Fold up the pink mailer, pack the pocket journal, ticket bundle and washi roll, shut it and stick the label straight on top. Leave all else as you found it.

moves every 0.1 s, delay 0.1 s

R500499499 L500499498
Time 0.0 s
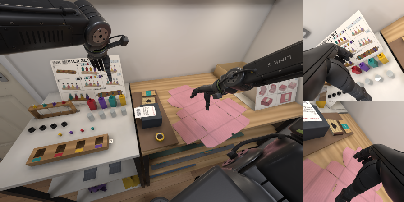C543 R561596347500600500451500587081t513490603i518589604m503590605r489590602l476588586e592500279 L457558349500600500549500413081t513510603i518411604m503410605r489410602l476412586e431511262 E471542

R500497499 L500497498
R500492499e500494501 L500493498e501494501
R499485498e500486502 L499485498e500487501
R499477498e500478502 L499477498e500478501
R499469498e500472500 L499469498e501473501
R500464498e499469498 L499464498e502471501
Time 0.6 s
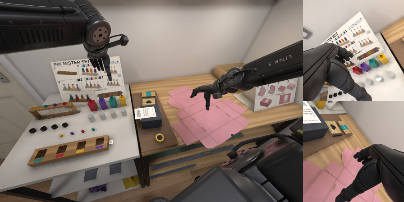C543 R560596347500600500451500587081t513490603i518589604m503590605r489590602l476588586e592500278 L457558349500600500549500413081t513510603i518411604m503410605r489410602l476412586e431510261 E471542

R500465499e499469498 L500465499e502471501
R500467499e500470499 L500468499e501472501
R499469499e500471501 L500470499e501472501
R499469499e500471501 L499470499e500472501
R499470499e500471501 L499470498e500471501
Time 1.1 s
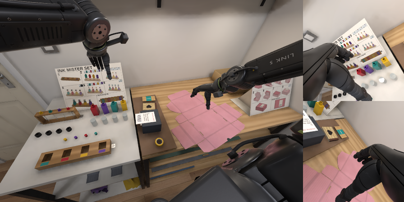C543 R560594347500600500451500587081t513490603i518589604m503590605r489590602l476588586e592498277 L457557349500600500549500413081t513510603i518411604m503410605r489410602l476412586e431509261 E471542

R500470498e500471502 L499470498e500472501
R500470498e500471502 L500470498e501471501
R500470498e500471502 L500470498e501471501
R500470498e500471502 L500470498e501471501
R500470499e500471502 L499470498e500471501
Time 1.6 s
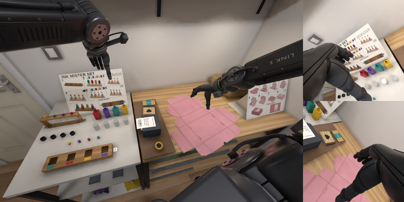C543 R561594347500600500451500587081t513490603i518589604m503590605r489590602l476588586e592499277 L457557349500600500549500413081t513510603i518411604m503410605r489410602l476412586e431510261 E471542

R500472499e501472504 L499473498e500472501
R499478499e501475506 L499478498e500474502
R499486498e501483506 L499486498
hold
hold
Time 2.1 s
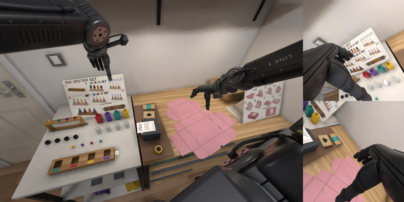C543 R560596347500600500451500587081t513490603i518589604m503590605r489590602l476588586e592500279 L457559349500600500549500413081t513510603i518411604m503410605r489410602l476412586e431511262 E471542

hold
L500498498
hold
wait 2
B500498499
B499492498
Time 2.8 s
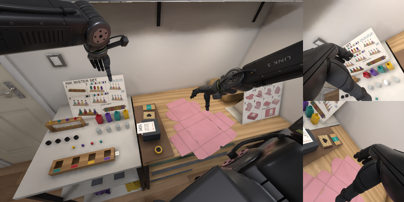C543 R561596347500600500451500587081t513490603i518589604m503590605r489590602l476588586e592500279 L457558349500600500549500413081t513510603i518411604m503410605r489410602l476412586e431511261 E471542

B499486496
B498479493
B498473491
B497467490
B496461488
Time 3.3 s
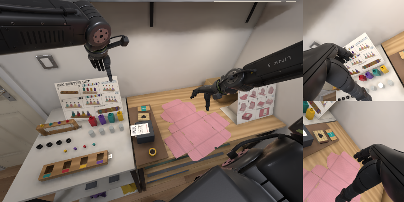C543 R561596347500600500451500587081t513490603i518589604m503590605r489590602l476588586e593500279 L457558349500600500549500413081t513510603i518411604m503410605r489410602l476412586e432511262 E471542

B496456486
B496452485
R501499499 B495448484
B494445482
B494442481
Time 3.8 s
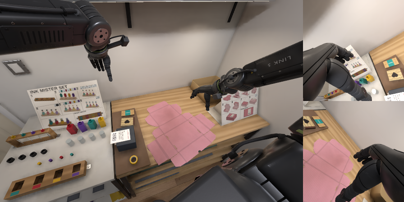C543 R561596347500600500451500587081t513490603i518589604m503590605r489590602l476588586e593500279 L457559349500600500549500413081t513510603i518411604m503410605r489410602l476412586e432511261 E471542

B494440481
B494438481
B494438481
B494439481
B494440481
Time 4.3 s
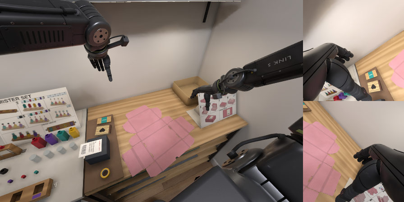C543 R560596347500600500451500587081t513490603i518589604m503590605r489590602l476588586e592500278 L457558349500600500549500413081t513510603i518411604m503410605r489410602l476412586e431510261 E471542

B494441481
B495443482
B495446483
B495450484
B495454485
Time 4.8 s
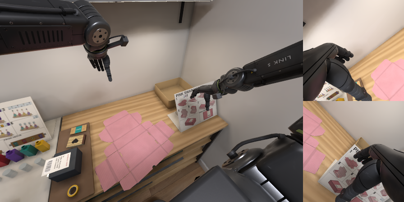C543 R560596347500600500451500587081t513490603i518589604m503590605r489590602l476588586e591500278 L457558349500600500549500413081t513510603i518411604m503410605r489410602l476412586e430510261 E471542

B496459487
B497464489
B498470491
B498476492
B498483494
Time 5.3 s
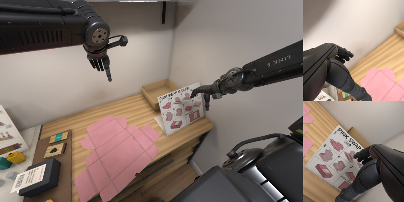C543 R560596347500600500451500587081t513490603i518589604m503590605r489590602l476588586e590499278 L456558349500600500549500413081t513510603i518411604m503410605r489410602l476412586e429510260 E471542

B499489497
hold
hold
hold
E509505
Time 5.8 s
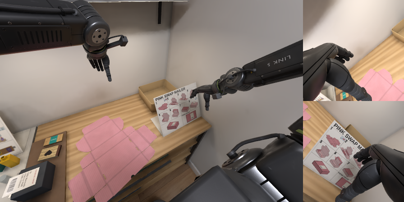C543 R560596347500600500451500587081t513490603i518589604m503590605r489590602l476588586e592499279 L457558349500600500549500413081t513510603i518411604m503410605r489410602l476412586e431510261 E471542

E533520
E565540
E591557
E598561
E583552
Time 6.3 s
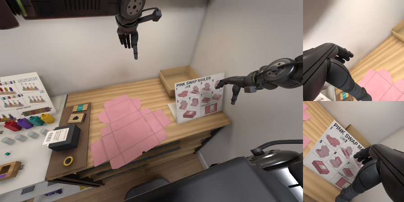C557 R600591321500600500486500599081t513490603i518589604m503590605r489590602l476588586e604495245 L504553360500600500514500401081t513510603i518411604m503410605r489410602l476412586e448505287 E493556

hold
hold
hold
hold
hold
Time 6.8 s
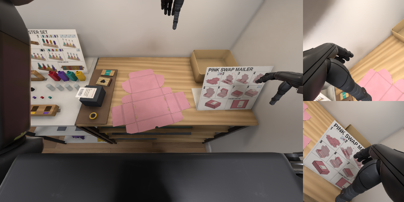C561 R611590308500600500499500600081t513490603i518589604m503590605r489590602l476588586e606493233 L521552360500600500501500400081t513510603i518411604m503410605r489410602l476412586e456504295 E500560

hold
hold
Lt501500500i500499500
Lt520487502i501492497m500496500r500499500
Lt544462495i502484491m500486497r499492497l499498499
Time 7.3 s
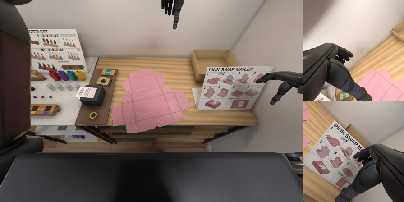C561 R611590308500600500499500600081t513490603i518589604m503590605r489590602l476588586e606493233 L521552360500600500501500400081t525504605i518408603m503408605r489409602l476412586e457504295 E500560

Lt548438479i504471480m500473490r498483492l496493495
Lt524426464i504474479m500472487r497479489l492488490
Lt495438464i503484486m500477484r497479485l492488489
Lt483463478m500489491
Lt487485491i500499499r499495496
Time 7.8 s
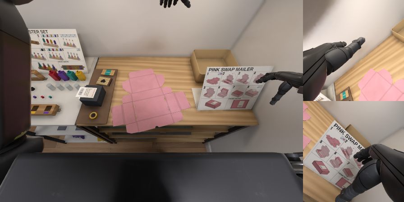C561 R611590308500600500499500600081t513490603i518589604m503590605r489590602l476588586e606493233 L521552360500600500501500400030t556420566i522381583m503374588r486382586l468399575e457504295 E500560

Lt496499501i496513512m500510508r500503503l499498498
Lt495512508i492539524m500547518r501526515l500510507
Lt488524510i492564521m501580497r504566508l506542514
Lt478534505i496562509m502573468r505577475l512565493
Lt473535495i500537500m502541462r504555458l512554470
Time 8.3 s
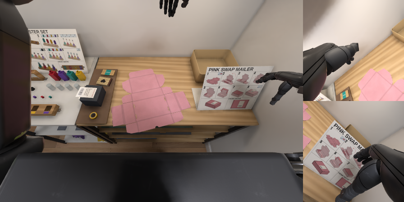C561 R611590308500600500499500600081t513490603i518589604m503590605r489590602l476588586e606493233 L521552360500600500501500400000t534443574i514451607m504459579r490459582l472456580e457504295 E500560

Li501511498m501511478r502519463
Lt489513495i500503499m500502493l505504480
Lt496504499m500501495r500499494l501501495
Rt501500500i500501500 Lt498502499i500504499m500500496l500500496
Rt520513502i501508497m500504499r500501500 Li501504499m500500497r500500499l500500498
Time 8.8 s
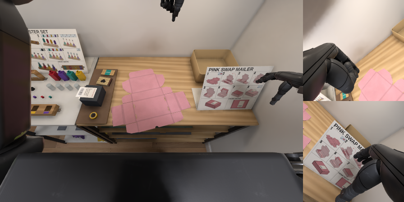C561 R611590308500600500499500600081t513490603i518589604m503590605r489590602l476588586e606493233 L521552360500600500501500400000t518462568i514457605m505464564r491466556l481468552e457504295 E500560

Rt544538495i502516491m500514497r499508497l499502499 Li500502499
Rt548562479i504529480m500529489r498517492l496504497
Rt524574463i504526479m500528487r496526484l493510492
Rt495562464i503516486m500520487l491515485
Rt484537477l494512489 Li500499500
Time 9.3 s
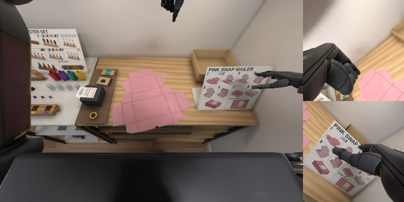C561 R611590308500600500499500600038t563569573i522618585m503622592r486615588l470596580e606493233 L521552360500600500501500400000t517463568i515461604m505463563r491466555l481467550e457504295 E500560

Rt490516488i500501499m501506494r499506494l497504496
Rt494502500i496487512m500494505r500501499l499502498 Li500499500
Rt494488509i492461524m499457517r501478513l501489508 Li500499500
Rt487475512i492436521m500421500r504434511l506457513
Rt478465506i496438509m502426471r506419479l512435493 Li500499500
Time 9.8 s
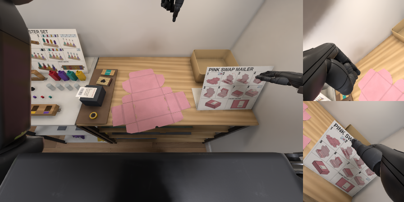C561 R611590308500600500499500600000t542568574i513568608m503562600r488572600l470572590e606493233 L521552360500600500501500400000t517463567i515462604m505463563r491466555l481467550e457504295 E500560

Rt474464497i500463500m503457458r505443457l512446467
Rt482477495i500488498m502487473
Rt490488497i500497499l504497482 Li500499500
Rt496497497m500499497r500500495l501499494
Rt499498499l501500496
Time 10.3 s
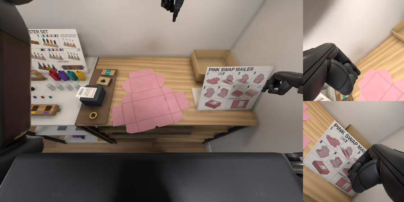C561 R611590308500600500499500600000t520539570i514543605m505537563r492534556l481532553e606493233 L521552360500600500501500400000t517463567i515463604m505463563r491466555l481467550e457504295 E500560

R499500499502501501500t498498498i500497499l500500497
R500502500504503503500
R501505502508506507500
R501509505513510511500i500499500
R499514508517513515500
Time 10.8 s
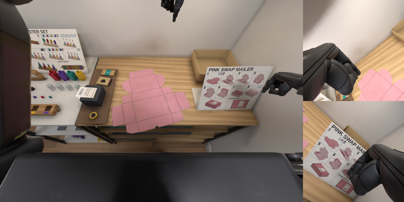C561 R612591310492599509506491599000t518537568i514541605m505537562r492534555l481532550e610497230 L521552360500600500501500400000t517463567i515463604m505463563r491466555l481467550e457504295 E500560

R494520512519516519500
R487527517520518522500e542567482
R476533522519519524500e543580489
R462538528516519525500e540591502
R445541533511517525500e534595519
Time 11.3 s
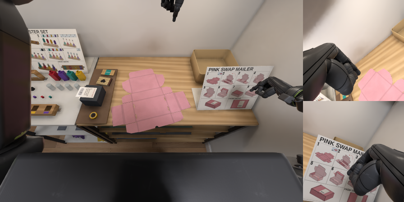C561 R606601317471589535532475591000t518537568i514540605m505537562r492534555l481532550e625522224 L521552360500600500501500400000t517463567i515463604m505463563r491466555l481467550e456504295 E500560

R426541537506512523500e525598539
R407537538501507519500e514591559
R392531534497500514500e503580577
R384523526494494507500e489564589
R383515516492489498500e478543598
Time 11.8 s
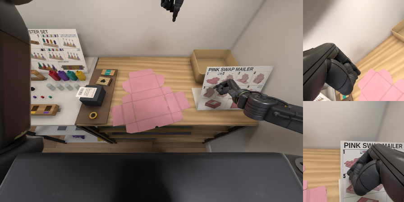C561 R567616332452579539545484588000t518537568i514540605m505537562r492534555l481532550e631556244 L521552360500600500501500400000t517463567i515463604m505463563r491466555l481467550e456504295 E500560

R390508505492485489500e468522601
R404504496493482481500e459503598
R423501489494481475500e453484590
R443499487497482470500e452473578
R462497487499484468500e451464566
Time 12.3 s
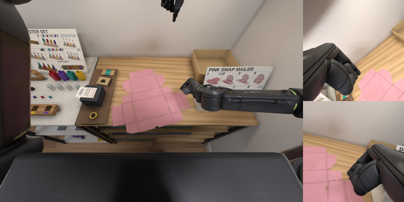C561 R536618330465591524523484596000t518537568i514540605m505537562r492534555l481532550e616559280 L521552359500600500501500400000t517463567i515463604m505463563r491466555l481467550e457504294 E500560

R477496489501487469500e455463553
R489495492502490472500e460465539
R496494494503493476500e467468529
R499495496502495482500e476477519
R500496498e484484511
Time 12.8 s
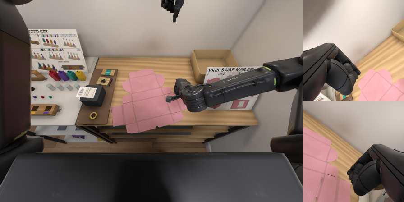C561 R532617327497597524501476597000t518537568i514540605m505537562r492534555l481532550e602547296 L522552359500600500501500400000t517463567i515463604m505463563r491466555l481467550e457504295 E500560

Re492492505
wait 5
R499499498
hold
hold
R499499498
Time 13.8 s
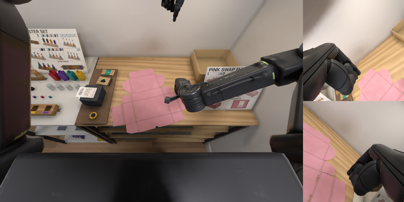C561 R533616327500597524500476597000t518537568i514540605m505537562r492534555l481532550e600544297 L522551359500600500501500400000t517463567i515463604m505463563r491466555l481467550e457504294 E500560

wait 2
R499500500 L498500498
R501503507 L495504497
R504508516e499501500 L490510496501500500500
R508515529499500499500e501501500 L483518494
R510522540498500499500e498503502 L477525492502500500500
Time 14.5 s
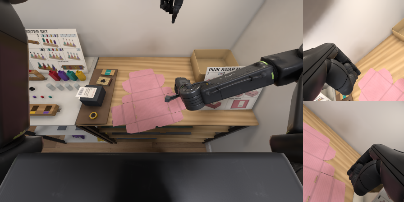C561 R534619333500597523500477597000t518537568i514540605m505537562r492534555l481532550e600545297 L519555359500600501501501400000t517463567i515463604m505463563r491466555l481467550e454504295 E500560

R512526549497500500500e500513501 L469535489502500500500e468504504
R514530554497500500500e503526499 L463542486502500500500e460512507
R516533555497500500500e502532499 L458548484502500500500i500499500e453521511
R517538552497500500500 L456551484503500500500e453524510
R517540545 L455552484503500500500e456522507
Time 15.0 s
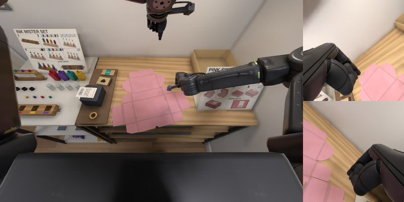C561 R539630351500598518500482598000t518537568i514540605m505537562r492534555l481532550e600553297 L506570354500600504501504400000t517463568i515463604m505463563r491466555l481467550e440507297 E500560

R515542537 L455552483503500500500e461520504
R514544528 L455553483503501500500e464519502
R513546521 L456553482503501500500
R512547516 L456553483
R511546513 L456553483503500500500e460537502
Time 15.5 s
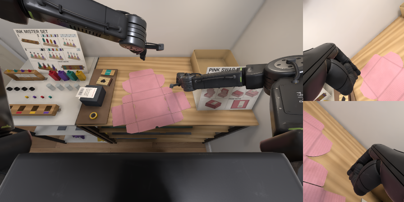C561 R545648363500598517500483598000t518537568i514540605m505537562r492534555l481532550e596563299 L489591349500600509500509400000t517463568i515463604m505463563r491466555l481467550e425515297 E500560

R509538509 L456553483e455549501
R506529506 L455553483503500500500e454555498
R503517502 L455553484503500500500e454557493
L455553484503500500500e455557487
L456553484503500499500e455560480
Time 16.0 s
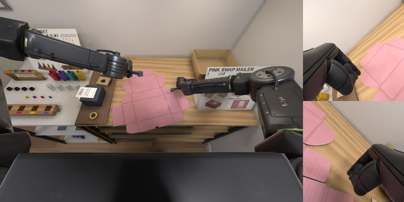C561 R547659366500598518500482598000t518537568i514540605m505537562r492534555l481532550e593571299 L471613342500599513500513401000t517463568i515463604m505463563r491466555l481467550e408535296 E500560

L456553484504500500500e458560475
Re498501501 L457554485504500500500e463556472
L459555487504500500500e468552470
L464554490e477547473
L469553493e486538480
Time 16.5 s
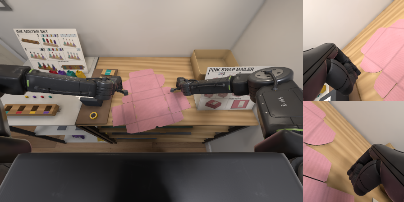C561 R547659366500598518500482598000t518537568i514540605m505537562r492534555l481532550e593571299 L456634338501599517500517401000t517463568i515463604m505463563r491466555l481467550e394556286 E500560

L474551496e494532487
L478551499e500526494
L481550501e504525498
L483547502e506523500
L487538501
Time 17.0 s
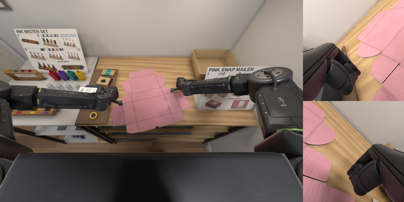C561 R547659366500598518500482598000t518537568i514540605m505537562r492534555l481532550e593571299 L448652338501599517500517401000t517463568i515463604m505463563r491466555l481467550e393567282 E500560

L491528500
R501499499 L495517500
hold
hold
hold
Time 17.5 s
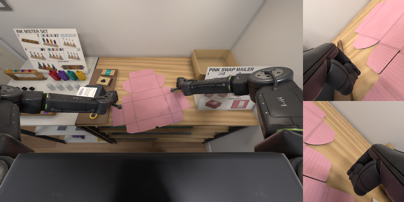C561 R548659366500598518500482598000t518537568i514540605m505537562r492534555l481532550e593571299 L445660339501599517500517401000t517463568i515463604m505463563r491466555l481467550e394571282 E500560

hold
hold
hold
hold
R501499500 L501498498
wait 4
R501501499 L500500499
R501503499 L500502500
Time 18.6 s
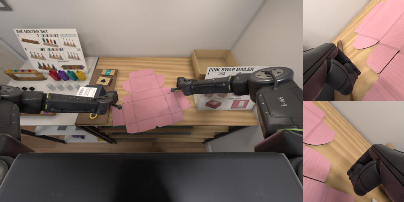C561 R548659366500598518500482598000t518537568i514540605m505537562r492534555l481532550e593571299 L446659339501599517500517401000t517463568i515463604m505464563r491466555l481467550e394571282 E500560

R500504499 L501504500
R500505499 L501505500
R500505499 L501506499
R500506499 L500506499
R500506499 L500506499
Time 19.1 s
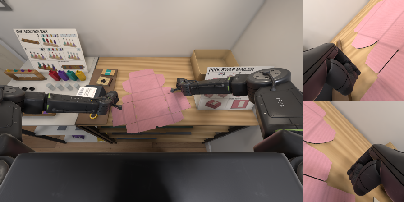C561 R548661366500598518500482598000t518537568i514540605m505537562r492534555l481532550e592572299 L446661339501599517500517401000t517463568i515463604m505463563r491466555l481467550e395572283 E500560

R500506499 L500506499
R501506499 L500506499
R501505499 L500506499
R500505499 L500506499
R500505499 L500506499
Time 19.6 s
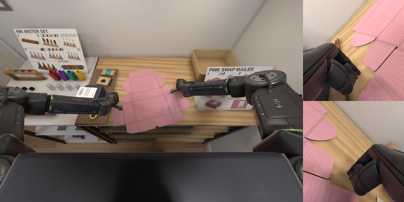C561 R548663366500598518500482598000t518537568i514540605m505537562r492534555l481532550e591574299 L446664339501599517500517401000t517463568i515463604m505463563r491466555l481467550e395574283 E500560

R500506499 L500506499
R500506499 L500505499
R500506499 L501505499
R500506499 L501505499
R500506499 L501506499
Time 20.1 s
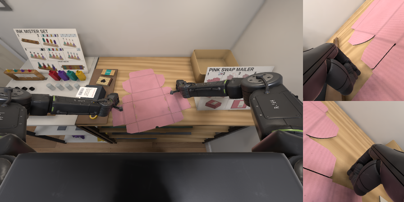C561 R548666366500598518500482598000t518537568i514540605m505537562r492534555l481532550e590576298 L446666339501599517500517401000t517463568i515463604m505463563r491466555l481467550e396575283 E500560

R501506499 L500506499e505502504
R501505499 L500506499
R501505499 L500506499
R500504499 L500505499
R501499499 L500499499
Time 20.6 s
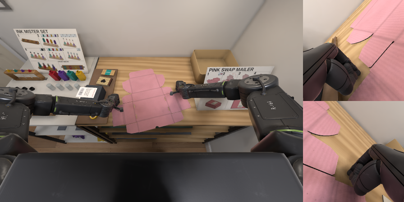C561 R548668366500598518500482598000t518537568i514540605m505537562r492534555l481532550e589578299 L446668339501598518500518402000t517463568i515463603m505463563r491466555l481467550e397576284 E500560

hold
hold
Li499498501
Li499497501
Li499496501
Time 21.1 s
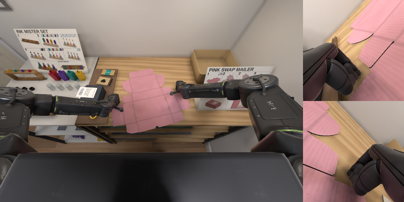C561 R548668366500598518500482598000t518537568i514540605m505537562r492534555l481532550e590578298 L446668339501599517500517401000t517463568i515462604m505463563r491466555l481467550e397576284 E500560

L501500499i499496501
R500500499 L501501499i499495501
hold
R500501499 L500502499i499496501
R499501498 L502502499i499496501
R495501495 L506502499
R491501493 L511501499
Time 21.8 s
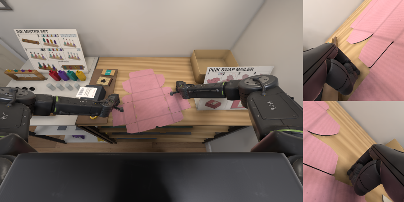C561 R548668366500598518500482598000t518537568i514541605m505537562r492534555l481532550e590578298 L446668339500598517500517402000t517463568i515461604m505463563r491466555l481467550e397576284 E500560

R487501492 L516501500i499495501
R487501490 L517502498
R490501487 L515502493
R495501484 L512501488i499495501
R499501482 L509501484
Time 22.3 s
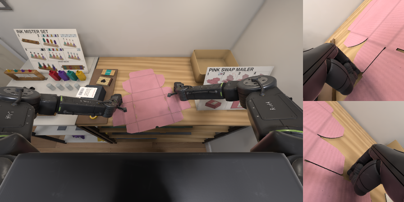C561 R544668362500598518500482598000t518537568i514541605m505537562r492534555l481532550e590579298 L451668338500598518500518402000t517463568i514458605m505463563r491466555l481467550e400578285 E500560

R503502480i500498499 L507501484
R505501477 L506501487
R507502474i501497499 L505501491i499499500
R508502472499499500500i501494498 L505501494
R509502469 L505502495i500500499
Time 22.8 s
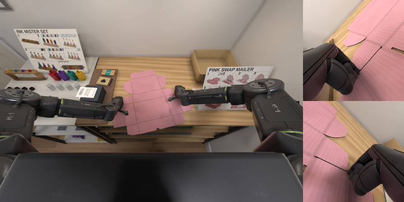C561 R546668353500598518500482598000t518537568i514541605m505537562r492534555l481532550e595579295 L453668334500598518500518402000t517463568i514457605m505463563r491466555l481467550e399579284 E500560

R510501465i500496499 L506501495500500501500
R511501461i500497499 L506501494i500501499
R511501460 L507501494
R510501461 L508501494
R509501463 L508501494i499499500
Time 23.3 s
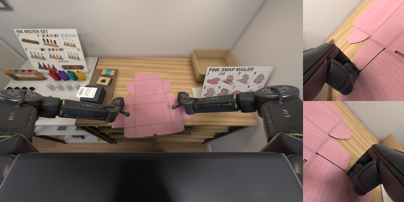C561 R550668341500598518500482598000t518537568i515539604m505537562r492534555l481532550e603580288 L455668332499598518500518402000t517463568i514459605m505464563r491466555l481467550e400580285 E500560

R507502467i500499500 L507501495i499498500
R506502474 L506502496i499497500
R504501481 Li499497500
R502501488i500499500 Li499496500
hold
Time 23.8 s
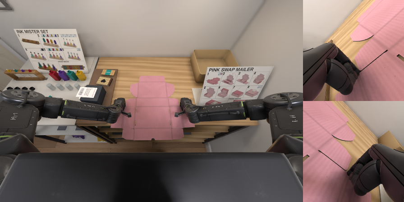C561 R552668332500598518500482598000t518537568i515540604m505537562r492534555l481532550e607580284 L457668332499598518500518402000t517463568i514459605m505463563r491466555l481467550e401581285 E500560

hold
Li499496500
hold
Li499495501
R503498498 L499499500499500500500
R507491498499499500500i501497499 L495493504497499500500
R507484495499497500500 L491487508495498500500
R504479489500494500500i500499500 L488481513494497499500i499498500
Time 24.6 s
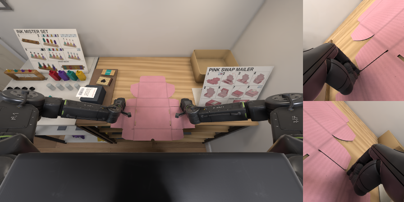C561 R553667331500599517499483599000t518537568i515539604m505537562r492534555l481532550e609579282 L456667332499599516501516401000t517463568i514458605m505463563r491466555l481467550e400579285 E500560

R495481477501491501500i499501500e513488491 L491481520493497499500i500501500
R483488463502488501500e508496492 L497485532493496498500i500502500
R472493452502486501500e503505493 L504490544493495498500
R466498445502484501500e499512494 L509494555494494498500
R463499442503483501500e498518491 L513496561494493497500
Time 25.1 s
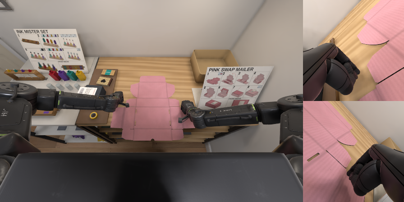C561 R548661320497598519486481597000t518537567i515538604m505537562r492534555l481532550e613578279 L454662343501600507506507400000t517463568i514460605m505463563r491466555l481467550e403573291 E500560

R462500440503482501500e498523487 L515497564494493497500
R461499439503482502500e497527483 L516497565494492497500
R461499439503482502500e496529481 L516496565494493497500
R463500442503483502500e494529482 L516497560494493497500
R466501447503484501500e493528481 L515499552495494498500
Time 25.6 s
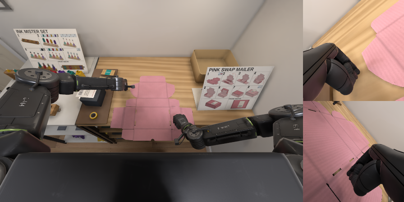C561 R533661297491597521464477590000t518537568i515538604m505537562r492534555l481532550e611588273 L459662367504600498515497401000t517463568i514460605m505463563r491466555l481467550e421573302 E500560

R471504456502487501500e491525485 L514501541496494498500
R477508468 L513505527496495498500
R483512479 L511509516497496498500
R488515488 L510511508497496498500
R491515493 L510513504497497498500
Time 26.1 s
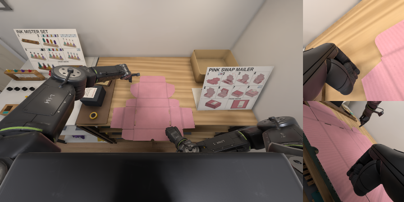C561 R524664283488597522453475584000t518537568i515538604m505537562r492534555l481532550e607596269 L464664381508599491522490403000t517463568i514460605m505463563r491466555l481467550e437578305 E500560

R494512497 L510513502497497498500
R497510498 L509511500
R499507499 L506507500499498499500
R500507499
R500507499
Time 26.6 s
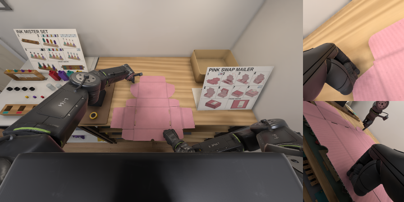C561 R522668282487597522452475584000t518537568i515538604m505537562r492534555l481532550e605599268 L468668382510599488525486404000t517463568i515460604m505463563r491466555l481467550e445583304 E500560

R500506499i500502501
hold
hold
Ri499502501
hold
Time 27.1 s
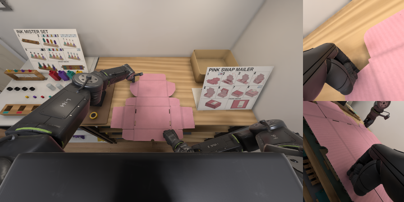C561 R522670282487597522452475584000t518537568i515539604m505537562r492534555l481532550e605599268 L468668382511599489525486404000t517463568i515461604m505464563r491466555l481467550e445583304 E500560

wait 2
Ri499503501 L500500497
R499499500e502504503 Le493500503
Re503507504 Le489501505
R500500500e505510504 L499500498e486503505
Re505510503 Le488504504
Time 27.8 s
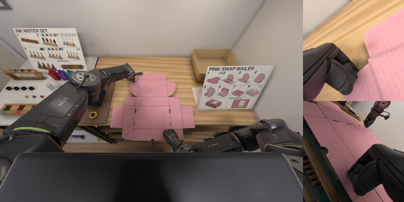C561 R522666282487597522452475584000t518537568i514541605m505537562r492534555l481532550e605597269 L468664382510599489525486404000t517463568i515461604m505463563r491466555l481467550e443579305 E500560

R500501500 L499501498
hold
Li500498500
hold
Li500497501
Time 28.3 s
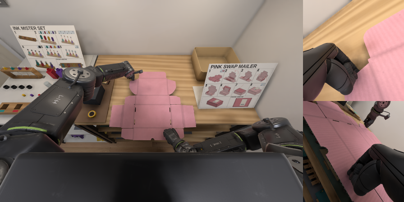C561 R522664282487597522452475584000t518537568i514541605m505537562r492534555l481532550e606597269 L468662382511599489525486404000t517463568i515461604m505463563r491466555l481467550e440578306 E500560

Li499494502
Li500499500
Ri500501500 Li499497501
L499500498497500500500i500502499
L499500496491500499500i500503499
L499499494485500497500i500500501
Ri499504501 L500498493483500496500e529510500
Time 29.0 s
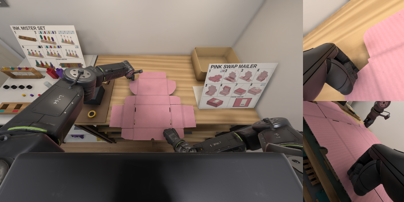C561 R522664282487597522452475584000t518537568i514541605m505537562r492534555l481532550e606597269 L468662381511598484525482405000t517463568i515462603m505464563r491466555l481467550e443579305 E500560

L500496492484501496500
Ri500500501 L501494493i500501500
Ri500498500 L500492495495501498500i499500500
L499490496498501499500i500499500
R499497500 L499491496
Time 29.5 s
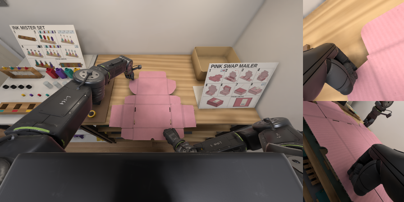C561 R522664282487597522452475584000t518537568i514541605m505537562r492534555l481532550e606597269 L468660379515594468523466409000t517463568i515460604m505464563r491466555l481467550e447579306 E500560

R498491502501499500500 L499493497500501499500
R497486504i500499500
R496482506
R495483510
R493486518
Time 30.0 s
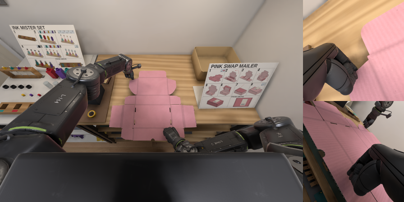C561 R521659284487597522452474584000t518537568i515540604m505537562r492534555l481532550e607595270 L468658379515594468522465409000t517463567i515461604m505464563r491466555l481467550e445577306 E500560

R490491527e494493517
R488494538501500500500e490492522
R486497544e487492525
R485499546e486492525
R486501543
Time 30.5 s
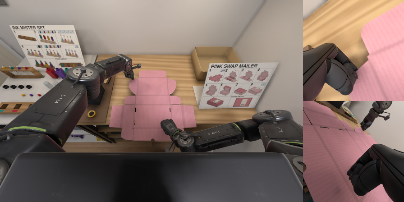C561 R517657298487597523452474584000t518537568i515540604m505537562r492534555l481532550e603593278 L468658379515594468522465409000t517463567i515461604m505464563r491466555l481467550e445577306 E500560

R489503534
R492506523
R495509513
R496512506
R497513503
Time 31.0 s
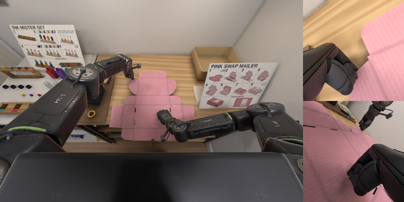C561 R514659307487597523452474584000t518537568i515540604m505537562r492534555l481532550e600593281 L468658379515594468522465409000t517463567i515461604m505464563r491466555l481467550e444577306 E500560

R498511501 L499496498
L500491497500502500500
R499507499i500502501 L499486496500503500500
L499483495500503499500i499498501
Ri499503501 L499479493500504499500
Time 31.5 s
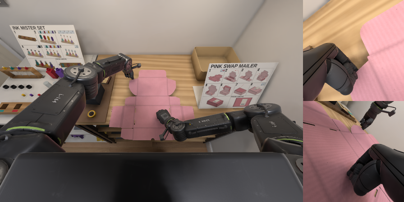C561 R513661308487596523452473583000t518537568i515538604m505537562r492534555l481532550e599594282 L468656379515594468521466408000t517463568i515461604m505464563r491466555l481467550e441575307 E500560

Ri499504501 L499475491500505498500i499498501
L499470489500507498500
L499468487501508498500i500501500
Ri499505502 L499466483503509498500
Ri499506502 L500464478506511497500
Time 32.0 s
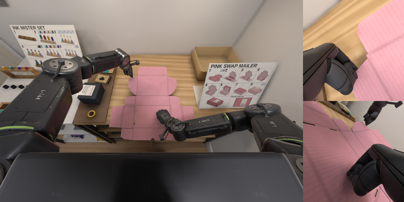C561 R513661308486596523452473583000t518537567i515538604m505537562r492534555l481532550e599594282 L468645375513594468512467406000t517463568i514456606m505464563r491466555l481467550e428567306 E500560

L499463472510513497500i501504499e453470488
Ri499505502 L499464467512515497500i501505498
L499466463514516497500
Ri499507502 L500469461516517497500
L501471458516518496500i500504498
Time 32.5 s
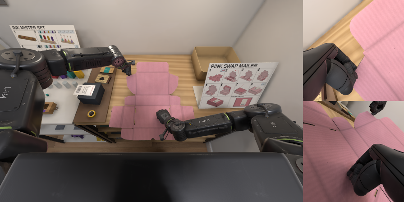C561 R513661308486596523452473583000t518537568i515538604m505537562r492534555l481532550e599593282 L468632365511597480495481402000t517463568i514459605m505464563r491466555l481467550e410556300 E500560

Ri499507502 L501473454513520496500i500504499
Ri499507502 L501474450510522496500
Ri499508503 L500476446507523497500i501504499e464487469
Ri498509503 L500479443505524498500
L500485441503525500500
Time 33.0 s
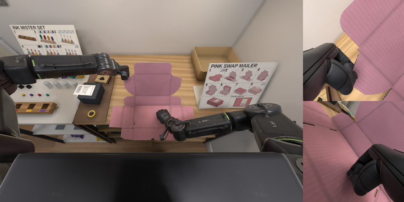C561 R513661308487596523452473583000t518537568i515539604m505537562r492534555l481532550e599593282 L468622348512599494468498405000t517463568i515461604m505464563r491466555l481467550e395552288 E500560

Ri499507502 L500491441501525501500
L500497443501524502500i500502499
L500501446501522503500
Ri499509503 L500506449502521503500e486500482
Ri498510503 L501509454502519504500e490500486
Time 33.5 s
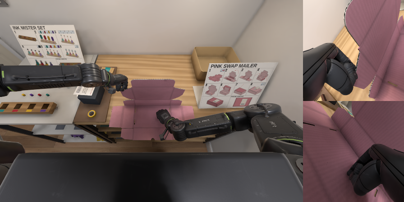C561 R513661309486596523452473583000t518537568i515539604m505537562r492534555l481532550e599593282 L469619326508600494441500420000t517463567i515462604m505464563r491466555l481467550e387551278 E500560

Ri499509503 L501511461502516503500e493503489
Ri499507502 L500512467502513503500e496505492
L500512473501510502500
L499513476501508502500i499499500
Ri499508502 L500513477501507502500i499498501
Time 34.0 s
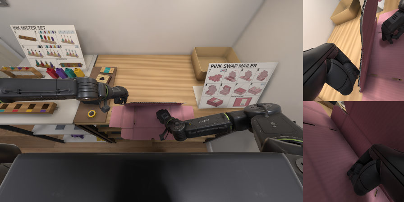C561 R513661309487596523452473583000t518537568i515539604m505537562r492534555l481532550e599593282 L469624313503600496426500432000t517463567i515462604m505464563r491466555l481467550e384552275 E500560

Ri499509502 L500514477502507502500
Ri498510503 L500514477502507501500i499500500
Ri499507502 L500514478502507501500i499500500
Ri498510503 L500513480501507501500
Ri499508502 L499511483501506501500i499499500
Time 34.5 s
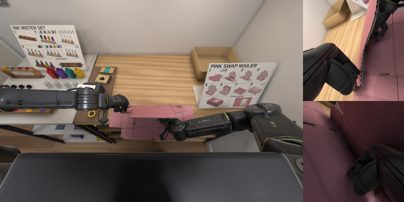C561 R513661309487596523452473583000t518537568i515540604m505537562r492534555l481532550e599594282 L469629304501600499420500440000t517463568i515461604m505464563r491466555l481467550e383556273 E500560

Ri499503501
Ri500501501
Ri500500501
Ri500499500
Ri500502501
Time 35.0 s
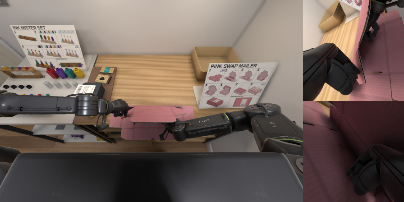C561 R513661309486596524452473583000t518537568i515539604m505537562r492534555l481532550e599594282 L469631301500600500418500443000t517463568i514460605m505464563r491466555l481467550e383557271 E500560

Ri500501500r500500501
Ri500498499 L500498503499498500500
Ri500499500 L500493511499495499500
Ri501496499 L500487522498492498500
Ri500498500 L500482531497489497500i500499500
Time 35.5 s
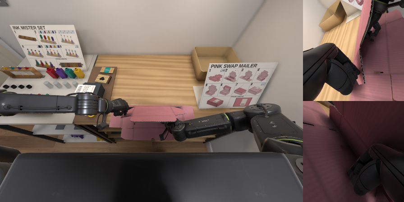C561 R513661309486596524452473583000t518537568i515538603m505537562r492534556l481532550e599594282 L469629305501600498421500439000t517463567i515462604m505464563r491466555l481467550e383556272 E500560

Ri501497499 L500479538497487497500i500499500e506485512
Ri501495498r500500499 L500478540496486497500
L499479542497485497500
L497481545497483497500i499497500
L494485547497482496500i499496501
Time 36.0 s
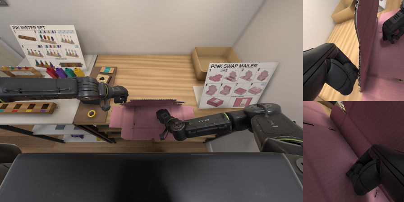C561 R513661309487596524452473583000t518537568i515536603m505537562r492534555l481532550e599593282 L468622318505600494432499426000t517463567i515462604m505464563r491466555l481467550e386551276 E500560

Ri500497498 L491490549497481496500i499497500
L488494545499482497500i499497500
L485499536500486499500i499496500
R501507497499496500500 L483503522503494502500e501498501
R501507497500489500500 L479508505505504506500i500498500
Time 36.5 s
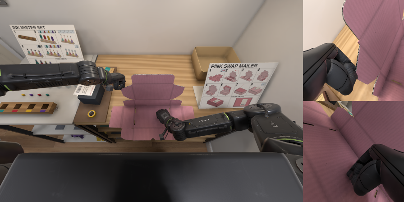C561 R513661309486596523451473583000t518537568i515537603m505537562r492534555l481532550e599593282 L463620335509599494449500414000t517463567i515460604m505464563r491466555l481467550e388550279 E500560

R501507497501482501500e508487504 L478511491508513509500i500499500
R502506497501477501500 L478513481509518511500
R502506497501475501500i501496498 L481515474509520511500i500499500
R502506497501474501500i501495498 L486518468510520511500i500499500
R502506498501473501500 L493522461511520510500i500499500
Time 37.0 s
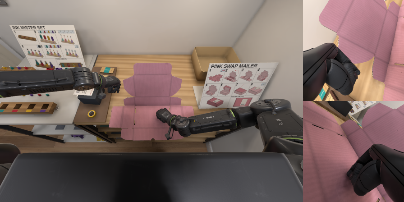C561 R513661309478595520431470566000t518537568i515537603m505537562r492534555l481532550e603587283 L456625328496600504432501426000t517463568i515462604m505464563r491466555l481467550e384551273 E500560

R502506498501473502500 L501527453513520510500i500499500
R502506498501473502500i501493496 L508530447514519509500i500499500
R502506498501473501500i501492496 L513531442514519508500i500499500
R502505497501473501500i501491496 L516532441515519508500i499500500e498528488
R503505498501474501500i500493497 L518532440515520507500
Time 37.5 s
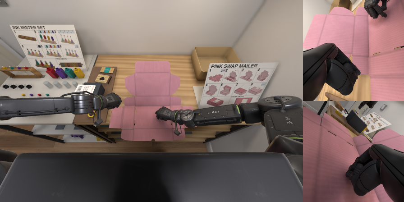C561 R512661309469594512412467535000t518537567i516533602m505537562r492534555l481532550e606584284 L458638308487596526414502449000t517463568i515462604m505464563r491466555l481467550e381560266 E500560

R503505499501477501500 L518531440515520507500i500499501
R504505500i502494496 L519531440515520507500i500498501
R503505500501492500500i501496498 L519531442515519507500
Ri501495497 L521531444515519507500e510542491
Ri501497498 L523529449514516506500e515544495
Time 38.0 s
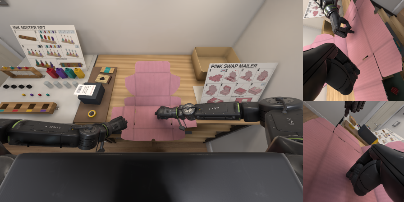C561 R513661309466594507408466520000t518537567i516534602m505537562r492534555l481532550e606585283 L465649288487588546404501471000t517463568i515460605m505464563r491466555l481467550e383574263 E500560

L528526458512512505500
Ri500496498 L533522466510507503500
L536520472509504502500
Ri500495498 L537519476508503501500
Ri501496498 L535519481506502501500
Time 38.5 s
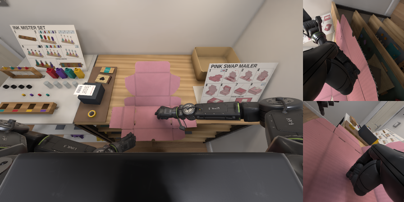C561 R513661309466594507408466520000t518537568i516534602m505537562r492534555l481532550e606585283 L476658275488580559402500481000t517463568i515460605m505464563r491466555l481467550e392592264 E500560

Ri501497498 L530519488505502501500e527535497
L524519495e521527494
Ri500497498 L518517503
Ri500494497 L512513512
Ri500496498 L508504516
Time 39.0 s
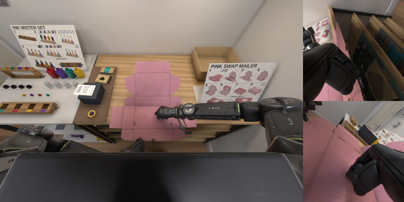C561 R513661309466594507408466520000t518537568i516534602m505537562r492534555l481532550e605585283 L485665274489577563401499483000t517463568i515460605m505464563r491466555l481467550e401602264 E500560

Ri501495498 L505492517
L503482514
L502474514i499497501
L501472514i499496501
Ri501496498 L501472517e495486513
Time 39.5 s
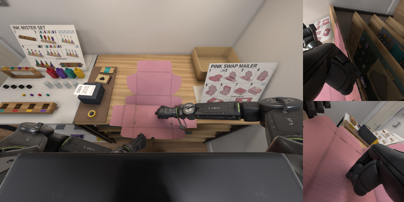C561 R513661309467594508408466520000t518537567i516533601m505537562r492534555l481532550e606585283 L487659279489577563401499483000t517463567i515464603m505464563r491466555l481467550e400600266 E500560

L501473520499500500500i498493502
L501476524i498492503
Ri501497498 L501480527496500499500i498491503
L501484530492500498500
Ri500498499 L501489533488500498500i499494502
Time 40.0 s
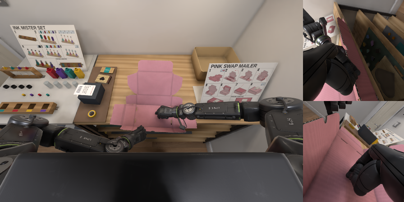C561 R513661309467594508408466520000t518537568i516533601m505537562r492534555l481532550e605585283 L487651289490581558401499483000t517463568i515462604m505464563r491466555l481467550e398593272 E500560

Ri500499500 L500492534486500498500i498493502
L500496532485500497500
L500500529487499497500i498492502
Ri500499499 L500503524488499497500i498492502
Ri499500499 L500505520490499498500
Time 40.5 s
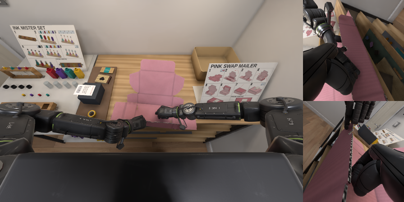C561 R513661309466594508408466520000t518537568i516533602m505537562r492534555l481532550e605585283 L487650299492590543401500483000t517463568i515461604m505464563r491466555l481467550e397585278 E500560

Ri499501500 L499504512494500499500i498492502
Ri497504501 L499500500501500500500i498492502e501498502
L498496486508500501500
L496495476513500502500
L493496470516500503500
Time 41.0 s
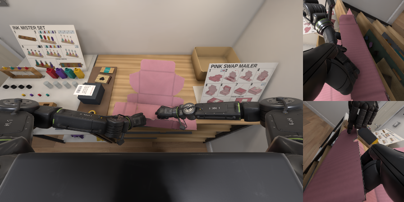C561 R513661309466594508408466520000t518537568i516534601m505537562r492534555l481532550e605585283 L486650297492589546401500483000t517463568i514458605m505464563r491466555l481467550e396585278 E500560

L488499468517500503500
Ri498502501 L479500469513500502500i499496501
L466499473505500500500i499498500
Ri498501501 L454498477497501498500
L445498481491501497500i500501500
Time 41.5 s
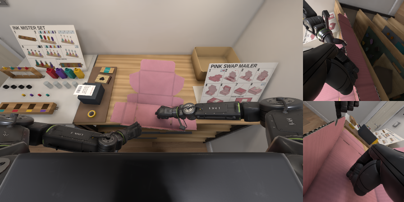C561 R513661309466594508408466520000t518537568i516534602m505537562r492534555l481532550e605585283 L475650286491582556401500484000t517463568i514454606m505464563r491466555l481467550e389586265 E500560

Ri499500500 L440498483489502497500i501504499
L439498484487502496500i501504499
L440498485487502496500i501505499
L444498486488501497500
L453498488490501497500
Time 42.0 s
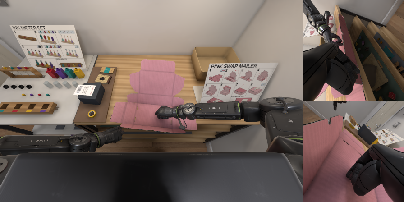C561 R513661309467594508408466520000t518537568i516533601m505537562r492534555l481532550e606585283 L453649280496591542401502486000t517463568i515459605m505464563r491466555l481467550e376565246 E500560

Ri499500500 L465498490492500498500
L477499494
L488499496
hold
hold
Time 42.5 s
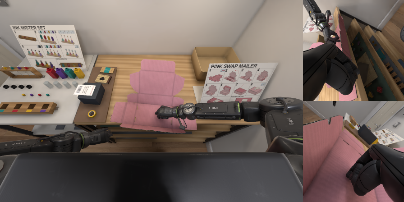C561 R513661309467594508408466520000t518537568i516533601m505537562r492534555l481532550e606585283 L445649278498593537401503486000t517463568i515460605m505464563r491466555l481467550e374558238 E500560

Ri499499500
hold
Ri500499500
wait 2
L500500500
Ri499500500
Ri499501500
L500500499
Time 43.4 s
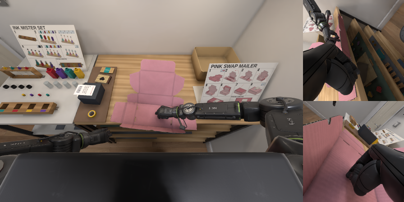C561 R513661309467594508408466520000t518537568i516533601m505537562r492534555l481532550e606585283 L445649278497593537401503486000t517463568i515460605m505464563r491466555l481467550e374558238 E500560

Ri499502500
Ri498502501
L500500499
hold
Lt500500506i499494502
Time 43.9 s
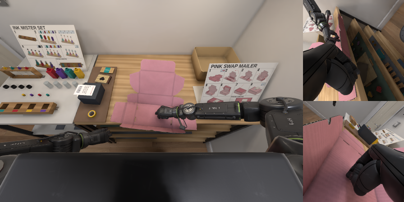C561 R513661309467594508408466520000t518537568i516533602m505537562r492534555l481532550e606585283 L445649278497593537401503486000t517463568i515460605m505464563r491466555l481467550e374558238 E500560

Ri498502501 Lt499506523i498479504
Ri498503501 Lt497525535i498466503
Lt496541529i499461498l501500500
Lt497541513i500471496
Ri498504501 Lt498524501i500484496
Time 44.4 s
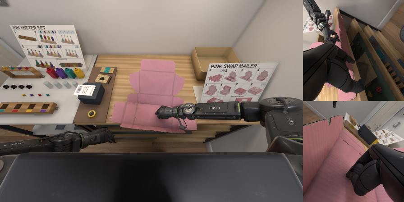C561 R513661309467594508408466520000t518537568i516534602m505537562r492534555l481532550e606585283 L445649278497593537401503486052t513503605i513415605m505464563r491466555l482467550e374558238 E500560

Lt499511498
Lt500505499
hold
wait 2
L499503505501502499500t500499500i500501500
Ri498502501 L499507510502503499500t500494502i500506502m500500499l500500499
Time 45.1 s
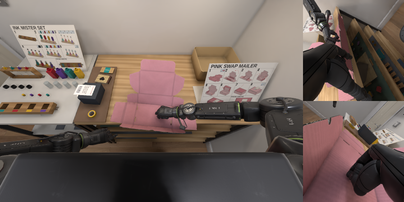C561 R513661309467594508408466520000t518537568i516534601m505537562r492534555l481532550e606585283 L445649278498593537401503486059t513510603i513414605m505464563r491466555l482467550e374558238 E500560

L498509515503504499500t500498500i500502500m501500500l501500500
L499510516503504499500t500494501i500501500
Ri499501501 L498511517504504499500t500492502i500503501
Ri499500501 L498511517504504498500t500497500i500501499m499500500
Ri499500500 L499510516504504498500t500497500i500502500m499500500
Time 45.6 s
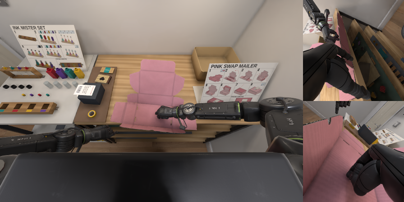C561 R513661309467594508408466520000t518537568i516533602m505537562r492534555l481532550e606585283 L444654285502591542400506492047t513502605i513420606m505464562r492466555l483467550e374561242 E500560

Ri500499500 L501509514504503499500t500487501i500512501m500500498r500500498l500500499
Ri499500500 L501507509t499500500i500500499m500499500r501500500l499500500
L501504505502501500500t500497500i500503500m501500500r500499500
Lt500489500i500511500m500500498r500500499l500499498e500504497
Ri499501500 Lt500502499i500500499m500500501r500500501l501500500
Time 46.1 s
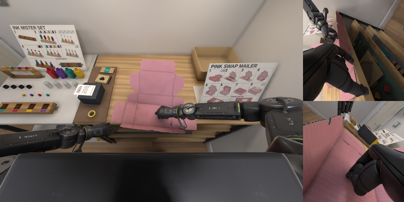C561 R513661309467594508408466520000t518537567i516533601m505537562r492534555l481532550e606585283 L444656288504590544400507495037t513494606i513427606m506463561r492466555l482467549e375564243 E500560

Ri499502500 Lt500506499i500494499e500504494
Lr500500501e500504493
hold
Ri499501501 Le500504492
Li500499500
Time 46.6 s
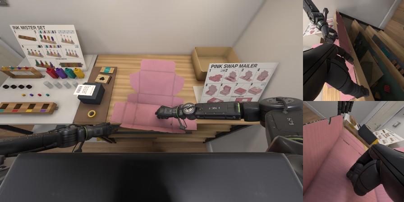C561 R513661309467594508408466520000t518537568i516534601m505537562r492534555l481532550e606585283 L445656288504590544400507495046t513500605i513422605m505463563r492466556l482468550e375566241 E500560

Le501505492
Ri499500500 Le500506492
L507502500e502513490
L515504502e505522491
L520500508497500500500e506523499
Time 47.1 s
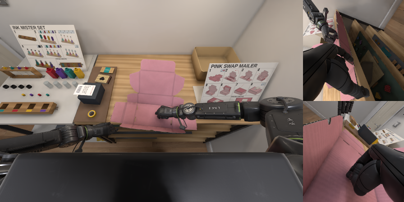C561 R513661309467594508408466520000t518537568i516533601m505537562r492534555l481532550e606585283 L447656289504590544400507495046t513501605i513421605m505463563r492466556l482468550e376569238 E500560

L521493517494501500500e505517510
L520486526489501499500
Ri500499500 L519483530484502499500
L522483530480502499500
L525484526477502498500
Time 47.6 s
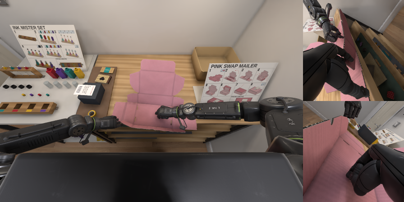C561 R513661309467594508408466520000t518537568i516533601m505537562r492534555l481532550e606585283 L454652298504596528400506495046t513501605i513422606m505463563r492466556l482468550e378575245 E500560

L531485521476502498500
L534487516478502498500
Ri499501500 L538489509481501499500
L539492502483501500500
Ri499502500 L539497493486501500500
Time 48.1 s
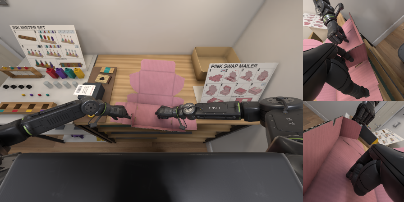C561 R513661309467594508408466520000t518537568i516533601m505537562r492534555l481532550e606584283 L466649302507600503400507495045t513501605i513422606m505463563r492466556l482468550e386586257 E500560

L536502485488501500500
L530507481491501500500i499498499
Ri499501501 L524509479493500499500
L516510481
Ri499500501 L509508484i500498500
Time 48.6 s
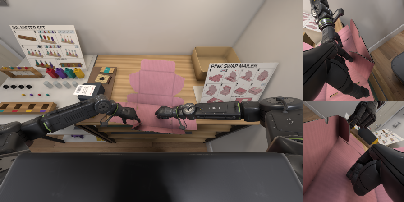C561 R513661309467594508408466520000t518537568i516534601m505537562r492534555l481532550e605585283 L478651295507599490400507495046t513501605i512421605m505463563r492466556l482468550e391592261 E500560

Ri500499500 L500503495501500500500i501498500
R500505497 L490495508503500500500
L480490518506500500500
L473488524508500501500i501501500
L470491521509500501500
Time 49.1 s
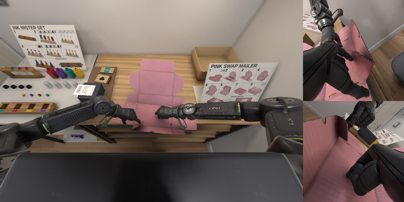C561 R513661309466594508408466520000t518537568i516533602m505537562r492534555l481532550e606585283 L473650299507600494400507495047t513501605i513420605m505463563r492466556l482468550e389590260 E500560

L470494516509499501500
Ri499500500 L470499508511499500500
Ri499501500 L469502502512499501500t500499500i500501501
L470502503509494501500
L473499509503487501500i500502500
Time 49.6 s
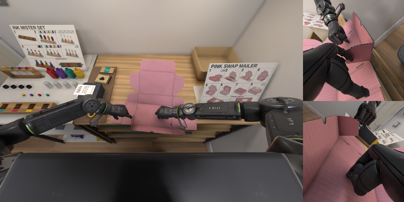C561 R513661309467594508408466520000t518537568i516534601m505537562r492534555l481532550e606585283 L462649303506600508400507494045t513500605i513421606m505463563r492466556l482468550e383583254 E500560

L477496516498480501500t500498500i500504500m500500499
L480494522495477501500t499500500i499500500
L483494525494475501500t500498500i500502500
Ri500499500 L485494527493475501500t500499500i499500500
L488495529492475501500t500497500i500503500
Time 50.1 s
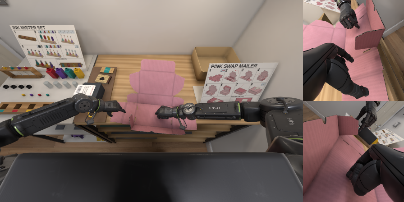C561 R513661309467594508408466520000t518537568i516534601m505537562r492534555l481532550e606585283 L454647311503600504406504466042t513498605i513424606m505463562r492466556l482468550e382580253 E500560

L491497531490476502500t499500500i500499500
L495499532488477503500t500498500i501503500
L499501534487477504500t500501500i500499500m500500501
L502502534487478504500t500500499
L503503534487478505500t500501500
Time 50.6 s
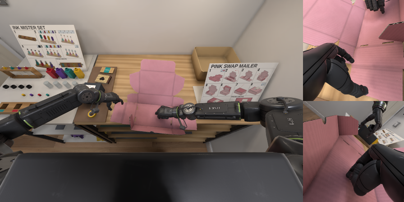C561 R513661309467594508408466520000t518537568i516533602m505537562r492534555l481532550e606585283 L451647323501599488421493439041t513497605i513425606m505463563r492466556l482468550e386585260 E500560

L503504534487478504500e522513530
Ri499501500 L503506533487478505500e523511531
L505512533490483504500t500499500
L508519533
L517519523
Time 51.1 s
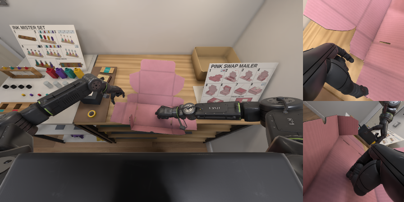C561 R513661309467594508408466520000t518537568i516534601m505537562r492534555l481532550e606584283 L453651336501596473439479423041t513497605i513424606m505463563r492466556l482468550e395590271 E500560

L526515511501500501500
L525504494505504500500
Ri500499500 L518493481508509500500
L511488474511514500500
L507487472513517499500
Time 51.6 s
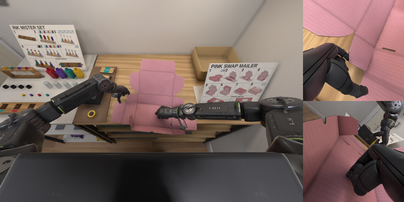C561 R513661309466594507408466520000t518537568i516533602m505537562r492534555l481532550e606584282 L460652335499598478435483426041t513497604i512424605m505463563r492466556l482468550e397592272 E500560

L509490475515519498500i501501500
L511492479515520496500
L514494484516521494500
L515496487515521493500
L517497490515520492500i501499500
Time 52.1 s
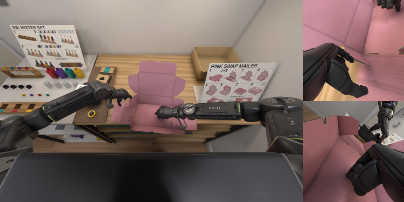C561 R513661309466594507408466520000t518537568i516533602m505537562r492534555l481532550e606584283 L465649328502600501416502446040t513497604i512425605m505463563r492466556l482468550e392591266 E500560

Ri499500500 L519498492514519491500
Ri499501500 L525499496514515491500
L531501499514511491500
L536504503513502495500
L538507506512494499500
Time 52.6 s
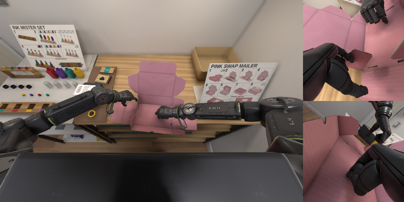C561 R513661309467594507408466520000t518537568i516534601m505537562r492534555l481532550e606584283 L474649328512598516409518462040t512497604i513425606m505463563r492466556l482467550e394593265 E500560

L534509509510489502500i500498499
L528510510509488503500
L518509510508490503500
Ri500499500 L509507507506495502500i500498500
L496500500501501500500i500498500
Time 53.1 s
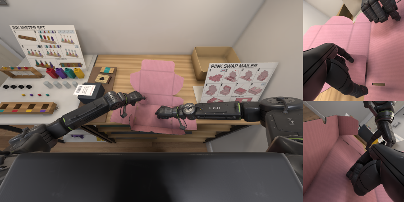C561 R513661309466594508408466520000t518537568i516534602m505537562r492534555l481532550e606584283 L484653332507596528414520453040t513497604i513424605m505463563r492466556l482467550e403604263 E500560

Ri500498499 L483493492495508498500
L470488488490511497500
L462486487487510498500i500500501
L461489490486504500500
L465492495486498503500i500501500
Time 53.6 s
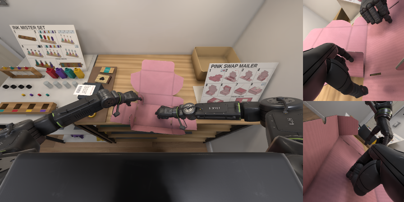C561 R513661309466594507408466520000t518537568i516533601m505537562r492534555l481532550e606585283 L474650328511598518410517460041t513497604i513423605m505463563r492466556l482468550e394593265 E500560

L471496499486492506500
L476499502487487508500i500501500
L484500502490488507500
hold
Ri500498499 L496499501
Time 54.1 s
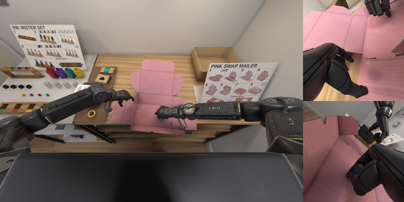C561 R513661309466594507408466520000t518537568i516533601m505537562r492534555l481532550e606584283 L465649328503600503415504448041t512497604i513424605m505463563r492466556l482468550e391589265 E500560

hold
hold
hold
L492502507498502503500i500501500
Ri500497499 L485504514496505505500t500496500i500504500m500500499
L480510520494507508500t500499500i500502500
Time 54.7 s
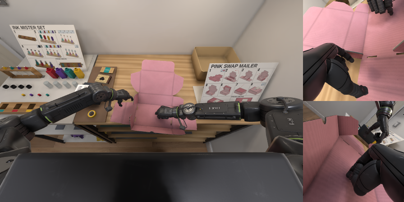C561 R513661309467594508408466520000t518537568i516533601m505537562r492534555l481532550e606584283 L464649329501600501415501447040t512497604i513425605m505463563r492466556l482468550e392589267 E500560

L480515521493508510500t500495500i500504500
L485521517493507511500t500499500i499500500
L491523512494506511500t500496500i500504500
Ri500498499 L495521506496504509500t500501500i500499500
Ri500499499 L497517501
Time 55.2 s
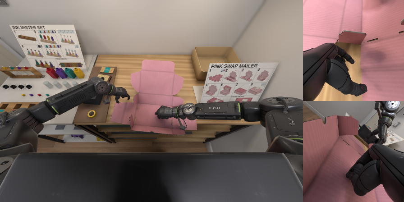C561 R513661309467594507408466520000t518537567i516533601m505537562r492534555l481532550e606584283 L457656335488599493411486456033t512492604i513429606m505463562r492466556l482467550e398590274 E500560

L497511496
Ri500500499 L498506493
L497503491
Ri500499500 L496502490
Ri500499500 L495502489
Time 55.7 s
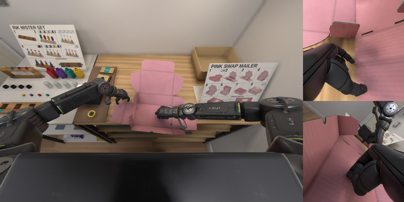C561 R513661309466594508408466520000t518537568i516534601m505537562r492534555l481532550e606585283 L456660334484598492411483457036t512494604i512426605m505463562r492466556l482467550e397591273 E500560

L495501488
Ri500498499 L495500488i501503500
L496497489i502505500
L496490493
L497484495500500500500
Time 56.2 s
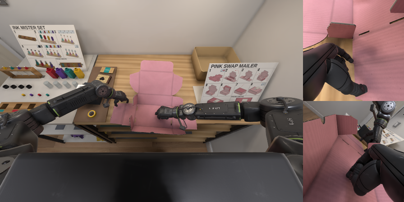C561 R513661309466594507408466520000t518537568i516533601m505537562r492534555l481532550e606585283 L454659331484598492411483457038t513494604i512425605m505463562r492466556l482468550e395590271 E500560

L495480492504503498500t500495500i501506501
L492481487510505495500t501490500i501509501m500500497r500500497l500500498
L488484480515508493500t500499500i499500500m500500501r499500500l500499500
L485487475518510491500i500498500r500500501l500500501
L484488473520511490500m500500502
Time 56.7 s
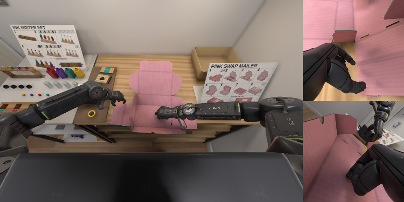C561 R513661309466594507408466520000t518537568i516532601m505537562r492534555l481532550e606585283 L451653327489599504408491461029t513489605i513432606m505463561r491466555l482467549e387584263 E500560

L483489472521511489500t500501500i500499500
Ri500501500 L484490471521512489500i500501500
L485492470521512489500t500498500i500502500
L486494470521510491500t500495500i500504500r500500499l500500499
L486496470522507493500t500498500i500501500
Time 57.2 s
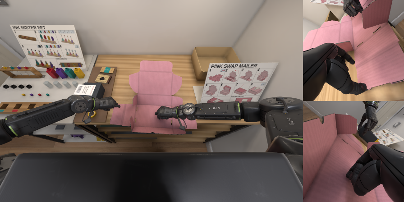C561 R513661309466594507408466520000t518537568i516533600m505537562r492534555l481532550e606585283 L446648315508594533404516479030t513490605i513432606m505463563r492466556l482467550e378574248 E500560

Ri500499500 L486498472521504496500t500497500i500503500
L488500474519503497500t500501500i499500500
L490502475518502498500t500499500i500501500r500500501l500500501
Ri500499500 L491502476518502498500
L490502476518502498500
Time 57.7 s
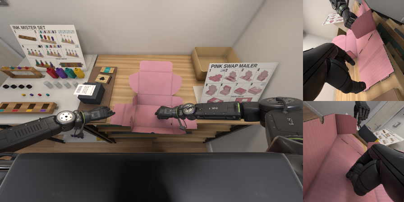C561 R513661309466594507408466520000t518537568i516532600m505537562r492534555l481532550e606585283 L442648307515583553404525488028t513488605i513433606m505463563r492466555l482468550e377574232 E500560

L490501480514501499500
L491501487
L495500493
hold
Ri500501500 L500500499
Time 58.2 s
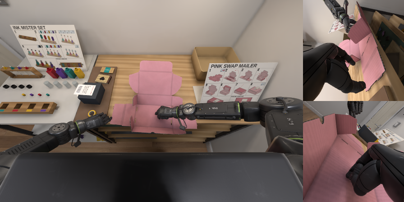C561 R513661309466594507408466520000t518537568i516532601m505537562r492534555l481532550e606585283 L439648301517574565404527493027t513488605i513433606m505463563r492466556l482468550e380579220 E500560

hold
L501500500501500500500
L501505494504499500500
L500512486509497501500i500501500e523525462
L498521475514495502500e543539438
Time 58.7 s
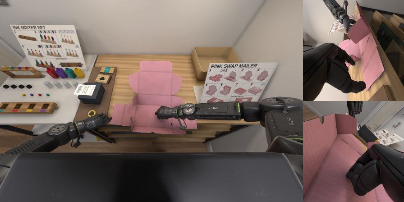C561 R513661309466594507408466520000t518537568i516532600m505537562r492534555l481532550e606585283 L439648301516573566404527494027t513488605i513433606m505463563r492466556l482467550e382581216 E500560

Ri500499500 L496527467518493504500e567549422
L496533467519492505500e581551426
L497536471517493505500e588549441
L499539482513494505500e584546465
L501539493509496505500e576544486
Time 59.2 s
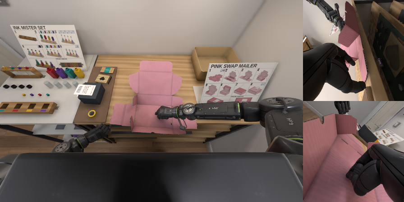C561 R513661309466594507408466520000t518537568i516532601m505537562r492534555l481532550e606585284 L437660290506555583403524492026t513487605i513434606m505463563r492466556l482468550e410600192 E500560

L502533505e559538503
L503523514e541531512
L503513521e522522517
L503504525500500501500
Ri499500500 L503493522
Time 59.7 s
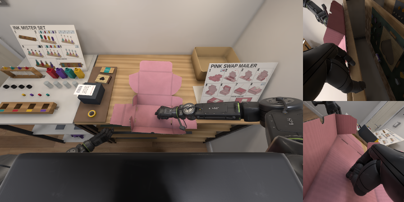C561 R513661309466594507408466520000t518537568i516532601m505537562r492534555l481532550e606585283 L438669295503551586403521491026t513487605i513434606m505463563r492466556l482467550e426612195 E500560

Ri499500500 L503480515501500501500
L504470509502499501500
Ri500501500 L504464507504498500500
L508462507505498500500i498497500
L513463505506499500500i498498500
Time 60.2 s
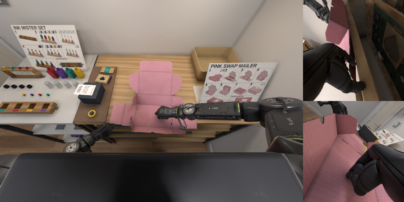C561 R513661309466594507408466520000t518537568i516533601m505537562r492534555l481532550e606585283 L439660299502549587403521491026t513488605i513435606m505463563r492466556l482467550e425610194 E500560

L518464503506499500500i498498500e501492488
Ri500499500 L522466501506499500500
L526469500505499500500
L529472499505499500500
Ri500499500 L532476499i500497500
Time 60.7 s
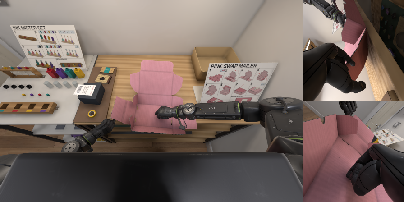C561 R513661309467594507408466520000t518537568i516532601m505537562r492534555l481532550e606585283 L447646299500543590403521491026t513487605i512436605m505463563r492466556l482468550e426607189 E500560

L535480498
L537483498
L538486498
L537489499e499500500
Ri500500499 L534492499i500497499e497501502
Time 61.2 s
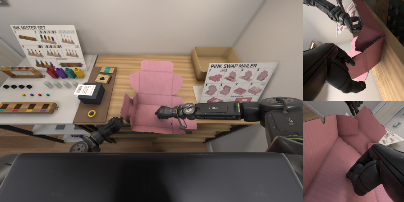C561 R513661309467594507408466520000t518537568i516532601m505537562r492534555l481532550e605585283 L461640299500541591403521491026t513487605i512434605m505463563r492466556l482467550e428607187 E500560

Ri500501500 L530495499e500502502
L526497499e505503501
L524498499
Ri500499500 L522499499
L517500499i500498501
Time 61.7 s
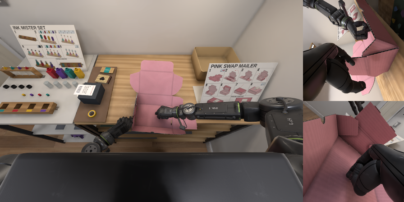C561 R513661309467594507408466520000t518537568i516533601m505537562r492534555l481532550e606585283 L470638298500541591403521491027t513487605i512434605m505463563r492466556l482467550e430608187 E500560

hold
hold
hold
hold
L490501501i500499500
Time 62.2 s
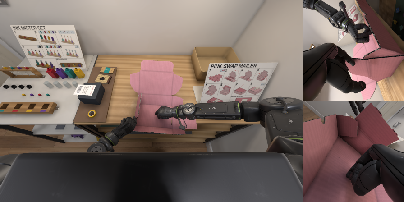C561 R513661309466594507408466520000t518537568i516533601m505537562r492534555l481532550e605585283 L474638298500541591403521491027t513487605i513434605m505463563r492466556l482467550e431608187 E500560

L479502502
L466503503
Ri499500500 L459505503
L456508503
Ri500501500 L456511503
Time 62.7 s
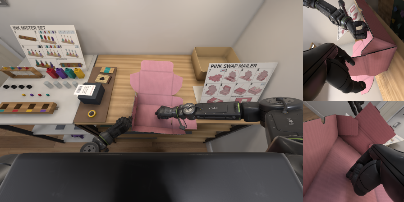C561 R513661309466594507408466520000t518537568i516532601m505537562r492534555l481532550e606585283 L462640298501541591403521491027t513487605i513433605m505463563r492466556l482467550e424606188 E500560

L458514503i500501500
R500503498 L461513503499500500500
R499495498500500499500 L466507503493500501500t500495499i500505499m500500499r500500499l500500499
R498486498499501497500 L471500503486501502500t500490499i501510499m500500497r500500497l501500498
R497474499499502496500i500499500 L476494503480502502500t500488498i501511498
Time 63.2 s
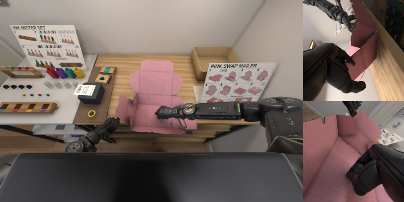C561 R513661309467594507408466520000t518537568i516534601m505537562r492534555l481532550e605583285 L449644299501544590403521491023t513485604i513437605m505463562r492466555l482467550e417604190 E500560

R498466499499502494500i499504503 L479490503477502502500t500501500i500499500m500500501r500500501l500500501
R499463499499502494500i499506503 L484486504476502502500t500506501i499494501m500500502l500500501
R501462498498502493500e486440530 L488483506476502502500t500506501
R503462498498503493500e485438526 L494480508475502503500
R507463496499503493500 L498477510475501503500i500501500e465480543
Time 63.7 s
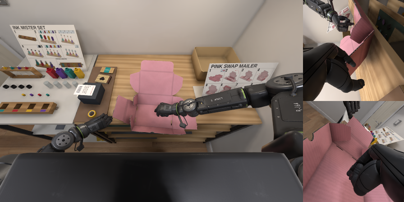C561 R512647308475596507406474523000t518537568i515539604m505537562r492534555l481532550e602562296 L442640301503572570402514489021t513484604i513437605m505463562r492466556l482467550e393591202 E500560

R519469491501502492500 L501475512475500504500i500501500
R532475486504501492500 L503474513475499504500t500499500
R545483480506500492500e533478471 L506474513474499503500
R554489477508499493500e551496450 L508474513475499503500t500500501
R559493474508498493500e562509431 L511477513475499504500t500499500i500501500
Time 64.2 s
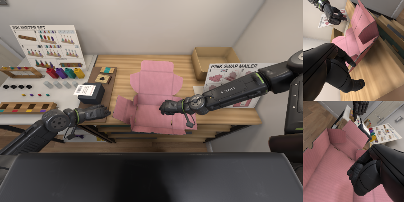C561 R523638305484598511405481524000t518537568i515540604m505537562r492534555l481532550e609548291 L443632304500589545401507486020t513483604i513438605m505463562r492466556l482467550e384587222 E500560

R562495473508498493500e561513417 L516479512477499505500
R561496471509498493500e555515406 L526483513479498506500
R559498470509498494500e545516398 L538486514481496508500i500501500e519522570
R552504467509498494500e532517401 L552489515481495509500e530525581
R545510464509499494500 L561491516482495511500e538519589
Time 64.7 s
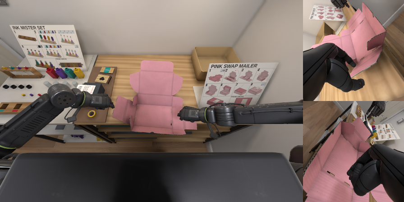C561 R548636294493597524403488521000t518537568i515539604m505537562r492534555l481532550e629554256 L453625309491599514402493482019t513482604i513439605m505463562r492466556l482467550e386591247 E500560

R535519462509500494500 L567497515484496510500e542509588
R527525460508500494500 L568503512487497509500e543499580
R520527460508500494500 L566512506492498506500e539494566
R516527461507500495500 L563519502e536493552
R512523467505500496500 L559527499e533493542
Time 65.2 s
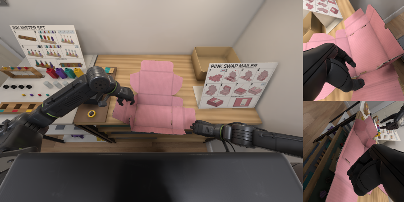C561 R558644282499594534402492520000t518537568i515539604m505537562r492534555l481532550e632557236 L476627313480598496404479481019t513482604i513439605m505463562r492466556l482467550e401593276 E500560

R508517475504500497500 L554534498e531493536
R504510484 L542541498e525496525
L529547499e520504513
R499502496 L517551499
L510551499e513521492
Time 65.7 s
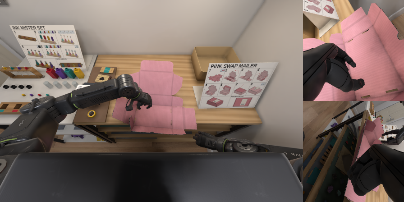C561 R561649274502593538402495520000t518537568i515540604m505537562r492534555l481532550e632557235 L493641313478598496404478480019t513482604i513439605m505463562r492466556l482467550e411593286 E500560

L505545499e510522488
L503537499
L501528499
L500522499
L499518499
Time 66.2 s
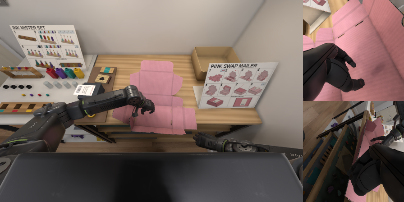C561 R561649274503593538402495520000t518537568i515540604m505537562r492534555l481532550e632557235 L495657313479598496404479481019t513482604i513439605m505463562r492466556l482467550e415599283 E500560

L499515499
L499511499
hold
hold
Li500496501
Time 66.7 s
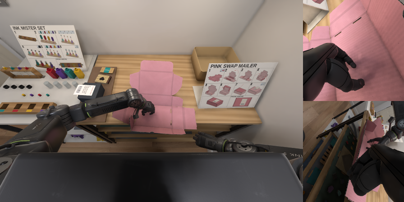C561 R561650274502593538402495520000t518537568i515539604m505537562r492534555l481532550e631557236 L496660314481598497404481480017t513482604i513443604m505463562r492466556l482467550e415600283 E500560

hold
Li500494502
hold
Li500493502
L496507498
R497500500 Li500492502
Li499491502
hold
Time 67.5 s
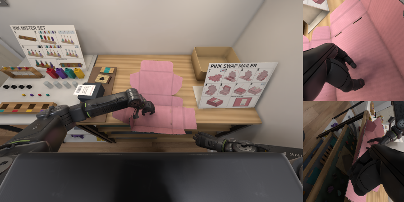C561 R561650274503593538402495520000t518537568i515539604m505537562r492534555l481532550e632557237 L496660314481598497404481480017t513482604i513442605m505463562r492466556l482467550e415600282 E500560

Li499490502
hold
Li500489502
Li500488501
Rt500500501i500501501
Rt499499511i498511503 Li500487501
Rt497488529i497528503
Rt496465535i498541500l501500500 Li499487502
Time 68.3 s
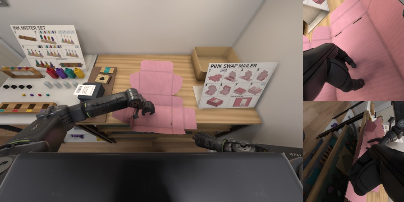C561 R561650274503593538402495520000t517536580i513551607m505537562r492534555l481532550e632557237 L496660314481598497404481480018t513482604i513441605m505463562r492466556l482467550e415600282 E500560

Rt496456524i500538497 Li499486502
Rt498467508
Rt499483498 Li499485501
Rt500493498
hold
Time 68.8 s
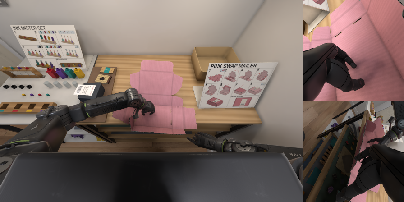C561 R561650274503593538402495520058t513492604i513587604m505537562r492534555l482532550e632557237 L496660314481598497404481480018t513482604i513441606m505463562r492466556l482467550e415600283 E500560

Li499484500
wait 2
R500504502503500499500t500502501i500499500 Li499484501
R500508503505501499500t500504501i500497501 Li499483501
R500511504507501499500t500508502i500496501
R499512505507501500500t500513502i500493502m500500498r500500498l500501499
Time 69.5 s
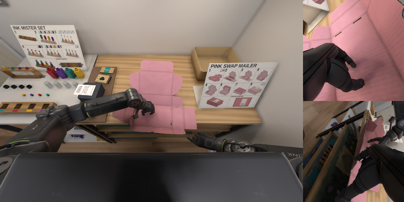C561 R561651275504591540402495520056t513492604i513584606m505537562r492534555l482532550e632558240 L496660314481598497404481480018t513482604i513440605m505463562r492466556l482467550e415600283 E500560

R499512505508501500500t500503500i500498500m500501500r500500501l500501500
R499511505508501500500t500500499i500498499m500500501r500500501 Li499482501
R498511504508502499500t500498499m500500501e496514515
R496510504508502499500t500502500i500499500
R490510503t500513500i500489501m500500498r500500498l501500499
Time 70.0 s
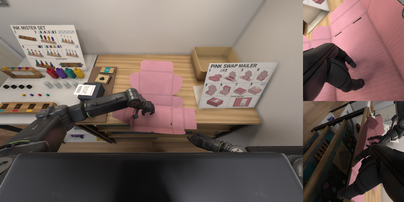C561 R561655277505587550402493521047t513499605i513579605m505537563r492534556l482533550e630563248 L496660314481598497404481480018t513482604i513440605m505463562r492466556l482467550e415600282 E500560

R485508505t500501500i500497500m500499500r500499500l501499500e493518518 Li499482501
R481502511499500500500t500506500i500492500m500500499r500500499l500500499e495513513
R481494518495500501500t500494499i500506499m500500501r500500501l500500501e497506508
R484487525490499502500e500496505
R487482530485499504500e501490505
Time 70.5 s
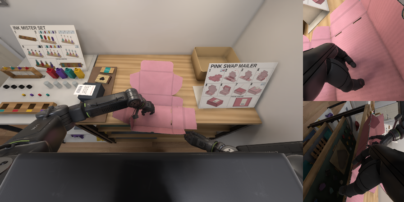C561 R555657281506586550403494522040t513503605i513575606m505537562r492534555l482533550e629567253 L496660314481598497404481480018t513482604i513440605m505463562r492466556l482467550e415600283 E500560

R487481531481498505500i499503500e499487513
R483481530478498506500e496485526
R479483526477498507500e489485540
R475485522476499507500i499502499e485481550
R471487518477499506500e479479557
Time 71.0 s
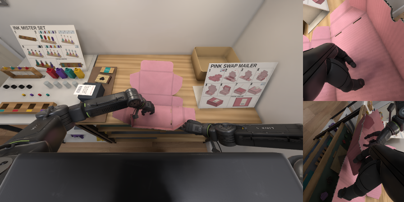C561 R548650291498597523402493521045t513500604i513577606m505537562r492534556l482533550e626561263 L496660314481598497404481480018t513482604i513440605m505463562r492466556l482467550e415600283 E500560

R467489514478499505500e472481560 Li499481501
R464494508480499504500
R462499501483499504500i500503499
R464505493486500503500
R467509487489500502500i500503500 Li499480500
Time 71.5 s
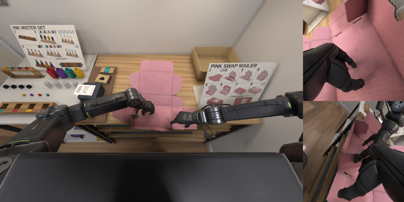C561 R535648293492600498403493521045t513500604i512578605m505537562r492534556l482533550e616557283 L496659314481598497404481480018t513482604i513440606m505463562r492466556l482467550e415600282 E500560

R475512485
R482513484 Li499480499
R490511488499500501500
R496507492i501500500 Li499480499
R506498502502500500500 Li499480500
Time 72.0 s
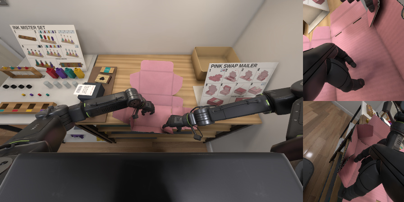C561 R528653288491599492403493522046t513500604i512581605m505537562r492534556l482533550e613565285 L496659314481598497404481480018t513482604i513440605m505463562r492466556l482467550e415600282 E500560

R516490511504500500500i501499500
R526485517507500499500
R532485518508500498500i500498500
R533489513509501497500 Li498480500
R531494508511501497500
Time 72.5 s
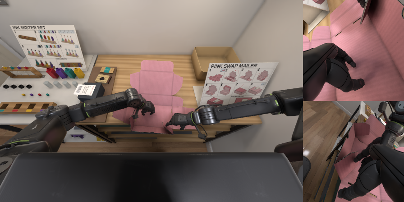C561 R537648293493600500403493521046t513500604i513579605m505537562r492534556l482533550e618557281 L496659314481598497404481480018t513482604i513439605m505463562r492466556l482467550e415600282 E500560

R530500500514501497500
R530504496515502497500t500501500
R529503500510508497500e523512450
R528500508503514498500i500499500e517507459
R526497515496519500500e512502469
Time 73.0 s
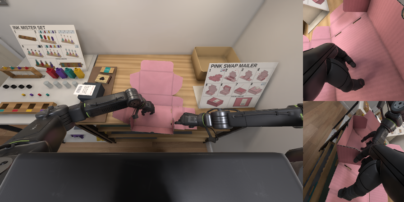C561 R548649295496599515404492527045t513500604i513578605m505537562r492534556l482533550e626560264 L496660314481598497404481480018t513482604i513439605m505463562r492466556l482467550e415600283 E500560

R525495521493522501500t500501500i500498500e508499478
R522494524491523502500e505498486
R520494526490524502500t500502500e503499491 Li499480501
R516495526489523501500 Li499481501
R513496526488523500500
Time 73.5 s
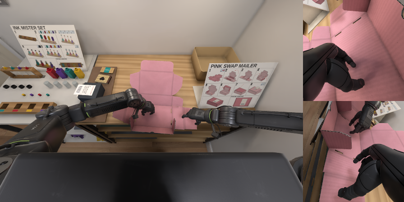C561 R556647302497600505415495552043t513502604i513577605m505537562r492534556l482533550e628560259 L496660314481598497404481480018t513482604i513440605m505463562r492466556l482467550e415600283 E500560

R509498525488522498500
R506499524488521497500 Li499480500
R503499517491515498500
hold
hold
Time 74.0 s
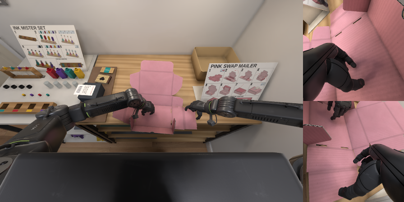C561 R559646310499600490432506573042t513502604i513577605m505537562r492534556l482533550e627560263 L496660314481598497404481480018t513482604i513440606m505463562r492466556l482467550e415600282 E500560

hold
R500500501 Li499479499
hold
R500500502499501499500
R500500508495506499500
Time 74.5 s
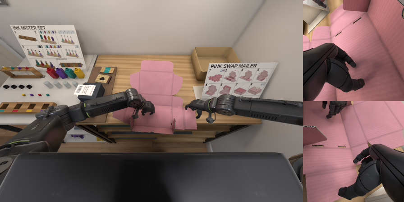C561 R559646311499599490433507574042t513502604i513577605m505537562r492534556l482533550e626560263 L496660314481598497404481480018t513482604i513439605m505463562r492466556l482467550e415600282 E500560

R501501515491513498500 Li498479500
R501501521488518498500
R501502524486520497500
R501502525486521497500
R501502526486521496500i500499500
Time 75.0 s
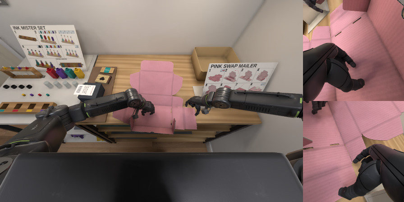C561 R559647318498597475450521584042t513502604i513577605m505537562r492534556l482533550e623560271 L496660314481598497404481480018t513482604i513439605m505463562r492466556l482467550e415600282 E500560

R501503525487520497500e484498528
R500506525488517497500e483501527
R499514527492512498500e481505527 Li499480500
R496522527e479510527
R486522522 Li499481501
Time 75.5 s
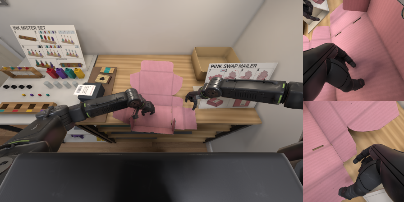C561 R559650327495592462469535588041t513503604i513576605m505537562r492534556l482533550e616562281 L496660314481598497404481480018t513482604i513439605m505463562r492466556l482467550e415600282 E500560

R477516514501499499500
R476502499504495498500
R479491486507491498500
R482485478510485498500 Li498478500
R483486475512481498500i504501501 Li498474500
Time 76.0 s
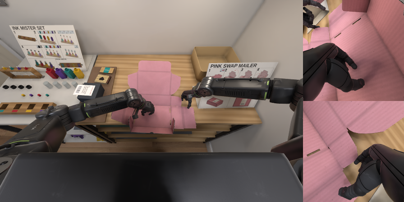C561 R553651328499594467466531589041t513503604i510575605m505537562r492534556l482533550e613563284 L495660314480598497404480480015t513482604i514446605m505463562r492466556l482467550e414600282 E500560

R484489478513478499500 Li497472500
R485492481514477500500i504503501 Li497472500
R485496484514477502500i505505500 Li497471500
R484500487514477503500i505507500 Li497470499
R484502490514477504500i505509500 Li498469499
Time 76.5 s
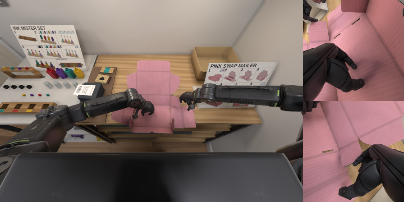C561 R549647323506599488444513582037t513503604i511568605m505537562r492534556l482533550e617563279 L495660314480598497404480480016t513482604i513445604m505463562r492466556l482467550e414600283 E500560

R483504492514477505500i506512500 Li498469499
R484505495514478506500i506515500 Li498469499
R485503497514479507500i504512499
R485501500514480508500
R483501502514482509500i500502499 Li498471498
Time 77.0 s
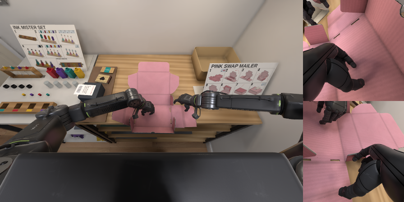C561 R543648322497599510421492561044t513503604i517582605m505537562r492534556l482533550e619566276 L496660314481598497404481480018t513482604i513441605m505463562r492466556l482467550e415600282 E500560

R479503505514487508500i499500499
R475504507513494505500i498499500
R471508510511503501500i498498500
R470511513510510498500i498498500e481540504
R474513515509512496500i499498500
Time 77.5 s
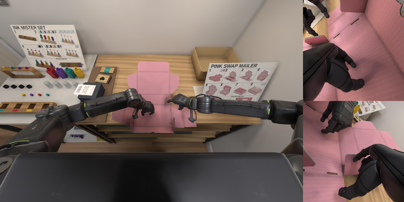C561 R533651326493597525420480556042t513502604i514578605m505537562r492534556l482533550e616577275 L495660314481598497404480480018t513482604i513441604m505463562r492466556l482467550e415600282 E500560

R480513515509511496500i499499500 Li498472499
R487512513508508496500i499499500
R494510509
R504502501501499499500i499500500
R514493492496493502500i499500500 Li497473499
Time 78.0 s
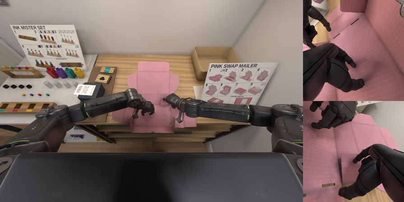C561 R529654330499595532424479561041t513503604i513576605m505537562r492534556l482533550e611585277 L496660314481598497404481480018t513482604i513441604m505463562r492466556l482467550e415600282 E500560

R524485484492489505500
R530481480488488506500 Li497474500
R533484482486493504500
R533488486485500500500
R528493491485507496500
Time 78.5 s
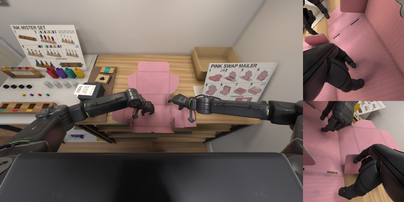C561 R540648323493598517418485556041t513503604i512576605m505537562r492534556l482533550e619571275 L496660314481598497404481480017t513482604i513442605m505463562r492466556l482467550e415600282 E500560

R522496495484513493500
R517498497484517492500e498483510
R514499499485518492500 Li498473499
R510500499489513494500
R506500500494508496500 Li498472499
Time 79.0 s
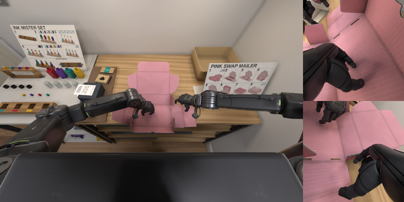C561 R547648321503600499430503572041t513503604i512576605m505537562r492534556l482533550e619565277 L496660314481598497404481480017t513482604i513442604m505463562r492466556l482467550e415600282 E500560

R503500500
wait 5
R501501500 Li498471499
hold
R502501501
hold
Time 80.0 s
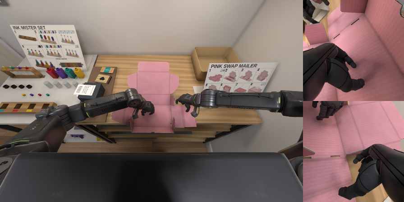C561 R547648321505600497432505573041t513503604i512576605m505537562r492534556l482533550e619565277 L496660314481598497404481480018t513482604i513441605m505463562r492466556l482467550e415600282 E500560

hold
R501500500
Li498471498
hold
R499498500501496500500t499503500i500496500
R496495500504489499500t500508501i501491501m500500498r500500498l500500499
R493492499507483498500t500502500i500498500m500500499r500500499l501500500 Li497471499
R491490499508479498500t500507500i500494500l500500499
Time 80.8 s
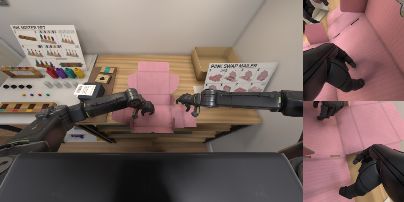C561 R546647322506600501426503567033t513507605i513570606m505537561r492534555l482533550e619563278 L496660314481598497404481480018t513482604i513441604m505463562r492466556l482467550e415600282 E500560

R491489499509477498500t500499500i500501500m500500501r500500501l500500501
R491489500509476498500t500501500i500497500l500499500
R491489500509476497500t500501500i500501500
R491489500509476497500t500501500
R491489500509476497500i500499500 Li498472499
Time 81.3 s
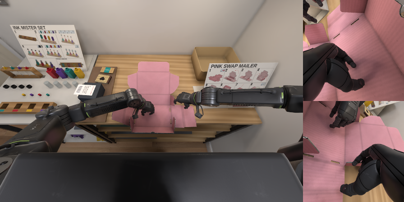C561 R543643322506599514410500544031t513509605i513569606m505537562r492534555l482532550e618559281 L496660314481598497404481480018t513482604i513441604m505463562r492466556l482467550e415600282 E500560

R491489500509476497500t500505500i500494500r500500499l500501500e497486507
R492490500509476498500t500502500i500498500r500501500
R491491499509476498500t500505500i500496500r500501500e495487508
R489495498512480498500t501512498i501489498m500500498r500500498l500500499e498502502
R486501497516486498500t499500500i500499500m500500501r500499500l501500500
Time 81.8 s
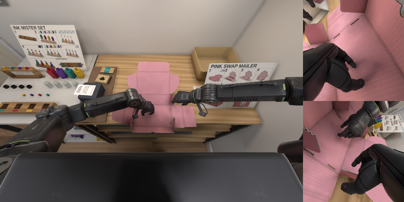C561 R539639322503596528401499513025t513513605i513564606m505537562r492534555l482533550e616554284 L496660314481598497404481480018t513482604i513441604m505463562r492466556l482467550e415600282 E500560

R486506499517493498500t500505499i500494499m500500499
R489509501516498499500t499498501i499503501m500500501r500500501l500500501
R493511505512500499500t500501500i500499500 Li497472499
R497512507t500505499i500495499m500500499r500500499l500500499
R499513508t500502500i500498500m500500501r500500501l501500500
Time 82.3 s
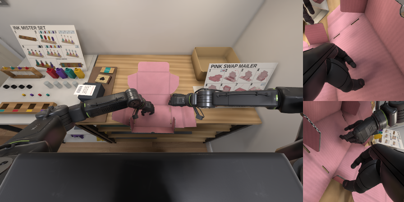C561 R534642323502589546400500505017t513519604i513559605m505536562r492534555l482533550e617566280 L496660314481598497404481480018t513482604i513441604m505463562r492466556l482467550e415600282 E500560

R500513509t500505499i500495499m500500499r500500499l500500499
R500513509t500499501i500501501m500500501r500500501l500500501
R501513509t500504499i500496499m500500499r500500499l500500499
R501511507t500498501i500502501m500500501r500500501l500500501 Li498472499
Ri500502500
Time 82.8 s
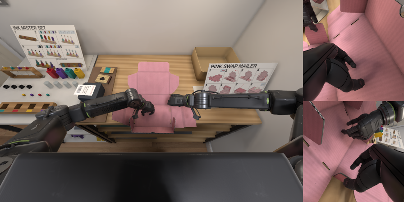C561 R534646326503588547400500505011t513522604i513556605m505536561r492534555l482533549e615569282 L496660314481598497404481480018t513482604i513441605m505463562r492466556l482467550e415600282 E500560

R501504502
hold
Rt500503500i500498500
Rt501509498i501492499m500500499r500500499l500500499
R500500500t500503500i500499500m500501500
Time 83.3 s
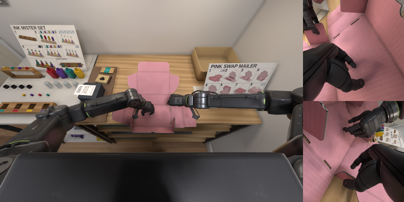C561 R534648327503588547400500505013t513521605i513557605m505536562r492534556l482533550e614569282 L496660314481598497404481480018t513482604i513441605m505463562r492466556l482467550e415600282 E500560

Rt500508498i500494498m500500499
Rt499499501i499500501m500500501r500500501
Rt500502500i500497500r500500501
Rt501510497i502490497m500500498r500501498l501500499
Rt500499500i500501500m499500500r500501500l501500501
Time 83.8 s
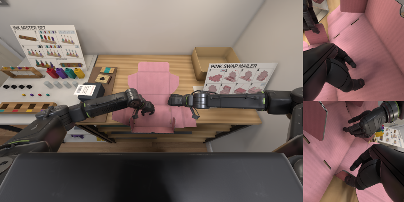C561 R534648327503588547400500505005t513527604i513552605m505536562r492534556l482533549e614569282 L496660314481598497404481480018t513482604i513441605m505463562r492466556l482467550e415600282 E500560

R500500500t500498501i499503501m500500501
Rt500501500i499500500m500500501r500499500l500500501
Rt501512496i502488496m500500498r500500498l500500498
Rt500500501i500500501m500501500r500499500l499500500
Rt500501500i500502501m500500501r500500501l500500501
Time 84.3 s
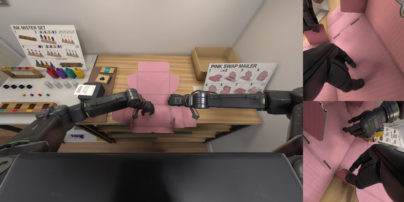C561 R534648327503588547400500505000t513533603i514546603m505537561r492534554l482533549e614569282 L496660314481598497404481480018t513482604i513441605m505463562r492466556l482467550e415600282 E500560

Rt500505499i500497499m500500498r500500499l500500499
Rt501515494i502487494r500500497
R500501500t502517493i503484493l501500498
Rm500500497r500500498l501501498
R500500500r500500498
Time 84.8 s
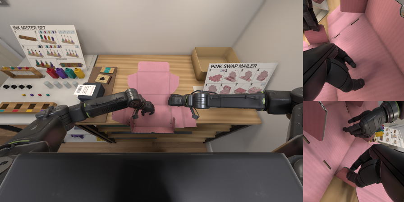C561 R534648327503588547400500505000t513535603i514545603m505537558r492534552l483533547e614570282 L496660314481598497404481480018t513482604i513441605m505463562r492466556l482467550e415600282 E500560

Rm500500497r500500498l500500498
Rt502516493r500500498l500500498
R500500500t502517492i503484493m500500498r500500498 Li497471498
Rt502518492m500500498r500500498l500500498
Ri503483492m500500498r500501498
hold
R500502497m500501498l500501499
R499503493 Li498472499
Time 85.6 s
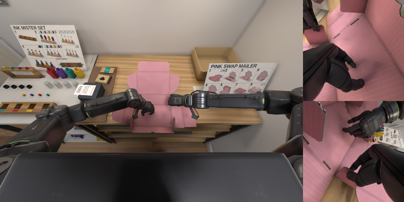C561 R533648327502588547400500505000t513535603i515545604m505538553r492534548l482534544e614570282 L496660314481598497404481480018t513482604i513441604m505463562r492466556l482467550e415600282 E500560

R499505489r499501499
R499506488
R500507488
R500508488
R500508489 Li498473499
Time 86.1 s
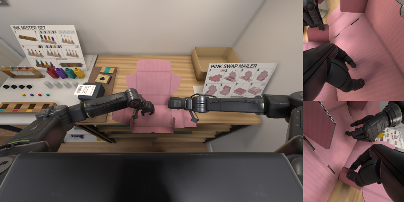C561 R533650322503588547400500505000t513535603i515545604m505538553r491535547l482535543e615573280 L496660314481598497404481480018t513482604i513441604m505463562r492466556l482467550e415600282 E500560

R500509489
R500510489
R501510490
R501511491
R501511492 Li497473500
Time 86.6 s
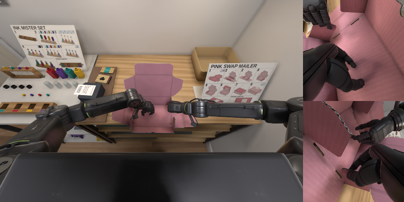C561 R533653319503588547400500505000t513535603i515545604m505538553r491535547l482535543e615576277 L496660314481598497404481480018t513482604i513441604m505463562r492466556l482467550e415600282 E500560

R500511493 Li497474500
R500511494
R500510496t504518492r500501500l500501499
R501510497 Li498473499
R501510498
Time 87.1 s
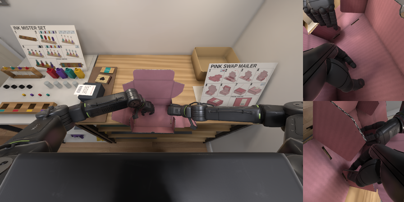C561 R533657317503588548400500505000t511535603i515545604m506538551r491536547l482535543e615579276 L496660314481598497404481480018t513482604i513441605m505463562r492466556l482467550e415600283 E500560

R501510499t507519491
R501509500 Li498472499
hold
Rt509520491
Li499472498
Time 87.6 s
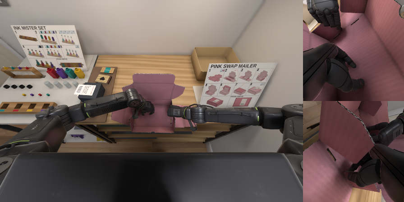C561 R533658316503587549400500505000t510534603i515544604m506538550r491536547l482535542e615580275 L496660314481598497404481480018t513482604i513441605m505463562r492466556l482467550e415600283 E500560

Li499472498
Rt510521490i502485492
L502506500
L502498499499499501500
L502488497499498501500
L502478496
Rt511521490 L502470495500497501500i500497500
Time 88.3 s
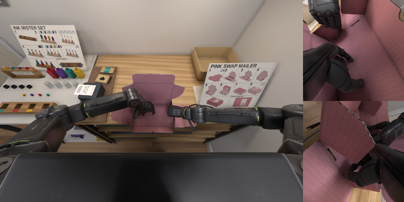C561 R533658316503587549400500505000t510534603i515544604m506538550r491536547l482535542e615580275 L496657313480598496404480479031t513482604i511415604m505463562r492466556l482467550e414600282 E500560

L502465490502498499500i501519502
L502465484505499498500i501523502
L503467476510501495500i501518500
Rt512521489 L504470468515503492500
L506474462519505490500
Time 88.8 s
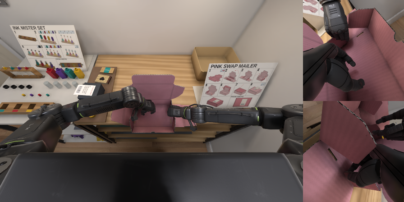C561 R533658316503587549400500505000t510534603i515544604m506538550r491536547l482535542e615580274 L497645307484599505404486477019t513482604i513438605m505463562r492466556l482467550e410598280 E500560

L508479458520506489500
L512488457520505491500
L516497456518504493500
Rt513522489i502486493 L520506457517503496500
L522511459516502497500
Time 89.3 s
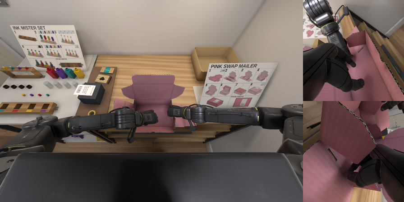C561 R533658316503587549400500505000t511534603i514544603m506538550r491536547l482535542e615580275 L502640292495595530402501481019t513482604i513439605m505463562r492466556l482467550e407604270 E500560

L522515460516502498500
Ri502487494 L522517461515501498500e519528469
L519521466513501499500
Ri501485492 L516525473511501499500
Ri496482489 L510527485
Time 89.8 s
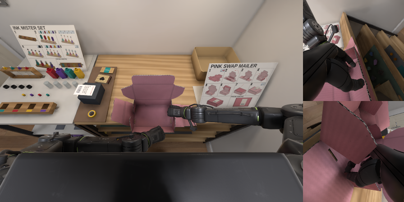C561 R533659316503588548400500505000t515541601i520539602m505538552r491536547l482535542e614580275 L510647279498588548402506484019t513482604i513439605m505463562r492466556l482467550e414614258 E500560

R499501501t500513494i497489494 L505528495
Ri500487493 L502523506
L500515510
Rt507512494i502488493 L500508509
Rt505494504i498507504m500499510r500497508l501497508
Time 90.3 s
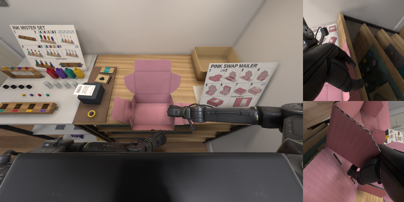C561 R533659316502588547400500505000t508543600i516539602m505538552r491536547l482535542e614580275 L512655280498586550401507485019t513482604i513439605m505463562r492466556l482467550e415616256 E500560

Ri498505504
Ri499503503m500499508r500499507 L499500500
Rt506500500i500499499m500500502r500500502
Rt505503500i501497499m500500498r500501499l500501499
Rm500500497r500500497l500500498
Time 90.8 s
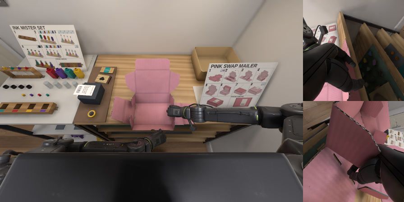C561 R533659316502588547400500505000t507538603i515541604m505537562r492534555l482533550e614580275 L512655280498586550401507485019t513482604i513439605m505463562r492466556l482467550e415615256 E500560

Rt505502500i501499500 L499500501
Rm500500498r500500498l500500498 L499497505
Rm500500498r500501498 L499493509
L499489513
Rl500501499 L499488515
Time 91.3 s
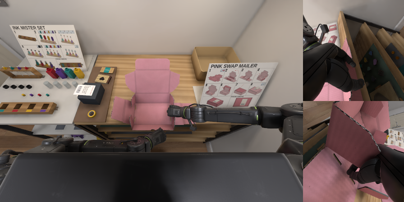C561 R533659316502588547400500505000t508539603i516541605m505537558r492535551l482533547e614580275 L511654283498586550401507485019t513482604i513439605m505463562r492466556l482467550e414615258 E500560

Rt504500499 L500488516
Ri501500500 L500489517
L500491516
L500493515
L500496510
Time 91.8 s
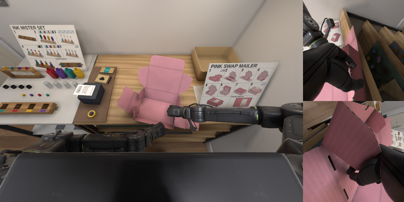C561 R533659316502588547400500505000t508539602i517541605m505537558r492535551l482534546e614580275 L511650289498586550401507485018t513482604i513440605m505463562r492466556l482467550e415613262 E500560

L500497506
Rt503501500 Li499498500
hold
hold
hold
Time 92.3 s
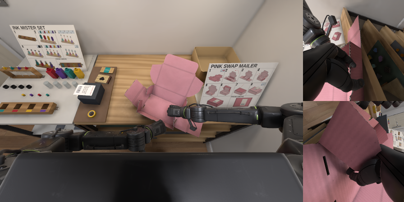C561 R533659316502588547400500505000t508538602i517541605m505537558r492535551l482534546e614580275 L511649291498586550401507485018t513482604i513440605m505463562r492466556l482467550e415612263 E500560

R499498498507500500500i500501500 Li499498501
R499496497513500499500t502500500 Li499497501
R500495496518500499500
R500495495520500499500
R500497495521500499500
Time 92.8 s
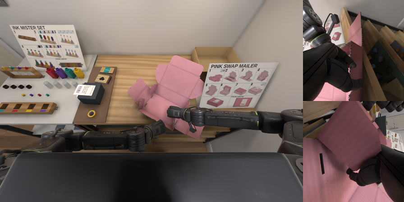C561 R532658316503580560400500505000t508538602i517541605m505537558r492535551l482534546e615585269 L511650291498586550401507485018t513482604i513440606m505463562r492466556l482467550e415612263 E500560

R500499495521501499500
R500501496517501499500
R500503496513500500500
Li498495499
hold
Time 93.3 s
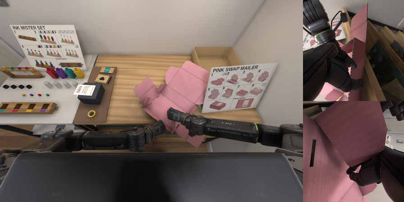C561 R533658316503569572400500505000t508538602i517541605m505537558r492535551l482534546e616591261 L511650290498586550401507485017t513482604i514442605m505463562r492466556l482467550e415612264 E500560

Li497493500
Li497492501
hold
Li497492501
R499500498502500499500
R499498500496500500500 Li497491500
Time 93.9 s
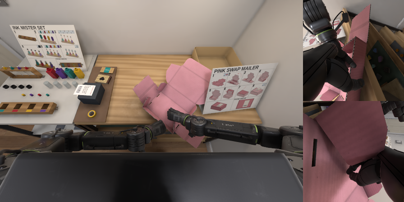C561 R533658316503569573400500505000t508538602i517541605m505537558r492535551l482534546e616591261 L511650290498587550401507485018t513482604i513441605m505463562r492466556l482467550e415612263 E500560

R499496502488500500500
R499494503482500500500t502498500i500502501m500500501r500500501l501500501
R500492504479501500500t502493501i499506502m500500503r500500502l501499502
R502492503479504500500t502490502i499509502m500500504r500500503l501499503 L496498497
R503492502480508501500t501491501i499508501r500500502l500499502 L491495495499500500500i501500500
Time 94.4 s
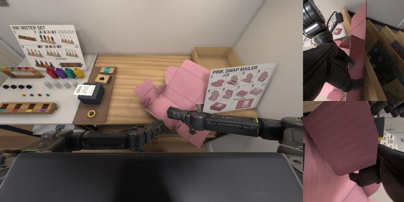C561 R533657316504582557400501505000t510533603i516547606m505536560r492535553l482533548e615584270 L511649291498586550401507485022t513482604i511433605m505463562r492466556l482467550e414612263 E500560

R504494500481513501500t501495501m500500502r500500502 L488489496497500501500i501505500
R504495499483516501500t501497501i499503500l500500501 L487485499493500501500t500499500
R505496497484518501500r500499501 L489479506487500501500i501505500
R506496497485519501500t501498500i499501499 L490475513482500502500t500498500
R507496497485519501500t501499500i498501499 L493473519479500502500t501490498i502510498m500500499r500500498l500499499
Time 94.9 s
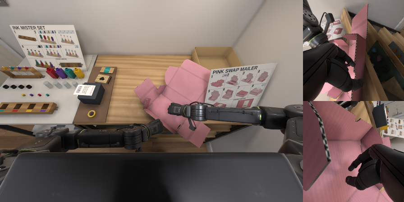C561 R535655316511593535403503525005t511527604i515552606m505536562r492534555l482533550e615580274 L507644292497591541401504484018t513481604i512438605m505463562r492466556l482467550e411608268 E500560

R507497497485519500500t501499500 L496474524478500504500t500499500i500503500m500500501r499500500l500500501
R507497497485520500500e499495506 L503479533480501506500t500497500i500504500m500501500l500499500
R507497496485520500500t500498500i499502500 L508483542481501508500t499503501i499498501m500500501r500500501l500500501
R507498496485520501500t500499500 L513487551483501509500t500499500i500501500e531474548
R506499495486520501500t500498500i499503500 L516490555483501509500t500501500i500499500e536473546
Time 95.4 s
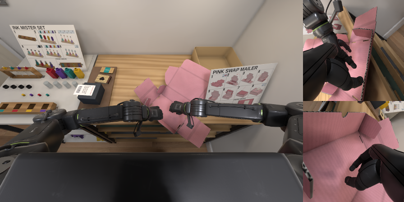C561 R538654314517598511413510548008t512525604i513554606m505536562r492534555l482533550e615578275 L508637304490598516401492485012t513478604i513442605m506463562r492466556l482467550e416599284 E500560

R506500495488521501500t501498500 L518495555484501509500t500501500e539469545
R506501493490522501500t501497500i500503500 L518501552485501509500e541471539
R505503492491522501500i500502500 L516511543490501506500
R505504491492522502500t500498500i500502500 L513522533i500501500
R504505491492522502500 L512531524498500501500
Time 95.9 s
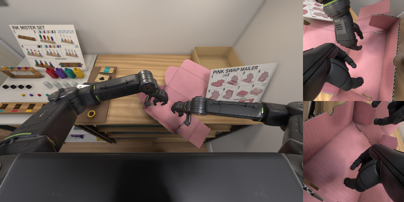C561 R540655311516599494428516567012t512522604i513557606m505536562r492534555l482533550e615579274 L513638321480598498403480489014t513479604i513442605m506463563r492466556l482467550e430590297 E500560

R503506492493520501500 L510536519
R502508494495515501500 L509538515
R501510496 L507537512
R500511498 L504533507
R499511498 L502527503
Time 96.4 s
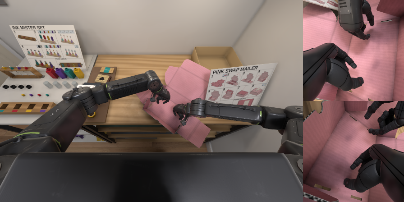C561 R541658309512598483443520580013t512521604i513558606m505536562r492534555l482533550e615582272 L517651329479598497403479489013t513479604i513443605m506463563r492466556l482467550e438594296 E500560

L500522500
L499517499
R500504498 L499514498
Ri500502501 L499512499
Ri500503501 L499508499
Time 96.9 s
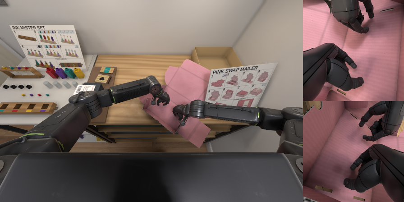C561 R541660309511598484444520580013t512521604i513556605m505536562r492534555l482533550e614583272 L518659329479598497403479489013t513479604i513443605m506463563r492466556l482467550e440597295 E500560

hold
Ri500504501 Li499499501
Li499498501
Ri500504501
Li500497501
R499504498499499499500i500505501 L497503499i500496501
R496504498499498499500 L492503498
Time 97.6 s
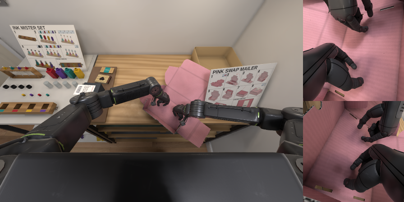C561 R541660310511598484443520580013t512521604i513556605m505536562r492534555l482533550e614583273 L518660330480598498403480489013t513479604i513444605m506463563r492466556l482467550e441597295 E500560

R491504497499496499500 L486504495500499501500i499495501
R485504497499493499500i500506501 L479504493
R480504496499491499500 L473505491500498501500
R477504497499489499500i500508502 L467506489
R475503497500488500500i500510502 L464506488499497502500i501506500
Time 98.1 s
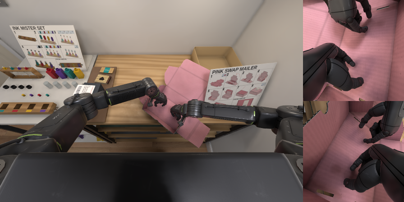C561 R535660309513598485436520574011t512521604i513553604m505536562r492534555l482533550e611584276 L511659327481598498403481487018t513479604i511434606m506463563r492466556l482467550e433598293 E500560

R475503498500487500500 L463506487499497502500i502508500e469498490
R475503499500486500500i499513502 L463506487499497502500i502510499e469497490
R475503500499485499500i499514502 L463506486499497502500i502511499
R475503500499484499500i499515502 L464506486499497502500i502511499
R476503500499484500500i498516503e482500519 L466505486499496502500
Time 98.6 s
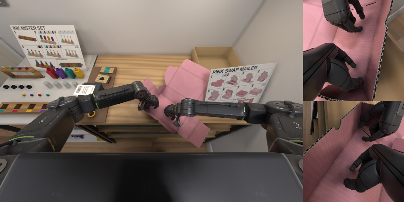C561 R527660309516598487424521561011t512521604i514552604m505536562r492534555l482533550e606586281 L498660323481598497403481483010t512477604i513445605m506463563r492466556l482467550e421597289 E500560

R478503501500484500500i498518503e483498519 L469504486t501498500
R479503502500485500500i498519503 L471504486499496502500t501494499i500505498m500500497r500500498l500500498
R481503503500485500500i498520502 L474503487499497501500t501497500i500501499
R483503504500486500500i498522502 L477503488499497501500t502501501i500499500r500500497
R485503504500486500500i498523501 L480502489499497500500t502510503i499493502m500500502r500500501l500500501
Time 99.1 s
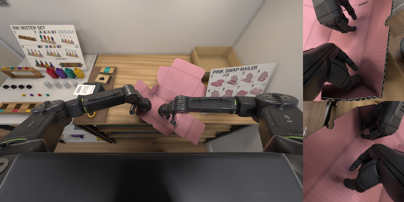C561 R520660310518598490414520547011t512521604i514552605m505536562r492534555l482533550e600584288 L489660319480598496404479479001t511470602i513449604m506463560r492466553l482467548e412596284 E500560

R488503504500487499500i498524501 L483502489500497500500t502513503m500500502
R489503504500488499500i497524501 L486502490t503515503i499493502
R491504504500490499500i497523501 L488503491500498500500t503515502i499492501r500500501
R493504504500492500500 L490504493499498501500t504514502i499493501
Ri497523501 L492504494t504512501i500494500
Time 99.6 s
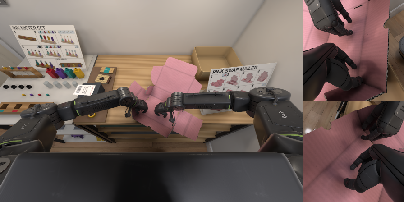C561 R516660312519598493408520533013t512521604i513556605m505536562r492534555l482533550e596583292 L485659316480598496405480476013t513478604i512442605m506463562r492466555l482467550e407595281 E500560

Ri497523500
Lt502510501
hold
Li501499501
R498504500i496522500 Lt500507501
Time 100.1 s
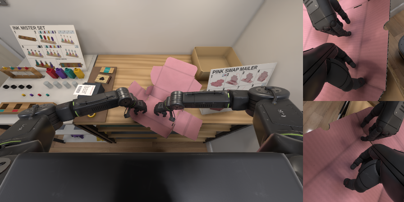C561 R516660312518598493407520532014t512521604i513558605m505536562r492534555l482533550e596583292 L484659316480598495405479476017t514481604i512440605m506463562r492466555l482467550e406595281 E500560

R499503500t500499501i497520501 L497504498
R501494500i497520501 L499502499t499506501i501500501
R505484500i497521500 L503499501
R509476500501503499500 L506497503t498505501i501500501
R512469498501506500500t500502499i501514497 L508495504500501500500
R515468495502513502500t501509498i503494501m500500499r500500499l500500499 L509494503501506499500t497502501
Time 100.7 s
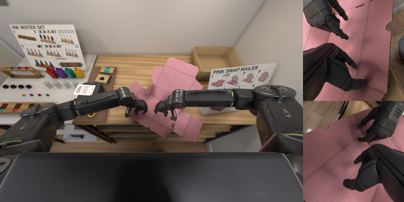C561 R519654312519598493408520534025t512520605i510580605m505536562r492534555l482533550e600580290 L486659316480598495405479476021t514485605i513441606m506463562r492466555l482467550e409595281 E500560

R517469494503518503500t500498500i502495501m499500500r500500501l501500500 L510495502503512499500t498497500i499501500
R518471493503522504500i501488501r500500501l501500500 L509497501504518499500t499494499i499502499
R518472493503524505500i501491500m500500501l500500501 L509498500504522499500t501493499i500503499
R518472493503525505500i500491499 L509499500504524498500
R519473493504526505500i500491500 L509499500504524498500t500497500
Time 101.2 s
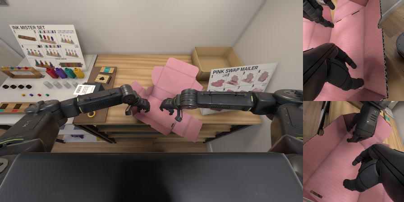C561 R525642310512599493420514558020t512519605i513567606m505536563r492534556l482533550e610577282 L490658317481598503402481496014t513479605i513443605m506463562r492466555l482467550e411594284 E500560

R520475492504526505500t501505499i500496500m500500499r500500499l500500499e520493477 L509499500504524498500t500495499i500505499
R522479492504525505500t500499500m500500499 L508500500504523498500t500499500i499500500
R529483491505520505500t500498500i500498500 L507501498504521498500t500499500i499500500
R537487490506515506500t500496500i500499499 L505502496503517499500t500501500i500499500
R548492489509511506500i500499500m500500501r500500501l500500501 L503503493502511499500
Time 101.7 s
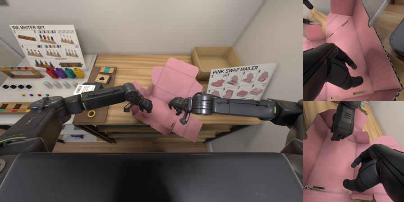C561 R536634307502600498442503581019t512518604i513562605m505536562r492534555l482533550e619574271 L493658317486598514405483526011t512477605i513445605m506463562r492466555l482467550e414593287 E500560

R555498489510508506500t500498500i500501500 L501503491
R556507492511507507500 L500503492501503500500
R552515497512507507500t500498500i500501500
R541525503512505507500
R530532509512504507500
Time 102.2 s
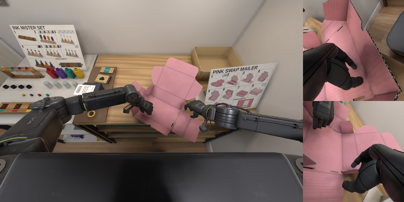C561 R554637307493599512450487586022t512516604i513563605m505536563r492534556l482533550e629564250 L493659315486598515406482529011t512477605i513445605m506463562r492466555l482467550e414594287 E500560

R520536513511503506500
R513536514510502506500
R505531513508501504500
R499524512
R494518512
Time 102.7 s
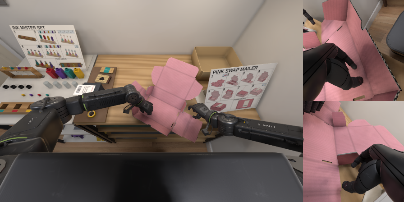C561 R559650312487596524454473584022t512515604i513563605m505536563r492534556l482533550e628571250 L493659315486598515406482529011t512477605i513445605m506463562r492466555l482467550e413594287 E500560

R492514511 L499499499
R494510508
R496505505
hold
hold
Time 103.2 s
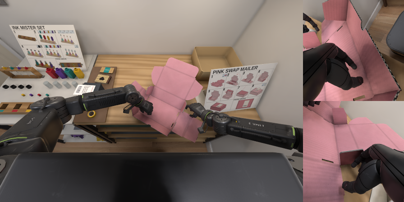C561 R557654316487596525454472584022t512515604i513563605m505536563r492534556l482533550e626575252 L493659315486598515406482529011t512477605i513445605m506463562r492466555l482467550e414593287 E500560

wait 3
R499499498 L499500499
L498500499
hold
hold
R499499499
hold
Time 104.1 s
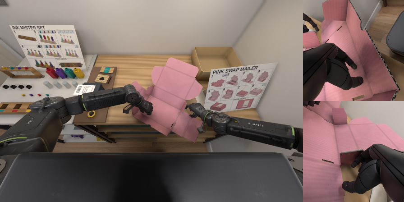C561 R557653315487596525454472584022t512515604i513563605m505536563r492534556l482533550e626575252 L493659315486598515406482529011t512477605i513445605m506463562r492466555l482467550e413593287 E500560

R499499499
hold
R498499497 L497499498
R497499494 L493499496
R497499494 L490499494
R497499495 L490500492
R496500499500499500500 L491500490500499500500
R495500502500497500500 L492500488500497500500
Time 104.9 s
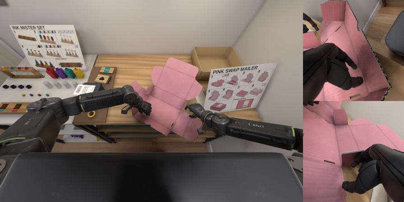C561 R556653314487596525454472584022t512515604i513563605m505536563r492534556l482533550e626575252 L490659314486598515406482529011t512477605i513445605m506463562r492466555l482467550e411593285 E500560

R493500505500495500500e498499510 L493499487500494500500
R492499507500492500500e497499511 L493499486500492499500
R490499508500491500500 L492500485500491500500
R489499509500489500500 L491500485500490500500
R488499510500488500500 L491500484500489500500
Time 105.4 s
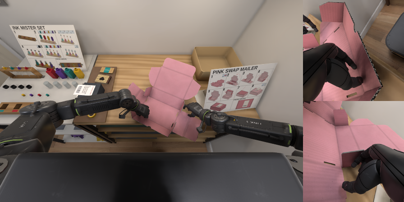C561 R554654316485596523447472580022t512515604i513563605m505536563r492534556l482533550e625575255 L488659309485598514404482521011t512477604i513445605m506463562r492466555l482467550e406594281 E500560

R487499511500488500500 L491500483500487500500
R486499512500487500500 L492500482500487500500e487501487
R484499512500487500500 L492500482500486500500
R484499513500487500500 L492499482500487500500
R483499513500487500500 L492499482500487500500
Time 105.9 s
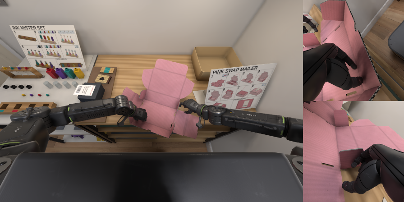C561 R548654321480596520433472569022t512515604i513563605m505536563r492534556l482533551e623575263 L484659302483598511402482503011t512477604i513445605m506463562r492466555l482467550e401594275 E500560

R483499512500487500500 L493500483500487500500
R483499511500487499500i500501500 L493500483500487500500
R483499510500488499500 L494500484500488499500
R484499509500488500500 L494500486500488499500t502500500
R485499508500490500500 L495500487500490499500
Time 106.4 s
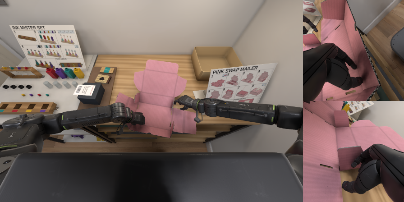C561 R542653325478596517423472558022t512515604i513564605m505536563r492534556l482533551e618573273 L482659296481598509402482488011t512477604i513445605m506463562r492466555l482467550e398596269 E500560

R486499507500491500500 L496500489500491500500
R489499505500493499500 L497500491500493500500
hold
Ri499500499
hold
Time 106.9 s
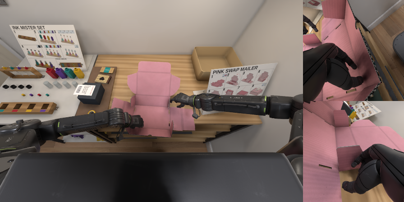C561 R538653328477596514418473550023t512515604i513564605m505536563r492534556l482533550e615571278 L481659293481598506404483478010t513477604i513445605m506463562r492466555l482467550e397597266 E500560

hold
Lt499500500
Ri500500501
R503498499501501500500t500499500i500501501 L502497503499501500500t500501500i500498500
R508495497501503498500 L506494510497502501500
R513490494502503495500 L510491518495503501500t500503500i500497500
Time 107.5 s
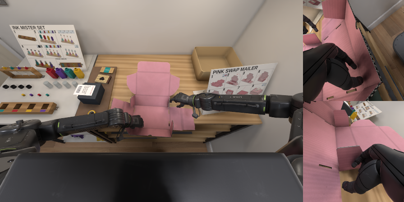C561 R538653328477596515418473550023t512515604i512564605m505536563r492534556l482533550e616571278 L482658294481598506404482479012t513477604i513444605m506463562r492466555l482467550e398596267 E500560

R514485492503500493500 L514491524494502501500
R511481489504496490500t500499500i500501500 L516493529495501501500t500503500i500497500
R506477488505490488500 L518496532495500500500
R502474486506486486500 L518498533496499500500t500502500
R500472485507483484500 L518500531496498500500
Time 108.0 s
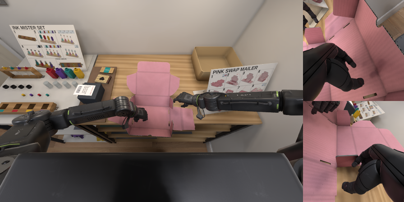C561 R542645324489597520411482541025t512514604i512565605m505536563r492534556l482533551e618559279 L488656306480598498404480481017t513481604i513440605m506463562r492466555l482467550e405597276 E500560

R497475485508483484500 L515503525i500499500
R491480484510483484500 L510508516
R483488483513484486500t501501500i501499500 L505512508
R475495483515485487500e485498518 L502514503500500500500
R471499484516487490500t501503500i501496500m500500499r500500499l500500499e487512516 L501512501
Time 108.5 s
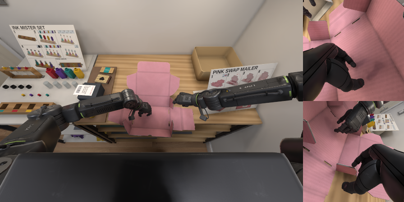C561 R538639318502594535402495520024t513514604i513565606m505536563r492534556l482533550e613548286 L492660311480598496404480481017t512482604i513441604m506463562r492466555l482467550e411598281 E500560

R471502485515488492500t500508499i500492499m500500498r500500498l501500498e489520512
R477502488512491494500t500501500i499500500m500501500r500500499l501500500e492520508 Li499498501
Rt500498500m500500501r500500501 Li499496502
Rm500500501r500500501l500500501 L497506499i499495502
Ri500501500 Li499493502
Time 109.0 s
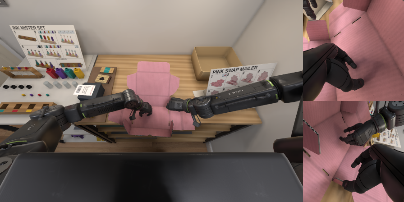C561 R531640316504588547400500510022t513515604i512564606m505537562r492534556l482533550e610553289 L492660312481598496404480481016t512482604i513444604m506463562r492466555l482467550e412599281 E500560

hold
R499500500 Li499491502
hold
R499502501t500501500i500499500 Li498490502
R500505504 Li498489502
R500509507t500502500i500497500e500508500 Li498488502
R501511509t500507500i501492499m500500499r500500499l500500499e501512498 Li498487502
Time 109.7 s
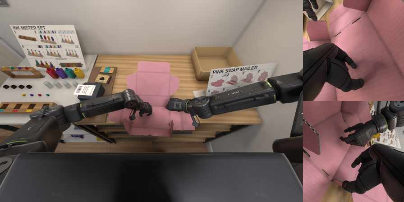C561 R531641317504588547400500510020t513517604i513562605m505536562r492534556l482533550e610555290 L492660312481598496404481481016t512482604i513443605m506463562r492466555l482467550e412599281 E500560

R500512509t500500501i500499500m500501500r499500500l500501500e499514499 Li498487502
R501512509t500506499i500494499m500500499r500500499l500500499e500514498 L497507499i498486502
R501512509t500501500i500501500m500500501r500500501l500500501e498514499 Li498485502
R501512509t500504499i500496499m500499500r501500500l501500500e499512499
R501510509t500500501i500500501m500500501l500500501e500511498 Li498484501
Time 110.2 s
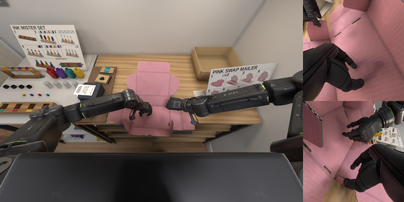C561 R531646321504588547400500510012t513522604i513557605m505536562r492534555l482533550e610560289 L492660312481598496404481481016t512482604i513443606m506463562r492466555l482467550e412599281 E500560

R500507506t500504500i500496500l500500499e498508500 Li498483501
Rt501513497i502488497m500500498r499500498l500500498e499504500
R499502501t499500500i499500500m500501500r499500500l501500500 Li498482500
Rt499497501i499504501m500500501l500500501 Li498481500
Rm500500501 Li498481500
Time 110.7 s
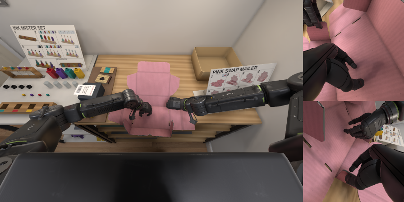C561 R531648322504588547400500510009t512524604i513555605m505537562r491534555l482533550e609562289 L492660312481598496404481481017t512482604i513442605m506463562r492466555l482467550e412599281 E500560

Rt500501500i500499500 Li497481500
Rt501507498i501493498m500500499r500500499l500500499 Li497480500
Rt500504500i500496500m499500500r501500500l501500500
R499500500t501508498i501494498m500500499l500500499 Li497480501
Rt501516495i502487495m500500497r500500498l500500498 Li497479501
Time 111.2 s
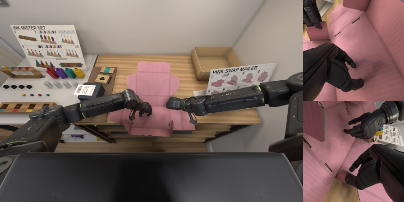C561 R531648322504588547400500510000t513531603i514548604m505537562r492534555l482533549e609562289 L492660312481598496404481481017t512482604i513441604m506463562r492466555l482467550e412599281 E500560

Rt500501500i499500500m500500501r499500500l500500501
Rt500504498i500496499m500500499r499500499l501500500
Rt501506498i501493498m500500497r500500498l501500498 Li498478500
Rt502514494i503486494m500500497l501500498
Rt503519491i504482491m500500497r500500498l500500498 Li498477500
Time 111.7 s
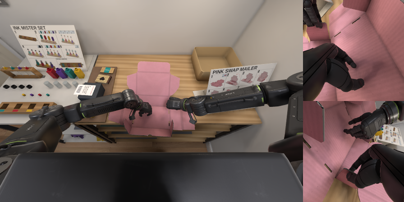C561 R531648322504588547400500510000t513534602i515545603m505537558r492533553l483533548e609562290 L492660312481598496404481481017t512482604i513441605m506463562r492466555l482467550e412599281 E500560

Rm500500497r500500498l500500498
R499500500t502520490i502481490r500500498 Li497477500
Ri504481490m500500498r500500498l501501498
Rt503521490m500500498r500500498
R499501498m500500498r500501498l500501498 Li497476499
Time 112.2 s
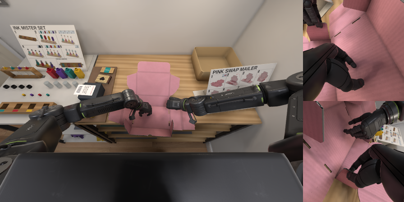C561 R531648322504588547400500510000t513535602i514544603m505537555r492533550l483534545e609562290 L492660312481598496404481481017t512482604i513441605m506463562r492466555l482467550e412599281 E500560

R499502495
R499504491
R499505489i504480490m500501499r500501499l500501499 Li497476499
R499507488
R499508488 Li497475499
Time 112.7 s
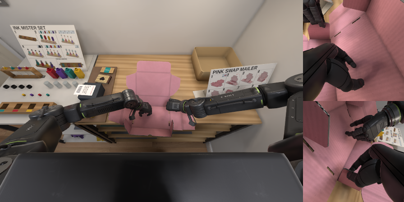C561 R530650319504588547400500510000t513535602i514545604m505538553r492535548l482535543e610564289 L492660312481598496404481481017t512482604i513441605m506463562r492466555l482467550e412598281 E500560

R499509488
R500509489t503520490i504479488r499501499
R500510490
R500510491
R500511492
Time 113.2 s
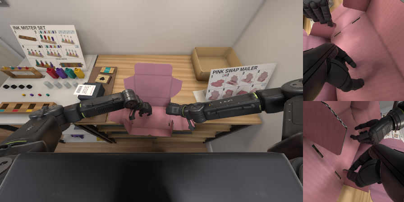C561 R530653315504588547400500510000t513535602i514545604m505538553r491536547l482535543e610568287 L492660312481598496404481481017t512482604i513441605m506463562r492466555l482467550e412598281 E500560

R500510493
R500509495 Li496476499
R500508496
R500508496
R500508497
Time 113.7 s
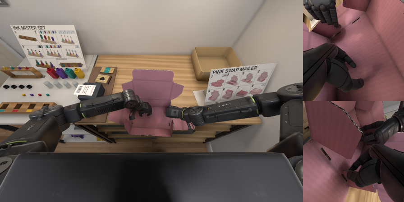C561 R530656314504588547400500510000t513535602i514545604m505538553r491536547l482535543e610571286 L492660312481598496404481481017t512482604i513441605m506463562r492466555l482467550e412599281 E500560

R500507498
Li497476500
hold
hold
hold
Rt506520490
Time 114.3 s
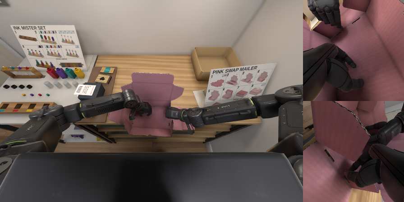C561 R530657313504588548400500510000t512535602i514545604m505538552r491536547l482535543e610572286 L492660312481598496404481481017t512482604i513441606m506463562r492466555l482467550e412599282 E500560

Li498475499
L499503499
L500495498i498475498
L500485497
L501475496
R501502500 L501468492501500500500i500506501
L501466488502501499500i502519502
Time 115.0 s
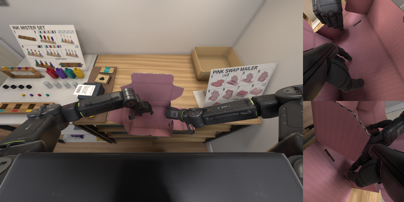C561 R530657312504588548400500510000t512535603i514544604m505538552r491536547l482535543e610572285 L492654311480598496404480481029t512482604i511418604m506463562r492466555l482467550e410597281 E500560

L502467482506502497500i502520501
L502470474511504494500i501513500
L504474467516505491500
L505477462519506489500i500502500
Rt507521490i504480489 L508483459519505489500
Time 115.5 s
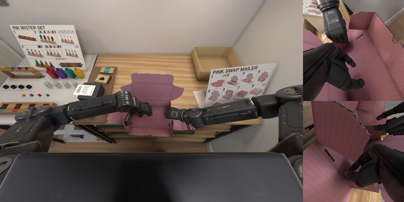C561 R530657312504588548400500510000t512535603i514545604m505538552r491536547l482535543e610572285 L493642302488599512402490483018t513482604i512439606m506463562r492466555l482467550e404595276 E500560

L511490457518505491500
L514499457517504493500
L516507458515503495500e505524472
L518512459515502496500e510527471
L519515460514501497500
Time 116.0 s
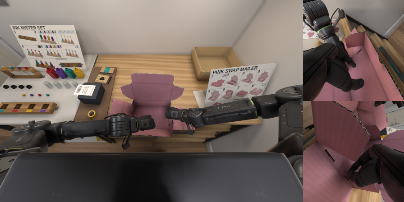C561 R530657312504588548400500510000t512535603i514545604m505538552r491536547l482535543e610572285 L499642287498594534401502487018t513482604i512439606m506463562r492466555l482467550e403603265 E500560

L519516461514501498500
L518518462514501498500
L515521467512501498500
L510527477
L506528489
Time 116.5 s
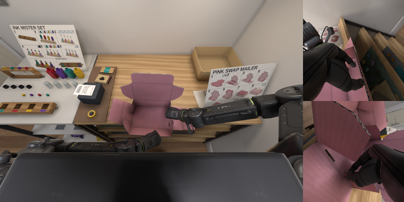C561 R530657312504588548400500510000t512535603i514545604m505538552r491536547l482535543e610572285 L505649275500587549401507489018t513482604i512439606m506463562r492466555l482467550e408612253 E500560

L503527500
L502521509
L501515514
L501509514
Rt508521489
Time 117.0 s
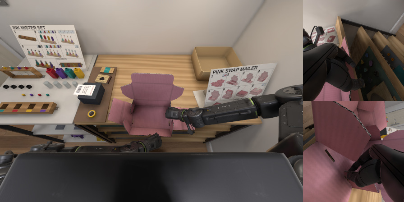C561 R530657312504588548400500510000t512535603i514544604m505538552r491536547l482535543e610572285 L507657278501587550401507489018t513482604i512439606m506463562r492466555l482467550e409613252 E500560

L500501505
hold
hold
hold
L490499496
L478497492t500501500
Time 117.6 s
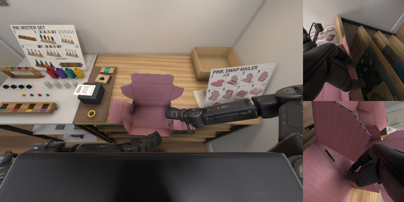C561 R530657312504588548400500510000t512535603i514545604m505538552r491536547l482535543e610572285 L506657278501587550401507489018t513482604i512439606m506463562r492466555l482467550e408613253 E500560

L465496487
L454495485500499500500t500502500i500499500e460470483
L446494487e453460483
L439492492500500500500t500502500i500498500
L435491497499501500500t500502500i500498500
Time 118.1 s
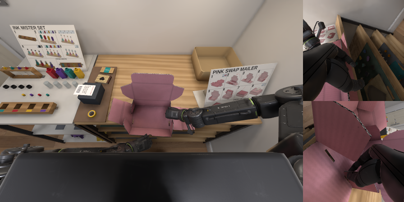C561 R530657313504588548400500510000t512535603i514545604m505538552r491536547l482535543e610572285 L487655274501587550401507489021t512484604i512437606m506463562r492466555l482467550e393601247 E500560

L432491501498502500500
L431491504498502500500t500502500i500498500
L432491507498502500500
L442492515496502501500t500503500i500498500
L455494525494502501500t500502500
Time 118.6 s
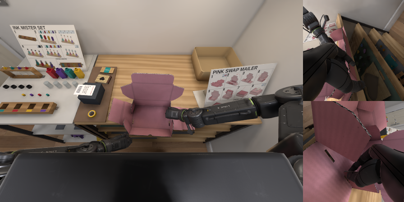C561 R530657313504588548400500510000t512535603i514545604m505538552r491536547l482535543e610572285 L464652276502588547401507491025t512486604i512435606m506463562r492466555l482467550e378576241 E500560

L469495535493501500500t500502500i500498500
L481495541493501499500i500498500
L492493540493500499500t500501500
L503491536493500499500
L513488527492500499500
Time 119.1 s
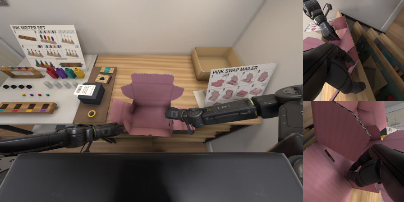C561 R530657312504588548400500510000t512535603i514545604m505538552r491536547l482535543e610572285 L456651289503592539401507492028t512488604i512433606m506463562r492466555l482467550e376568247 E500560

R501502500 L521488518491500499500
L526489511489501499500
L528492506487501499500
L527495503487501499500e512504534
L524498500488501499500e512504530
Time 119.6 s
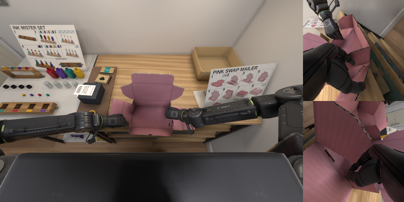C561 R530657312504588548400500510000t512535603i514544604m505538552r491536547l482535543e610572285 L466647294505597523401507492028t512488604i512433606m506463562r492466555l482467550e380570258 E500560

L517499499491501500500
Rt509521489i504481490 L508500498495501500500
L494500499503500500500
L480500498510499501500
L471503492516498501500
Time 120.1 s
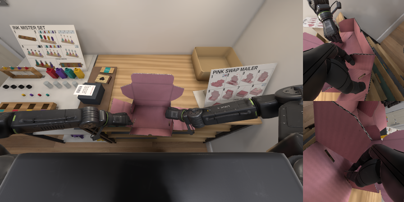C561 R530657312504588548400500510000t513535603i514545604m505538552r491536547l482535543e610572285 L465647294505597523401507492028t512488604i512433606m506463562r492466555l482467550e380570261 E500560

R501502500499501500500 L469506483518499502500t500499500i500501500
L480508467517499502500t501494499i501506499
L494508454515500502500t500498500i500503500
L512508448513499501500t500496500i500504500
L526508451512499501500t501491499i501509499m500500498r500500498l501500498
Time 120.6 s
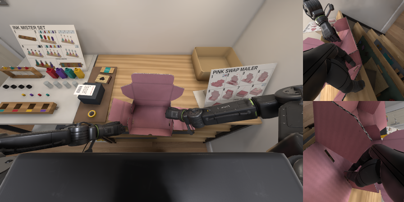C561 R530657313505588548401500510000t513535603i514545604m505538552r491536547l482535543e610573285 L460650283502591541401506492023t512485604i513437605m506463562r492466555l482467550e377571245 E500560

L543508464509498500500t501500500i500502500m500500501r499500500l501500500
L557508477506498500500t500496500i500506499m499500500r500500499
L566509488504498500500t499502501i499497501m500500501r500500501l500500501
L569510493503498500500t500501500i500498500e545570515
L564509495502498500500t500501500m500500501e547562515
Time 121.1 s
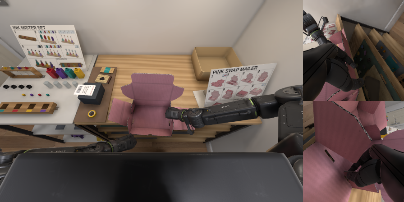C561 R530657313505588548401500510000t513535603i514545604m505538552r491536547l482535543e610573285 L480654274501587549401507490017t513482604i513440605m505463562r492466555l482467550e387593245 E500560

L557508498i500499500
L548506501501499500500
L540504504
L534504506
L531503508
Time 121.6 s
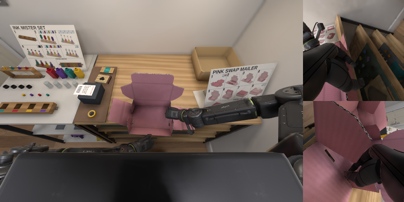C561 R530657313505588548401500510000t513535603i514545604m505538552r491536547l482535543e610572285 L500657275500586550401507488018t513482604i513439605m505463563r492466555l482467550e402609250 E500560

L528503508
L524502508
L517501505
hold
hold
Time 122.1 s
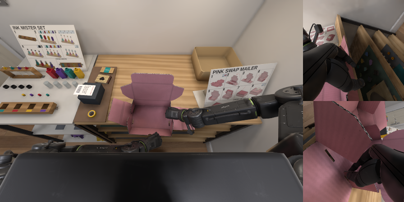C561 R530657313505588548401500510000t513535603i514545604m505538552r491536547l482535543e610572285 L507657277500586550401507488018t513482604i513439605m505463563r492466555l482467550e410614253 E500560

hold
hold
L502496503
L503493507
L504489510
L503487511
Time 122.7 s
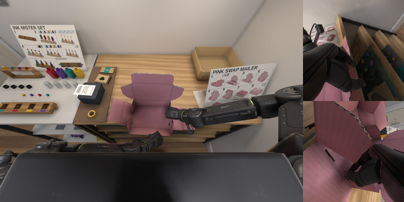C561 R530657313505588548401500510000t513535603i514545604m505538552r491536547l482535543e610572285 L508655279500586550401507488018t513482604i513439605m505463563r492466555l482467550e411614254 E500560

L502487512
L502487513
L501488514
L501489515e501494515
L501492513e500494514
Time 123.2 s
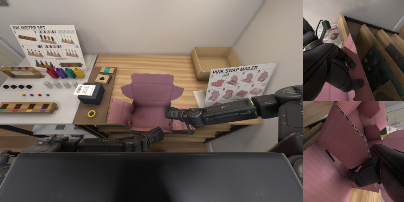C561 R530657313505588548401500510000t513535603i514545604m505538552r491536547l482535543e610573285 L509651285500586550401507488018t513482604i513440605m505463563r492466555l482467550e411613259 E500560

L501494512
L501496510i499499500
L500497510i499498500
L500498507
Li499497500
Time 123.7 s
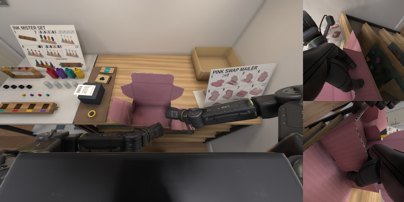C561 R530657313505588548401500510000t513535603i514545604m505538552r491536547l482535543e610573285 L509650288500587550401507488017t513482604i513442605m505463563r492466555l482467550e412611263 E500560

Li499496500
hold
Li498495501
Li498495501
Li498495501
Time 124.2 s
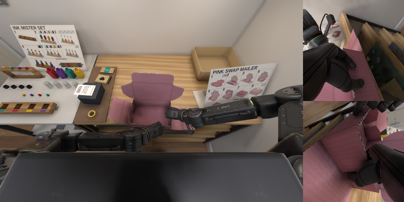C561 R530657313505588548401500510000t513535603i514545604m505538552r491536547l482535543e610573285 L509650289500586550401507488018t513482604i512440605m505463563r492466555l482467550e412611263 E500560

hold
R500502499501500500500
R500503499506500499500 L499500501i499495500
R500504498511501499500 L498500501500501500500
R500504498515501498500 L497500502
R500503497517501498500 L497500502500502500500
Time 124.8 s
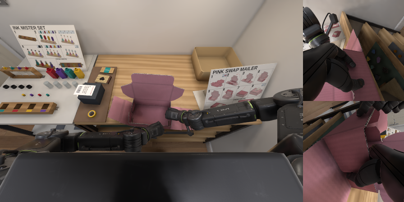C561 R530658313506582558401500511000t514535603i514545604m505538553r491536547l482535543e610576283 L509650289500587550401507489019t513482604i512438605m505463563r492466555l482467550e411611263 E500560

R500504497519501498500e499521489 L497500501
R499503497517501498500e498519491 L497499501
R499503497512501499500 Li500498501
Li500501500
Li501502500
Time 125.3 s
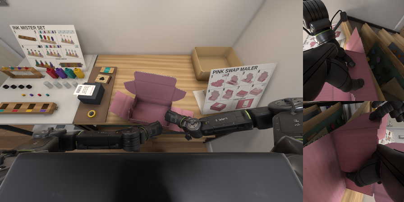C561 R530658313508572569401500512000t516535603i514545604m504538552r491536547l482535543e610582280 L508649289501587550401507490020t513482604i512436606m505463563r492466555l482467550e410610264 E500560

Rt500520490i504480489 Li500503500
hold
Li500502500
hold
hold
L496500501500503500500
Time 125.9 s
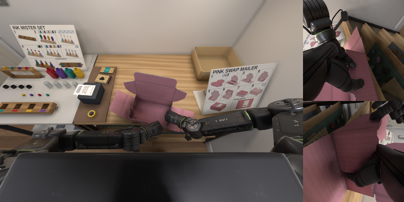C561 R530658312508572569401500512000t514536602i514545604m504538552r491536547l482535543e610582280 L508649290501587550401507490018t513482604i513439606m505463563r492466555l482467550e410609264 E500560

R500504500502500499500 L493500502500505500500
R500504500496500500500 L491500504500507500500
R500503501490500501500 L490500504500508500500
R500503501490500501500 L490500504500508500500
L490500504500508500500
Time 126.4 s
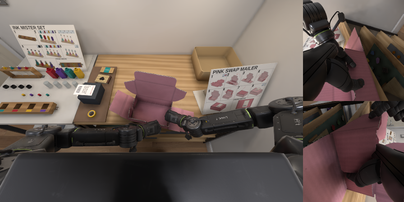C561 R530658312507578562401500512000t514535602i514545604m505538552r491536547l482535543e610580281 L505649291506586550400507500018t513482604i513439606m505463563r492466555l482467550e406605266 E500560

R500501500 L491500504500507500500
L493500504500506500500
L496500504
hold
L499499502
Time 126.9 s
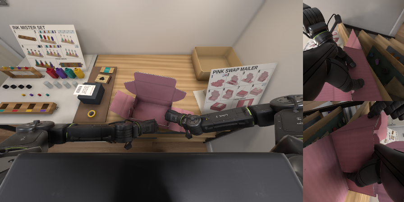C561 R530658312507578562401500512000t514535602i514545604m505538552r491536547l482535543e610579281 L503649292509587549400507506018t513482604i513439606m505463563r492466555l482467550e403601268 E500560

L500499502
L500499502
hold
hold
hold
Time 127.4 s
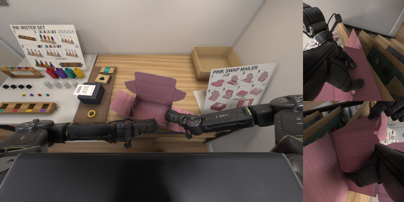C561 R530658312507578562401500512000t514535603i514545604m505538552r491536547l482535543e610579281 L503649293509587549400507506017t513482604i513441605m505463563r492466555l482467550e403601268 E500560

R500500500 L504500499500498500500
R500499500 L508499497500496500500i499498499
L511499497500495500500
L511499497500495500500i499496500
R500499499 L510499497500496499500
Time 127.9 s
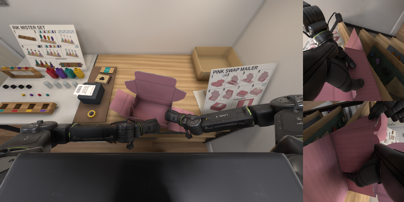C561 R530658313507578562401500512000t514535603i514545604m505538553r491536547l482535543e610579281 L505649292507587549400507502017t513482604i513441604m505463563r492466555l482467550e405604268 E500560

L509500499501496500500i499496501
L508500499i499496501
L508500500501497500500i499495501
hold
Li498494501
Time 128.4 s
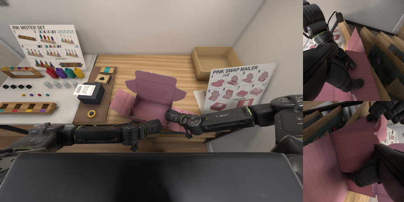C561 R530658313508578562401500512000t513535603i514545604m505538553r491536547l482535543e610579281 L508649292505586550400507498017t513482604i513442605m505463563r492466555l482467550e409607267 E500560

Li498493501
Rt503521489 Li498492501
Li498491501
hold
L501500500500500500500i498490501
Li498490501
Li498489501
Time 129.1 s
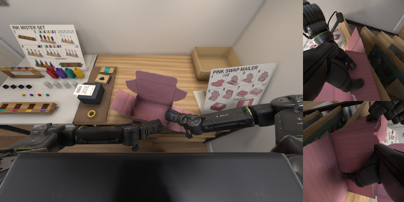C561 R530658313508578562401500512000t513535603i514545604m505538553r491536547l482535543e610579281 L509649292505586550400507497017t513482604i513441605m505463563r492466555l482467550e409607267 E500560

hold
Li498490501
R499500497502500500500 Li498490501
R499500497508500499500
R499501496511500499500
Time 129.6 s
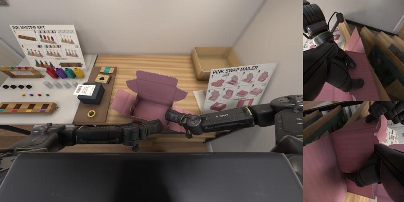C561 R530658313508576565401500512000t514535603i514545604m505538553r491536547l482535543e610580280 L509649292505587550400507497019t513482604i513438606m505463563r492466555l482467550e409607267 E500560

R499501496510500499500 L500499501
L499499500
L498499500
L497500499i498494499
hold
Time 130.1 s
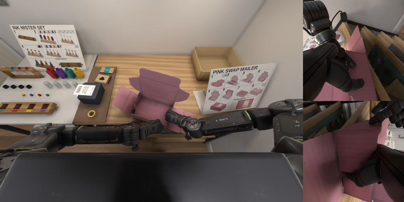C561 R530658313508572569401500512000t515535603i514545604m505538553r491536547l482535543e610582279 L508649292504587550400507497020t513482604i512436606m505463563r492466555l482467550e409607267 E500560

Li498496499
Li498498500
Li499499500
Li499500500
Li499501500
Li499502500
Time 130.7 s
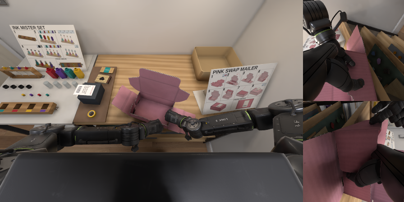C561 R530658313508572569401500512000t515535602i514545604m505538553r491536547l482535543e610582279 L508649292505586550400507497020t513482604i512436605m505463563r492466555l482467550e409607266 E500560

hold
Li499502500
R500502499 Li500502500
L499499499i500502500
R500502500 L497499497i500502500
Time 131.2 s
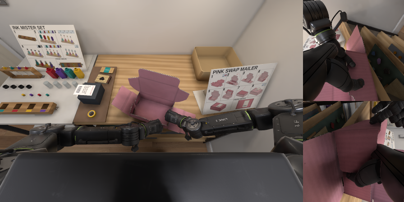C561 R530658313508572569401500512000t515536602i514545604m505538553r491536547l482535543e610582279 L508649292505586550400507497019t513482604i512438605m505463563r492466555l482467550e409607267 E500560

R501502501 L495498496i500502500
R501502502 L493498495
R502502502 L492498494
L492498494
Rt501519490i504479488 L493499494
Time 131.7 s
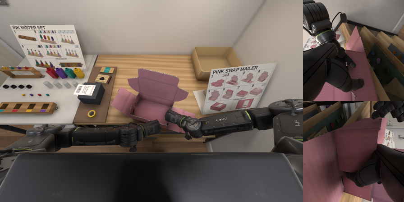C561 R530658313508572569401500512000t515536602i514545604m505538553r491536547l482535543e611582279 L506649291505586550400507497018t513482604i512440605m505463563r492466555l482467550e406606265 E500560

R501502502
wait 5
L501499500
hold
hold
hold
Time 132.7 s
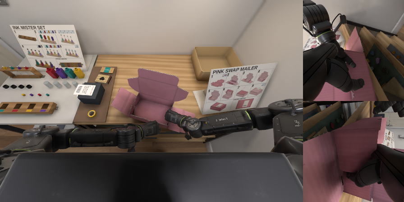C561 R530658314508572569401500512000t515536602i514545604m505538553r491536547l482535543e610582279 L505648290505586550400507497018t513482604i512440605m505463563r492466555l482467550e406606265 E500560

L492494501494501501500
L484487504488502502500t500497500i501505499
L476481508482503503500t501491499i502511498m500500498r500500498l500500499
L472479514479503504500t500497500i500503500m500501500r500500501l500500501
L470478521477502505500t500497500i500503500m500500499r500499500l501500500
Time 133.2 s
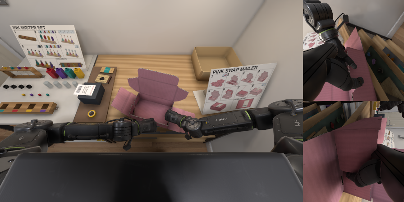C561 R530658314508572569401500512000t515536602i514545604m505538553r491536547l482535543e610582279 L498644292503594534400503499009t513477604i513446605m505464562r492466555l482467550e401597270 E500560

L470479528475501506500t499501501i499498501m500500501r500500501l500500501
L470482533474500506500t500498500i500502500
L472486536474499505500t501493498i501507498m500500499r500500498l500500499
L476493537475499505500t500498500i500501500m500500501r499500500l501500500
L479501537478499504500t499502501i499498501m500500501r500500501
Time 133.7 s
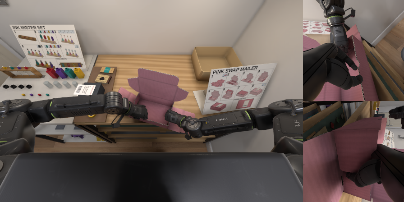C561 R530658313508572569401500512000t515536602i514545604m505538553r491536547l482535543e611582279 L486639303495600502400495500005t513473604i513449605m505464562r491466555l482467550e396581280 E500560

L485512532482499503500t500499500i499500500m500499500r500500501
L489522524486499502500t500501500i500499500m500499500e513501512
L493531514491499501500i500499500
L496536505
L497535499m500501500
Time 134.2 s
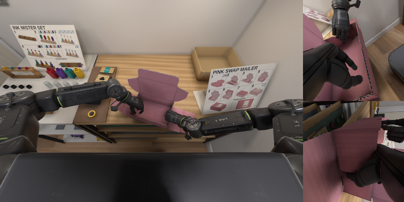C561 R530658313508572569401500512000t515536602i514545604m505538553r491536547l482535543e610582279 L482648310493599486400493500008t513475604i513447605m505463562r492466556l483467550e400582284 E500560

Rt500519491i504478488 L498531494
L497523490
L497515486501499500500
L498508482500497500500
L499503480500496500500
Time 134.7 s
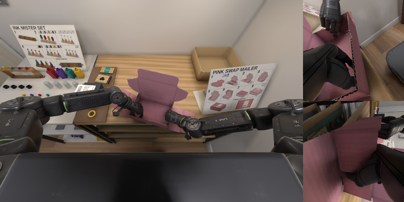C561 R530658313508572569401500512000t514536602i514545604m505538553r491536547l482535543e610582279 L481657306494599486400493498007t512475604i513447605m505464562r492466556l483467550e400586282 E500560

L501501479500495500500
L501500479500494500500t501500501
L502501479500494500500
L503500480500494500500
L503500481500494500500t502500500
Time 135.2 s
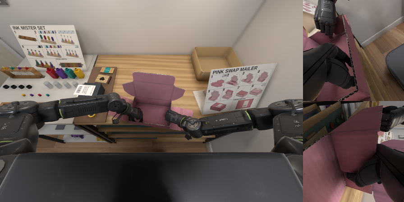C561 R530658313508572569401500512000t513535603i514544604m505538552r491536547l482535543e610582279 L482657298494599486401493491008t511475605i513447605m505464562r492466556l483467550e398587278 E500560

L503499484500495500500
L503496491500496500500
Rt503521489i504480489 L502492499
L502484503t502499500
L501476505
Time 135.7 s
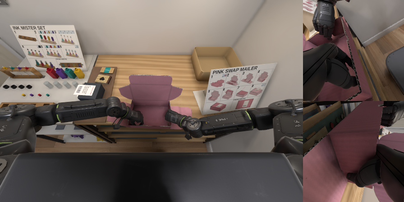C561 R530658314508572569401500512000t513534603i514544604m505538552r491536547l482535543e610582279 L483654296495599485401493486008t513475605i513447605m505464562r492466556l483467550e396587276 E500560

L500467505t500499500e495484507
L500461504t499500500
L500462503
L500468502
L500479501
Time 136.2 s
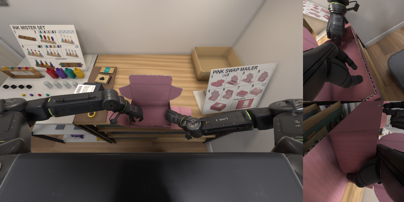C561 R530658314508572569401500512000t513534603i514544604m505538552r491536547l482535543e611582279 L483642298495599486401493486007t513475605i513447605m505464562r492466556l483467550e394580278 E500560

L500488500
hold
hold
hold
hold
Rt504522488i504481489 Lt500501500i500498501m500500501
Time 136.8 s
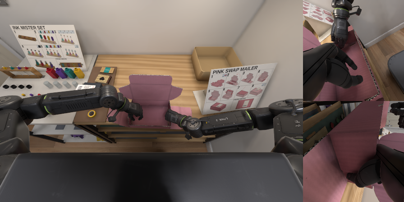C561 R530657314508572569401500512000t513534603i514544603m505538552r491536547l482535543e611582279 L483639298495599485401493486008t513475605i513446605m505464562r492466556l483467550e394579278 E500560

Lt499509501i500489502m499501508r500501504l500500501
Lt499521502i501479502m498489528r499499521l501502512
Lt500529500i501472499m498464539r498477542l499493531
Ri503482490 Lt501527497i503476497m499453532r498452541l495466538
Li504486497m500463514r499450524l491446523
Lm500480502r500470506l495457505
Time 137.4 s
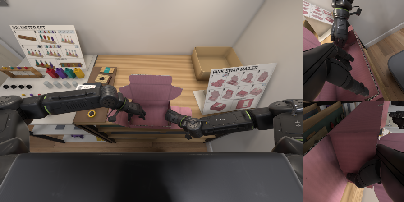C561 R530658314508572569401500512000t513534603i515544603m505538552r491536547l482535543e611582279 L483639298495599485401493486078t513508604i516413605m503421606r490426604l478437592e394579278 E500560

Lt500503499m500489499r500486498l499477494
Lr500492498l501491496
L496500497501499499500t500499500m500497500r500495499
L489500492504498498500t500499500
L478500485508496496500t500498500i500501500m500502500r500501500l500501501
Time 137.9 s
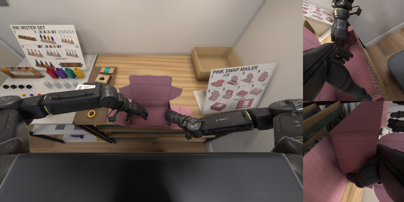C561 R530658314508572569401500512000t513534603i515544603m505538552r491536547l482535543e610582279 L482639298495599486401493486081t513510603i517411604m503411605r490411602l476412586e392579277 E500560

Rt505522488i503482490 L466501477512493495500
L456501470515491493500t500497501m500501500r500503500l500502501
L450501465517490492500t500499501i500501501m500502500
L447500464518490491500t500498501i500503501m500503500r500503500l500501501
L448500464518490492500
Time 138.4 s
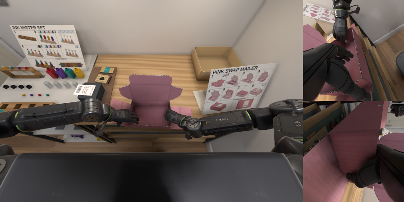C561 R530658314508572569401500512000t513534602i514544603m505538552r491536547l482535543e611582279 L469639289504600503403505475081t513508604i517413605m503413605r490414602l477416588e378570253 E500560

L453501468516491492500t500497500i500504500m500503500r500503500l500501500
L463502475511494494500t500494501i500503500m500501500
L472503483506497494500t500499500i500501500m500502500r500500499l500498499
L479504489503498495500r499500500l500501501
L481505492501498496500
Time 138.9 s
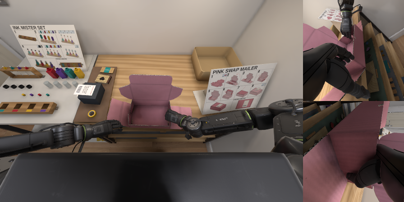C561 R530658314508572569401500512000t513534602i514544603m505538552r491536547l482535543e611582279 L452640280513597522408520467074t513504605i517417605m503417605r490416602l477415588e373556237 E500560

Re498503499 L481505493501498497500l500501501e499492483
Re499503499 L481506493501498496500t500499500i500502500m500501500r500502500l500501500e500497477
Re498500502 L472511494499498493500t500496500m500502500e501502472
L463517495496497489500t500499500i500501500l500501500e502505475
Rt505523488i503483491 L457521497494497486500t500498500i500501500r501502500e501505487
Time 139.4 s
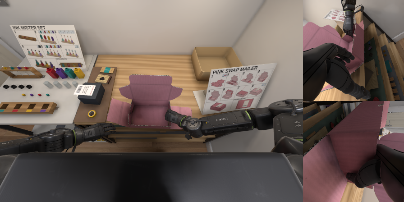C561 R530658314508572569401500512000t513534602i514544603m505538552r491536547l482535543e610582280 L443643278519596522410526465070t513502605i517419606m503419605r489418602l477421590e373554229 E500560

L455522499493497486500t500492501i500504501m500503501e500504500
L462518501495497488500t500499500i501500500m500501500e500504508
L471513501496498492500t500496500i500502500m500502500e499502511
L482507501498498495500t499503499i500499499m500499500
hold
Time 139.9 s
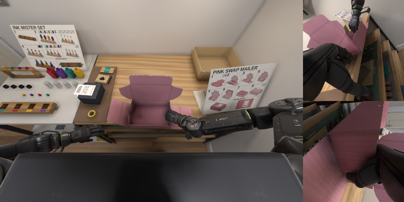C561 R530658314508572569401500512000t514534603i515544603m505538552r491536547l482535543e611581280 L430649278533593516416537460064t513498605i518421606m503421605r490420602l478422590e374555230 E500560

Lm500499500
Lt500502500
hold
hold
L501500509t500499500i500501500m500501500r500501500l499498499
L501499519501501500500t500498500m500502500r500502500l499499500
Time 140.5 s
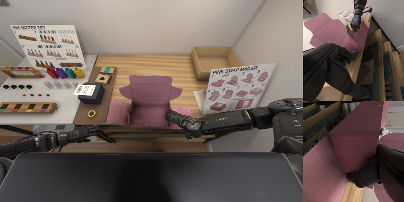C561 R530658314508572569401500512000t514534603i515544603m505538552r491536547l482535543e610581280 L429650279534593516417538459068t512501605i517421605m503420605r490420602l477422590e374556231 E500560

L502499530501502499500t500495501i500503501m500501500
L502499537t500499500i500502500m500502500
Rt506523488 L503499542501502499500t500497500i500503500m500501500e503508529
L503498544501501499500t500501500i500501500m500502500r500501500l500501500e504510528
L504498543501501498500t500498500i500501500e505513527
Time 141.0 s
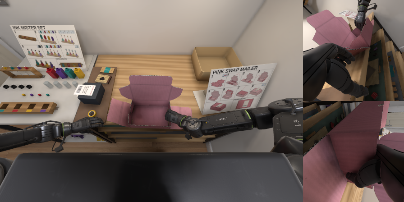C561 R530657314508572569401500512000t514534603i515544603m505538552r491536547l482535543e611581280 L429649294536592516416539462062t512498605i517424605m503423605r490422602l477422590e374558241 E500560

L506498540501501498500t500500499r500502500
L512497530502501496500t500497500i500502500
L518496520503501495500t500500499i501500500m500501500l500500501
L522495511503500494500t500501500l501502501
L525494505503501493500t500501500i500499500l500501501
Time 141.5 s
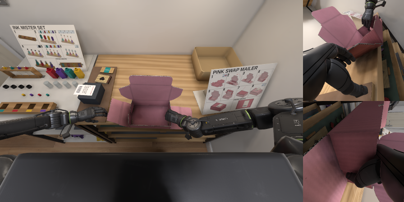C561 R530658314508572569401500512000t514534603i515544603m505538552r491536547l482535543e611581280 L435648304541589518418545464060t513497604i518425605m503424605r490423602l477424591e376562249 E500560

L526493503504501492500
L527492501504502492500l500498499
L528492501504503491500
L528493500504503491500t500502500i500498500m500498500r500498500l500498499
L529495500504503491500l500499500
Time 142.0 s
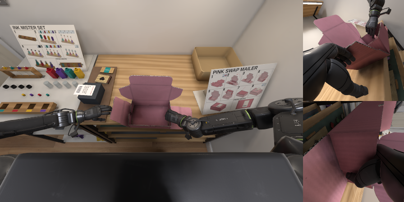C561 R530658314508572569401500512000t514534603i515544603m505538552r491536547l482535543e611581280 L444646305550584521422554468061t512497604i518424605m503424605r490423602l477422590e377565252 E500560

L529496499503503491500t500503500i500498500m500498500
L529497499503503492500i500498500m500498500r500499500l500499500
L528497499503503492500m500498500r500499500l500499499
L527497499503503494500m500498500
L526497499502503495500t500501500i500498500r500499500
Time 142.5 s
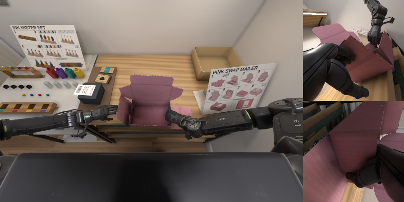C561 R530658314508572569401500512000t515534603i515544603m505537552r491536547l482535543e611581280 L455645305560577522428564474066t512500604i517423606m503421605r490421602l477422591e379570256 E500560

L524497499501503496500
L522497499501503497500i500497500l499497499
R501501500501500500500 L516498499i501497499
hold
hold
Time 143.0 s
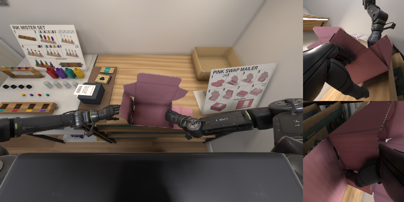C561 R530658314507571570401499511000t515534603i515544604m505539553r491536547l482535543e611581279 L462644304564574521430567477067t512501604i517422605m503421605r490421602l476420590e381572259 E500560

hold
Li501496500m501498500
hold
L500500499
L495502499500500502500
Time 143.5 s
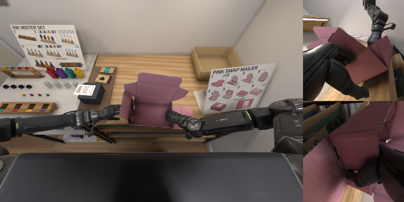C561 R530658314507571570401499511000t516534603i515544604m505539553r491536547l482535543e611581279 L462644304564574521430567477068t512501604i517421606m504420605r490421602l476420590e381573259 E500560

L489503500500499502500t500499500i501498499
L484505500499498503500i501499499m500501499e498494499
L481505499499498503500t500498500i501500500m499502500r500501500l500501500
L479505499499497503500
L477505499499497504500t500498500i500502500m500503500r500502500l500502501
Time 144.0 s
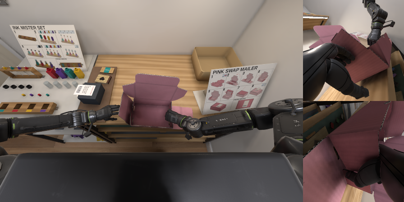C561 R530658314508571570401500511000t515535603i515544604m505538553r491536547l482535543e611582279 L456646304561576521428565474065t512499604i518422605m503422605r490421602l476421590e380571258 E500560

L475504500498497506500t500496500i500503500m500501500
L473502500497497508500t500491500i500506500m500502500r500502500
L471502499497497509500t501486500i500508500m500504500
L470503499496497510500t500502500i500499500m500501500
L468505499496497510500t500506500i500497500
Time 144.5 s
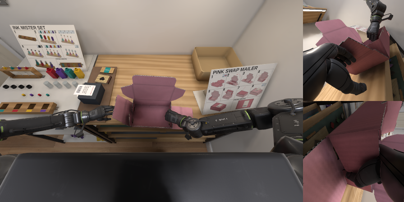C561 R530658314508571570401500512000t515535602i515544604m505538553r491536547l482535543e610582280 L446647304553582521424557470050t513489605i518429605m503425605r490423602l476422591e378567254 E500560

L467506498496496510500
L467506497496497510500
L468505494496497510500
L472503487495499509500
L478502478493499507500
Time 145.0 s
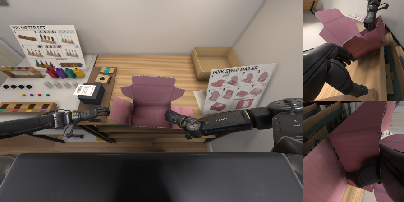C561 R530658314508571570401500512000t515535602i515544604m505538553r491536547l482535543e610582280 L433649303541589518418545464059t513497605i518425605m503424605r490423602l476422591e376562249 E500560

L486500466491500505500
L494499456489500502500
L499498449488501501500
L505498447488501500500t500499500r500502500l500502501
L517498451491502502500i500501500m500501500
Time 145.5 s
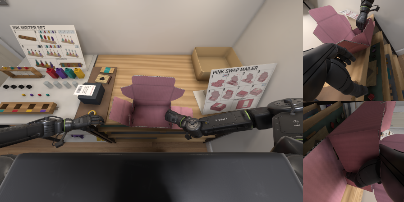C561 R530658314508571570401500512000t515535602i515544604m505538553r491536547l482535543e610582280 L430649285538593504417536458059t513496605i518425605m503424605r490424602l476423591e374558239 E500560

L531498457496503506500t500497500i500502500m500503500r500502500
L547498465502505509500t500496500m500501500r500502500l501502500
L559498474506506512500t500490500i500505500m500503500r500504500l501503500
L567498480509507514500t500499500i500501500m500501500l500502500
L569498484511507514500t500493500i500504500m500504500l500502500
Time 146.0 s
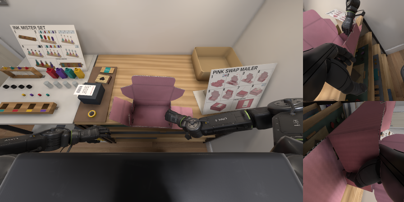C561 R530658314508571570401500512000t515535602i515544604m505538553r491536547l482535543e610582280 L446650274527596504411526464049t513489605i518429605m503427605r490428602l477427592e374558238 E500560

L567497488515506514500t500502500i500501500m500502500
L564497492518504514500t500498500i500502500m500501500r499502500l500502500
L563496496520503514500t500502500m500502500
L561496499521503513500t500500499i500502500m500503500r500502500l500501500e530558545
L559496500520503513500t500497500m500501500
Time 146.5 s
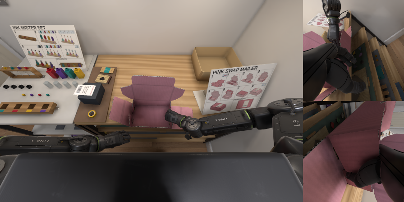C561 R530658314508571570401500512000t515535602i515544604m505538553r491536547l482535543e610582280 L470649272509597524405515474046t513489604i518431605m503431605r489431602l477429592e380573255 E500560

L554497500519503512500t500499500m500502500r500501500l500501500
L544498499516502510500
L533498499512501507500t500501500
Lt500501500
R501501500 L510499499504500502500
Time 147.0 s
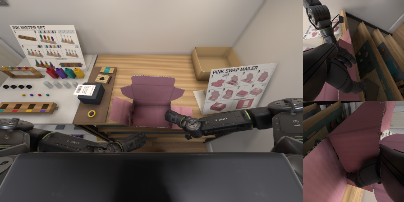C561 R530658314508571570401500512000t515535602i515544604m505538553r491536547l482535543e610582280 L486648273497590543402507479044t513488604i518432605m503432605r489431602l477430592e393592266 E500560

hold
hold
hold
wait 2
Lt500503501i499497501m500504499r500501500
Lt500509501i498490501m500515491r500513495l501505500
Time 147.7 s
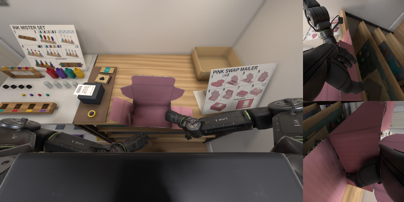C561 R530658314508571570401500512000t515535602i515544604m505538553r491536547l482535543e610582280 L487648273497590544402507479045t513489605i518431606m503433605r489432602l477430592e394593266 E500560

Lt500516500i496484500m501526476r501527483l503522494
Lt500518498i496484497m502525464r502532463l505535477
Li497490497m502513470r502520461l504529463
Lm501505482r501507473l502514468
Lm500501493l500502484
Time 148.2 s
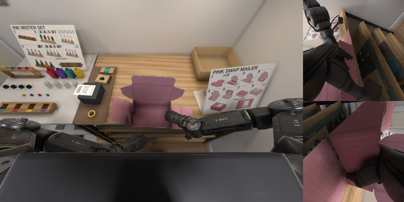C561 R530658314508571570401500512000t515535602i515544604m505538553r491536547l482535543e610582280 L487648273497590544402507479058t513509604i513415605m505463565r491466559l482468557e394593266 E500560

Lr500499497l500500496
Lr500500499l501500498
Lr500500499
hold
Ll500500499
hold
Rt505523487i502483491
Ll500499499
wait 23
L504500501t500498501i500498500
L509500502501500500500t500496501i500501500
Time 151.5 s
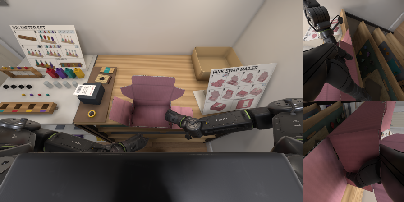C561 R530658314508571569401500512000t515535602i515545604m505538553r491536547l482535543e610581280 L487648273497590544402507479059t512510603i513415605m505463563r491466555l482467551e395593266 E500560

L513501504t500491502i500505501m500500499r500500499l500500499
L514501504502500501500t500498501i500503501r501500500
L514501504t500498500i500502500r500500501
L515500504t500499500i500503500r500500501
L515500504501500500500e515508511
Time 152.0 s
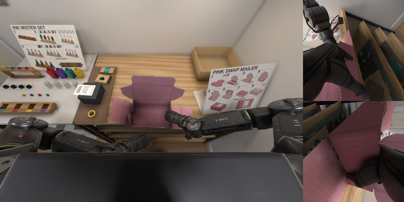C561 R530658314508571569401500512000t515535602i515545604m505538553r491536547l482535543e610581280 L492649275496589546402507479051t513504605i513419606m505463562r492466556l482467550e400597269 E500560

L515501504502500500500t500498500i500503500e515507511
L514501504t500498499i500503499e515507510
L514501504t500495499i500503499
L514501504501500500500t500497500i500504500
L515501505502500500500t500496500i500505500
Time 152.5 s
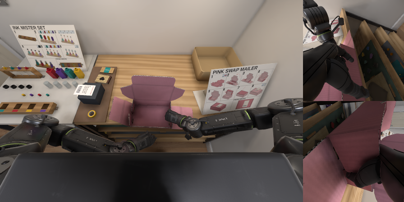C561 R530658314508571569401500512000t515535602i515545604m505538553r491536547l482535543e610582280 L497649276496588547402507479043t513499604i513424605m505463562r492466556l482467550e405600273 E500560

L515500505t500495500
L515500504t500496500i500505500
L514501504501500501500t500497500
L514501504502500501500t500497500i500505500
L514500505t500497500
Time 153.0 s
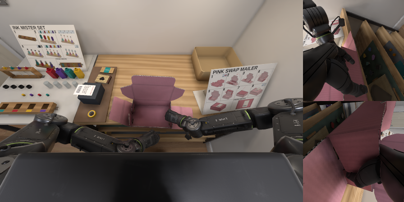C561 R530658314508571569401500512000t515535602i515545604m505538553r491536547l482535543e610581280 L503650279496587549402507480034t513494605i513432605m505463562r492466556l482467550e411603275 E500560

L514500505t500494500i500505500
R501500501500500500500 L515500508t500496500
R501498501498500500500 L515500510t500496500i499504500
R501497502497500501500 L515500513t500496500
R500495502496500501500 L514500514t500496500i500502500
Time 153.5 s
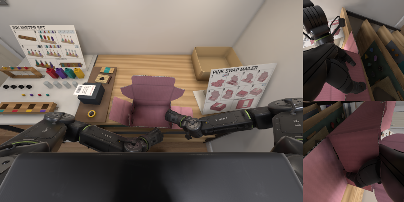C561 R530658314508573568401500512000t515535602i515545604m505538553r491536547l482535543e610581280 L509650282495587550402506479025t513488605i512437605m505463562r492466556l482467550e416604278 E500560

R500495502496500501500 L511499512t500496500m500500501
R499494501496500501500 L508499510t500496499i501505499r500500499e507496509
R500496500497500500500 L505498508t500490498i501511498m500500498r500500498l501500499
L503498507t500499500i500501500m501500500r500499500l501500500
L502498507t500496500i500502500m500500499r500500499
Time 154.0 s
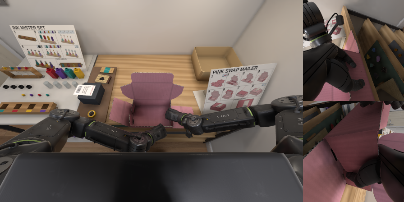C561 R530656314508576565401500512000t515535602i515545604m505538553r491536547l482535543e611579281 L512650286495587550402507480013t513479603i514445604m505463561r492466555l482467549e419604281 E500560

L501498506t500503501i499495501m500500501r500500501l500500501
L501499504
hold
L500500501i499496500
R499499499 Li499496501
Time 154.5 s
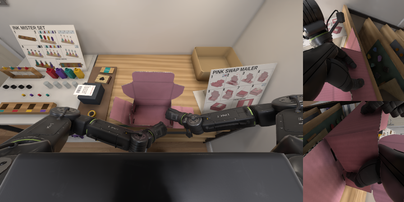C561 R530656314508576565401500512000t515535602i515545604m505538553r491536547l482535543e611578281 L512649288495587550402507480016t513482604i513442605m505463562r492466556l482467550e420603282 E500560

Li499495501
hold
Rt504522488i503481490 Li499496500
Li499495500
hold
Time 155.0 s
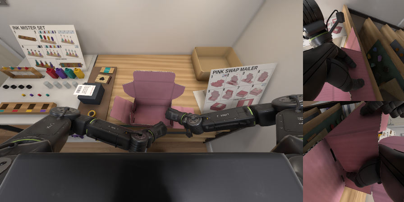C561 R530656314508576565401500512000t515535602i514545604m505538553r491536547l482535543e611578281 L512650288495587550402507480018t513482604i513440605m505463562r492466556l482467550e419603282 E500560

R500501499
R501502498 Li499496501
hold
R502503498
R502503498
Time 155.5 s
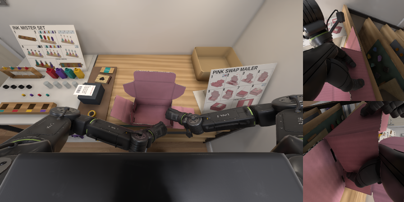C561 R531657314508576564401500512000t514536602i514545604m505538553r491536547l482535543e611579280 L512650288495587550402506480018t513482604i513439606m505463562r492466556l482467550e419603282 E500560

R502503498
hold
hold
hold
L500501500i499498500
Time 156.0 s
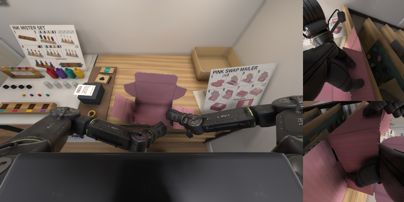C561 R531658314508576564401500512000t514536602i514545604m505538553r491536547l482535543e611579280 L512650288495587550402506480019t513482604i513439606m505463562r492466556l482467550e420603282 E500560

L500502500
L500504500
L500504500
R500500499 L500504500
L500504501i499498500
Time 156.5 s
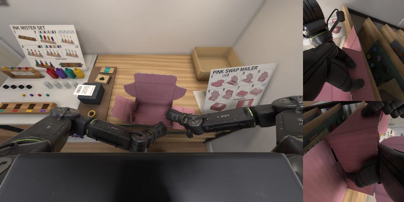C561 R531658314508576564401500512000t515536602i514545604m505538553r491536547l482535543e611579280 L512651288496587550402507480018t513482604i513439606m505463562r492466556l482467550e420603281 E500560

L501503502501500500500
L501503503
L501502503
L501502503
Li498496500
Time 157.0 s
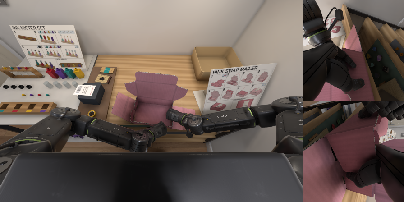C561 R531658314508576565401500512000t515536602i514545604m505538553r491536547l482535543e611579280 L513652289496586550402507480018t513482604i513441605m505463562r492466556l482467550e420604281 E500560

hold
Li498495500
Rt504521489 Li499494500
hold
Li499493501
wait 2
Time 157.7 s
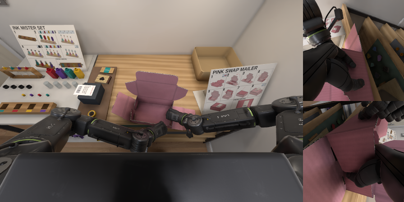C561 R531658314508576565401500512000t515536602i514545604m505538553r491536547l482535543e611579280 L513652290496586550402507480018t513482604i512440605m505463562r492466556l482467550e420604281 E500560

L503500499504502498500i499494501
L507501498508503496500
L509501498510503494500
L510501498510502494500
L510501498509500495500
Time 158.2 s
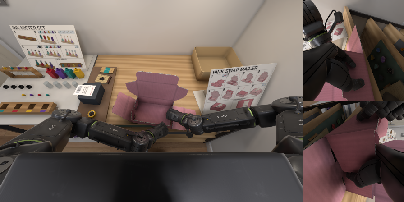C561 R531658314508576565401500512000t515536602i514545604m505538553r491536547l482535543e611579280 L515652289501582557402513483018t513482604i513440605m505463562r492466556l482467550e420606279 E500560

L510501498507499496500
L510501499507498496500
L509501499506497496500e510509495
L508501500506497497500i498493501
L507502500504498497500i498492501
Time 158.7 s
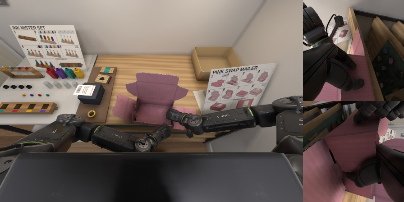C561 R531658314508576565401500512000t515536602i514545604m505538553r491536547l482535543e611579280 L519653289503577564403519483017t513482604i513442605m505463562r492466556l482467550e423609277 E500560

L506502501503499498500i498491501
L505502503502499499500i498490501
R499499497500500500500t503521489 L503501503
Li498489501
R498499497 Li498488501
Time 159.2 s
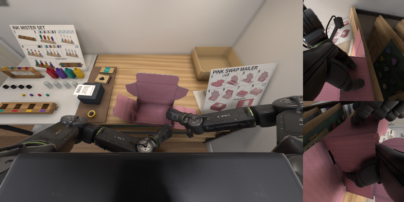C561 R532658315507576565401500512000t514535602i514545604m505538553r491536547l482535543e611579280 L521653289504575566404520482017t513482604i513443605m505463562r492466556l482467550e425610276 E500560

Li498487501
hold
Li498486501
Li498486500
Li498485500
Li497486500
R499499497499500500500
R500499498496501500500 L500499500
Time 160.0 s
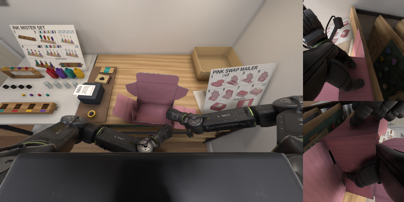C561 R531658315507576564401500512000t514535602i514545604m505538553r491536547l482535543e611579280 L521653289504575566404520482019t513482604i513439605m505463562r492466556l482467550e425610276 E500560

R502499499493502501500 L501499499
R503499499491503501500 L502499499
R504499499491503501500 L503500500
R505500499491502501500 L504500500i499493500
R505500499491501501500 L504500501i499495501
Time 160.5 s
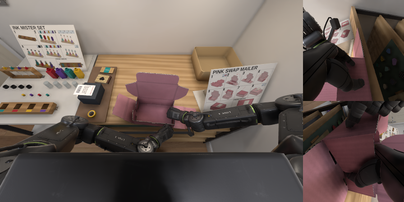C561 R533658315508582556401500514000t514536602i514545604m505538553r491536547l482535543e612576281 L521653289504575566404521482021t513482604i511433605m505463562r492466556l482467550e426611276 E500560

R506500498491501501500 L504499501i499497501
R505500499492501501500 L504499501i499499500
Li499500500
R502500499 Li500501500
Li500501500
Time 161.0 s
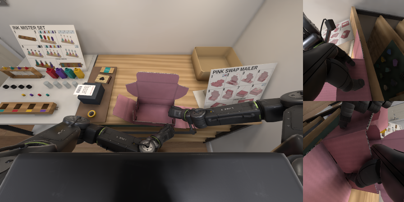C561 R534657315507587549401500515000t512535602i514545604m505538552r491536547l482535543e612573282 L523653289504575566404521482021t513482604i512435606m505463562r492466556l482467550e427611276 E500560

Li500501500
Li500501499
hold
Li500501500
hold
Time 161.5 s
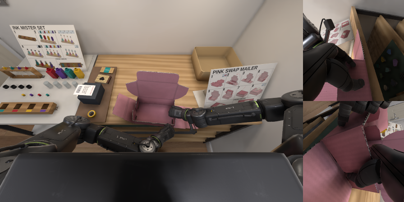C561 R535657315507587549401500515000t512535602i514545604m505538552r491536547l482535543e612573282 L523653289504575566404521482019t513482604i513438605m505463562r492466556l482467550e427611276 E500560

hold
R500502499 L500500501
R500503499 L500501502i499499500
hold
R501503499 L501501503
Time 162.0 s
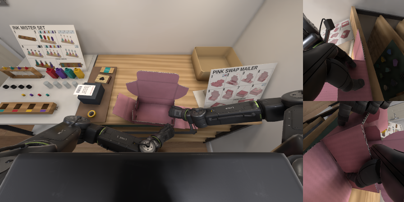C561 R535658315507587549401500515000t512535602i514545604m505538552r491536547l482535543e612573282 L523653290504575566404521482018t513482604i513441605m505463562r492466556l482467550e427611276 E500560

L501501503i499498500
Rt507521489 L501501504
Li499497500
Li499496500
Li499495500
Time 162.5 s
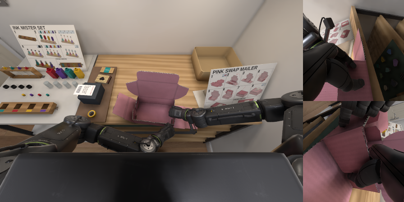C561 R535658315507587549401500515000t512535602i514545604m505538552r491536547l482535543e613573282 L523654291504575566404521482017t513482604i513442605m505463562r492466556l482467550e427611277 E500560

Li499494501
hold
Li499493501
Li498493501
hold
R500502498500500500500 Li498493501
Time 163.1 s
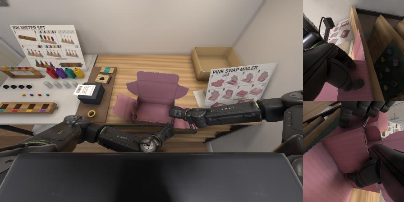C561 R535658315507587549401500515000t512535602i514545604m505538552r491536547l482535543e613573282 L523654291504575566404521482017t513482604i513441605m505463562r492466556l482467550e427611277 E500560

R499502498505500499500t508521489 Li499493501
R499503497511500498500 L500501501i499492501
R499502496515501497500e500517490 L500501502
R499501496517501497500e500518489
R499500496518501497500e499518490 Li498492501
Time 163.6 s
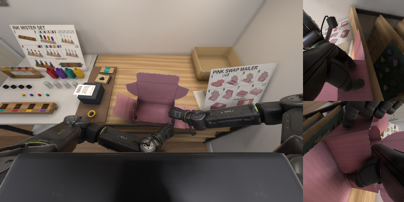C561 R535658315510579560401500516000t514535602i514545604m505538553r491536547l482535543e613577279 L523654290504575566404520482018t513482604i514441605m505463562r492466556l482467550e427611276 E500560

R499500496518500498500e498518490
Li497491500
R499501495508500499500
R499501496
Li496490501
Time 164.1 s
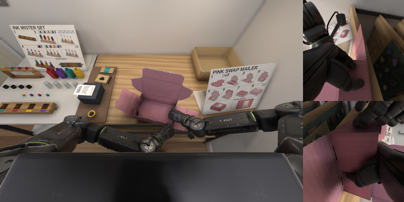C561 R535657315511570571401500516000t516535602i514545604m504538553r491536547l482535543e613581276 L523654291504575566404520482017t513482604i513441605m505463562r492466556l482467550e427611276 E500560

Li496489501
hold
hold
R499501497502500500500 L499499500i497488500
R500501497 L499499499
R501501498503500500500 L498498498i497488500
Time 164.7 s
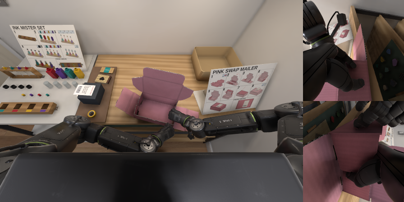C561 R535657315511569571401500516000t516536602i514545604m504538553r491536547l482535543e613581276 L523654290504575566404520482018t513482604i512440605m505463562r492466556l482467550e427611276 E500560

L497498497i497488500
R501501499503500499500 L492496496499501500500i497489500
R501500499503500499500t503520489i504480489 L485495495496503500500t500502500i498489500
R502500500 L474492494493507500500i498492500e470480508
R502500500503500499500 L465490493490509500500t500503500i499496500e460471509
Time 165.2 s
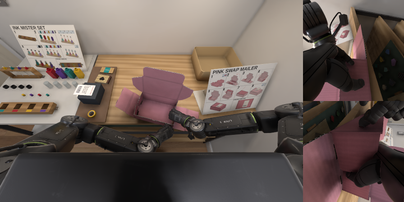C561 R536657315512568573401500516000t516536602i514545604m505538553r491536547l482535543e613581276 L518653289506578563403520485026t513484604i510427605m505463562r492466556l482467550e423609276 E500560

L459489493489511501500i501505500
L455489493488511501500t500501500i502500500
R501501500502500500500 L450490497487508499500t501491499i503508500m500500499r500500499l500500499
L445492501485504498500t500504500i501503500m500500501r499500500l501500500
Rt502520490 L439494505484500496500m500500501r499500500l500500501e441450480
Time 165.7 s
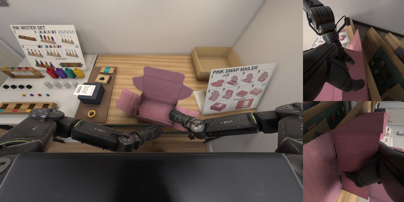C561 R536657315512567573401500516000t516536602i514545604m505538553r491536547l482535543e613581275 L502650287513586549402518493020t513481604i513433606m505463562r492466555l482467550e403595277 E500560

L435495508483498495500i500499500r500500501l500500501
L433496510483497495500t500505500i500498500
L433497510483497495500
L438497510485497495500t500503500i500497500
L447497509487497495500
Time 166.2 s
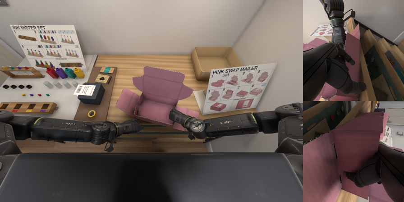C561 R536657315512567573401500516000t515536602i514545604m505538553r491536547l482535543e614581275 L476649290518594529404523485031t513491604i512431605m505463563r492466556l482467550e384575265 E500560

L460497506490497496500
L472498504493498498500t500501500
L484499502496499499500
hold
L498500500
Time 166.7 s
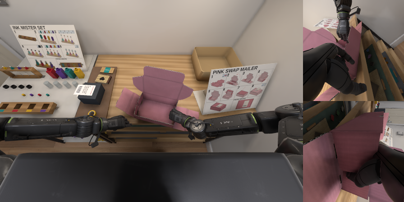C561 R536657315512567573401500516000t515536602i514545604m505538553r491536547l482535543e614581276 L467648291520595522405525482033t513492604i513430605m505463563r492466556l482467550e380567260 E500560

hold
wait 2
Lt500502500i501497500m500500503
Lt500508501i502491501m499496519r500502510l501501503
Lt500514500i504488500m498476536r499492532l501500521
Lt500515498i504486498m498456536r497465544l497480538
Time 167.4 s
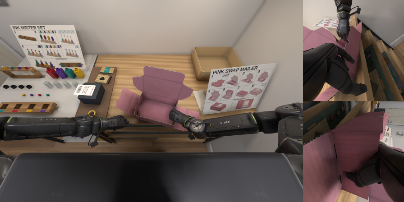C561 R536657315512567573401500516000t515536602i514545604m505538553r491536547l482535543e614581276 L467648291520596522405524482042t512497605i514423606m505463575r492468562l483468553e380567260 E500560

Lt500511498i503490498m499457522r498443533l493451533
Ll494450515
Rt501520490 Lm500485500r500480501l497468497
Lr500492498l500486494
Lr500496499l500494497
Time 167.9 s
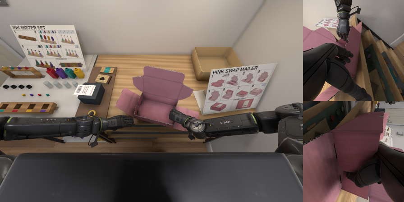C561 R536657315512567573401500516000t514536602i514545604m505538553r491536547l482535543e614581275 L467648291520595522405524482081t512511603i518411604m503412605r489414603l477417589e380567260 E500560

L498500500t500499500m501500500r500499499
L491500503499500499500t500494502i500503501m500503500r500501500
L484500506498500498500t500497501m500504500r500503500l500502501
L478500508497500496500t500493502m500501500r500503500
L475500510497500496500t500499500m500501500r500502500l500501501
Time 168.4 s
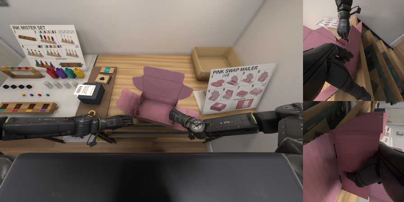C561 R536657315512567573401500516000t514536602i514545604m505538553r491536547l482535543e614581276 L463649293522595520405526481080t513506605i518413605m503414605r489414602l477415587e379565259 E500560

L473500510496501496500t500497500i500504500r500504500l500502501
L473500510496501496500t500492501i500505501m500503500r500505500l500504502
L473500510496501496500t500498500i500502500m500503500r500503500l500501501
L473500510497500496500t500497499i500504500m500505500r500505500l500503502e497497491
L473501510497500496500m500505500e497500490
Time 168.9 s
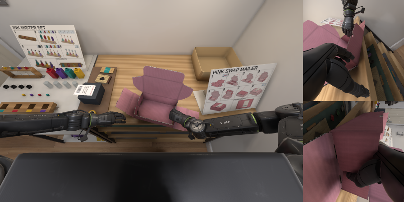C561 R536657315512567573401500516000t514536602i514545604m505538553r491536547l482535543e614581275 L453649296528595515407531481070t513500605i517419606m503417605r489419602l477419589e377561257 E500560

L472501510496500496500t500498499i500504499m500505500r500505500l500504502e497502489
L472501510496501496500t500496500i500504500m500505500r500504500l500502501
L473500510496501496500t500494500i500505500m500505500r500505500l500504501
L475500511497500496500i500506500m500505500r500504500
L479500514497500496500t500495500m500505500r500504500l500504500
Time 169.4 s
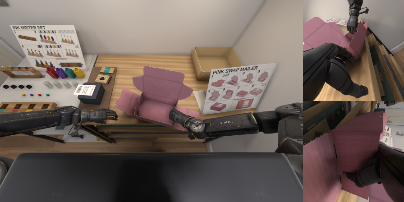C561 R536657315512567573401500516000t514536602i514545604m505538553r491536547l482535543e614581275 L442649300534594511409535480056t513494604i517427605m503425605r489427602l477426592e377561254 E500560

L484500520498501497500i500501500m500501500
L490500526498501497500t500490500i500504500m500502500r500503500
L498499534499502498500t500499500i500503500m500503500
Rt501519490i504479488 L505499540500501498500t500496500i500503500m500502500r500502500l500501500
L510498543501502498500t500502500m500503500r500501500
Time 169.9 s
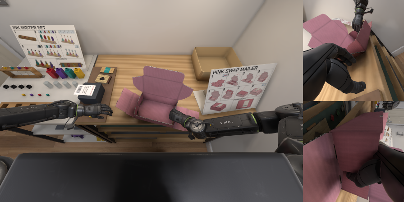C561 R536657315512567573401500516000t514536602i514545604m505538553r491536547l482535543e614581276 L438649309538592508410538480045t513488604i517431605m503429605r489431602l477428591e379563261 E500560

L513498543
L515497539501501498500m500502500l500501500
L517496532501501497500l500500501
L519495521501501494500t500501500l500499500
L522494510502500493500t500503500i500498500m500498500r500498500l500498500
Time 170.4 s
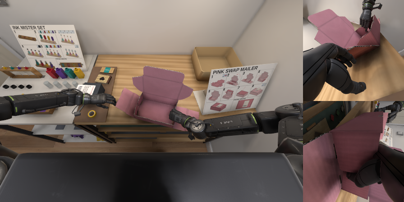C561 R536657315512567573401500516000t514536602i515545604m505538552r491536547l482535543e614581275 L443648324541591508411541483045t513489604i517432605m504432605r489431602l477429592e385566272 E500560

L524493502502501491500
L524491498502502490500t500504500i500496500m500496500r500497500l500497500e505506505
L525491495502503489500t500503500r500497500l500497500
L525491494502503490500t500503500i500497500m500497500r500497500
L525492494502504490500t500503500i500497500m500496500r500497500l500498499
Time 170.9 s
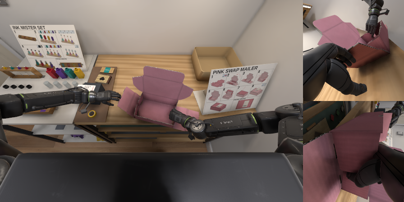C561 R536657315512567573401500516000t514536602i515545604m505538552r491536547l482535543e614581275 L453645325553584508417554486054t512494604i517428605m503428605r489427602l477425592e387569274 E500560

L524494493502504491500t500503500i500497500m500496500r500497500l500498499
L524495494501504492500t500503500i500497500m500495500r500497500l500497499
L523497494501503493500t500503500i500497500m500496500r500497500
L522498494501502494500t500503500i500497500m500495500r500497500l500495498
L522500494501502494500t500503500i500497500m500495500r500497500
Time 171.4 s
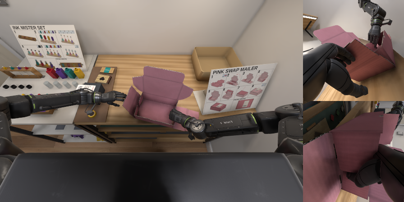C561 R536657315512567573401500516000t514536602i515545604m505538552r491536547l482535543e614581275 L462643323562578507422562491063t512498604i517423605m503421605r489423602l477422591e389573275 E500560

L521501494501502495500
L520502494500502496500t500502500i500498500m500499500r500498500l500497499
L519503494500502497500m500502500
L517503495i501498500
hold
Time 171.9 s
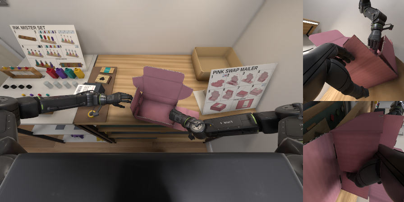C561 R536657315512567573401500516000t514536602i515545604m505538552r491536547l482535543e614581275 L470644321566575506426567493068t512501604i517421605m503420605r489420602l477419589e392576277 E500560

hold
L503500498
hold
hold
hold
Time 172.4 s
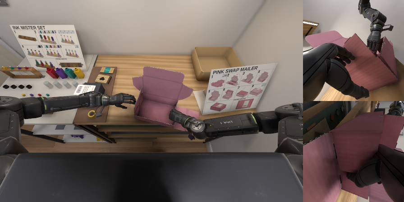C561 R536657315512567573401500516000t514536602i515545604m505538552r491536547l482535543e614581275 L471644321567574506426567493068t512501604i518420605m503420605r489420602l477419589e392577277 E500560

L507499498500501500500t500497500i500503500m500503500r500503500l500502501
L512498496500502500500t500494501i500502500m500502500r500505500l500505502
L517498495t501484501i500507501m500504500r500505500
L519498495500503500500t501480500i500509501m500505500r500504500l500504501
L518499495t502474496i500513500m500508499r500503500l500503501
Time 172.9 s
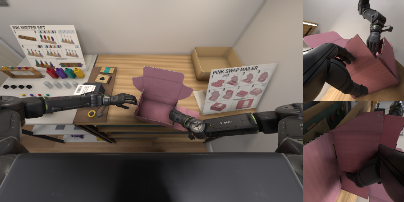C561 R536657315512567573401500516000t514536602i515545604m505538552r491536547l482535543e614581275 L475644320567574504426567494049t513487605i517427606m503424605r489425602l477424591e393577278 E500560

L517500495501503501500t501479494i500514498m500510499r500505500l500505500
L517502495501503501500t499511500i501501499m500504500
L516503496501503501500t498517502i501499499m500502500r500505500l499502500
L514504497500504504500i502495501m500500501r500503500l500501500
L513503498500505508500
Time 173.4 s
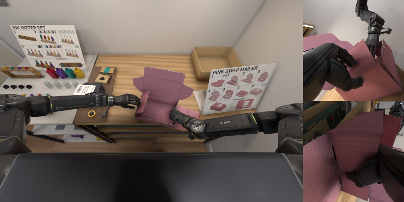C561 R537657315512567573401500516000t514536602i514545604m505538553r491536547l482535543e614581275 L480644318567574503426567497039t512485604i517435605m503432605r489431602l477429592e395578280 E500560

L511503499501506514500t500502500l500502500
L510503499502508520500m500501500l500501500e512474525
L509503499502509523500i500497500e516466530
L508503500502509525500i500498500r500501500
L507504501502509526500
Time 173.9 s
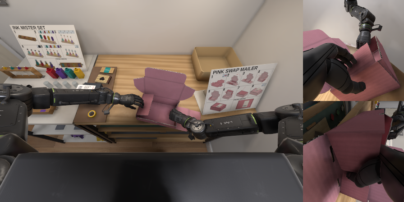C561 R537657315512566574401500516000t514536602i514545604m505538553r491536547l482535543e614581275 L484645318551586498414551505043t512488604i518432605m503433605r489432602l477431592e400569289 E500560

L506505500502508526500t500498500i500502500m500501501r500502500l500502500
L505508500503506526500t501496500m500500501
Rt501518491i504478487 L504510500503504525500t501490499i499505499m500501500r500502500l500503500
L502512501503502523500t501488498i499506499m500502500r500505500l500505500
L500513501503501519500t500495500i500503500m500502501
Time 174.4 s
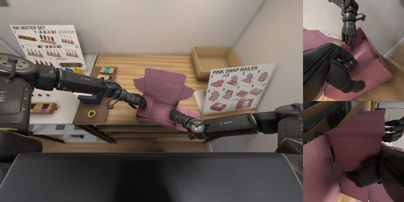C561 R536657315512566574401500516000t514536602i514545604m505538553r491536547l482535543e613581275 L485648318521598497403521514035t513482604i518435605m503434604r489435602l477434592e411555301 E500560

L498514501502500514500
L497514501502500509500t500499500i500502500m500504500r500501500l500503500
L497514501501500506500t500497500i500504500m500504500r500501500l500504500
L497513501501500504500t500503500i500499500m501500500l500502500
L497511501t500498500i500501500m501500500
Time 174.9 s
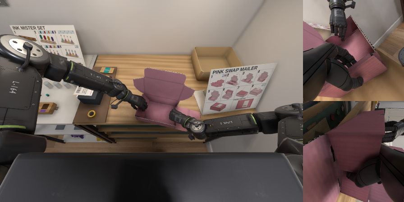C561 R536657315512567574401500516000t514536602i514545604m505538553r491536547l482535543e613581275 L484653318505600499401505515027t513477604i518438605m503437605r489438602l477440592e419553305 E500560

L496507501t500496500i500502500m500501500
L495504501t500495499
R499500500 L495503501500500500500t500495499i500504500m500503500l500502500
L495502501t500495499i500505500m500503500
L495502501500500499500t500494499i500506499m500504500r500502500l500502500
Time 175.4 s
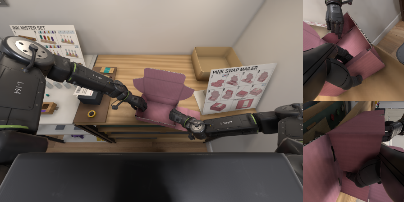C561 R536657315512566574401500516000t514536602i514545604m505538553r491536547l482535543e613581275 L483655319504600499401504515022t513473603i518440605m504438605r489438602l477440592e419554305 E500560

Lt500494499i500506499
L495502501t500493498i500507498m500504499r500502500
L496501501500500499500t501493498i499507499m500505499r500502500l500502500
L496501501t501493498i499508499m500505499
L496501501500499499500t501492497i499508498r500503499l501502500
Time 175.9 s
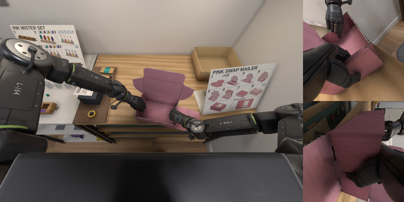C561 R536657315512566574401500516000t514536602i514545604m505538553r491536547l482535543e613581275 L482656319506600499401506516014t513468602i518443605m504441605r489440602l476441592e418555304 E500560

L496501501500499499500t501490497i500509498m500506499l501503500
L496501501t501489496i500510497
Lt501488495i500510497m500506498
L497500501t501486495i500511497m500507498l500503499
L498498500t501485494
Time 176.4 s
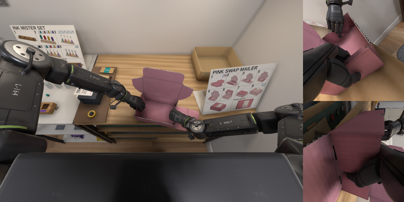C561 R536657315512567574401500516000t514536602i514545604m505538553r491536547l482535543e613581275 L481656319507600499401507515011t513467602i518444605m503443605r489441602l477442592e417555303 E500560

L498496500i499512497
L499495500t502484493i499512497m500507498r500502500
L499494500t502483492i499512496m500507498
L500494500t502482492i499513496m500507498r500502500
Lt502481491m500507498r500503500l500503500
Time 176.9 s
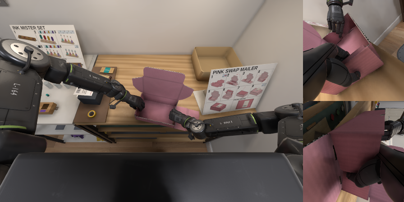C561 R536657315512567574401500516000t514536602i514545604m505538553r491536547l482535543e613581275 L481654319506600499401507515006t513465602i517447605m503446605r489443602l477443591e416554303 E500560

Li500513495
Lt503480490i500514495m501508497r500503499
Lt503479489l500504500
L499499499
hold
Lt502481491i499512496l500505499
L500502499500500499500t501485493i499510497m500506498r500501500
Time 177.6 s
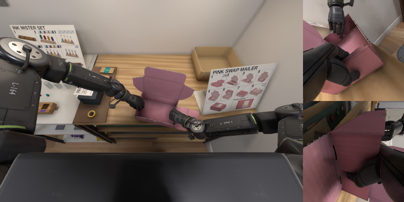C561 R536657315512567574401500516000t514536602i514545604m505538553r491536547l482535543e613581275 L481654319506600499401507515004t513464602i518448605m504447605r489445601l476444592e416553303 E500560

L500505499500500498500t501487494i500509497m500505498
L500508499500499498500t501489495i500507497m500504498
L501509499500499498500t501490496i500506498m500503499
L501510499500499498500t501490496i500505498l501503500
L501509499500499498500t500491497i500504499m500502499
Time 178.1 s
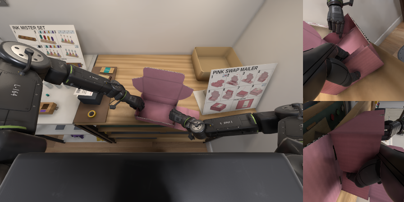C561 R536657315512567574401500516000t514535602i514545604m505538553r491536547l482535543e613581275 L482656320509600499402509515005t513466603i518449605m504448605r489445601l476445592e416556303 E500560

L501509499500499498500
Lt500492497i500503499
Lm500501500
Lt501491497l499503499
hold
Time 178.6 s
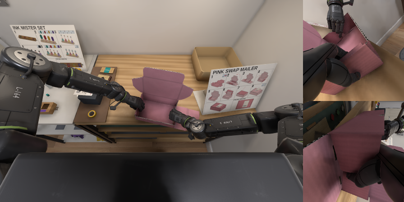C561 R536657315512567574401500516000t514535602i514545604m505538553r491536547l482535543e613581275 L482657320510599499402510515006t513467603i518449604m504448604r489446601l477446592e415559302 E500560

Li500502500
Ll500502500
R501501499499500500500
R501501499498500501500 Lt502491497
R501502499497500501500
R501502499497500501500
R501503500496499501500
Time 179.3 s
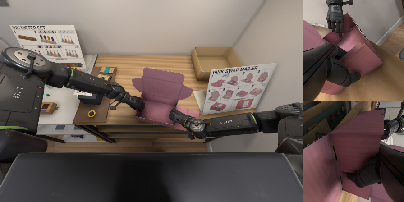C561 R537658315512569572401500516000t514535602i514545604m505538553r491536547l482535543e614581276 L482657320510599499402510515006t513467603i518449605m504448604r489446601l477445592e415559302 E500560

R501503500496500501500
R501503500496500501500
R502503500496500501500
Lt502491497m499500500
hold
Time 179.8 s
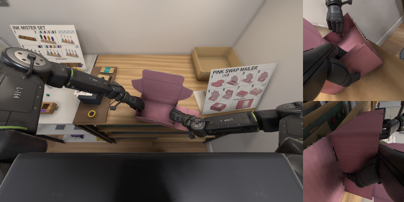C561 R537659315511573568401500516000t514535602i514545604m505538553r491536547l482535543e614580276 L482657320510599499402510515006t513467603i518449605m504448605r489446601l477445592e415559302 E500560

Ll499503500
Lm500501500
hold
Ll500504499
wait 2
R501502500500500500500t501514494i504482490 Lt503491497l500503500
R501503501499500500500t501511496i503485492
R501504501498500500500t500508497i502487494
R501504502t500507498i502489495 Ll499504499
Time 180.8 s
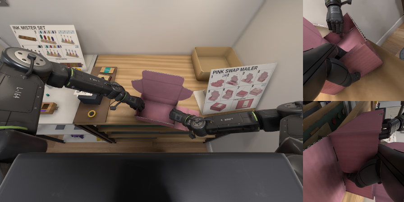C561 R537659315511574567401500516000t513535602i514545603m505538553r491536547l482535543e614580276 L482657320510599499402510515006t513467603i518449605m503447605r489446601l476446592e415559303 E500560

R501504503498500501500t500506498i502490496
R502505503498500501500i502491496
R502505503t500505499i501492497 Ll500504499
R502505503498500500500t501505499i501493497
hold
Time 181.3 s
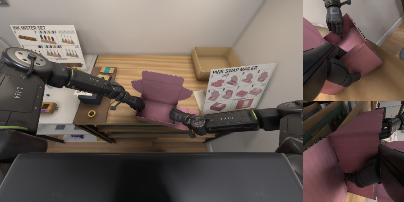C561 R537660316510576564401500516000t513533603i514545603m505538553r491536547l482535543e614579277 L482658320510599499402510515006t513467603i518449605m503447605r489446601l476446592e415559303 E500560

Ri501494498 Ll500503500
Rt501507498i501495498
hold
Ll500504499
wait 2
R501504502499500500500
R502504503
hold
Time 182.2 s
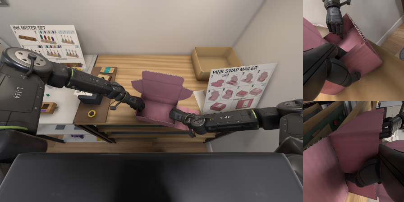C561 R537660316511577563401500516000t513533603i514545603m505538553r491536547l482535543e613579278 L482658320510599499402510515006t513467603i518449605m503447605r489446601l476446592e415559303 E500560

R502505504499500501500
R502505504498500501500
R502506504t502506498i500496499
hold
Li499502499
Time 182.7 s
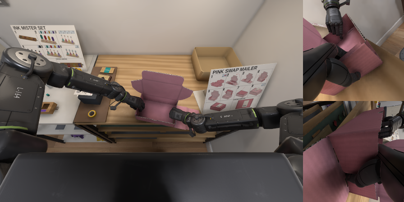C561 R537660317510578562401500516000t513532603i514544604m505538553r491536546l482535543e613579278 L482658320510599499402510515006t513467603i517449605m503447605r489446601l476446592e416559303 E500560

Rt501507497i501496498
hold
Rt501507498
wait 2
Rt502514494i502489495m500500501r500500502 Lt503483493i500506498m501503499r500501500
Rt504524488i504481489l500500501 Lt504476488i500511497m501505498r501502500
Rt504526487i504479488 Lt504475487i500511496
Ri504479488r500500501 Lm500505498r500503499
R502504502m500500499
R502503501l500500499
R502502500500500500500 Lt505476487
hold
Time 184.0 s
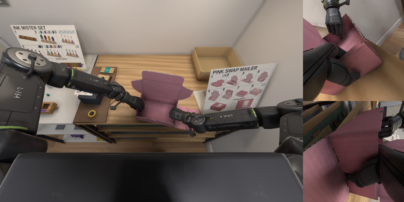C561 R537660316510578562401500516000t513534603i514543603m505538552r491537546l481535543e614578278 L482658320510599499402510515004t513465603i518449605m504448605r489447601l476446592e415559303 E500560

R501501499501500500500
R500500498
R500499498
R500498498501499500500
hold
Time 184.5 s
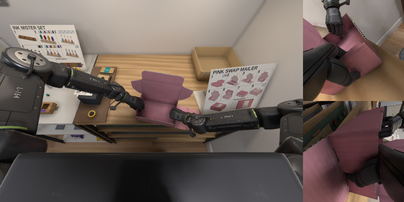C561 R537660316511577563401500516000t513534603i514544603m505538552r491537547l481535542e614578277 L482658320510599499402510515004t513465603i518449605m504448605r489447601l476446592e415559302 E500560

R500498497
hold
hold
hold
R499499499
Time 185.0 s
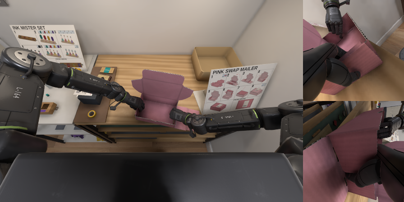C561 R537659315510577563401500516000t513534603i514544603m505538552r491536547l481535542e614578277 L482658319510599499402510515004t513465603i518449605m504448605r489446601l476446592e415559302 E500560

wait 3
Rt502518492i503484492l501500500
Rt501513494i502488494
Rt501507497i501494497
Rt500501500i500499500l499500500
Rt500499500i500501500 Ll501505499
Ri500501500
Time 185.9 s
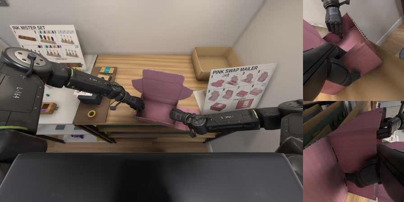C561 R537659315510577563401500515000t512531604i514546604m505538552r491536547l480535542e614578277 L482658320510599499402510515004t513465603i518449605m504448605r489446601l477446592e415559302 E500560

Rt501499500i500502500
Rt501498500i500502500
hold
Ri500500499
Rt500495500i500503500m500500502r500500501l501500501
R500500500i499505501m500500504r500498503l502498503
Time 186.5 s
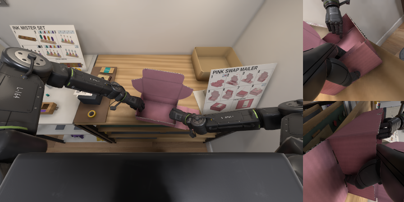C561 R537659315510577563401500515002t513528604i514548603m505538553r491536547l480535543e614578277 L482658320510599499402510515004t513465602i518449605m504448605r489446601l477446592e415559302 E500560

Rt500495501i499506502m500499507r500498506l502497504
Ri499505501m500499504r500499503l501499503
Rm500500502r501498503l500500502
Rm500500502r500499503l500500501
R500495499t500499500i500502501l500500501
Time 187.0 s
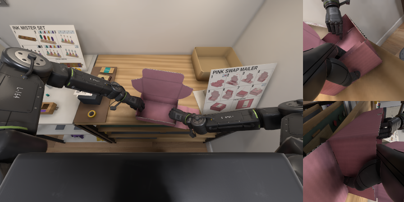C561 R537659315510577563401500515010t513523605i513555605m506537559r492533554l482533547e614578277 L482658320510599499402510515004t513465602i518449605m504448605r489446601l477446592e415559302 E500560

R499487497498500501500l500500501
R499479496496500501500m500500502r500500501l501500501
R499474495494500501500t500499500l501500501
R498472494493501501500t500499500i500501500m500500502l500500501e506476505
R498472492493501502500l500500502e506476504
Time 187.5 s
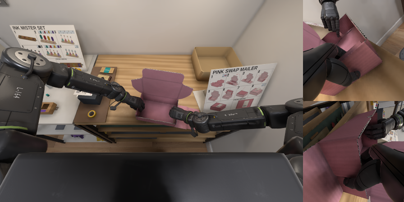C561 R537652314509580559401500516012t513522605i513557606m506537562r492533555l482533549e616573277 L482658320510599499402510515004t513465602i518449605m504448605r489446601l477446592e415559302 E500560

R496471487492505503500t500499500 Lt504477488l500504499
R494470480492510505500t500499500
R491470473491516507500t500499500i500501500
R488473468490519509500t500499500
R481480466493518508500
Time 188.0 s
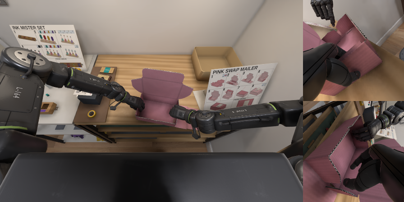C561 R534641306511587549404495529014t513521605i513558606m506537562r492533555l482533550e618568276 L482657320510599499402510515004t513465602i518449605m504448605r489447601l477446592e415559302 E500560

R471492464497515506500
R461502464502511504500e467545521
R454509464504509503500e456560517
R450513466506507503500e451570505
R448515469506507503500e450575490
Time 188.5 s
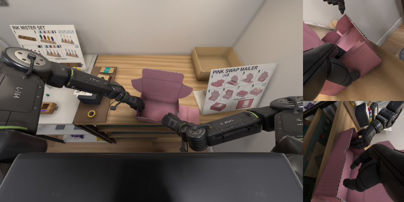C561 R519642292513587547411489545015t513520605i513558606m506537562r492533555l482533550e607585281 L482657320510599499402510515004t514465602i518449605m504448605r489447601l477446592e415559302 E500560

R449515478506507503500e451570481
R451514490505506502500e455559477
R454513502504504502500e459548477
R455513510504503501500e461540476
R461511514504502501500e467533477
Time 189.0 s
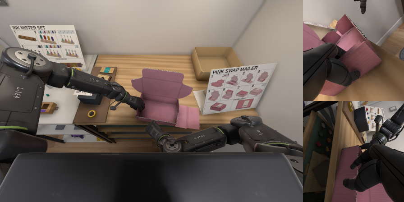C561 R502647289514585551415484550015t513520605i513558606m506537562r492533555l482533550e589608273 L482657320510599499402511515004t514464602i518449605m504448605r489447601l477446592e415559302 E500560

R470509516503502501500e474525480
R480506516e484517484
R489503516e492509489
R495501514e497504493
hold
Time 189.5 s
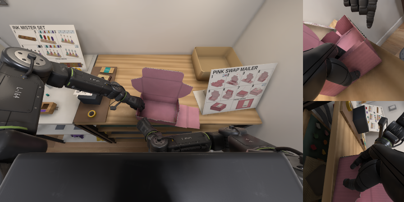C561 R494649295515584553416483551015t513520605i513558606m506537562r492533555l482533550e582615267 L482657320510599499402511515004t514464602i518448605m504447605r489447601l477446592e415559302 E500560

hold
hold
R501500500 Lt503478489m500506498r501503499
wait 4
R501500499
hold
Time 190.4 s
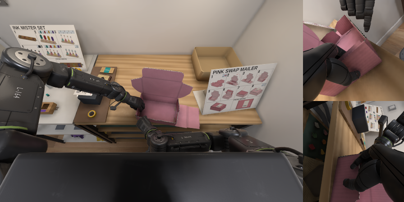C561 R494649296514584553416482551015t513520605i513558606m506537562r492533555l482533550e583615267 L482658320510599499402511515004t514464603i518448605m504447605r490447601l477446592e415559302 E500560

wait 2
R501500503500498500500
R502500506500496500500
R502500508501495500500
R502500508501495500500
R502500506500496500500
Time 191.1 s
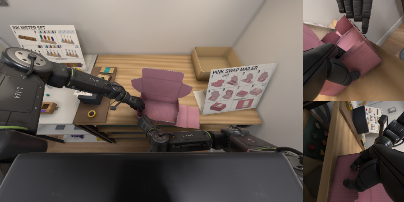C561 R494649298512583554414482547014t513520605i513558606m506537562r492533555l482533550e584614268 L482658320510599499402511515004t514464603i518448605m504447605r490447601l477446591e415559302 E500560

R502500506
R501499505i499502500
R501499505
R501499504
Ri498504500
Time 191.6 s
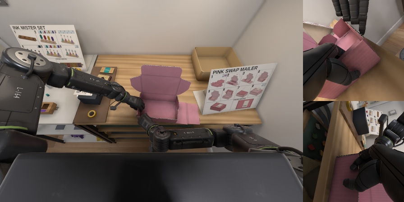C561 R495649300511584554412483545013t513520605i513555605m506537562r492533555l482533550e586613269 L482658320511599499402511515004t514464602i518447605m503448605r490447601l476448591e415559302 E500560

Ri498505500
Ri498506500
hold
Ri499507501 Lt502480489i499514495m500507497l502502500
hold
Ri498508501
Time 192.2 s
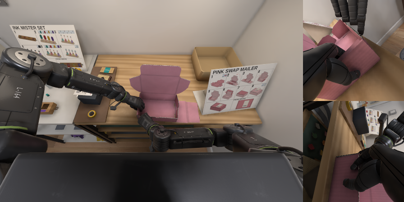C561 R495649301511584554412483545014t513520605i513556604m506537562r492533555l482533550e586613269 L482658320511599499402511514004t514463602i517447605m503448605r490448601l477448591e415559302 E500560

R499500499501500500500 L500502498500499501500
R494500497502498499500i498508501 L501502498500494502500
R488499494504496499500 L502502498500490504500
R483499495503496499500i499507501 L502502498500490503500
R480500498502497499500
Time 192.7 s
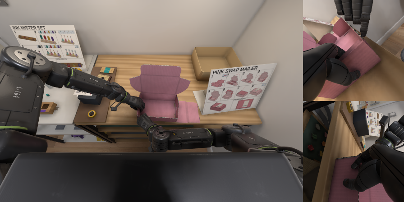C561 R492649300510582556411482542017t513520605i512562605m506537562r492533555l482533550e584614270 L482658320508600500401508508004t514464602i517448605m503448604r490447601l477448592e416558303 E500560

R483500502i500503501 Li500512497m501506498r499502499l500503499
R489500505i500501501 L501503499500498501500
R494500507i500500501
R498500507i500501500
R500500507i500502500
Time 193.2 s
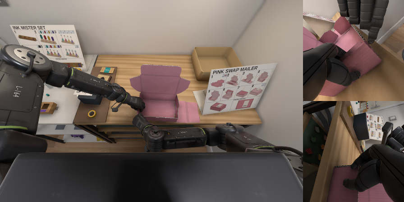C561 R488649301510582557410483541016t513520605i513559606m506537562r492533555l482533550e579615271 L482658320507600500400507505004t513465603i518449605m504448605r489447601l477447591e416557303 E500560

R501500507e501497506
Ri499502500e501497506
hold
hold
hold
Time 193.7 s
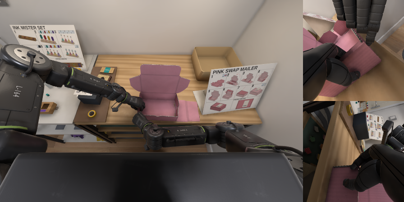C561 R487649303510582557410483541014t513520605i513557605m506537562r492533555l482533550e579614273 L483657320507600500400507505004t513465603i518449606m504448605r489447601l477448591e416557303 E500560

R503499497i498505501
R506497492 L500503498
R510493489500499500500
R516489488499498500500t500499500i499504500
R524481490498496499500
R533475493497494499500i500502499
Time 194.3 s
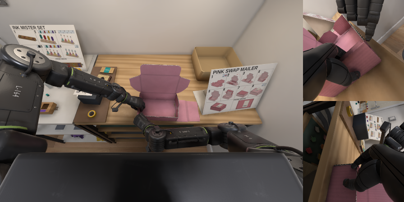C561 R492646299509582556410483539018t513520605i512562606m506537562r492533555l482533550e584612271 L483657320507600500400507505004t513465603i518449606m504448605r489447601l477448591e416557303 E500560

R541472499497493498500i500499499
R548474504496491497500t500499500i501498500e553459506
R554482512496490496500i501497500e558449504
R559491520495489495500
R562497526495489495500i500499500 Lt503478488i499511495m500505498r501501500l499503500
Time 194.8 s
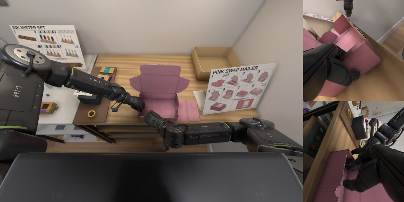C561 R509638302506584553405489529017t512519605i513560605m506537562r492533555l482533550e604597273 L482657320507600500400507505004t513465603i518449606m504448605r489447601l477448591e416557303 E500560

R563500529495489495500
R564501530495489495500
R563503530495490495500 Lr500502500l500504499
R558505530496491495500
R549508528497492496500i500499500
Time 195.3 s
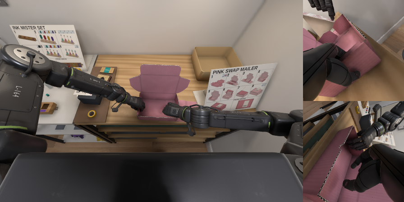C561 R531639312505587549401497516018t512519605i513560605m506537562r492533555l482533550e620575268 L482657320507600500400507505004t513465602i517449605m504448605r490447601l476448592e416557303 E500560

R535514525
R522519521499497499500t500501500i500499500
R511525518i500499500
R505527516t500502500i500498500
R502526514t500505499i500495499 Lr500503499l501504499
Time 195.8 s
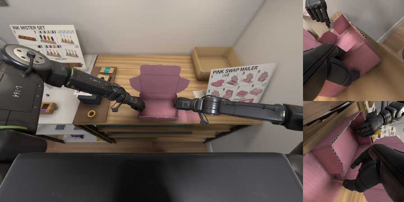C561 R542646321504588547400499510016t513519605i513559605m506537562r492533555l482533550e621572269 L482657320507600500400507505004t513465602i517449605m504448605r489447601l476448592e416557303 E500560

R501522511t500502500i500498500
R500518509t500504499i500496499
R500515507t501509498i501491498m500500498r500501499l500500498
R500510505t500503500i500497500m499500500r500500501l501500500
R499506503t501507498i501493498m500500499r500501500l500500499
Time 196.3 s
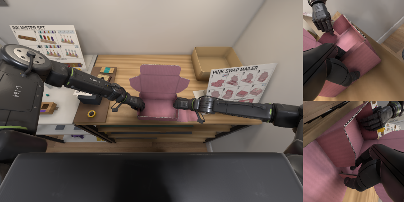C561 R543654325504588547400499509004t513528603i513551604m505537561r492534555l482533549e618576272 L482657320507600500400507505004t513465602i517449605m504448605r489448601l476448592e416557303 E500560

Rt499497501i499503501m500500501r500500501l500500501
Rt500503499i500496499r500500499
Rt501511497i502490497m500500498r500500498l500500498
R500500499t501514495i502487495l501500498
Rt502518493i503485493r500500498
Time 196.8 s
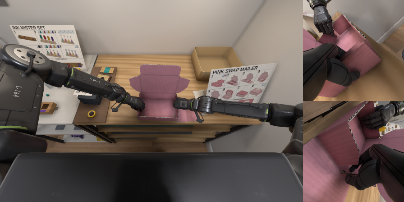C561 R543655326504588547400500510000t513530603i515544602m505537561r492534554l482533549e618576272 L482657320507600500400507505004t513465602i517449605m504448605r489448601l476448592e416557303 E500560

Rt502513495i501494497m500500497r500500498l501501498
Ri501494498r500500498
Rt502516494i501491497r500500498l500500498
R499500499t503522490i503484492m500500498r500500498l500500498
Ri504482490m500500498r500500498
R498500500t504524489i505479488m500500498r500500498l500500498
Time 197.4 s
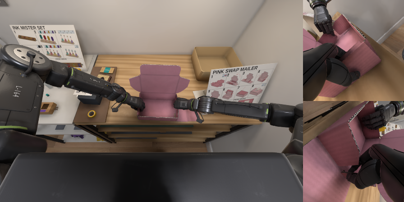C561 R542655326504588547400499510000t512533602i514543603m505538557r492534550l482534545e618576272 L482657320507600500400507505004t513465602i517449605m504448605r489448601l476448592e416557303 E500560

Rt504524488m500500498r500501498l500501498
Rt504525488m500500498
R499500499m500500498r500501499
R498501499
R497503498
R497504498m500500499r500501499
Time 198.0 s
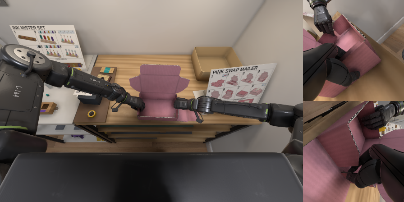C561 R542655326504588547400499510000t512533603i514542603m506538554r492535548l482535543e617577272 L482657320507600500400507505004t513465602i517449605m504448605r489448601l476448592e416557303 E500560

R497504498
R497505498
R496504499
R497504499 Lt502478489i500511497l502504499
hold
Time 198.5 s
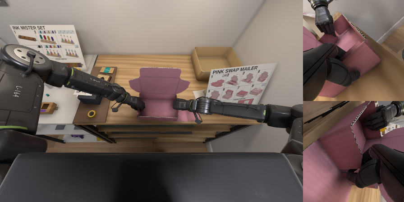C561 R541657325504588547400499510000t512533603i514542603m506538553r492536547l482535543e617578272 L482658320507600500400507505004t513465602i517449605m504448605r489448601l476448592e416557303 E500560

hold
hold
L501504498500498497500t502481491i500509497m500504499r500502499l501503499
L501506497500496494500t501485493i500507498m500503499
L502508497500495491500t501487495i500505499m500502500r500501500l501502499
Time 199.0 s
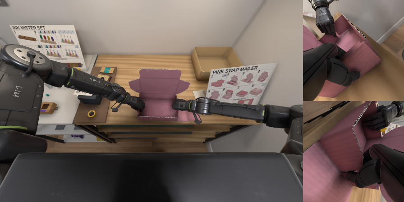C561 R541657325504588547400499510000t512533603i514542603m506538553r492536547l482535543e617578272 L483658320509600500400509503004t513465603i518449605m504448605r489448601l477448591e414559302 E500560

L502509496500494490500t501489496i500503499m500501500
L502511496500493490500t501491497r501500500l501502500
Rt505524488i505478487l500501500 L502511497499493490500t501491497i500502499m500500499l500501500
L502511497499494492500t502491497i500501500
L501512497499496494500i499504498m500501499l500501500
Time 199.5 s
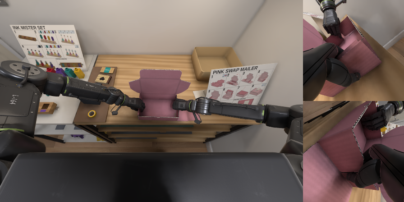C561 R541657325504588547400499510000t513533603i514542603m506538553r492536547l482535543e617578273 L484659319521598502402521496008t511469604i518450605m504448604r490448601l476446591e407567296 E500560

L500513497499497495500m500501500r500499501l501501500
L500513498i500503499l501501500
L500514498l501501500
L500515498498498497500t503488496i500501500r500501500l501501500
Ll501501500
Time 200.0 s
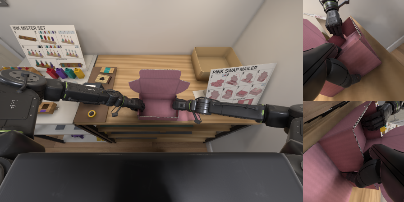C561 R541657326504588547400499510000t513533603i514542603m506538553r492536547l482535543e616579273 L484660320523597503403523496007t511471604i518452604m504449604r490447602l476442592e406570295 E500560

Ll501501500
Lr500501500l502501500
Lt502488497l502501500
hold
Lr500501500l501501500
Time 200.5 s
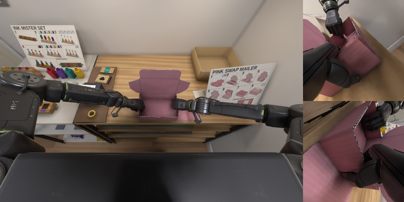C561 R541657326504588547400499510000t512533603i514542603m506538553r492536547l482535543e616579274 L484661320524597504403524496008t511471604i517452604m504449604r490448602l476437591e406571295 E500560

hold
hold
Rt505523489i505479487 L499509498t503481493i500504498m500502499r500502499
L499507498t504475489i500508497m500504499r500503499
Rt504522490i504480488 L499505499t505474489
L499503499m500502499
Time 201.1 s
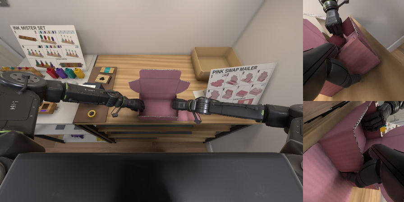C561 R540657326504588547400499510000t513533603i514542603m506538553r492536547l482535543e616578273 L484660320524597504403524496005t511470604i518453603m504451604r490450602l475436591e406571295 E500560

Rt504521490i504481489 L500501499
R499500499 L499500499
R496500498 L496500498
R493500496 L493500495
R488500493 L487501492r500503499
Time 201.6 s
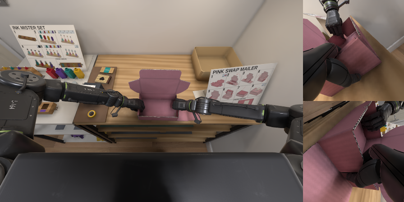C561 R540657325504588547400499510000t513533603i514542603m506538553r492536547l482535543e616579272 L483660319524597503403524495006t512470604i518453604m504451604r490450602l476436591e405570294 E500560

R483500491500499499500 L483501489498498497500
R479500489 L479501487498497497500
R476500489500498500500e490509508 L477501486
R474501488 L475501486498497498500
R473501487500498500500 L474501485498497498500l500503501
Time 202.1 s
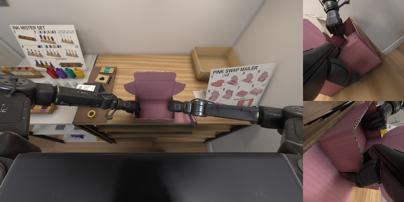C561 R531657321503588547400500508000t513533603i514542603m506538553r492536547l482535543e614582274 L475660314524597503403524494006t512470604i518453604m504451604r490450602l476436591e399570289 E500560

R473501487 L473501485i499508496
R474501487 L474501484498497498500
R476501488500499500500 L475501485l500503500
R478500489 L478501486498497498500t504475488
R481500491500499500500 L481501488
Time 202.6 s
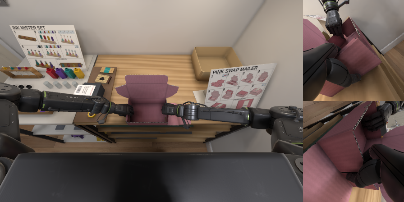C561 R522657317503588547400500507000t513533603i514542603m506538553r492536547l482535543e610587276 L466660309524597504403524493006t511470604i517453604m504451603r490450602l476436591e392568282 E500560

R485500492 L485501491
R490500495500499500500 L490501494
L494501496
Ll499503501
R499501498
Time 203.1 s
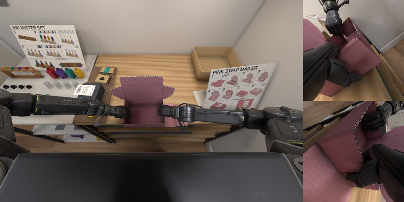C561 R519657316503588548400500506000t513533603i514542603m506538553r492536547l482535543e607589276 L463660307524597504403524492005t511470604i517453604m504451603r490450602l475435592e390568279 E500560

hold
Ll501503500
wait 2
R500501497499501500500 Ll500503500
R500501495 L499500498498499497500
R500500494500502500500t504520491 L499500498498500497500
R500500494500502500500 Li500507497l500504501
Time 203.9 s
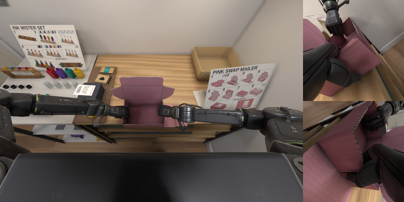C561 R519657315503588547400500506000t513533603i514542603m506538553r492536547l482535543e608590276 L463660307524597504403524493006t511470604i517453603m504451603r490450602l475436591e390568279 E500560

R500500495t503515494i503485492 L500500497498500498500t504476489m500501500
Rt501505498i501495498 L501500497498499500500t504477490i500506498
R500501497t500499500i500501500 L501499497498499502500t503482493i499504498r500502499l501502500
Rt500499500i500501500 L502498497498498503500t501494498i500501499m500500499r500501500l500501500
L502497496498498504500t500501500i500500499r500499500l500499500
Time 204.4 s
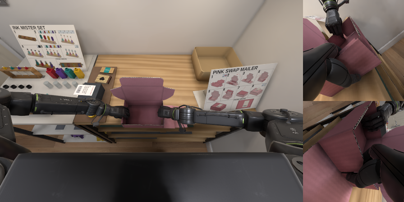C561 R519657314504588547400500508000t512531604i514544604m506538553r492536547l482535543e608591275 L463660307522598503403522494006t511470604i518453604m504451604r490450602l475437592e390566280 E500560

R500499498i500501500 L502494497498497505500i500499500m500499500r500499500l500498500
R500497498t501498500i500503500 L501491497498498505500l500498500
R500491494t501496500i499505500 L501488498499499505500t500500499i500499500m500498500r500499500l500498500
R500484491t501497500i500502500 L500486499499500505500t500502500i500498500m500497500r500497500l500497500
R499477487t500495500i499505501m500500503r500498502l500500502 L500484499500500505500t501507500i500493501m500494501r500494500l500496500
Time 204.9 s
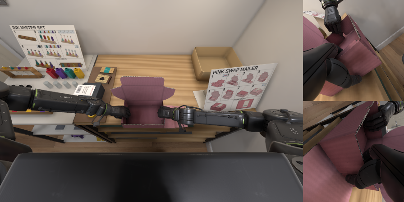C561 R519656313504588547400500508002t513528604i514548603m506538553r492536547l482535543e609590274 L463657306516599501402516491011t511473604i518451604m504449603r489448602l475434592e392560283 E500560

R499474486t500496500i499506501m500499506r500498505l500498504 L500482499500500505500t501505500i500494501m500496501r500495500l501499500
R499472485t500495500i499508501m500499504r500498505l501497504 L500476500500500505500t501505500i500493501m500495501r500495500l501499500e502474504
R500472484t500497501m500498504r500500503l501498504 L500469500t501503500i500496501l501501500e496476497
R506473483501501502500t500495501i499506501m500499503r500500502l500500502 L501463500499500503500t501503501i500496501m500496501r500497500e493476492
R513476482502503505500r500500502l500500502 L503461500499499504500t501503500i500497500r500497500e494475492
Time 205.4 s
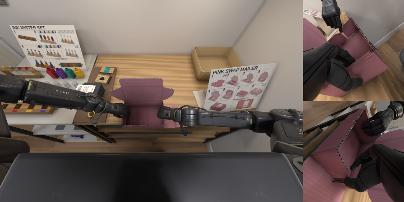C561 R519646307504588547400500508012t512522604i513556605m506536559r492534552l482533548e612587273 L463649306510600501401510491025t512480604i518442605m504442605r489441602l476432592e392550284 E500560

R524480481503504509500t500495500i500505500m500500502 L508464502498497508500i500498500m500498500r500498500l500502500e502476500
R533484480503506512500t500499500i500501500r500500502 L514471504498495511500t500501500l500503500e511475510
R534489482503505512500t500495500i500505500m500501501l500500501 L517480506498493513500m500499500l500504500e521478519
R531492485503505511500m500501501 L523487506498494512500l500503500e520491520
R526494487503504509500 L526492505498494511500e503529506
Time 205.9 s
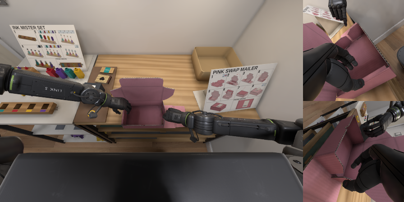C561 R529638301495586550402486514022t512515605i512563605m506536562r492533555l482533550e623580258 L467637308496600498401496486030t513482605i518440605m504440605r489439602l477436592e395541287 E500560

R522495489502504508500t500498500i500502500 L522493506499494511500l500501500
R518495490502503506500 L514493508500492511500e482589474
R515495492502502505500 L509492510501492511500e491601469
R511497493502501504500 L502494509500492510500e499593469
R507499495 L497497507e503562478
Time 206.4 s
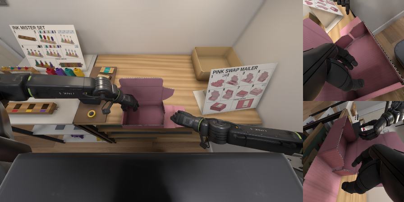C561 R536637298490584553404477518025t512514605i512565605m506537562r492533555l482533550e628574249 L475634310484599496403484481030t513482605i518440605m504439605r489439602l477437592e393570282 E500560

Le503533487
L498500501500498501500
hold
hold
hold
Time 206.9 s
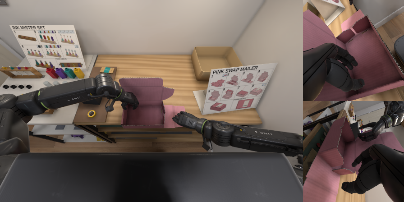C561 R537636297488584554405476518025t512514605i512565605m506537562r492533555l482533550e628573247 L473634311480598495405479476030t513482605i518440605m504439605r489439602l477437592e393578278 E500560

hold
Li500499500
Lt500506501i499492502m500507496r500504499l500501500
Lt500516501i498482501m501518484r501518489l502511497
Lt500523499i496477499m501523467r502527471l505526485
Lt500522498i496480497m501516468r502522463l505528470
Li498488497m501505476r501508468l503516466
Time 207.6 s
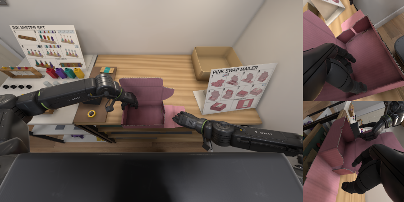C561 R537636297489584553405476518025t512514605i512565605m506537562r492533555l482533550e628573247 L473634311480598495405479476052t512504605i514415605m504463574r491466574l482463576e393578278 E500560

Li498496498r501501484l501505477
Li499499500m500500495r500500495l500500488
Lm500500498r500500498
Lr500499497l500500497
Lt500498501i500501501
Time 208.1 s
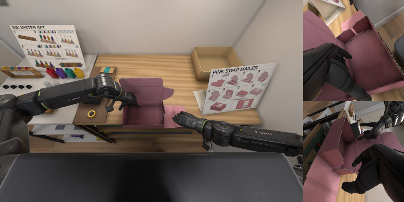C561 R537636297489584553405476518025t512514605i512565605m506537562r492533555l482533550e628573247 L473634311480598495405479476060t512510603i513411604m505463563r492467558l482467551e393578278 E500560

L501500499
L502501499t500496501i500504501
L503502498e503507499
L503503498500499500500t500499500i500501500e504510498
L504503498t500497500i500501499e504512497
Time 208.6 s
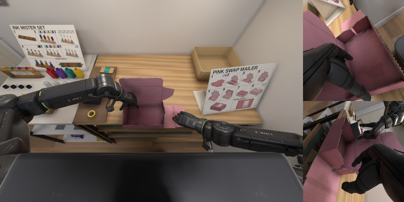C561 R537637297489584554405476518025t512514605i512565605m506537562r492533555l482533550e628573247 L474634311480598495405479476053t512507604i513419606m505463563r492466556l482468550e394580278 E500560

R499499500 L503503499i500501499e505511498
R492499504499501498500 L503503499i500499499e505511498
R483498509499501497500t500501500i500498500 L504503499t500497500e505511498
R473498514499501495500 L504503498500499500500i500497498e505511498
R465498517498501493500t500502500i500498500 L503503499t500498499i500492498e505510498
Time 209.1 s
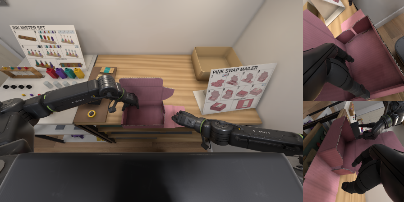C561 R533636299491584553404478519024t512514605i512564605m506537562r492533555l482533550e626576252 L476636311480598494405479475047t512502605i513423607m505463563r492466556l482468550e395584277 E500560

R461497519498501491500t501505499i501496499 L503504499t500496500e504510497
R459497519498501491500t500502500i500498500 L503504499t500495500e504509498
R459498520498501491500t500503500i500497500 L503506498t500494500
R460500521499501491500t500500501i500500501 L503509498
R465503520500501492500 L503518499t500495500
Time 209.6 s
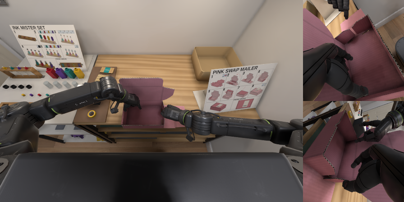C561 R520636306500586551403488521019t513518604i513561605m506537562r492533555l482533550e613588269 L477637311480598494406479474044t512496604i513416605m505463563r492466556l482468550e397587276 E500560

R471506519502501494500 L503528499t500498500i500502500
R477510518503502495500 L503537499t501490500i500511502m500500498r500500498l500499499
R481514518503502496500t500500499 L503542499t500497500i500502499m500501500r500501500l500499500
R483516518504502496500 L503539499501499500500t500498500i500502498
R483517518504502496500 L502533499i500500498m500500501r500500501l500500501
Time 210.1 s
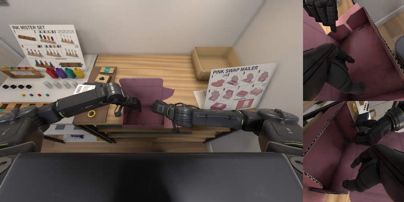C561 R510640315509584553403496523019t513518604i513561606m506537562r492533555l482533550e602595277 L478651311480598494406479474033t513489604i513424607m505464562r492467555l482467550e400593275 E500560

R484517518504502496500 L501525499i500503498
R484517517504501497500t500501500 L501520499i500507499
R486515516503501497500 L500517499t500494500i500503500m500500499l501500499
R489512513503501498500 L500515499t500499500m500500499l501500500
R493509511 L500511499t500499500i500503500
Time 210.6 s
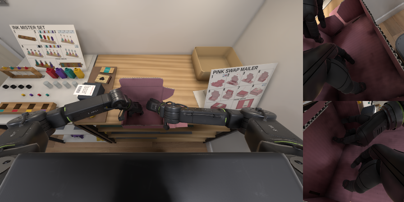C561 R504647322514581556403500525018t513518604i513561606m506537562r492533555l482533550e593599281 L479659311480598495406480474027t513487604i513431605m505463562r492466556l482467550e402596273 E500560

R495506509 Lt500502500i500501500m500500501
R498504508 Lt500502500m500500501
R498502507
R499500505 L497507499i500499501
R499499505 Li500498501
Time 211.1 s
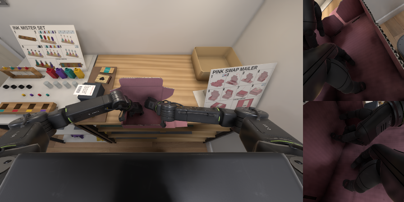C561 R503648325515581557403500525018t513518604i513561606m506537562r492533555l482533550e591600282 L479659312482598495405481473028t513489604i513434605m505463563r492466556l483467550e402597273 E500560

R500499505
Li500497501
R502497498
R504494490t500499500e506496499
R509490482500499501500 Li499496501
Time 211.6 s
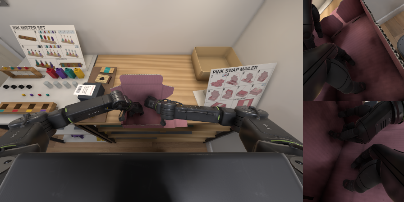C561 R503648326515581557403500525018t513518604i513561606m506537562r492533555l482533550e592600282 L479659312482598495405481474028t512489604i513434605m505463563r492466556l483467550e402597273 E500560

R513485477500499502500t500498500i500501499
R521479472499498505500
R528473468499497507500i500502500 Li499495501
R537473465500494509500t500499500
R544477464501491510500t500498500
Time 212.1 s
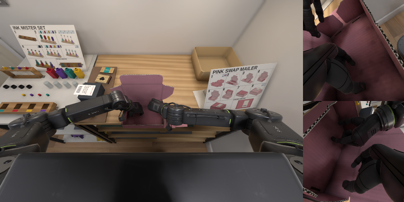C561 R510641317509582557403495523021t513517604i513563605m506537562r492533555l482533550e604595276 L479659312482598495405482474028t512489604i513434605m505463563r492466556l483467550e402597274 E500560

R550486464502486510500 Li500494501
R555494464503482510500t500498500i500501500
R558502464504479510500
R558506465505478510500i500502500 Li499493501
R550509469505482508500 Li499493500
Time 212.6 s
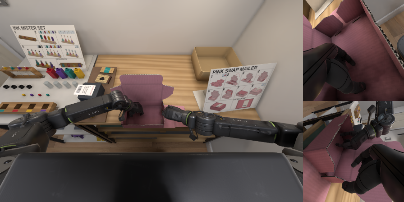C561 R531637303483578560402479500024t512514604i513564606m506537562r492533555l482533550e625577254 L479659312482598495405482474028t512489604i513434606m505463563r492466556l483467550e402597274 E500560

R538512473504488506500 Li499492500
R529514478503494503500
R524514482503497502500 Li500492500
R524514484503499502500t500499500 Li500491500
R526518482504501503500
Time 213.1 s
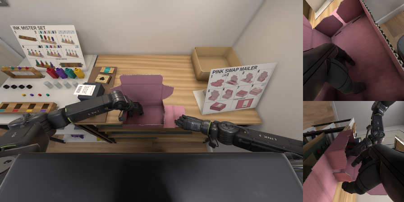C561 R542641295472574562404473489024t512514604i513565606m506537562r492533555l482533550e628575235 L479659312482598495405481474028t512489604i512434605m505463563r492466556l483467550e402597274 E500560

R531523478506502504500e489512444
R531527477508507503500
R527527479510512500500 Li500491500
R520527483512517497500
R514527485513520495500
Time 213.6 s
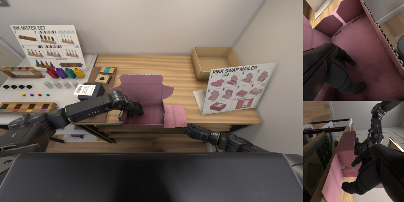C561 R552649288473566570405470492025t512513604i513565606m506537562r492533555l482533550e621582212 L479659312482598495405481473028t513489604i513433605m505463563r492466556l483467550e402597274 E500560

R510528488513521495500 Li499490500
R508529490513521494500
R505532494510516495500
R502536498507511495500
R500534506504506495500 Li500491501
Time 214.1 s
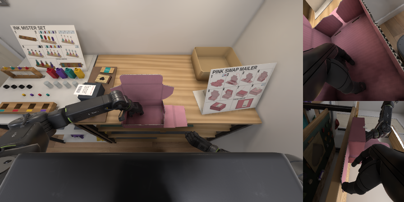C561 R557661284498554584404476513025t512513604i513565606m506537562r492533555l482533550e600595192 L479659312482598495405481473029t513489604i512432605m505463563r492466556l483467550e402597274 E500560

R499529513503503496500
R500520520
R500511524
R500505526 Li500490500
R500501526
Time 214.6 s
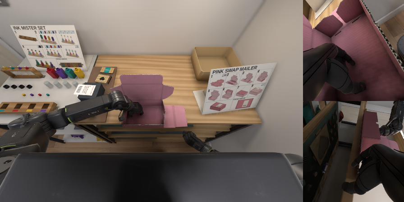C561 R557669290502551586403479514025t512513604i513565606m506537562r492533555l482533550e596603197 L479659312482598495405481473028t513489604i512433606m505463563r492466556l483467550e402597274 E500560

R500500520
hold
R500500506 Li500490500
hold
hold
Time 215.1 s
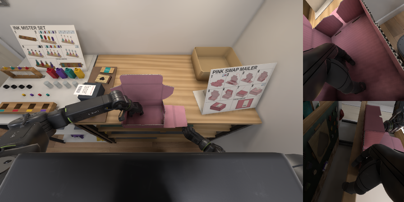C561 R557669296502551586403479515025t512513604i513565606m506537562r492533555l482533550e597604200 L479659312482598495405481473028t513489604i513433606m505463563r492466556l483467550e402597274 E500560

hold
Li500489500
hold
Li500489499
R499500502
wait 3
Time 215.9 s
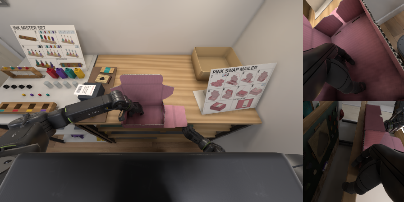C561 R557669296502551586403479515025t512513604i513565606m506537562r492533555l482533550e597605201 L479659312482598495405481473029t513489604i513432605m505463563r492466556l483467550e402597274 E500560

R499490500
R498479500501500500500
R497469500503500499500 Li500490501
R495465500504501499500
R491463500505501499500
R487463500505501499500
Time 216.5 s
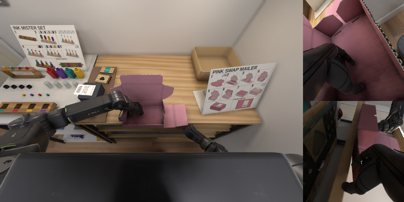C561 R556658296503549587403479515025t512513604i513565606m506537562r492533555l482533550e600600198 L479659312482598495405481473029t513489604i513433605m505463563r492466556l483467550e402597274 E500560

R482465500505501500500i499501499
R478467500506501500500 Li500489500
R473470500506501500500
R470473500505501500500i499502500
R467476500
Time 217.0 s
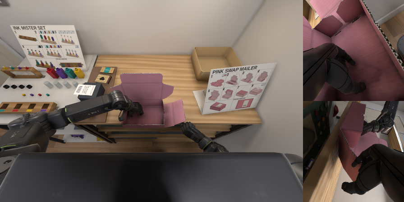C561 R548646296504543590403479514025t512513604i513564605m506537562r492533555l482533550e598599194 L479659312482598495405481473029t513489604i513433605m505463563r492466556l483467550e402597274 E500560

R465480501i499503500
R463483501501500500500i499503501
R462486501i500503501
R463490501
R466493501
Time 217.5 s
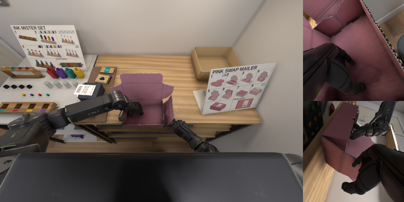C561 R534639296505541591403479515026t512513604i512566606m506537562r492533555l482533550e594603195 L479659312482598495405481473029t513489604i513433605m505463563r492466556l483467550e402597274 E500560

R470496501
R474498501
R476499501i500501500 Li500489500
R481500501
R495501501
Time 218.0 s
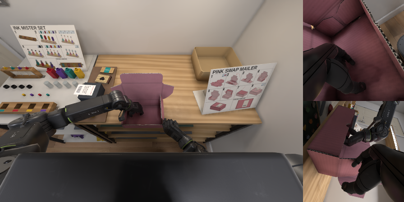C561 R524638295505541591403479515025t512513604i512564606m506537562r492533555l482533550e590607197 L479659312482598495405481473029t513489604i513433605m505463563r492466556l483467550e402597274 E500560

R512502501
R527503501i500505499
R537505501
R542509502i501503500
R544512502 Li499489499
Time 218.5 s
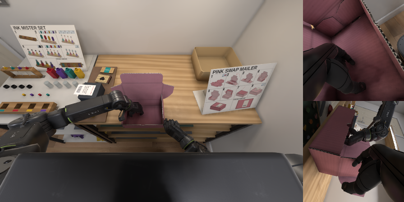C561 R532639295504541591403479514026t512513604i512568605m506537562r492533555l482533550e594603195 L479659312482598495405481473029t513489604i513432606m505463563r492466556l483467550e402597274 E500560

R543514501i501500500
R541515500498500500500
R536512497494501502500i500499500 Li500489500
R531509495488501504500t500499500
R526505493483501506500i499499500
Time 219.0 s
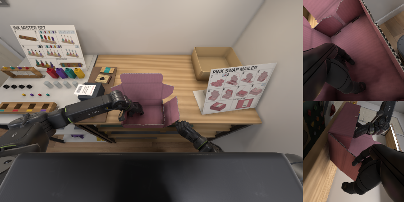C561 R546644295504544590404478514026t512513604i513567605m506537562r492533555l482533550e600597194 L479659312482598495405481473029t513489604i512432605m505463563r492466556l483467550e402597274 E500560

R523503491480501508500
R521502490478501508500
R520501489477501509500
R518501490477501509500
R515501491478501510500t500499500 Li500489501
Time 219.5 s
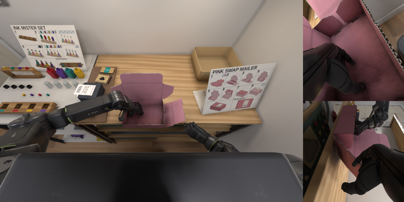C561 R555646291499566575406473522027t512513604i512566605m506537562r492533555l482533550e616584202 L479659312482598495405481473029t513489604i513432605m505463563r492466556l483467550e402597274 E500560

R513502491478501511500
R511502492479500512500i500501500
R510502492479500512500
R510502493479500512500
R509502493479500513500
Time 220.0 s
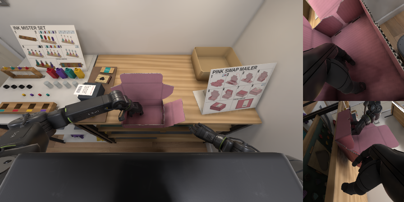C561 R560647286486585551411467532028t512512604i512567605m506537562r492533555l482533550e626572214 L479659312482598495405481473028t513489604i513433606m505463563r492466556l483467550e402597274 E500560

R509502493479500513500t500499500 Li500488499
R508503492479500513500
R508502493480500512500
R505502495485500508500
hold
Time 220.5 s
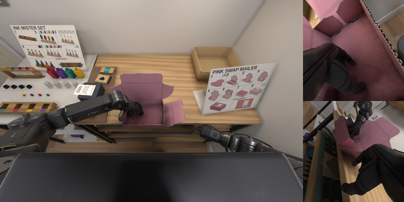C561 R562648282472592527417462542028t512511604i512567605m506537562r492533555l482533550e630563226 L479659312482598495405481473029t513489604i513433605m505463563r492466556l483467550e402597274 E500560

hold
R500500500 Li499488500
hold
hold
hold
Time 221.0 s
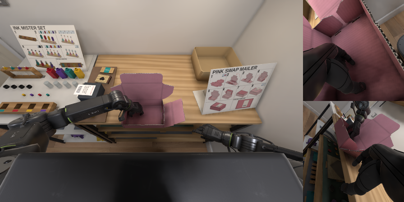C561 R563648282470593524418463543028t512511604i512567605m506537562r492533555l482533550e631562228 L479659312482598495405481473029t513489604i513433605m505463563r492466556l483467550e402597274 E500560

Rt500498501i501504501m499500504r500500501
Rt500491501i502511501m499502517r499498511l501499505
Rt500484500i504514500m498520535r498508533l501500522
Rt501482498i504517498m498546537r497539545l497521538
Rm499544524r498553533l493551531
Rm500532508l493552513
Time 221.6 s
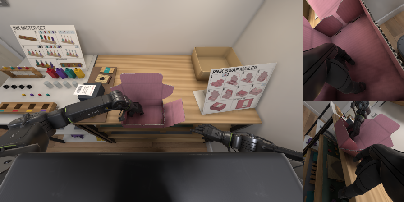C561 R563648282470593524418463543070t513494604i516586605m503566603r489553599l481541583e631562228 L479659312482598495405481473029t513489604i513433605m505463563r492466556l483467550e402597274 E500560

Ri501502500m500515500l498531498 Li500487499
Rr500510499l500510496
Rt500499500r500507499l500505497
Rt500502501i500497501m500498500r500502499l500502499
R499500505500499501500t500502501m500498500 Li499488500
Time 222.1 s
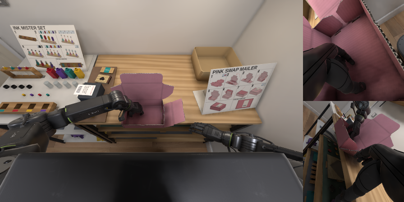C561 R563648282470593524418463543081t513490603i518589604m503589605r489589602l477586587e631562228 L479659312482598495405481473029t513489604i513432605m505463563r492466556l483467550e402597274 E500560

R498501513499499502500t500504501i500497501m500499500r500499500l500499501
R498501520499498502500t500504501r500497500
R499501524498498502500t500509502i500496501m500499500r500495500l500497501
R499501525t500503500i500497500m500497500r500497500l500499501
R499501526498498502500t500502500i500496500m500496500r500497500 Li500488501
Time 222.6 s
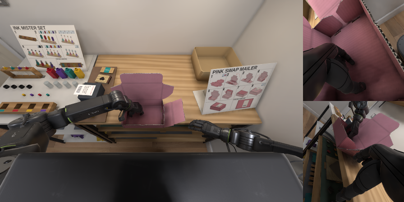C561 R562649287468592522418461542076t513497605i518584606m503587605r489584602l477583588e631564234 L479659312482598495405481474029t513489604i513432605m505463563r492466556l483467550e402597274 E500560

R498501526499498502500t499501499i500496500m500496500r500496500l500498501
R498502527499497502500t499502500i500496500m500495500r500495500l500499501
R497501526499497502500t500504500i500496500m500495500r500496500l500499501
R496501526498498502500t500504500i500497500m500495500r500496500l500498501
R492500522499498503500t500501500i500501500m500499500l500496502
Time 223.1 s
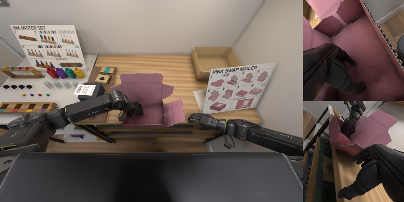C561 R561649298464591519418459540064t513501605i517577606m503579605r489578602l477582589e630570238 L479659312482598495405481473028t513489604i513433606m505463563r492466556l483467550e402597274 E500560

R487499518501499504500t500508500i500496500m500498500l500496502 Li499487499
R481497513502499506500t500501500i500498500m500498500l500499501
R477495509503500506500t500506500i500498500l500499500
R474494505504499507500t500497500 Li499487499
R472493504504498508500i500501500
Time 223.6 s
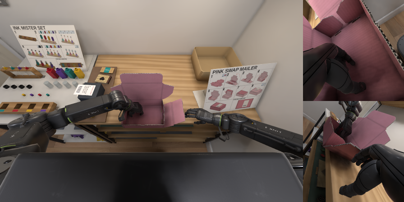C561 R554648303458588520420453538057t513506605i517575606m503576605r489576602l477576591e627577240 L479659312482598495405481473029t513489604i513433606m505463563r492466556l483467550e402597274 E500560

R472492503504497509500
R472492503504497509500t500497500i500502500m500501500r500502500l500504499 Li500487499
R471494502504497509500
R471496502504497509500t500497500i500502500m500503500r500503500l500504498
R471497501504497509500i500502500
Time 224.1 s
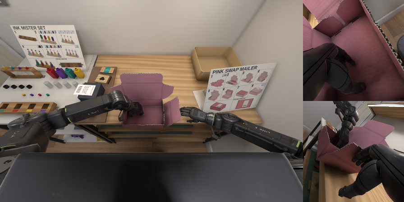C561 R543645303447582523425442532064t512501605i517577606m503577605r489578602l477578590e624585240 L479659312482598495405481473029t513489604i513432605m505463563r492466556l483467550e402597274 E500560

R471498501504497508500m500503500l500502499 Li499487499
R472497501503497507500
R473497501502497505500t500499500i500502500r500501500l500499501
R475497501501497504500l500499501 Li499487500
R477497501501497503500l500501500
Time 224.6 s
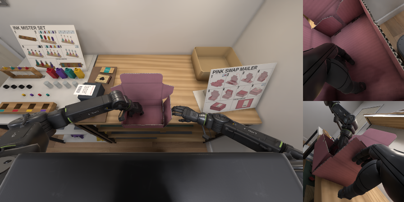C561 R533644304439576523429435527068t512499605i517579606m503580605r489580602l477580590e620592241 L479659312482598495405481474029t513489604i513432604m505463563r492466556l483467550e402597274 E500560

R482498501i501502499
hold
hold
hold
Ri501503500 Li499487500
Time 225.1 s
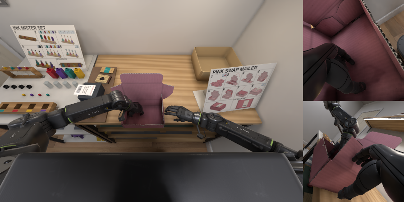C561 R528644304437574523430433525068t512499605i518578605m503580605r489580602l477581589e618594243 L479659312482598495405481474029t513489604i513432605m505463563r492466556l483467550e402597274 E500560

hold
Ri501504500
Ri500504499 Li499487500
R498500501500499500500t500502500i500499500m500497500r500497500l500498501
R493500501t500504501m500499500
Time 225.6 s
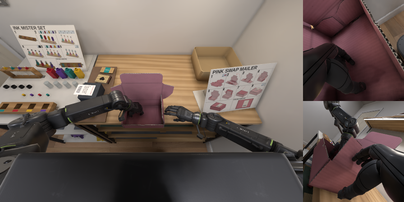C561 R528644304437574523430433525069t512499605i518580605m503580605r489580602l477581589e618594243 L479659312482598495405481474029t513489604i512432605m505463563r492466556l483467550e402597274 E500560

R488499502500498500500t501513501i500493501m500496500r500495500l500496502
R484500502500497500500t501523499i500488500m500494499 Li500487500
R483500502500497500500t501521498i500489500r500497500l500497501
R483501502500497500500t501523495i500485499m500491499r500497500l500497501
R484502502500497499500t501518494i500486498m500490499r500497500l500498500
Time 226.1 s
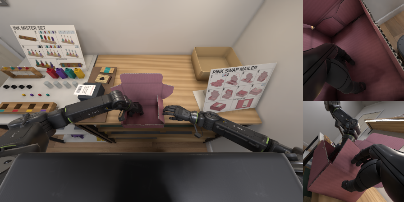C561 R524643304436574521430433523036t513522604i517568606m503573605r489574602l477576591e616596246 L479659312482598495405481473029t513489604i513433606m505463563r492466556l483467550e402597274 E500560

R484503501500497499500t500505498i501492499m500493500r500497500
R485504501500497498500t499487502i501502500m500499501r500496500l500498500
R486505501499496495500t499478504i501508501m500502501r500496500l500496500
R487504502498495491500t499484503i501507502m500500501r500495500l500495500
R489504502497493485500t500488501i501507501m500501500r500498500l500497500
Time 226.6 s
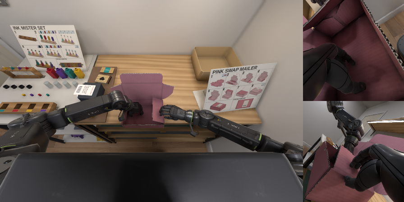C561 R518644305437575518427434520035t513518604i517564605m503566605r490569602l477571592e615597252 L479659312482598495405481473029t513489604i513433606m505463563r492466556l483467550e402597274 E500560

R491504503496492480500t500495500 Li499486499
R493504503495491477500i500503500e500453567
R494504504495492476500i500501500
R494504503495492476500t501503500i500499499r500497500l500497500
R494504502495492476500t501509499i500496499m500498500r500495500l500495500 L498508499
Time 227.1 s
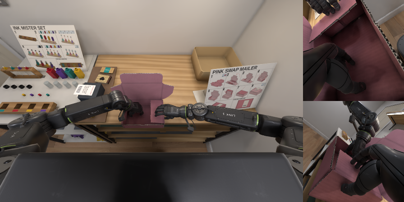C561 R514646305459591507410459513047t512508604i518569605m503567605r490567602l477568592e613580277 L479659312482598495405481473029t513489604i512433605m505463563r492466556l483467550e401597274 E500560

R497507503496494475500t501511499e436406593
R501511505497496475500i500497500e428416577
R505514506498499476500t502513500e434439554
R505515506499500479500t502513500e450463533 Li499485499
R504515504500500485500t501512499i500498500m500497500r500499500l500499500e467486518
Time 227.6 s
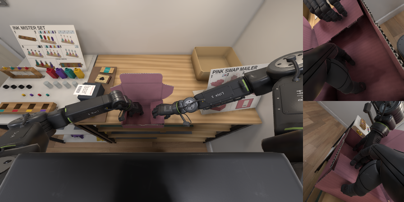C561 R515649305487599501401487510040t513513604i518564605m503566605r490563602l477564592e592553304 L479659312482598495405481474029t513489604i512432605m505463563r492466556l483467550e402597274 E500560

R503515502500500490500t500507499i500499500
R502515501t499506500i500498500m500496500l500497500 Li500487500
R501514500499500497500t499505500i500498500m500496500r500498500l500497500
Ri500497500
R501507499t500505499i500497500m500497500r500498500l500497500
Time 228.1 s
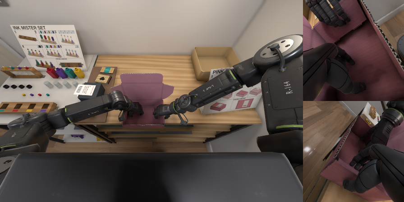C561 R516654306496600501401496510031t512519604i518561605m503562605r490562602l477561592e587553306 L479659312482598495405482474029t513489604i513432605m505463563r492466556l483467550e402597274 E500560

R502504499t501505499i500497500m500497500r500498500
R502503499500500501500t501507499i500497500m500497500r500497500l500498500
R502503500t501507499i500497500m500496500r500497500
R502503500t501508498i500496499m500496499r500496499l500498500 Li499487499
R502502500t501508498i499495499m500495499r500496499l500498500
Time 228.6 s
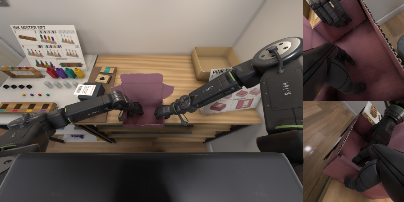C561 R517655306496600501401496510023t513523603i518558605m503559605r490560602l477559592e588554305 L479659312482598495405482474029t513489604i513432606m505463563r492466556l483467550e402597274 E500560

R502502499500500502500t500508498i499495499m500495499r500496499l500498500
R502502499t500509498i500495499m500495499r500496499
R503502500t501510498i500494499m500495499r500496499
R504502500t501511497i500493498m500494498r500495499
R504503500499500501500t501512497i500492498m500493498 Li499488500
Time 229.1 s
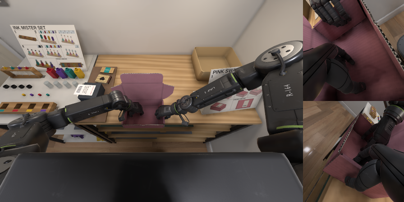C561 R518655306494600501401494509019t513526603i518556605m503558605r489558601l476557592e591555304 L479659312482598495405482474029t513489604i513432605m505463563r492466556l483467550e402597274 E500560

Rt501513496i500491498m500492498l501498500
R503502500t501514496r501494499
R502501500t501515495i499490497
R502499500 L499508499499500503500
R502498500t501517494i499487496m501489497r500493498l500498500 Li499489500
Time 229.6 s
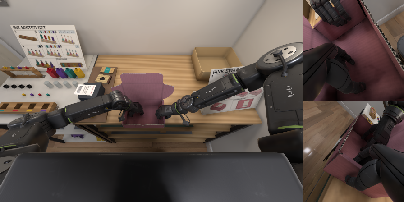C561 R519655306494600501401494509018t513527603i517556605m503558605r490558602l477557592e592555304 L479659312482598495405482474029t513489604i513431606m505463563r492466556l483467550e402597274 E500560

R502496500t502518493
R502495500t502520493i500486496m501489496
R502494500t502521492m500489496r501493498l500497499 Li499490499
Rt502523490i500486495m500488495 Li499491499
R500495499t503526489i499485495 Li499493499
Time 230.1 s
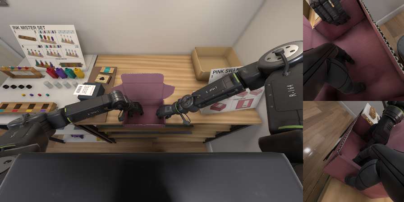C561 R519654306494600501401494509016t513526604i518554605m503556605r490556601l477555591e591554303 L479659312482598495405482474031t513489604i512429605m505463563r492466556l483467550e402596273 E500560

hold
Li500495500
Li500496500
Rt503527488m501489496
R499497499 Li500497500
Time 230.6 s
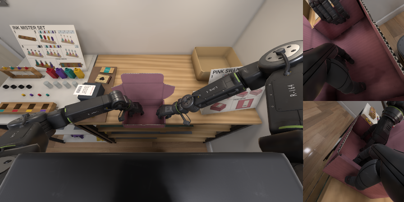C561 R519654306494600501401494509013t513527604i517552605m503553605r490555601l477555591e591554303 L479659311482598495405482474031t513489604i512429605m505463563r492466556l483467550e402596273 E500560

Rt503528488i500487495m500490496r500496499 Li500497501
Li500498501
Li500498501
hold
Rt503526488i499488496m501491497r500497500 Li500497501
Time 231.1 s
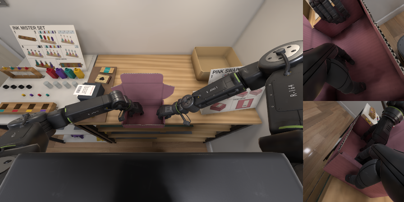C561 R519654306493600500401493509006t513531604i518548604m503550604r490552601l477554591e591554303 L479659312482598495405482474029t513489604i512432605m505463563r492466556l483467550e401596273 E500560

Rm501491497r500497500
Ri499489496r500496499 L497508498
R498498500t501513495i499495498m500496498r500498499 Li501496500
R499499500t500501500i500501500m500501500r500501500
R499502500t500500499i500502500m500502500r500502500l500501500
R499505500t500500499i500502500m500502500r500503500l500502500
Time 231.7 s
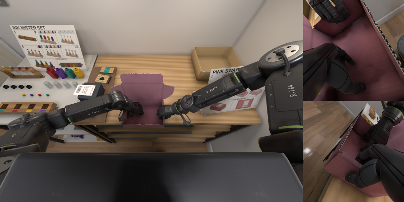C561 R519654306493600500401493509008t513529604i518548604m503550605r490552601l477554591e591554303 L479659312482598495405481474029t513489604i512432605m505463563r492466556l483467550e402597273 E500560

R499509500t500503499i500499499m500499499r500500499l500501500
R499511500t500502500i500500499m500500499r500501500
R500511500t499500500i500503501m500501501r500497501l500495501
R500509499t500506499i499500501m500500501r500494502l500494501
R500506499t501513496i499496500m500498500
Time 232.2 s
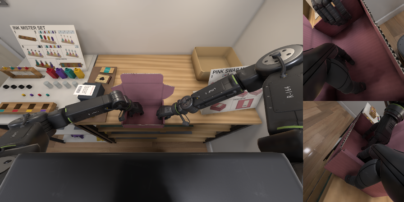C561 R519657306493600500401493510010t513528604i518551605m503551605r490551602l477552592e591558303 L479659312482598495405481474029t513489604i512432605m505463563r492466556l483467550e402597273 E500560

Rt502515495i499494498m500497499r500498499l500498499
Rt501512496r500497499l501497499 Li501497501
Rt501510497l501498499
R499502500t502517494i500494498m501496499r500497499
Rt504526488i500489496m501494498r500495498
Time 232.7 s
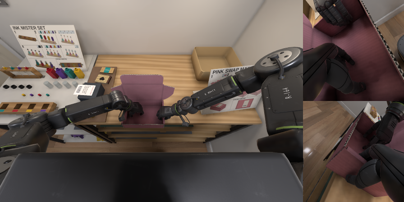C561 R519658306493600501401493509005t512530604i517547604m504549604r489550602l477551592e591558303 L479659312482598495405481473029t513489604i512432605m505463563r492466556l483467550e402597273 E500560

Rt504527487l500498500
Rt504528486i499489495m500494497
R499501500
R499499500l500497499
R499498500 Li502496501
R499496500
R499495500
R499494500
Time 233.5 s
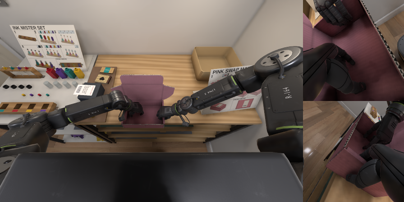C561 R519658306494600500401494509005t512531604i516547604m504548604r489550602l476551592e591558303 L479659312482598495405481473029t513489604i513433605m505463563r492466556l483467550e402597273 E500560

R499494500 Li501496501
R499494500
hold
hold
Li500495501
hold
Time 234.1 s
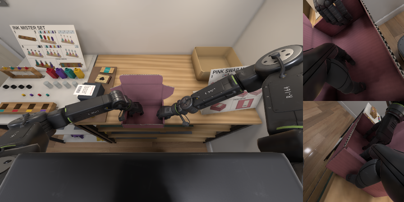C561 R519657306494600500401494509005t512531604i516547604m504548604r489550602l476551592e591557303 L479659312482598495405482473028t513489604i513433606m505463563r492466556l483467550e402596273 E500560

hold
R499500500501501503500t504523490i501491497m500495498l501498500
R499503500501501505500t503520492i501493498m500496499r501496499 Li501494500
R499505500501500507500t503517493i501495498m500497498r501497499
R499506499501500508500t502516494i500496499m500497499
R499509499501500509500t502515495i500497499m500498499
R499511499501501509500t501514495i500498499m500499499r500498499l500498500 Li501494500
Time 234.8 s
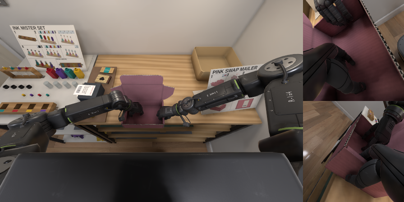C561 R518658306487599501401487509006t512529604i517547604m503548604r490549602l477551592e597564298 L479659312482598495405481473029t513489604i513433606m505463563r492466556l483467550e401597273 E500560

R499512499501501508500t501514495
R500514500501501507500t502513496i500498499 Li501494500
R500514500t502513496m500499500
R500514499500501504500t502513496l501497499
R500510499499501502500
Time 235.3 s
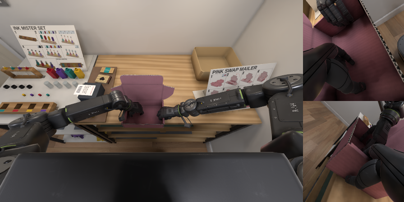C561 R518659307478598504403478508007t512528604i518546604m503548604r490548602l476552592e603572293 L479659312482598496405481473029t513489604i512432605m505463563r492466556l483467550e402597274 E500560

R499507499498501500500t501510497i500499500l501498500
R499503499497502498500t500504499r500499500l500499500
R499500499497502497500t500499500i500501500m500501500r500501500l500501500 Li501496501
R499496499497502496500t500499500i500502500m500502500r500502500l500502500 Li502496501
R499492499498501496500t500501500i500501500m500501500r500501500l500501500
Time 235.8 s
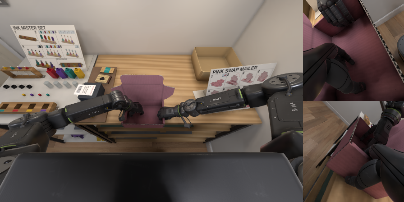C561 R518659306481598504402481508009t512526604i518546604m503548604r489549602l476553592e601569295 L479659312482598495405481473029t513489604i512432605m505463563r492466556l483467550e402597274 E500560

R500488499498501496500t500501500i500501500m500501500r500501500l500501500 Li501496501
R501485499499500495500t500498500i500502500m500503500r500503500l500503500
R500484499498500495500t500494500i500507501m500507501r500508500l500508500
R501483500498500495500t501497500i500504501m500504501r500504500l501504500
R500477500494500496500t501496500i500508501m500506501r500506500l501505500
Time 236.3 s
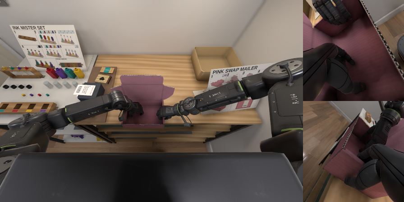C561 R518655306487599502401487509018t512522604i518551604m503553605r489555602l476559592e597559300 L479659312482598495405481473029t513489604i513432605m505463563r492466556l483467550e402597273 E500560

R501471501491500497500t500499500i500505500m500503500r500502500l501501500
R500464501487499498500t500497500i500506500m500505500r500505500l500503500
R502462501485500498500t500499500i500503500m500502500r500502500l500501500
R505465501485504499500t500497500i500504500m500504500r500504500l500503500
R510472501486508500500r500502500
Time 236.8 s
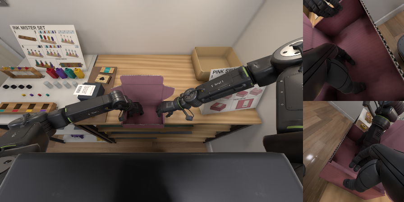C561 R519643306490599488401492511027t512519604i518559605m503559605r489560602l477562592e594545301 L479659312482598495405481473029t513489604i513432605m505463563r492466556l483467550e402597273 E500560

R516479500488514501500t500496500i500504500m500504500r500503500l500503499
R521485500489517501500e528495480
R524488499489520502500t500497500i500503500m500503500r500503500l500503500e533502475
R525489499489521502500t500497500e535503472
R524491499490520501500i500502500m500502500r500503500l500502500e532505472 Li500495501
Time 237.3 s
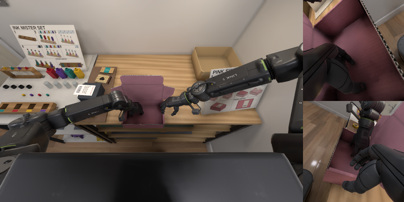C561 R526635305485596475405493531036t512515604i518564605m503564605r489564602l477566592e604542294 L479659312482598495405481473029t513489604i513432605m505463563r492466556l483467550e402597273 E500560

R521492499491517501500e528504474
R515495499494512501500r500501500e518503482
Re511502489
R503499500498503500500
hold
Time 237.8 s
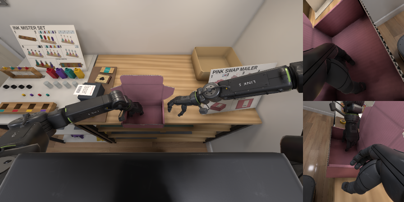C561 R532633305478593470413496549039t512513604i518565605m503565605r489566602l477567592e611543287 L479659312482598495405481473029t513489604i512433606m505463563r492466556l483467550e402597273 E500560

hold
hold
hold
Rt500497500i499504501m500497499r500499500
Rt500490501i498512502m501483490r500489497l501495500
Rt500482500i496517500m501476476r501475482l504477493 Li501494500
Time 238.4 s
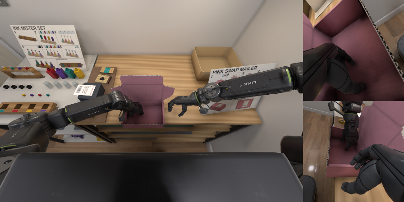C561 R532633305479593469413496549043t512510605i517571606m503559602r489563601l477566592e611543287 L479659312482598495405481474029t513489604i512433606m505463563r492466556l483467550e402597273 E500560

Rt500480499i496516498m501478465r502469462l506466476
Ri497512497m501488472r502481460l504473463
Rt501493498r501493477l501489468
Rm501498494l500499483
Rm500500496r500500498
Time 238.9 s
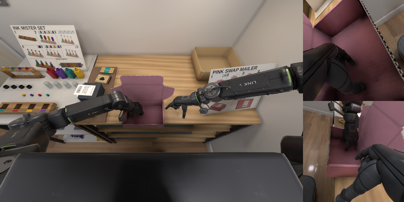C561 R532633305479593469413496549060t513490603i513589604m505536566r492533559l482532552e611543287 L479660312482598495405481474029t513489604i513432605m505463563r492466556l483467550e402597273 E500560

Rr500501496l501501498
Rr500500498l500500499
Rm500500499r500500498l500500499
hold
hold
Li501495501
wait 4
Li501494501
hold
hold
hold
Li501494500
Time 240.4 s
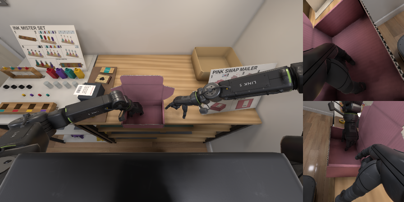C561 R532633305479593469413496549061t513490603i513589604m505537562r492533556l482532550e611543287 L479660312482598495405481474029t513489604i513432605m505463563r492466556l483467550e402597273 E500560

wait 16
Li500494500
hold
hold
hold
hold
Li501494501
hold
hold
R501499501498507503500
R503499502496513507500
R505498503494518510500
R507499504493520512500
R507498504493521512500
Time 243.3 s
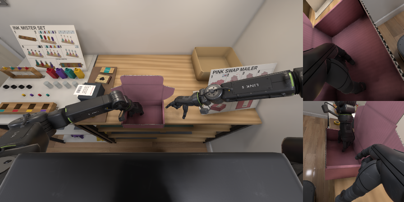C561 R533632306466589468422492562061t513490603i513589604m505537562r492533556l482532550e617548282 L479659312482598495405481473029t513489604i513432605m505463563r492466556l483467550e402597273 E500560

R507499504492522513500
R507499504492522513500
R507499504493522513500
R507499504493522512500
R506499503493522512500
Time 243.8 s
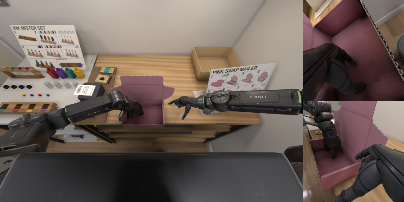C561 R534632308446579472442488581061t513490603i513589604m505537562r492533556l482532550e624559269 L479659312482598495405481473029t513489604i513432605m505463563r492466556l483467550e402597273 E500560

R506499503492522512500
R506499503493522512500
R507498503493522512500
R506498503493522512500
R506499503492522512500
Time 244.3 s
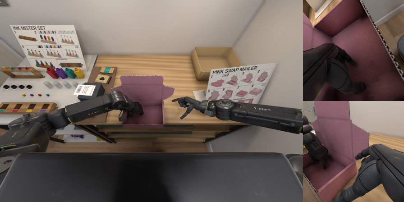C561 R536631310427566483469490595061t513490603i513589604m505537562r492533556l482532550e627569256 L479659312482598495405481473029t513489604i513432605m505463563r492466556l483467550e402597273 E500560

R505499504492522512500
R505500504493522512500
R504500505493521512500
R505499511495517509500
R504499520497511506500 Li500494501
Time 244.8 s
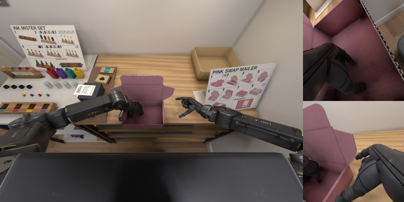C561 R538630312415553499498498600061t513490603i513589604m505537562r492533556l482532550e626579244 L479660312482598495405481473029t513489604i513432605m505463563r492466556l483467550e402597274 E500560

R503499535
R501499549
R500498559
R499498563
R499497563
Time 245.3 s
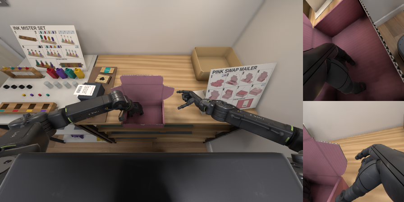C561 R538630327413549504504500600061t513490603i513589604m505537562r492533556l482532550e623580256 L479659312482598495405481473029t513489604i512433606m505463563r492466556l483467550e402597274 E500560

R498497559500500499500 Li501493500
R490497545500498499500
R481497530500495500500
R473497515500493500500
R470498505500491501500
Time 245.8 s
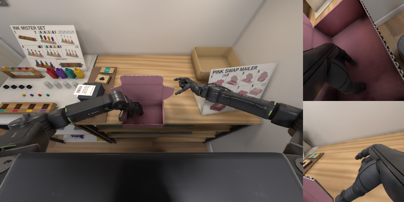C561 R535629346413549501501500600061t513490603i513589604m505537562r492533556l482532550e617578272 L479659312482598495405481474029t513489604i513433605m505463563r492466556l483467550e402597273 E500560

R476499492500492502500
R484500480500494502500
R489500471
R491499467500499501500
R487500468
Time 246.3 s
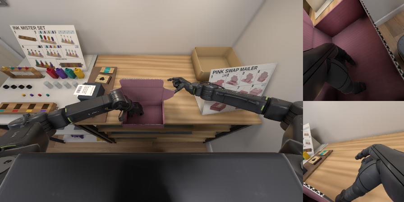C561 R527629339412547494493500600059t512492603i513589604m505537562r492533556l482532550e616579272 L479659312482598495405481474029t513489604i513433605m505463563r492466556l483467550e402597273 E500560

R482500471500501500500
R475500477t501495499
R471499484t502498500i500497501e493515500
R472499491500501501500t504496499i500498501e490513506 Li500492500
R477499496t505499499i500497501
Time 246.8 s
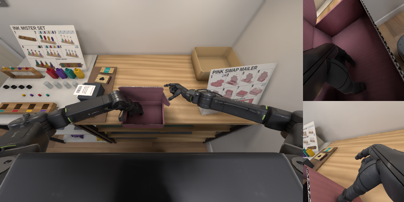C561 R520629332412547494493500600057t510493604i513588604m505537562r492533556l482532550e616584269 L479659312482598495405481474029t513489604i513433605m505463563r492466556l483467550e401597273 E500560

R482499500t505499500
R486500502t503503502i500496501
R489500502t502503501
R491500501t502506501i500496500
R493500501t501505501i500497501
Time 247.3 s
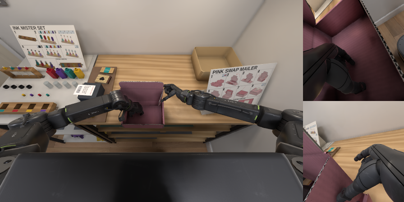C561 R515629332412547495494500600054t512493604i513583605m505537562r492533556l482532550e613585272 L479659312482598495405481474029t513489604i513433605m505463563r492466556l483467550e402597273 E500560

R495500501t501512503i500489502m500500498r500501498l500501498
R496500501t501509502i500492501m500500497r500500497l501500498
R496500501t500505501i500496500l501500498
Ri500501500m500500498r500501498l500500499
Rt500502500i500501500r500501499
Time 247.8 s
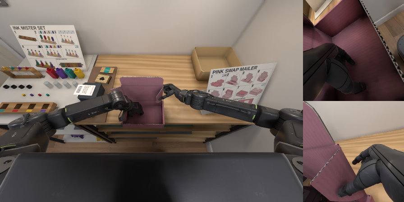C561 R514628332412547495494500600042t513501606i513574607m505537560r492533553l482533548e613586273 L479659312482598495405481474029t513489604i512432605m505463563r492466556l483467550e402597274 E500560

Rt500503500i500499500
hold
Li501493501
R498500500t500503500
Ri500499500
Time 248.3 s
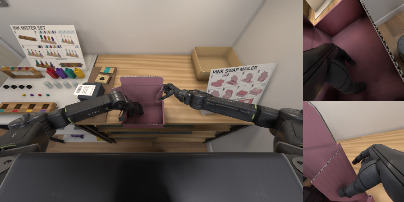C561 R513629332412547495494500600041t512502606i513574607m505537559r492534552l482533548e613586273 L479659312482598495405481474029t513489604i513432605m505463563r492466556l483467550e402597274 E500560

hold
Rt500503500
hold
Rt500503500
Rt500503500i500499499
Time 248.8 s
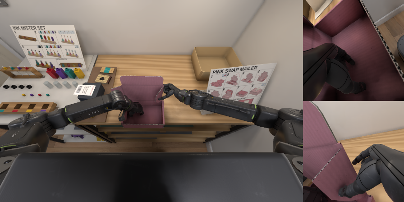C561 R513628332412547495494500600040t512503605i513573607m505537559r492534552l482533548e612586273 L479659312482598495405481474029t513489604i513433605m505463563r492466556l483467550e402597274 E500560

Rt500503500
Rt500504500i500499499
Rt500506500i500497500
Rt500507500i500496500
Rt500500499i500504499m500500504r500500502l500500501 Li500492500
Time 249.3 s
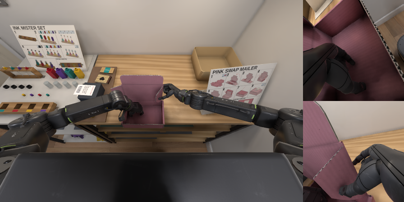C561 R513628332412547495494500600035t513506605i513569606m505537559r492534552l482533548e612586273 L479659312482598495405481473029t513489604i513433605m505463563r492466556l483467550e402597274 E500560

Rt500498499i500502499r500500503l500500502
Rt500501500i500502500r500499502
R498500500t500501500i500497500r500500501
Rt500508500i500493500m500500499
Rt500509500i500492500m500500498r500500499l501500499
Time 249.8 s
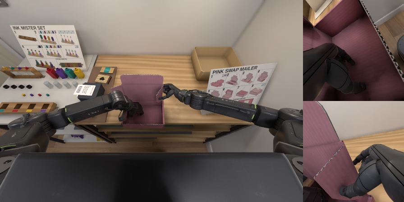C561 R513628332412547495494500600033t512506604i513567605m505537562r492534555l482533549e612586273 L479659312482598495405481474029t513489604i512432605m505463563r492466556l483467550e402597274 E500560

Rt500510500i500493500m500500497r500500498
R498501500t500510499i500494499r500500498l500500498
Rt500503500i500503500m500500502r500500501l500500501
Rt499500500i500499500r500500502
R499500500t500504500i500495500m500500501r500500501l500500501
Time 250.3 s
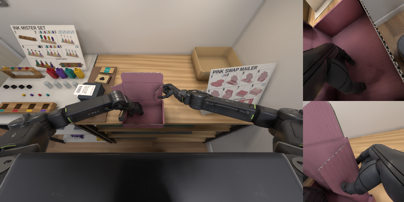C561 R513629332412547495494500600026t513511604i513564605m505537562r492534555l482533549e612586273 L479659312482598495405481474029t513489604i512432605m505463563r492466556l483467550e402597274 E500560

Rt500507500i500491499m500500498r500500498l500500499 Li501493501
Rt500508500i500492499l500500498
Rt500508499i501494499m500500498
R499500500t499503500i499506501m500500502r500500502l500500501
Ri499503501l500500502
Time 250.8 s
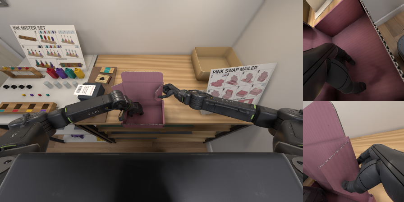C561 R513629332412547495494500600019t513516605i513558605m505536561r492534554l482533548e612586273 L479659312482598495405481474029t513489604i513433606m505463563r492466556l483467550e402597274 E500560

R499500499t500506499i500496499m500500502r500500501
Rt500508499i501492499m500500498r500500499l501500499
Rt500509499i501493499r500500498
Ri501495499
Rt500508498i501493498m500500499l500501499 Li500492500
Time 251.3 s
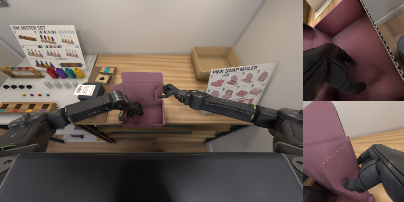C561 R513629332412547495494500600013t513519604i514553605m505536559r492534553l482533548e612586273 L479659312482598495405481474029t513489604i513433606m505463563r492466556l483467550e402597274 E500560

R499500499t500509498i501492498m500500499r500501499l500501499
Rt501510498i501491498
Rt501510498i501491497m500500499r500501498l500500499
R500500499t501511498i501490497
Rt501512497i501490497m500501499l500500499
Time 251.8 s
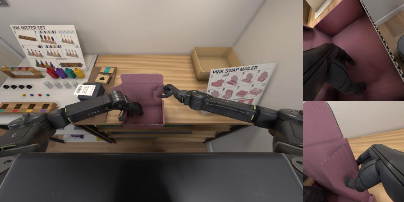C561 R513629331412547495494500600006t513524604i514549604m505536558r492535551l482534547e612586273 L479659312482598495405481474029t513489604i513432606m505463563r492466556l483467550e402597273 E500560

R500500498t501513497i501489497 Li500492500
Rt501513496i502488496m500500498r500500499l500500499
Rt501510497i501491497m500500497r500500498l500501498
R501499499t501509497i501491497
R501499499t501511497i502490496m500500498r500500498l500501498
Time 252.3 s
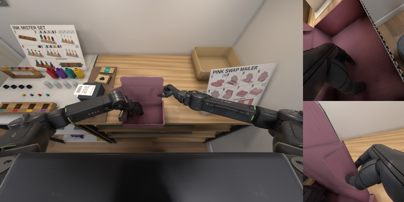C561 R513629331412547495494500600000t514529603i514543604m505537554r492535549l482535544e613587272 L479659312482598495405481474029t513489604i513432605m505463563r492466556l483467550e402597273 E500560

Rt501508498i501493497m500501498
Rt501511497i502490496r499501498 Li500493500
Rt501509497i501492497l500500499
Rt501510497i501491497
Ri501490496
Rt501511497r500501500
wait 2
Ri502489496
Li501494500
R501500499
Rt502512496
R500500498 Li500494501
hold
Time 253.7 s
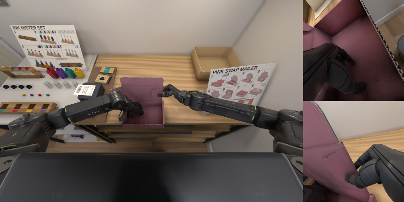C561 R513629331412547495494500600000t514530604i514543605m505538553r491536547l481535543e613586272 L479659312482598495405481474029t513489604i513432604m505463563r492466556l483467550e402597273 E500560

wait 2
R501500500t501509497i501491496
R502500500t500503499i500497499
Rt500499500i500501500 Li500494501
R503500500
R503500500i500501500
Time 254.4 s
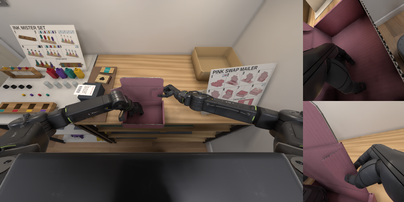C561 R513629331412547495494500600003t514526605i514546605m505538553r491536547l481535543e613586272 L479659312482598495405481474029t513489604i512432605m505463563r492466556l483467550e402597274 E500560

R503500500i500499499 L497507499500500502500t500497500i500500501
R503500500t500499499i500501499 L495503500505502502500t500494500i500505500m500500499r500500499l500500499
R504500500500500499500t500500499i500502499m500500501r500499501l500500501 L493498502512503502500t501488498i501512498m500500497r500500498l500500498e494504487
R509499500500499498500t499494499i499510499m500498503r500498502l500499503 L492494505517504501500t501480496i502521496r500500497l500500498e492507481
R514499499501497497500t499498500i499508500m500499503r500499502 L495489507521505500500t501480495i502522495m500500497l500500498e494510476
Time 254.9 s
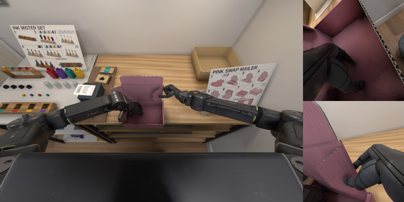C561 R514629330412547495494500600008t514523604i513550605m505538554r491536548l481535543e614585271 L478659312481598502405482474016t513481604i513440605m505463561r492466554l482467549e400597270 E500560

R522498497501496496500t499492500i499511500m500498504r500499506l501498503 L503486509523504499500t499506501i499494501m500500502r500500502l500500501e500516475
R527498495501494494500t499495500i500505501m500500506l501499503 L510487511525503499500t499513503m500500502r500500502e507523473
R529497494501491491500t500497500l501500501 L516489514526502499500e515530472
R526496493501489489500t500501500m500501504r500500502l500500501 L518490515526502500500i500496501m500500501e520532471
R519497494500491491500l500500501 L513493511519501500500e517524477
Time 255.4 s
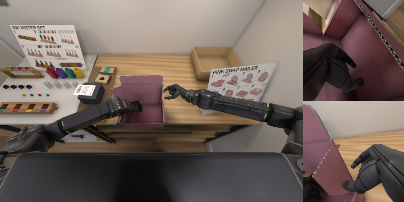C561 R523628329416553489487499599020t513516604i513561605m505536561r491534554l482533547e619574272 L480655318483593533404491475018t512482604i513439605m505463561r492466555l482467550e403606260 E500560

R511498495500494494500r500500501l500499502
R505499497l500500501 L502498502506500500500
Rl501500502
hold
Re500503499
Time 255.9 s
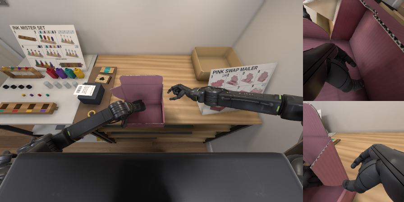C561 R527628328421559484480500598018t513518604i513560605m505537562r491534555l482533550e620568273 L483653320483588545403495475019t512483604i513439605m505464562r492466555l482467550e405609256 E500560

Re500505498
Re500506496 L500500499
Re501507496
Re500510494
hold
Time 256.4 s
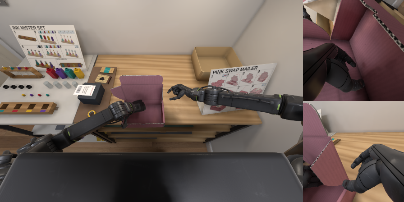C561 R527628328421559484480500598018t513518604i513560605m505537562r491534555l482533550e620568273 L483653320483588545403495475019t512483604i513439605m505464562r492466555l482467550e405609256 E500560

Re501517489
Re501520486
Re500525483
Re499526482 Lt500499500i500501500
R503498495501497497500 L505498502505501499500e509509492
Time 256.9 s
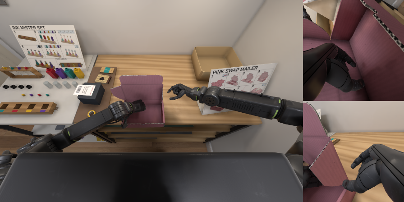C561 R527628328421559484480500598018t513518604i513560605m505537562r491534555l482533550e620576268 L483653320483588545403495475019t512483604i513439605m505464562r492466555l482467550e405609256 E500560

R507497493501493493500 L513494507510502499500e539535460
R511496490502490489500 L515493510515501499500e584557423
R513495487502487487500 L508496512513500500500e591552423
R514494485502485485500 L500501514510498501500e571532447
R511495485503483484500 L496503518e541514482
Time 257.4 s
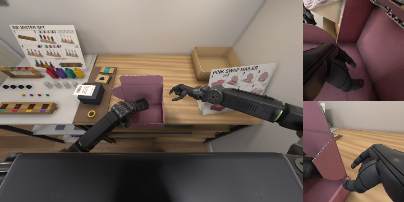C561 R531627324432569476468502595018t513518604i513560605m505537562r491534555l482533550e622574266 L488651325486581557403500476018t512482604i513439605m505464562r492466555l482467550e427624237 E500560

R507496487504482483500 L497502524
R503497490506481484500 L498501530
R501497491508481485500 L499500534
R499497492509480486500 L500499535
R498498492509480487500 L500499534501500500500
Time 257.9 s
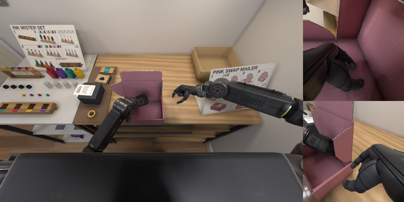C561 R534626320452582469449503586018t513518604i513560605m505537562r491534555l482533550e622571267 L487652335485579559403500475018t512482604i513439605m505464562r492466555l482467550e434625243 E500560

R498498493509480487500 L500499529
R497499493509480487500 L500499523
R497498493510480487500 L499498514
R496499492510479487500
R496499492510479487500
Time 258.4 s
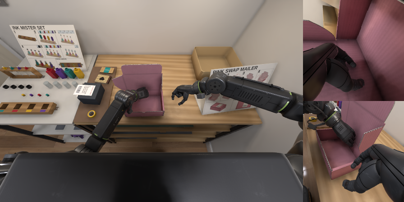C561 R534626318476592470429504570018t513518604i513560605m505537562r491534555l482533550e620570271 L487652345485579560403500475018t512482604i513439605m505464562r492466555l482467550e436625250 E500560

R495499491509479487500 L500499500
R495499491509480487500
R496499492510480487500
R495500491510480487500
R496500491510480486500 L499500499
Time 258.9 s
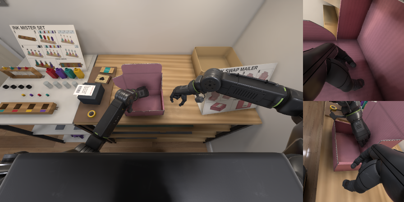C561 R534626315499598479413510549018t513518604i513560605m505537562r491534555l482533550e617570276 L487651345485579560403500475018t512482604i513439605m505464562r492466555l482467550e436625251 E500560

R496500491510480486500 Ll500501501
R496500492509480487500
R497499494507485490500
hold
hold
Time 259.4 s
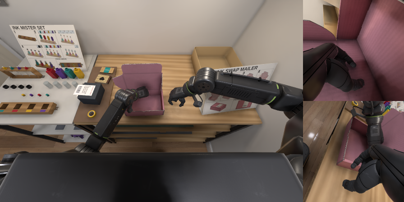C561 R533627313519598494406520527018t513518604i513560605m505537562r491534555l482533550e614570280 L487651345485579560403500475018t512482604i513439605m505464562r492466555l482468551e436625251 E500560

hold
hold
R499500499
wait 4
L494493494494499498500t500502500i499498500e493498504
L488486489488497496500t500503500i499497500e490496506
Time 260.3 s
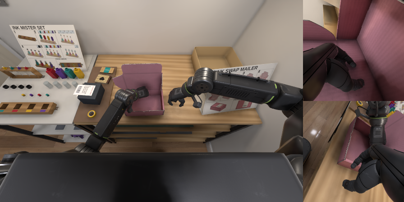C561 R533627313520598495406521526018t513518604i513560605m505537562r491534555l482533550e614570281 L487651345485580559403500475019t512482604i513439605m505464562r492466555l482468551e436624251 E500560

L483480485482496494500t500503500i500497500e487495509
L480477483478495493500i500498500e482492513
L479476482476495493500t500503500i500497500e476489517
R498500499 L478476482476495493500e470485520
R490502502 L476477483476494492500t500504500i500496500e468483519
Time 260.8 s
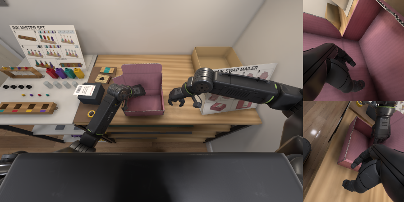C561 R533627313520598495406521526018t513518604i513560605m505537562r491534555l482533550e614570281 L481645339489592538405501470024t512486604i512435605m505464562r492466555l482468551e428621255 E500560

R480504505500499500500 L474479484477493491500t500502500i500498500e467482517
R467508510 L473482486478491490500t500504500i500496500e467482512
R456511514500498500500 L472484488479490489500t500502500i500498500e467482508
R449514517500497500500 L471486490480488488500t500505500i500495500e467481505
R446516517 L470488492480487488500t500502500i500498500e467481502
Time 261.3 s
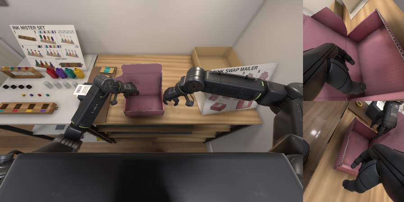C561 R521630317520598494405521525018t513518604i513560605m505537562r491534555l482533550e604574290 L471637332500600507409503458032t512491604i512430605m505464562r492466555l482468551e416615259 E500560

R448521515501497500500 L470489492481487488500t500505500i500496500e467480500
R454528512 L470489492481487488500t500503500i500498500e468479498
R463536508 L470489492481487488500t500505500i500495500e469478496
R473543504 L470489492481486488500t500502500i500498500e470478495
R480547501 L471490492481486488500t500505500i500495500e471477494
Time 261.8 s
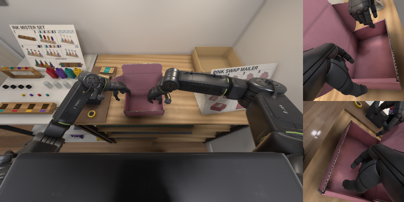C561 R505641322521598495405522522018t513518604i513560605m505537562r491534555l482533550e588582297 L461633328517597483419504442040t512497604i512424605m505464562r492466555l482468551e404607257 E500560

R485547499 L472491493482486488500t500503500i500497500e473477494
R489540499 L474492494482487488500t500505500i500496500e476478495
R493532498 L476493496483486488500i500497500e479479495
R496524498 L480495498486484487500t500503500i500497500e481482492
R499519499 L484496499489482486500t500503500i500497500e482484488
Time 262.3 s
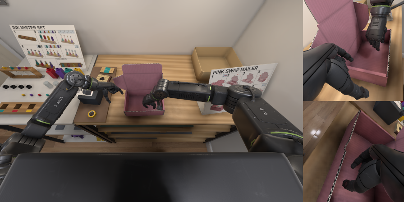C561 R500655322521598495405521522018t513518604i513560605m505537562r491534555l482533550e581589296 L452631326535588468430501429048t512502604i512419605m505464562r492466555l482468551e394599255 E500560

R500517498 L487498500492481486500
R501515499 L489499501493480486500t500503500i500498500
R501510499 L491500502494479486500i500498500
Ri500502500 L492500502494479486500t501503500i501498500
Ri500504501 L494500503494479486500e488489485
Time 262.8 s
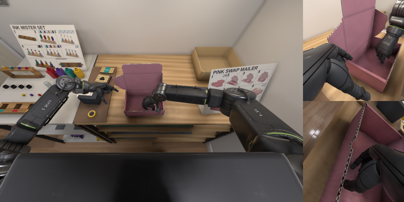C561 R499660323520598496405520522017t513518604i513557604m505537562r491534555l482533550e580591296 L447630327561574472454504411055t512507604i512415605m505464562r492466555l482468551e390596248 E500560

L494501504494480486500t500502499i500497499e483479489
Ri499506502 L494501504494480486500e481474491
Ri499507502 L494502504494479486500e485478491
Ri499508502 L495502504494479486500t500502500i500498500e489484491
Ri499509502 L495502505494479487500t500500501i500501500e492489491
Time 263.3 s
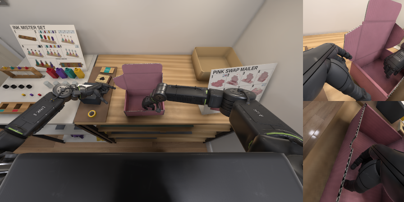C561 R499660323519598496405520522016t513518604i513557604m505537562r491534555l482533550e580591296 L446630329578561484477504403058t512509603i513412604m505464562r492466555l482468551e385589244 E500560

L496501510495483489500t500501500i500499500e496494498
Ri499510502 L496500517497488493500e500498507
Ri499511502 L497499531e505502523
Ri499511502 L499499544499497498500e510504535
Ri499512502 L500499555e516507547
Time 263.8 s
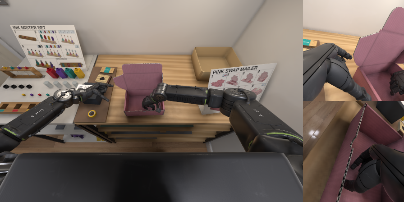C561 R499660323519598496404519522017t513518604i513558605m505537562r491534555l482533550e580591297 L444630336586550496495500400060t512510603i513412604m505464562r492466555l482468551e385588248 E500560

L500498561e522508552
Ri499513502 L501498561
Ri499514502 L501497558
L502498548
Ri499515501 L503498536
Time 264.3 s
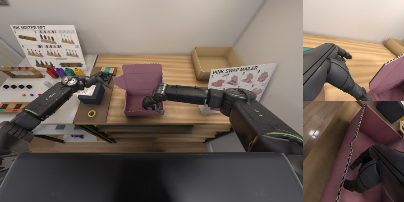C561 R499660323519598496404519522017t513518604i513557605m505537562r491534555l482533550e580591296 L443629358587549496496500400060t512510603i513412604m505464562r492466555l482468551e394592267 E500560

Ri499516501 L511499523501504501500
L520499512500509500500
Ri498517501 L528498505500514500500
L531498502500516499500
Ri498518500 L524498501
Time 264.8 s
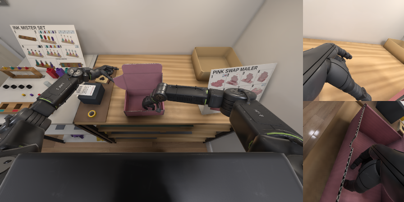C561 R499660323519598496404519522017t513518604i513558605m505537562r491534555l482533550e580591296 L449629365586549488486500401060t512510603i513412604m505464562r492466555l482468551e402593277 E500560

L515499501500507500500
Ri498518500
Ri498518501
Ri498518501
Ri498519501
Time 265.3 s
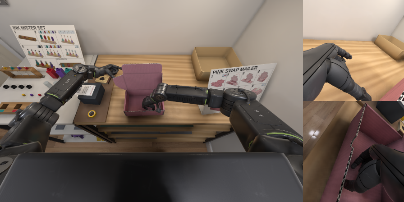C561 R499660323519598496404519522018t513518604i513559605m505537562r491534555l482533550e580591296 L454629366585549481478500402060t512510603i513412604m505464562r492466555l482468551e404593280 E500560

hold
hold
Ri498520501
L500501501
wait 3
L501500500
Ri498521500
hold
L501500495
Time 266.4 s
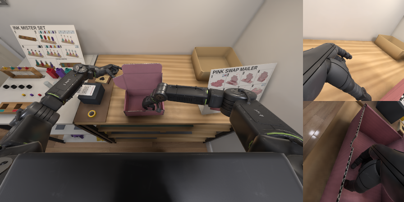C561 R499660323519598496404519522018t513518604i513559605m505537562r491534555l482533550e580591296 L454629366585549481478500402060t512510603i513412604m505464562r492466555l482468551e404593280 E500560

Ri498522500 L502500487500499499500
L503500478500496498500
L503500470500493498500
L506499467500491498500e470494465
Ri498523499 L510499467500489499500t501501500e468484469
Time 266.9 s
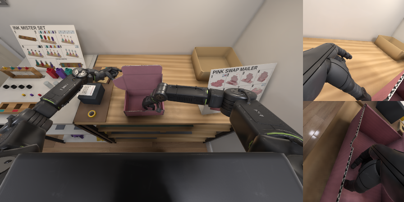C561 R499660323519598496404519522018t513518604i513559605m505537562r491534555l482533550e580591296 L455629357587548487485501401058t511509604i513412604m505464562r492466555l482468551e397593271 E500560

L517500471499489499500e472478480
L524501477499490499500t503503499e480478492
L526501485499493499500t504502500i500501500e489482501
L523501492t505501500e496487507
L518500498t504498501i500502501
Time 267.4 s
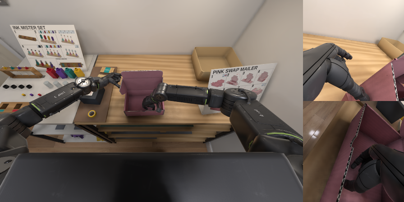C561 R499660323519598496404520522018t513518604i513560605m505537562r491534555l482533550e580591296 L463629351588547496496500400056t510508604i513416605m505464562r492466555l482468551e390586267 E500560

L515500501t503493502i500505501m500500499l500499499
L512500502t502485503i500513502m500500498r500500498l500500498
L510501502t502475502i501524502m500500497l501500498
L508500502t502477501i501520501m500500497r500500497l501500498
L506501502t501483500i501513500m500500497l501500498e502497506
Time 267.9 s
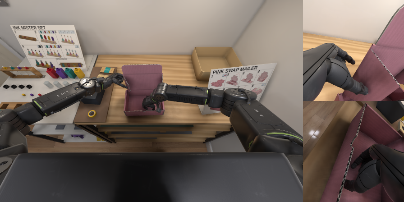C561 R499660323519598496405520522018t513518604i513560605m505537562r491534555l482533550e580591296 L466629351588547496496500400026t513489607i513437608m505463559r492466553l483467548e390584270 E500560

L505501502t500508498i499488498m500500503r500500502l500500501e501496506
Lt499512497r500500502e501496505
Ri498521500 L503500502t499517497i499485498
Lt501512497r500500502l500500501
Lt501509498
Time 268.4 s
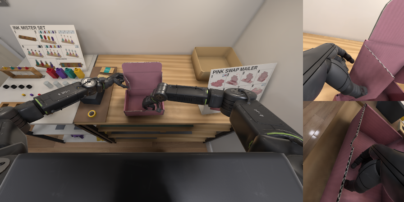C561 R499660323519598496404519522018t513518604i513560605m505537562r491534555l482533550e580591296 L468629351588547496496500400045t511501603i512424606m505464562r492466554l482467549e391583271 E500560

L501500500t502504499
Lt501496502
L501500500t501487502i500507500m500500499r499500499
Ri498520500 Lt501486502m500500498r500500498l500499499
Lr500500498l500500498
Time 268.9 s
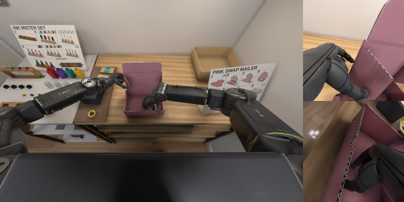C561 R499660323519598496404519522018t513518604i513560605m505537562r491534555l482533550e580591296 L468629351588547496496500400037t513496604i513429606m505463561r492466554l482467549e391583271 E500560

Lt500499500i500497500m500500501r500500501l500500501
Ri498520501 Lm500500502l500500501
Ri498519501 L501500501t500498500i500504500r500500501l500500501
Lt501492500i501511499m500500499r500499499l500500499e500497503
Lm500500498r500500498l500500498
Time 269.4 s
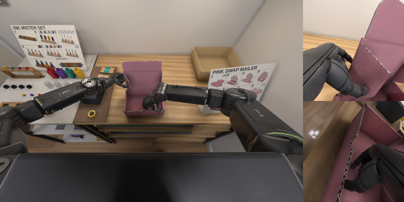C561 R499660323519598496404519522018t513518604i513559605m505537562r491534555l482533550e580591296 L468629352588547496496500400035t513496604i513433605m505463562r492466555l482467550e391583272 E500560

Lt500497500i500495500m500500501r500500501l500500501
Ri498520500 L501501500r500500501
hold
Ri498521500 Li500498500
hold
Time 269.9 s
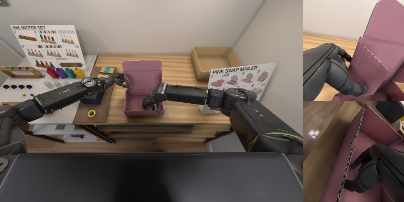C561 R499660323519598496404519522018t513518604i513559605m505537562r491534555l482533550e580591296 L468629352588547496496500400036t513494604i513428606m505463563r492466555l482467550e391582272 E500560

Lt500497500i500501500
Lt500491500i500507500m500500499r500500499l500500499
Lt500490500i500508500m500500498r500500498l501500498
Ri498522500 Lt500490500i500507500m500500497r500500498
L501500501t500490499i501506499m500500497r500500498l500500498
Lt499498500i500498500m500500502r500500502l500500501e500497503
Li500501500
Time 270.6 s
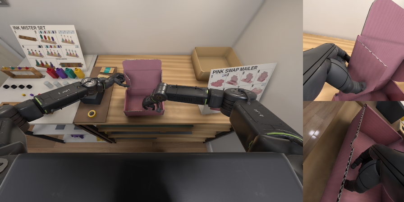C561 R499659323519598496404519522018t513518604i513560605m505537562r491534555l482533550e580591297 L468629352588547496496500400024t513487604i513438605m505464560r492466554l482467548e391582272 E500560

Lt499498500i499498500r500500502
L501501500
Ri498522499 Lt500496500
Lt500495500
Ri498523499
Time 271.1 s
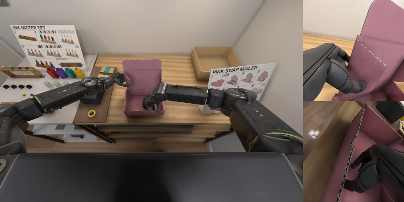C561 R499659323519598496404519522018t513518604i513560605m505537562r491534555l482533550e580591297 L468629352588547496496500400026t513488605i512436605m505463563r492466555l482467550e391581273 E500560

Lt500497500i500501500
Lt500491499i501508499m500500499r500500499e500497502
Ri498523500 Lt500492499m500500498r500500498l500500499
Lt500491499i501507499m500500497l500500498
Lt500492499i500504500r500500498
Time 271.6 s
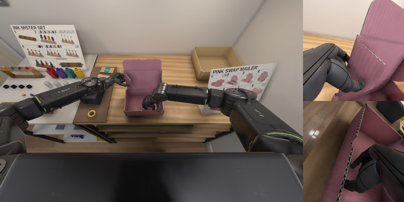C561 R499659323519598496404519522018t513518604i513560605m505537562r491534555l482533550e580591297 L468629352588547496496500400018t513484604i513443604m505463561r492466554l482467549e390581273 E500560

Lt500499500i499496501m500500502r500500502l500500501
Li499494501m500500502r500500502
Lt500498500i500499501m500500502
Lt501491499i501508499m499500500r500500499
L501500499m500500498r500500498l500500498
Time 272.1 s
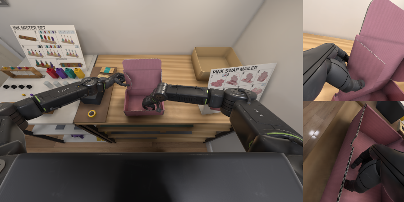C561 R499659323519598496404519522018t513518604i513560605m505537562r491534555l482533550e580591297 L468629352588547496496500400020t513484605i513440606m505464562r492466555l482467550e390581273 E500560

Lt501490498i501507498r500500498
Ri498523499 Li500506499m500500498r500500498
Lt500492499i500506499m500500498l501499498
Lt501492498i501507498r500499498e499497501
L499500499t501490498i501509498
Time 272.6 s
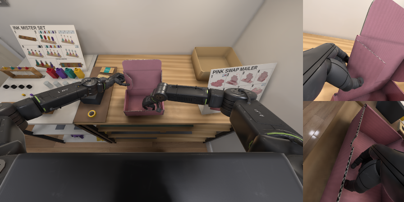C561 R499659323519598496404519522018t513518604i513560605m505537562r491534555l482533550e580591296 L468629351588547496496500400011t513479604i513447605m505464558r492466552l482467547e390580273 E500560

Ri498524499 Lt501489497i501510497m500500499
L499500500t501489497
Lt501488497i502510497r499500499l500500499
Lt501488497i502511496m500499499
Lt501488497i502512496r500499498
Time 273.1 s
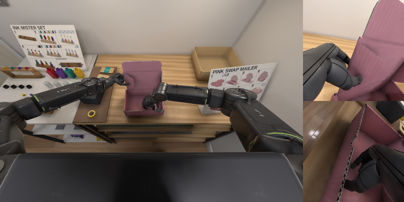C561 R499659323519598496404519522018t513518604i513560605m505537562r491534555l482533550e580591296 L468629351588547496496500400003t513473603i514451604m505464557r492466551l482466546e390580273 E500560

L499500500t501487496i502512495m500499498l500500499
L499500499t501487495i502513495
Lt501486495i502512495r500500499
Lt501485494i502514494m500500499l500499499
L499500499t501484494m500500499r499499499
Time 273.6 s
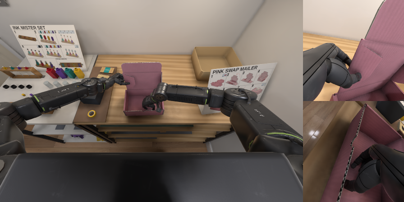C561 R499659323519598496404519522019t513518604i513561605m505537562r491534555l482533550e580591296 L468629351588547497496500400000t514469603i515455603m505462555r492465549l482466545e390580273 E500560

Lt500491497i500508497m500500498r499499498l500499499
L499499499t500490497i498510496l500500499
Lt501487495i500513494
Lt501491497i501508497l500500499
Lt501489497i500509497
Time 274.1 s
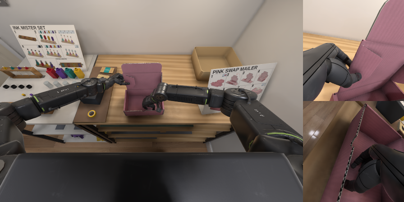C561 R499659323519598496404519522019t513518604i513561605m505537562r491534555l482533550e580591296 L468629350588547497496500400000t514469603i518455604m505462553r491464547l482465543e390580273 E500560

Lt500488496i498511495
Lt501489496i501510496
Lt502489496
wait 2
L499500500t501490497i500509497
Ri498522499 L498500500t501493498i500506498
Lt500498499i500502499
L497500500t500499500i501500500
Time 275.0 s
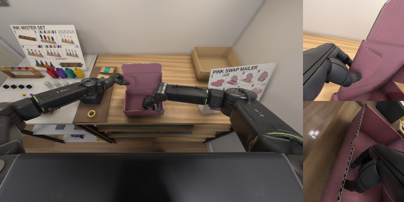C561 R499659323519598496404519522019t513518604i513561605m505537562r491534555l482533550e580591296 L468629350588547496496500400000t514470604i515454605m505462553r491464547l481465543e390580273 E500560

L497500501t500501500i501500500
R502507499 L496500501t500499500
R503498498 L496500501t500499499i500501499
R504487498 L495500501t500499499i500500499
R505473497i498520499 L492500500500501501500t499504499i499493499m500501502r500500501l500500501
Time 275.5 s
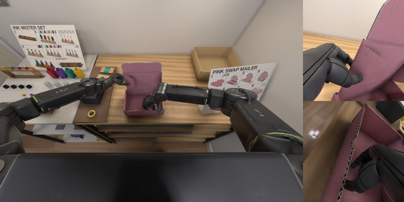C561 R500659322519598496405520522021t513518604i512566606m505537562r491534555l482533550e581590296 L467628350588547496496500400004t514474605i516451605m505462553r491464547l481465543e389580272 E500560

R507461497i500503500 L488499499500502502500t499501499i499496499m500501504
R514454495501502501500t501510498i503478500m500500499r500500499l500500499e523477502 L482498497500504504500t498506499i498491499m500500505r501503503l501502504
R523454494501504504500t500497500i502497500m499500500r500499500l500500499 L476498496501504505500t499505500i498493500m500500505r500502505l501501503
R536456493502509508500i501498500l499500500 L473497496503503507500t499508500i498491500m500500505r500501503l501502503
R548458493503513511500t499491501i500498500m500500501r500500501l500500501 L473495497505501508500t500505501i499495501r500500502l501501503
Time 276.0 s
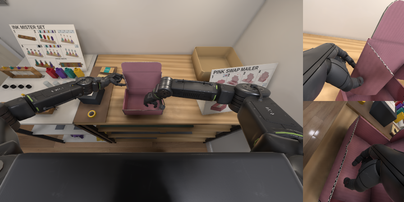C561 R506643320517599496405517526024t513518604i513573605m505537562r492533555l482533550e591583295 L460628349586551494492500400017t513481604i513439604m505463560r491466552l482467546e387576270 E500560

R557459493505516514500 L475492497508497510500t500505501i499496501m500500502r500500502
R563462494505517514500i500499500l501500500 L477490496510493511500i500497501m500500501
R566469498504520511500t500497500i500499500 L478489495512491512500t500504500i500497500r500500502l500500501
R566477503502522506500t500497500i500501500 L478488495513490512500t500501500i500499500r500500502l500500501
R565484509501525503500t500497500 L478489495513490512500t500504500i500496500l500500501
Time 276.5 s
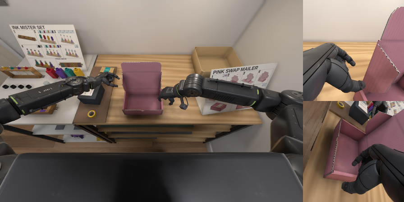C561 R528629320501600500413500549028t512512604i513568606m505537563r492534556l482533550e615575277 L450625349577563507499512401026t512487605i513434605m505463562r492466554l482467549e382571264 E500560

R562488517500525501500t500497500i500502500 L478490496513489511500t500502500i500498500
R551492530500524500500 L478492497513490512500t500506500i500494500
R539494543500521499500t500498500i500502500e504489499 L479493498513490512500t500502500i500498500
R526495552500518499500e493497514 L479495499510492513500t500506500i500494500
R517496555500515500500e487501522 L481497500506495513500t500503500i500498500
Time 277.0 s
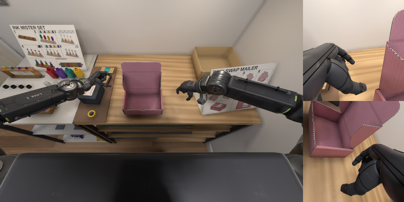C561 R546626330500600500429500571032t512509604i513570606m505537563r492534556l482533550e621569270 L442623349565571526508528404033t512492605i513429605m505463562r492466555l482467550e379568257 E500560

R510497547501512500500 L482499501501499514500t500506500i500494500
R506498535501509500500 L483500502497502514500t500503500i500497500
R503498521 L483501502495503515500t500506500i500494500
L483502502494504515500i500497500
L483503503494504516500t501506500i500495500
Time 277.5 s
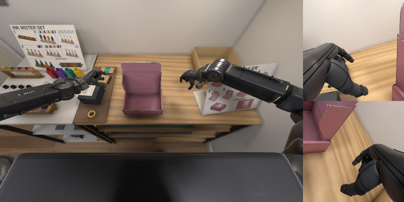C561 R550625345500600500440500580032t512509604i513570606m505537563r492534556l482533550e618571276 L434624349550583526502529404045t512500605i512421606m505463562r492466555l482467550e378558260 E500560

L483504503493504516500i500496500
L482505504493504516500t500505500i500495500
L482506504493503516500
L481506505494503516500t500504499i500497499e512473522
L482506505494503516500t500503499i500497499e511479518
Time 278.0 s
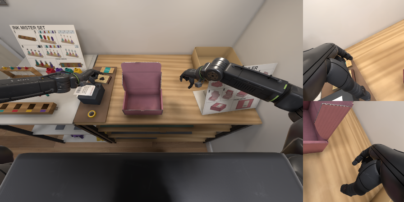C561 R549625346500600500440500580032t512509604i513570606m505537563r492534556l482533550e617571276 L428626351535592517493520402054t512506605i512416605m505463562r492466555l482467550e381546268 E500560

L483505504494504515500t500504499i500495498e510487516
L486505503494504514500e507492511
L491503502495503510500
hold
hold
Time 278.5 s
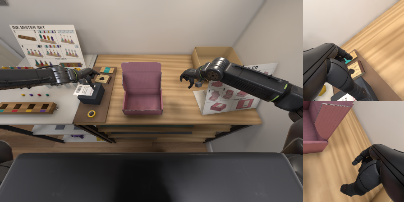C561 R549625346500600500440500580032t512509604i513570606m505537563r492534556l482533550e618571276 L421628352519598509486511402059t512510603i512415605m505463562r492466555l482467550e384542272 E500560

L499500499
hold
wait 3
L501499498
L501498497
hold
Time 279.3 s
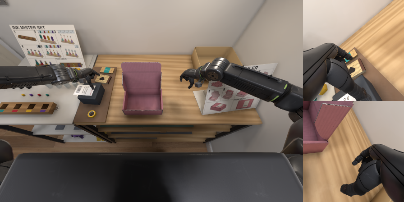C561 R549625346500600500440500580032t512509604i513570606m505537563r492534556l482533550e617571276 L421628352517598508485510402059t512510603i512415605m505463562r492466555l482467550e384542272 E500560

hold
hold
hold
R501499498 L500500498 B501500500
R501499495 L500500496 B503500500
R500499492 L500500492 B506500500
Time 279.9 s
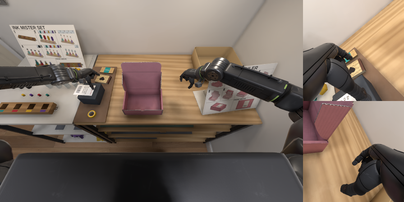C561 R550625346500600500440499580032t512509604i513570606m505537563r492534556l482533550e618571276 L421628352518598508485510402059t512510603i512415605m505463562r492466555l482467550e384542272 E500560

R500500489 L501500489 B509500500
R500500486 L501500486 B512500500
R501500483 L501499483 B513500500
R500500481 L500499481 B514500500
R500499480 L500499480 B514500500
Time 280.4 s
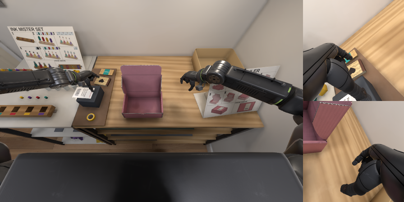C561 R549625340500600501440499580032t512509604i513570606m505537563r492534556l482533550e620570272 L421628346517598508485510402059t512511603i512415605m505463562r492466555l482467550e381544266 E500560

R500499480 L500499480 B514500500
R500499482 L501500482 B512500500
R500500485 L500500485 B510500500
R500499488 L501499488 B507500500
R500499491 L500499491 B504500500
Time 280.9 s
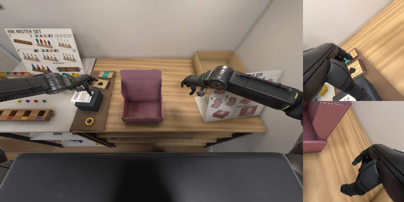C561 R549625334500600501440499580032t512509604i513570606m505537563r492534556l482533550e622569268 L421628340517598508485510402059t512511603i512415605m505463562r492466555l482467550e378546260 E500560

hold
hold
hold
hold
hold
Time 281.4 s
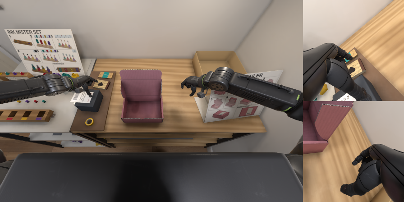C561 R549625333500600500440500580032t512509604i513570606m505537563r492534556l482533550e622569269 L421628339517598508485510402059t512511603i512415605m505463562r492466555l482467550e378546260 E500560

L499500508500500501500
L496501517499501503500e507498518
L494502530498501505500e514494532
L491504541497502508500e521491542
L490504551497502509500e529492552
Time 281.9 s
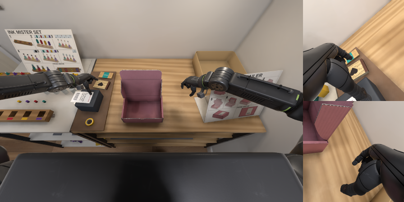C561 R550626333500600500440500580032t512509604i513570606m505537563r492534556l482533550e622569269 L419630349512599505483507402059t512511603i512415605m505463562r492466555l482467550e381545267 E500560

L489504555497502510500e533496553
L490503553497502509500e531504546
L492502547498502508500e525513535
L494501536498501506500e518517524
L495501525499501505500e512516515
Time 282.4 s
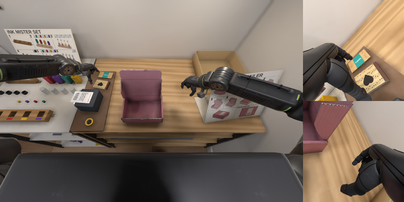C561 R549625333500600500440500580032t512509604i513570606m505537563r492534556l482533550e622569268 L415631366502600500481501402059t512511603i512415605m505463562r492466555l482467550e391546283 E500560

Le508510510
L498500506
hold
hold
hold
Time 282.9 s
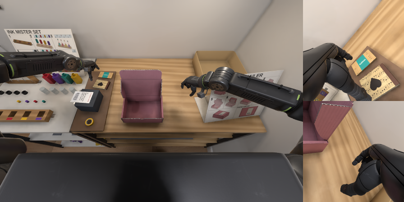C561 R549625333500600500440500580032t512509604i513570606m505537563r492534556l482533550e622569268 L414631369500600500480500402059t512511603i512415605m505463562r492466555l482467550e393548285 E500560

L500499499
hold
L500501499
L500508499
Re499501501 L500518498e502518502
L499529498e502528501
L498538498t500499500i500497499e504535502
L497543498e509532506
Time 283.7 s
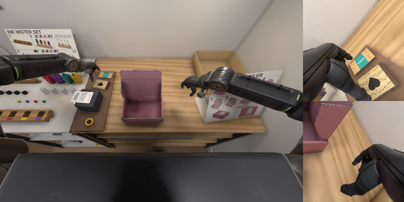C561 R549625333500600500440500580032t512509604i513570606m505537563r492534556l482533550e622570268 L414637369500600500480500402059t512510603i512415605m505463562r492466555l482467550e393554286 E500560

L497544498
L498539498
L499532498i500499500
L499524498
L500519498t500499501
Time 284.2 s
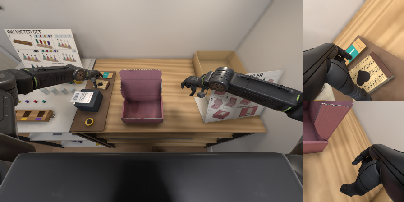C561 R549625333500600500440500580032t512509604i513570606m505537563r492534556l482533550e622569268 L413652369500600500480500402059t512509603i512413604m505463562r492466555l482467550e397564288 E500560

L500515499
L500512499
L500509499
L500504499
hold
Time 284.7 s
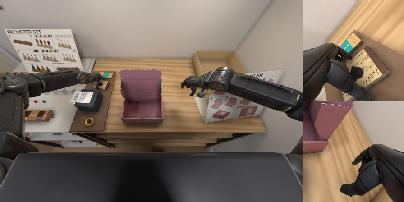C561 R549625333500600500440500580032t512509604i513570606m505537563r492534556l482533550e622569268 L413658369500600500480500402058t512508604i512413604m505463562r492466555l482467550e399568288 E500560

Lt500495501i500505501
Lt500489501i500511501
Lt500487500i500514500
Lt500497500i500502500
Lt500494501i500506501m500500499r500500499l500500499
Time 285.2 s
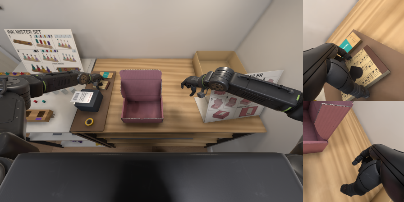C561 R549625333500600500440500580032t512509604i513570606m505537563r492534556l482533550e622569268 L412658369500600500480500402046t512501604i512422605m505463562r492466555l482467550e399568288 E500560

Lt501486502i501514502m500500497r500500497l500500498
Lt501481501i501520501l501500498
Lm500500497l501499498
Lt500480500i501520500m500500497r500500498l501499498
Lr500500498
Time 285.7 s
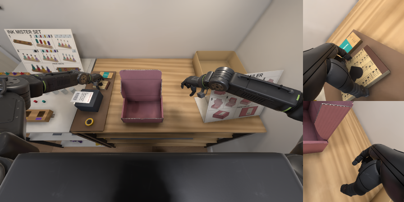C561 R549625333500600500440500580032t512509604i513570606m505537563r492534556l482533550e622569268 L412658369500600500480500402044t513500605i512422606m505463558r492466552l483467547e399568288 E500560

Lm500500497r500500498l500500498
L501495498r500500498l500500498
L501491498
L501486499m500500498r500499498l500500498
L501483498
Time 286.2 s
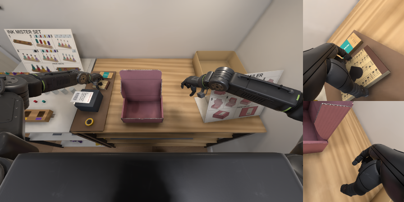C561 R549625333500600500440500580032t512509604i513570606m505537563r492534556l482533550e622569268 L413657369500600500480500402044t512499605i512422606m505463555r492466549l482467544e398567288 E500560

L501475498
L501468498t501480500m500499499r500499499l500499499
L500460499
L501456499
L501455498
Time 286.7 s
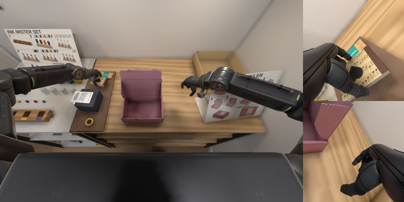C561 R549625333500600500440500580032t512509604i513570606m505537563r492534556l482533550e622569268 L412645369499600500480500402045t512499605i512422606m505462553r492465547l482466543e394559286 E500560

L501457498
L501464498
L501473499
L501483499
hold
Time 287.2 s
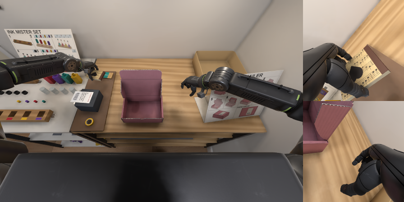C561 R549625333500600500440500580032t512509604i513570606m505537563r492534556l482533550e622569268 L413632369500600500480500402045t512499605i512422606m505462553r492465547l482466543e390553282 E500560

hold
hold
hold
L504499489500501500500
L508499479500503500500
L513499464500505500500
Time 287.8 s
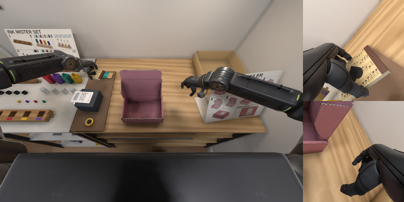C561 R549625333500600500440500580032t512509604i513570606m505537563r492534556l482533550e622569268 L413631368500600500480500402045t512499605i512422606m505462553r492465547l482466543e389553281 E500560

L517500452500507500500
L521500442500509499500
L524500436500509499500
L526500434499510499500
L527500433499510500500
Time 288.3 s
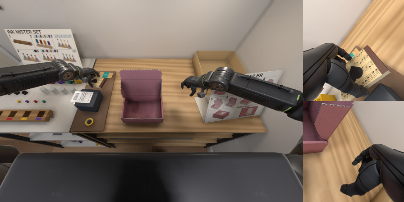C561 R550625333500600500440500580032t512509604i513570606m505537563r492534556l482533550e622569268 L420631349500600501470500404045t512499605i512422606m505462553r492465547l482466543e381553267 E500560

L528501433499509500500
L529501433499509500500
L530501434499508499500
L533502436500508499500
L539503442500508499500
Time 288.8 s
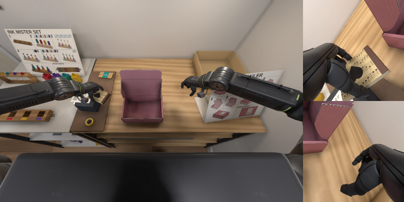C561 R549625333500600500440500580032t512509604i513570606m505537563r492534556l482533550e622570269 L431632325499600500459500409045t512499605i512422606m505462553r492465547l482466543e376555252 E500560

L547504450499508500500e501505503
L557504464499508500500e508507527
L564504477499508500500e516510547
L568505488500507499500e524513560
L570505494500507499500
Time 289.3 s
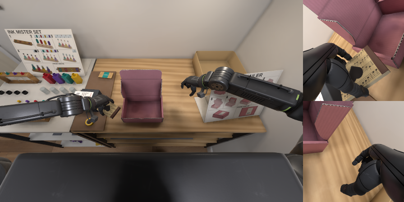C561 R549625333500600500440500580032t512509604i513570606m505537563r492534556l482533550e622570269 L450634310499600500450499413045t512499605i512422606m505462553r492465547l482466543e379558262 E500560

L570505497500506499500
L569505499500506499500
L563505503
L556505509500503499500e544516547
L549506515e543511541
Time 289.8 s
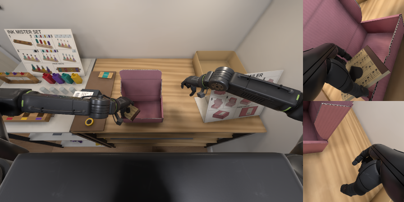C561 R549625333500600500440500580032t512509604i513570606m505537563r492534556l482533550e622570269 L476636310499600500444499417045t512499605i512422606m505462553r492465547l482466543e394566285 E500560

L543507520
L540507523501501500500
L537509524
L530516520
L522524514
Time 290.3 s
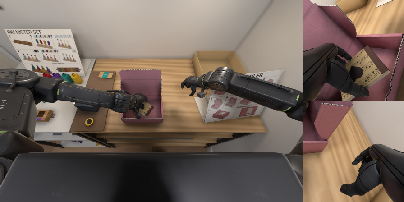C561 R549625333500600500440500580032t512509604i513570606m505537563r492534556l482533550e622570268 L492640318499600500443499418045t512499605i512422606m505462553r492465547l482466543e409569296 E500560

L513533508
L506538504e512523499
L501538501e510522497
L499534499e508519496
L499527499e506516496
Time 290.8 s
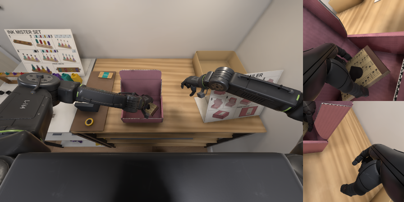C561 R549625333500600500440500580032t512509604i513570606m505537563r492534556l482533550e622570268 L497654321499600500443499418045t512499605i512422606m505462553r492465547l482466543e415578297 E500560

L499519499e504511497
L499514499
L499511498
hold
L499504499
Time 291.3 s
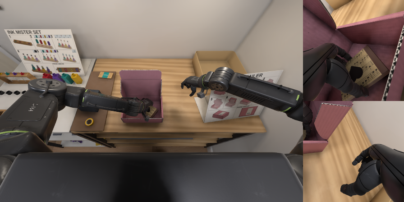C561 R549625333500600500440500580032t512509604i513570606m505537563r492534556l482533550e622570268 L497660321499600500443500418045t512499605i512422606m505462553r492465547l482466543e416582296 E500560

Lt502480500r499499499l500499500
hold
hold
hold
hold
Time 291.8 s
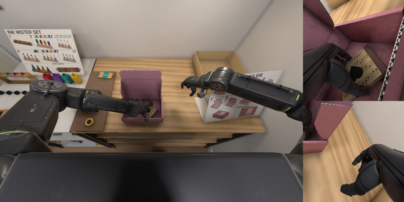C561 R549625333500600500440500580032t512509604i513570606m505537563r492534556l482533550e622570268 L497661321500600500443500418045t513499605i512422606m505462553r491464547l481465543e416582296 E500560

L499499499
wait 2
Lt500490501i500510501
Lt501500500i500501500
Lt500501500i500499500
Lt500501500i500499500
Lt499501500i500498500
Lt500502500i500498500
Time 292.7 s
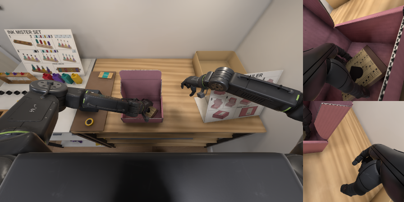C561 R549625333500600500440500580032t512509604i513570606m505537563r492534556l482533550e622570268 L497661321500600500443500418050t513503605i512419606m505462553r491464547l481465543e416582296 E500560

Lt500505499i501495499m500501503r500501503l500501503
Lm500501506
Li500496499m500501506r500502506l501502505
Lt500502500m500500505r500500503l500500503
Lm500500504r500500503l500500501
Ll500500501
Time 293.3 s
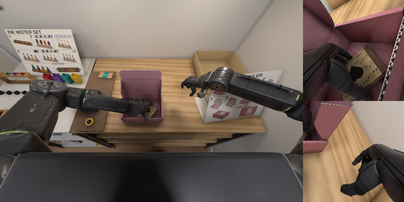C561 R549625333500600500440500580032t512509604i513570606m505537563r492534556l482533550e622570268 L497660321500600500443500418057t513508604i512414604m505464560r491465552l481466548e416582296 E500560

Lr500500502
hold
Lt499501500l501500501
hold
Lr500501501
Ll500500501
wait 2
Ll501501500
hold
L499495499
L499487499
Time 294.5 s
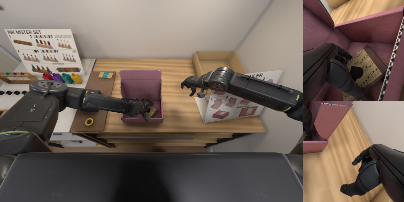C561 R549625333500600500440500580032t512509604i513570606m505537563r492534556l482533550e622570268 L497660321500600500443500418058t512509604i512413604m505464562r491466555l482467550e416582296 E500560

L498477498
L498468497
L497461494e490476505
L495455492e487472504
L486455489500501500500t500499500e480469499
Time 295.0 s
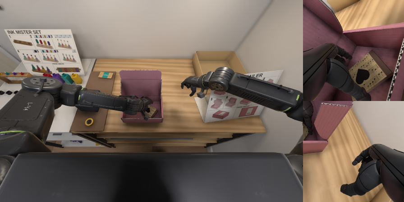C561 R549625333500600500440500580032t512509604i513570606m505537563r492534556l482533550e622570268 L496650320500600500443500418058t512509604i512413604m505464562r491466555l482467550e413575297 E500560

L472460488499503500500
L456469486499505500500t500499501i500501501
L443479485499507500500
L435485485500508500500t500498501i500502501
L431489485500508500500e445470447
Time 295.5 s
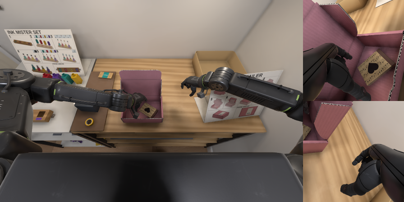C561 R549625333500600500440499580032t512509604i513570606m505537563r492534556l482533550e622570268 L480637315500600500437500422055t512507604i512416605m505464562r491466555l482467550e396564287 E500560

L436491486500508500500t501500500i500501500
L447492488499506500500t500495501i500506501m500500499r500500499
L452493490499506500500t500499500i500501500m500500501r501500500e470486452
L449493492499506500500t500496501i500503501m500500501e471489446
L444493500500504500500t500501499i500498499r500500501e475493445
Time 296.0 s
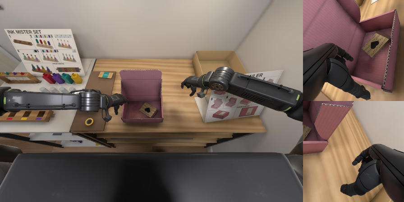C561 R549625333500600500440499580032t512509604i513570606m505537563r492534556l482533550e622570269 L461634311500600500431500427050t513504605i512419606m505464562r492466555l482467550e381556268 E500560

L441494512500499500500e481497451
L444495526500493500500e488497468
L449496539500488500500t500501500i500498500e496497488
L454497548500485500500
L458498553501483500500
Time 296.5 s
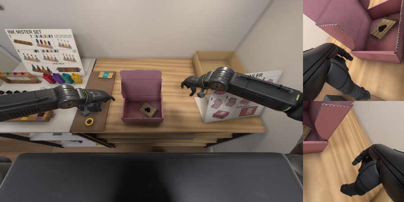C561 R550625333500600500440500580032t512509604i513570606m505537563r492534556l482533550e622570269 L440632319500600499435500424052t513505604i512416605m505464563r492466556l482468550e376554256 E500560

L461498556501483500500
L465498558501483501500
L471498561501483501500
L478498564501484501500
L483498566500485501500e523498546
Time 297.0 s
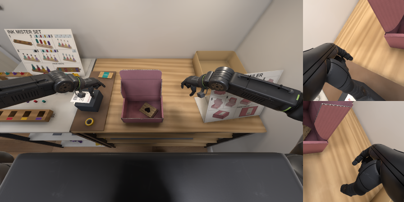C561 R550625333500600500440500580032t512509604i513570606m505537563r492534556l482533550e622570269 L425632343500600499455500411052t513504605i512417605m505464563r492466556l482468550e380554266 E500560

L488498567501486500500
L490498568501486501500
L492498568501486501500
L493498568501486501500
L494498567501486501500
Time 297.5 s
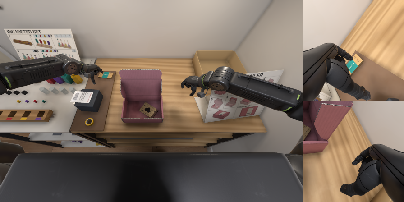C561 R549625333500600500440500580032t512509604i513570606m505537563r492534556l482533550e622569268 L420631366500600499470499404052t513504605i512417606m505464563r492466556l482468550e391555283 E500560

L494499561501487501500
L496499552501489501500
L497499539501491500500
L499500527
L499500516501496501500
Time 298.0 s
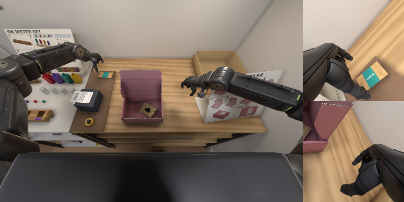C561 R549625333500600500440500580032t512509604i513570606m505537563r492534556l482533550e622569268 L417631389501600499486499401052t513504605i512417606m505464563r492466556l482468550e406561296 E500560

hold
hold
hold
hold
hold
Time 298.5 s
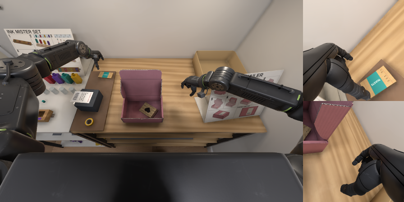C561 R549625333500600500440500580032t512509604i513570606m505537563r492534556l482533550e622569268 L417631391500600500487500401052t513504605i512417606m505464563r492466556l482468550e409562298 E500560

hold
hold
L501499497
hold
hold
L501499498
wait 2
R500499499
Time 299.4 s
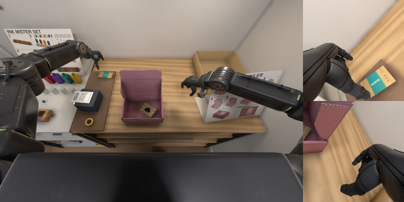C561 R549625333500600500440500580032t512509604i513570606m505537563r492534556l482533550e622569268 L418631391500600500488500401052t513504605i512417606m505464563r492466556l482468550e408562298 E500560

hold
Re500503501 L500498498e501501501
Re501506501 Le499502501
R500499499e501510501 Le497505500
Re502513501 Le496508499
R500498499e502516501 Le496511499
Re502517502 Le495512499
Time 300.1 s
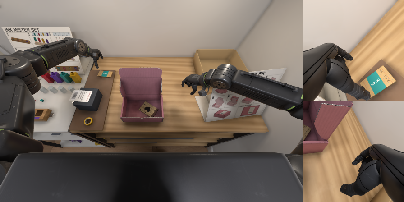C561 R550620333500600501440499580032t512509604i513570606m505537563r492534556l482533550e623568268 L418626391500600500487500401052t513504605i512417606m505464563r492466556l482468550e407559297 E500560

Re501519502 Le495513498
Re501520502 Le496514498
Re501520502 Le497515498
Re500520503 Le497515499
Re500518503 Le498515499
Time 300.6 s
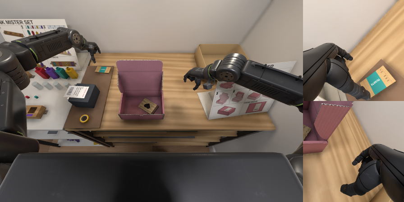C561 R550608333500600501440499580032t512509604i513570606m505537563r492534556l482533550e623563268 L417614391499600500488500401052t513504605i512417606m505464563r492466556l482468550e404552296 E500560

R500500499e500517503 Le499514499
Re499515503 L501500499
Re499512503 Le501510500
hold
hold
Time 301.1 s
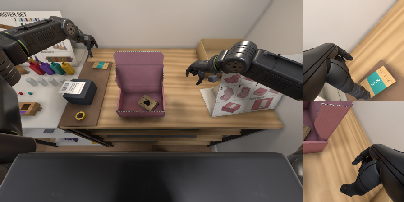C561 R550600333500600500440500580032t512509604i513570606m505537563r492534556l482533550e624561269 L418607391500600500488500401052t513504605i512417606m505464563r492466556l482468550e404548295 E500560

hold
hold
L499509498
L498519498500500499500
L498531498
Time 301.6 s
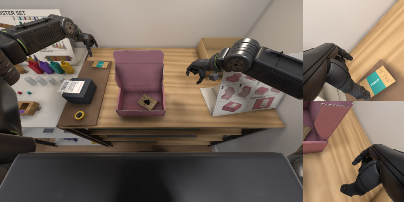C561 R550600333500600500440500580032t512509604i513570606m505537563r492534556l482533550e624560269 L417609391500600500487500401052t513504605i512417606m505464563r492466556l482468550e404549295 E500560

L498538498
L498543499
L498543498
L498539498
L499533498t500499500i500501500
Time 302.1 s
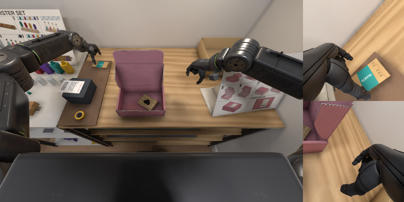C561 R550600333500600500440500580032t512509604i513570606m505537563r492534556l482533550e624560269 L417623391501600499487500401052t513504605i512417606m505464563r492466556l482468550e406558297 E500560

L500525499t500496501i500504501m500500499r500500499
L500519499t500499500i500501500
L500515498t500497500i500502500
L500512498t500492501i500508501m500500498r500499498l500499499
L500509498t500501499i500499499m500500501r500500501l500500501
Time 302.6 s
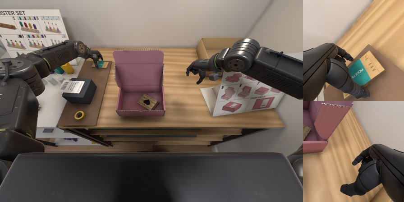C561 R550600333500600500440500580032t512509604i513570606m505537563r492534556l482533550e624560269 L416632391501600500487500401042t513498605i512423606m505464561r492466554l482467549e408563297 E500560

Lt500503499i500497499m500500501r500500501l500500501
hold
Lt500499500i500501500
Lt500492500i500508500
Lt500488500i500512500
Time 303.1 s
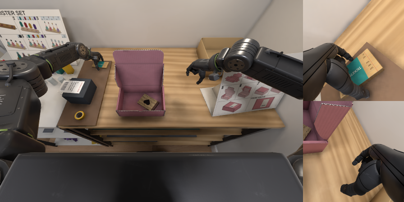C561 R550600333500600500440500580032t512509604i513570606m505537563r492534556l482533550e624560269 L416633391500600500487500401041t513497605i512424605m505464562r492466556l482467550e409564298 E500560

Lt500489500i500511500
Lt499500500i500501500
Lt500495500i501506500m500500499r500500499l500500499
Lt501487499i502514499m500500497r500500497l500500498
Lt502480498i502520498
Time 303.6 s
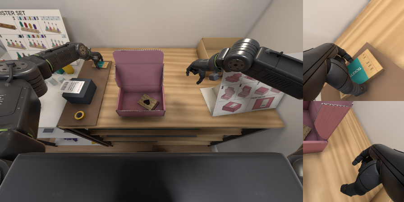C561 R550600333500600500440500580032t512509604i513570606m505537563r492534556l482533550e624560269 L416633391500600500488500401033t513492605i513429605m505464560r492466554l482467549e409564298 E500560

Lm500500497l501500498
Lt501480497i501522497m500500497r500500498l501499498
Lr500500498
Lm500500497r500500498l500500498
L500499499r500500498l500500498
L500495499
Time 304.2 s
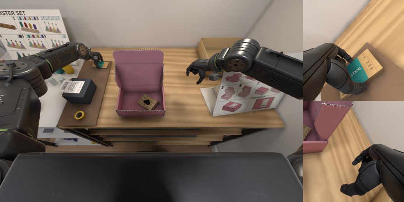C561 R550600333500600500440500580032t512509604i513570606m505537563r492534556l482533550e624560269 L416633391500600500487500401032t513491605i512429605m505463556r492466551l482467546e409564298 E500560

L500491499m500500498r500500498l500500498
L500486498
L500482498
L500475498m500499499r500499499l500499499e495483500
L500468498e493481498
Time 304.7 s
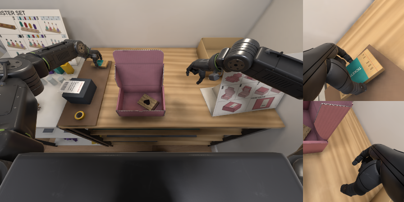C561 R550600333500600500440500580032t512509604i513570606m505537563r492534556l482533550e624560269 L417628391500600500487500401033t513491605i512429605m505463554r492466548l482466544e407561297 E500560

L500460499e493477498
L500456498e492477496
L501455499r499499499l500499499e494476496
L500457498
L500464498
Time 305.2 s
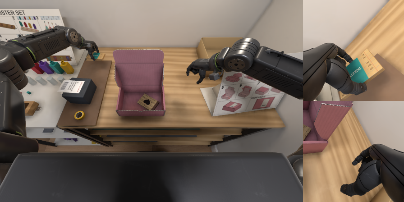C561 R550599333500600500440500580032t512509604i513570606m505537563r492534556l482533550e624560269 L416612391500600500488500401033t513491605i512429605m505462553r491465547l482465543e404551295 E500560

L500473498500500500500
L500483499
hold
hold
hold
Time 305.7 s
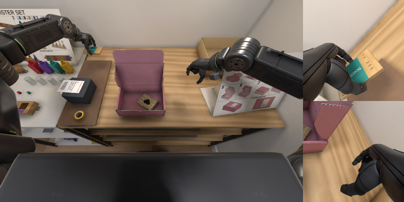C561 R550599333500600500440500580032t512509604i513570606m505537563r492534556l482533550e624560269 L416605391500600500488500401033t513491605i512429605m505462553r491465547l482465542e403548295 E500560

hold
R500500499
hold
Re499498501 Le502499502
R500500499e499495501 L500500498e502496503
Re499491500 Le503494503
Re499488500 Le504492503
Re499486500 Le505491504
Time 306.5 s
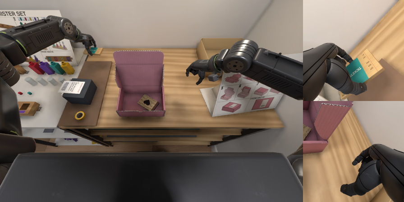C561 R550603333500600500440500580032t512509604i513570606m505537563r492534556l482533550e624562269 L416609391500600500488500401033t513491605i512429605m505462553r491465547l482465542e403549295 E500560

Re498485500 Le506490504
R500501499e498483500 Le507489504
Re498481500 Le508488505
Re498481500 Le508488505
R500499498e497481501 Le509489505
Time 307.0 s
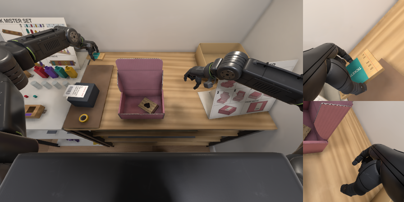C561 R550612333500600500440500580032t512509604i513570606m505537563r492534556l482533550e623564268 L416618391500600500488500401033t513491605i512429605m505462553r491465547l482465542e405554296 E500560

Re497482501 Le509489505
Re497483501 Le510490505
Re497485501 Le510491504
Re497487502 Le509493504
R500499499e497489502 L500498499t500480497i503521497r500499500e508495503
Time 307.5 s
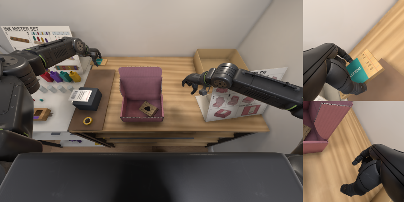C561 R549623333500600500440500580032t512509604i513570606m505537563r492534556l482533550e622569268 L416630391500600500488500401033t513491605i512429605m505462553r491465547l482465542e408561297 E500560

Re498492502 Le507497503
hold
hold
hold
hold
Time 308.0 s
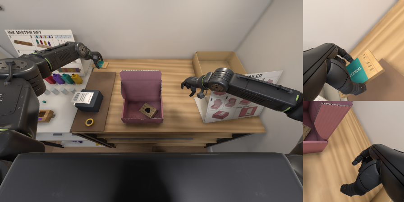C561 R549626333500600500440500580032t512509604i513570606m505537563r492534556l482533550e622569268 L416632391500600500488500401033t512491604i513429605m505462553r491464547l482465542e409563298 E500560

L502497490500501500500
L504497479500502501500
L506497463500503501500
L508498450500505500500t502480497
L509499438500506499500
L510499431500507499500e458480459
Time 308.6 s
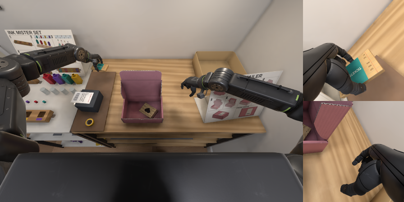C561 R550626333500600500440500580032t512509604i513570606m505537563r492534556l482533550e622569268 L418632381499600500484500401033t512491604i513429605m505462553r491464547l482465542e397556289 E500560

L511499427500508499500
L512500426499508499500
L513500425499508499500t503480497i501521497
L514500426499508499500
L516500427499508499500
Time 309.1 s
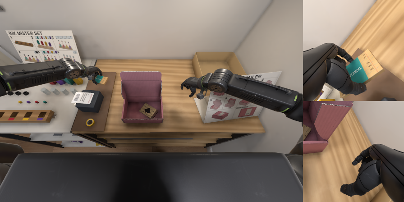C561 R550627333500600500440500580032t512509604i513570606m505537563r492534556l482533550e622570269 L423633351499600501474501404033t513491605i513429605m505462553r491464547l482465542e383554271 E500560

L518501428499508500500
L522501430499509500500
L525501431499510500500
L529501433499510499500
L534502436499510499500
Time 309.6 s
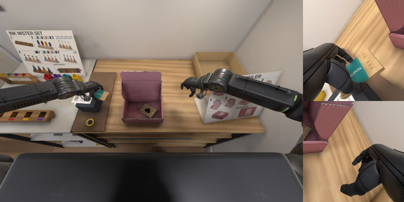C561 R550627333500600500440500580032t512509604i513570606m505537563r492534556l482533550e622570269 L430634327499600501464500407033t514491605i512429605m505462553r491464547l482465542e376556255 E500560

L543503444500510499500
L553503455500510500500e504506514
L562504470500509500500
L567504483500508500500
L570505492499508500500
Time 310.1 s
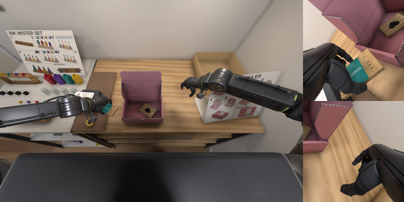C561 R550627334500600500440500580032t512509604i513570606m505537563r492534556l482533550e622570269 L448635310499600501452500412033t514491605i512429605m505462553r491464547l482465542e378558260 E500560

L572505496500508499500
L571505499500507499500e542521564
L568505501500507499500e547519560
L561506507t500480497
L553506513
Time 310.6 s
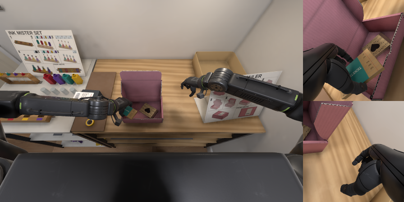C561 R549627333500600500440500580032t512509604i513570606m505537563r492534556l482533550e622570269 L477638309500600500444500417033t514491605i512429605m505462553r491464547l482465542e393566284 E500560

L546507519
L541507522
L538509524
L534513523e536509522
L525522518
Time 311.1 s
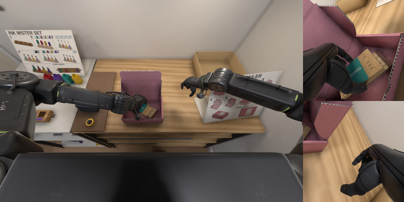C561 R549627333500600500440500580032t512509604i513570606m505537563r492534556l482533550e622570269 L492641317500600500443499418033t513491605i512429605m505462553r491464547l482465542e408571296 E500560

L515531510
L506536504
L501535501
L499528499
L499520499
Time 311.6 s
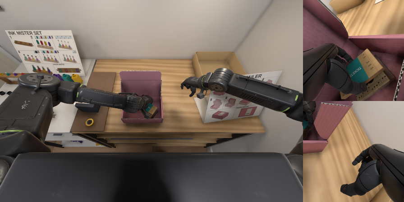C561 R549627333500600500440500580032t512509604i513570606m505537563r492534556l482533550e622570269 L497653321500600500443500418033t513491605i512429605m505462553r491464547l482465542e415578297 E500560

L499514499
L499511499
hold
L499504499
hold
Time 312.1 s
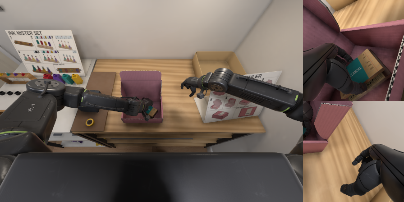C561 R549627333500600500440500580032t512509604i513570606m505537563r492534556l482533550e622570269 L497658321500600500443500418033t513491605i512429605m505462553r491464547l482465542e415581296 E500560

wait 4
L499499500
hold
L498499500
hold
hold
hold
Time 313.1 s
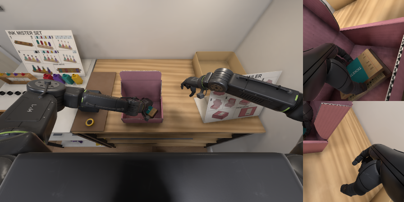C561 R549627333500600500440500580032t512509604i513570606m505537563r492534556l482533550e622570269 L497658321500600500443500418033t513491605i512429605m505462553r491464547l482465542e415581295 E500560

Lt499485498i501516498
Lt500495500i501505500
L500500499t500501500i500499500
Lt501501500i500499500
Lt501501500i500498500
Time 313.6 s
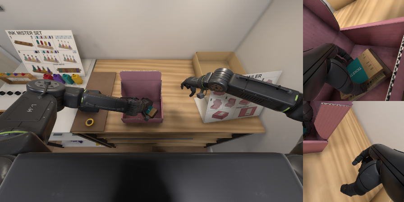C561 R549627333500600500440500580032t512509604i513570606m505537563r492534556l482533550e622570269 L497658321500600500443500418036t513493605i512427605m505462553r491464547l482465542e415581295 E500560

Lt500502500i500498500
Lt500506500i500495500m500500501r500501501l500501501
Lt500508500i500493500m500501505r500500503l501502502
Li500495500m500501506r500501503l500501503
Lt499503500i500498500m500501506r500502504l500501503
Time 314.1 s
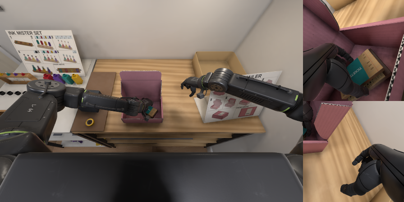C561 R549627333500600500440500580032t512509604i513570606m505537563r492534556l482533550e622570269 L497658321500600500443500418047t513501605i512420605m505464558r491465550l482466545e415581295 E500560

Lm500500504r500502504l500501505
Lm500500503
Ll501500503
Lr500500502
L499498499e501495503
L499491499
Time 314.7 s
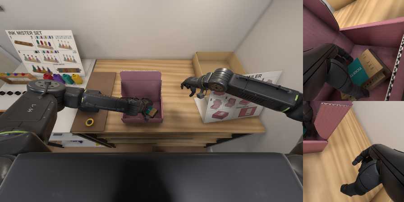C561 R549627333500600500440500580032t512509604i513570606m505537563r492534556l482533550e622570269 L497658321500600500443500418047t512502605i512420605m505464562r492467555l482467550e415581296 E500560

L499483499
L498474497
L497467494
L494461491
L488459488500501500500e482475498
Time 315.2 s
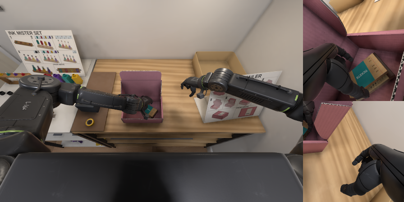C561 R549627333500600500440499580032t512509604i513570606m505537563r492534556l482533550e622570269 L496647319500600500443500418047t512501605i512420605m505464562r492467555l482467550e412575296 E500560

L473464486501505501500t500495501i500505501e469470490
L458472486501509502500t500499500i500501500e458468480
L445481485501512503500t500497500i500503500e450468469
L438486485501513503500t500501499i500498499e447469460
L435489485502514503500t500498500i500503500e448469453
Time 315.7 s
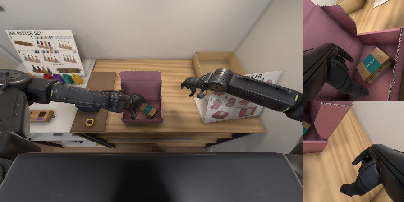C561 R549627333500600500440499580032t512509604i513570606m505537563r492534556l482533550e622570269 L481638315498600502434500424043t512499605i512423605m505464562r492467555l482467550e397564288 E500560

L435491485502513502500t500502500i500498500
L444492487502511502500t500501500
L453494489501509502500i500498500e468487453
L454494489501510502500e473493450
L449494489501510503500e473496442
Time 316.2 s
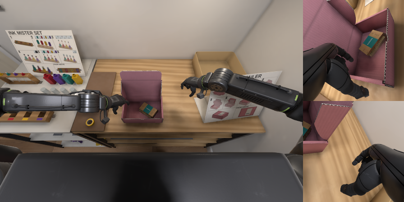C561 R549627333500600500440499580032t512509604i513570606m505537563r492534556l482533550e622570269 L458635310495600505423500436045t512500605i512422605m505464562r492467555l482467550e382557269 E500560

L443494487503506504500e474496434
L439494486505501505500e479497431
L437496485508495507500
L437497485509491508500
L437498485510488509500
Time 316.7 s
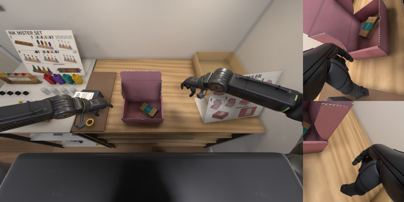C561 R550627333500600500440500580032t512509604i513570606m505537563r492534556l482533550e622570269 L434633305488598513424499435045t512500605i512422605m505464562r492467555l482467550e374555243 E500560

L438498486510487510500
L444498487509487509500
L452498488508489508500
L464499491506492506500
L475499493504494504500
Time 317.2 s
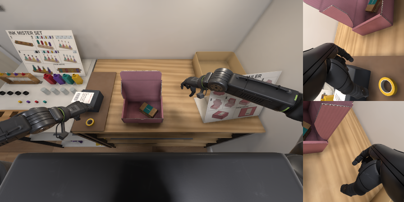C561 R550627334500600500440500580032t512509604i513570606m505537563r492534556l482533550e622570269 L415633302476595521435500424045t512500605i512422605m505464562r492467555l482467550e374553223 E500560

L485499496e503502486
hold
hold
hold
hold
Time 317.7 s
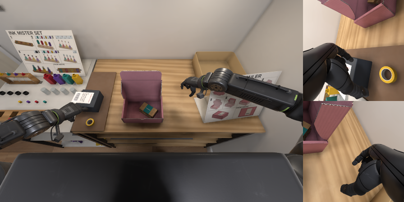C561 R550627334500600500440500580032t512509604i513570606m505537563r492534556l482533550e622570269 L412633301474594521436500423045t512500605i512422605m505464562r492467555l482467550e375553219 E500560

hold
hold
hold
L501500499
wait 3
L501508499
L501518499e498503514
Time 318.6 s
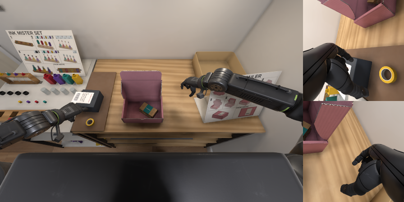C561 R550627334500600500440500580032t512509604i513570606m505537563r492534556l482533550e622570269 L412633301474594521436500423045t512500605i512422605m505464562r492467555l482467550e375554219 E500560

L500530499e496502524
L500538499e497504533
L500543499e497505538
L501543499e498507542
L501539498t500495501i500505501m500500499
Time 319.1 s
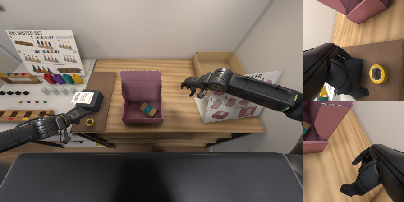C561 R550627334500600500440500580032t512509604i513570606m505537563r492534556l482533550e622570269 L412649301474594521437500423045t512500605i512422605m505464562r492467555l482467550e373555231 E500560

L502533498t500499500i500501500m500500501
L502525499t500497500i500503500m500499500
L502518499t500501499i500499499m500500501
L501515499t500498500i500502500
L501512499t500501500i500499500
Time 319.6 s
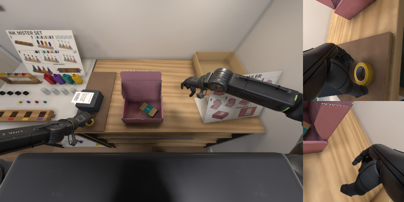C561 R550627333500600500440500580032t512509604i513570606m505537563r492534556l482533550e622570269 L412658301474594521436500423040t512497605i512425605m505464563r492467555l482467550e374558241 E500560

L500509499e502505506
hold
hold
Lt500499500i500501500
Lt500493500i500507500
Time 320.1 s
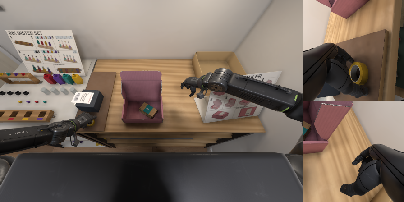C561 R550627333500600500440500580032t512509604i513570606m505537563r492534556l482533550e622570269 L412660301474594521436500423041t512497605i512424606m505464563r492467555l482467550e374559243 E500560

Lt500490500i500511500
Lt500490500i500510500
Lt500491500i500510500
Lt500496500i500502500
Li501507499m500500499
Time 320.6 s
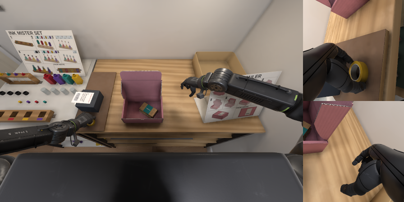C561 R550627333500600500440500580032t512509604i513570606m505537563r492534556l482533550e622570269 L412660301474594521436500423026t512488605i512435606m505464563r492467555l482467550e374559243 E500560

Lt501489498i502515497m500500497r500500498l500500498
Lt502482496i503520495
Li502518496m500500497r500500497
Lt502479496i502520495m500500497l501500498
Lr500500498
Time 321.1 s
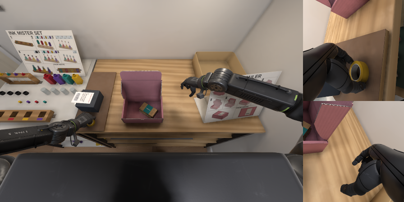C561 R550627333500600500440500580032t512509604i513570606m505537563r492534556l482533550e622570269 L412660301474594521436500423025t512488604i513437605m505464559r492467552l482467547e374559243 E500560

L501499499m500500497r500500498l501499498
L501495499r500500498l500500498
L501491499
L500487499m500500498r500499498l500500498
L500483499
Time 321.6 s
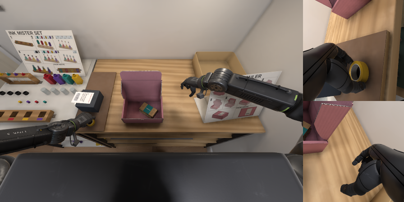C561 R550627333500600500440500580032t512509604i513570606m505537563r492534556l482533550e622570269 L412657301474594521436500423025t512488604i513437605m505463555r492466549l482467544e374558241 E500560

L500476499
L500468499m500499498r500499499l500499499
L501461499
Re500501500 L501457499e500483471
L501456499
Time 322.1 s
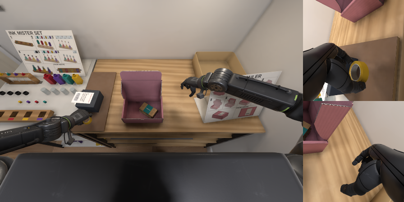C561 R550627334500600500440500580032t512509604i513570606m505537563r492534556l482533550e622570269 L412644301474594521437500423025t512488604i513437605m505463553r492465548l482466543e373554231 E500560

L500458499r500499499l500499500
L500465499
L500474499
L500484499
hold
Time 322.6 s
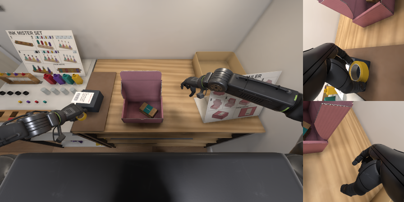C561 R550627334500600500440500580032t512509604i513570606m505537563r492534556l482533550e622570269 L412634301474594521436500423025t512488604i513437605m505462553r492464547l482465543e374548225 E500560

hold
hold
hold
L510500499
L521500499501499500500
L537501499501498500500
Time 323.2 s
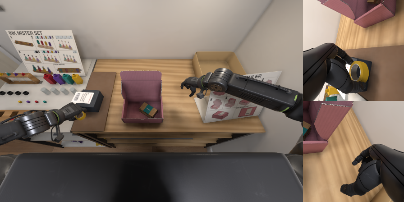C561 R550627334500600500440500580032t512509604i513570606m505537563r492534556l482533550e622570269 L414633301474594521437500423025t512488604i513437605m505462553r492464547l482465543e374548225 E500560

L550501500501497500500
L560503501500496500500
L564504503500496500500
L566505506500497500500
L567505508500498500500
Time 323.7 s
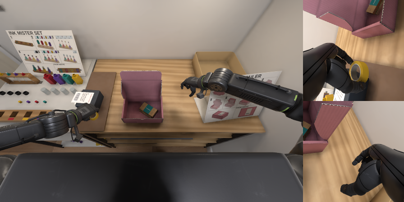C561 R550627334500600500440500580032t512509604i513570606m505537563r492534556l482533550e622570269 L433634302473594520440500420025t512488604i513437605m505462553r492464547l482465543e374558243 E500560

L568505510501498500500
L567505512e537539578
L563506516501498500500
L558507519
L549508523500499500500
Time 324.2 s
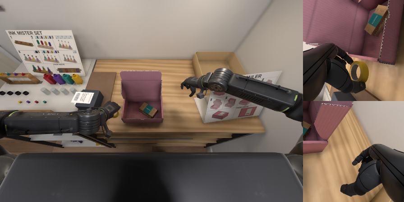C561 R549627333500600500440500580032t512509604i513570606m505537563r492534556l482533550e622570269 L458637307472594520442500419025t512488604i513437605m505462553r492464547l482465543e387573272 E500560

L541509526
L534509529
L529511530
L522519525e525510520
L515527517
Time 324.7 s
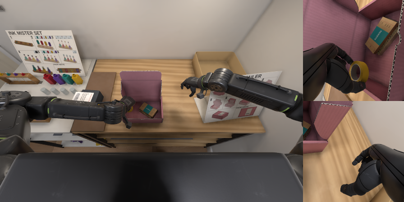C561 R549627333500600500440500580032t512509604i513570606m505537563r492534556l482533550e622570269 L473642319472594519443499418025t512488604i513437605m505462553r492464547l482465543e399579285 E500560

L508535509
L503538503
L500537500
L499532499
L499525499
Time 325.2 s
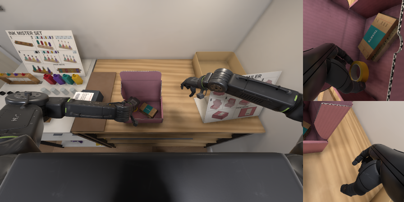C561 R549627333500600500440500580032t512509604i513570606m505537563r492534556l482533550e622570269 L475654321472594519443500418025t512488604i513437605m505462553r492464547l482465543e404586285 E500560

L500518499
L500514499
L499511499e503503501
L499507499
hold
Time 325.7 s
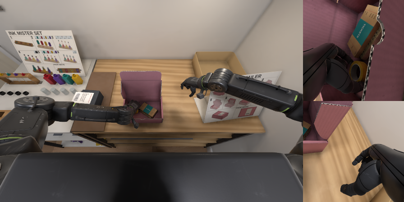C561 R549627333500600500440500580032t512509604i513570606m505537563r492534556l482533550e622570269 L475661321472594520443500418025t512488604i513437605m505462553r492464547l482465543e405588284 E500560

hold
hold
Lt502484497i502515497
Lt500495499i500505499
Lt500501500i500499500
Lt500501500i500499500
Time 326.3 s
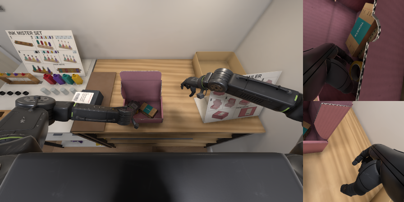C561 R549627333500600500440500580032t512509604i513570606m505537563r492534556l482533550e622570269 L475662321472594520443500418027t513489604i512437605m505462553r492464547l482465543e406588285 E500560

Lt500501500i500498500
Lt500502500i500498500
Lt500505500i500494500m500500502r500501501l500501501
Lt500507500i500491500m500501505r500502503l500500502
Lt500505500m500500505r500501505l500501503
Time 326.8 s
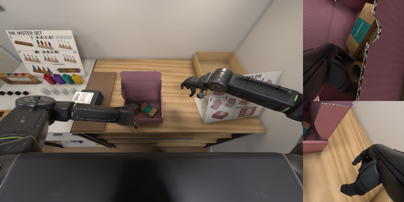C561 R549627333500600500440500580032t512509604i513570606m505537563r492534556l482533550e622570269 L475662321472594520443500418033t513493604i512431605m505463554r492465548l482465544e406588285 E500560

Lt500502500m500500505r500501504
Lm500500505l501502504
Lr500500502
Lr500500502
Lm500500501l500500502
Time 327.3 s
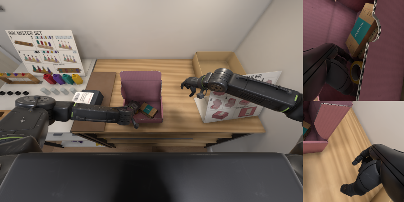C561 R549627333500600500440500580032t512509604i513570606m505537563r492534556l482533550e622570269 L475662321472594520443500418039t513496604i512426605m505463562r492466554l482467549e406588285 E500560

Lr500500502
hold
L500498499
L500491499
L500482498
L498472496
L497465492
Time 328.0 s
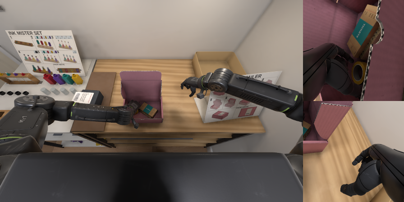C561 R549627333500600500440500580032t512509604i513570606m505537563r492534556l482533550e622570269 L475659321472594520443500418039t513496604i512426605m505463562r492466555l482467550e404586285 E500560

L496458488e487481501
L494454485500501500500t500502500i500498500e484478499
L486457485498504498500e474472491
L478464485495508496500t500502500i500498500e465467481
L472474486493512494500t500502500i500498500
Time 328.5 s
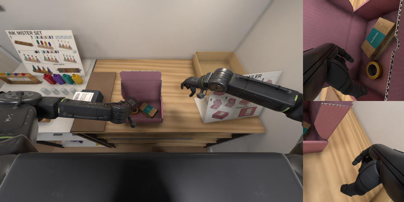C561 R549627333500600500440499580032t512509604i513570606m505537563r492534556l482533550e622570269 L473643317473594520441500419042t512498604i512424605m505463562r492466555l482467550e396578282 E500560

L468482487492514493500t500502500i500498500
L464487488491515492500t500504500i500496500
L461488489490517491500t500502500i500498500
L459489493489517490500t500504500i500496500
L459490499489516488500
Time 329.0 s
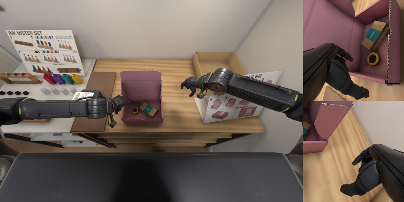C561 R550627333500600500440499580032t512509604i513570606m505537563r492534556l482533550e622570269 L461637312485598512426497433047t512501604i512420605m505463562r492466555l482467550e382564267 E500560

L462491507487510486500t500503500i500497500
L465493516485504485500t500502500
L467494524484499485500
L469495530483496485500t500501500i500499500
L470496533482495485500
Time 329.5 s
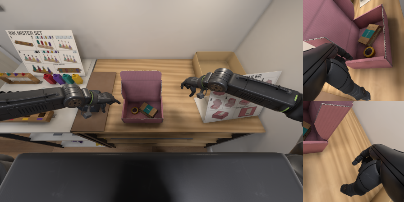C561 R550627333500600500440500580032t512509604i513570606m505537563r492534556l482533550e622570269 L447635315503600494419499441053t512505604i512416605m505463562r492466555l482467550e378556260 E500560

L471497533481496484500t500501500
L472497533482496484500
L474497532483496484500i500499500
L478497527486497487500e513510525
L484498520489498490500
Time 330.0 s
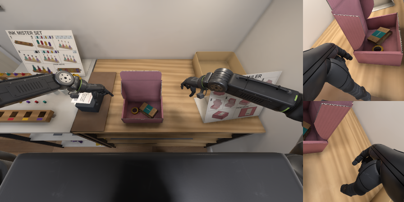C561 R550627333500600500440500580032t512509604i513570606m505537563r492534556l482533550e622570269 L436634327523593471422499437055t512507604i512414605m505463562r492466555l482467550e381559267 E500560

L491498512
L496499506497499497500
L498499501
hold
L500499499
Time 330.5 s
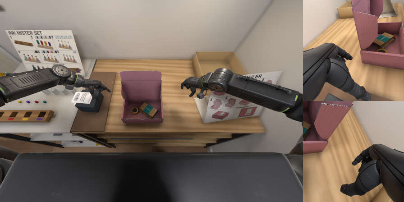C561 R550627333500600500440500580032t512509604i513570606m505537563r492534556l482533550e622570268 L433634331530588464423500436055t512507604i512415605m505463562r492466555l482467550e383560271 E500560

hold
hold
R500500501 L501499501 B498500500
R500499504 L501499504 B495500500
R500499507 L500499507 B492500500
R500499510 L500499510 B490500500
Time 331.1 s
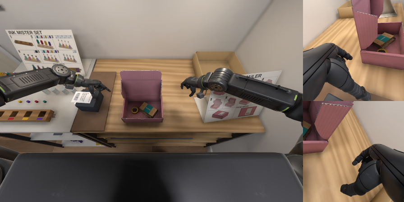C561 R550627334500600500440500580032t512509604i513570606m505537563r492534556l482533550e622570269 L433633332530588464423500436055t512507604i512415605m505463562r492466555l482467550e384561271 E500560

R500499514 L500499514 B488500500
R500499517 L500499517 B486500500
R501499518 L501500518 B485500500
R501499517 L500500517 B486500500
R500499515 L501499515 B488500500
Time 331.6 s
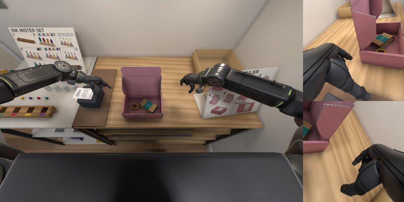C561 R550627341500600500440500580032t512509604i513570606m505537563r492534556l482533550e619571273 L433634338530588464423500436055t512507604i512415605m505463562r492466555l482467550e387562277 E500560

R500500514 L500499514 B490500500
R500500511 L501499511 B493500500
hold
L501500503
L500500501
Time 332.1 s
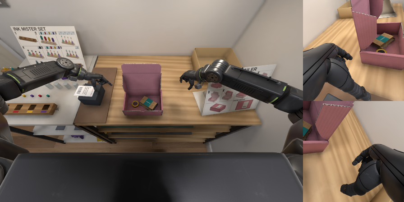C561 R550627345500600500440500580032t512509604i513570606m505537563r492534556l482533550e618572275 L433633343530588464423500436055t512507604i512415605m505463562r492466555l482467550e389563280 E500560

hold
hold
hold
R500496499 L501496499
R500490499e499491501 L501489499e501491502
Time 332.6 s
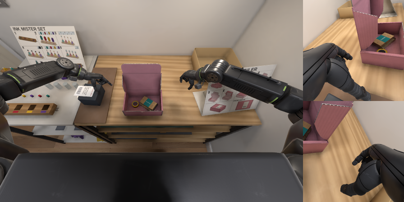C561 R549626345500600500440500580032t512509604i513570606m505537563r492534556l482533550e618572275 L433633343530588464423500436055t512507604i512415605m505463562r492466555l482467550e389563279 E500560

R500481499e499482501 L501481499e501482502
R500474499e499475501 L500474499e501475502
R500473498e499473501 L500473498e502474502
R500478499e499478501 L500478498e502479502
hold
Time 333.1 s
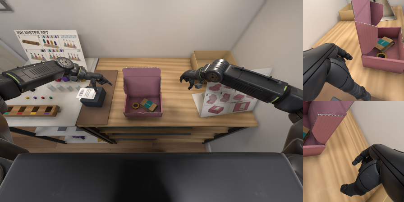C561 R549627345500600501440499580032t512509604i513570606m505537563r492534556l482533550e618572275 L433633343530588464423500436055t512507604i512415605m505463562r492466555l482467550e389564279 E500560

hold
hold
hold
hold
R495492493503503501500 L500510499
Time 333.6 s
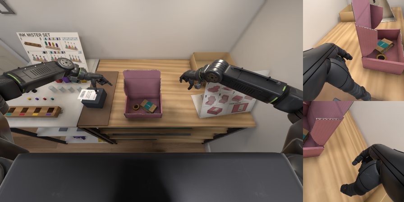C561 R549627345500600500440499580032t512509604i513570606m505537563r492534556l482533550e618572275 L433634342530588464423500436055t512507604i512415605m505463562r492466555l482467550e389563279 E500560

R489484488505506503500t501501500 L502522500
R481474480509511505500i500499500 L512532506
R474466475512514507500t500501500 L525535513e526531519
R469461472514517508500t500505500i500496500m500500499r500500499 L538532520
R465460472515517508500t500501500i500499500r500500499 L545527524
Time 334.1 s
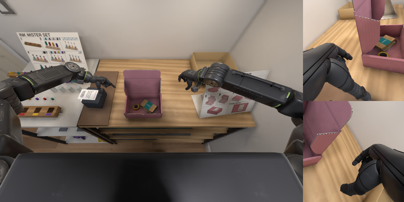C561 R541616338494599514454485587029t513511604i513568606m505537562r492534555l482533550e619572272 L440645347530588464423500436055t512507604i512415605m505463562r492466555l482467550e396571284 E500560

R459462478515515508500t500504500i500496500 L547523520
R453466485514512508500t500499500i500501500r500500501 L545521514
R445472495513507507500m500500501 L540522504
R439478503512504506500i500501500e453526541 L536522497
R434482509511502505500 L532522492
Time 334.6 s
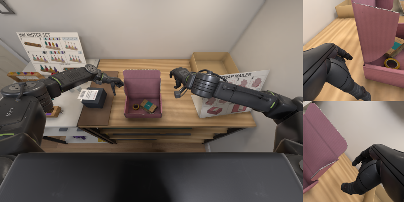C561 R524605334489595531467467589029t513511604i513568606m505537563r492534556l482533550e609581280 L454653351530588464423500436055t512507604i512415605m505463562r492466555l482467550e407579291 E500560

R433485512511501504500 L529520489
R434487512510500503500 L524516488e508507502
R436488512510500503500t500501500 L517511488
R443491511t500506500i500495500m500500499r500500499 L512507488
R450495511505500502500t500502500i500498500e453506520 L508504488
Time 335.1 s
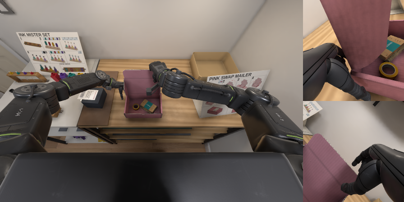C561 R497600340485589543470455584025t513514605i513565606m505537562r492534556l482533550e587588294 L464660347530588464423500436055t512507604i512415605m505463562r492466555l482467550e410582291 E500560

R456499511t500504500i500496500e459503516 L505502490
R460502511t500499500i500499500e462502513
R462504511t500501500e463501511
R465504511t500502500i500498500m500500501 L502499498
R472505509t500504499i500494499m500499500
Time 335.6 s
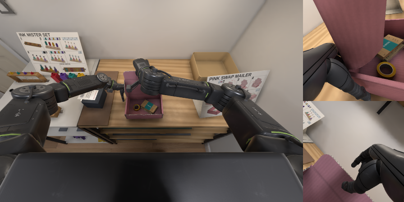C561 R481601345484588544470453583022t513516604i513563606m505537562r492534555l482533550e571589299 L465660345530588464423500436055t512507604i512415605m505463562r492466555l482467550e409582290 E500560

R481506506t500502500i500497500m500500501 Lm499500501
R490507504t500502500i500496500
R496508503t500509499i501491498m500500498r500500499l500500499
R499508502t500503500i500497500m500501500r500500501l500501500
R500508502t500503499i500496499m500501500r500500501l500501500
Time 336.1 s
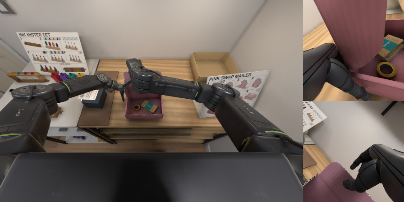C561 R477604347484588544470453583011t513522604i513554605m505537561r492534555l482533549e566590300 L465660345530588464423500436055t512507604i512415605m504463563r492466555l482467550e409582291 E500560

R501508502t501510497i501489497m500500499r500500499l500500499
R501508502t500502501i500497501m500500501r500500499l500499500
R502509502i500500501r500500501 Lm501500500
R502510501t499499502i499507502m500500501r500500501
Rt500504499i500496499
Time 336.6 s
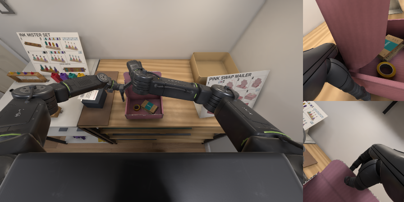C561 R477607348484588544470453583008t513525605i513553605m505537563r492534556l482532550e566592299 L465660345530588464423500436055t512507604i512415605m505463563r492466555l482467550e409582291 E500560

R501503500t500510497i501489497m500500497r500500498l500501498
Rt500502499i500498499m500499500r500500499l500501500
Rt500505499i500497499m500500499
Rt501514495i502489495m500500498r500501498l501500499
Rt503524489i504478489m500500497r500500497
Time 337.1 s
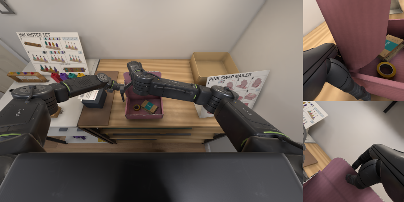C561 R477608348484588544470453583000t513532603i514546604m505537561r492534554l482533549e566592298 L465660345530588464423500436055t512507604i512415605m505463563r492466555l482467550e409582291 E500560

Rt503524488i504478488m500500497l501500498
Ri505478488m500500497r500500498l500500498
Ri504477487r500500498l500500498
Rt502522489m500500497r500500498l500500498
Rr500500498
R501499497501499500500m500500498r500500498l500501498
R501500491504499502500m500500498r500501498
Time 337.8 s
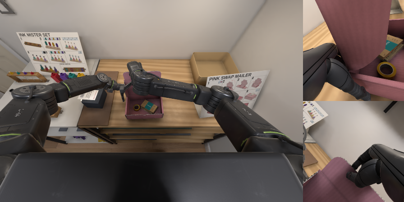C561 R477608348484588544470453583000t514535602i514546604m506537555r492534549l482534545e566592298 L465660345530588464423500436055t512507604i512415605m505463563r492466555l482467550e409582290 E500560

R501502483508500503500
R502505477511500504500e507513490
R502506473512500504500e507516487
R501507473514500505500i505476486m500501499r499501499l500501499e506522482
R501509474515500506500e505530474
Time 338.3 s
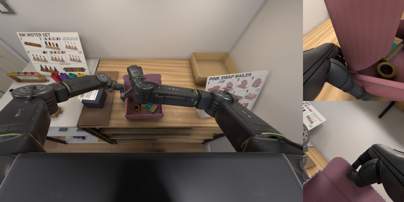C561 R477609342481582554472443577000t514536602i514546604m506537553r492535548l482534544e568597295 L465660345530588464423500436055t512507604i512415605m505463563r492466555l482467550e409582291 E500560

R501512478518500507500e505535467
R501516481521500507500e505536463
R501520485523500508500e504532465
R501524487523500508500t502519490i506474485r500501500
R500528488521499507500t502516492
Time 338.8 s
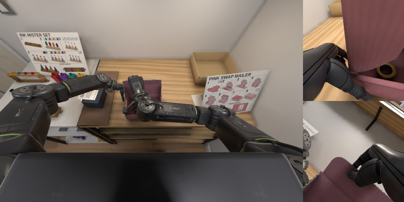C561 R477612335473561575480421558000t514540600i513549605m506538553r491536547l482535543e570609283 L465660346530589464423500436055t512507604i512415605m505463563r492466555l482467550e409582292 E500560

R500530489517499505500t502516491i505474486
R500529492512499503500t502513493i505475487
R500526494t501507497i504479492
R500523495t500501500i501491498
R500518496t500499500i500499500
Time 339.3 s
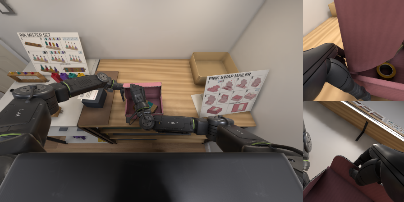C561 R478620332470546583484411543000t513541600i513553606m506538553r491536547l482535543e570614277 L465660346530588464423500436055t512507604i512415605m505463563r492466555l482467550e409582291 E500560

R501515495t500500499i500499499
R501514495t501502499i501496499
R501515495t501501499i501495499
R501515495t501497500i501497499
R501515495t500487503i501500499m500499504r500498502l500499502
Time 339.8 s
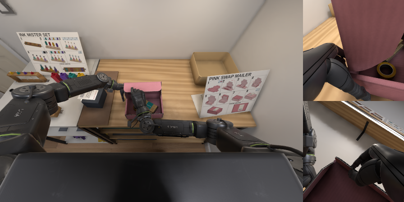C561 R478625330470546583484411543000t514540600i512558606m506538553r491536547l482535543e570615275 L465660346530588464423500436055t512507604i512415605m505463563r492466555l482467550e409582291 E500560

R501515495t500486503i501497498m500499505r500498503l500498502
R501515494t499484503i501501499m500499506r500499502l500499502
R501515492t499491502i501498499m500500505r500500505l501498503
R501515491t499490501i500501499m500500504r500500504
R501513491499500500500i501499499r500500504l501499503
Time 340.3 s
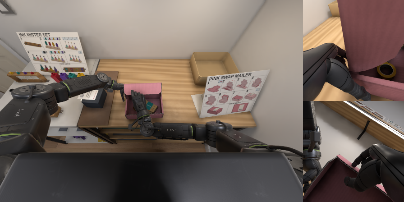C561 R478630327469546583484411543017t513522604i512565605m506537560r491534552l482533546e570616273 L465660346530588464423500436055t512507604i512415605m505463563r492466555l482467550e409582291 E500560

R501506492498500500500t500494500i501499499m500500502
R501496494497500499500t500494500i501498500r500500502
R501481496495500498500l500500501
R501468498493500497500t500496501i501497501
R500458500491500497500
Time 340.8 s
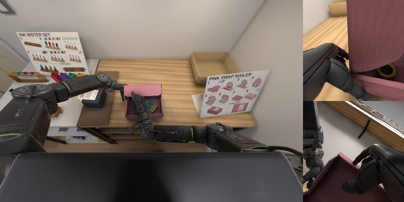C561 R479629325470549582483413546028t512513604i513570605m506537562r491534555l482532549e571616272 L465660346530588464423500436055t512507604i512415605m505463563r492466555l482467550e409582291 E500560

R499453503490500496500t500498500l500501501
R496451510487500495500e493495510
R493450517484500494500t500499500i500499500e482497510
R492453524482500494500i499501500e473499509
R491458528482499494500t500499500e470496515
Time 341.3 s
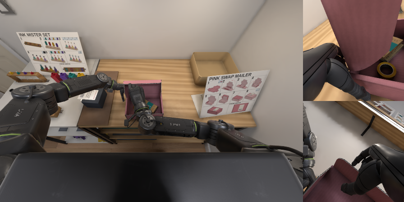C561 R477612328474564573478423560029t512510605i513567605m506537562r491534556l482533550e567615275 L465660345530588464423500436055t512507604i512415605m505463563r492466555l482467550e409582291 E500560

R494471531486499495500
R496483533490499497500i500501500
R499493535493500498500
R501499536495500499500
R501501533496500499500
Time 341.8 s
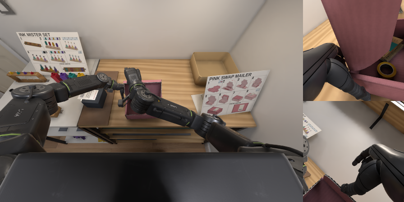C561 R475604341478577561474436572031t512510604i513569605m506537562r491534556l482533550e561612281 L465660345530588464423500436055t512507604i512415605m505463563r492466555l482467550e409582291 E500560

R501502528t500499500
R501502518
Rt500498500
R501500503500500500500
hold
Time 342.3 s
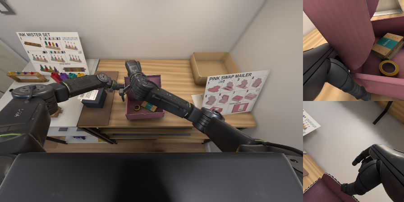C561 R475604349479579558473438574031t513510604i513569605m506537562r491534556l482533550e559609284 L465660345530588464423500436055t512507604i512415605m505463563r492466555l482467550e409582291 E500560

Rt500498500
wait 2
R502498496500498500500 L501499497500498500500
R502494493500495500500e509495504 L502499495500497500500
R502491492500493500500 L502499493500495500500
R502489492501493500500t500499501 L502499492501495500500
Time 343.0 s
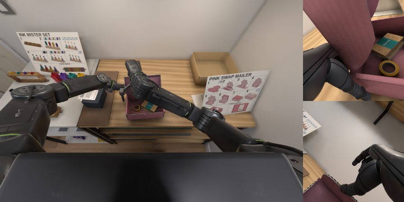C561 R475603348477579557470439573032t513508604i513569605m506537562r491534556l482533550e561608285 L465660344531588464425500434055t512507604i512415605m505463563r492466555l482467550e408581290 E500560

R502488495 L501499492501495500500
R501487498500497500500 L501499492500495500500
R501490500t499501500
Rt499502500
Rt499502499
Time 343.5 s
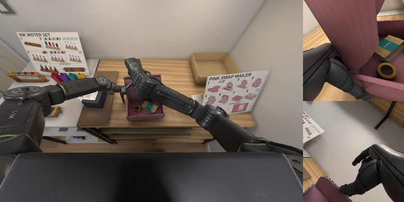C561 R475600347474579556467439572033t513507605i513569605m506537562r491534556l482533550e563607287 L465660342533588466429500430055t512507604i512415605m505463563r492466555l482467550e405580288 E500560

R501498499
hold
Lm499500500
hold
hold
R502499499
hold
Lm500500499
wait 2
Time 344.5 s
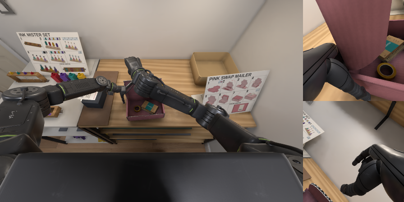C561 R475599348474579556467439572032t512509604i513569605m506537562r491534556l482533550e563607287 L465660342533588466429500430055t512507604i512415605m504463562r492466555l482467550e405580288 E500560

R502505497 L501500500499506499500m501500500
R502510495500499500500 L500501501497513498500
R503515494 L500501502496518497500
R503516493 L500500502496519497500
R503515489 L501500501497515497500
R503513483i500501500
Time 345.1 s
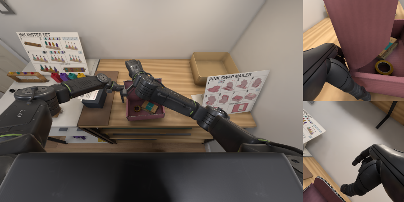C561 R476604346474579556466439571032t512509604i513569605m506537562r491534556l482533550e564609284 L465661343529586458418500443055t512507604i512415605m505463562r492466555l482467550e412584292 E500560

R503511478
R503509474t500499500i500501500e507508488
R503508473e507508488
R503508472t501498501i500501500e507508487
R503511472e506510485
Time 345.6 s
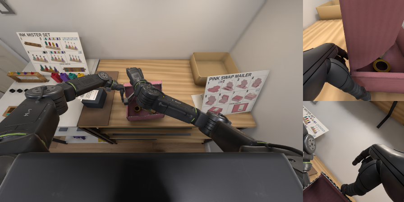C561 R477608338474579556466439571032t512509604i513570605m506537562r491534556l482533550e566613279 L465661343528585455415501448055t512507604i512415605m505463562r492466555l482467550e415585293 E500560

R503513471t501497500i500501500
R503516470
R503517471t501496500i500501500
R503520472t500495500
R503522473501500500500t500494500i500502500
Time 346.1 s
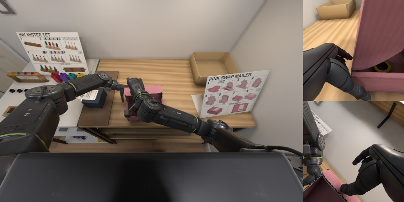C561 R478613327474579556466439571033t513509605i513571605m506537562r491534556l482533550e569617272 L465661343528585455415501448055t512507604i512415605m505463562r492466555l482467550e414585293 E500560

R503525475501500501500t500494500
R502527478502499501500t500492500i500502500e509508480
R502529483503500502500t500498500i500502500e509507481
R502531487504500502500i500502500e508506482
R502533493505500502500i500502500e506505483
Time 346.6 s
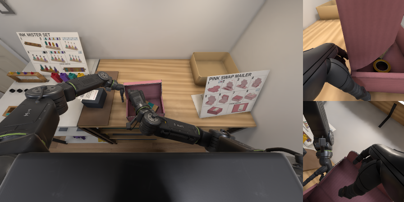C561 R478623319473577557467437570041t513502605i512574605m506537562r491534556l482533550e572620263 L465661343528585455415500448055t512507604i512415605m505463562r492466555l482467550e414585293 E500560

R501533498506500503500e504504486
R500531502506499503500
R500528503506499503500
R501524502
R501520499
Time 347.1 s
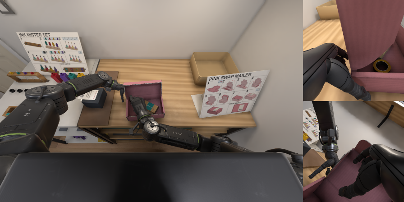C561 R478635319470572563469430565041t513503605i512576605m506537562r491534556l482533550e573622259 L465661343528585455415500448055t512507604i512415605m505463562r492466555l482467550e414585293 E500560

R501513498
hold
hold
hold
hold
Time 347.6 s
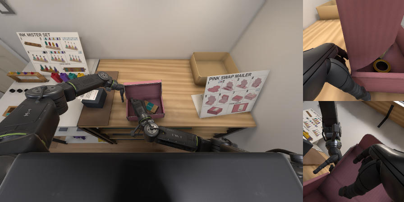C561 R478640319469571564469429564041t513503605i512576605m506537562r491534556l482533550e573622258 L465661343528585455415500448055t512507604i512415605m505463562r492466555l482467550e414585293 E500560

R501490496t500501500i500499500
R502478491t500504500i500495500
R502463486t500501500i500498500e504498502
R503452483499500500500t500503500i500496500e503498505
R502444485499500499500t501512500i501488500m500500498r500500498l500500498e499497511
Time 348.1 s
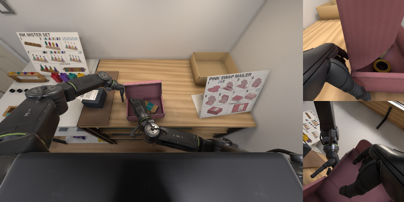C561 R479629316469571563469430564036t513506605i513571605m506537562r491534555l482533550e574622258 L465661343528585455415501448055t512507604i512415605m505463562r492466555l482467550e414585293 E500560

R501440492498500499500t500503500i500497500m499500500r500499500l501500500e493496517
R500437505496500498500i500499500e486493527
R499438518495500497500t500499500m500500501r500500501l500500501e479491532
R498446531495500497500e477488536
R497458539495499497500i500499500
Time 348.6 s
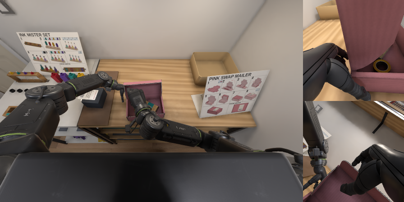C561 R478608319472575560468434568030t513510605i513567606m505537562r492534556l482533550e568619267 L465661343528585455415500448055t512507604i512415605m505463562r492466555l482467550e414585293 E500560

R497473546t500502500i500496500
R497485548497500499500t500507499i500492499m500500499r500500498l501500499
R497495546498500499500t500502500i500498500m499500500r501500500l501500500
R498502540498500500500t500501500i500502500m500500501r500500501
R499508529498500499500m500500501r500500501
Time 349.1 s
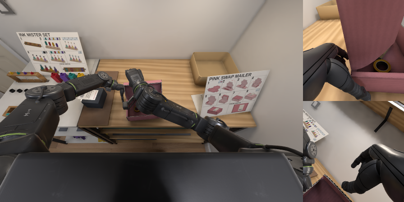C561 R477603338473579556466438571025t513514605i513564605m505537563r492534556l483533550e564614278 L465661343528585455415500448055t512507604i512415605m505463562r492466555l482467550e414585292 E500560

R500512518498500499500i500501500
R500516509498500499500e501498503
R500517503497500499500
R501517495496500499500
R502517488495500498500t500499500i500501500
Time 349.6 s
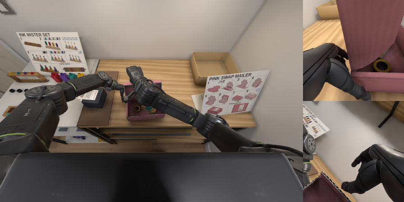C561 R476608341474581553465441573025t513514605i513565605m505537563r492534556l483533550e564613279 L465661343528585455415500448055t512507604i512415605m505463562r492466555l482467550e414585293 E500560

R502516482494500497500
R502515478494500497500t500498500i500502500
R502515477493500497500
R502516477493500497500t500497500
R502519478493500496500t500496500
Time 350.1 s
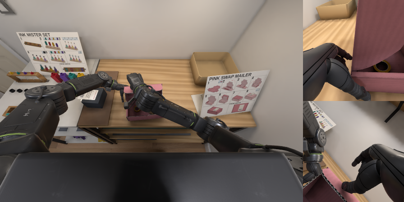C561 R477615333478586545462450578025t513514604i513567605m505537563r492534556l483533550e564615276 L465661343528585455415501448055t512507604i512415605m505463562r492466555l482467550e414585293 E500560

R501522479492500496500t500495500i500501500
R501524479492500496500t500495500
R501524480492500496500i500499500e501504492
R502525482493500497500i500499500e503504491
R502527483495500498500t500499500e504505490
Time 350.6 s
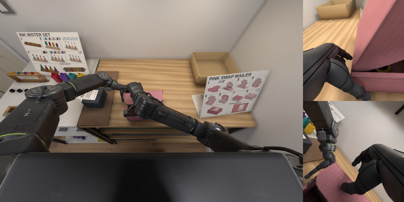C561 R477623326482591537460459582028t513511604i513567605m505537563r492534556l483533550e564618272 L465661343528585455415501448055t512507604i512415605m505463562r492466555l482467550e414585293 E500560

R503528485t500506500i500495500m500500499r500500499l500500499
R503529486t501511499i501491499m500500497r500500497l500500498 L501499499
R503529488502500500500t501514498i501489498
R502528489505500502500t500498500i500503500m500500501r500500501l500500501
R502527491508500504500t500494501m500500502 Li501500500
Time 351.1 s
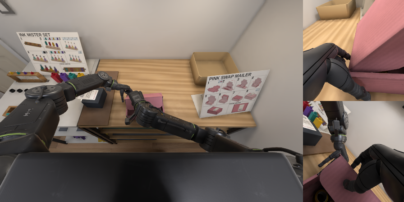C561 R478633320483592536460460583017t513519604i513559604m505537560r492534554l482533549e567620266 L465661343528585455415500448055t512507604i511414605m505463562r492466555l482467550e414585293 E500560

R503526491511500505500i499506501
R503523492513500506500i499501500 Li502500500
R503520492513500506500
R503514494510500505500t497503500
R502508496t496505500 Li502500500
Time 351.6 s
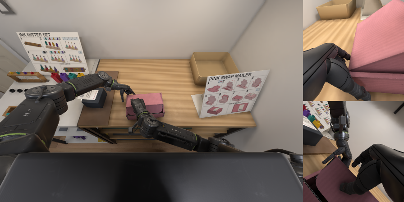C561 R479641318477585548464447576028t515510605i512564605m505537562r492534555l482533550e570623257 L465660343528585455415501447055t512507604i512415605m505463562r492466555l482467550e414585293 E500560

hold
Rt496506500
Rt496506499 Li502499500
Rt496507499 Li503499500
hold
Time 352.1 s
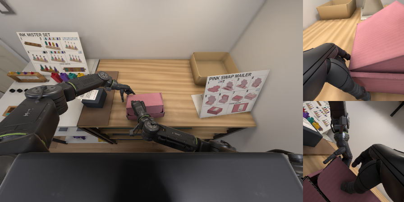C561 R479642317476583550464445575025t513513605i512564605m505537562r492534555l482533550e571623255 L465660344528585455415501447055t512507604i512414605m505463562r492466555l482467550e414585293 E500560

Rt497506499
hold
Rt498506500
Li503501500
R501500502
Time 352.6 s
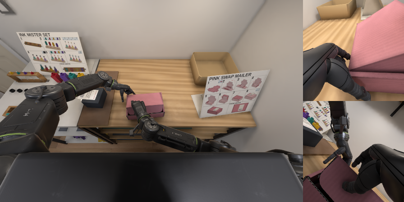C561 R479642317476583550464445575023t512515605i512564605m505537562r492534555l482533550e571623255 L465660344528585455415500447055t512507604i512414605m505463562r492466555l482467550e414585293 E500560

R500501505
R500502507e500497508
R500502509
R500502510t499504499
hold
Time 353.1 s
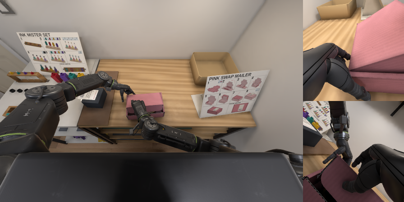C561 R478643319476583550464445575022t512516605i512564605m505537562r492534555l482533550e570623257 L465661344528585455415500447055t512507604i512415605m505463562r492466555l482467550e414585293 E500560

Li503500500
Li504500500
Rt499503500
Li504500500
hold
R501501502 Li503499499
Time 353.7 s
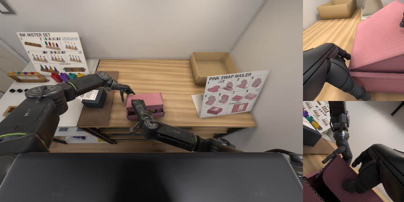C561 R478643319476583550464445575023t513515604i512564605m505537562r492534555l482533550e570623258 L465661344528585455415500447055t512507604i513415605m505463562r492466555l482467550e414585293 E500560

R501504500t499503500
R501508498t499501500
R501510497 Li503498499
R501511496
R501511495t499502500
R501511495500500499500 Li503497499
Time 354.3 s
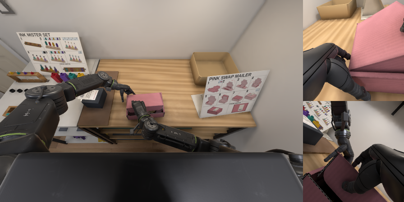C561 R479646318476583550464444575024t513514604i512564605m505537562r492534555l482533550e571623255 L465661343528585455415500447056t512507604i513414605m505463562r492466555l482467550e414585293 E500560

R501510495499500499500
R501509495498500499500t499499500i500502500
R502506494497500499500 Li503497499
R503504493496500498500t499497500i500504500
R503502492495500497500t499496500 Li503497499
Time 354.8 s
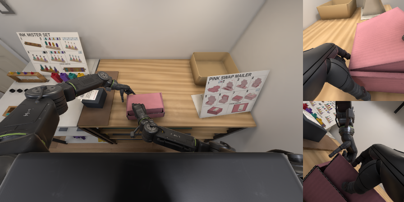C561 R479650316477585548464447577026t513513604i512566605m505537562r492534555l482533550e571624254 L465661343528585455415500447056t512507604i513413605m505463562r492466555l482467550e414585293 E500560

R503501491494500497500t499496500i500503500 Li502497498
R503501491493500497500t500495500i501504500
R503502491492500496500i501504500
R503504492488500495500t501496500i501505500 Li500496498
R503505492484500493500t501497500 Li500496498
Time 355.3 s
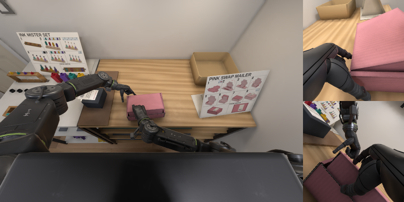C561 R480651312482590539461457582038t512506604i512576605m505537562r492534555l482533550e570624254 L465661343528585455415500448056t512507604i515413605m505463562r492466555l482467550e414585293 E500560

R502507493481500491500t501497500i501501501 Li498497498
R501507493481500491500t500498500e490497518 Li498500500
R501508494483499492500i500498501e490497517 Li498501500
R501508496485499493500i500496501 Li499501500
R500507497488499494500
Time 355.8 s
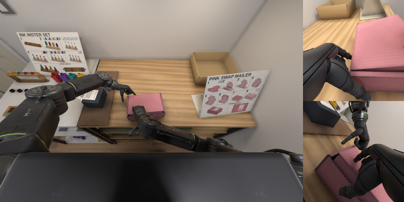C561 R481654310492598517458481589043t513503604i513580605m505537562r492534555l482533550e567623259 L465661343528585455415500448055t512507604i513414605m505463562r492466555l482467550e414585293 E500560

R500506498492500496500i500495500
R500504499495500498500i500495500
Ri500495500
R501501499i501495500
hold
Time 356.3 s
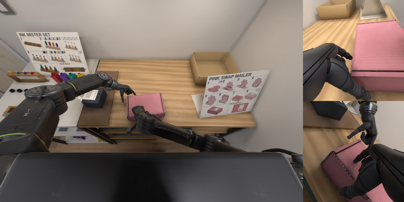C561 R481656309495599510457489590041t513503604i512577605m505537562r492534555l482533550e566622261 L465661343528585455415501448055t512507604i513415605m505463562r492466555l482467550e414585293 E500560

hold
Ri500496500
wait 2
R504491500501500500500t500501500 L493495502501497501500
R508482501502499500500t500502500 L486491506502494502500i500501500
R514474504502496501500i500499500 L479485509503491504500
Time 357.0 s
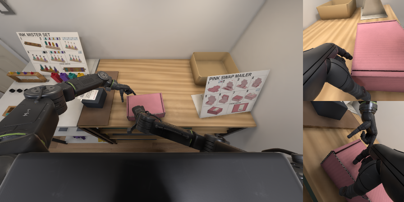C561 R482653309495599511457488589037t512504604i513572605m505537562r492534555l482533550e566622261 L462659344529586457417500445055t512507604i513415605m505463562r492466555l482467550e413584292 E500560

R519473507501492500500 L477480510504489506500t500497500i500503500
R525477512499486499500t500501500 L476471512505488509500t500495501i500506501
R531483517497481498500t500502500i500499500 L477463513505487513500t500498500i500504500
R535487520495478498500t500504500i500495500 L477458514505486515500t500499500i500503500
R536489521495476498500t500501500i500499500e544466530 L477456514506485516500t500492501i500509501m500500499r500500499l500500499e477451497
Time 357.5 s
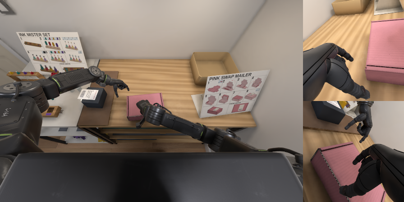C561 R491646314495600508441491580034t512507604i513570605m505537562r492534555l482533550e578616268 L454649349523591466426493433049t512503605i513421605m505463562r492466555l482467550e402573289 E500560

R537489522494476497500t500503500i500497500 L476460512505485516500t500499500i500502500m500500501r499500500l501500500
R537489522494475497500t500501500i500501500 L475466509504485515500t500497500i500502500
R537489522494475497500 L476475505501483514500r500500501
R537490523494475497500t500501500i500500501 L476482502499480513500i500502500
R537490523494476498500i500499500 L477488500497478512500t500498500
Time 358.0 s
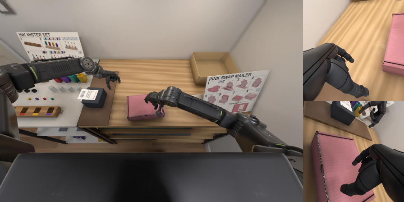C561 R504643322498600499418499557032t512509604i513570605m505537562r492534555l482533550e592602278 L444638353511596473445483418042t512499605i513425605m505463563r492466556l483467550e396557288 E500560

R537490523494476498500t500502500i500498500 L477492498496477511500i500503500
R537489523494476498500t500505500i500495500 L476494498495477511500e498483499
R536489523494475497500t500502500i500498500 L475495497495477511500t500498500i500504500e497489498
R536489522494475497500t500503500i500496500 L475495497495477512500e496496497
R535490522494475497500t500499500i500499500 L475496496496477512500t500496500i500504500e497499498
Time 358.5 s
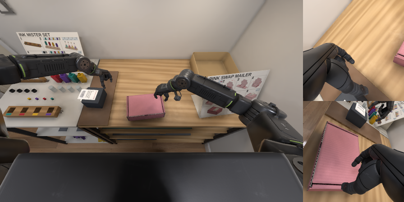C561 R518639331504600491404506528026t513512604i513565605m505537562r492534555l482533550e598591285 L434635352506595469475472407037t512496605i513430606m505463563r492466556l483467550e394550286 E500560

R533490520494476498500t500501500i500501500 L475496497496477512500i500502500e498498498
R530491518495478498500i500501500 L474497497496477511500t501492500i501510499m500500498r500500499l500500499e499498499
R524492514496483498500e494484515 L474497497495476507500t500502500i500501500m500500499r499500500l499500500e499501499
R517494510497488499500e495485513 L474498497494476503500t500499499r499500500
R510496505499493499500 L473498496493475500500t500498499m500500501r500500501
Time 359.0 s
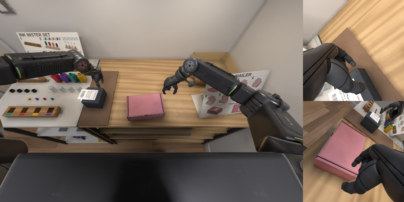C561 R529636338509599487400509501026t513513604i513565605m505537562r492534555l482533550e596585290 L424634351505593465508464407032t513493605i513434605m505463562r491466555l482467550e393550285 E500560

L473499496493475498500l501500500
L473500496493475498500l501500500
L473500496493475497500
L473500496493475498500
L473500496493475497500
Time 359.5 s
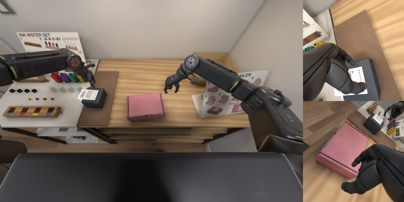C561 R531636339510599487401510497026t513513604i513565605m505537562r492534555l482533550e596584291 L414635350521589460536455418029t513489604i513433606m505463562r492466556l482467550e391551283 E500560

L473501496493476497500
L473501496493476497500t500499500i500501500r500500499
R501499499 L473502496493475497500
L473502495494475496500t500497500i500502500
L474503495495475495500t500495500i500504499e500504499
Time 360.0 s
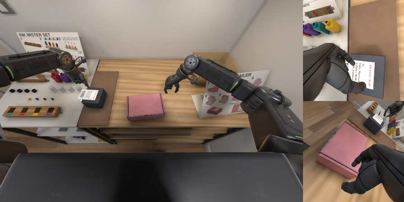C561 R531636339510599487401510498026t513513604i513565605m505537562r492534555l482533550e596584291 L403635349540584463560445441026t513487604i513434605m505463562r492466555l482467550e391553282 E500560

L474503495496475494500t500498500i500502500
L474504495497475494500t500497500i500503500
L473504495497475494500t500491499i501509499m500500498r500500499l500500498
L473504495497475493500t499500500i500501500m499500500r500500501l500500499
L474504495497476493500t500494499i500507499m500500499r500500499
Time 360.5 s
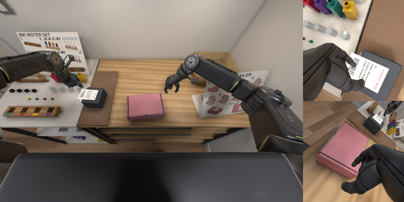C561 R531636339510599487401510498026t513513604i513565605m505537562r492534555l482533550e596584291 L393637348558578475570437466017t513482604i513440605m505463562r492466555l482467549e390555281 E500560

L474505494497476493500t499501501i499499501m500500501r500500501l500500501
L475505494497476494500t500496500i500503500r500499500
L476504494497477494500t500501501i500499501r500500501
L479504494497479495500t500499500
L486502496498485496500i500499500
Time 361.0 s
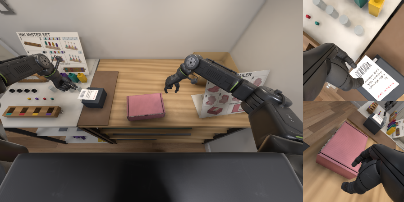C561 R531636339510599487401510498026t513513604i513565605m505537562r492534555l482533550e596584291 L384638347569572490571431488015t513480605i513442606m505463562r492466556l482467550e390559280 E500560

hold
hold
hold
hold
hold
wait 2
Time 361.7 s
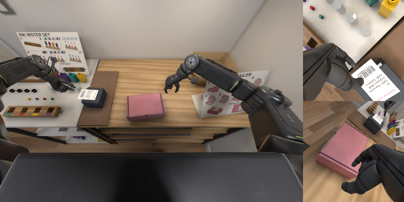C561 R531636339510599487401510498026t513513604i513565605m505537562r492534555l482533550e596584291 L383639346571570494570429494015t513480604i513441605m505463562r492466556l482467550e390560280 E500560

L502498498
hold
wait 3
L501506498
L501514498
L501521497
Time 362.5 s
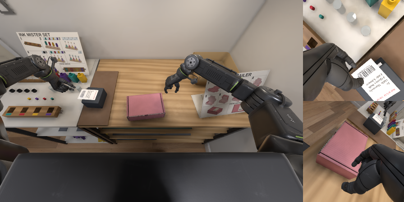C561 R531636339510599487401510498026t513513604i513565605m505537562r492534555l482533550e596584291 L383640346571570494570429494015t513480604i513441605m505463562r492466556l482467550e390561280 E500560

L501525497
L501526497
L502525497i500501500
L506519498
L508513497t500499500i500502500
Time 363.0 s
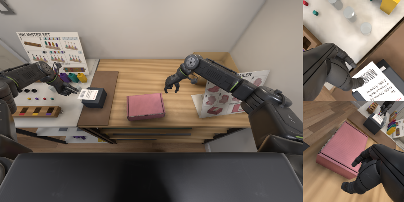C561 R531636339510599487401510498026t513513604i513565605m505537562r492534555l482533550e596584291 L383649346571570494570429494015t513479604i513442605m505463562r492466556l482467550e394568283 E500560

L511507497t500495499i500504499r500500499e502499502
L512503497t500498500i500502500
L510501498
Lt500496499i500505499m500500499r500500499l500500499
L504498498t500497500i500504500m500500501r500500501l501500500
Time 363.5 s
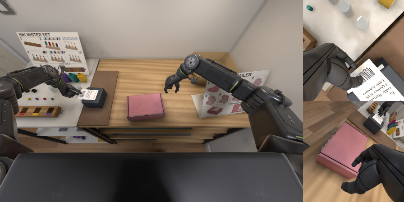C561 R531636339510599487401510498026t513513604i513565605m505537562r492534555l482533550e596584291 L386652345571571495570429494011t513477604i513444605m505463562r492466555l482467550e393567283 E500560

Lt500497500i500504500m500500501r500500501
Lt500498501l500500501
Lt500499500m500500499
Lt501494498i501506498m500500498r500500498l500500499
Lt500497500i500503500m500500499r500500499l501500500
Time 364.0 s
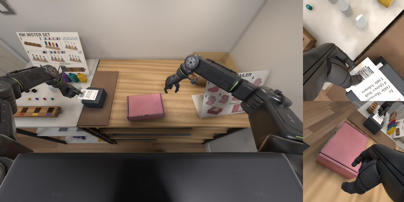C561 R531636339510599487401510498026t513513604i513565605m505537562r492534555l482533550e596584291 L387652345571571494570429494003t513472604i513450605m505463562r492466555l482467550e393567282 E500560

L501498499t500498500i500501500
Lt500496499i501504499m500500499r500500499l500500499
Lt499499501i500500501m500500501r500500501l499500500
Lt500499500i500501500
Lt500496498i500505498m500500499r500499499l500500499
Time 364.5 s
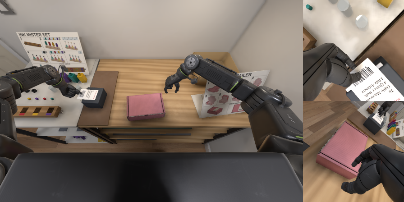C561 R531636339510599487401510498026t513513604i513565605m505537562r492534555l482533550e596584291 L387652345571570494570429494000t513469604i514453605m505463562r492466555l482467549e393567282 E500560

Lt501490496i502511496m500500497r500500497l501500498
Lt501491497i502508497
Lt500491497i501508497m500500497r500500498l501499498
L502498499t501491497m500500497r500500498l501500498
Lr500500498l500500498
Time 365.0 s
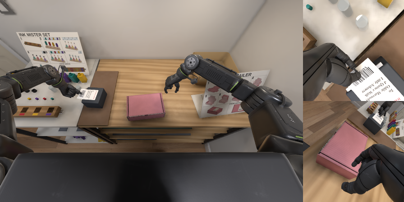C561 R531636339510599487401510498026t513513604i513565605m505537562r492534555l482533550e596584291 L387652345571570494570429494000t513467603i514456604m505463558r492466552l483467547e393567282 E500560

Lt501491497m500500497r500500498l500500498
Lr500500498l500500498
Lm500500498r500500498
L501498499m500500498r500499498l500499498
L501495499l500499499
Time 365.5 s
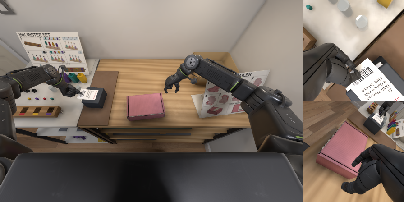C561 R531636339510599487401510498026t513513604i513565605m505537562r492534555l482533550e596584291 L387652345571570494570429494000t513466603i514456604m505463555r492466549l482467544e393566282 E500560

L501492499m500499498
L501491498
L500490499r499499499l500499499
L500489499
L500491499
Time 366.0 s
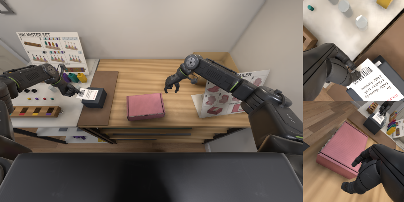C561 R531636339510599487401510498026t513513604i513565605m505537562r492534555l482533550e596584291 L387649345571570494570429494000t513466603i514457604m506462553r491465547l482465543e391564281 E500560

hold
L501496498
hold
hold
hold
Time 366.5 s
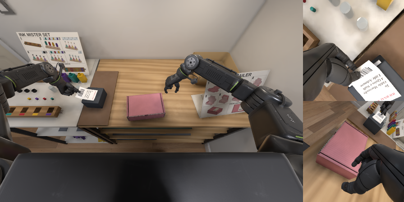C561 R531636339510599487401510498026t513513604i513565605m505537562r492534555l482533550e596584291 L387647345571570494570429494000t513466603i514457604m506462553r491465547l482465543e391563281 E500560

L501499499
L501494499
L502486499
L502478499
L503473498
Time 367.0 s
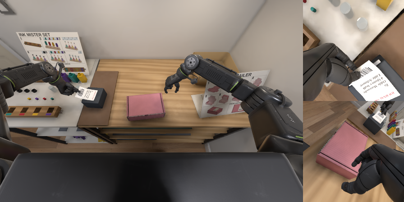C561 R531636339510599487401510498026t513513604i513565605m505537562r492534555l482533550e596584291 L387645345571571495570429494000t513466603i514457604m506462553r491465547l482465543e390561280 E500560

L503469498
L502466498
L502462499500500500500
L502458499e493480491
L505460498500503500500e494480494
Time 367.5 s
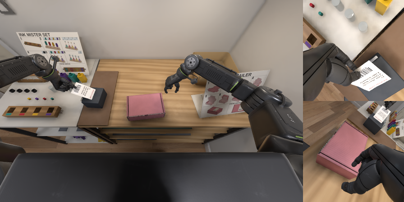C561 R531636339510599487401510498026t513513604i513565605m505537562r492534555l482533550e596584291 L388633345570571495571429494000t513466603i514457604m506462553r491465547l482465543e386555276 E500560

L508468498500508500500
L512478498500514500500
L515486498500519500500
L519491498500523500500
L521494498500525500500
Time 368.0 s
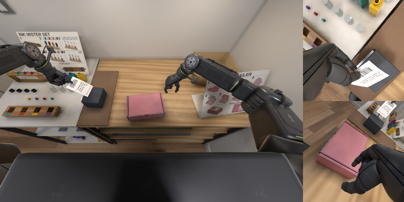C561 R531635339510599487401510498026t513513604i513565605m505537562r492534555l482533550e596584291 L391622345568571483569430482000t513466603i514457604m506462553r491465547l482465543e385550275 E500560

L523496498499527500500
L524497498500527500500
L525498497500527499500
L525498497500526499500t502492497i501506498r500499500
L525498497500526500500
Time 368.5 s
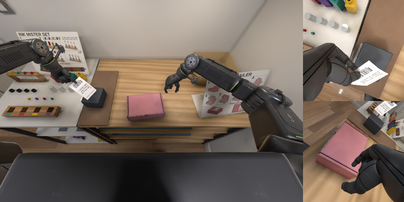C561 R531635339510599487401510498026t513513604i513565605m505537562r492534555l482533550e596584291 L400622343558571460558429459000t513466603i514457604m506462553r491464547l482465543e388550278 E500560

L525498497500526500500e510497514
L525498497500527500500
L525498497500527500500
L525498496500527500500
L526498496500526500500
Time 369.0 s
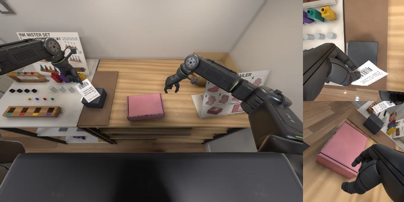C561 R531636339510599487401510498026t513513604i513565605m505537562r492534555l482533550e596584291 L408622342542571443542429443000t513466603i514457604m506462553r491464547l482465543e390550282 E500560

L526498496500526500500
L526498497500526500500
L527498497500526500500e513494513
L527498496500526500500e514492515
L526499496500526500500e514492514
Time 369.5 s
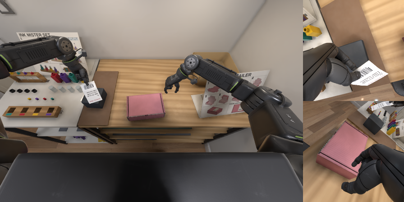C561 R531636339510599487401510498025t513513604i513565605m505537562r492534555l482533550e596584291 L418622341518571432518429432000t513466603i514457604m506462553r491464547l482465543e394548286 E500560

L526499495500526500500e513493512
L526499495500527500500
L526499495500527500500
L526499495500527500500
L526499495500526500500
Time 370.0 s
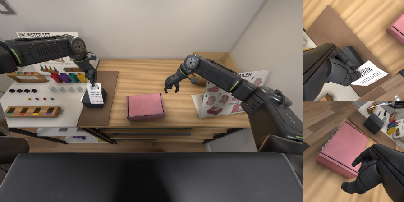C561 R531636339510599487401510498026t513513604i513565605m505537562r492534555l482533550e596584291 L426622340495571430495429429000t513466603i514457604m506462553r491464547l482465543e398546290 E500560

L526499494500526500500
L526499494500526499500
L526499494500526500500
L526499494500526500500e515498512
L526500494500526500500e515497511
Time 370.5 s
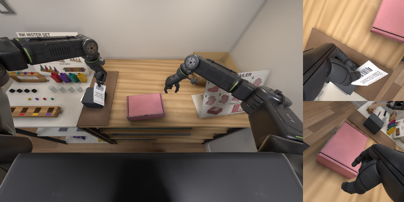C561 R531636339510599487401510498026t513513604i513565605m505537562r492534555l482533550e596584291 L436621338469571437469429436000t513466603i514457604m506462553r491464547l482465543e402546294 E500560

L526500493500526500500e515498511
L526500493500526500500e517493511
L525499493500526500500e519491512
L525499493500527500500e519490511
L525500493500527500500e518492510
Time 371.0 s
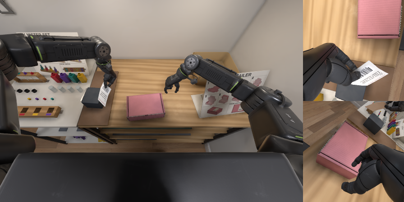C561 R531636339510599487401510498025t513513604i513565605m505537562r492534555l482533550e596584291 L445622337449571451449429451000t513466603i514457604m506462553r491464547l482465543e408543298 E500560

L525500493500526499500
L524500493500526499500
L524500492500526500500
L524500492500526500500
L524500492500526500500
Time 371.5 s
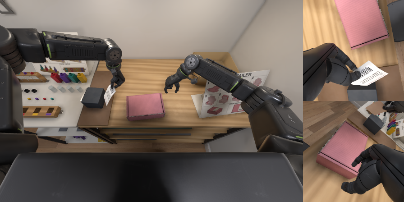C561 R531636339510599487401510498025t513513604i513565605m505537562r492534555l482533550e596584291 L453622335436571470436429469000t513466603i514457604m506462553r491464547l482465543e414541301 E500560

L524500492500526500500
L523500492500527500500
L523501492500527500500
L523501492500527500500e517498507
L523501492500526500500
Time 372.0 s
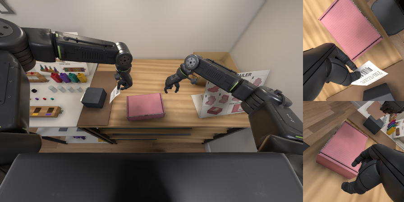C561 R531636339510599487401510498025t513513604i513565605m505537562r492534555l482533550e596584291 L463622333429571497429429496000t513466603i514457604m506462553r491464547l482465543e419541304 E500560

L522500492500526500500
L523500492500526500500
L522501492500526500500
L522501492500526500500
L521501492500526500500
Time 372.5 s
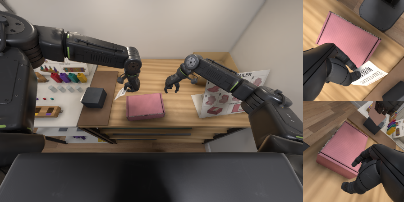C561 R531636339510599487401510498025t513513604i513565605m505537562r492534555l482533550e596584291 L471622332432570519432429518000t513466603i514457604m506462553r491464547l482465543e425541306 E500560

L521501493500527500500
L521501493500527500500e514498504
L521501493500527499500
L521501493500526499500
L520501493500526500500
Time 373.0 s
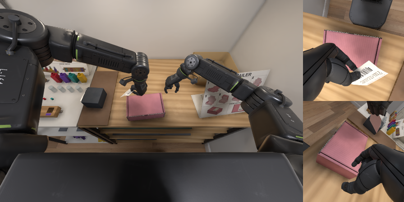C561 R531636339510599487401510498025t513513604i513565605m505537562r492534555l482533550e596584291 L479623330443571541443429541000t513466603i514457604m506462553r491464547l482465543e430541307 E500560

L520502493500526500500
L520502493500527500500
L520502493500527500500
L519501493500527500500
L519501494500526500500
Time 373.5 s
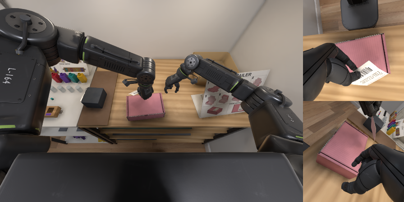C561 R531636339510599487401510498025t513513604i513565605m505537562r492534555l482533550e596584291 L488624329460571559461429559000t513466603i514457604m506462553r491464547l482465543e435541309 E500560

L519502494500526500500
L519502494500525500500t503491497
L518502494500524500500
L514501495500520500500
hold
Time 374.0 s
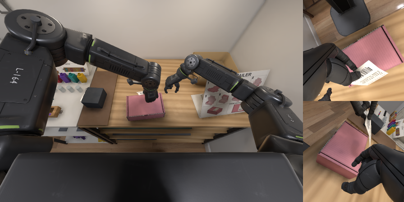C561 R531636339510599487401510498025t513513604i513565605m505537562r492534555l482533550e596584291 L496625327482571568482429568000t514466603i514457604m506462553r491464547l482465543e438542309 E500560

hold
hold
hold
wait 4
L498500500
hold
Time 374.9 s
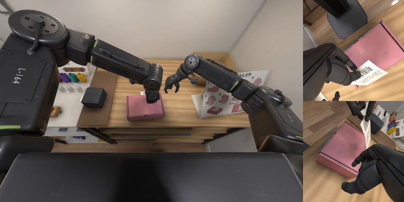C561 R531636339510599487401510498025t513513604i513565605m505537562r492534555l482533550e596584291 L498625327487571570488429570000t514466603i514457604m506462553r491464547l482465543e439542309 E500560

hold
hold
hold
L499509498
R498500499 L499518498
R493503499e495497505 L499528498
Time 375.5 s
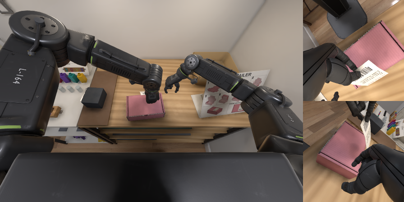C561 R530636339510599487401510498026t513513604i513565605m505537562r492534555l482533550e596584291 L497628327487571570488429570000t514466603i514457604m506462553r491464547l482465543e439544310 E500560

R486506499e491495509 L499532498e502529501
R479509499e486497511 L500531495e499534500
R475511498 L500529490
R476511498 L500525487
R480509498500500500500 L500523485e499526498
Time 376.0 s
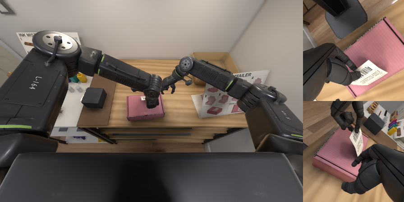C561 R523640339510599487401510498025t513513604i513565605m505537562r492534555l482533550e592584294 L498640325487571570488429570000t514466603i514457604m506462553r491464547l482465543e440555310 E500560

L501521485e497528497
L501520485e498526497
R497500499 L501519487e500522497
L500519489e503516498
L500517491e503513498
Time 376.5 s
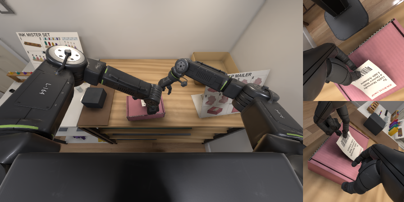C561 R521641339510599486401510497025t513513604i513565605m505537562r492534555l482533550e589585295 L498647320487571570488429570000t514466603i514457604m506462553r491464547l482465543e439563309 E500560

L500515492
L500513494
L500511496
L500508497
hold
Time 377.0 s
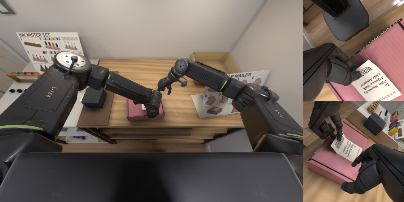C561 R521641339510599486401510497025t513513604i513565605m505537562r492534555l482533550e589585295 L498652319487571570488429570000t514466603i514457604m506462553r491464547l482465543e441567308 E500560

hold
hold
hold
hold
hold
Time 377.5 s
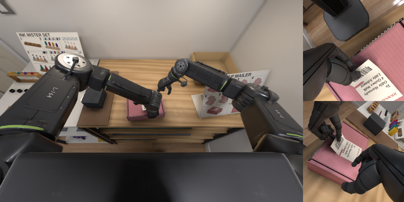C561 R521641339510599486401510497025t513513604i513565605m505537562r492534555l482533550e589585295 L498653318487571570488429570000t514466603i514457604m506462553r491464547l482465543e441567308 E500560

R498500499
Lt501492497i501507497
hold
R499499499
hold
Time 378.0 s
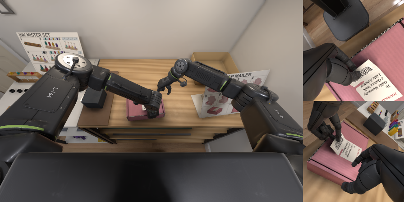C561 R520641339510599486401510497025t513513604i513565605m505537562r492534555l482533550e589585295 L498653318487571570488429570000t513466603i514457604m506462553r491464547l482465543e441567308 E500560

hold
R491504496 L499500499500501500500
R483508494 L498499499500502500500
R475513491 L497499499500503500500
R471515489 L496499499500504500500
R470516488
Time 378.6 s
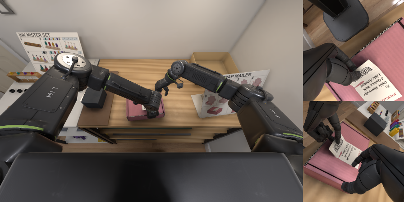C561 R514644337511598486401510497025t513513604i513565605m505537562r492534555l482533550e585587295 L498653318489571570490429570000t513466603i514457604m506462553r491464547l482465543e440567308 E500560

R471516489
R476513491
R481511492
R485510493
R488509494
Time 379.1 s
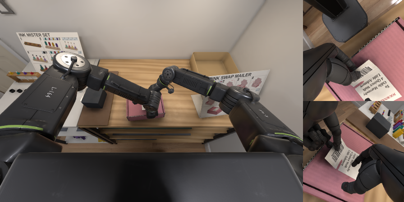C561 R505650334511598486401510497025t513513604i513565605m505537562r492534555l482533550e579590296 L498653318490571570491429570000t513466603i514457604m506462553r491464547l482465543e440567308 E500560

R492506495
R495503497
hold
hold
hold
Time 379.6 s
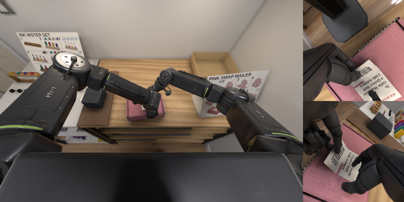C561 R503651333510599486401510497025t513513604i513565605m505537562r492534555l482533550e578591296 L498653318490571570491429570000t513466603i514457604m506462553r491464547l482465543e440567308 E500560

L500499499500499500500
L501499499500498500500
R500502498
R500504498
R500506498
R500507498
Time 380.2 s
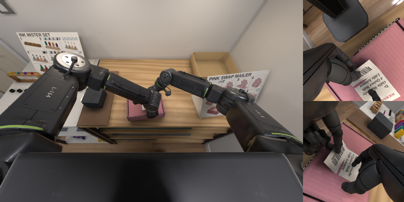C561 R503652333510599486401510497025t513513604i513565605m505537562r492534555l482533550e578592296 L498652318489571570490429570000t513466603i514457604m506462553r491464547l482465543e440567308 E500560

R500507497
R500507497
hold
hold
Ri500501500
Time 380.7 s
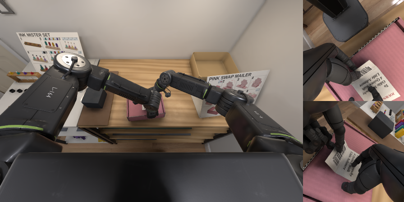C561 R503654332510599487400510498025t513513604i513564605m505537562r492534555l482533550e578593295 L498653319489571570490429570000t513466603i514457604m506462553r491464547l482465543e440567308 E500560

hold
Ri500502500
hold
hold
Lt501496499i501504499
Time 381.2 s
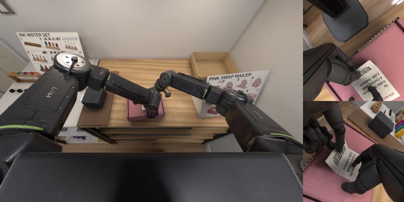C561 R503654332510599487400509497025t513513604i513565605m505537562r492534555l482533550e578593295 L498653319489571570490429570000t513466603i514457604m506462553r491464547l482465543e440567308 E500560

Ri500502501 Lt500499500i500500501
Ri500503501 Lt500501500i500499500
L500499499t500501500i500498500
Lt500502500i500498499
hold
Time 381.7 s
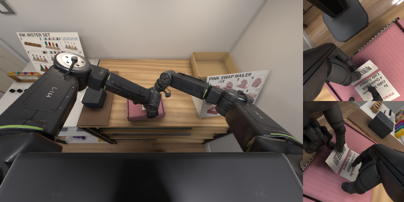C561 R503654332510599487400509498025t513513604i513565605m505537562r492534555l482533550e578593295 L498652319489571570490429570000t513467604i514455605m506462552r491464547l482465543e440567308 E500560

hold
Li499500500
Ri499504500 L500498498t500501500i499499500
L500498496
L500498494t500501500i499498500
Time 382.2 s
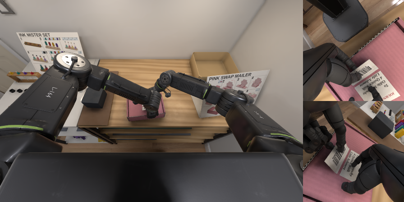C561 R503654332510599487400509497025t513513604i513565605m505537562r492534555l482533550e578593295 L498652318489571570490429570000t513469604i513452605m506462552r491464547l482465543e440567308 E500560

L501498492t500501500
L501498490t500501500i499500499
Ri500504501 L501498489i500501499
L501497489t500501500
L501497488i500501499
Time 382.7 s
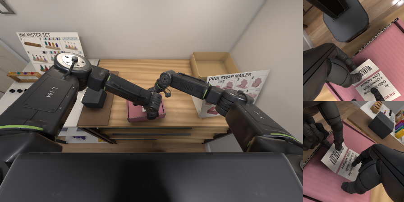C561 R503654332510599487400509497026t513513604i513566606m505537562r492534555l482533550e578593295 L498652316489571570490429570001t513470604i513451604m506462552r491464547l482465543e440567308 E500560

Ri499503500 L501496487t500504500i500497500m500500502r500500501l500501501
L501495486t500505500i499495501m500501506r500500503l500502504
L501493483t500506500i499494501m500501504r500501503l500501503
L502491482t500504501i500495501m500502504r500502506l501501505
L501492484t500503501m500501503
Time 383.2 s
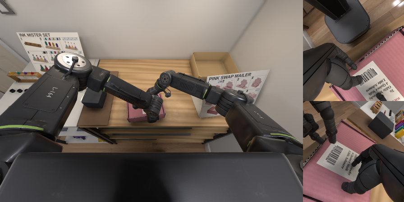C561 R503654332510599487400509497026t513513604i513566605m505537562r492534555l482533550e578593295 L499650310489571570490429570010t513476604i513445605m506464557r491465551l482467546e441567309 E500560

Lm500501503l501500503
Ri499502500 L500497494r500500502
Lm500500502l500500501
hold
Li499500500
Lm500499501
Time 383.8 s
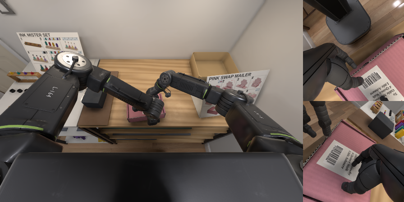C561 R503654332510599487400509497026t513513604i513566605m505537562r492534555l482533550e577593295 L499648308489571570490429570012t513478605i513443605m506464562r492466555l482467550e441567309 E500560

L495498499499497499500
L488495496497492498500
L479491494495487496500t500501500i500499500
L471487492493482495500
L466485491492479495500t500502500i500498500
Ri498501500 L463484490491477495500i500499500
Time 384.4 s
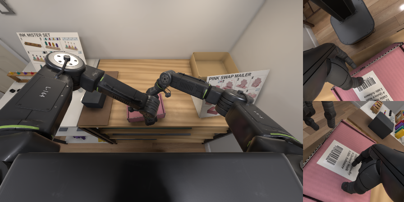C561 R503654332510599487400509497026t513513604i513566605m505537562r492534555l482533550e577593295 L493646306483575564477434571013t513479605i512442605m506464562r492466555l482467550e431565307 E500560

R501503496 L462484490490476495500i500499500
R502503491 L462484490490476495500t500501500
R502503486i499501500 L462484491490476495500t500501500i500499500
R503503482500499499500e509499497 L462484491490477494500i500499500e451487475
R503503480i501500501 L462484490490476494500t500502500i500498500
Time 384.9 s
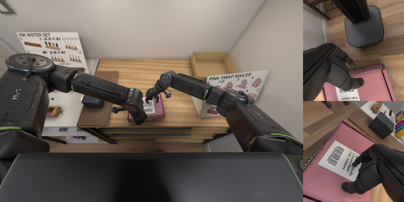C561 R504654329510599487400509497026t513513604i511566605m505537562r492534555l482533550e580593294 L477639301471585544448447567016t513480605i513441605m506464562r492466555l482467550e412562299 E500560

R503503479 L462484491490476495500
R503503478 L462485493491476494500
R503504477i502500500 L463486497492476493500
R504504477 L464487500494476493500t500501500i500499500
R503504478 L465488503496476492500
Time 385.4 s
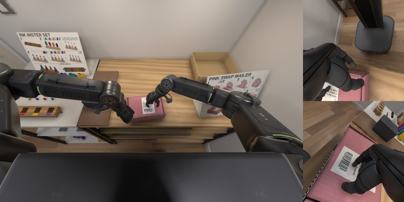C561 R505655322510599487400509497026t513513604i512566605m505537562r492534555l482533550e584593292 L462634298468592524425460552018t512482605i513439605m506464562r492466555l482467550e394558285 E500560

R503503481i501500500 L465489505497476492500t500502500i500499500
R503503487 L465490507497476492500t500501500
L465490507497476492500t500501500i500499500
Ri501500501 L465490508497476491500
L464490508497475491500t500501500i500499500
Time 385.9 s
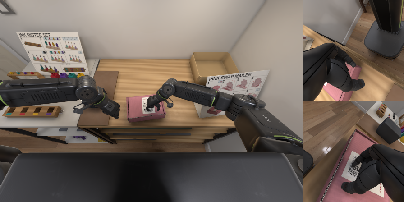C561 R505655318510599487400509497025t513513604i512566605m505537562r492534555l482533550e587594291 L449630301473596510408471526020t512483605i513438605m506464562r492466555l482467550e381556268 E500560

Ri502500501 L464490507497475491500i500499500
L467491506498477492500t500501500
L472492505498481494500
Ri501501500 L481494504498486496500
L489496502
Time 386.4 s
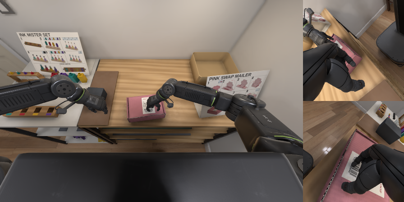C561 R505655318510599487400509497025t513513604i513565606m505537562r492534555l482533550e587594291 L437627303481598501402481501022t512484605i513437605m506464562r492466555l482467550e376554253 E500560

hold
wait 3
Ri500501500
hold
L503500500
hold
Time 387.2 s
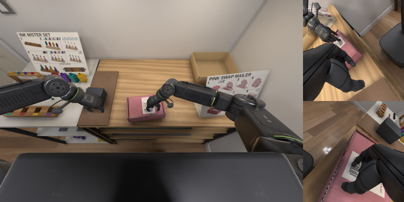C561 R505655318510599487400509497025t513513604i513565605m505537562r492534555l482533550e587594291 L435627303482598499402482496022t512484605i513437605m506464562r492466555l482467550e376554252 E500560

hold
hold
hold
R501502506
R500502513500499499500
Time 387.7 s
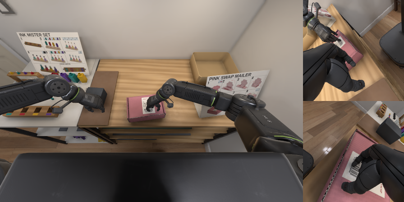C561 R505655318510599487401509497025t513513604i513565605m505537562r492534555l482533550e587594291 L436627303482598499402482496022t512484605i513437605m506464562r492466555l482467550e376554253 E500560

R499502520
R499502525500499499500i498502501
R498501527
R499501527
R498502526i498504500
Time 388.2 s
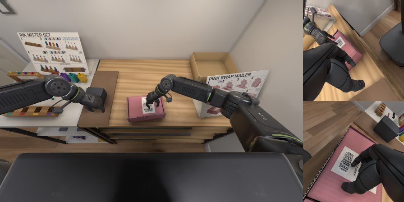C561 R504654328510599486401510495025t513513604i513564606m505537562r492534555l482533550e581593294 L436627304482598499402482496022t512484605i513437605m506464562r492466555l482467550e376554253 E500560

R498502526
R498502527
R498502526i498505500
R498502525
R499502522i498505500
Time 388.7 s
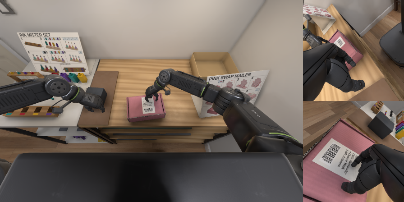C561 R503654337510599486401510495025t513513604i513565605m505537562r492534555l482533550e574592298 L436627304482598499402482496022t512484605i513437605m506464562r492466555l482467550e376554253 E500560

R500502516
hold
R501502504i498504500
L501499499
Ri498503500
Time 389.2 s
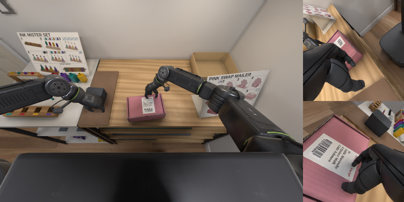C561 R502654341510599487401510495026t513513604i512566605m505537562r492534555l482533550e571591299 L436627304482598499402482496022t512484605i513437605m506464562r492466555l482467550e376554253 E500560

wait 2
R504494499 Lt500503500i500497500
R507486499t500498500i499504500 L501498500t500502500i500498500
R512480497500501500500 Lt500505500i500495500
R516477495501502501500t500496500i501502500e524489499 L501497498t500502500i500498500
R523480492501503501500i501500500 L501497498t501505500i500495500
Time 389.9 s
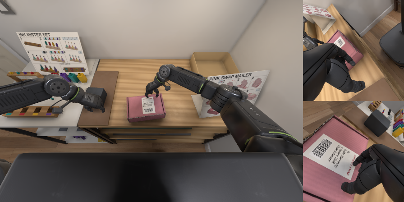C561 R505650340510599487401510496030t512511604i511570605m505537562r492534555l482533550e576590298 L436626303482598499402482496028t512488605i513433605m506464562r492466555l482467550e376554252 E500560

R527483491501504502500t500496500i501501500 L502497498t501502500i500499500
R530485491501505502500t500496500i501502500 L502497499t500506500i500495500
R531487491501506503500 Lt500502500i500498500
R531487491502506502500t500496500i500504500 L501497499t500506500i500494500
R531487491502506502500t500498500i500502500 Lt500503500i500497500
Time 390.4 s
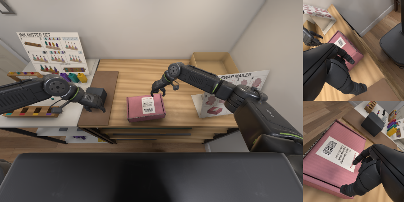C561 R516644337507599489400507503036t512506605i513573605m505537562r492534555l482533550e589587294 L436626303482598499402482496035t513493605i512428606m506464562r492466555l482467550e376554252 E500560

R531486491502506502500t500495500i500504500 L501497499t500506500i500494500
R531487491501506503500t500497500i500502500 L501497499i500497500
R532487491501506503500t500495500i500505500 L501497499t500506500i500495500
R531487491501506503500t500497500i500503500 L501497499
R531487491501506502500t500495500i500505500 Lt500505500i500495500
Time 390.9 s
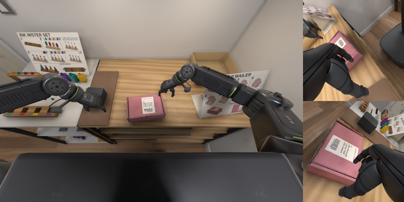C561 R527639335503600491401504511045t512500605i512578605m505537562r492534555l482533550e601585287 L436625303482598499402482496047t512501605i512420606m506464562r492466555l482467550e375554252 E500560

R531488490501506502500t500497500i500503500 L500497499
R531487490501506502500t500495500i500505500 Lt500504499i500496499
R530488491502505502500t500497500i500503500 L500497499t500503500
R525489492502505502500t500497500i500503500
R519492494
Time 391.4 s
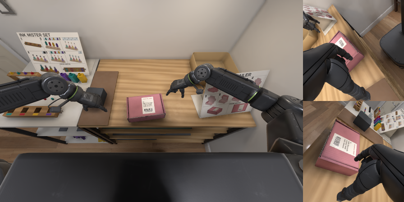C561 R537635332500600493402501518054t512494605i512585605m505537562r492534555l482533550e611581278 L436624303482598499402482496055t512507604i512415605m506464562r492466555l482467550e375554252 E500560

R512495496
hold
hold
hold
hold
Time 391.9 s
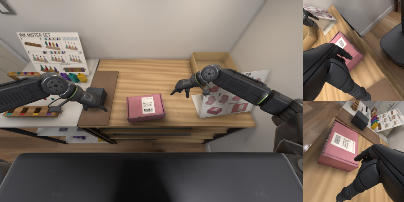C561 R541633331499600494402500521055t512493604i512584605m505537562r492534555l482533550e613580276 L436624303482598499402482496055t512507604i512415605m506464562r492466555l482467550e375554252 E500560

hold
hold
hold
R501500499
hold
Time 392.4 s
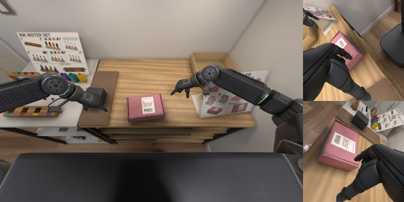C561 R541633331499600493402500521055t512493604i512584605m505537562r492534555l482533550e613580276 L436624303482598499402482496055t512507604i512415605m506464562r492466555l482467550e375554252 E500560

hold
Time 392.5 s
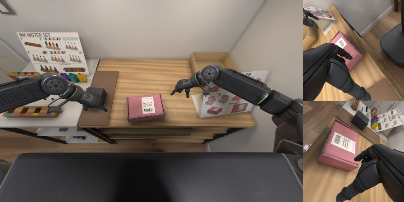C561 R541633331499600493402500521055t512493604i512584605m505537562r492534555l482533550e614580276 L436624303482598499402482496055t512507604i512415605m506464562r492466555l482467550e375554252 E500560

hold
hold
hold
hold
hold
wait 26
done
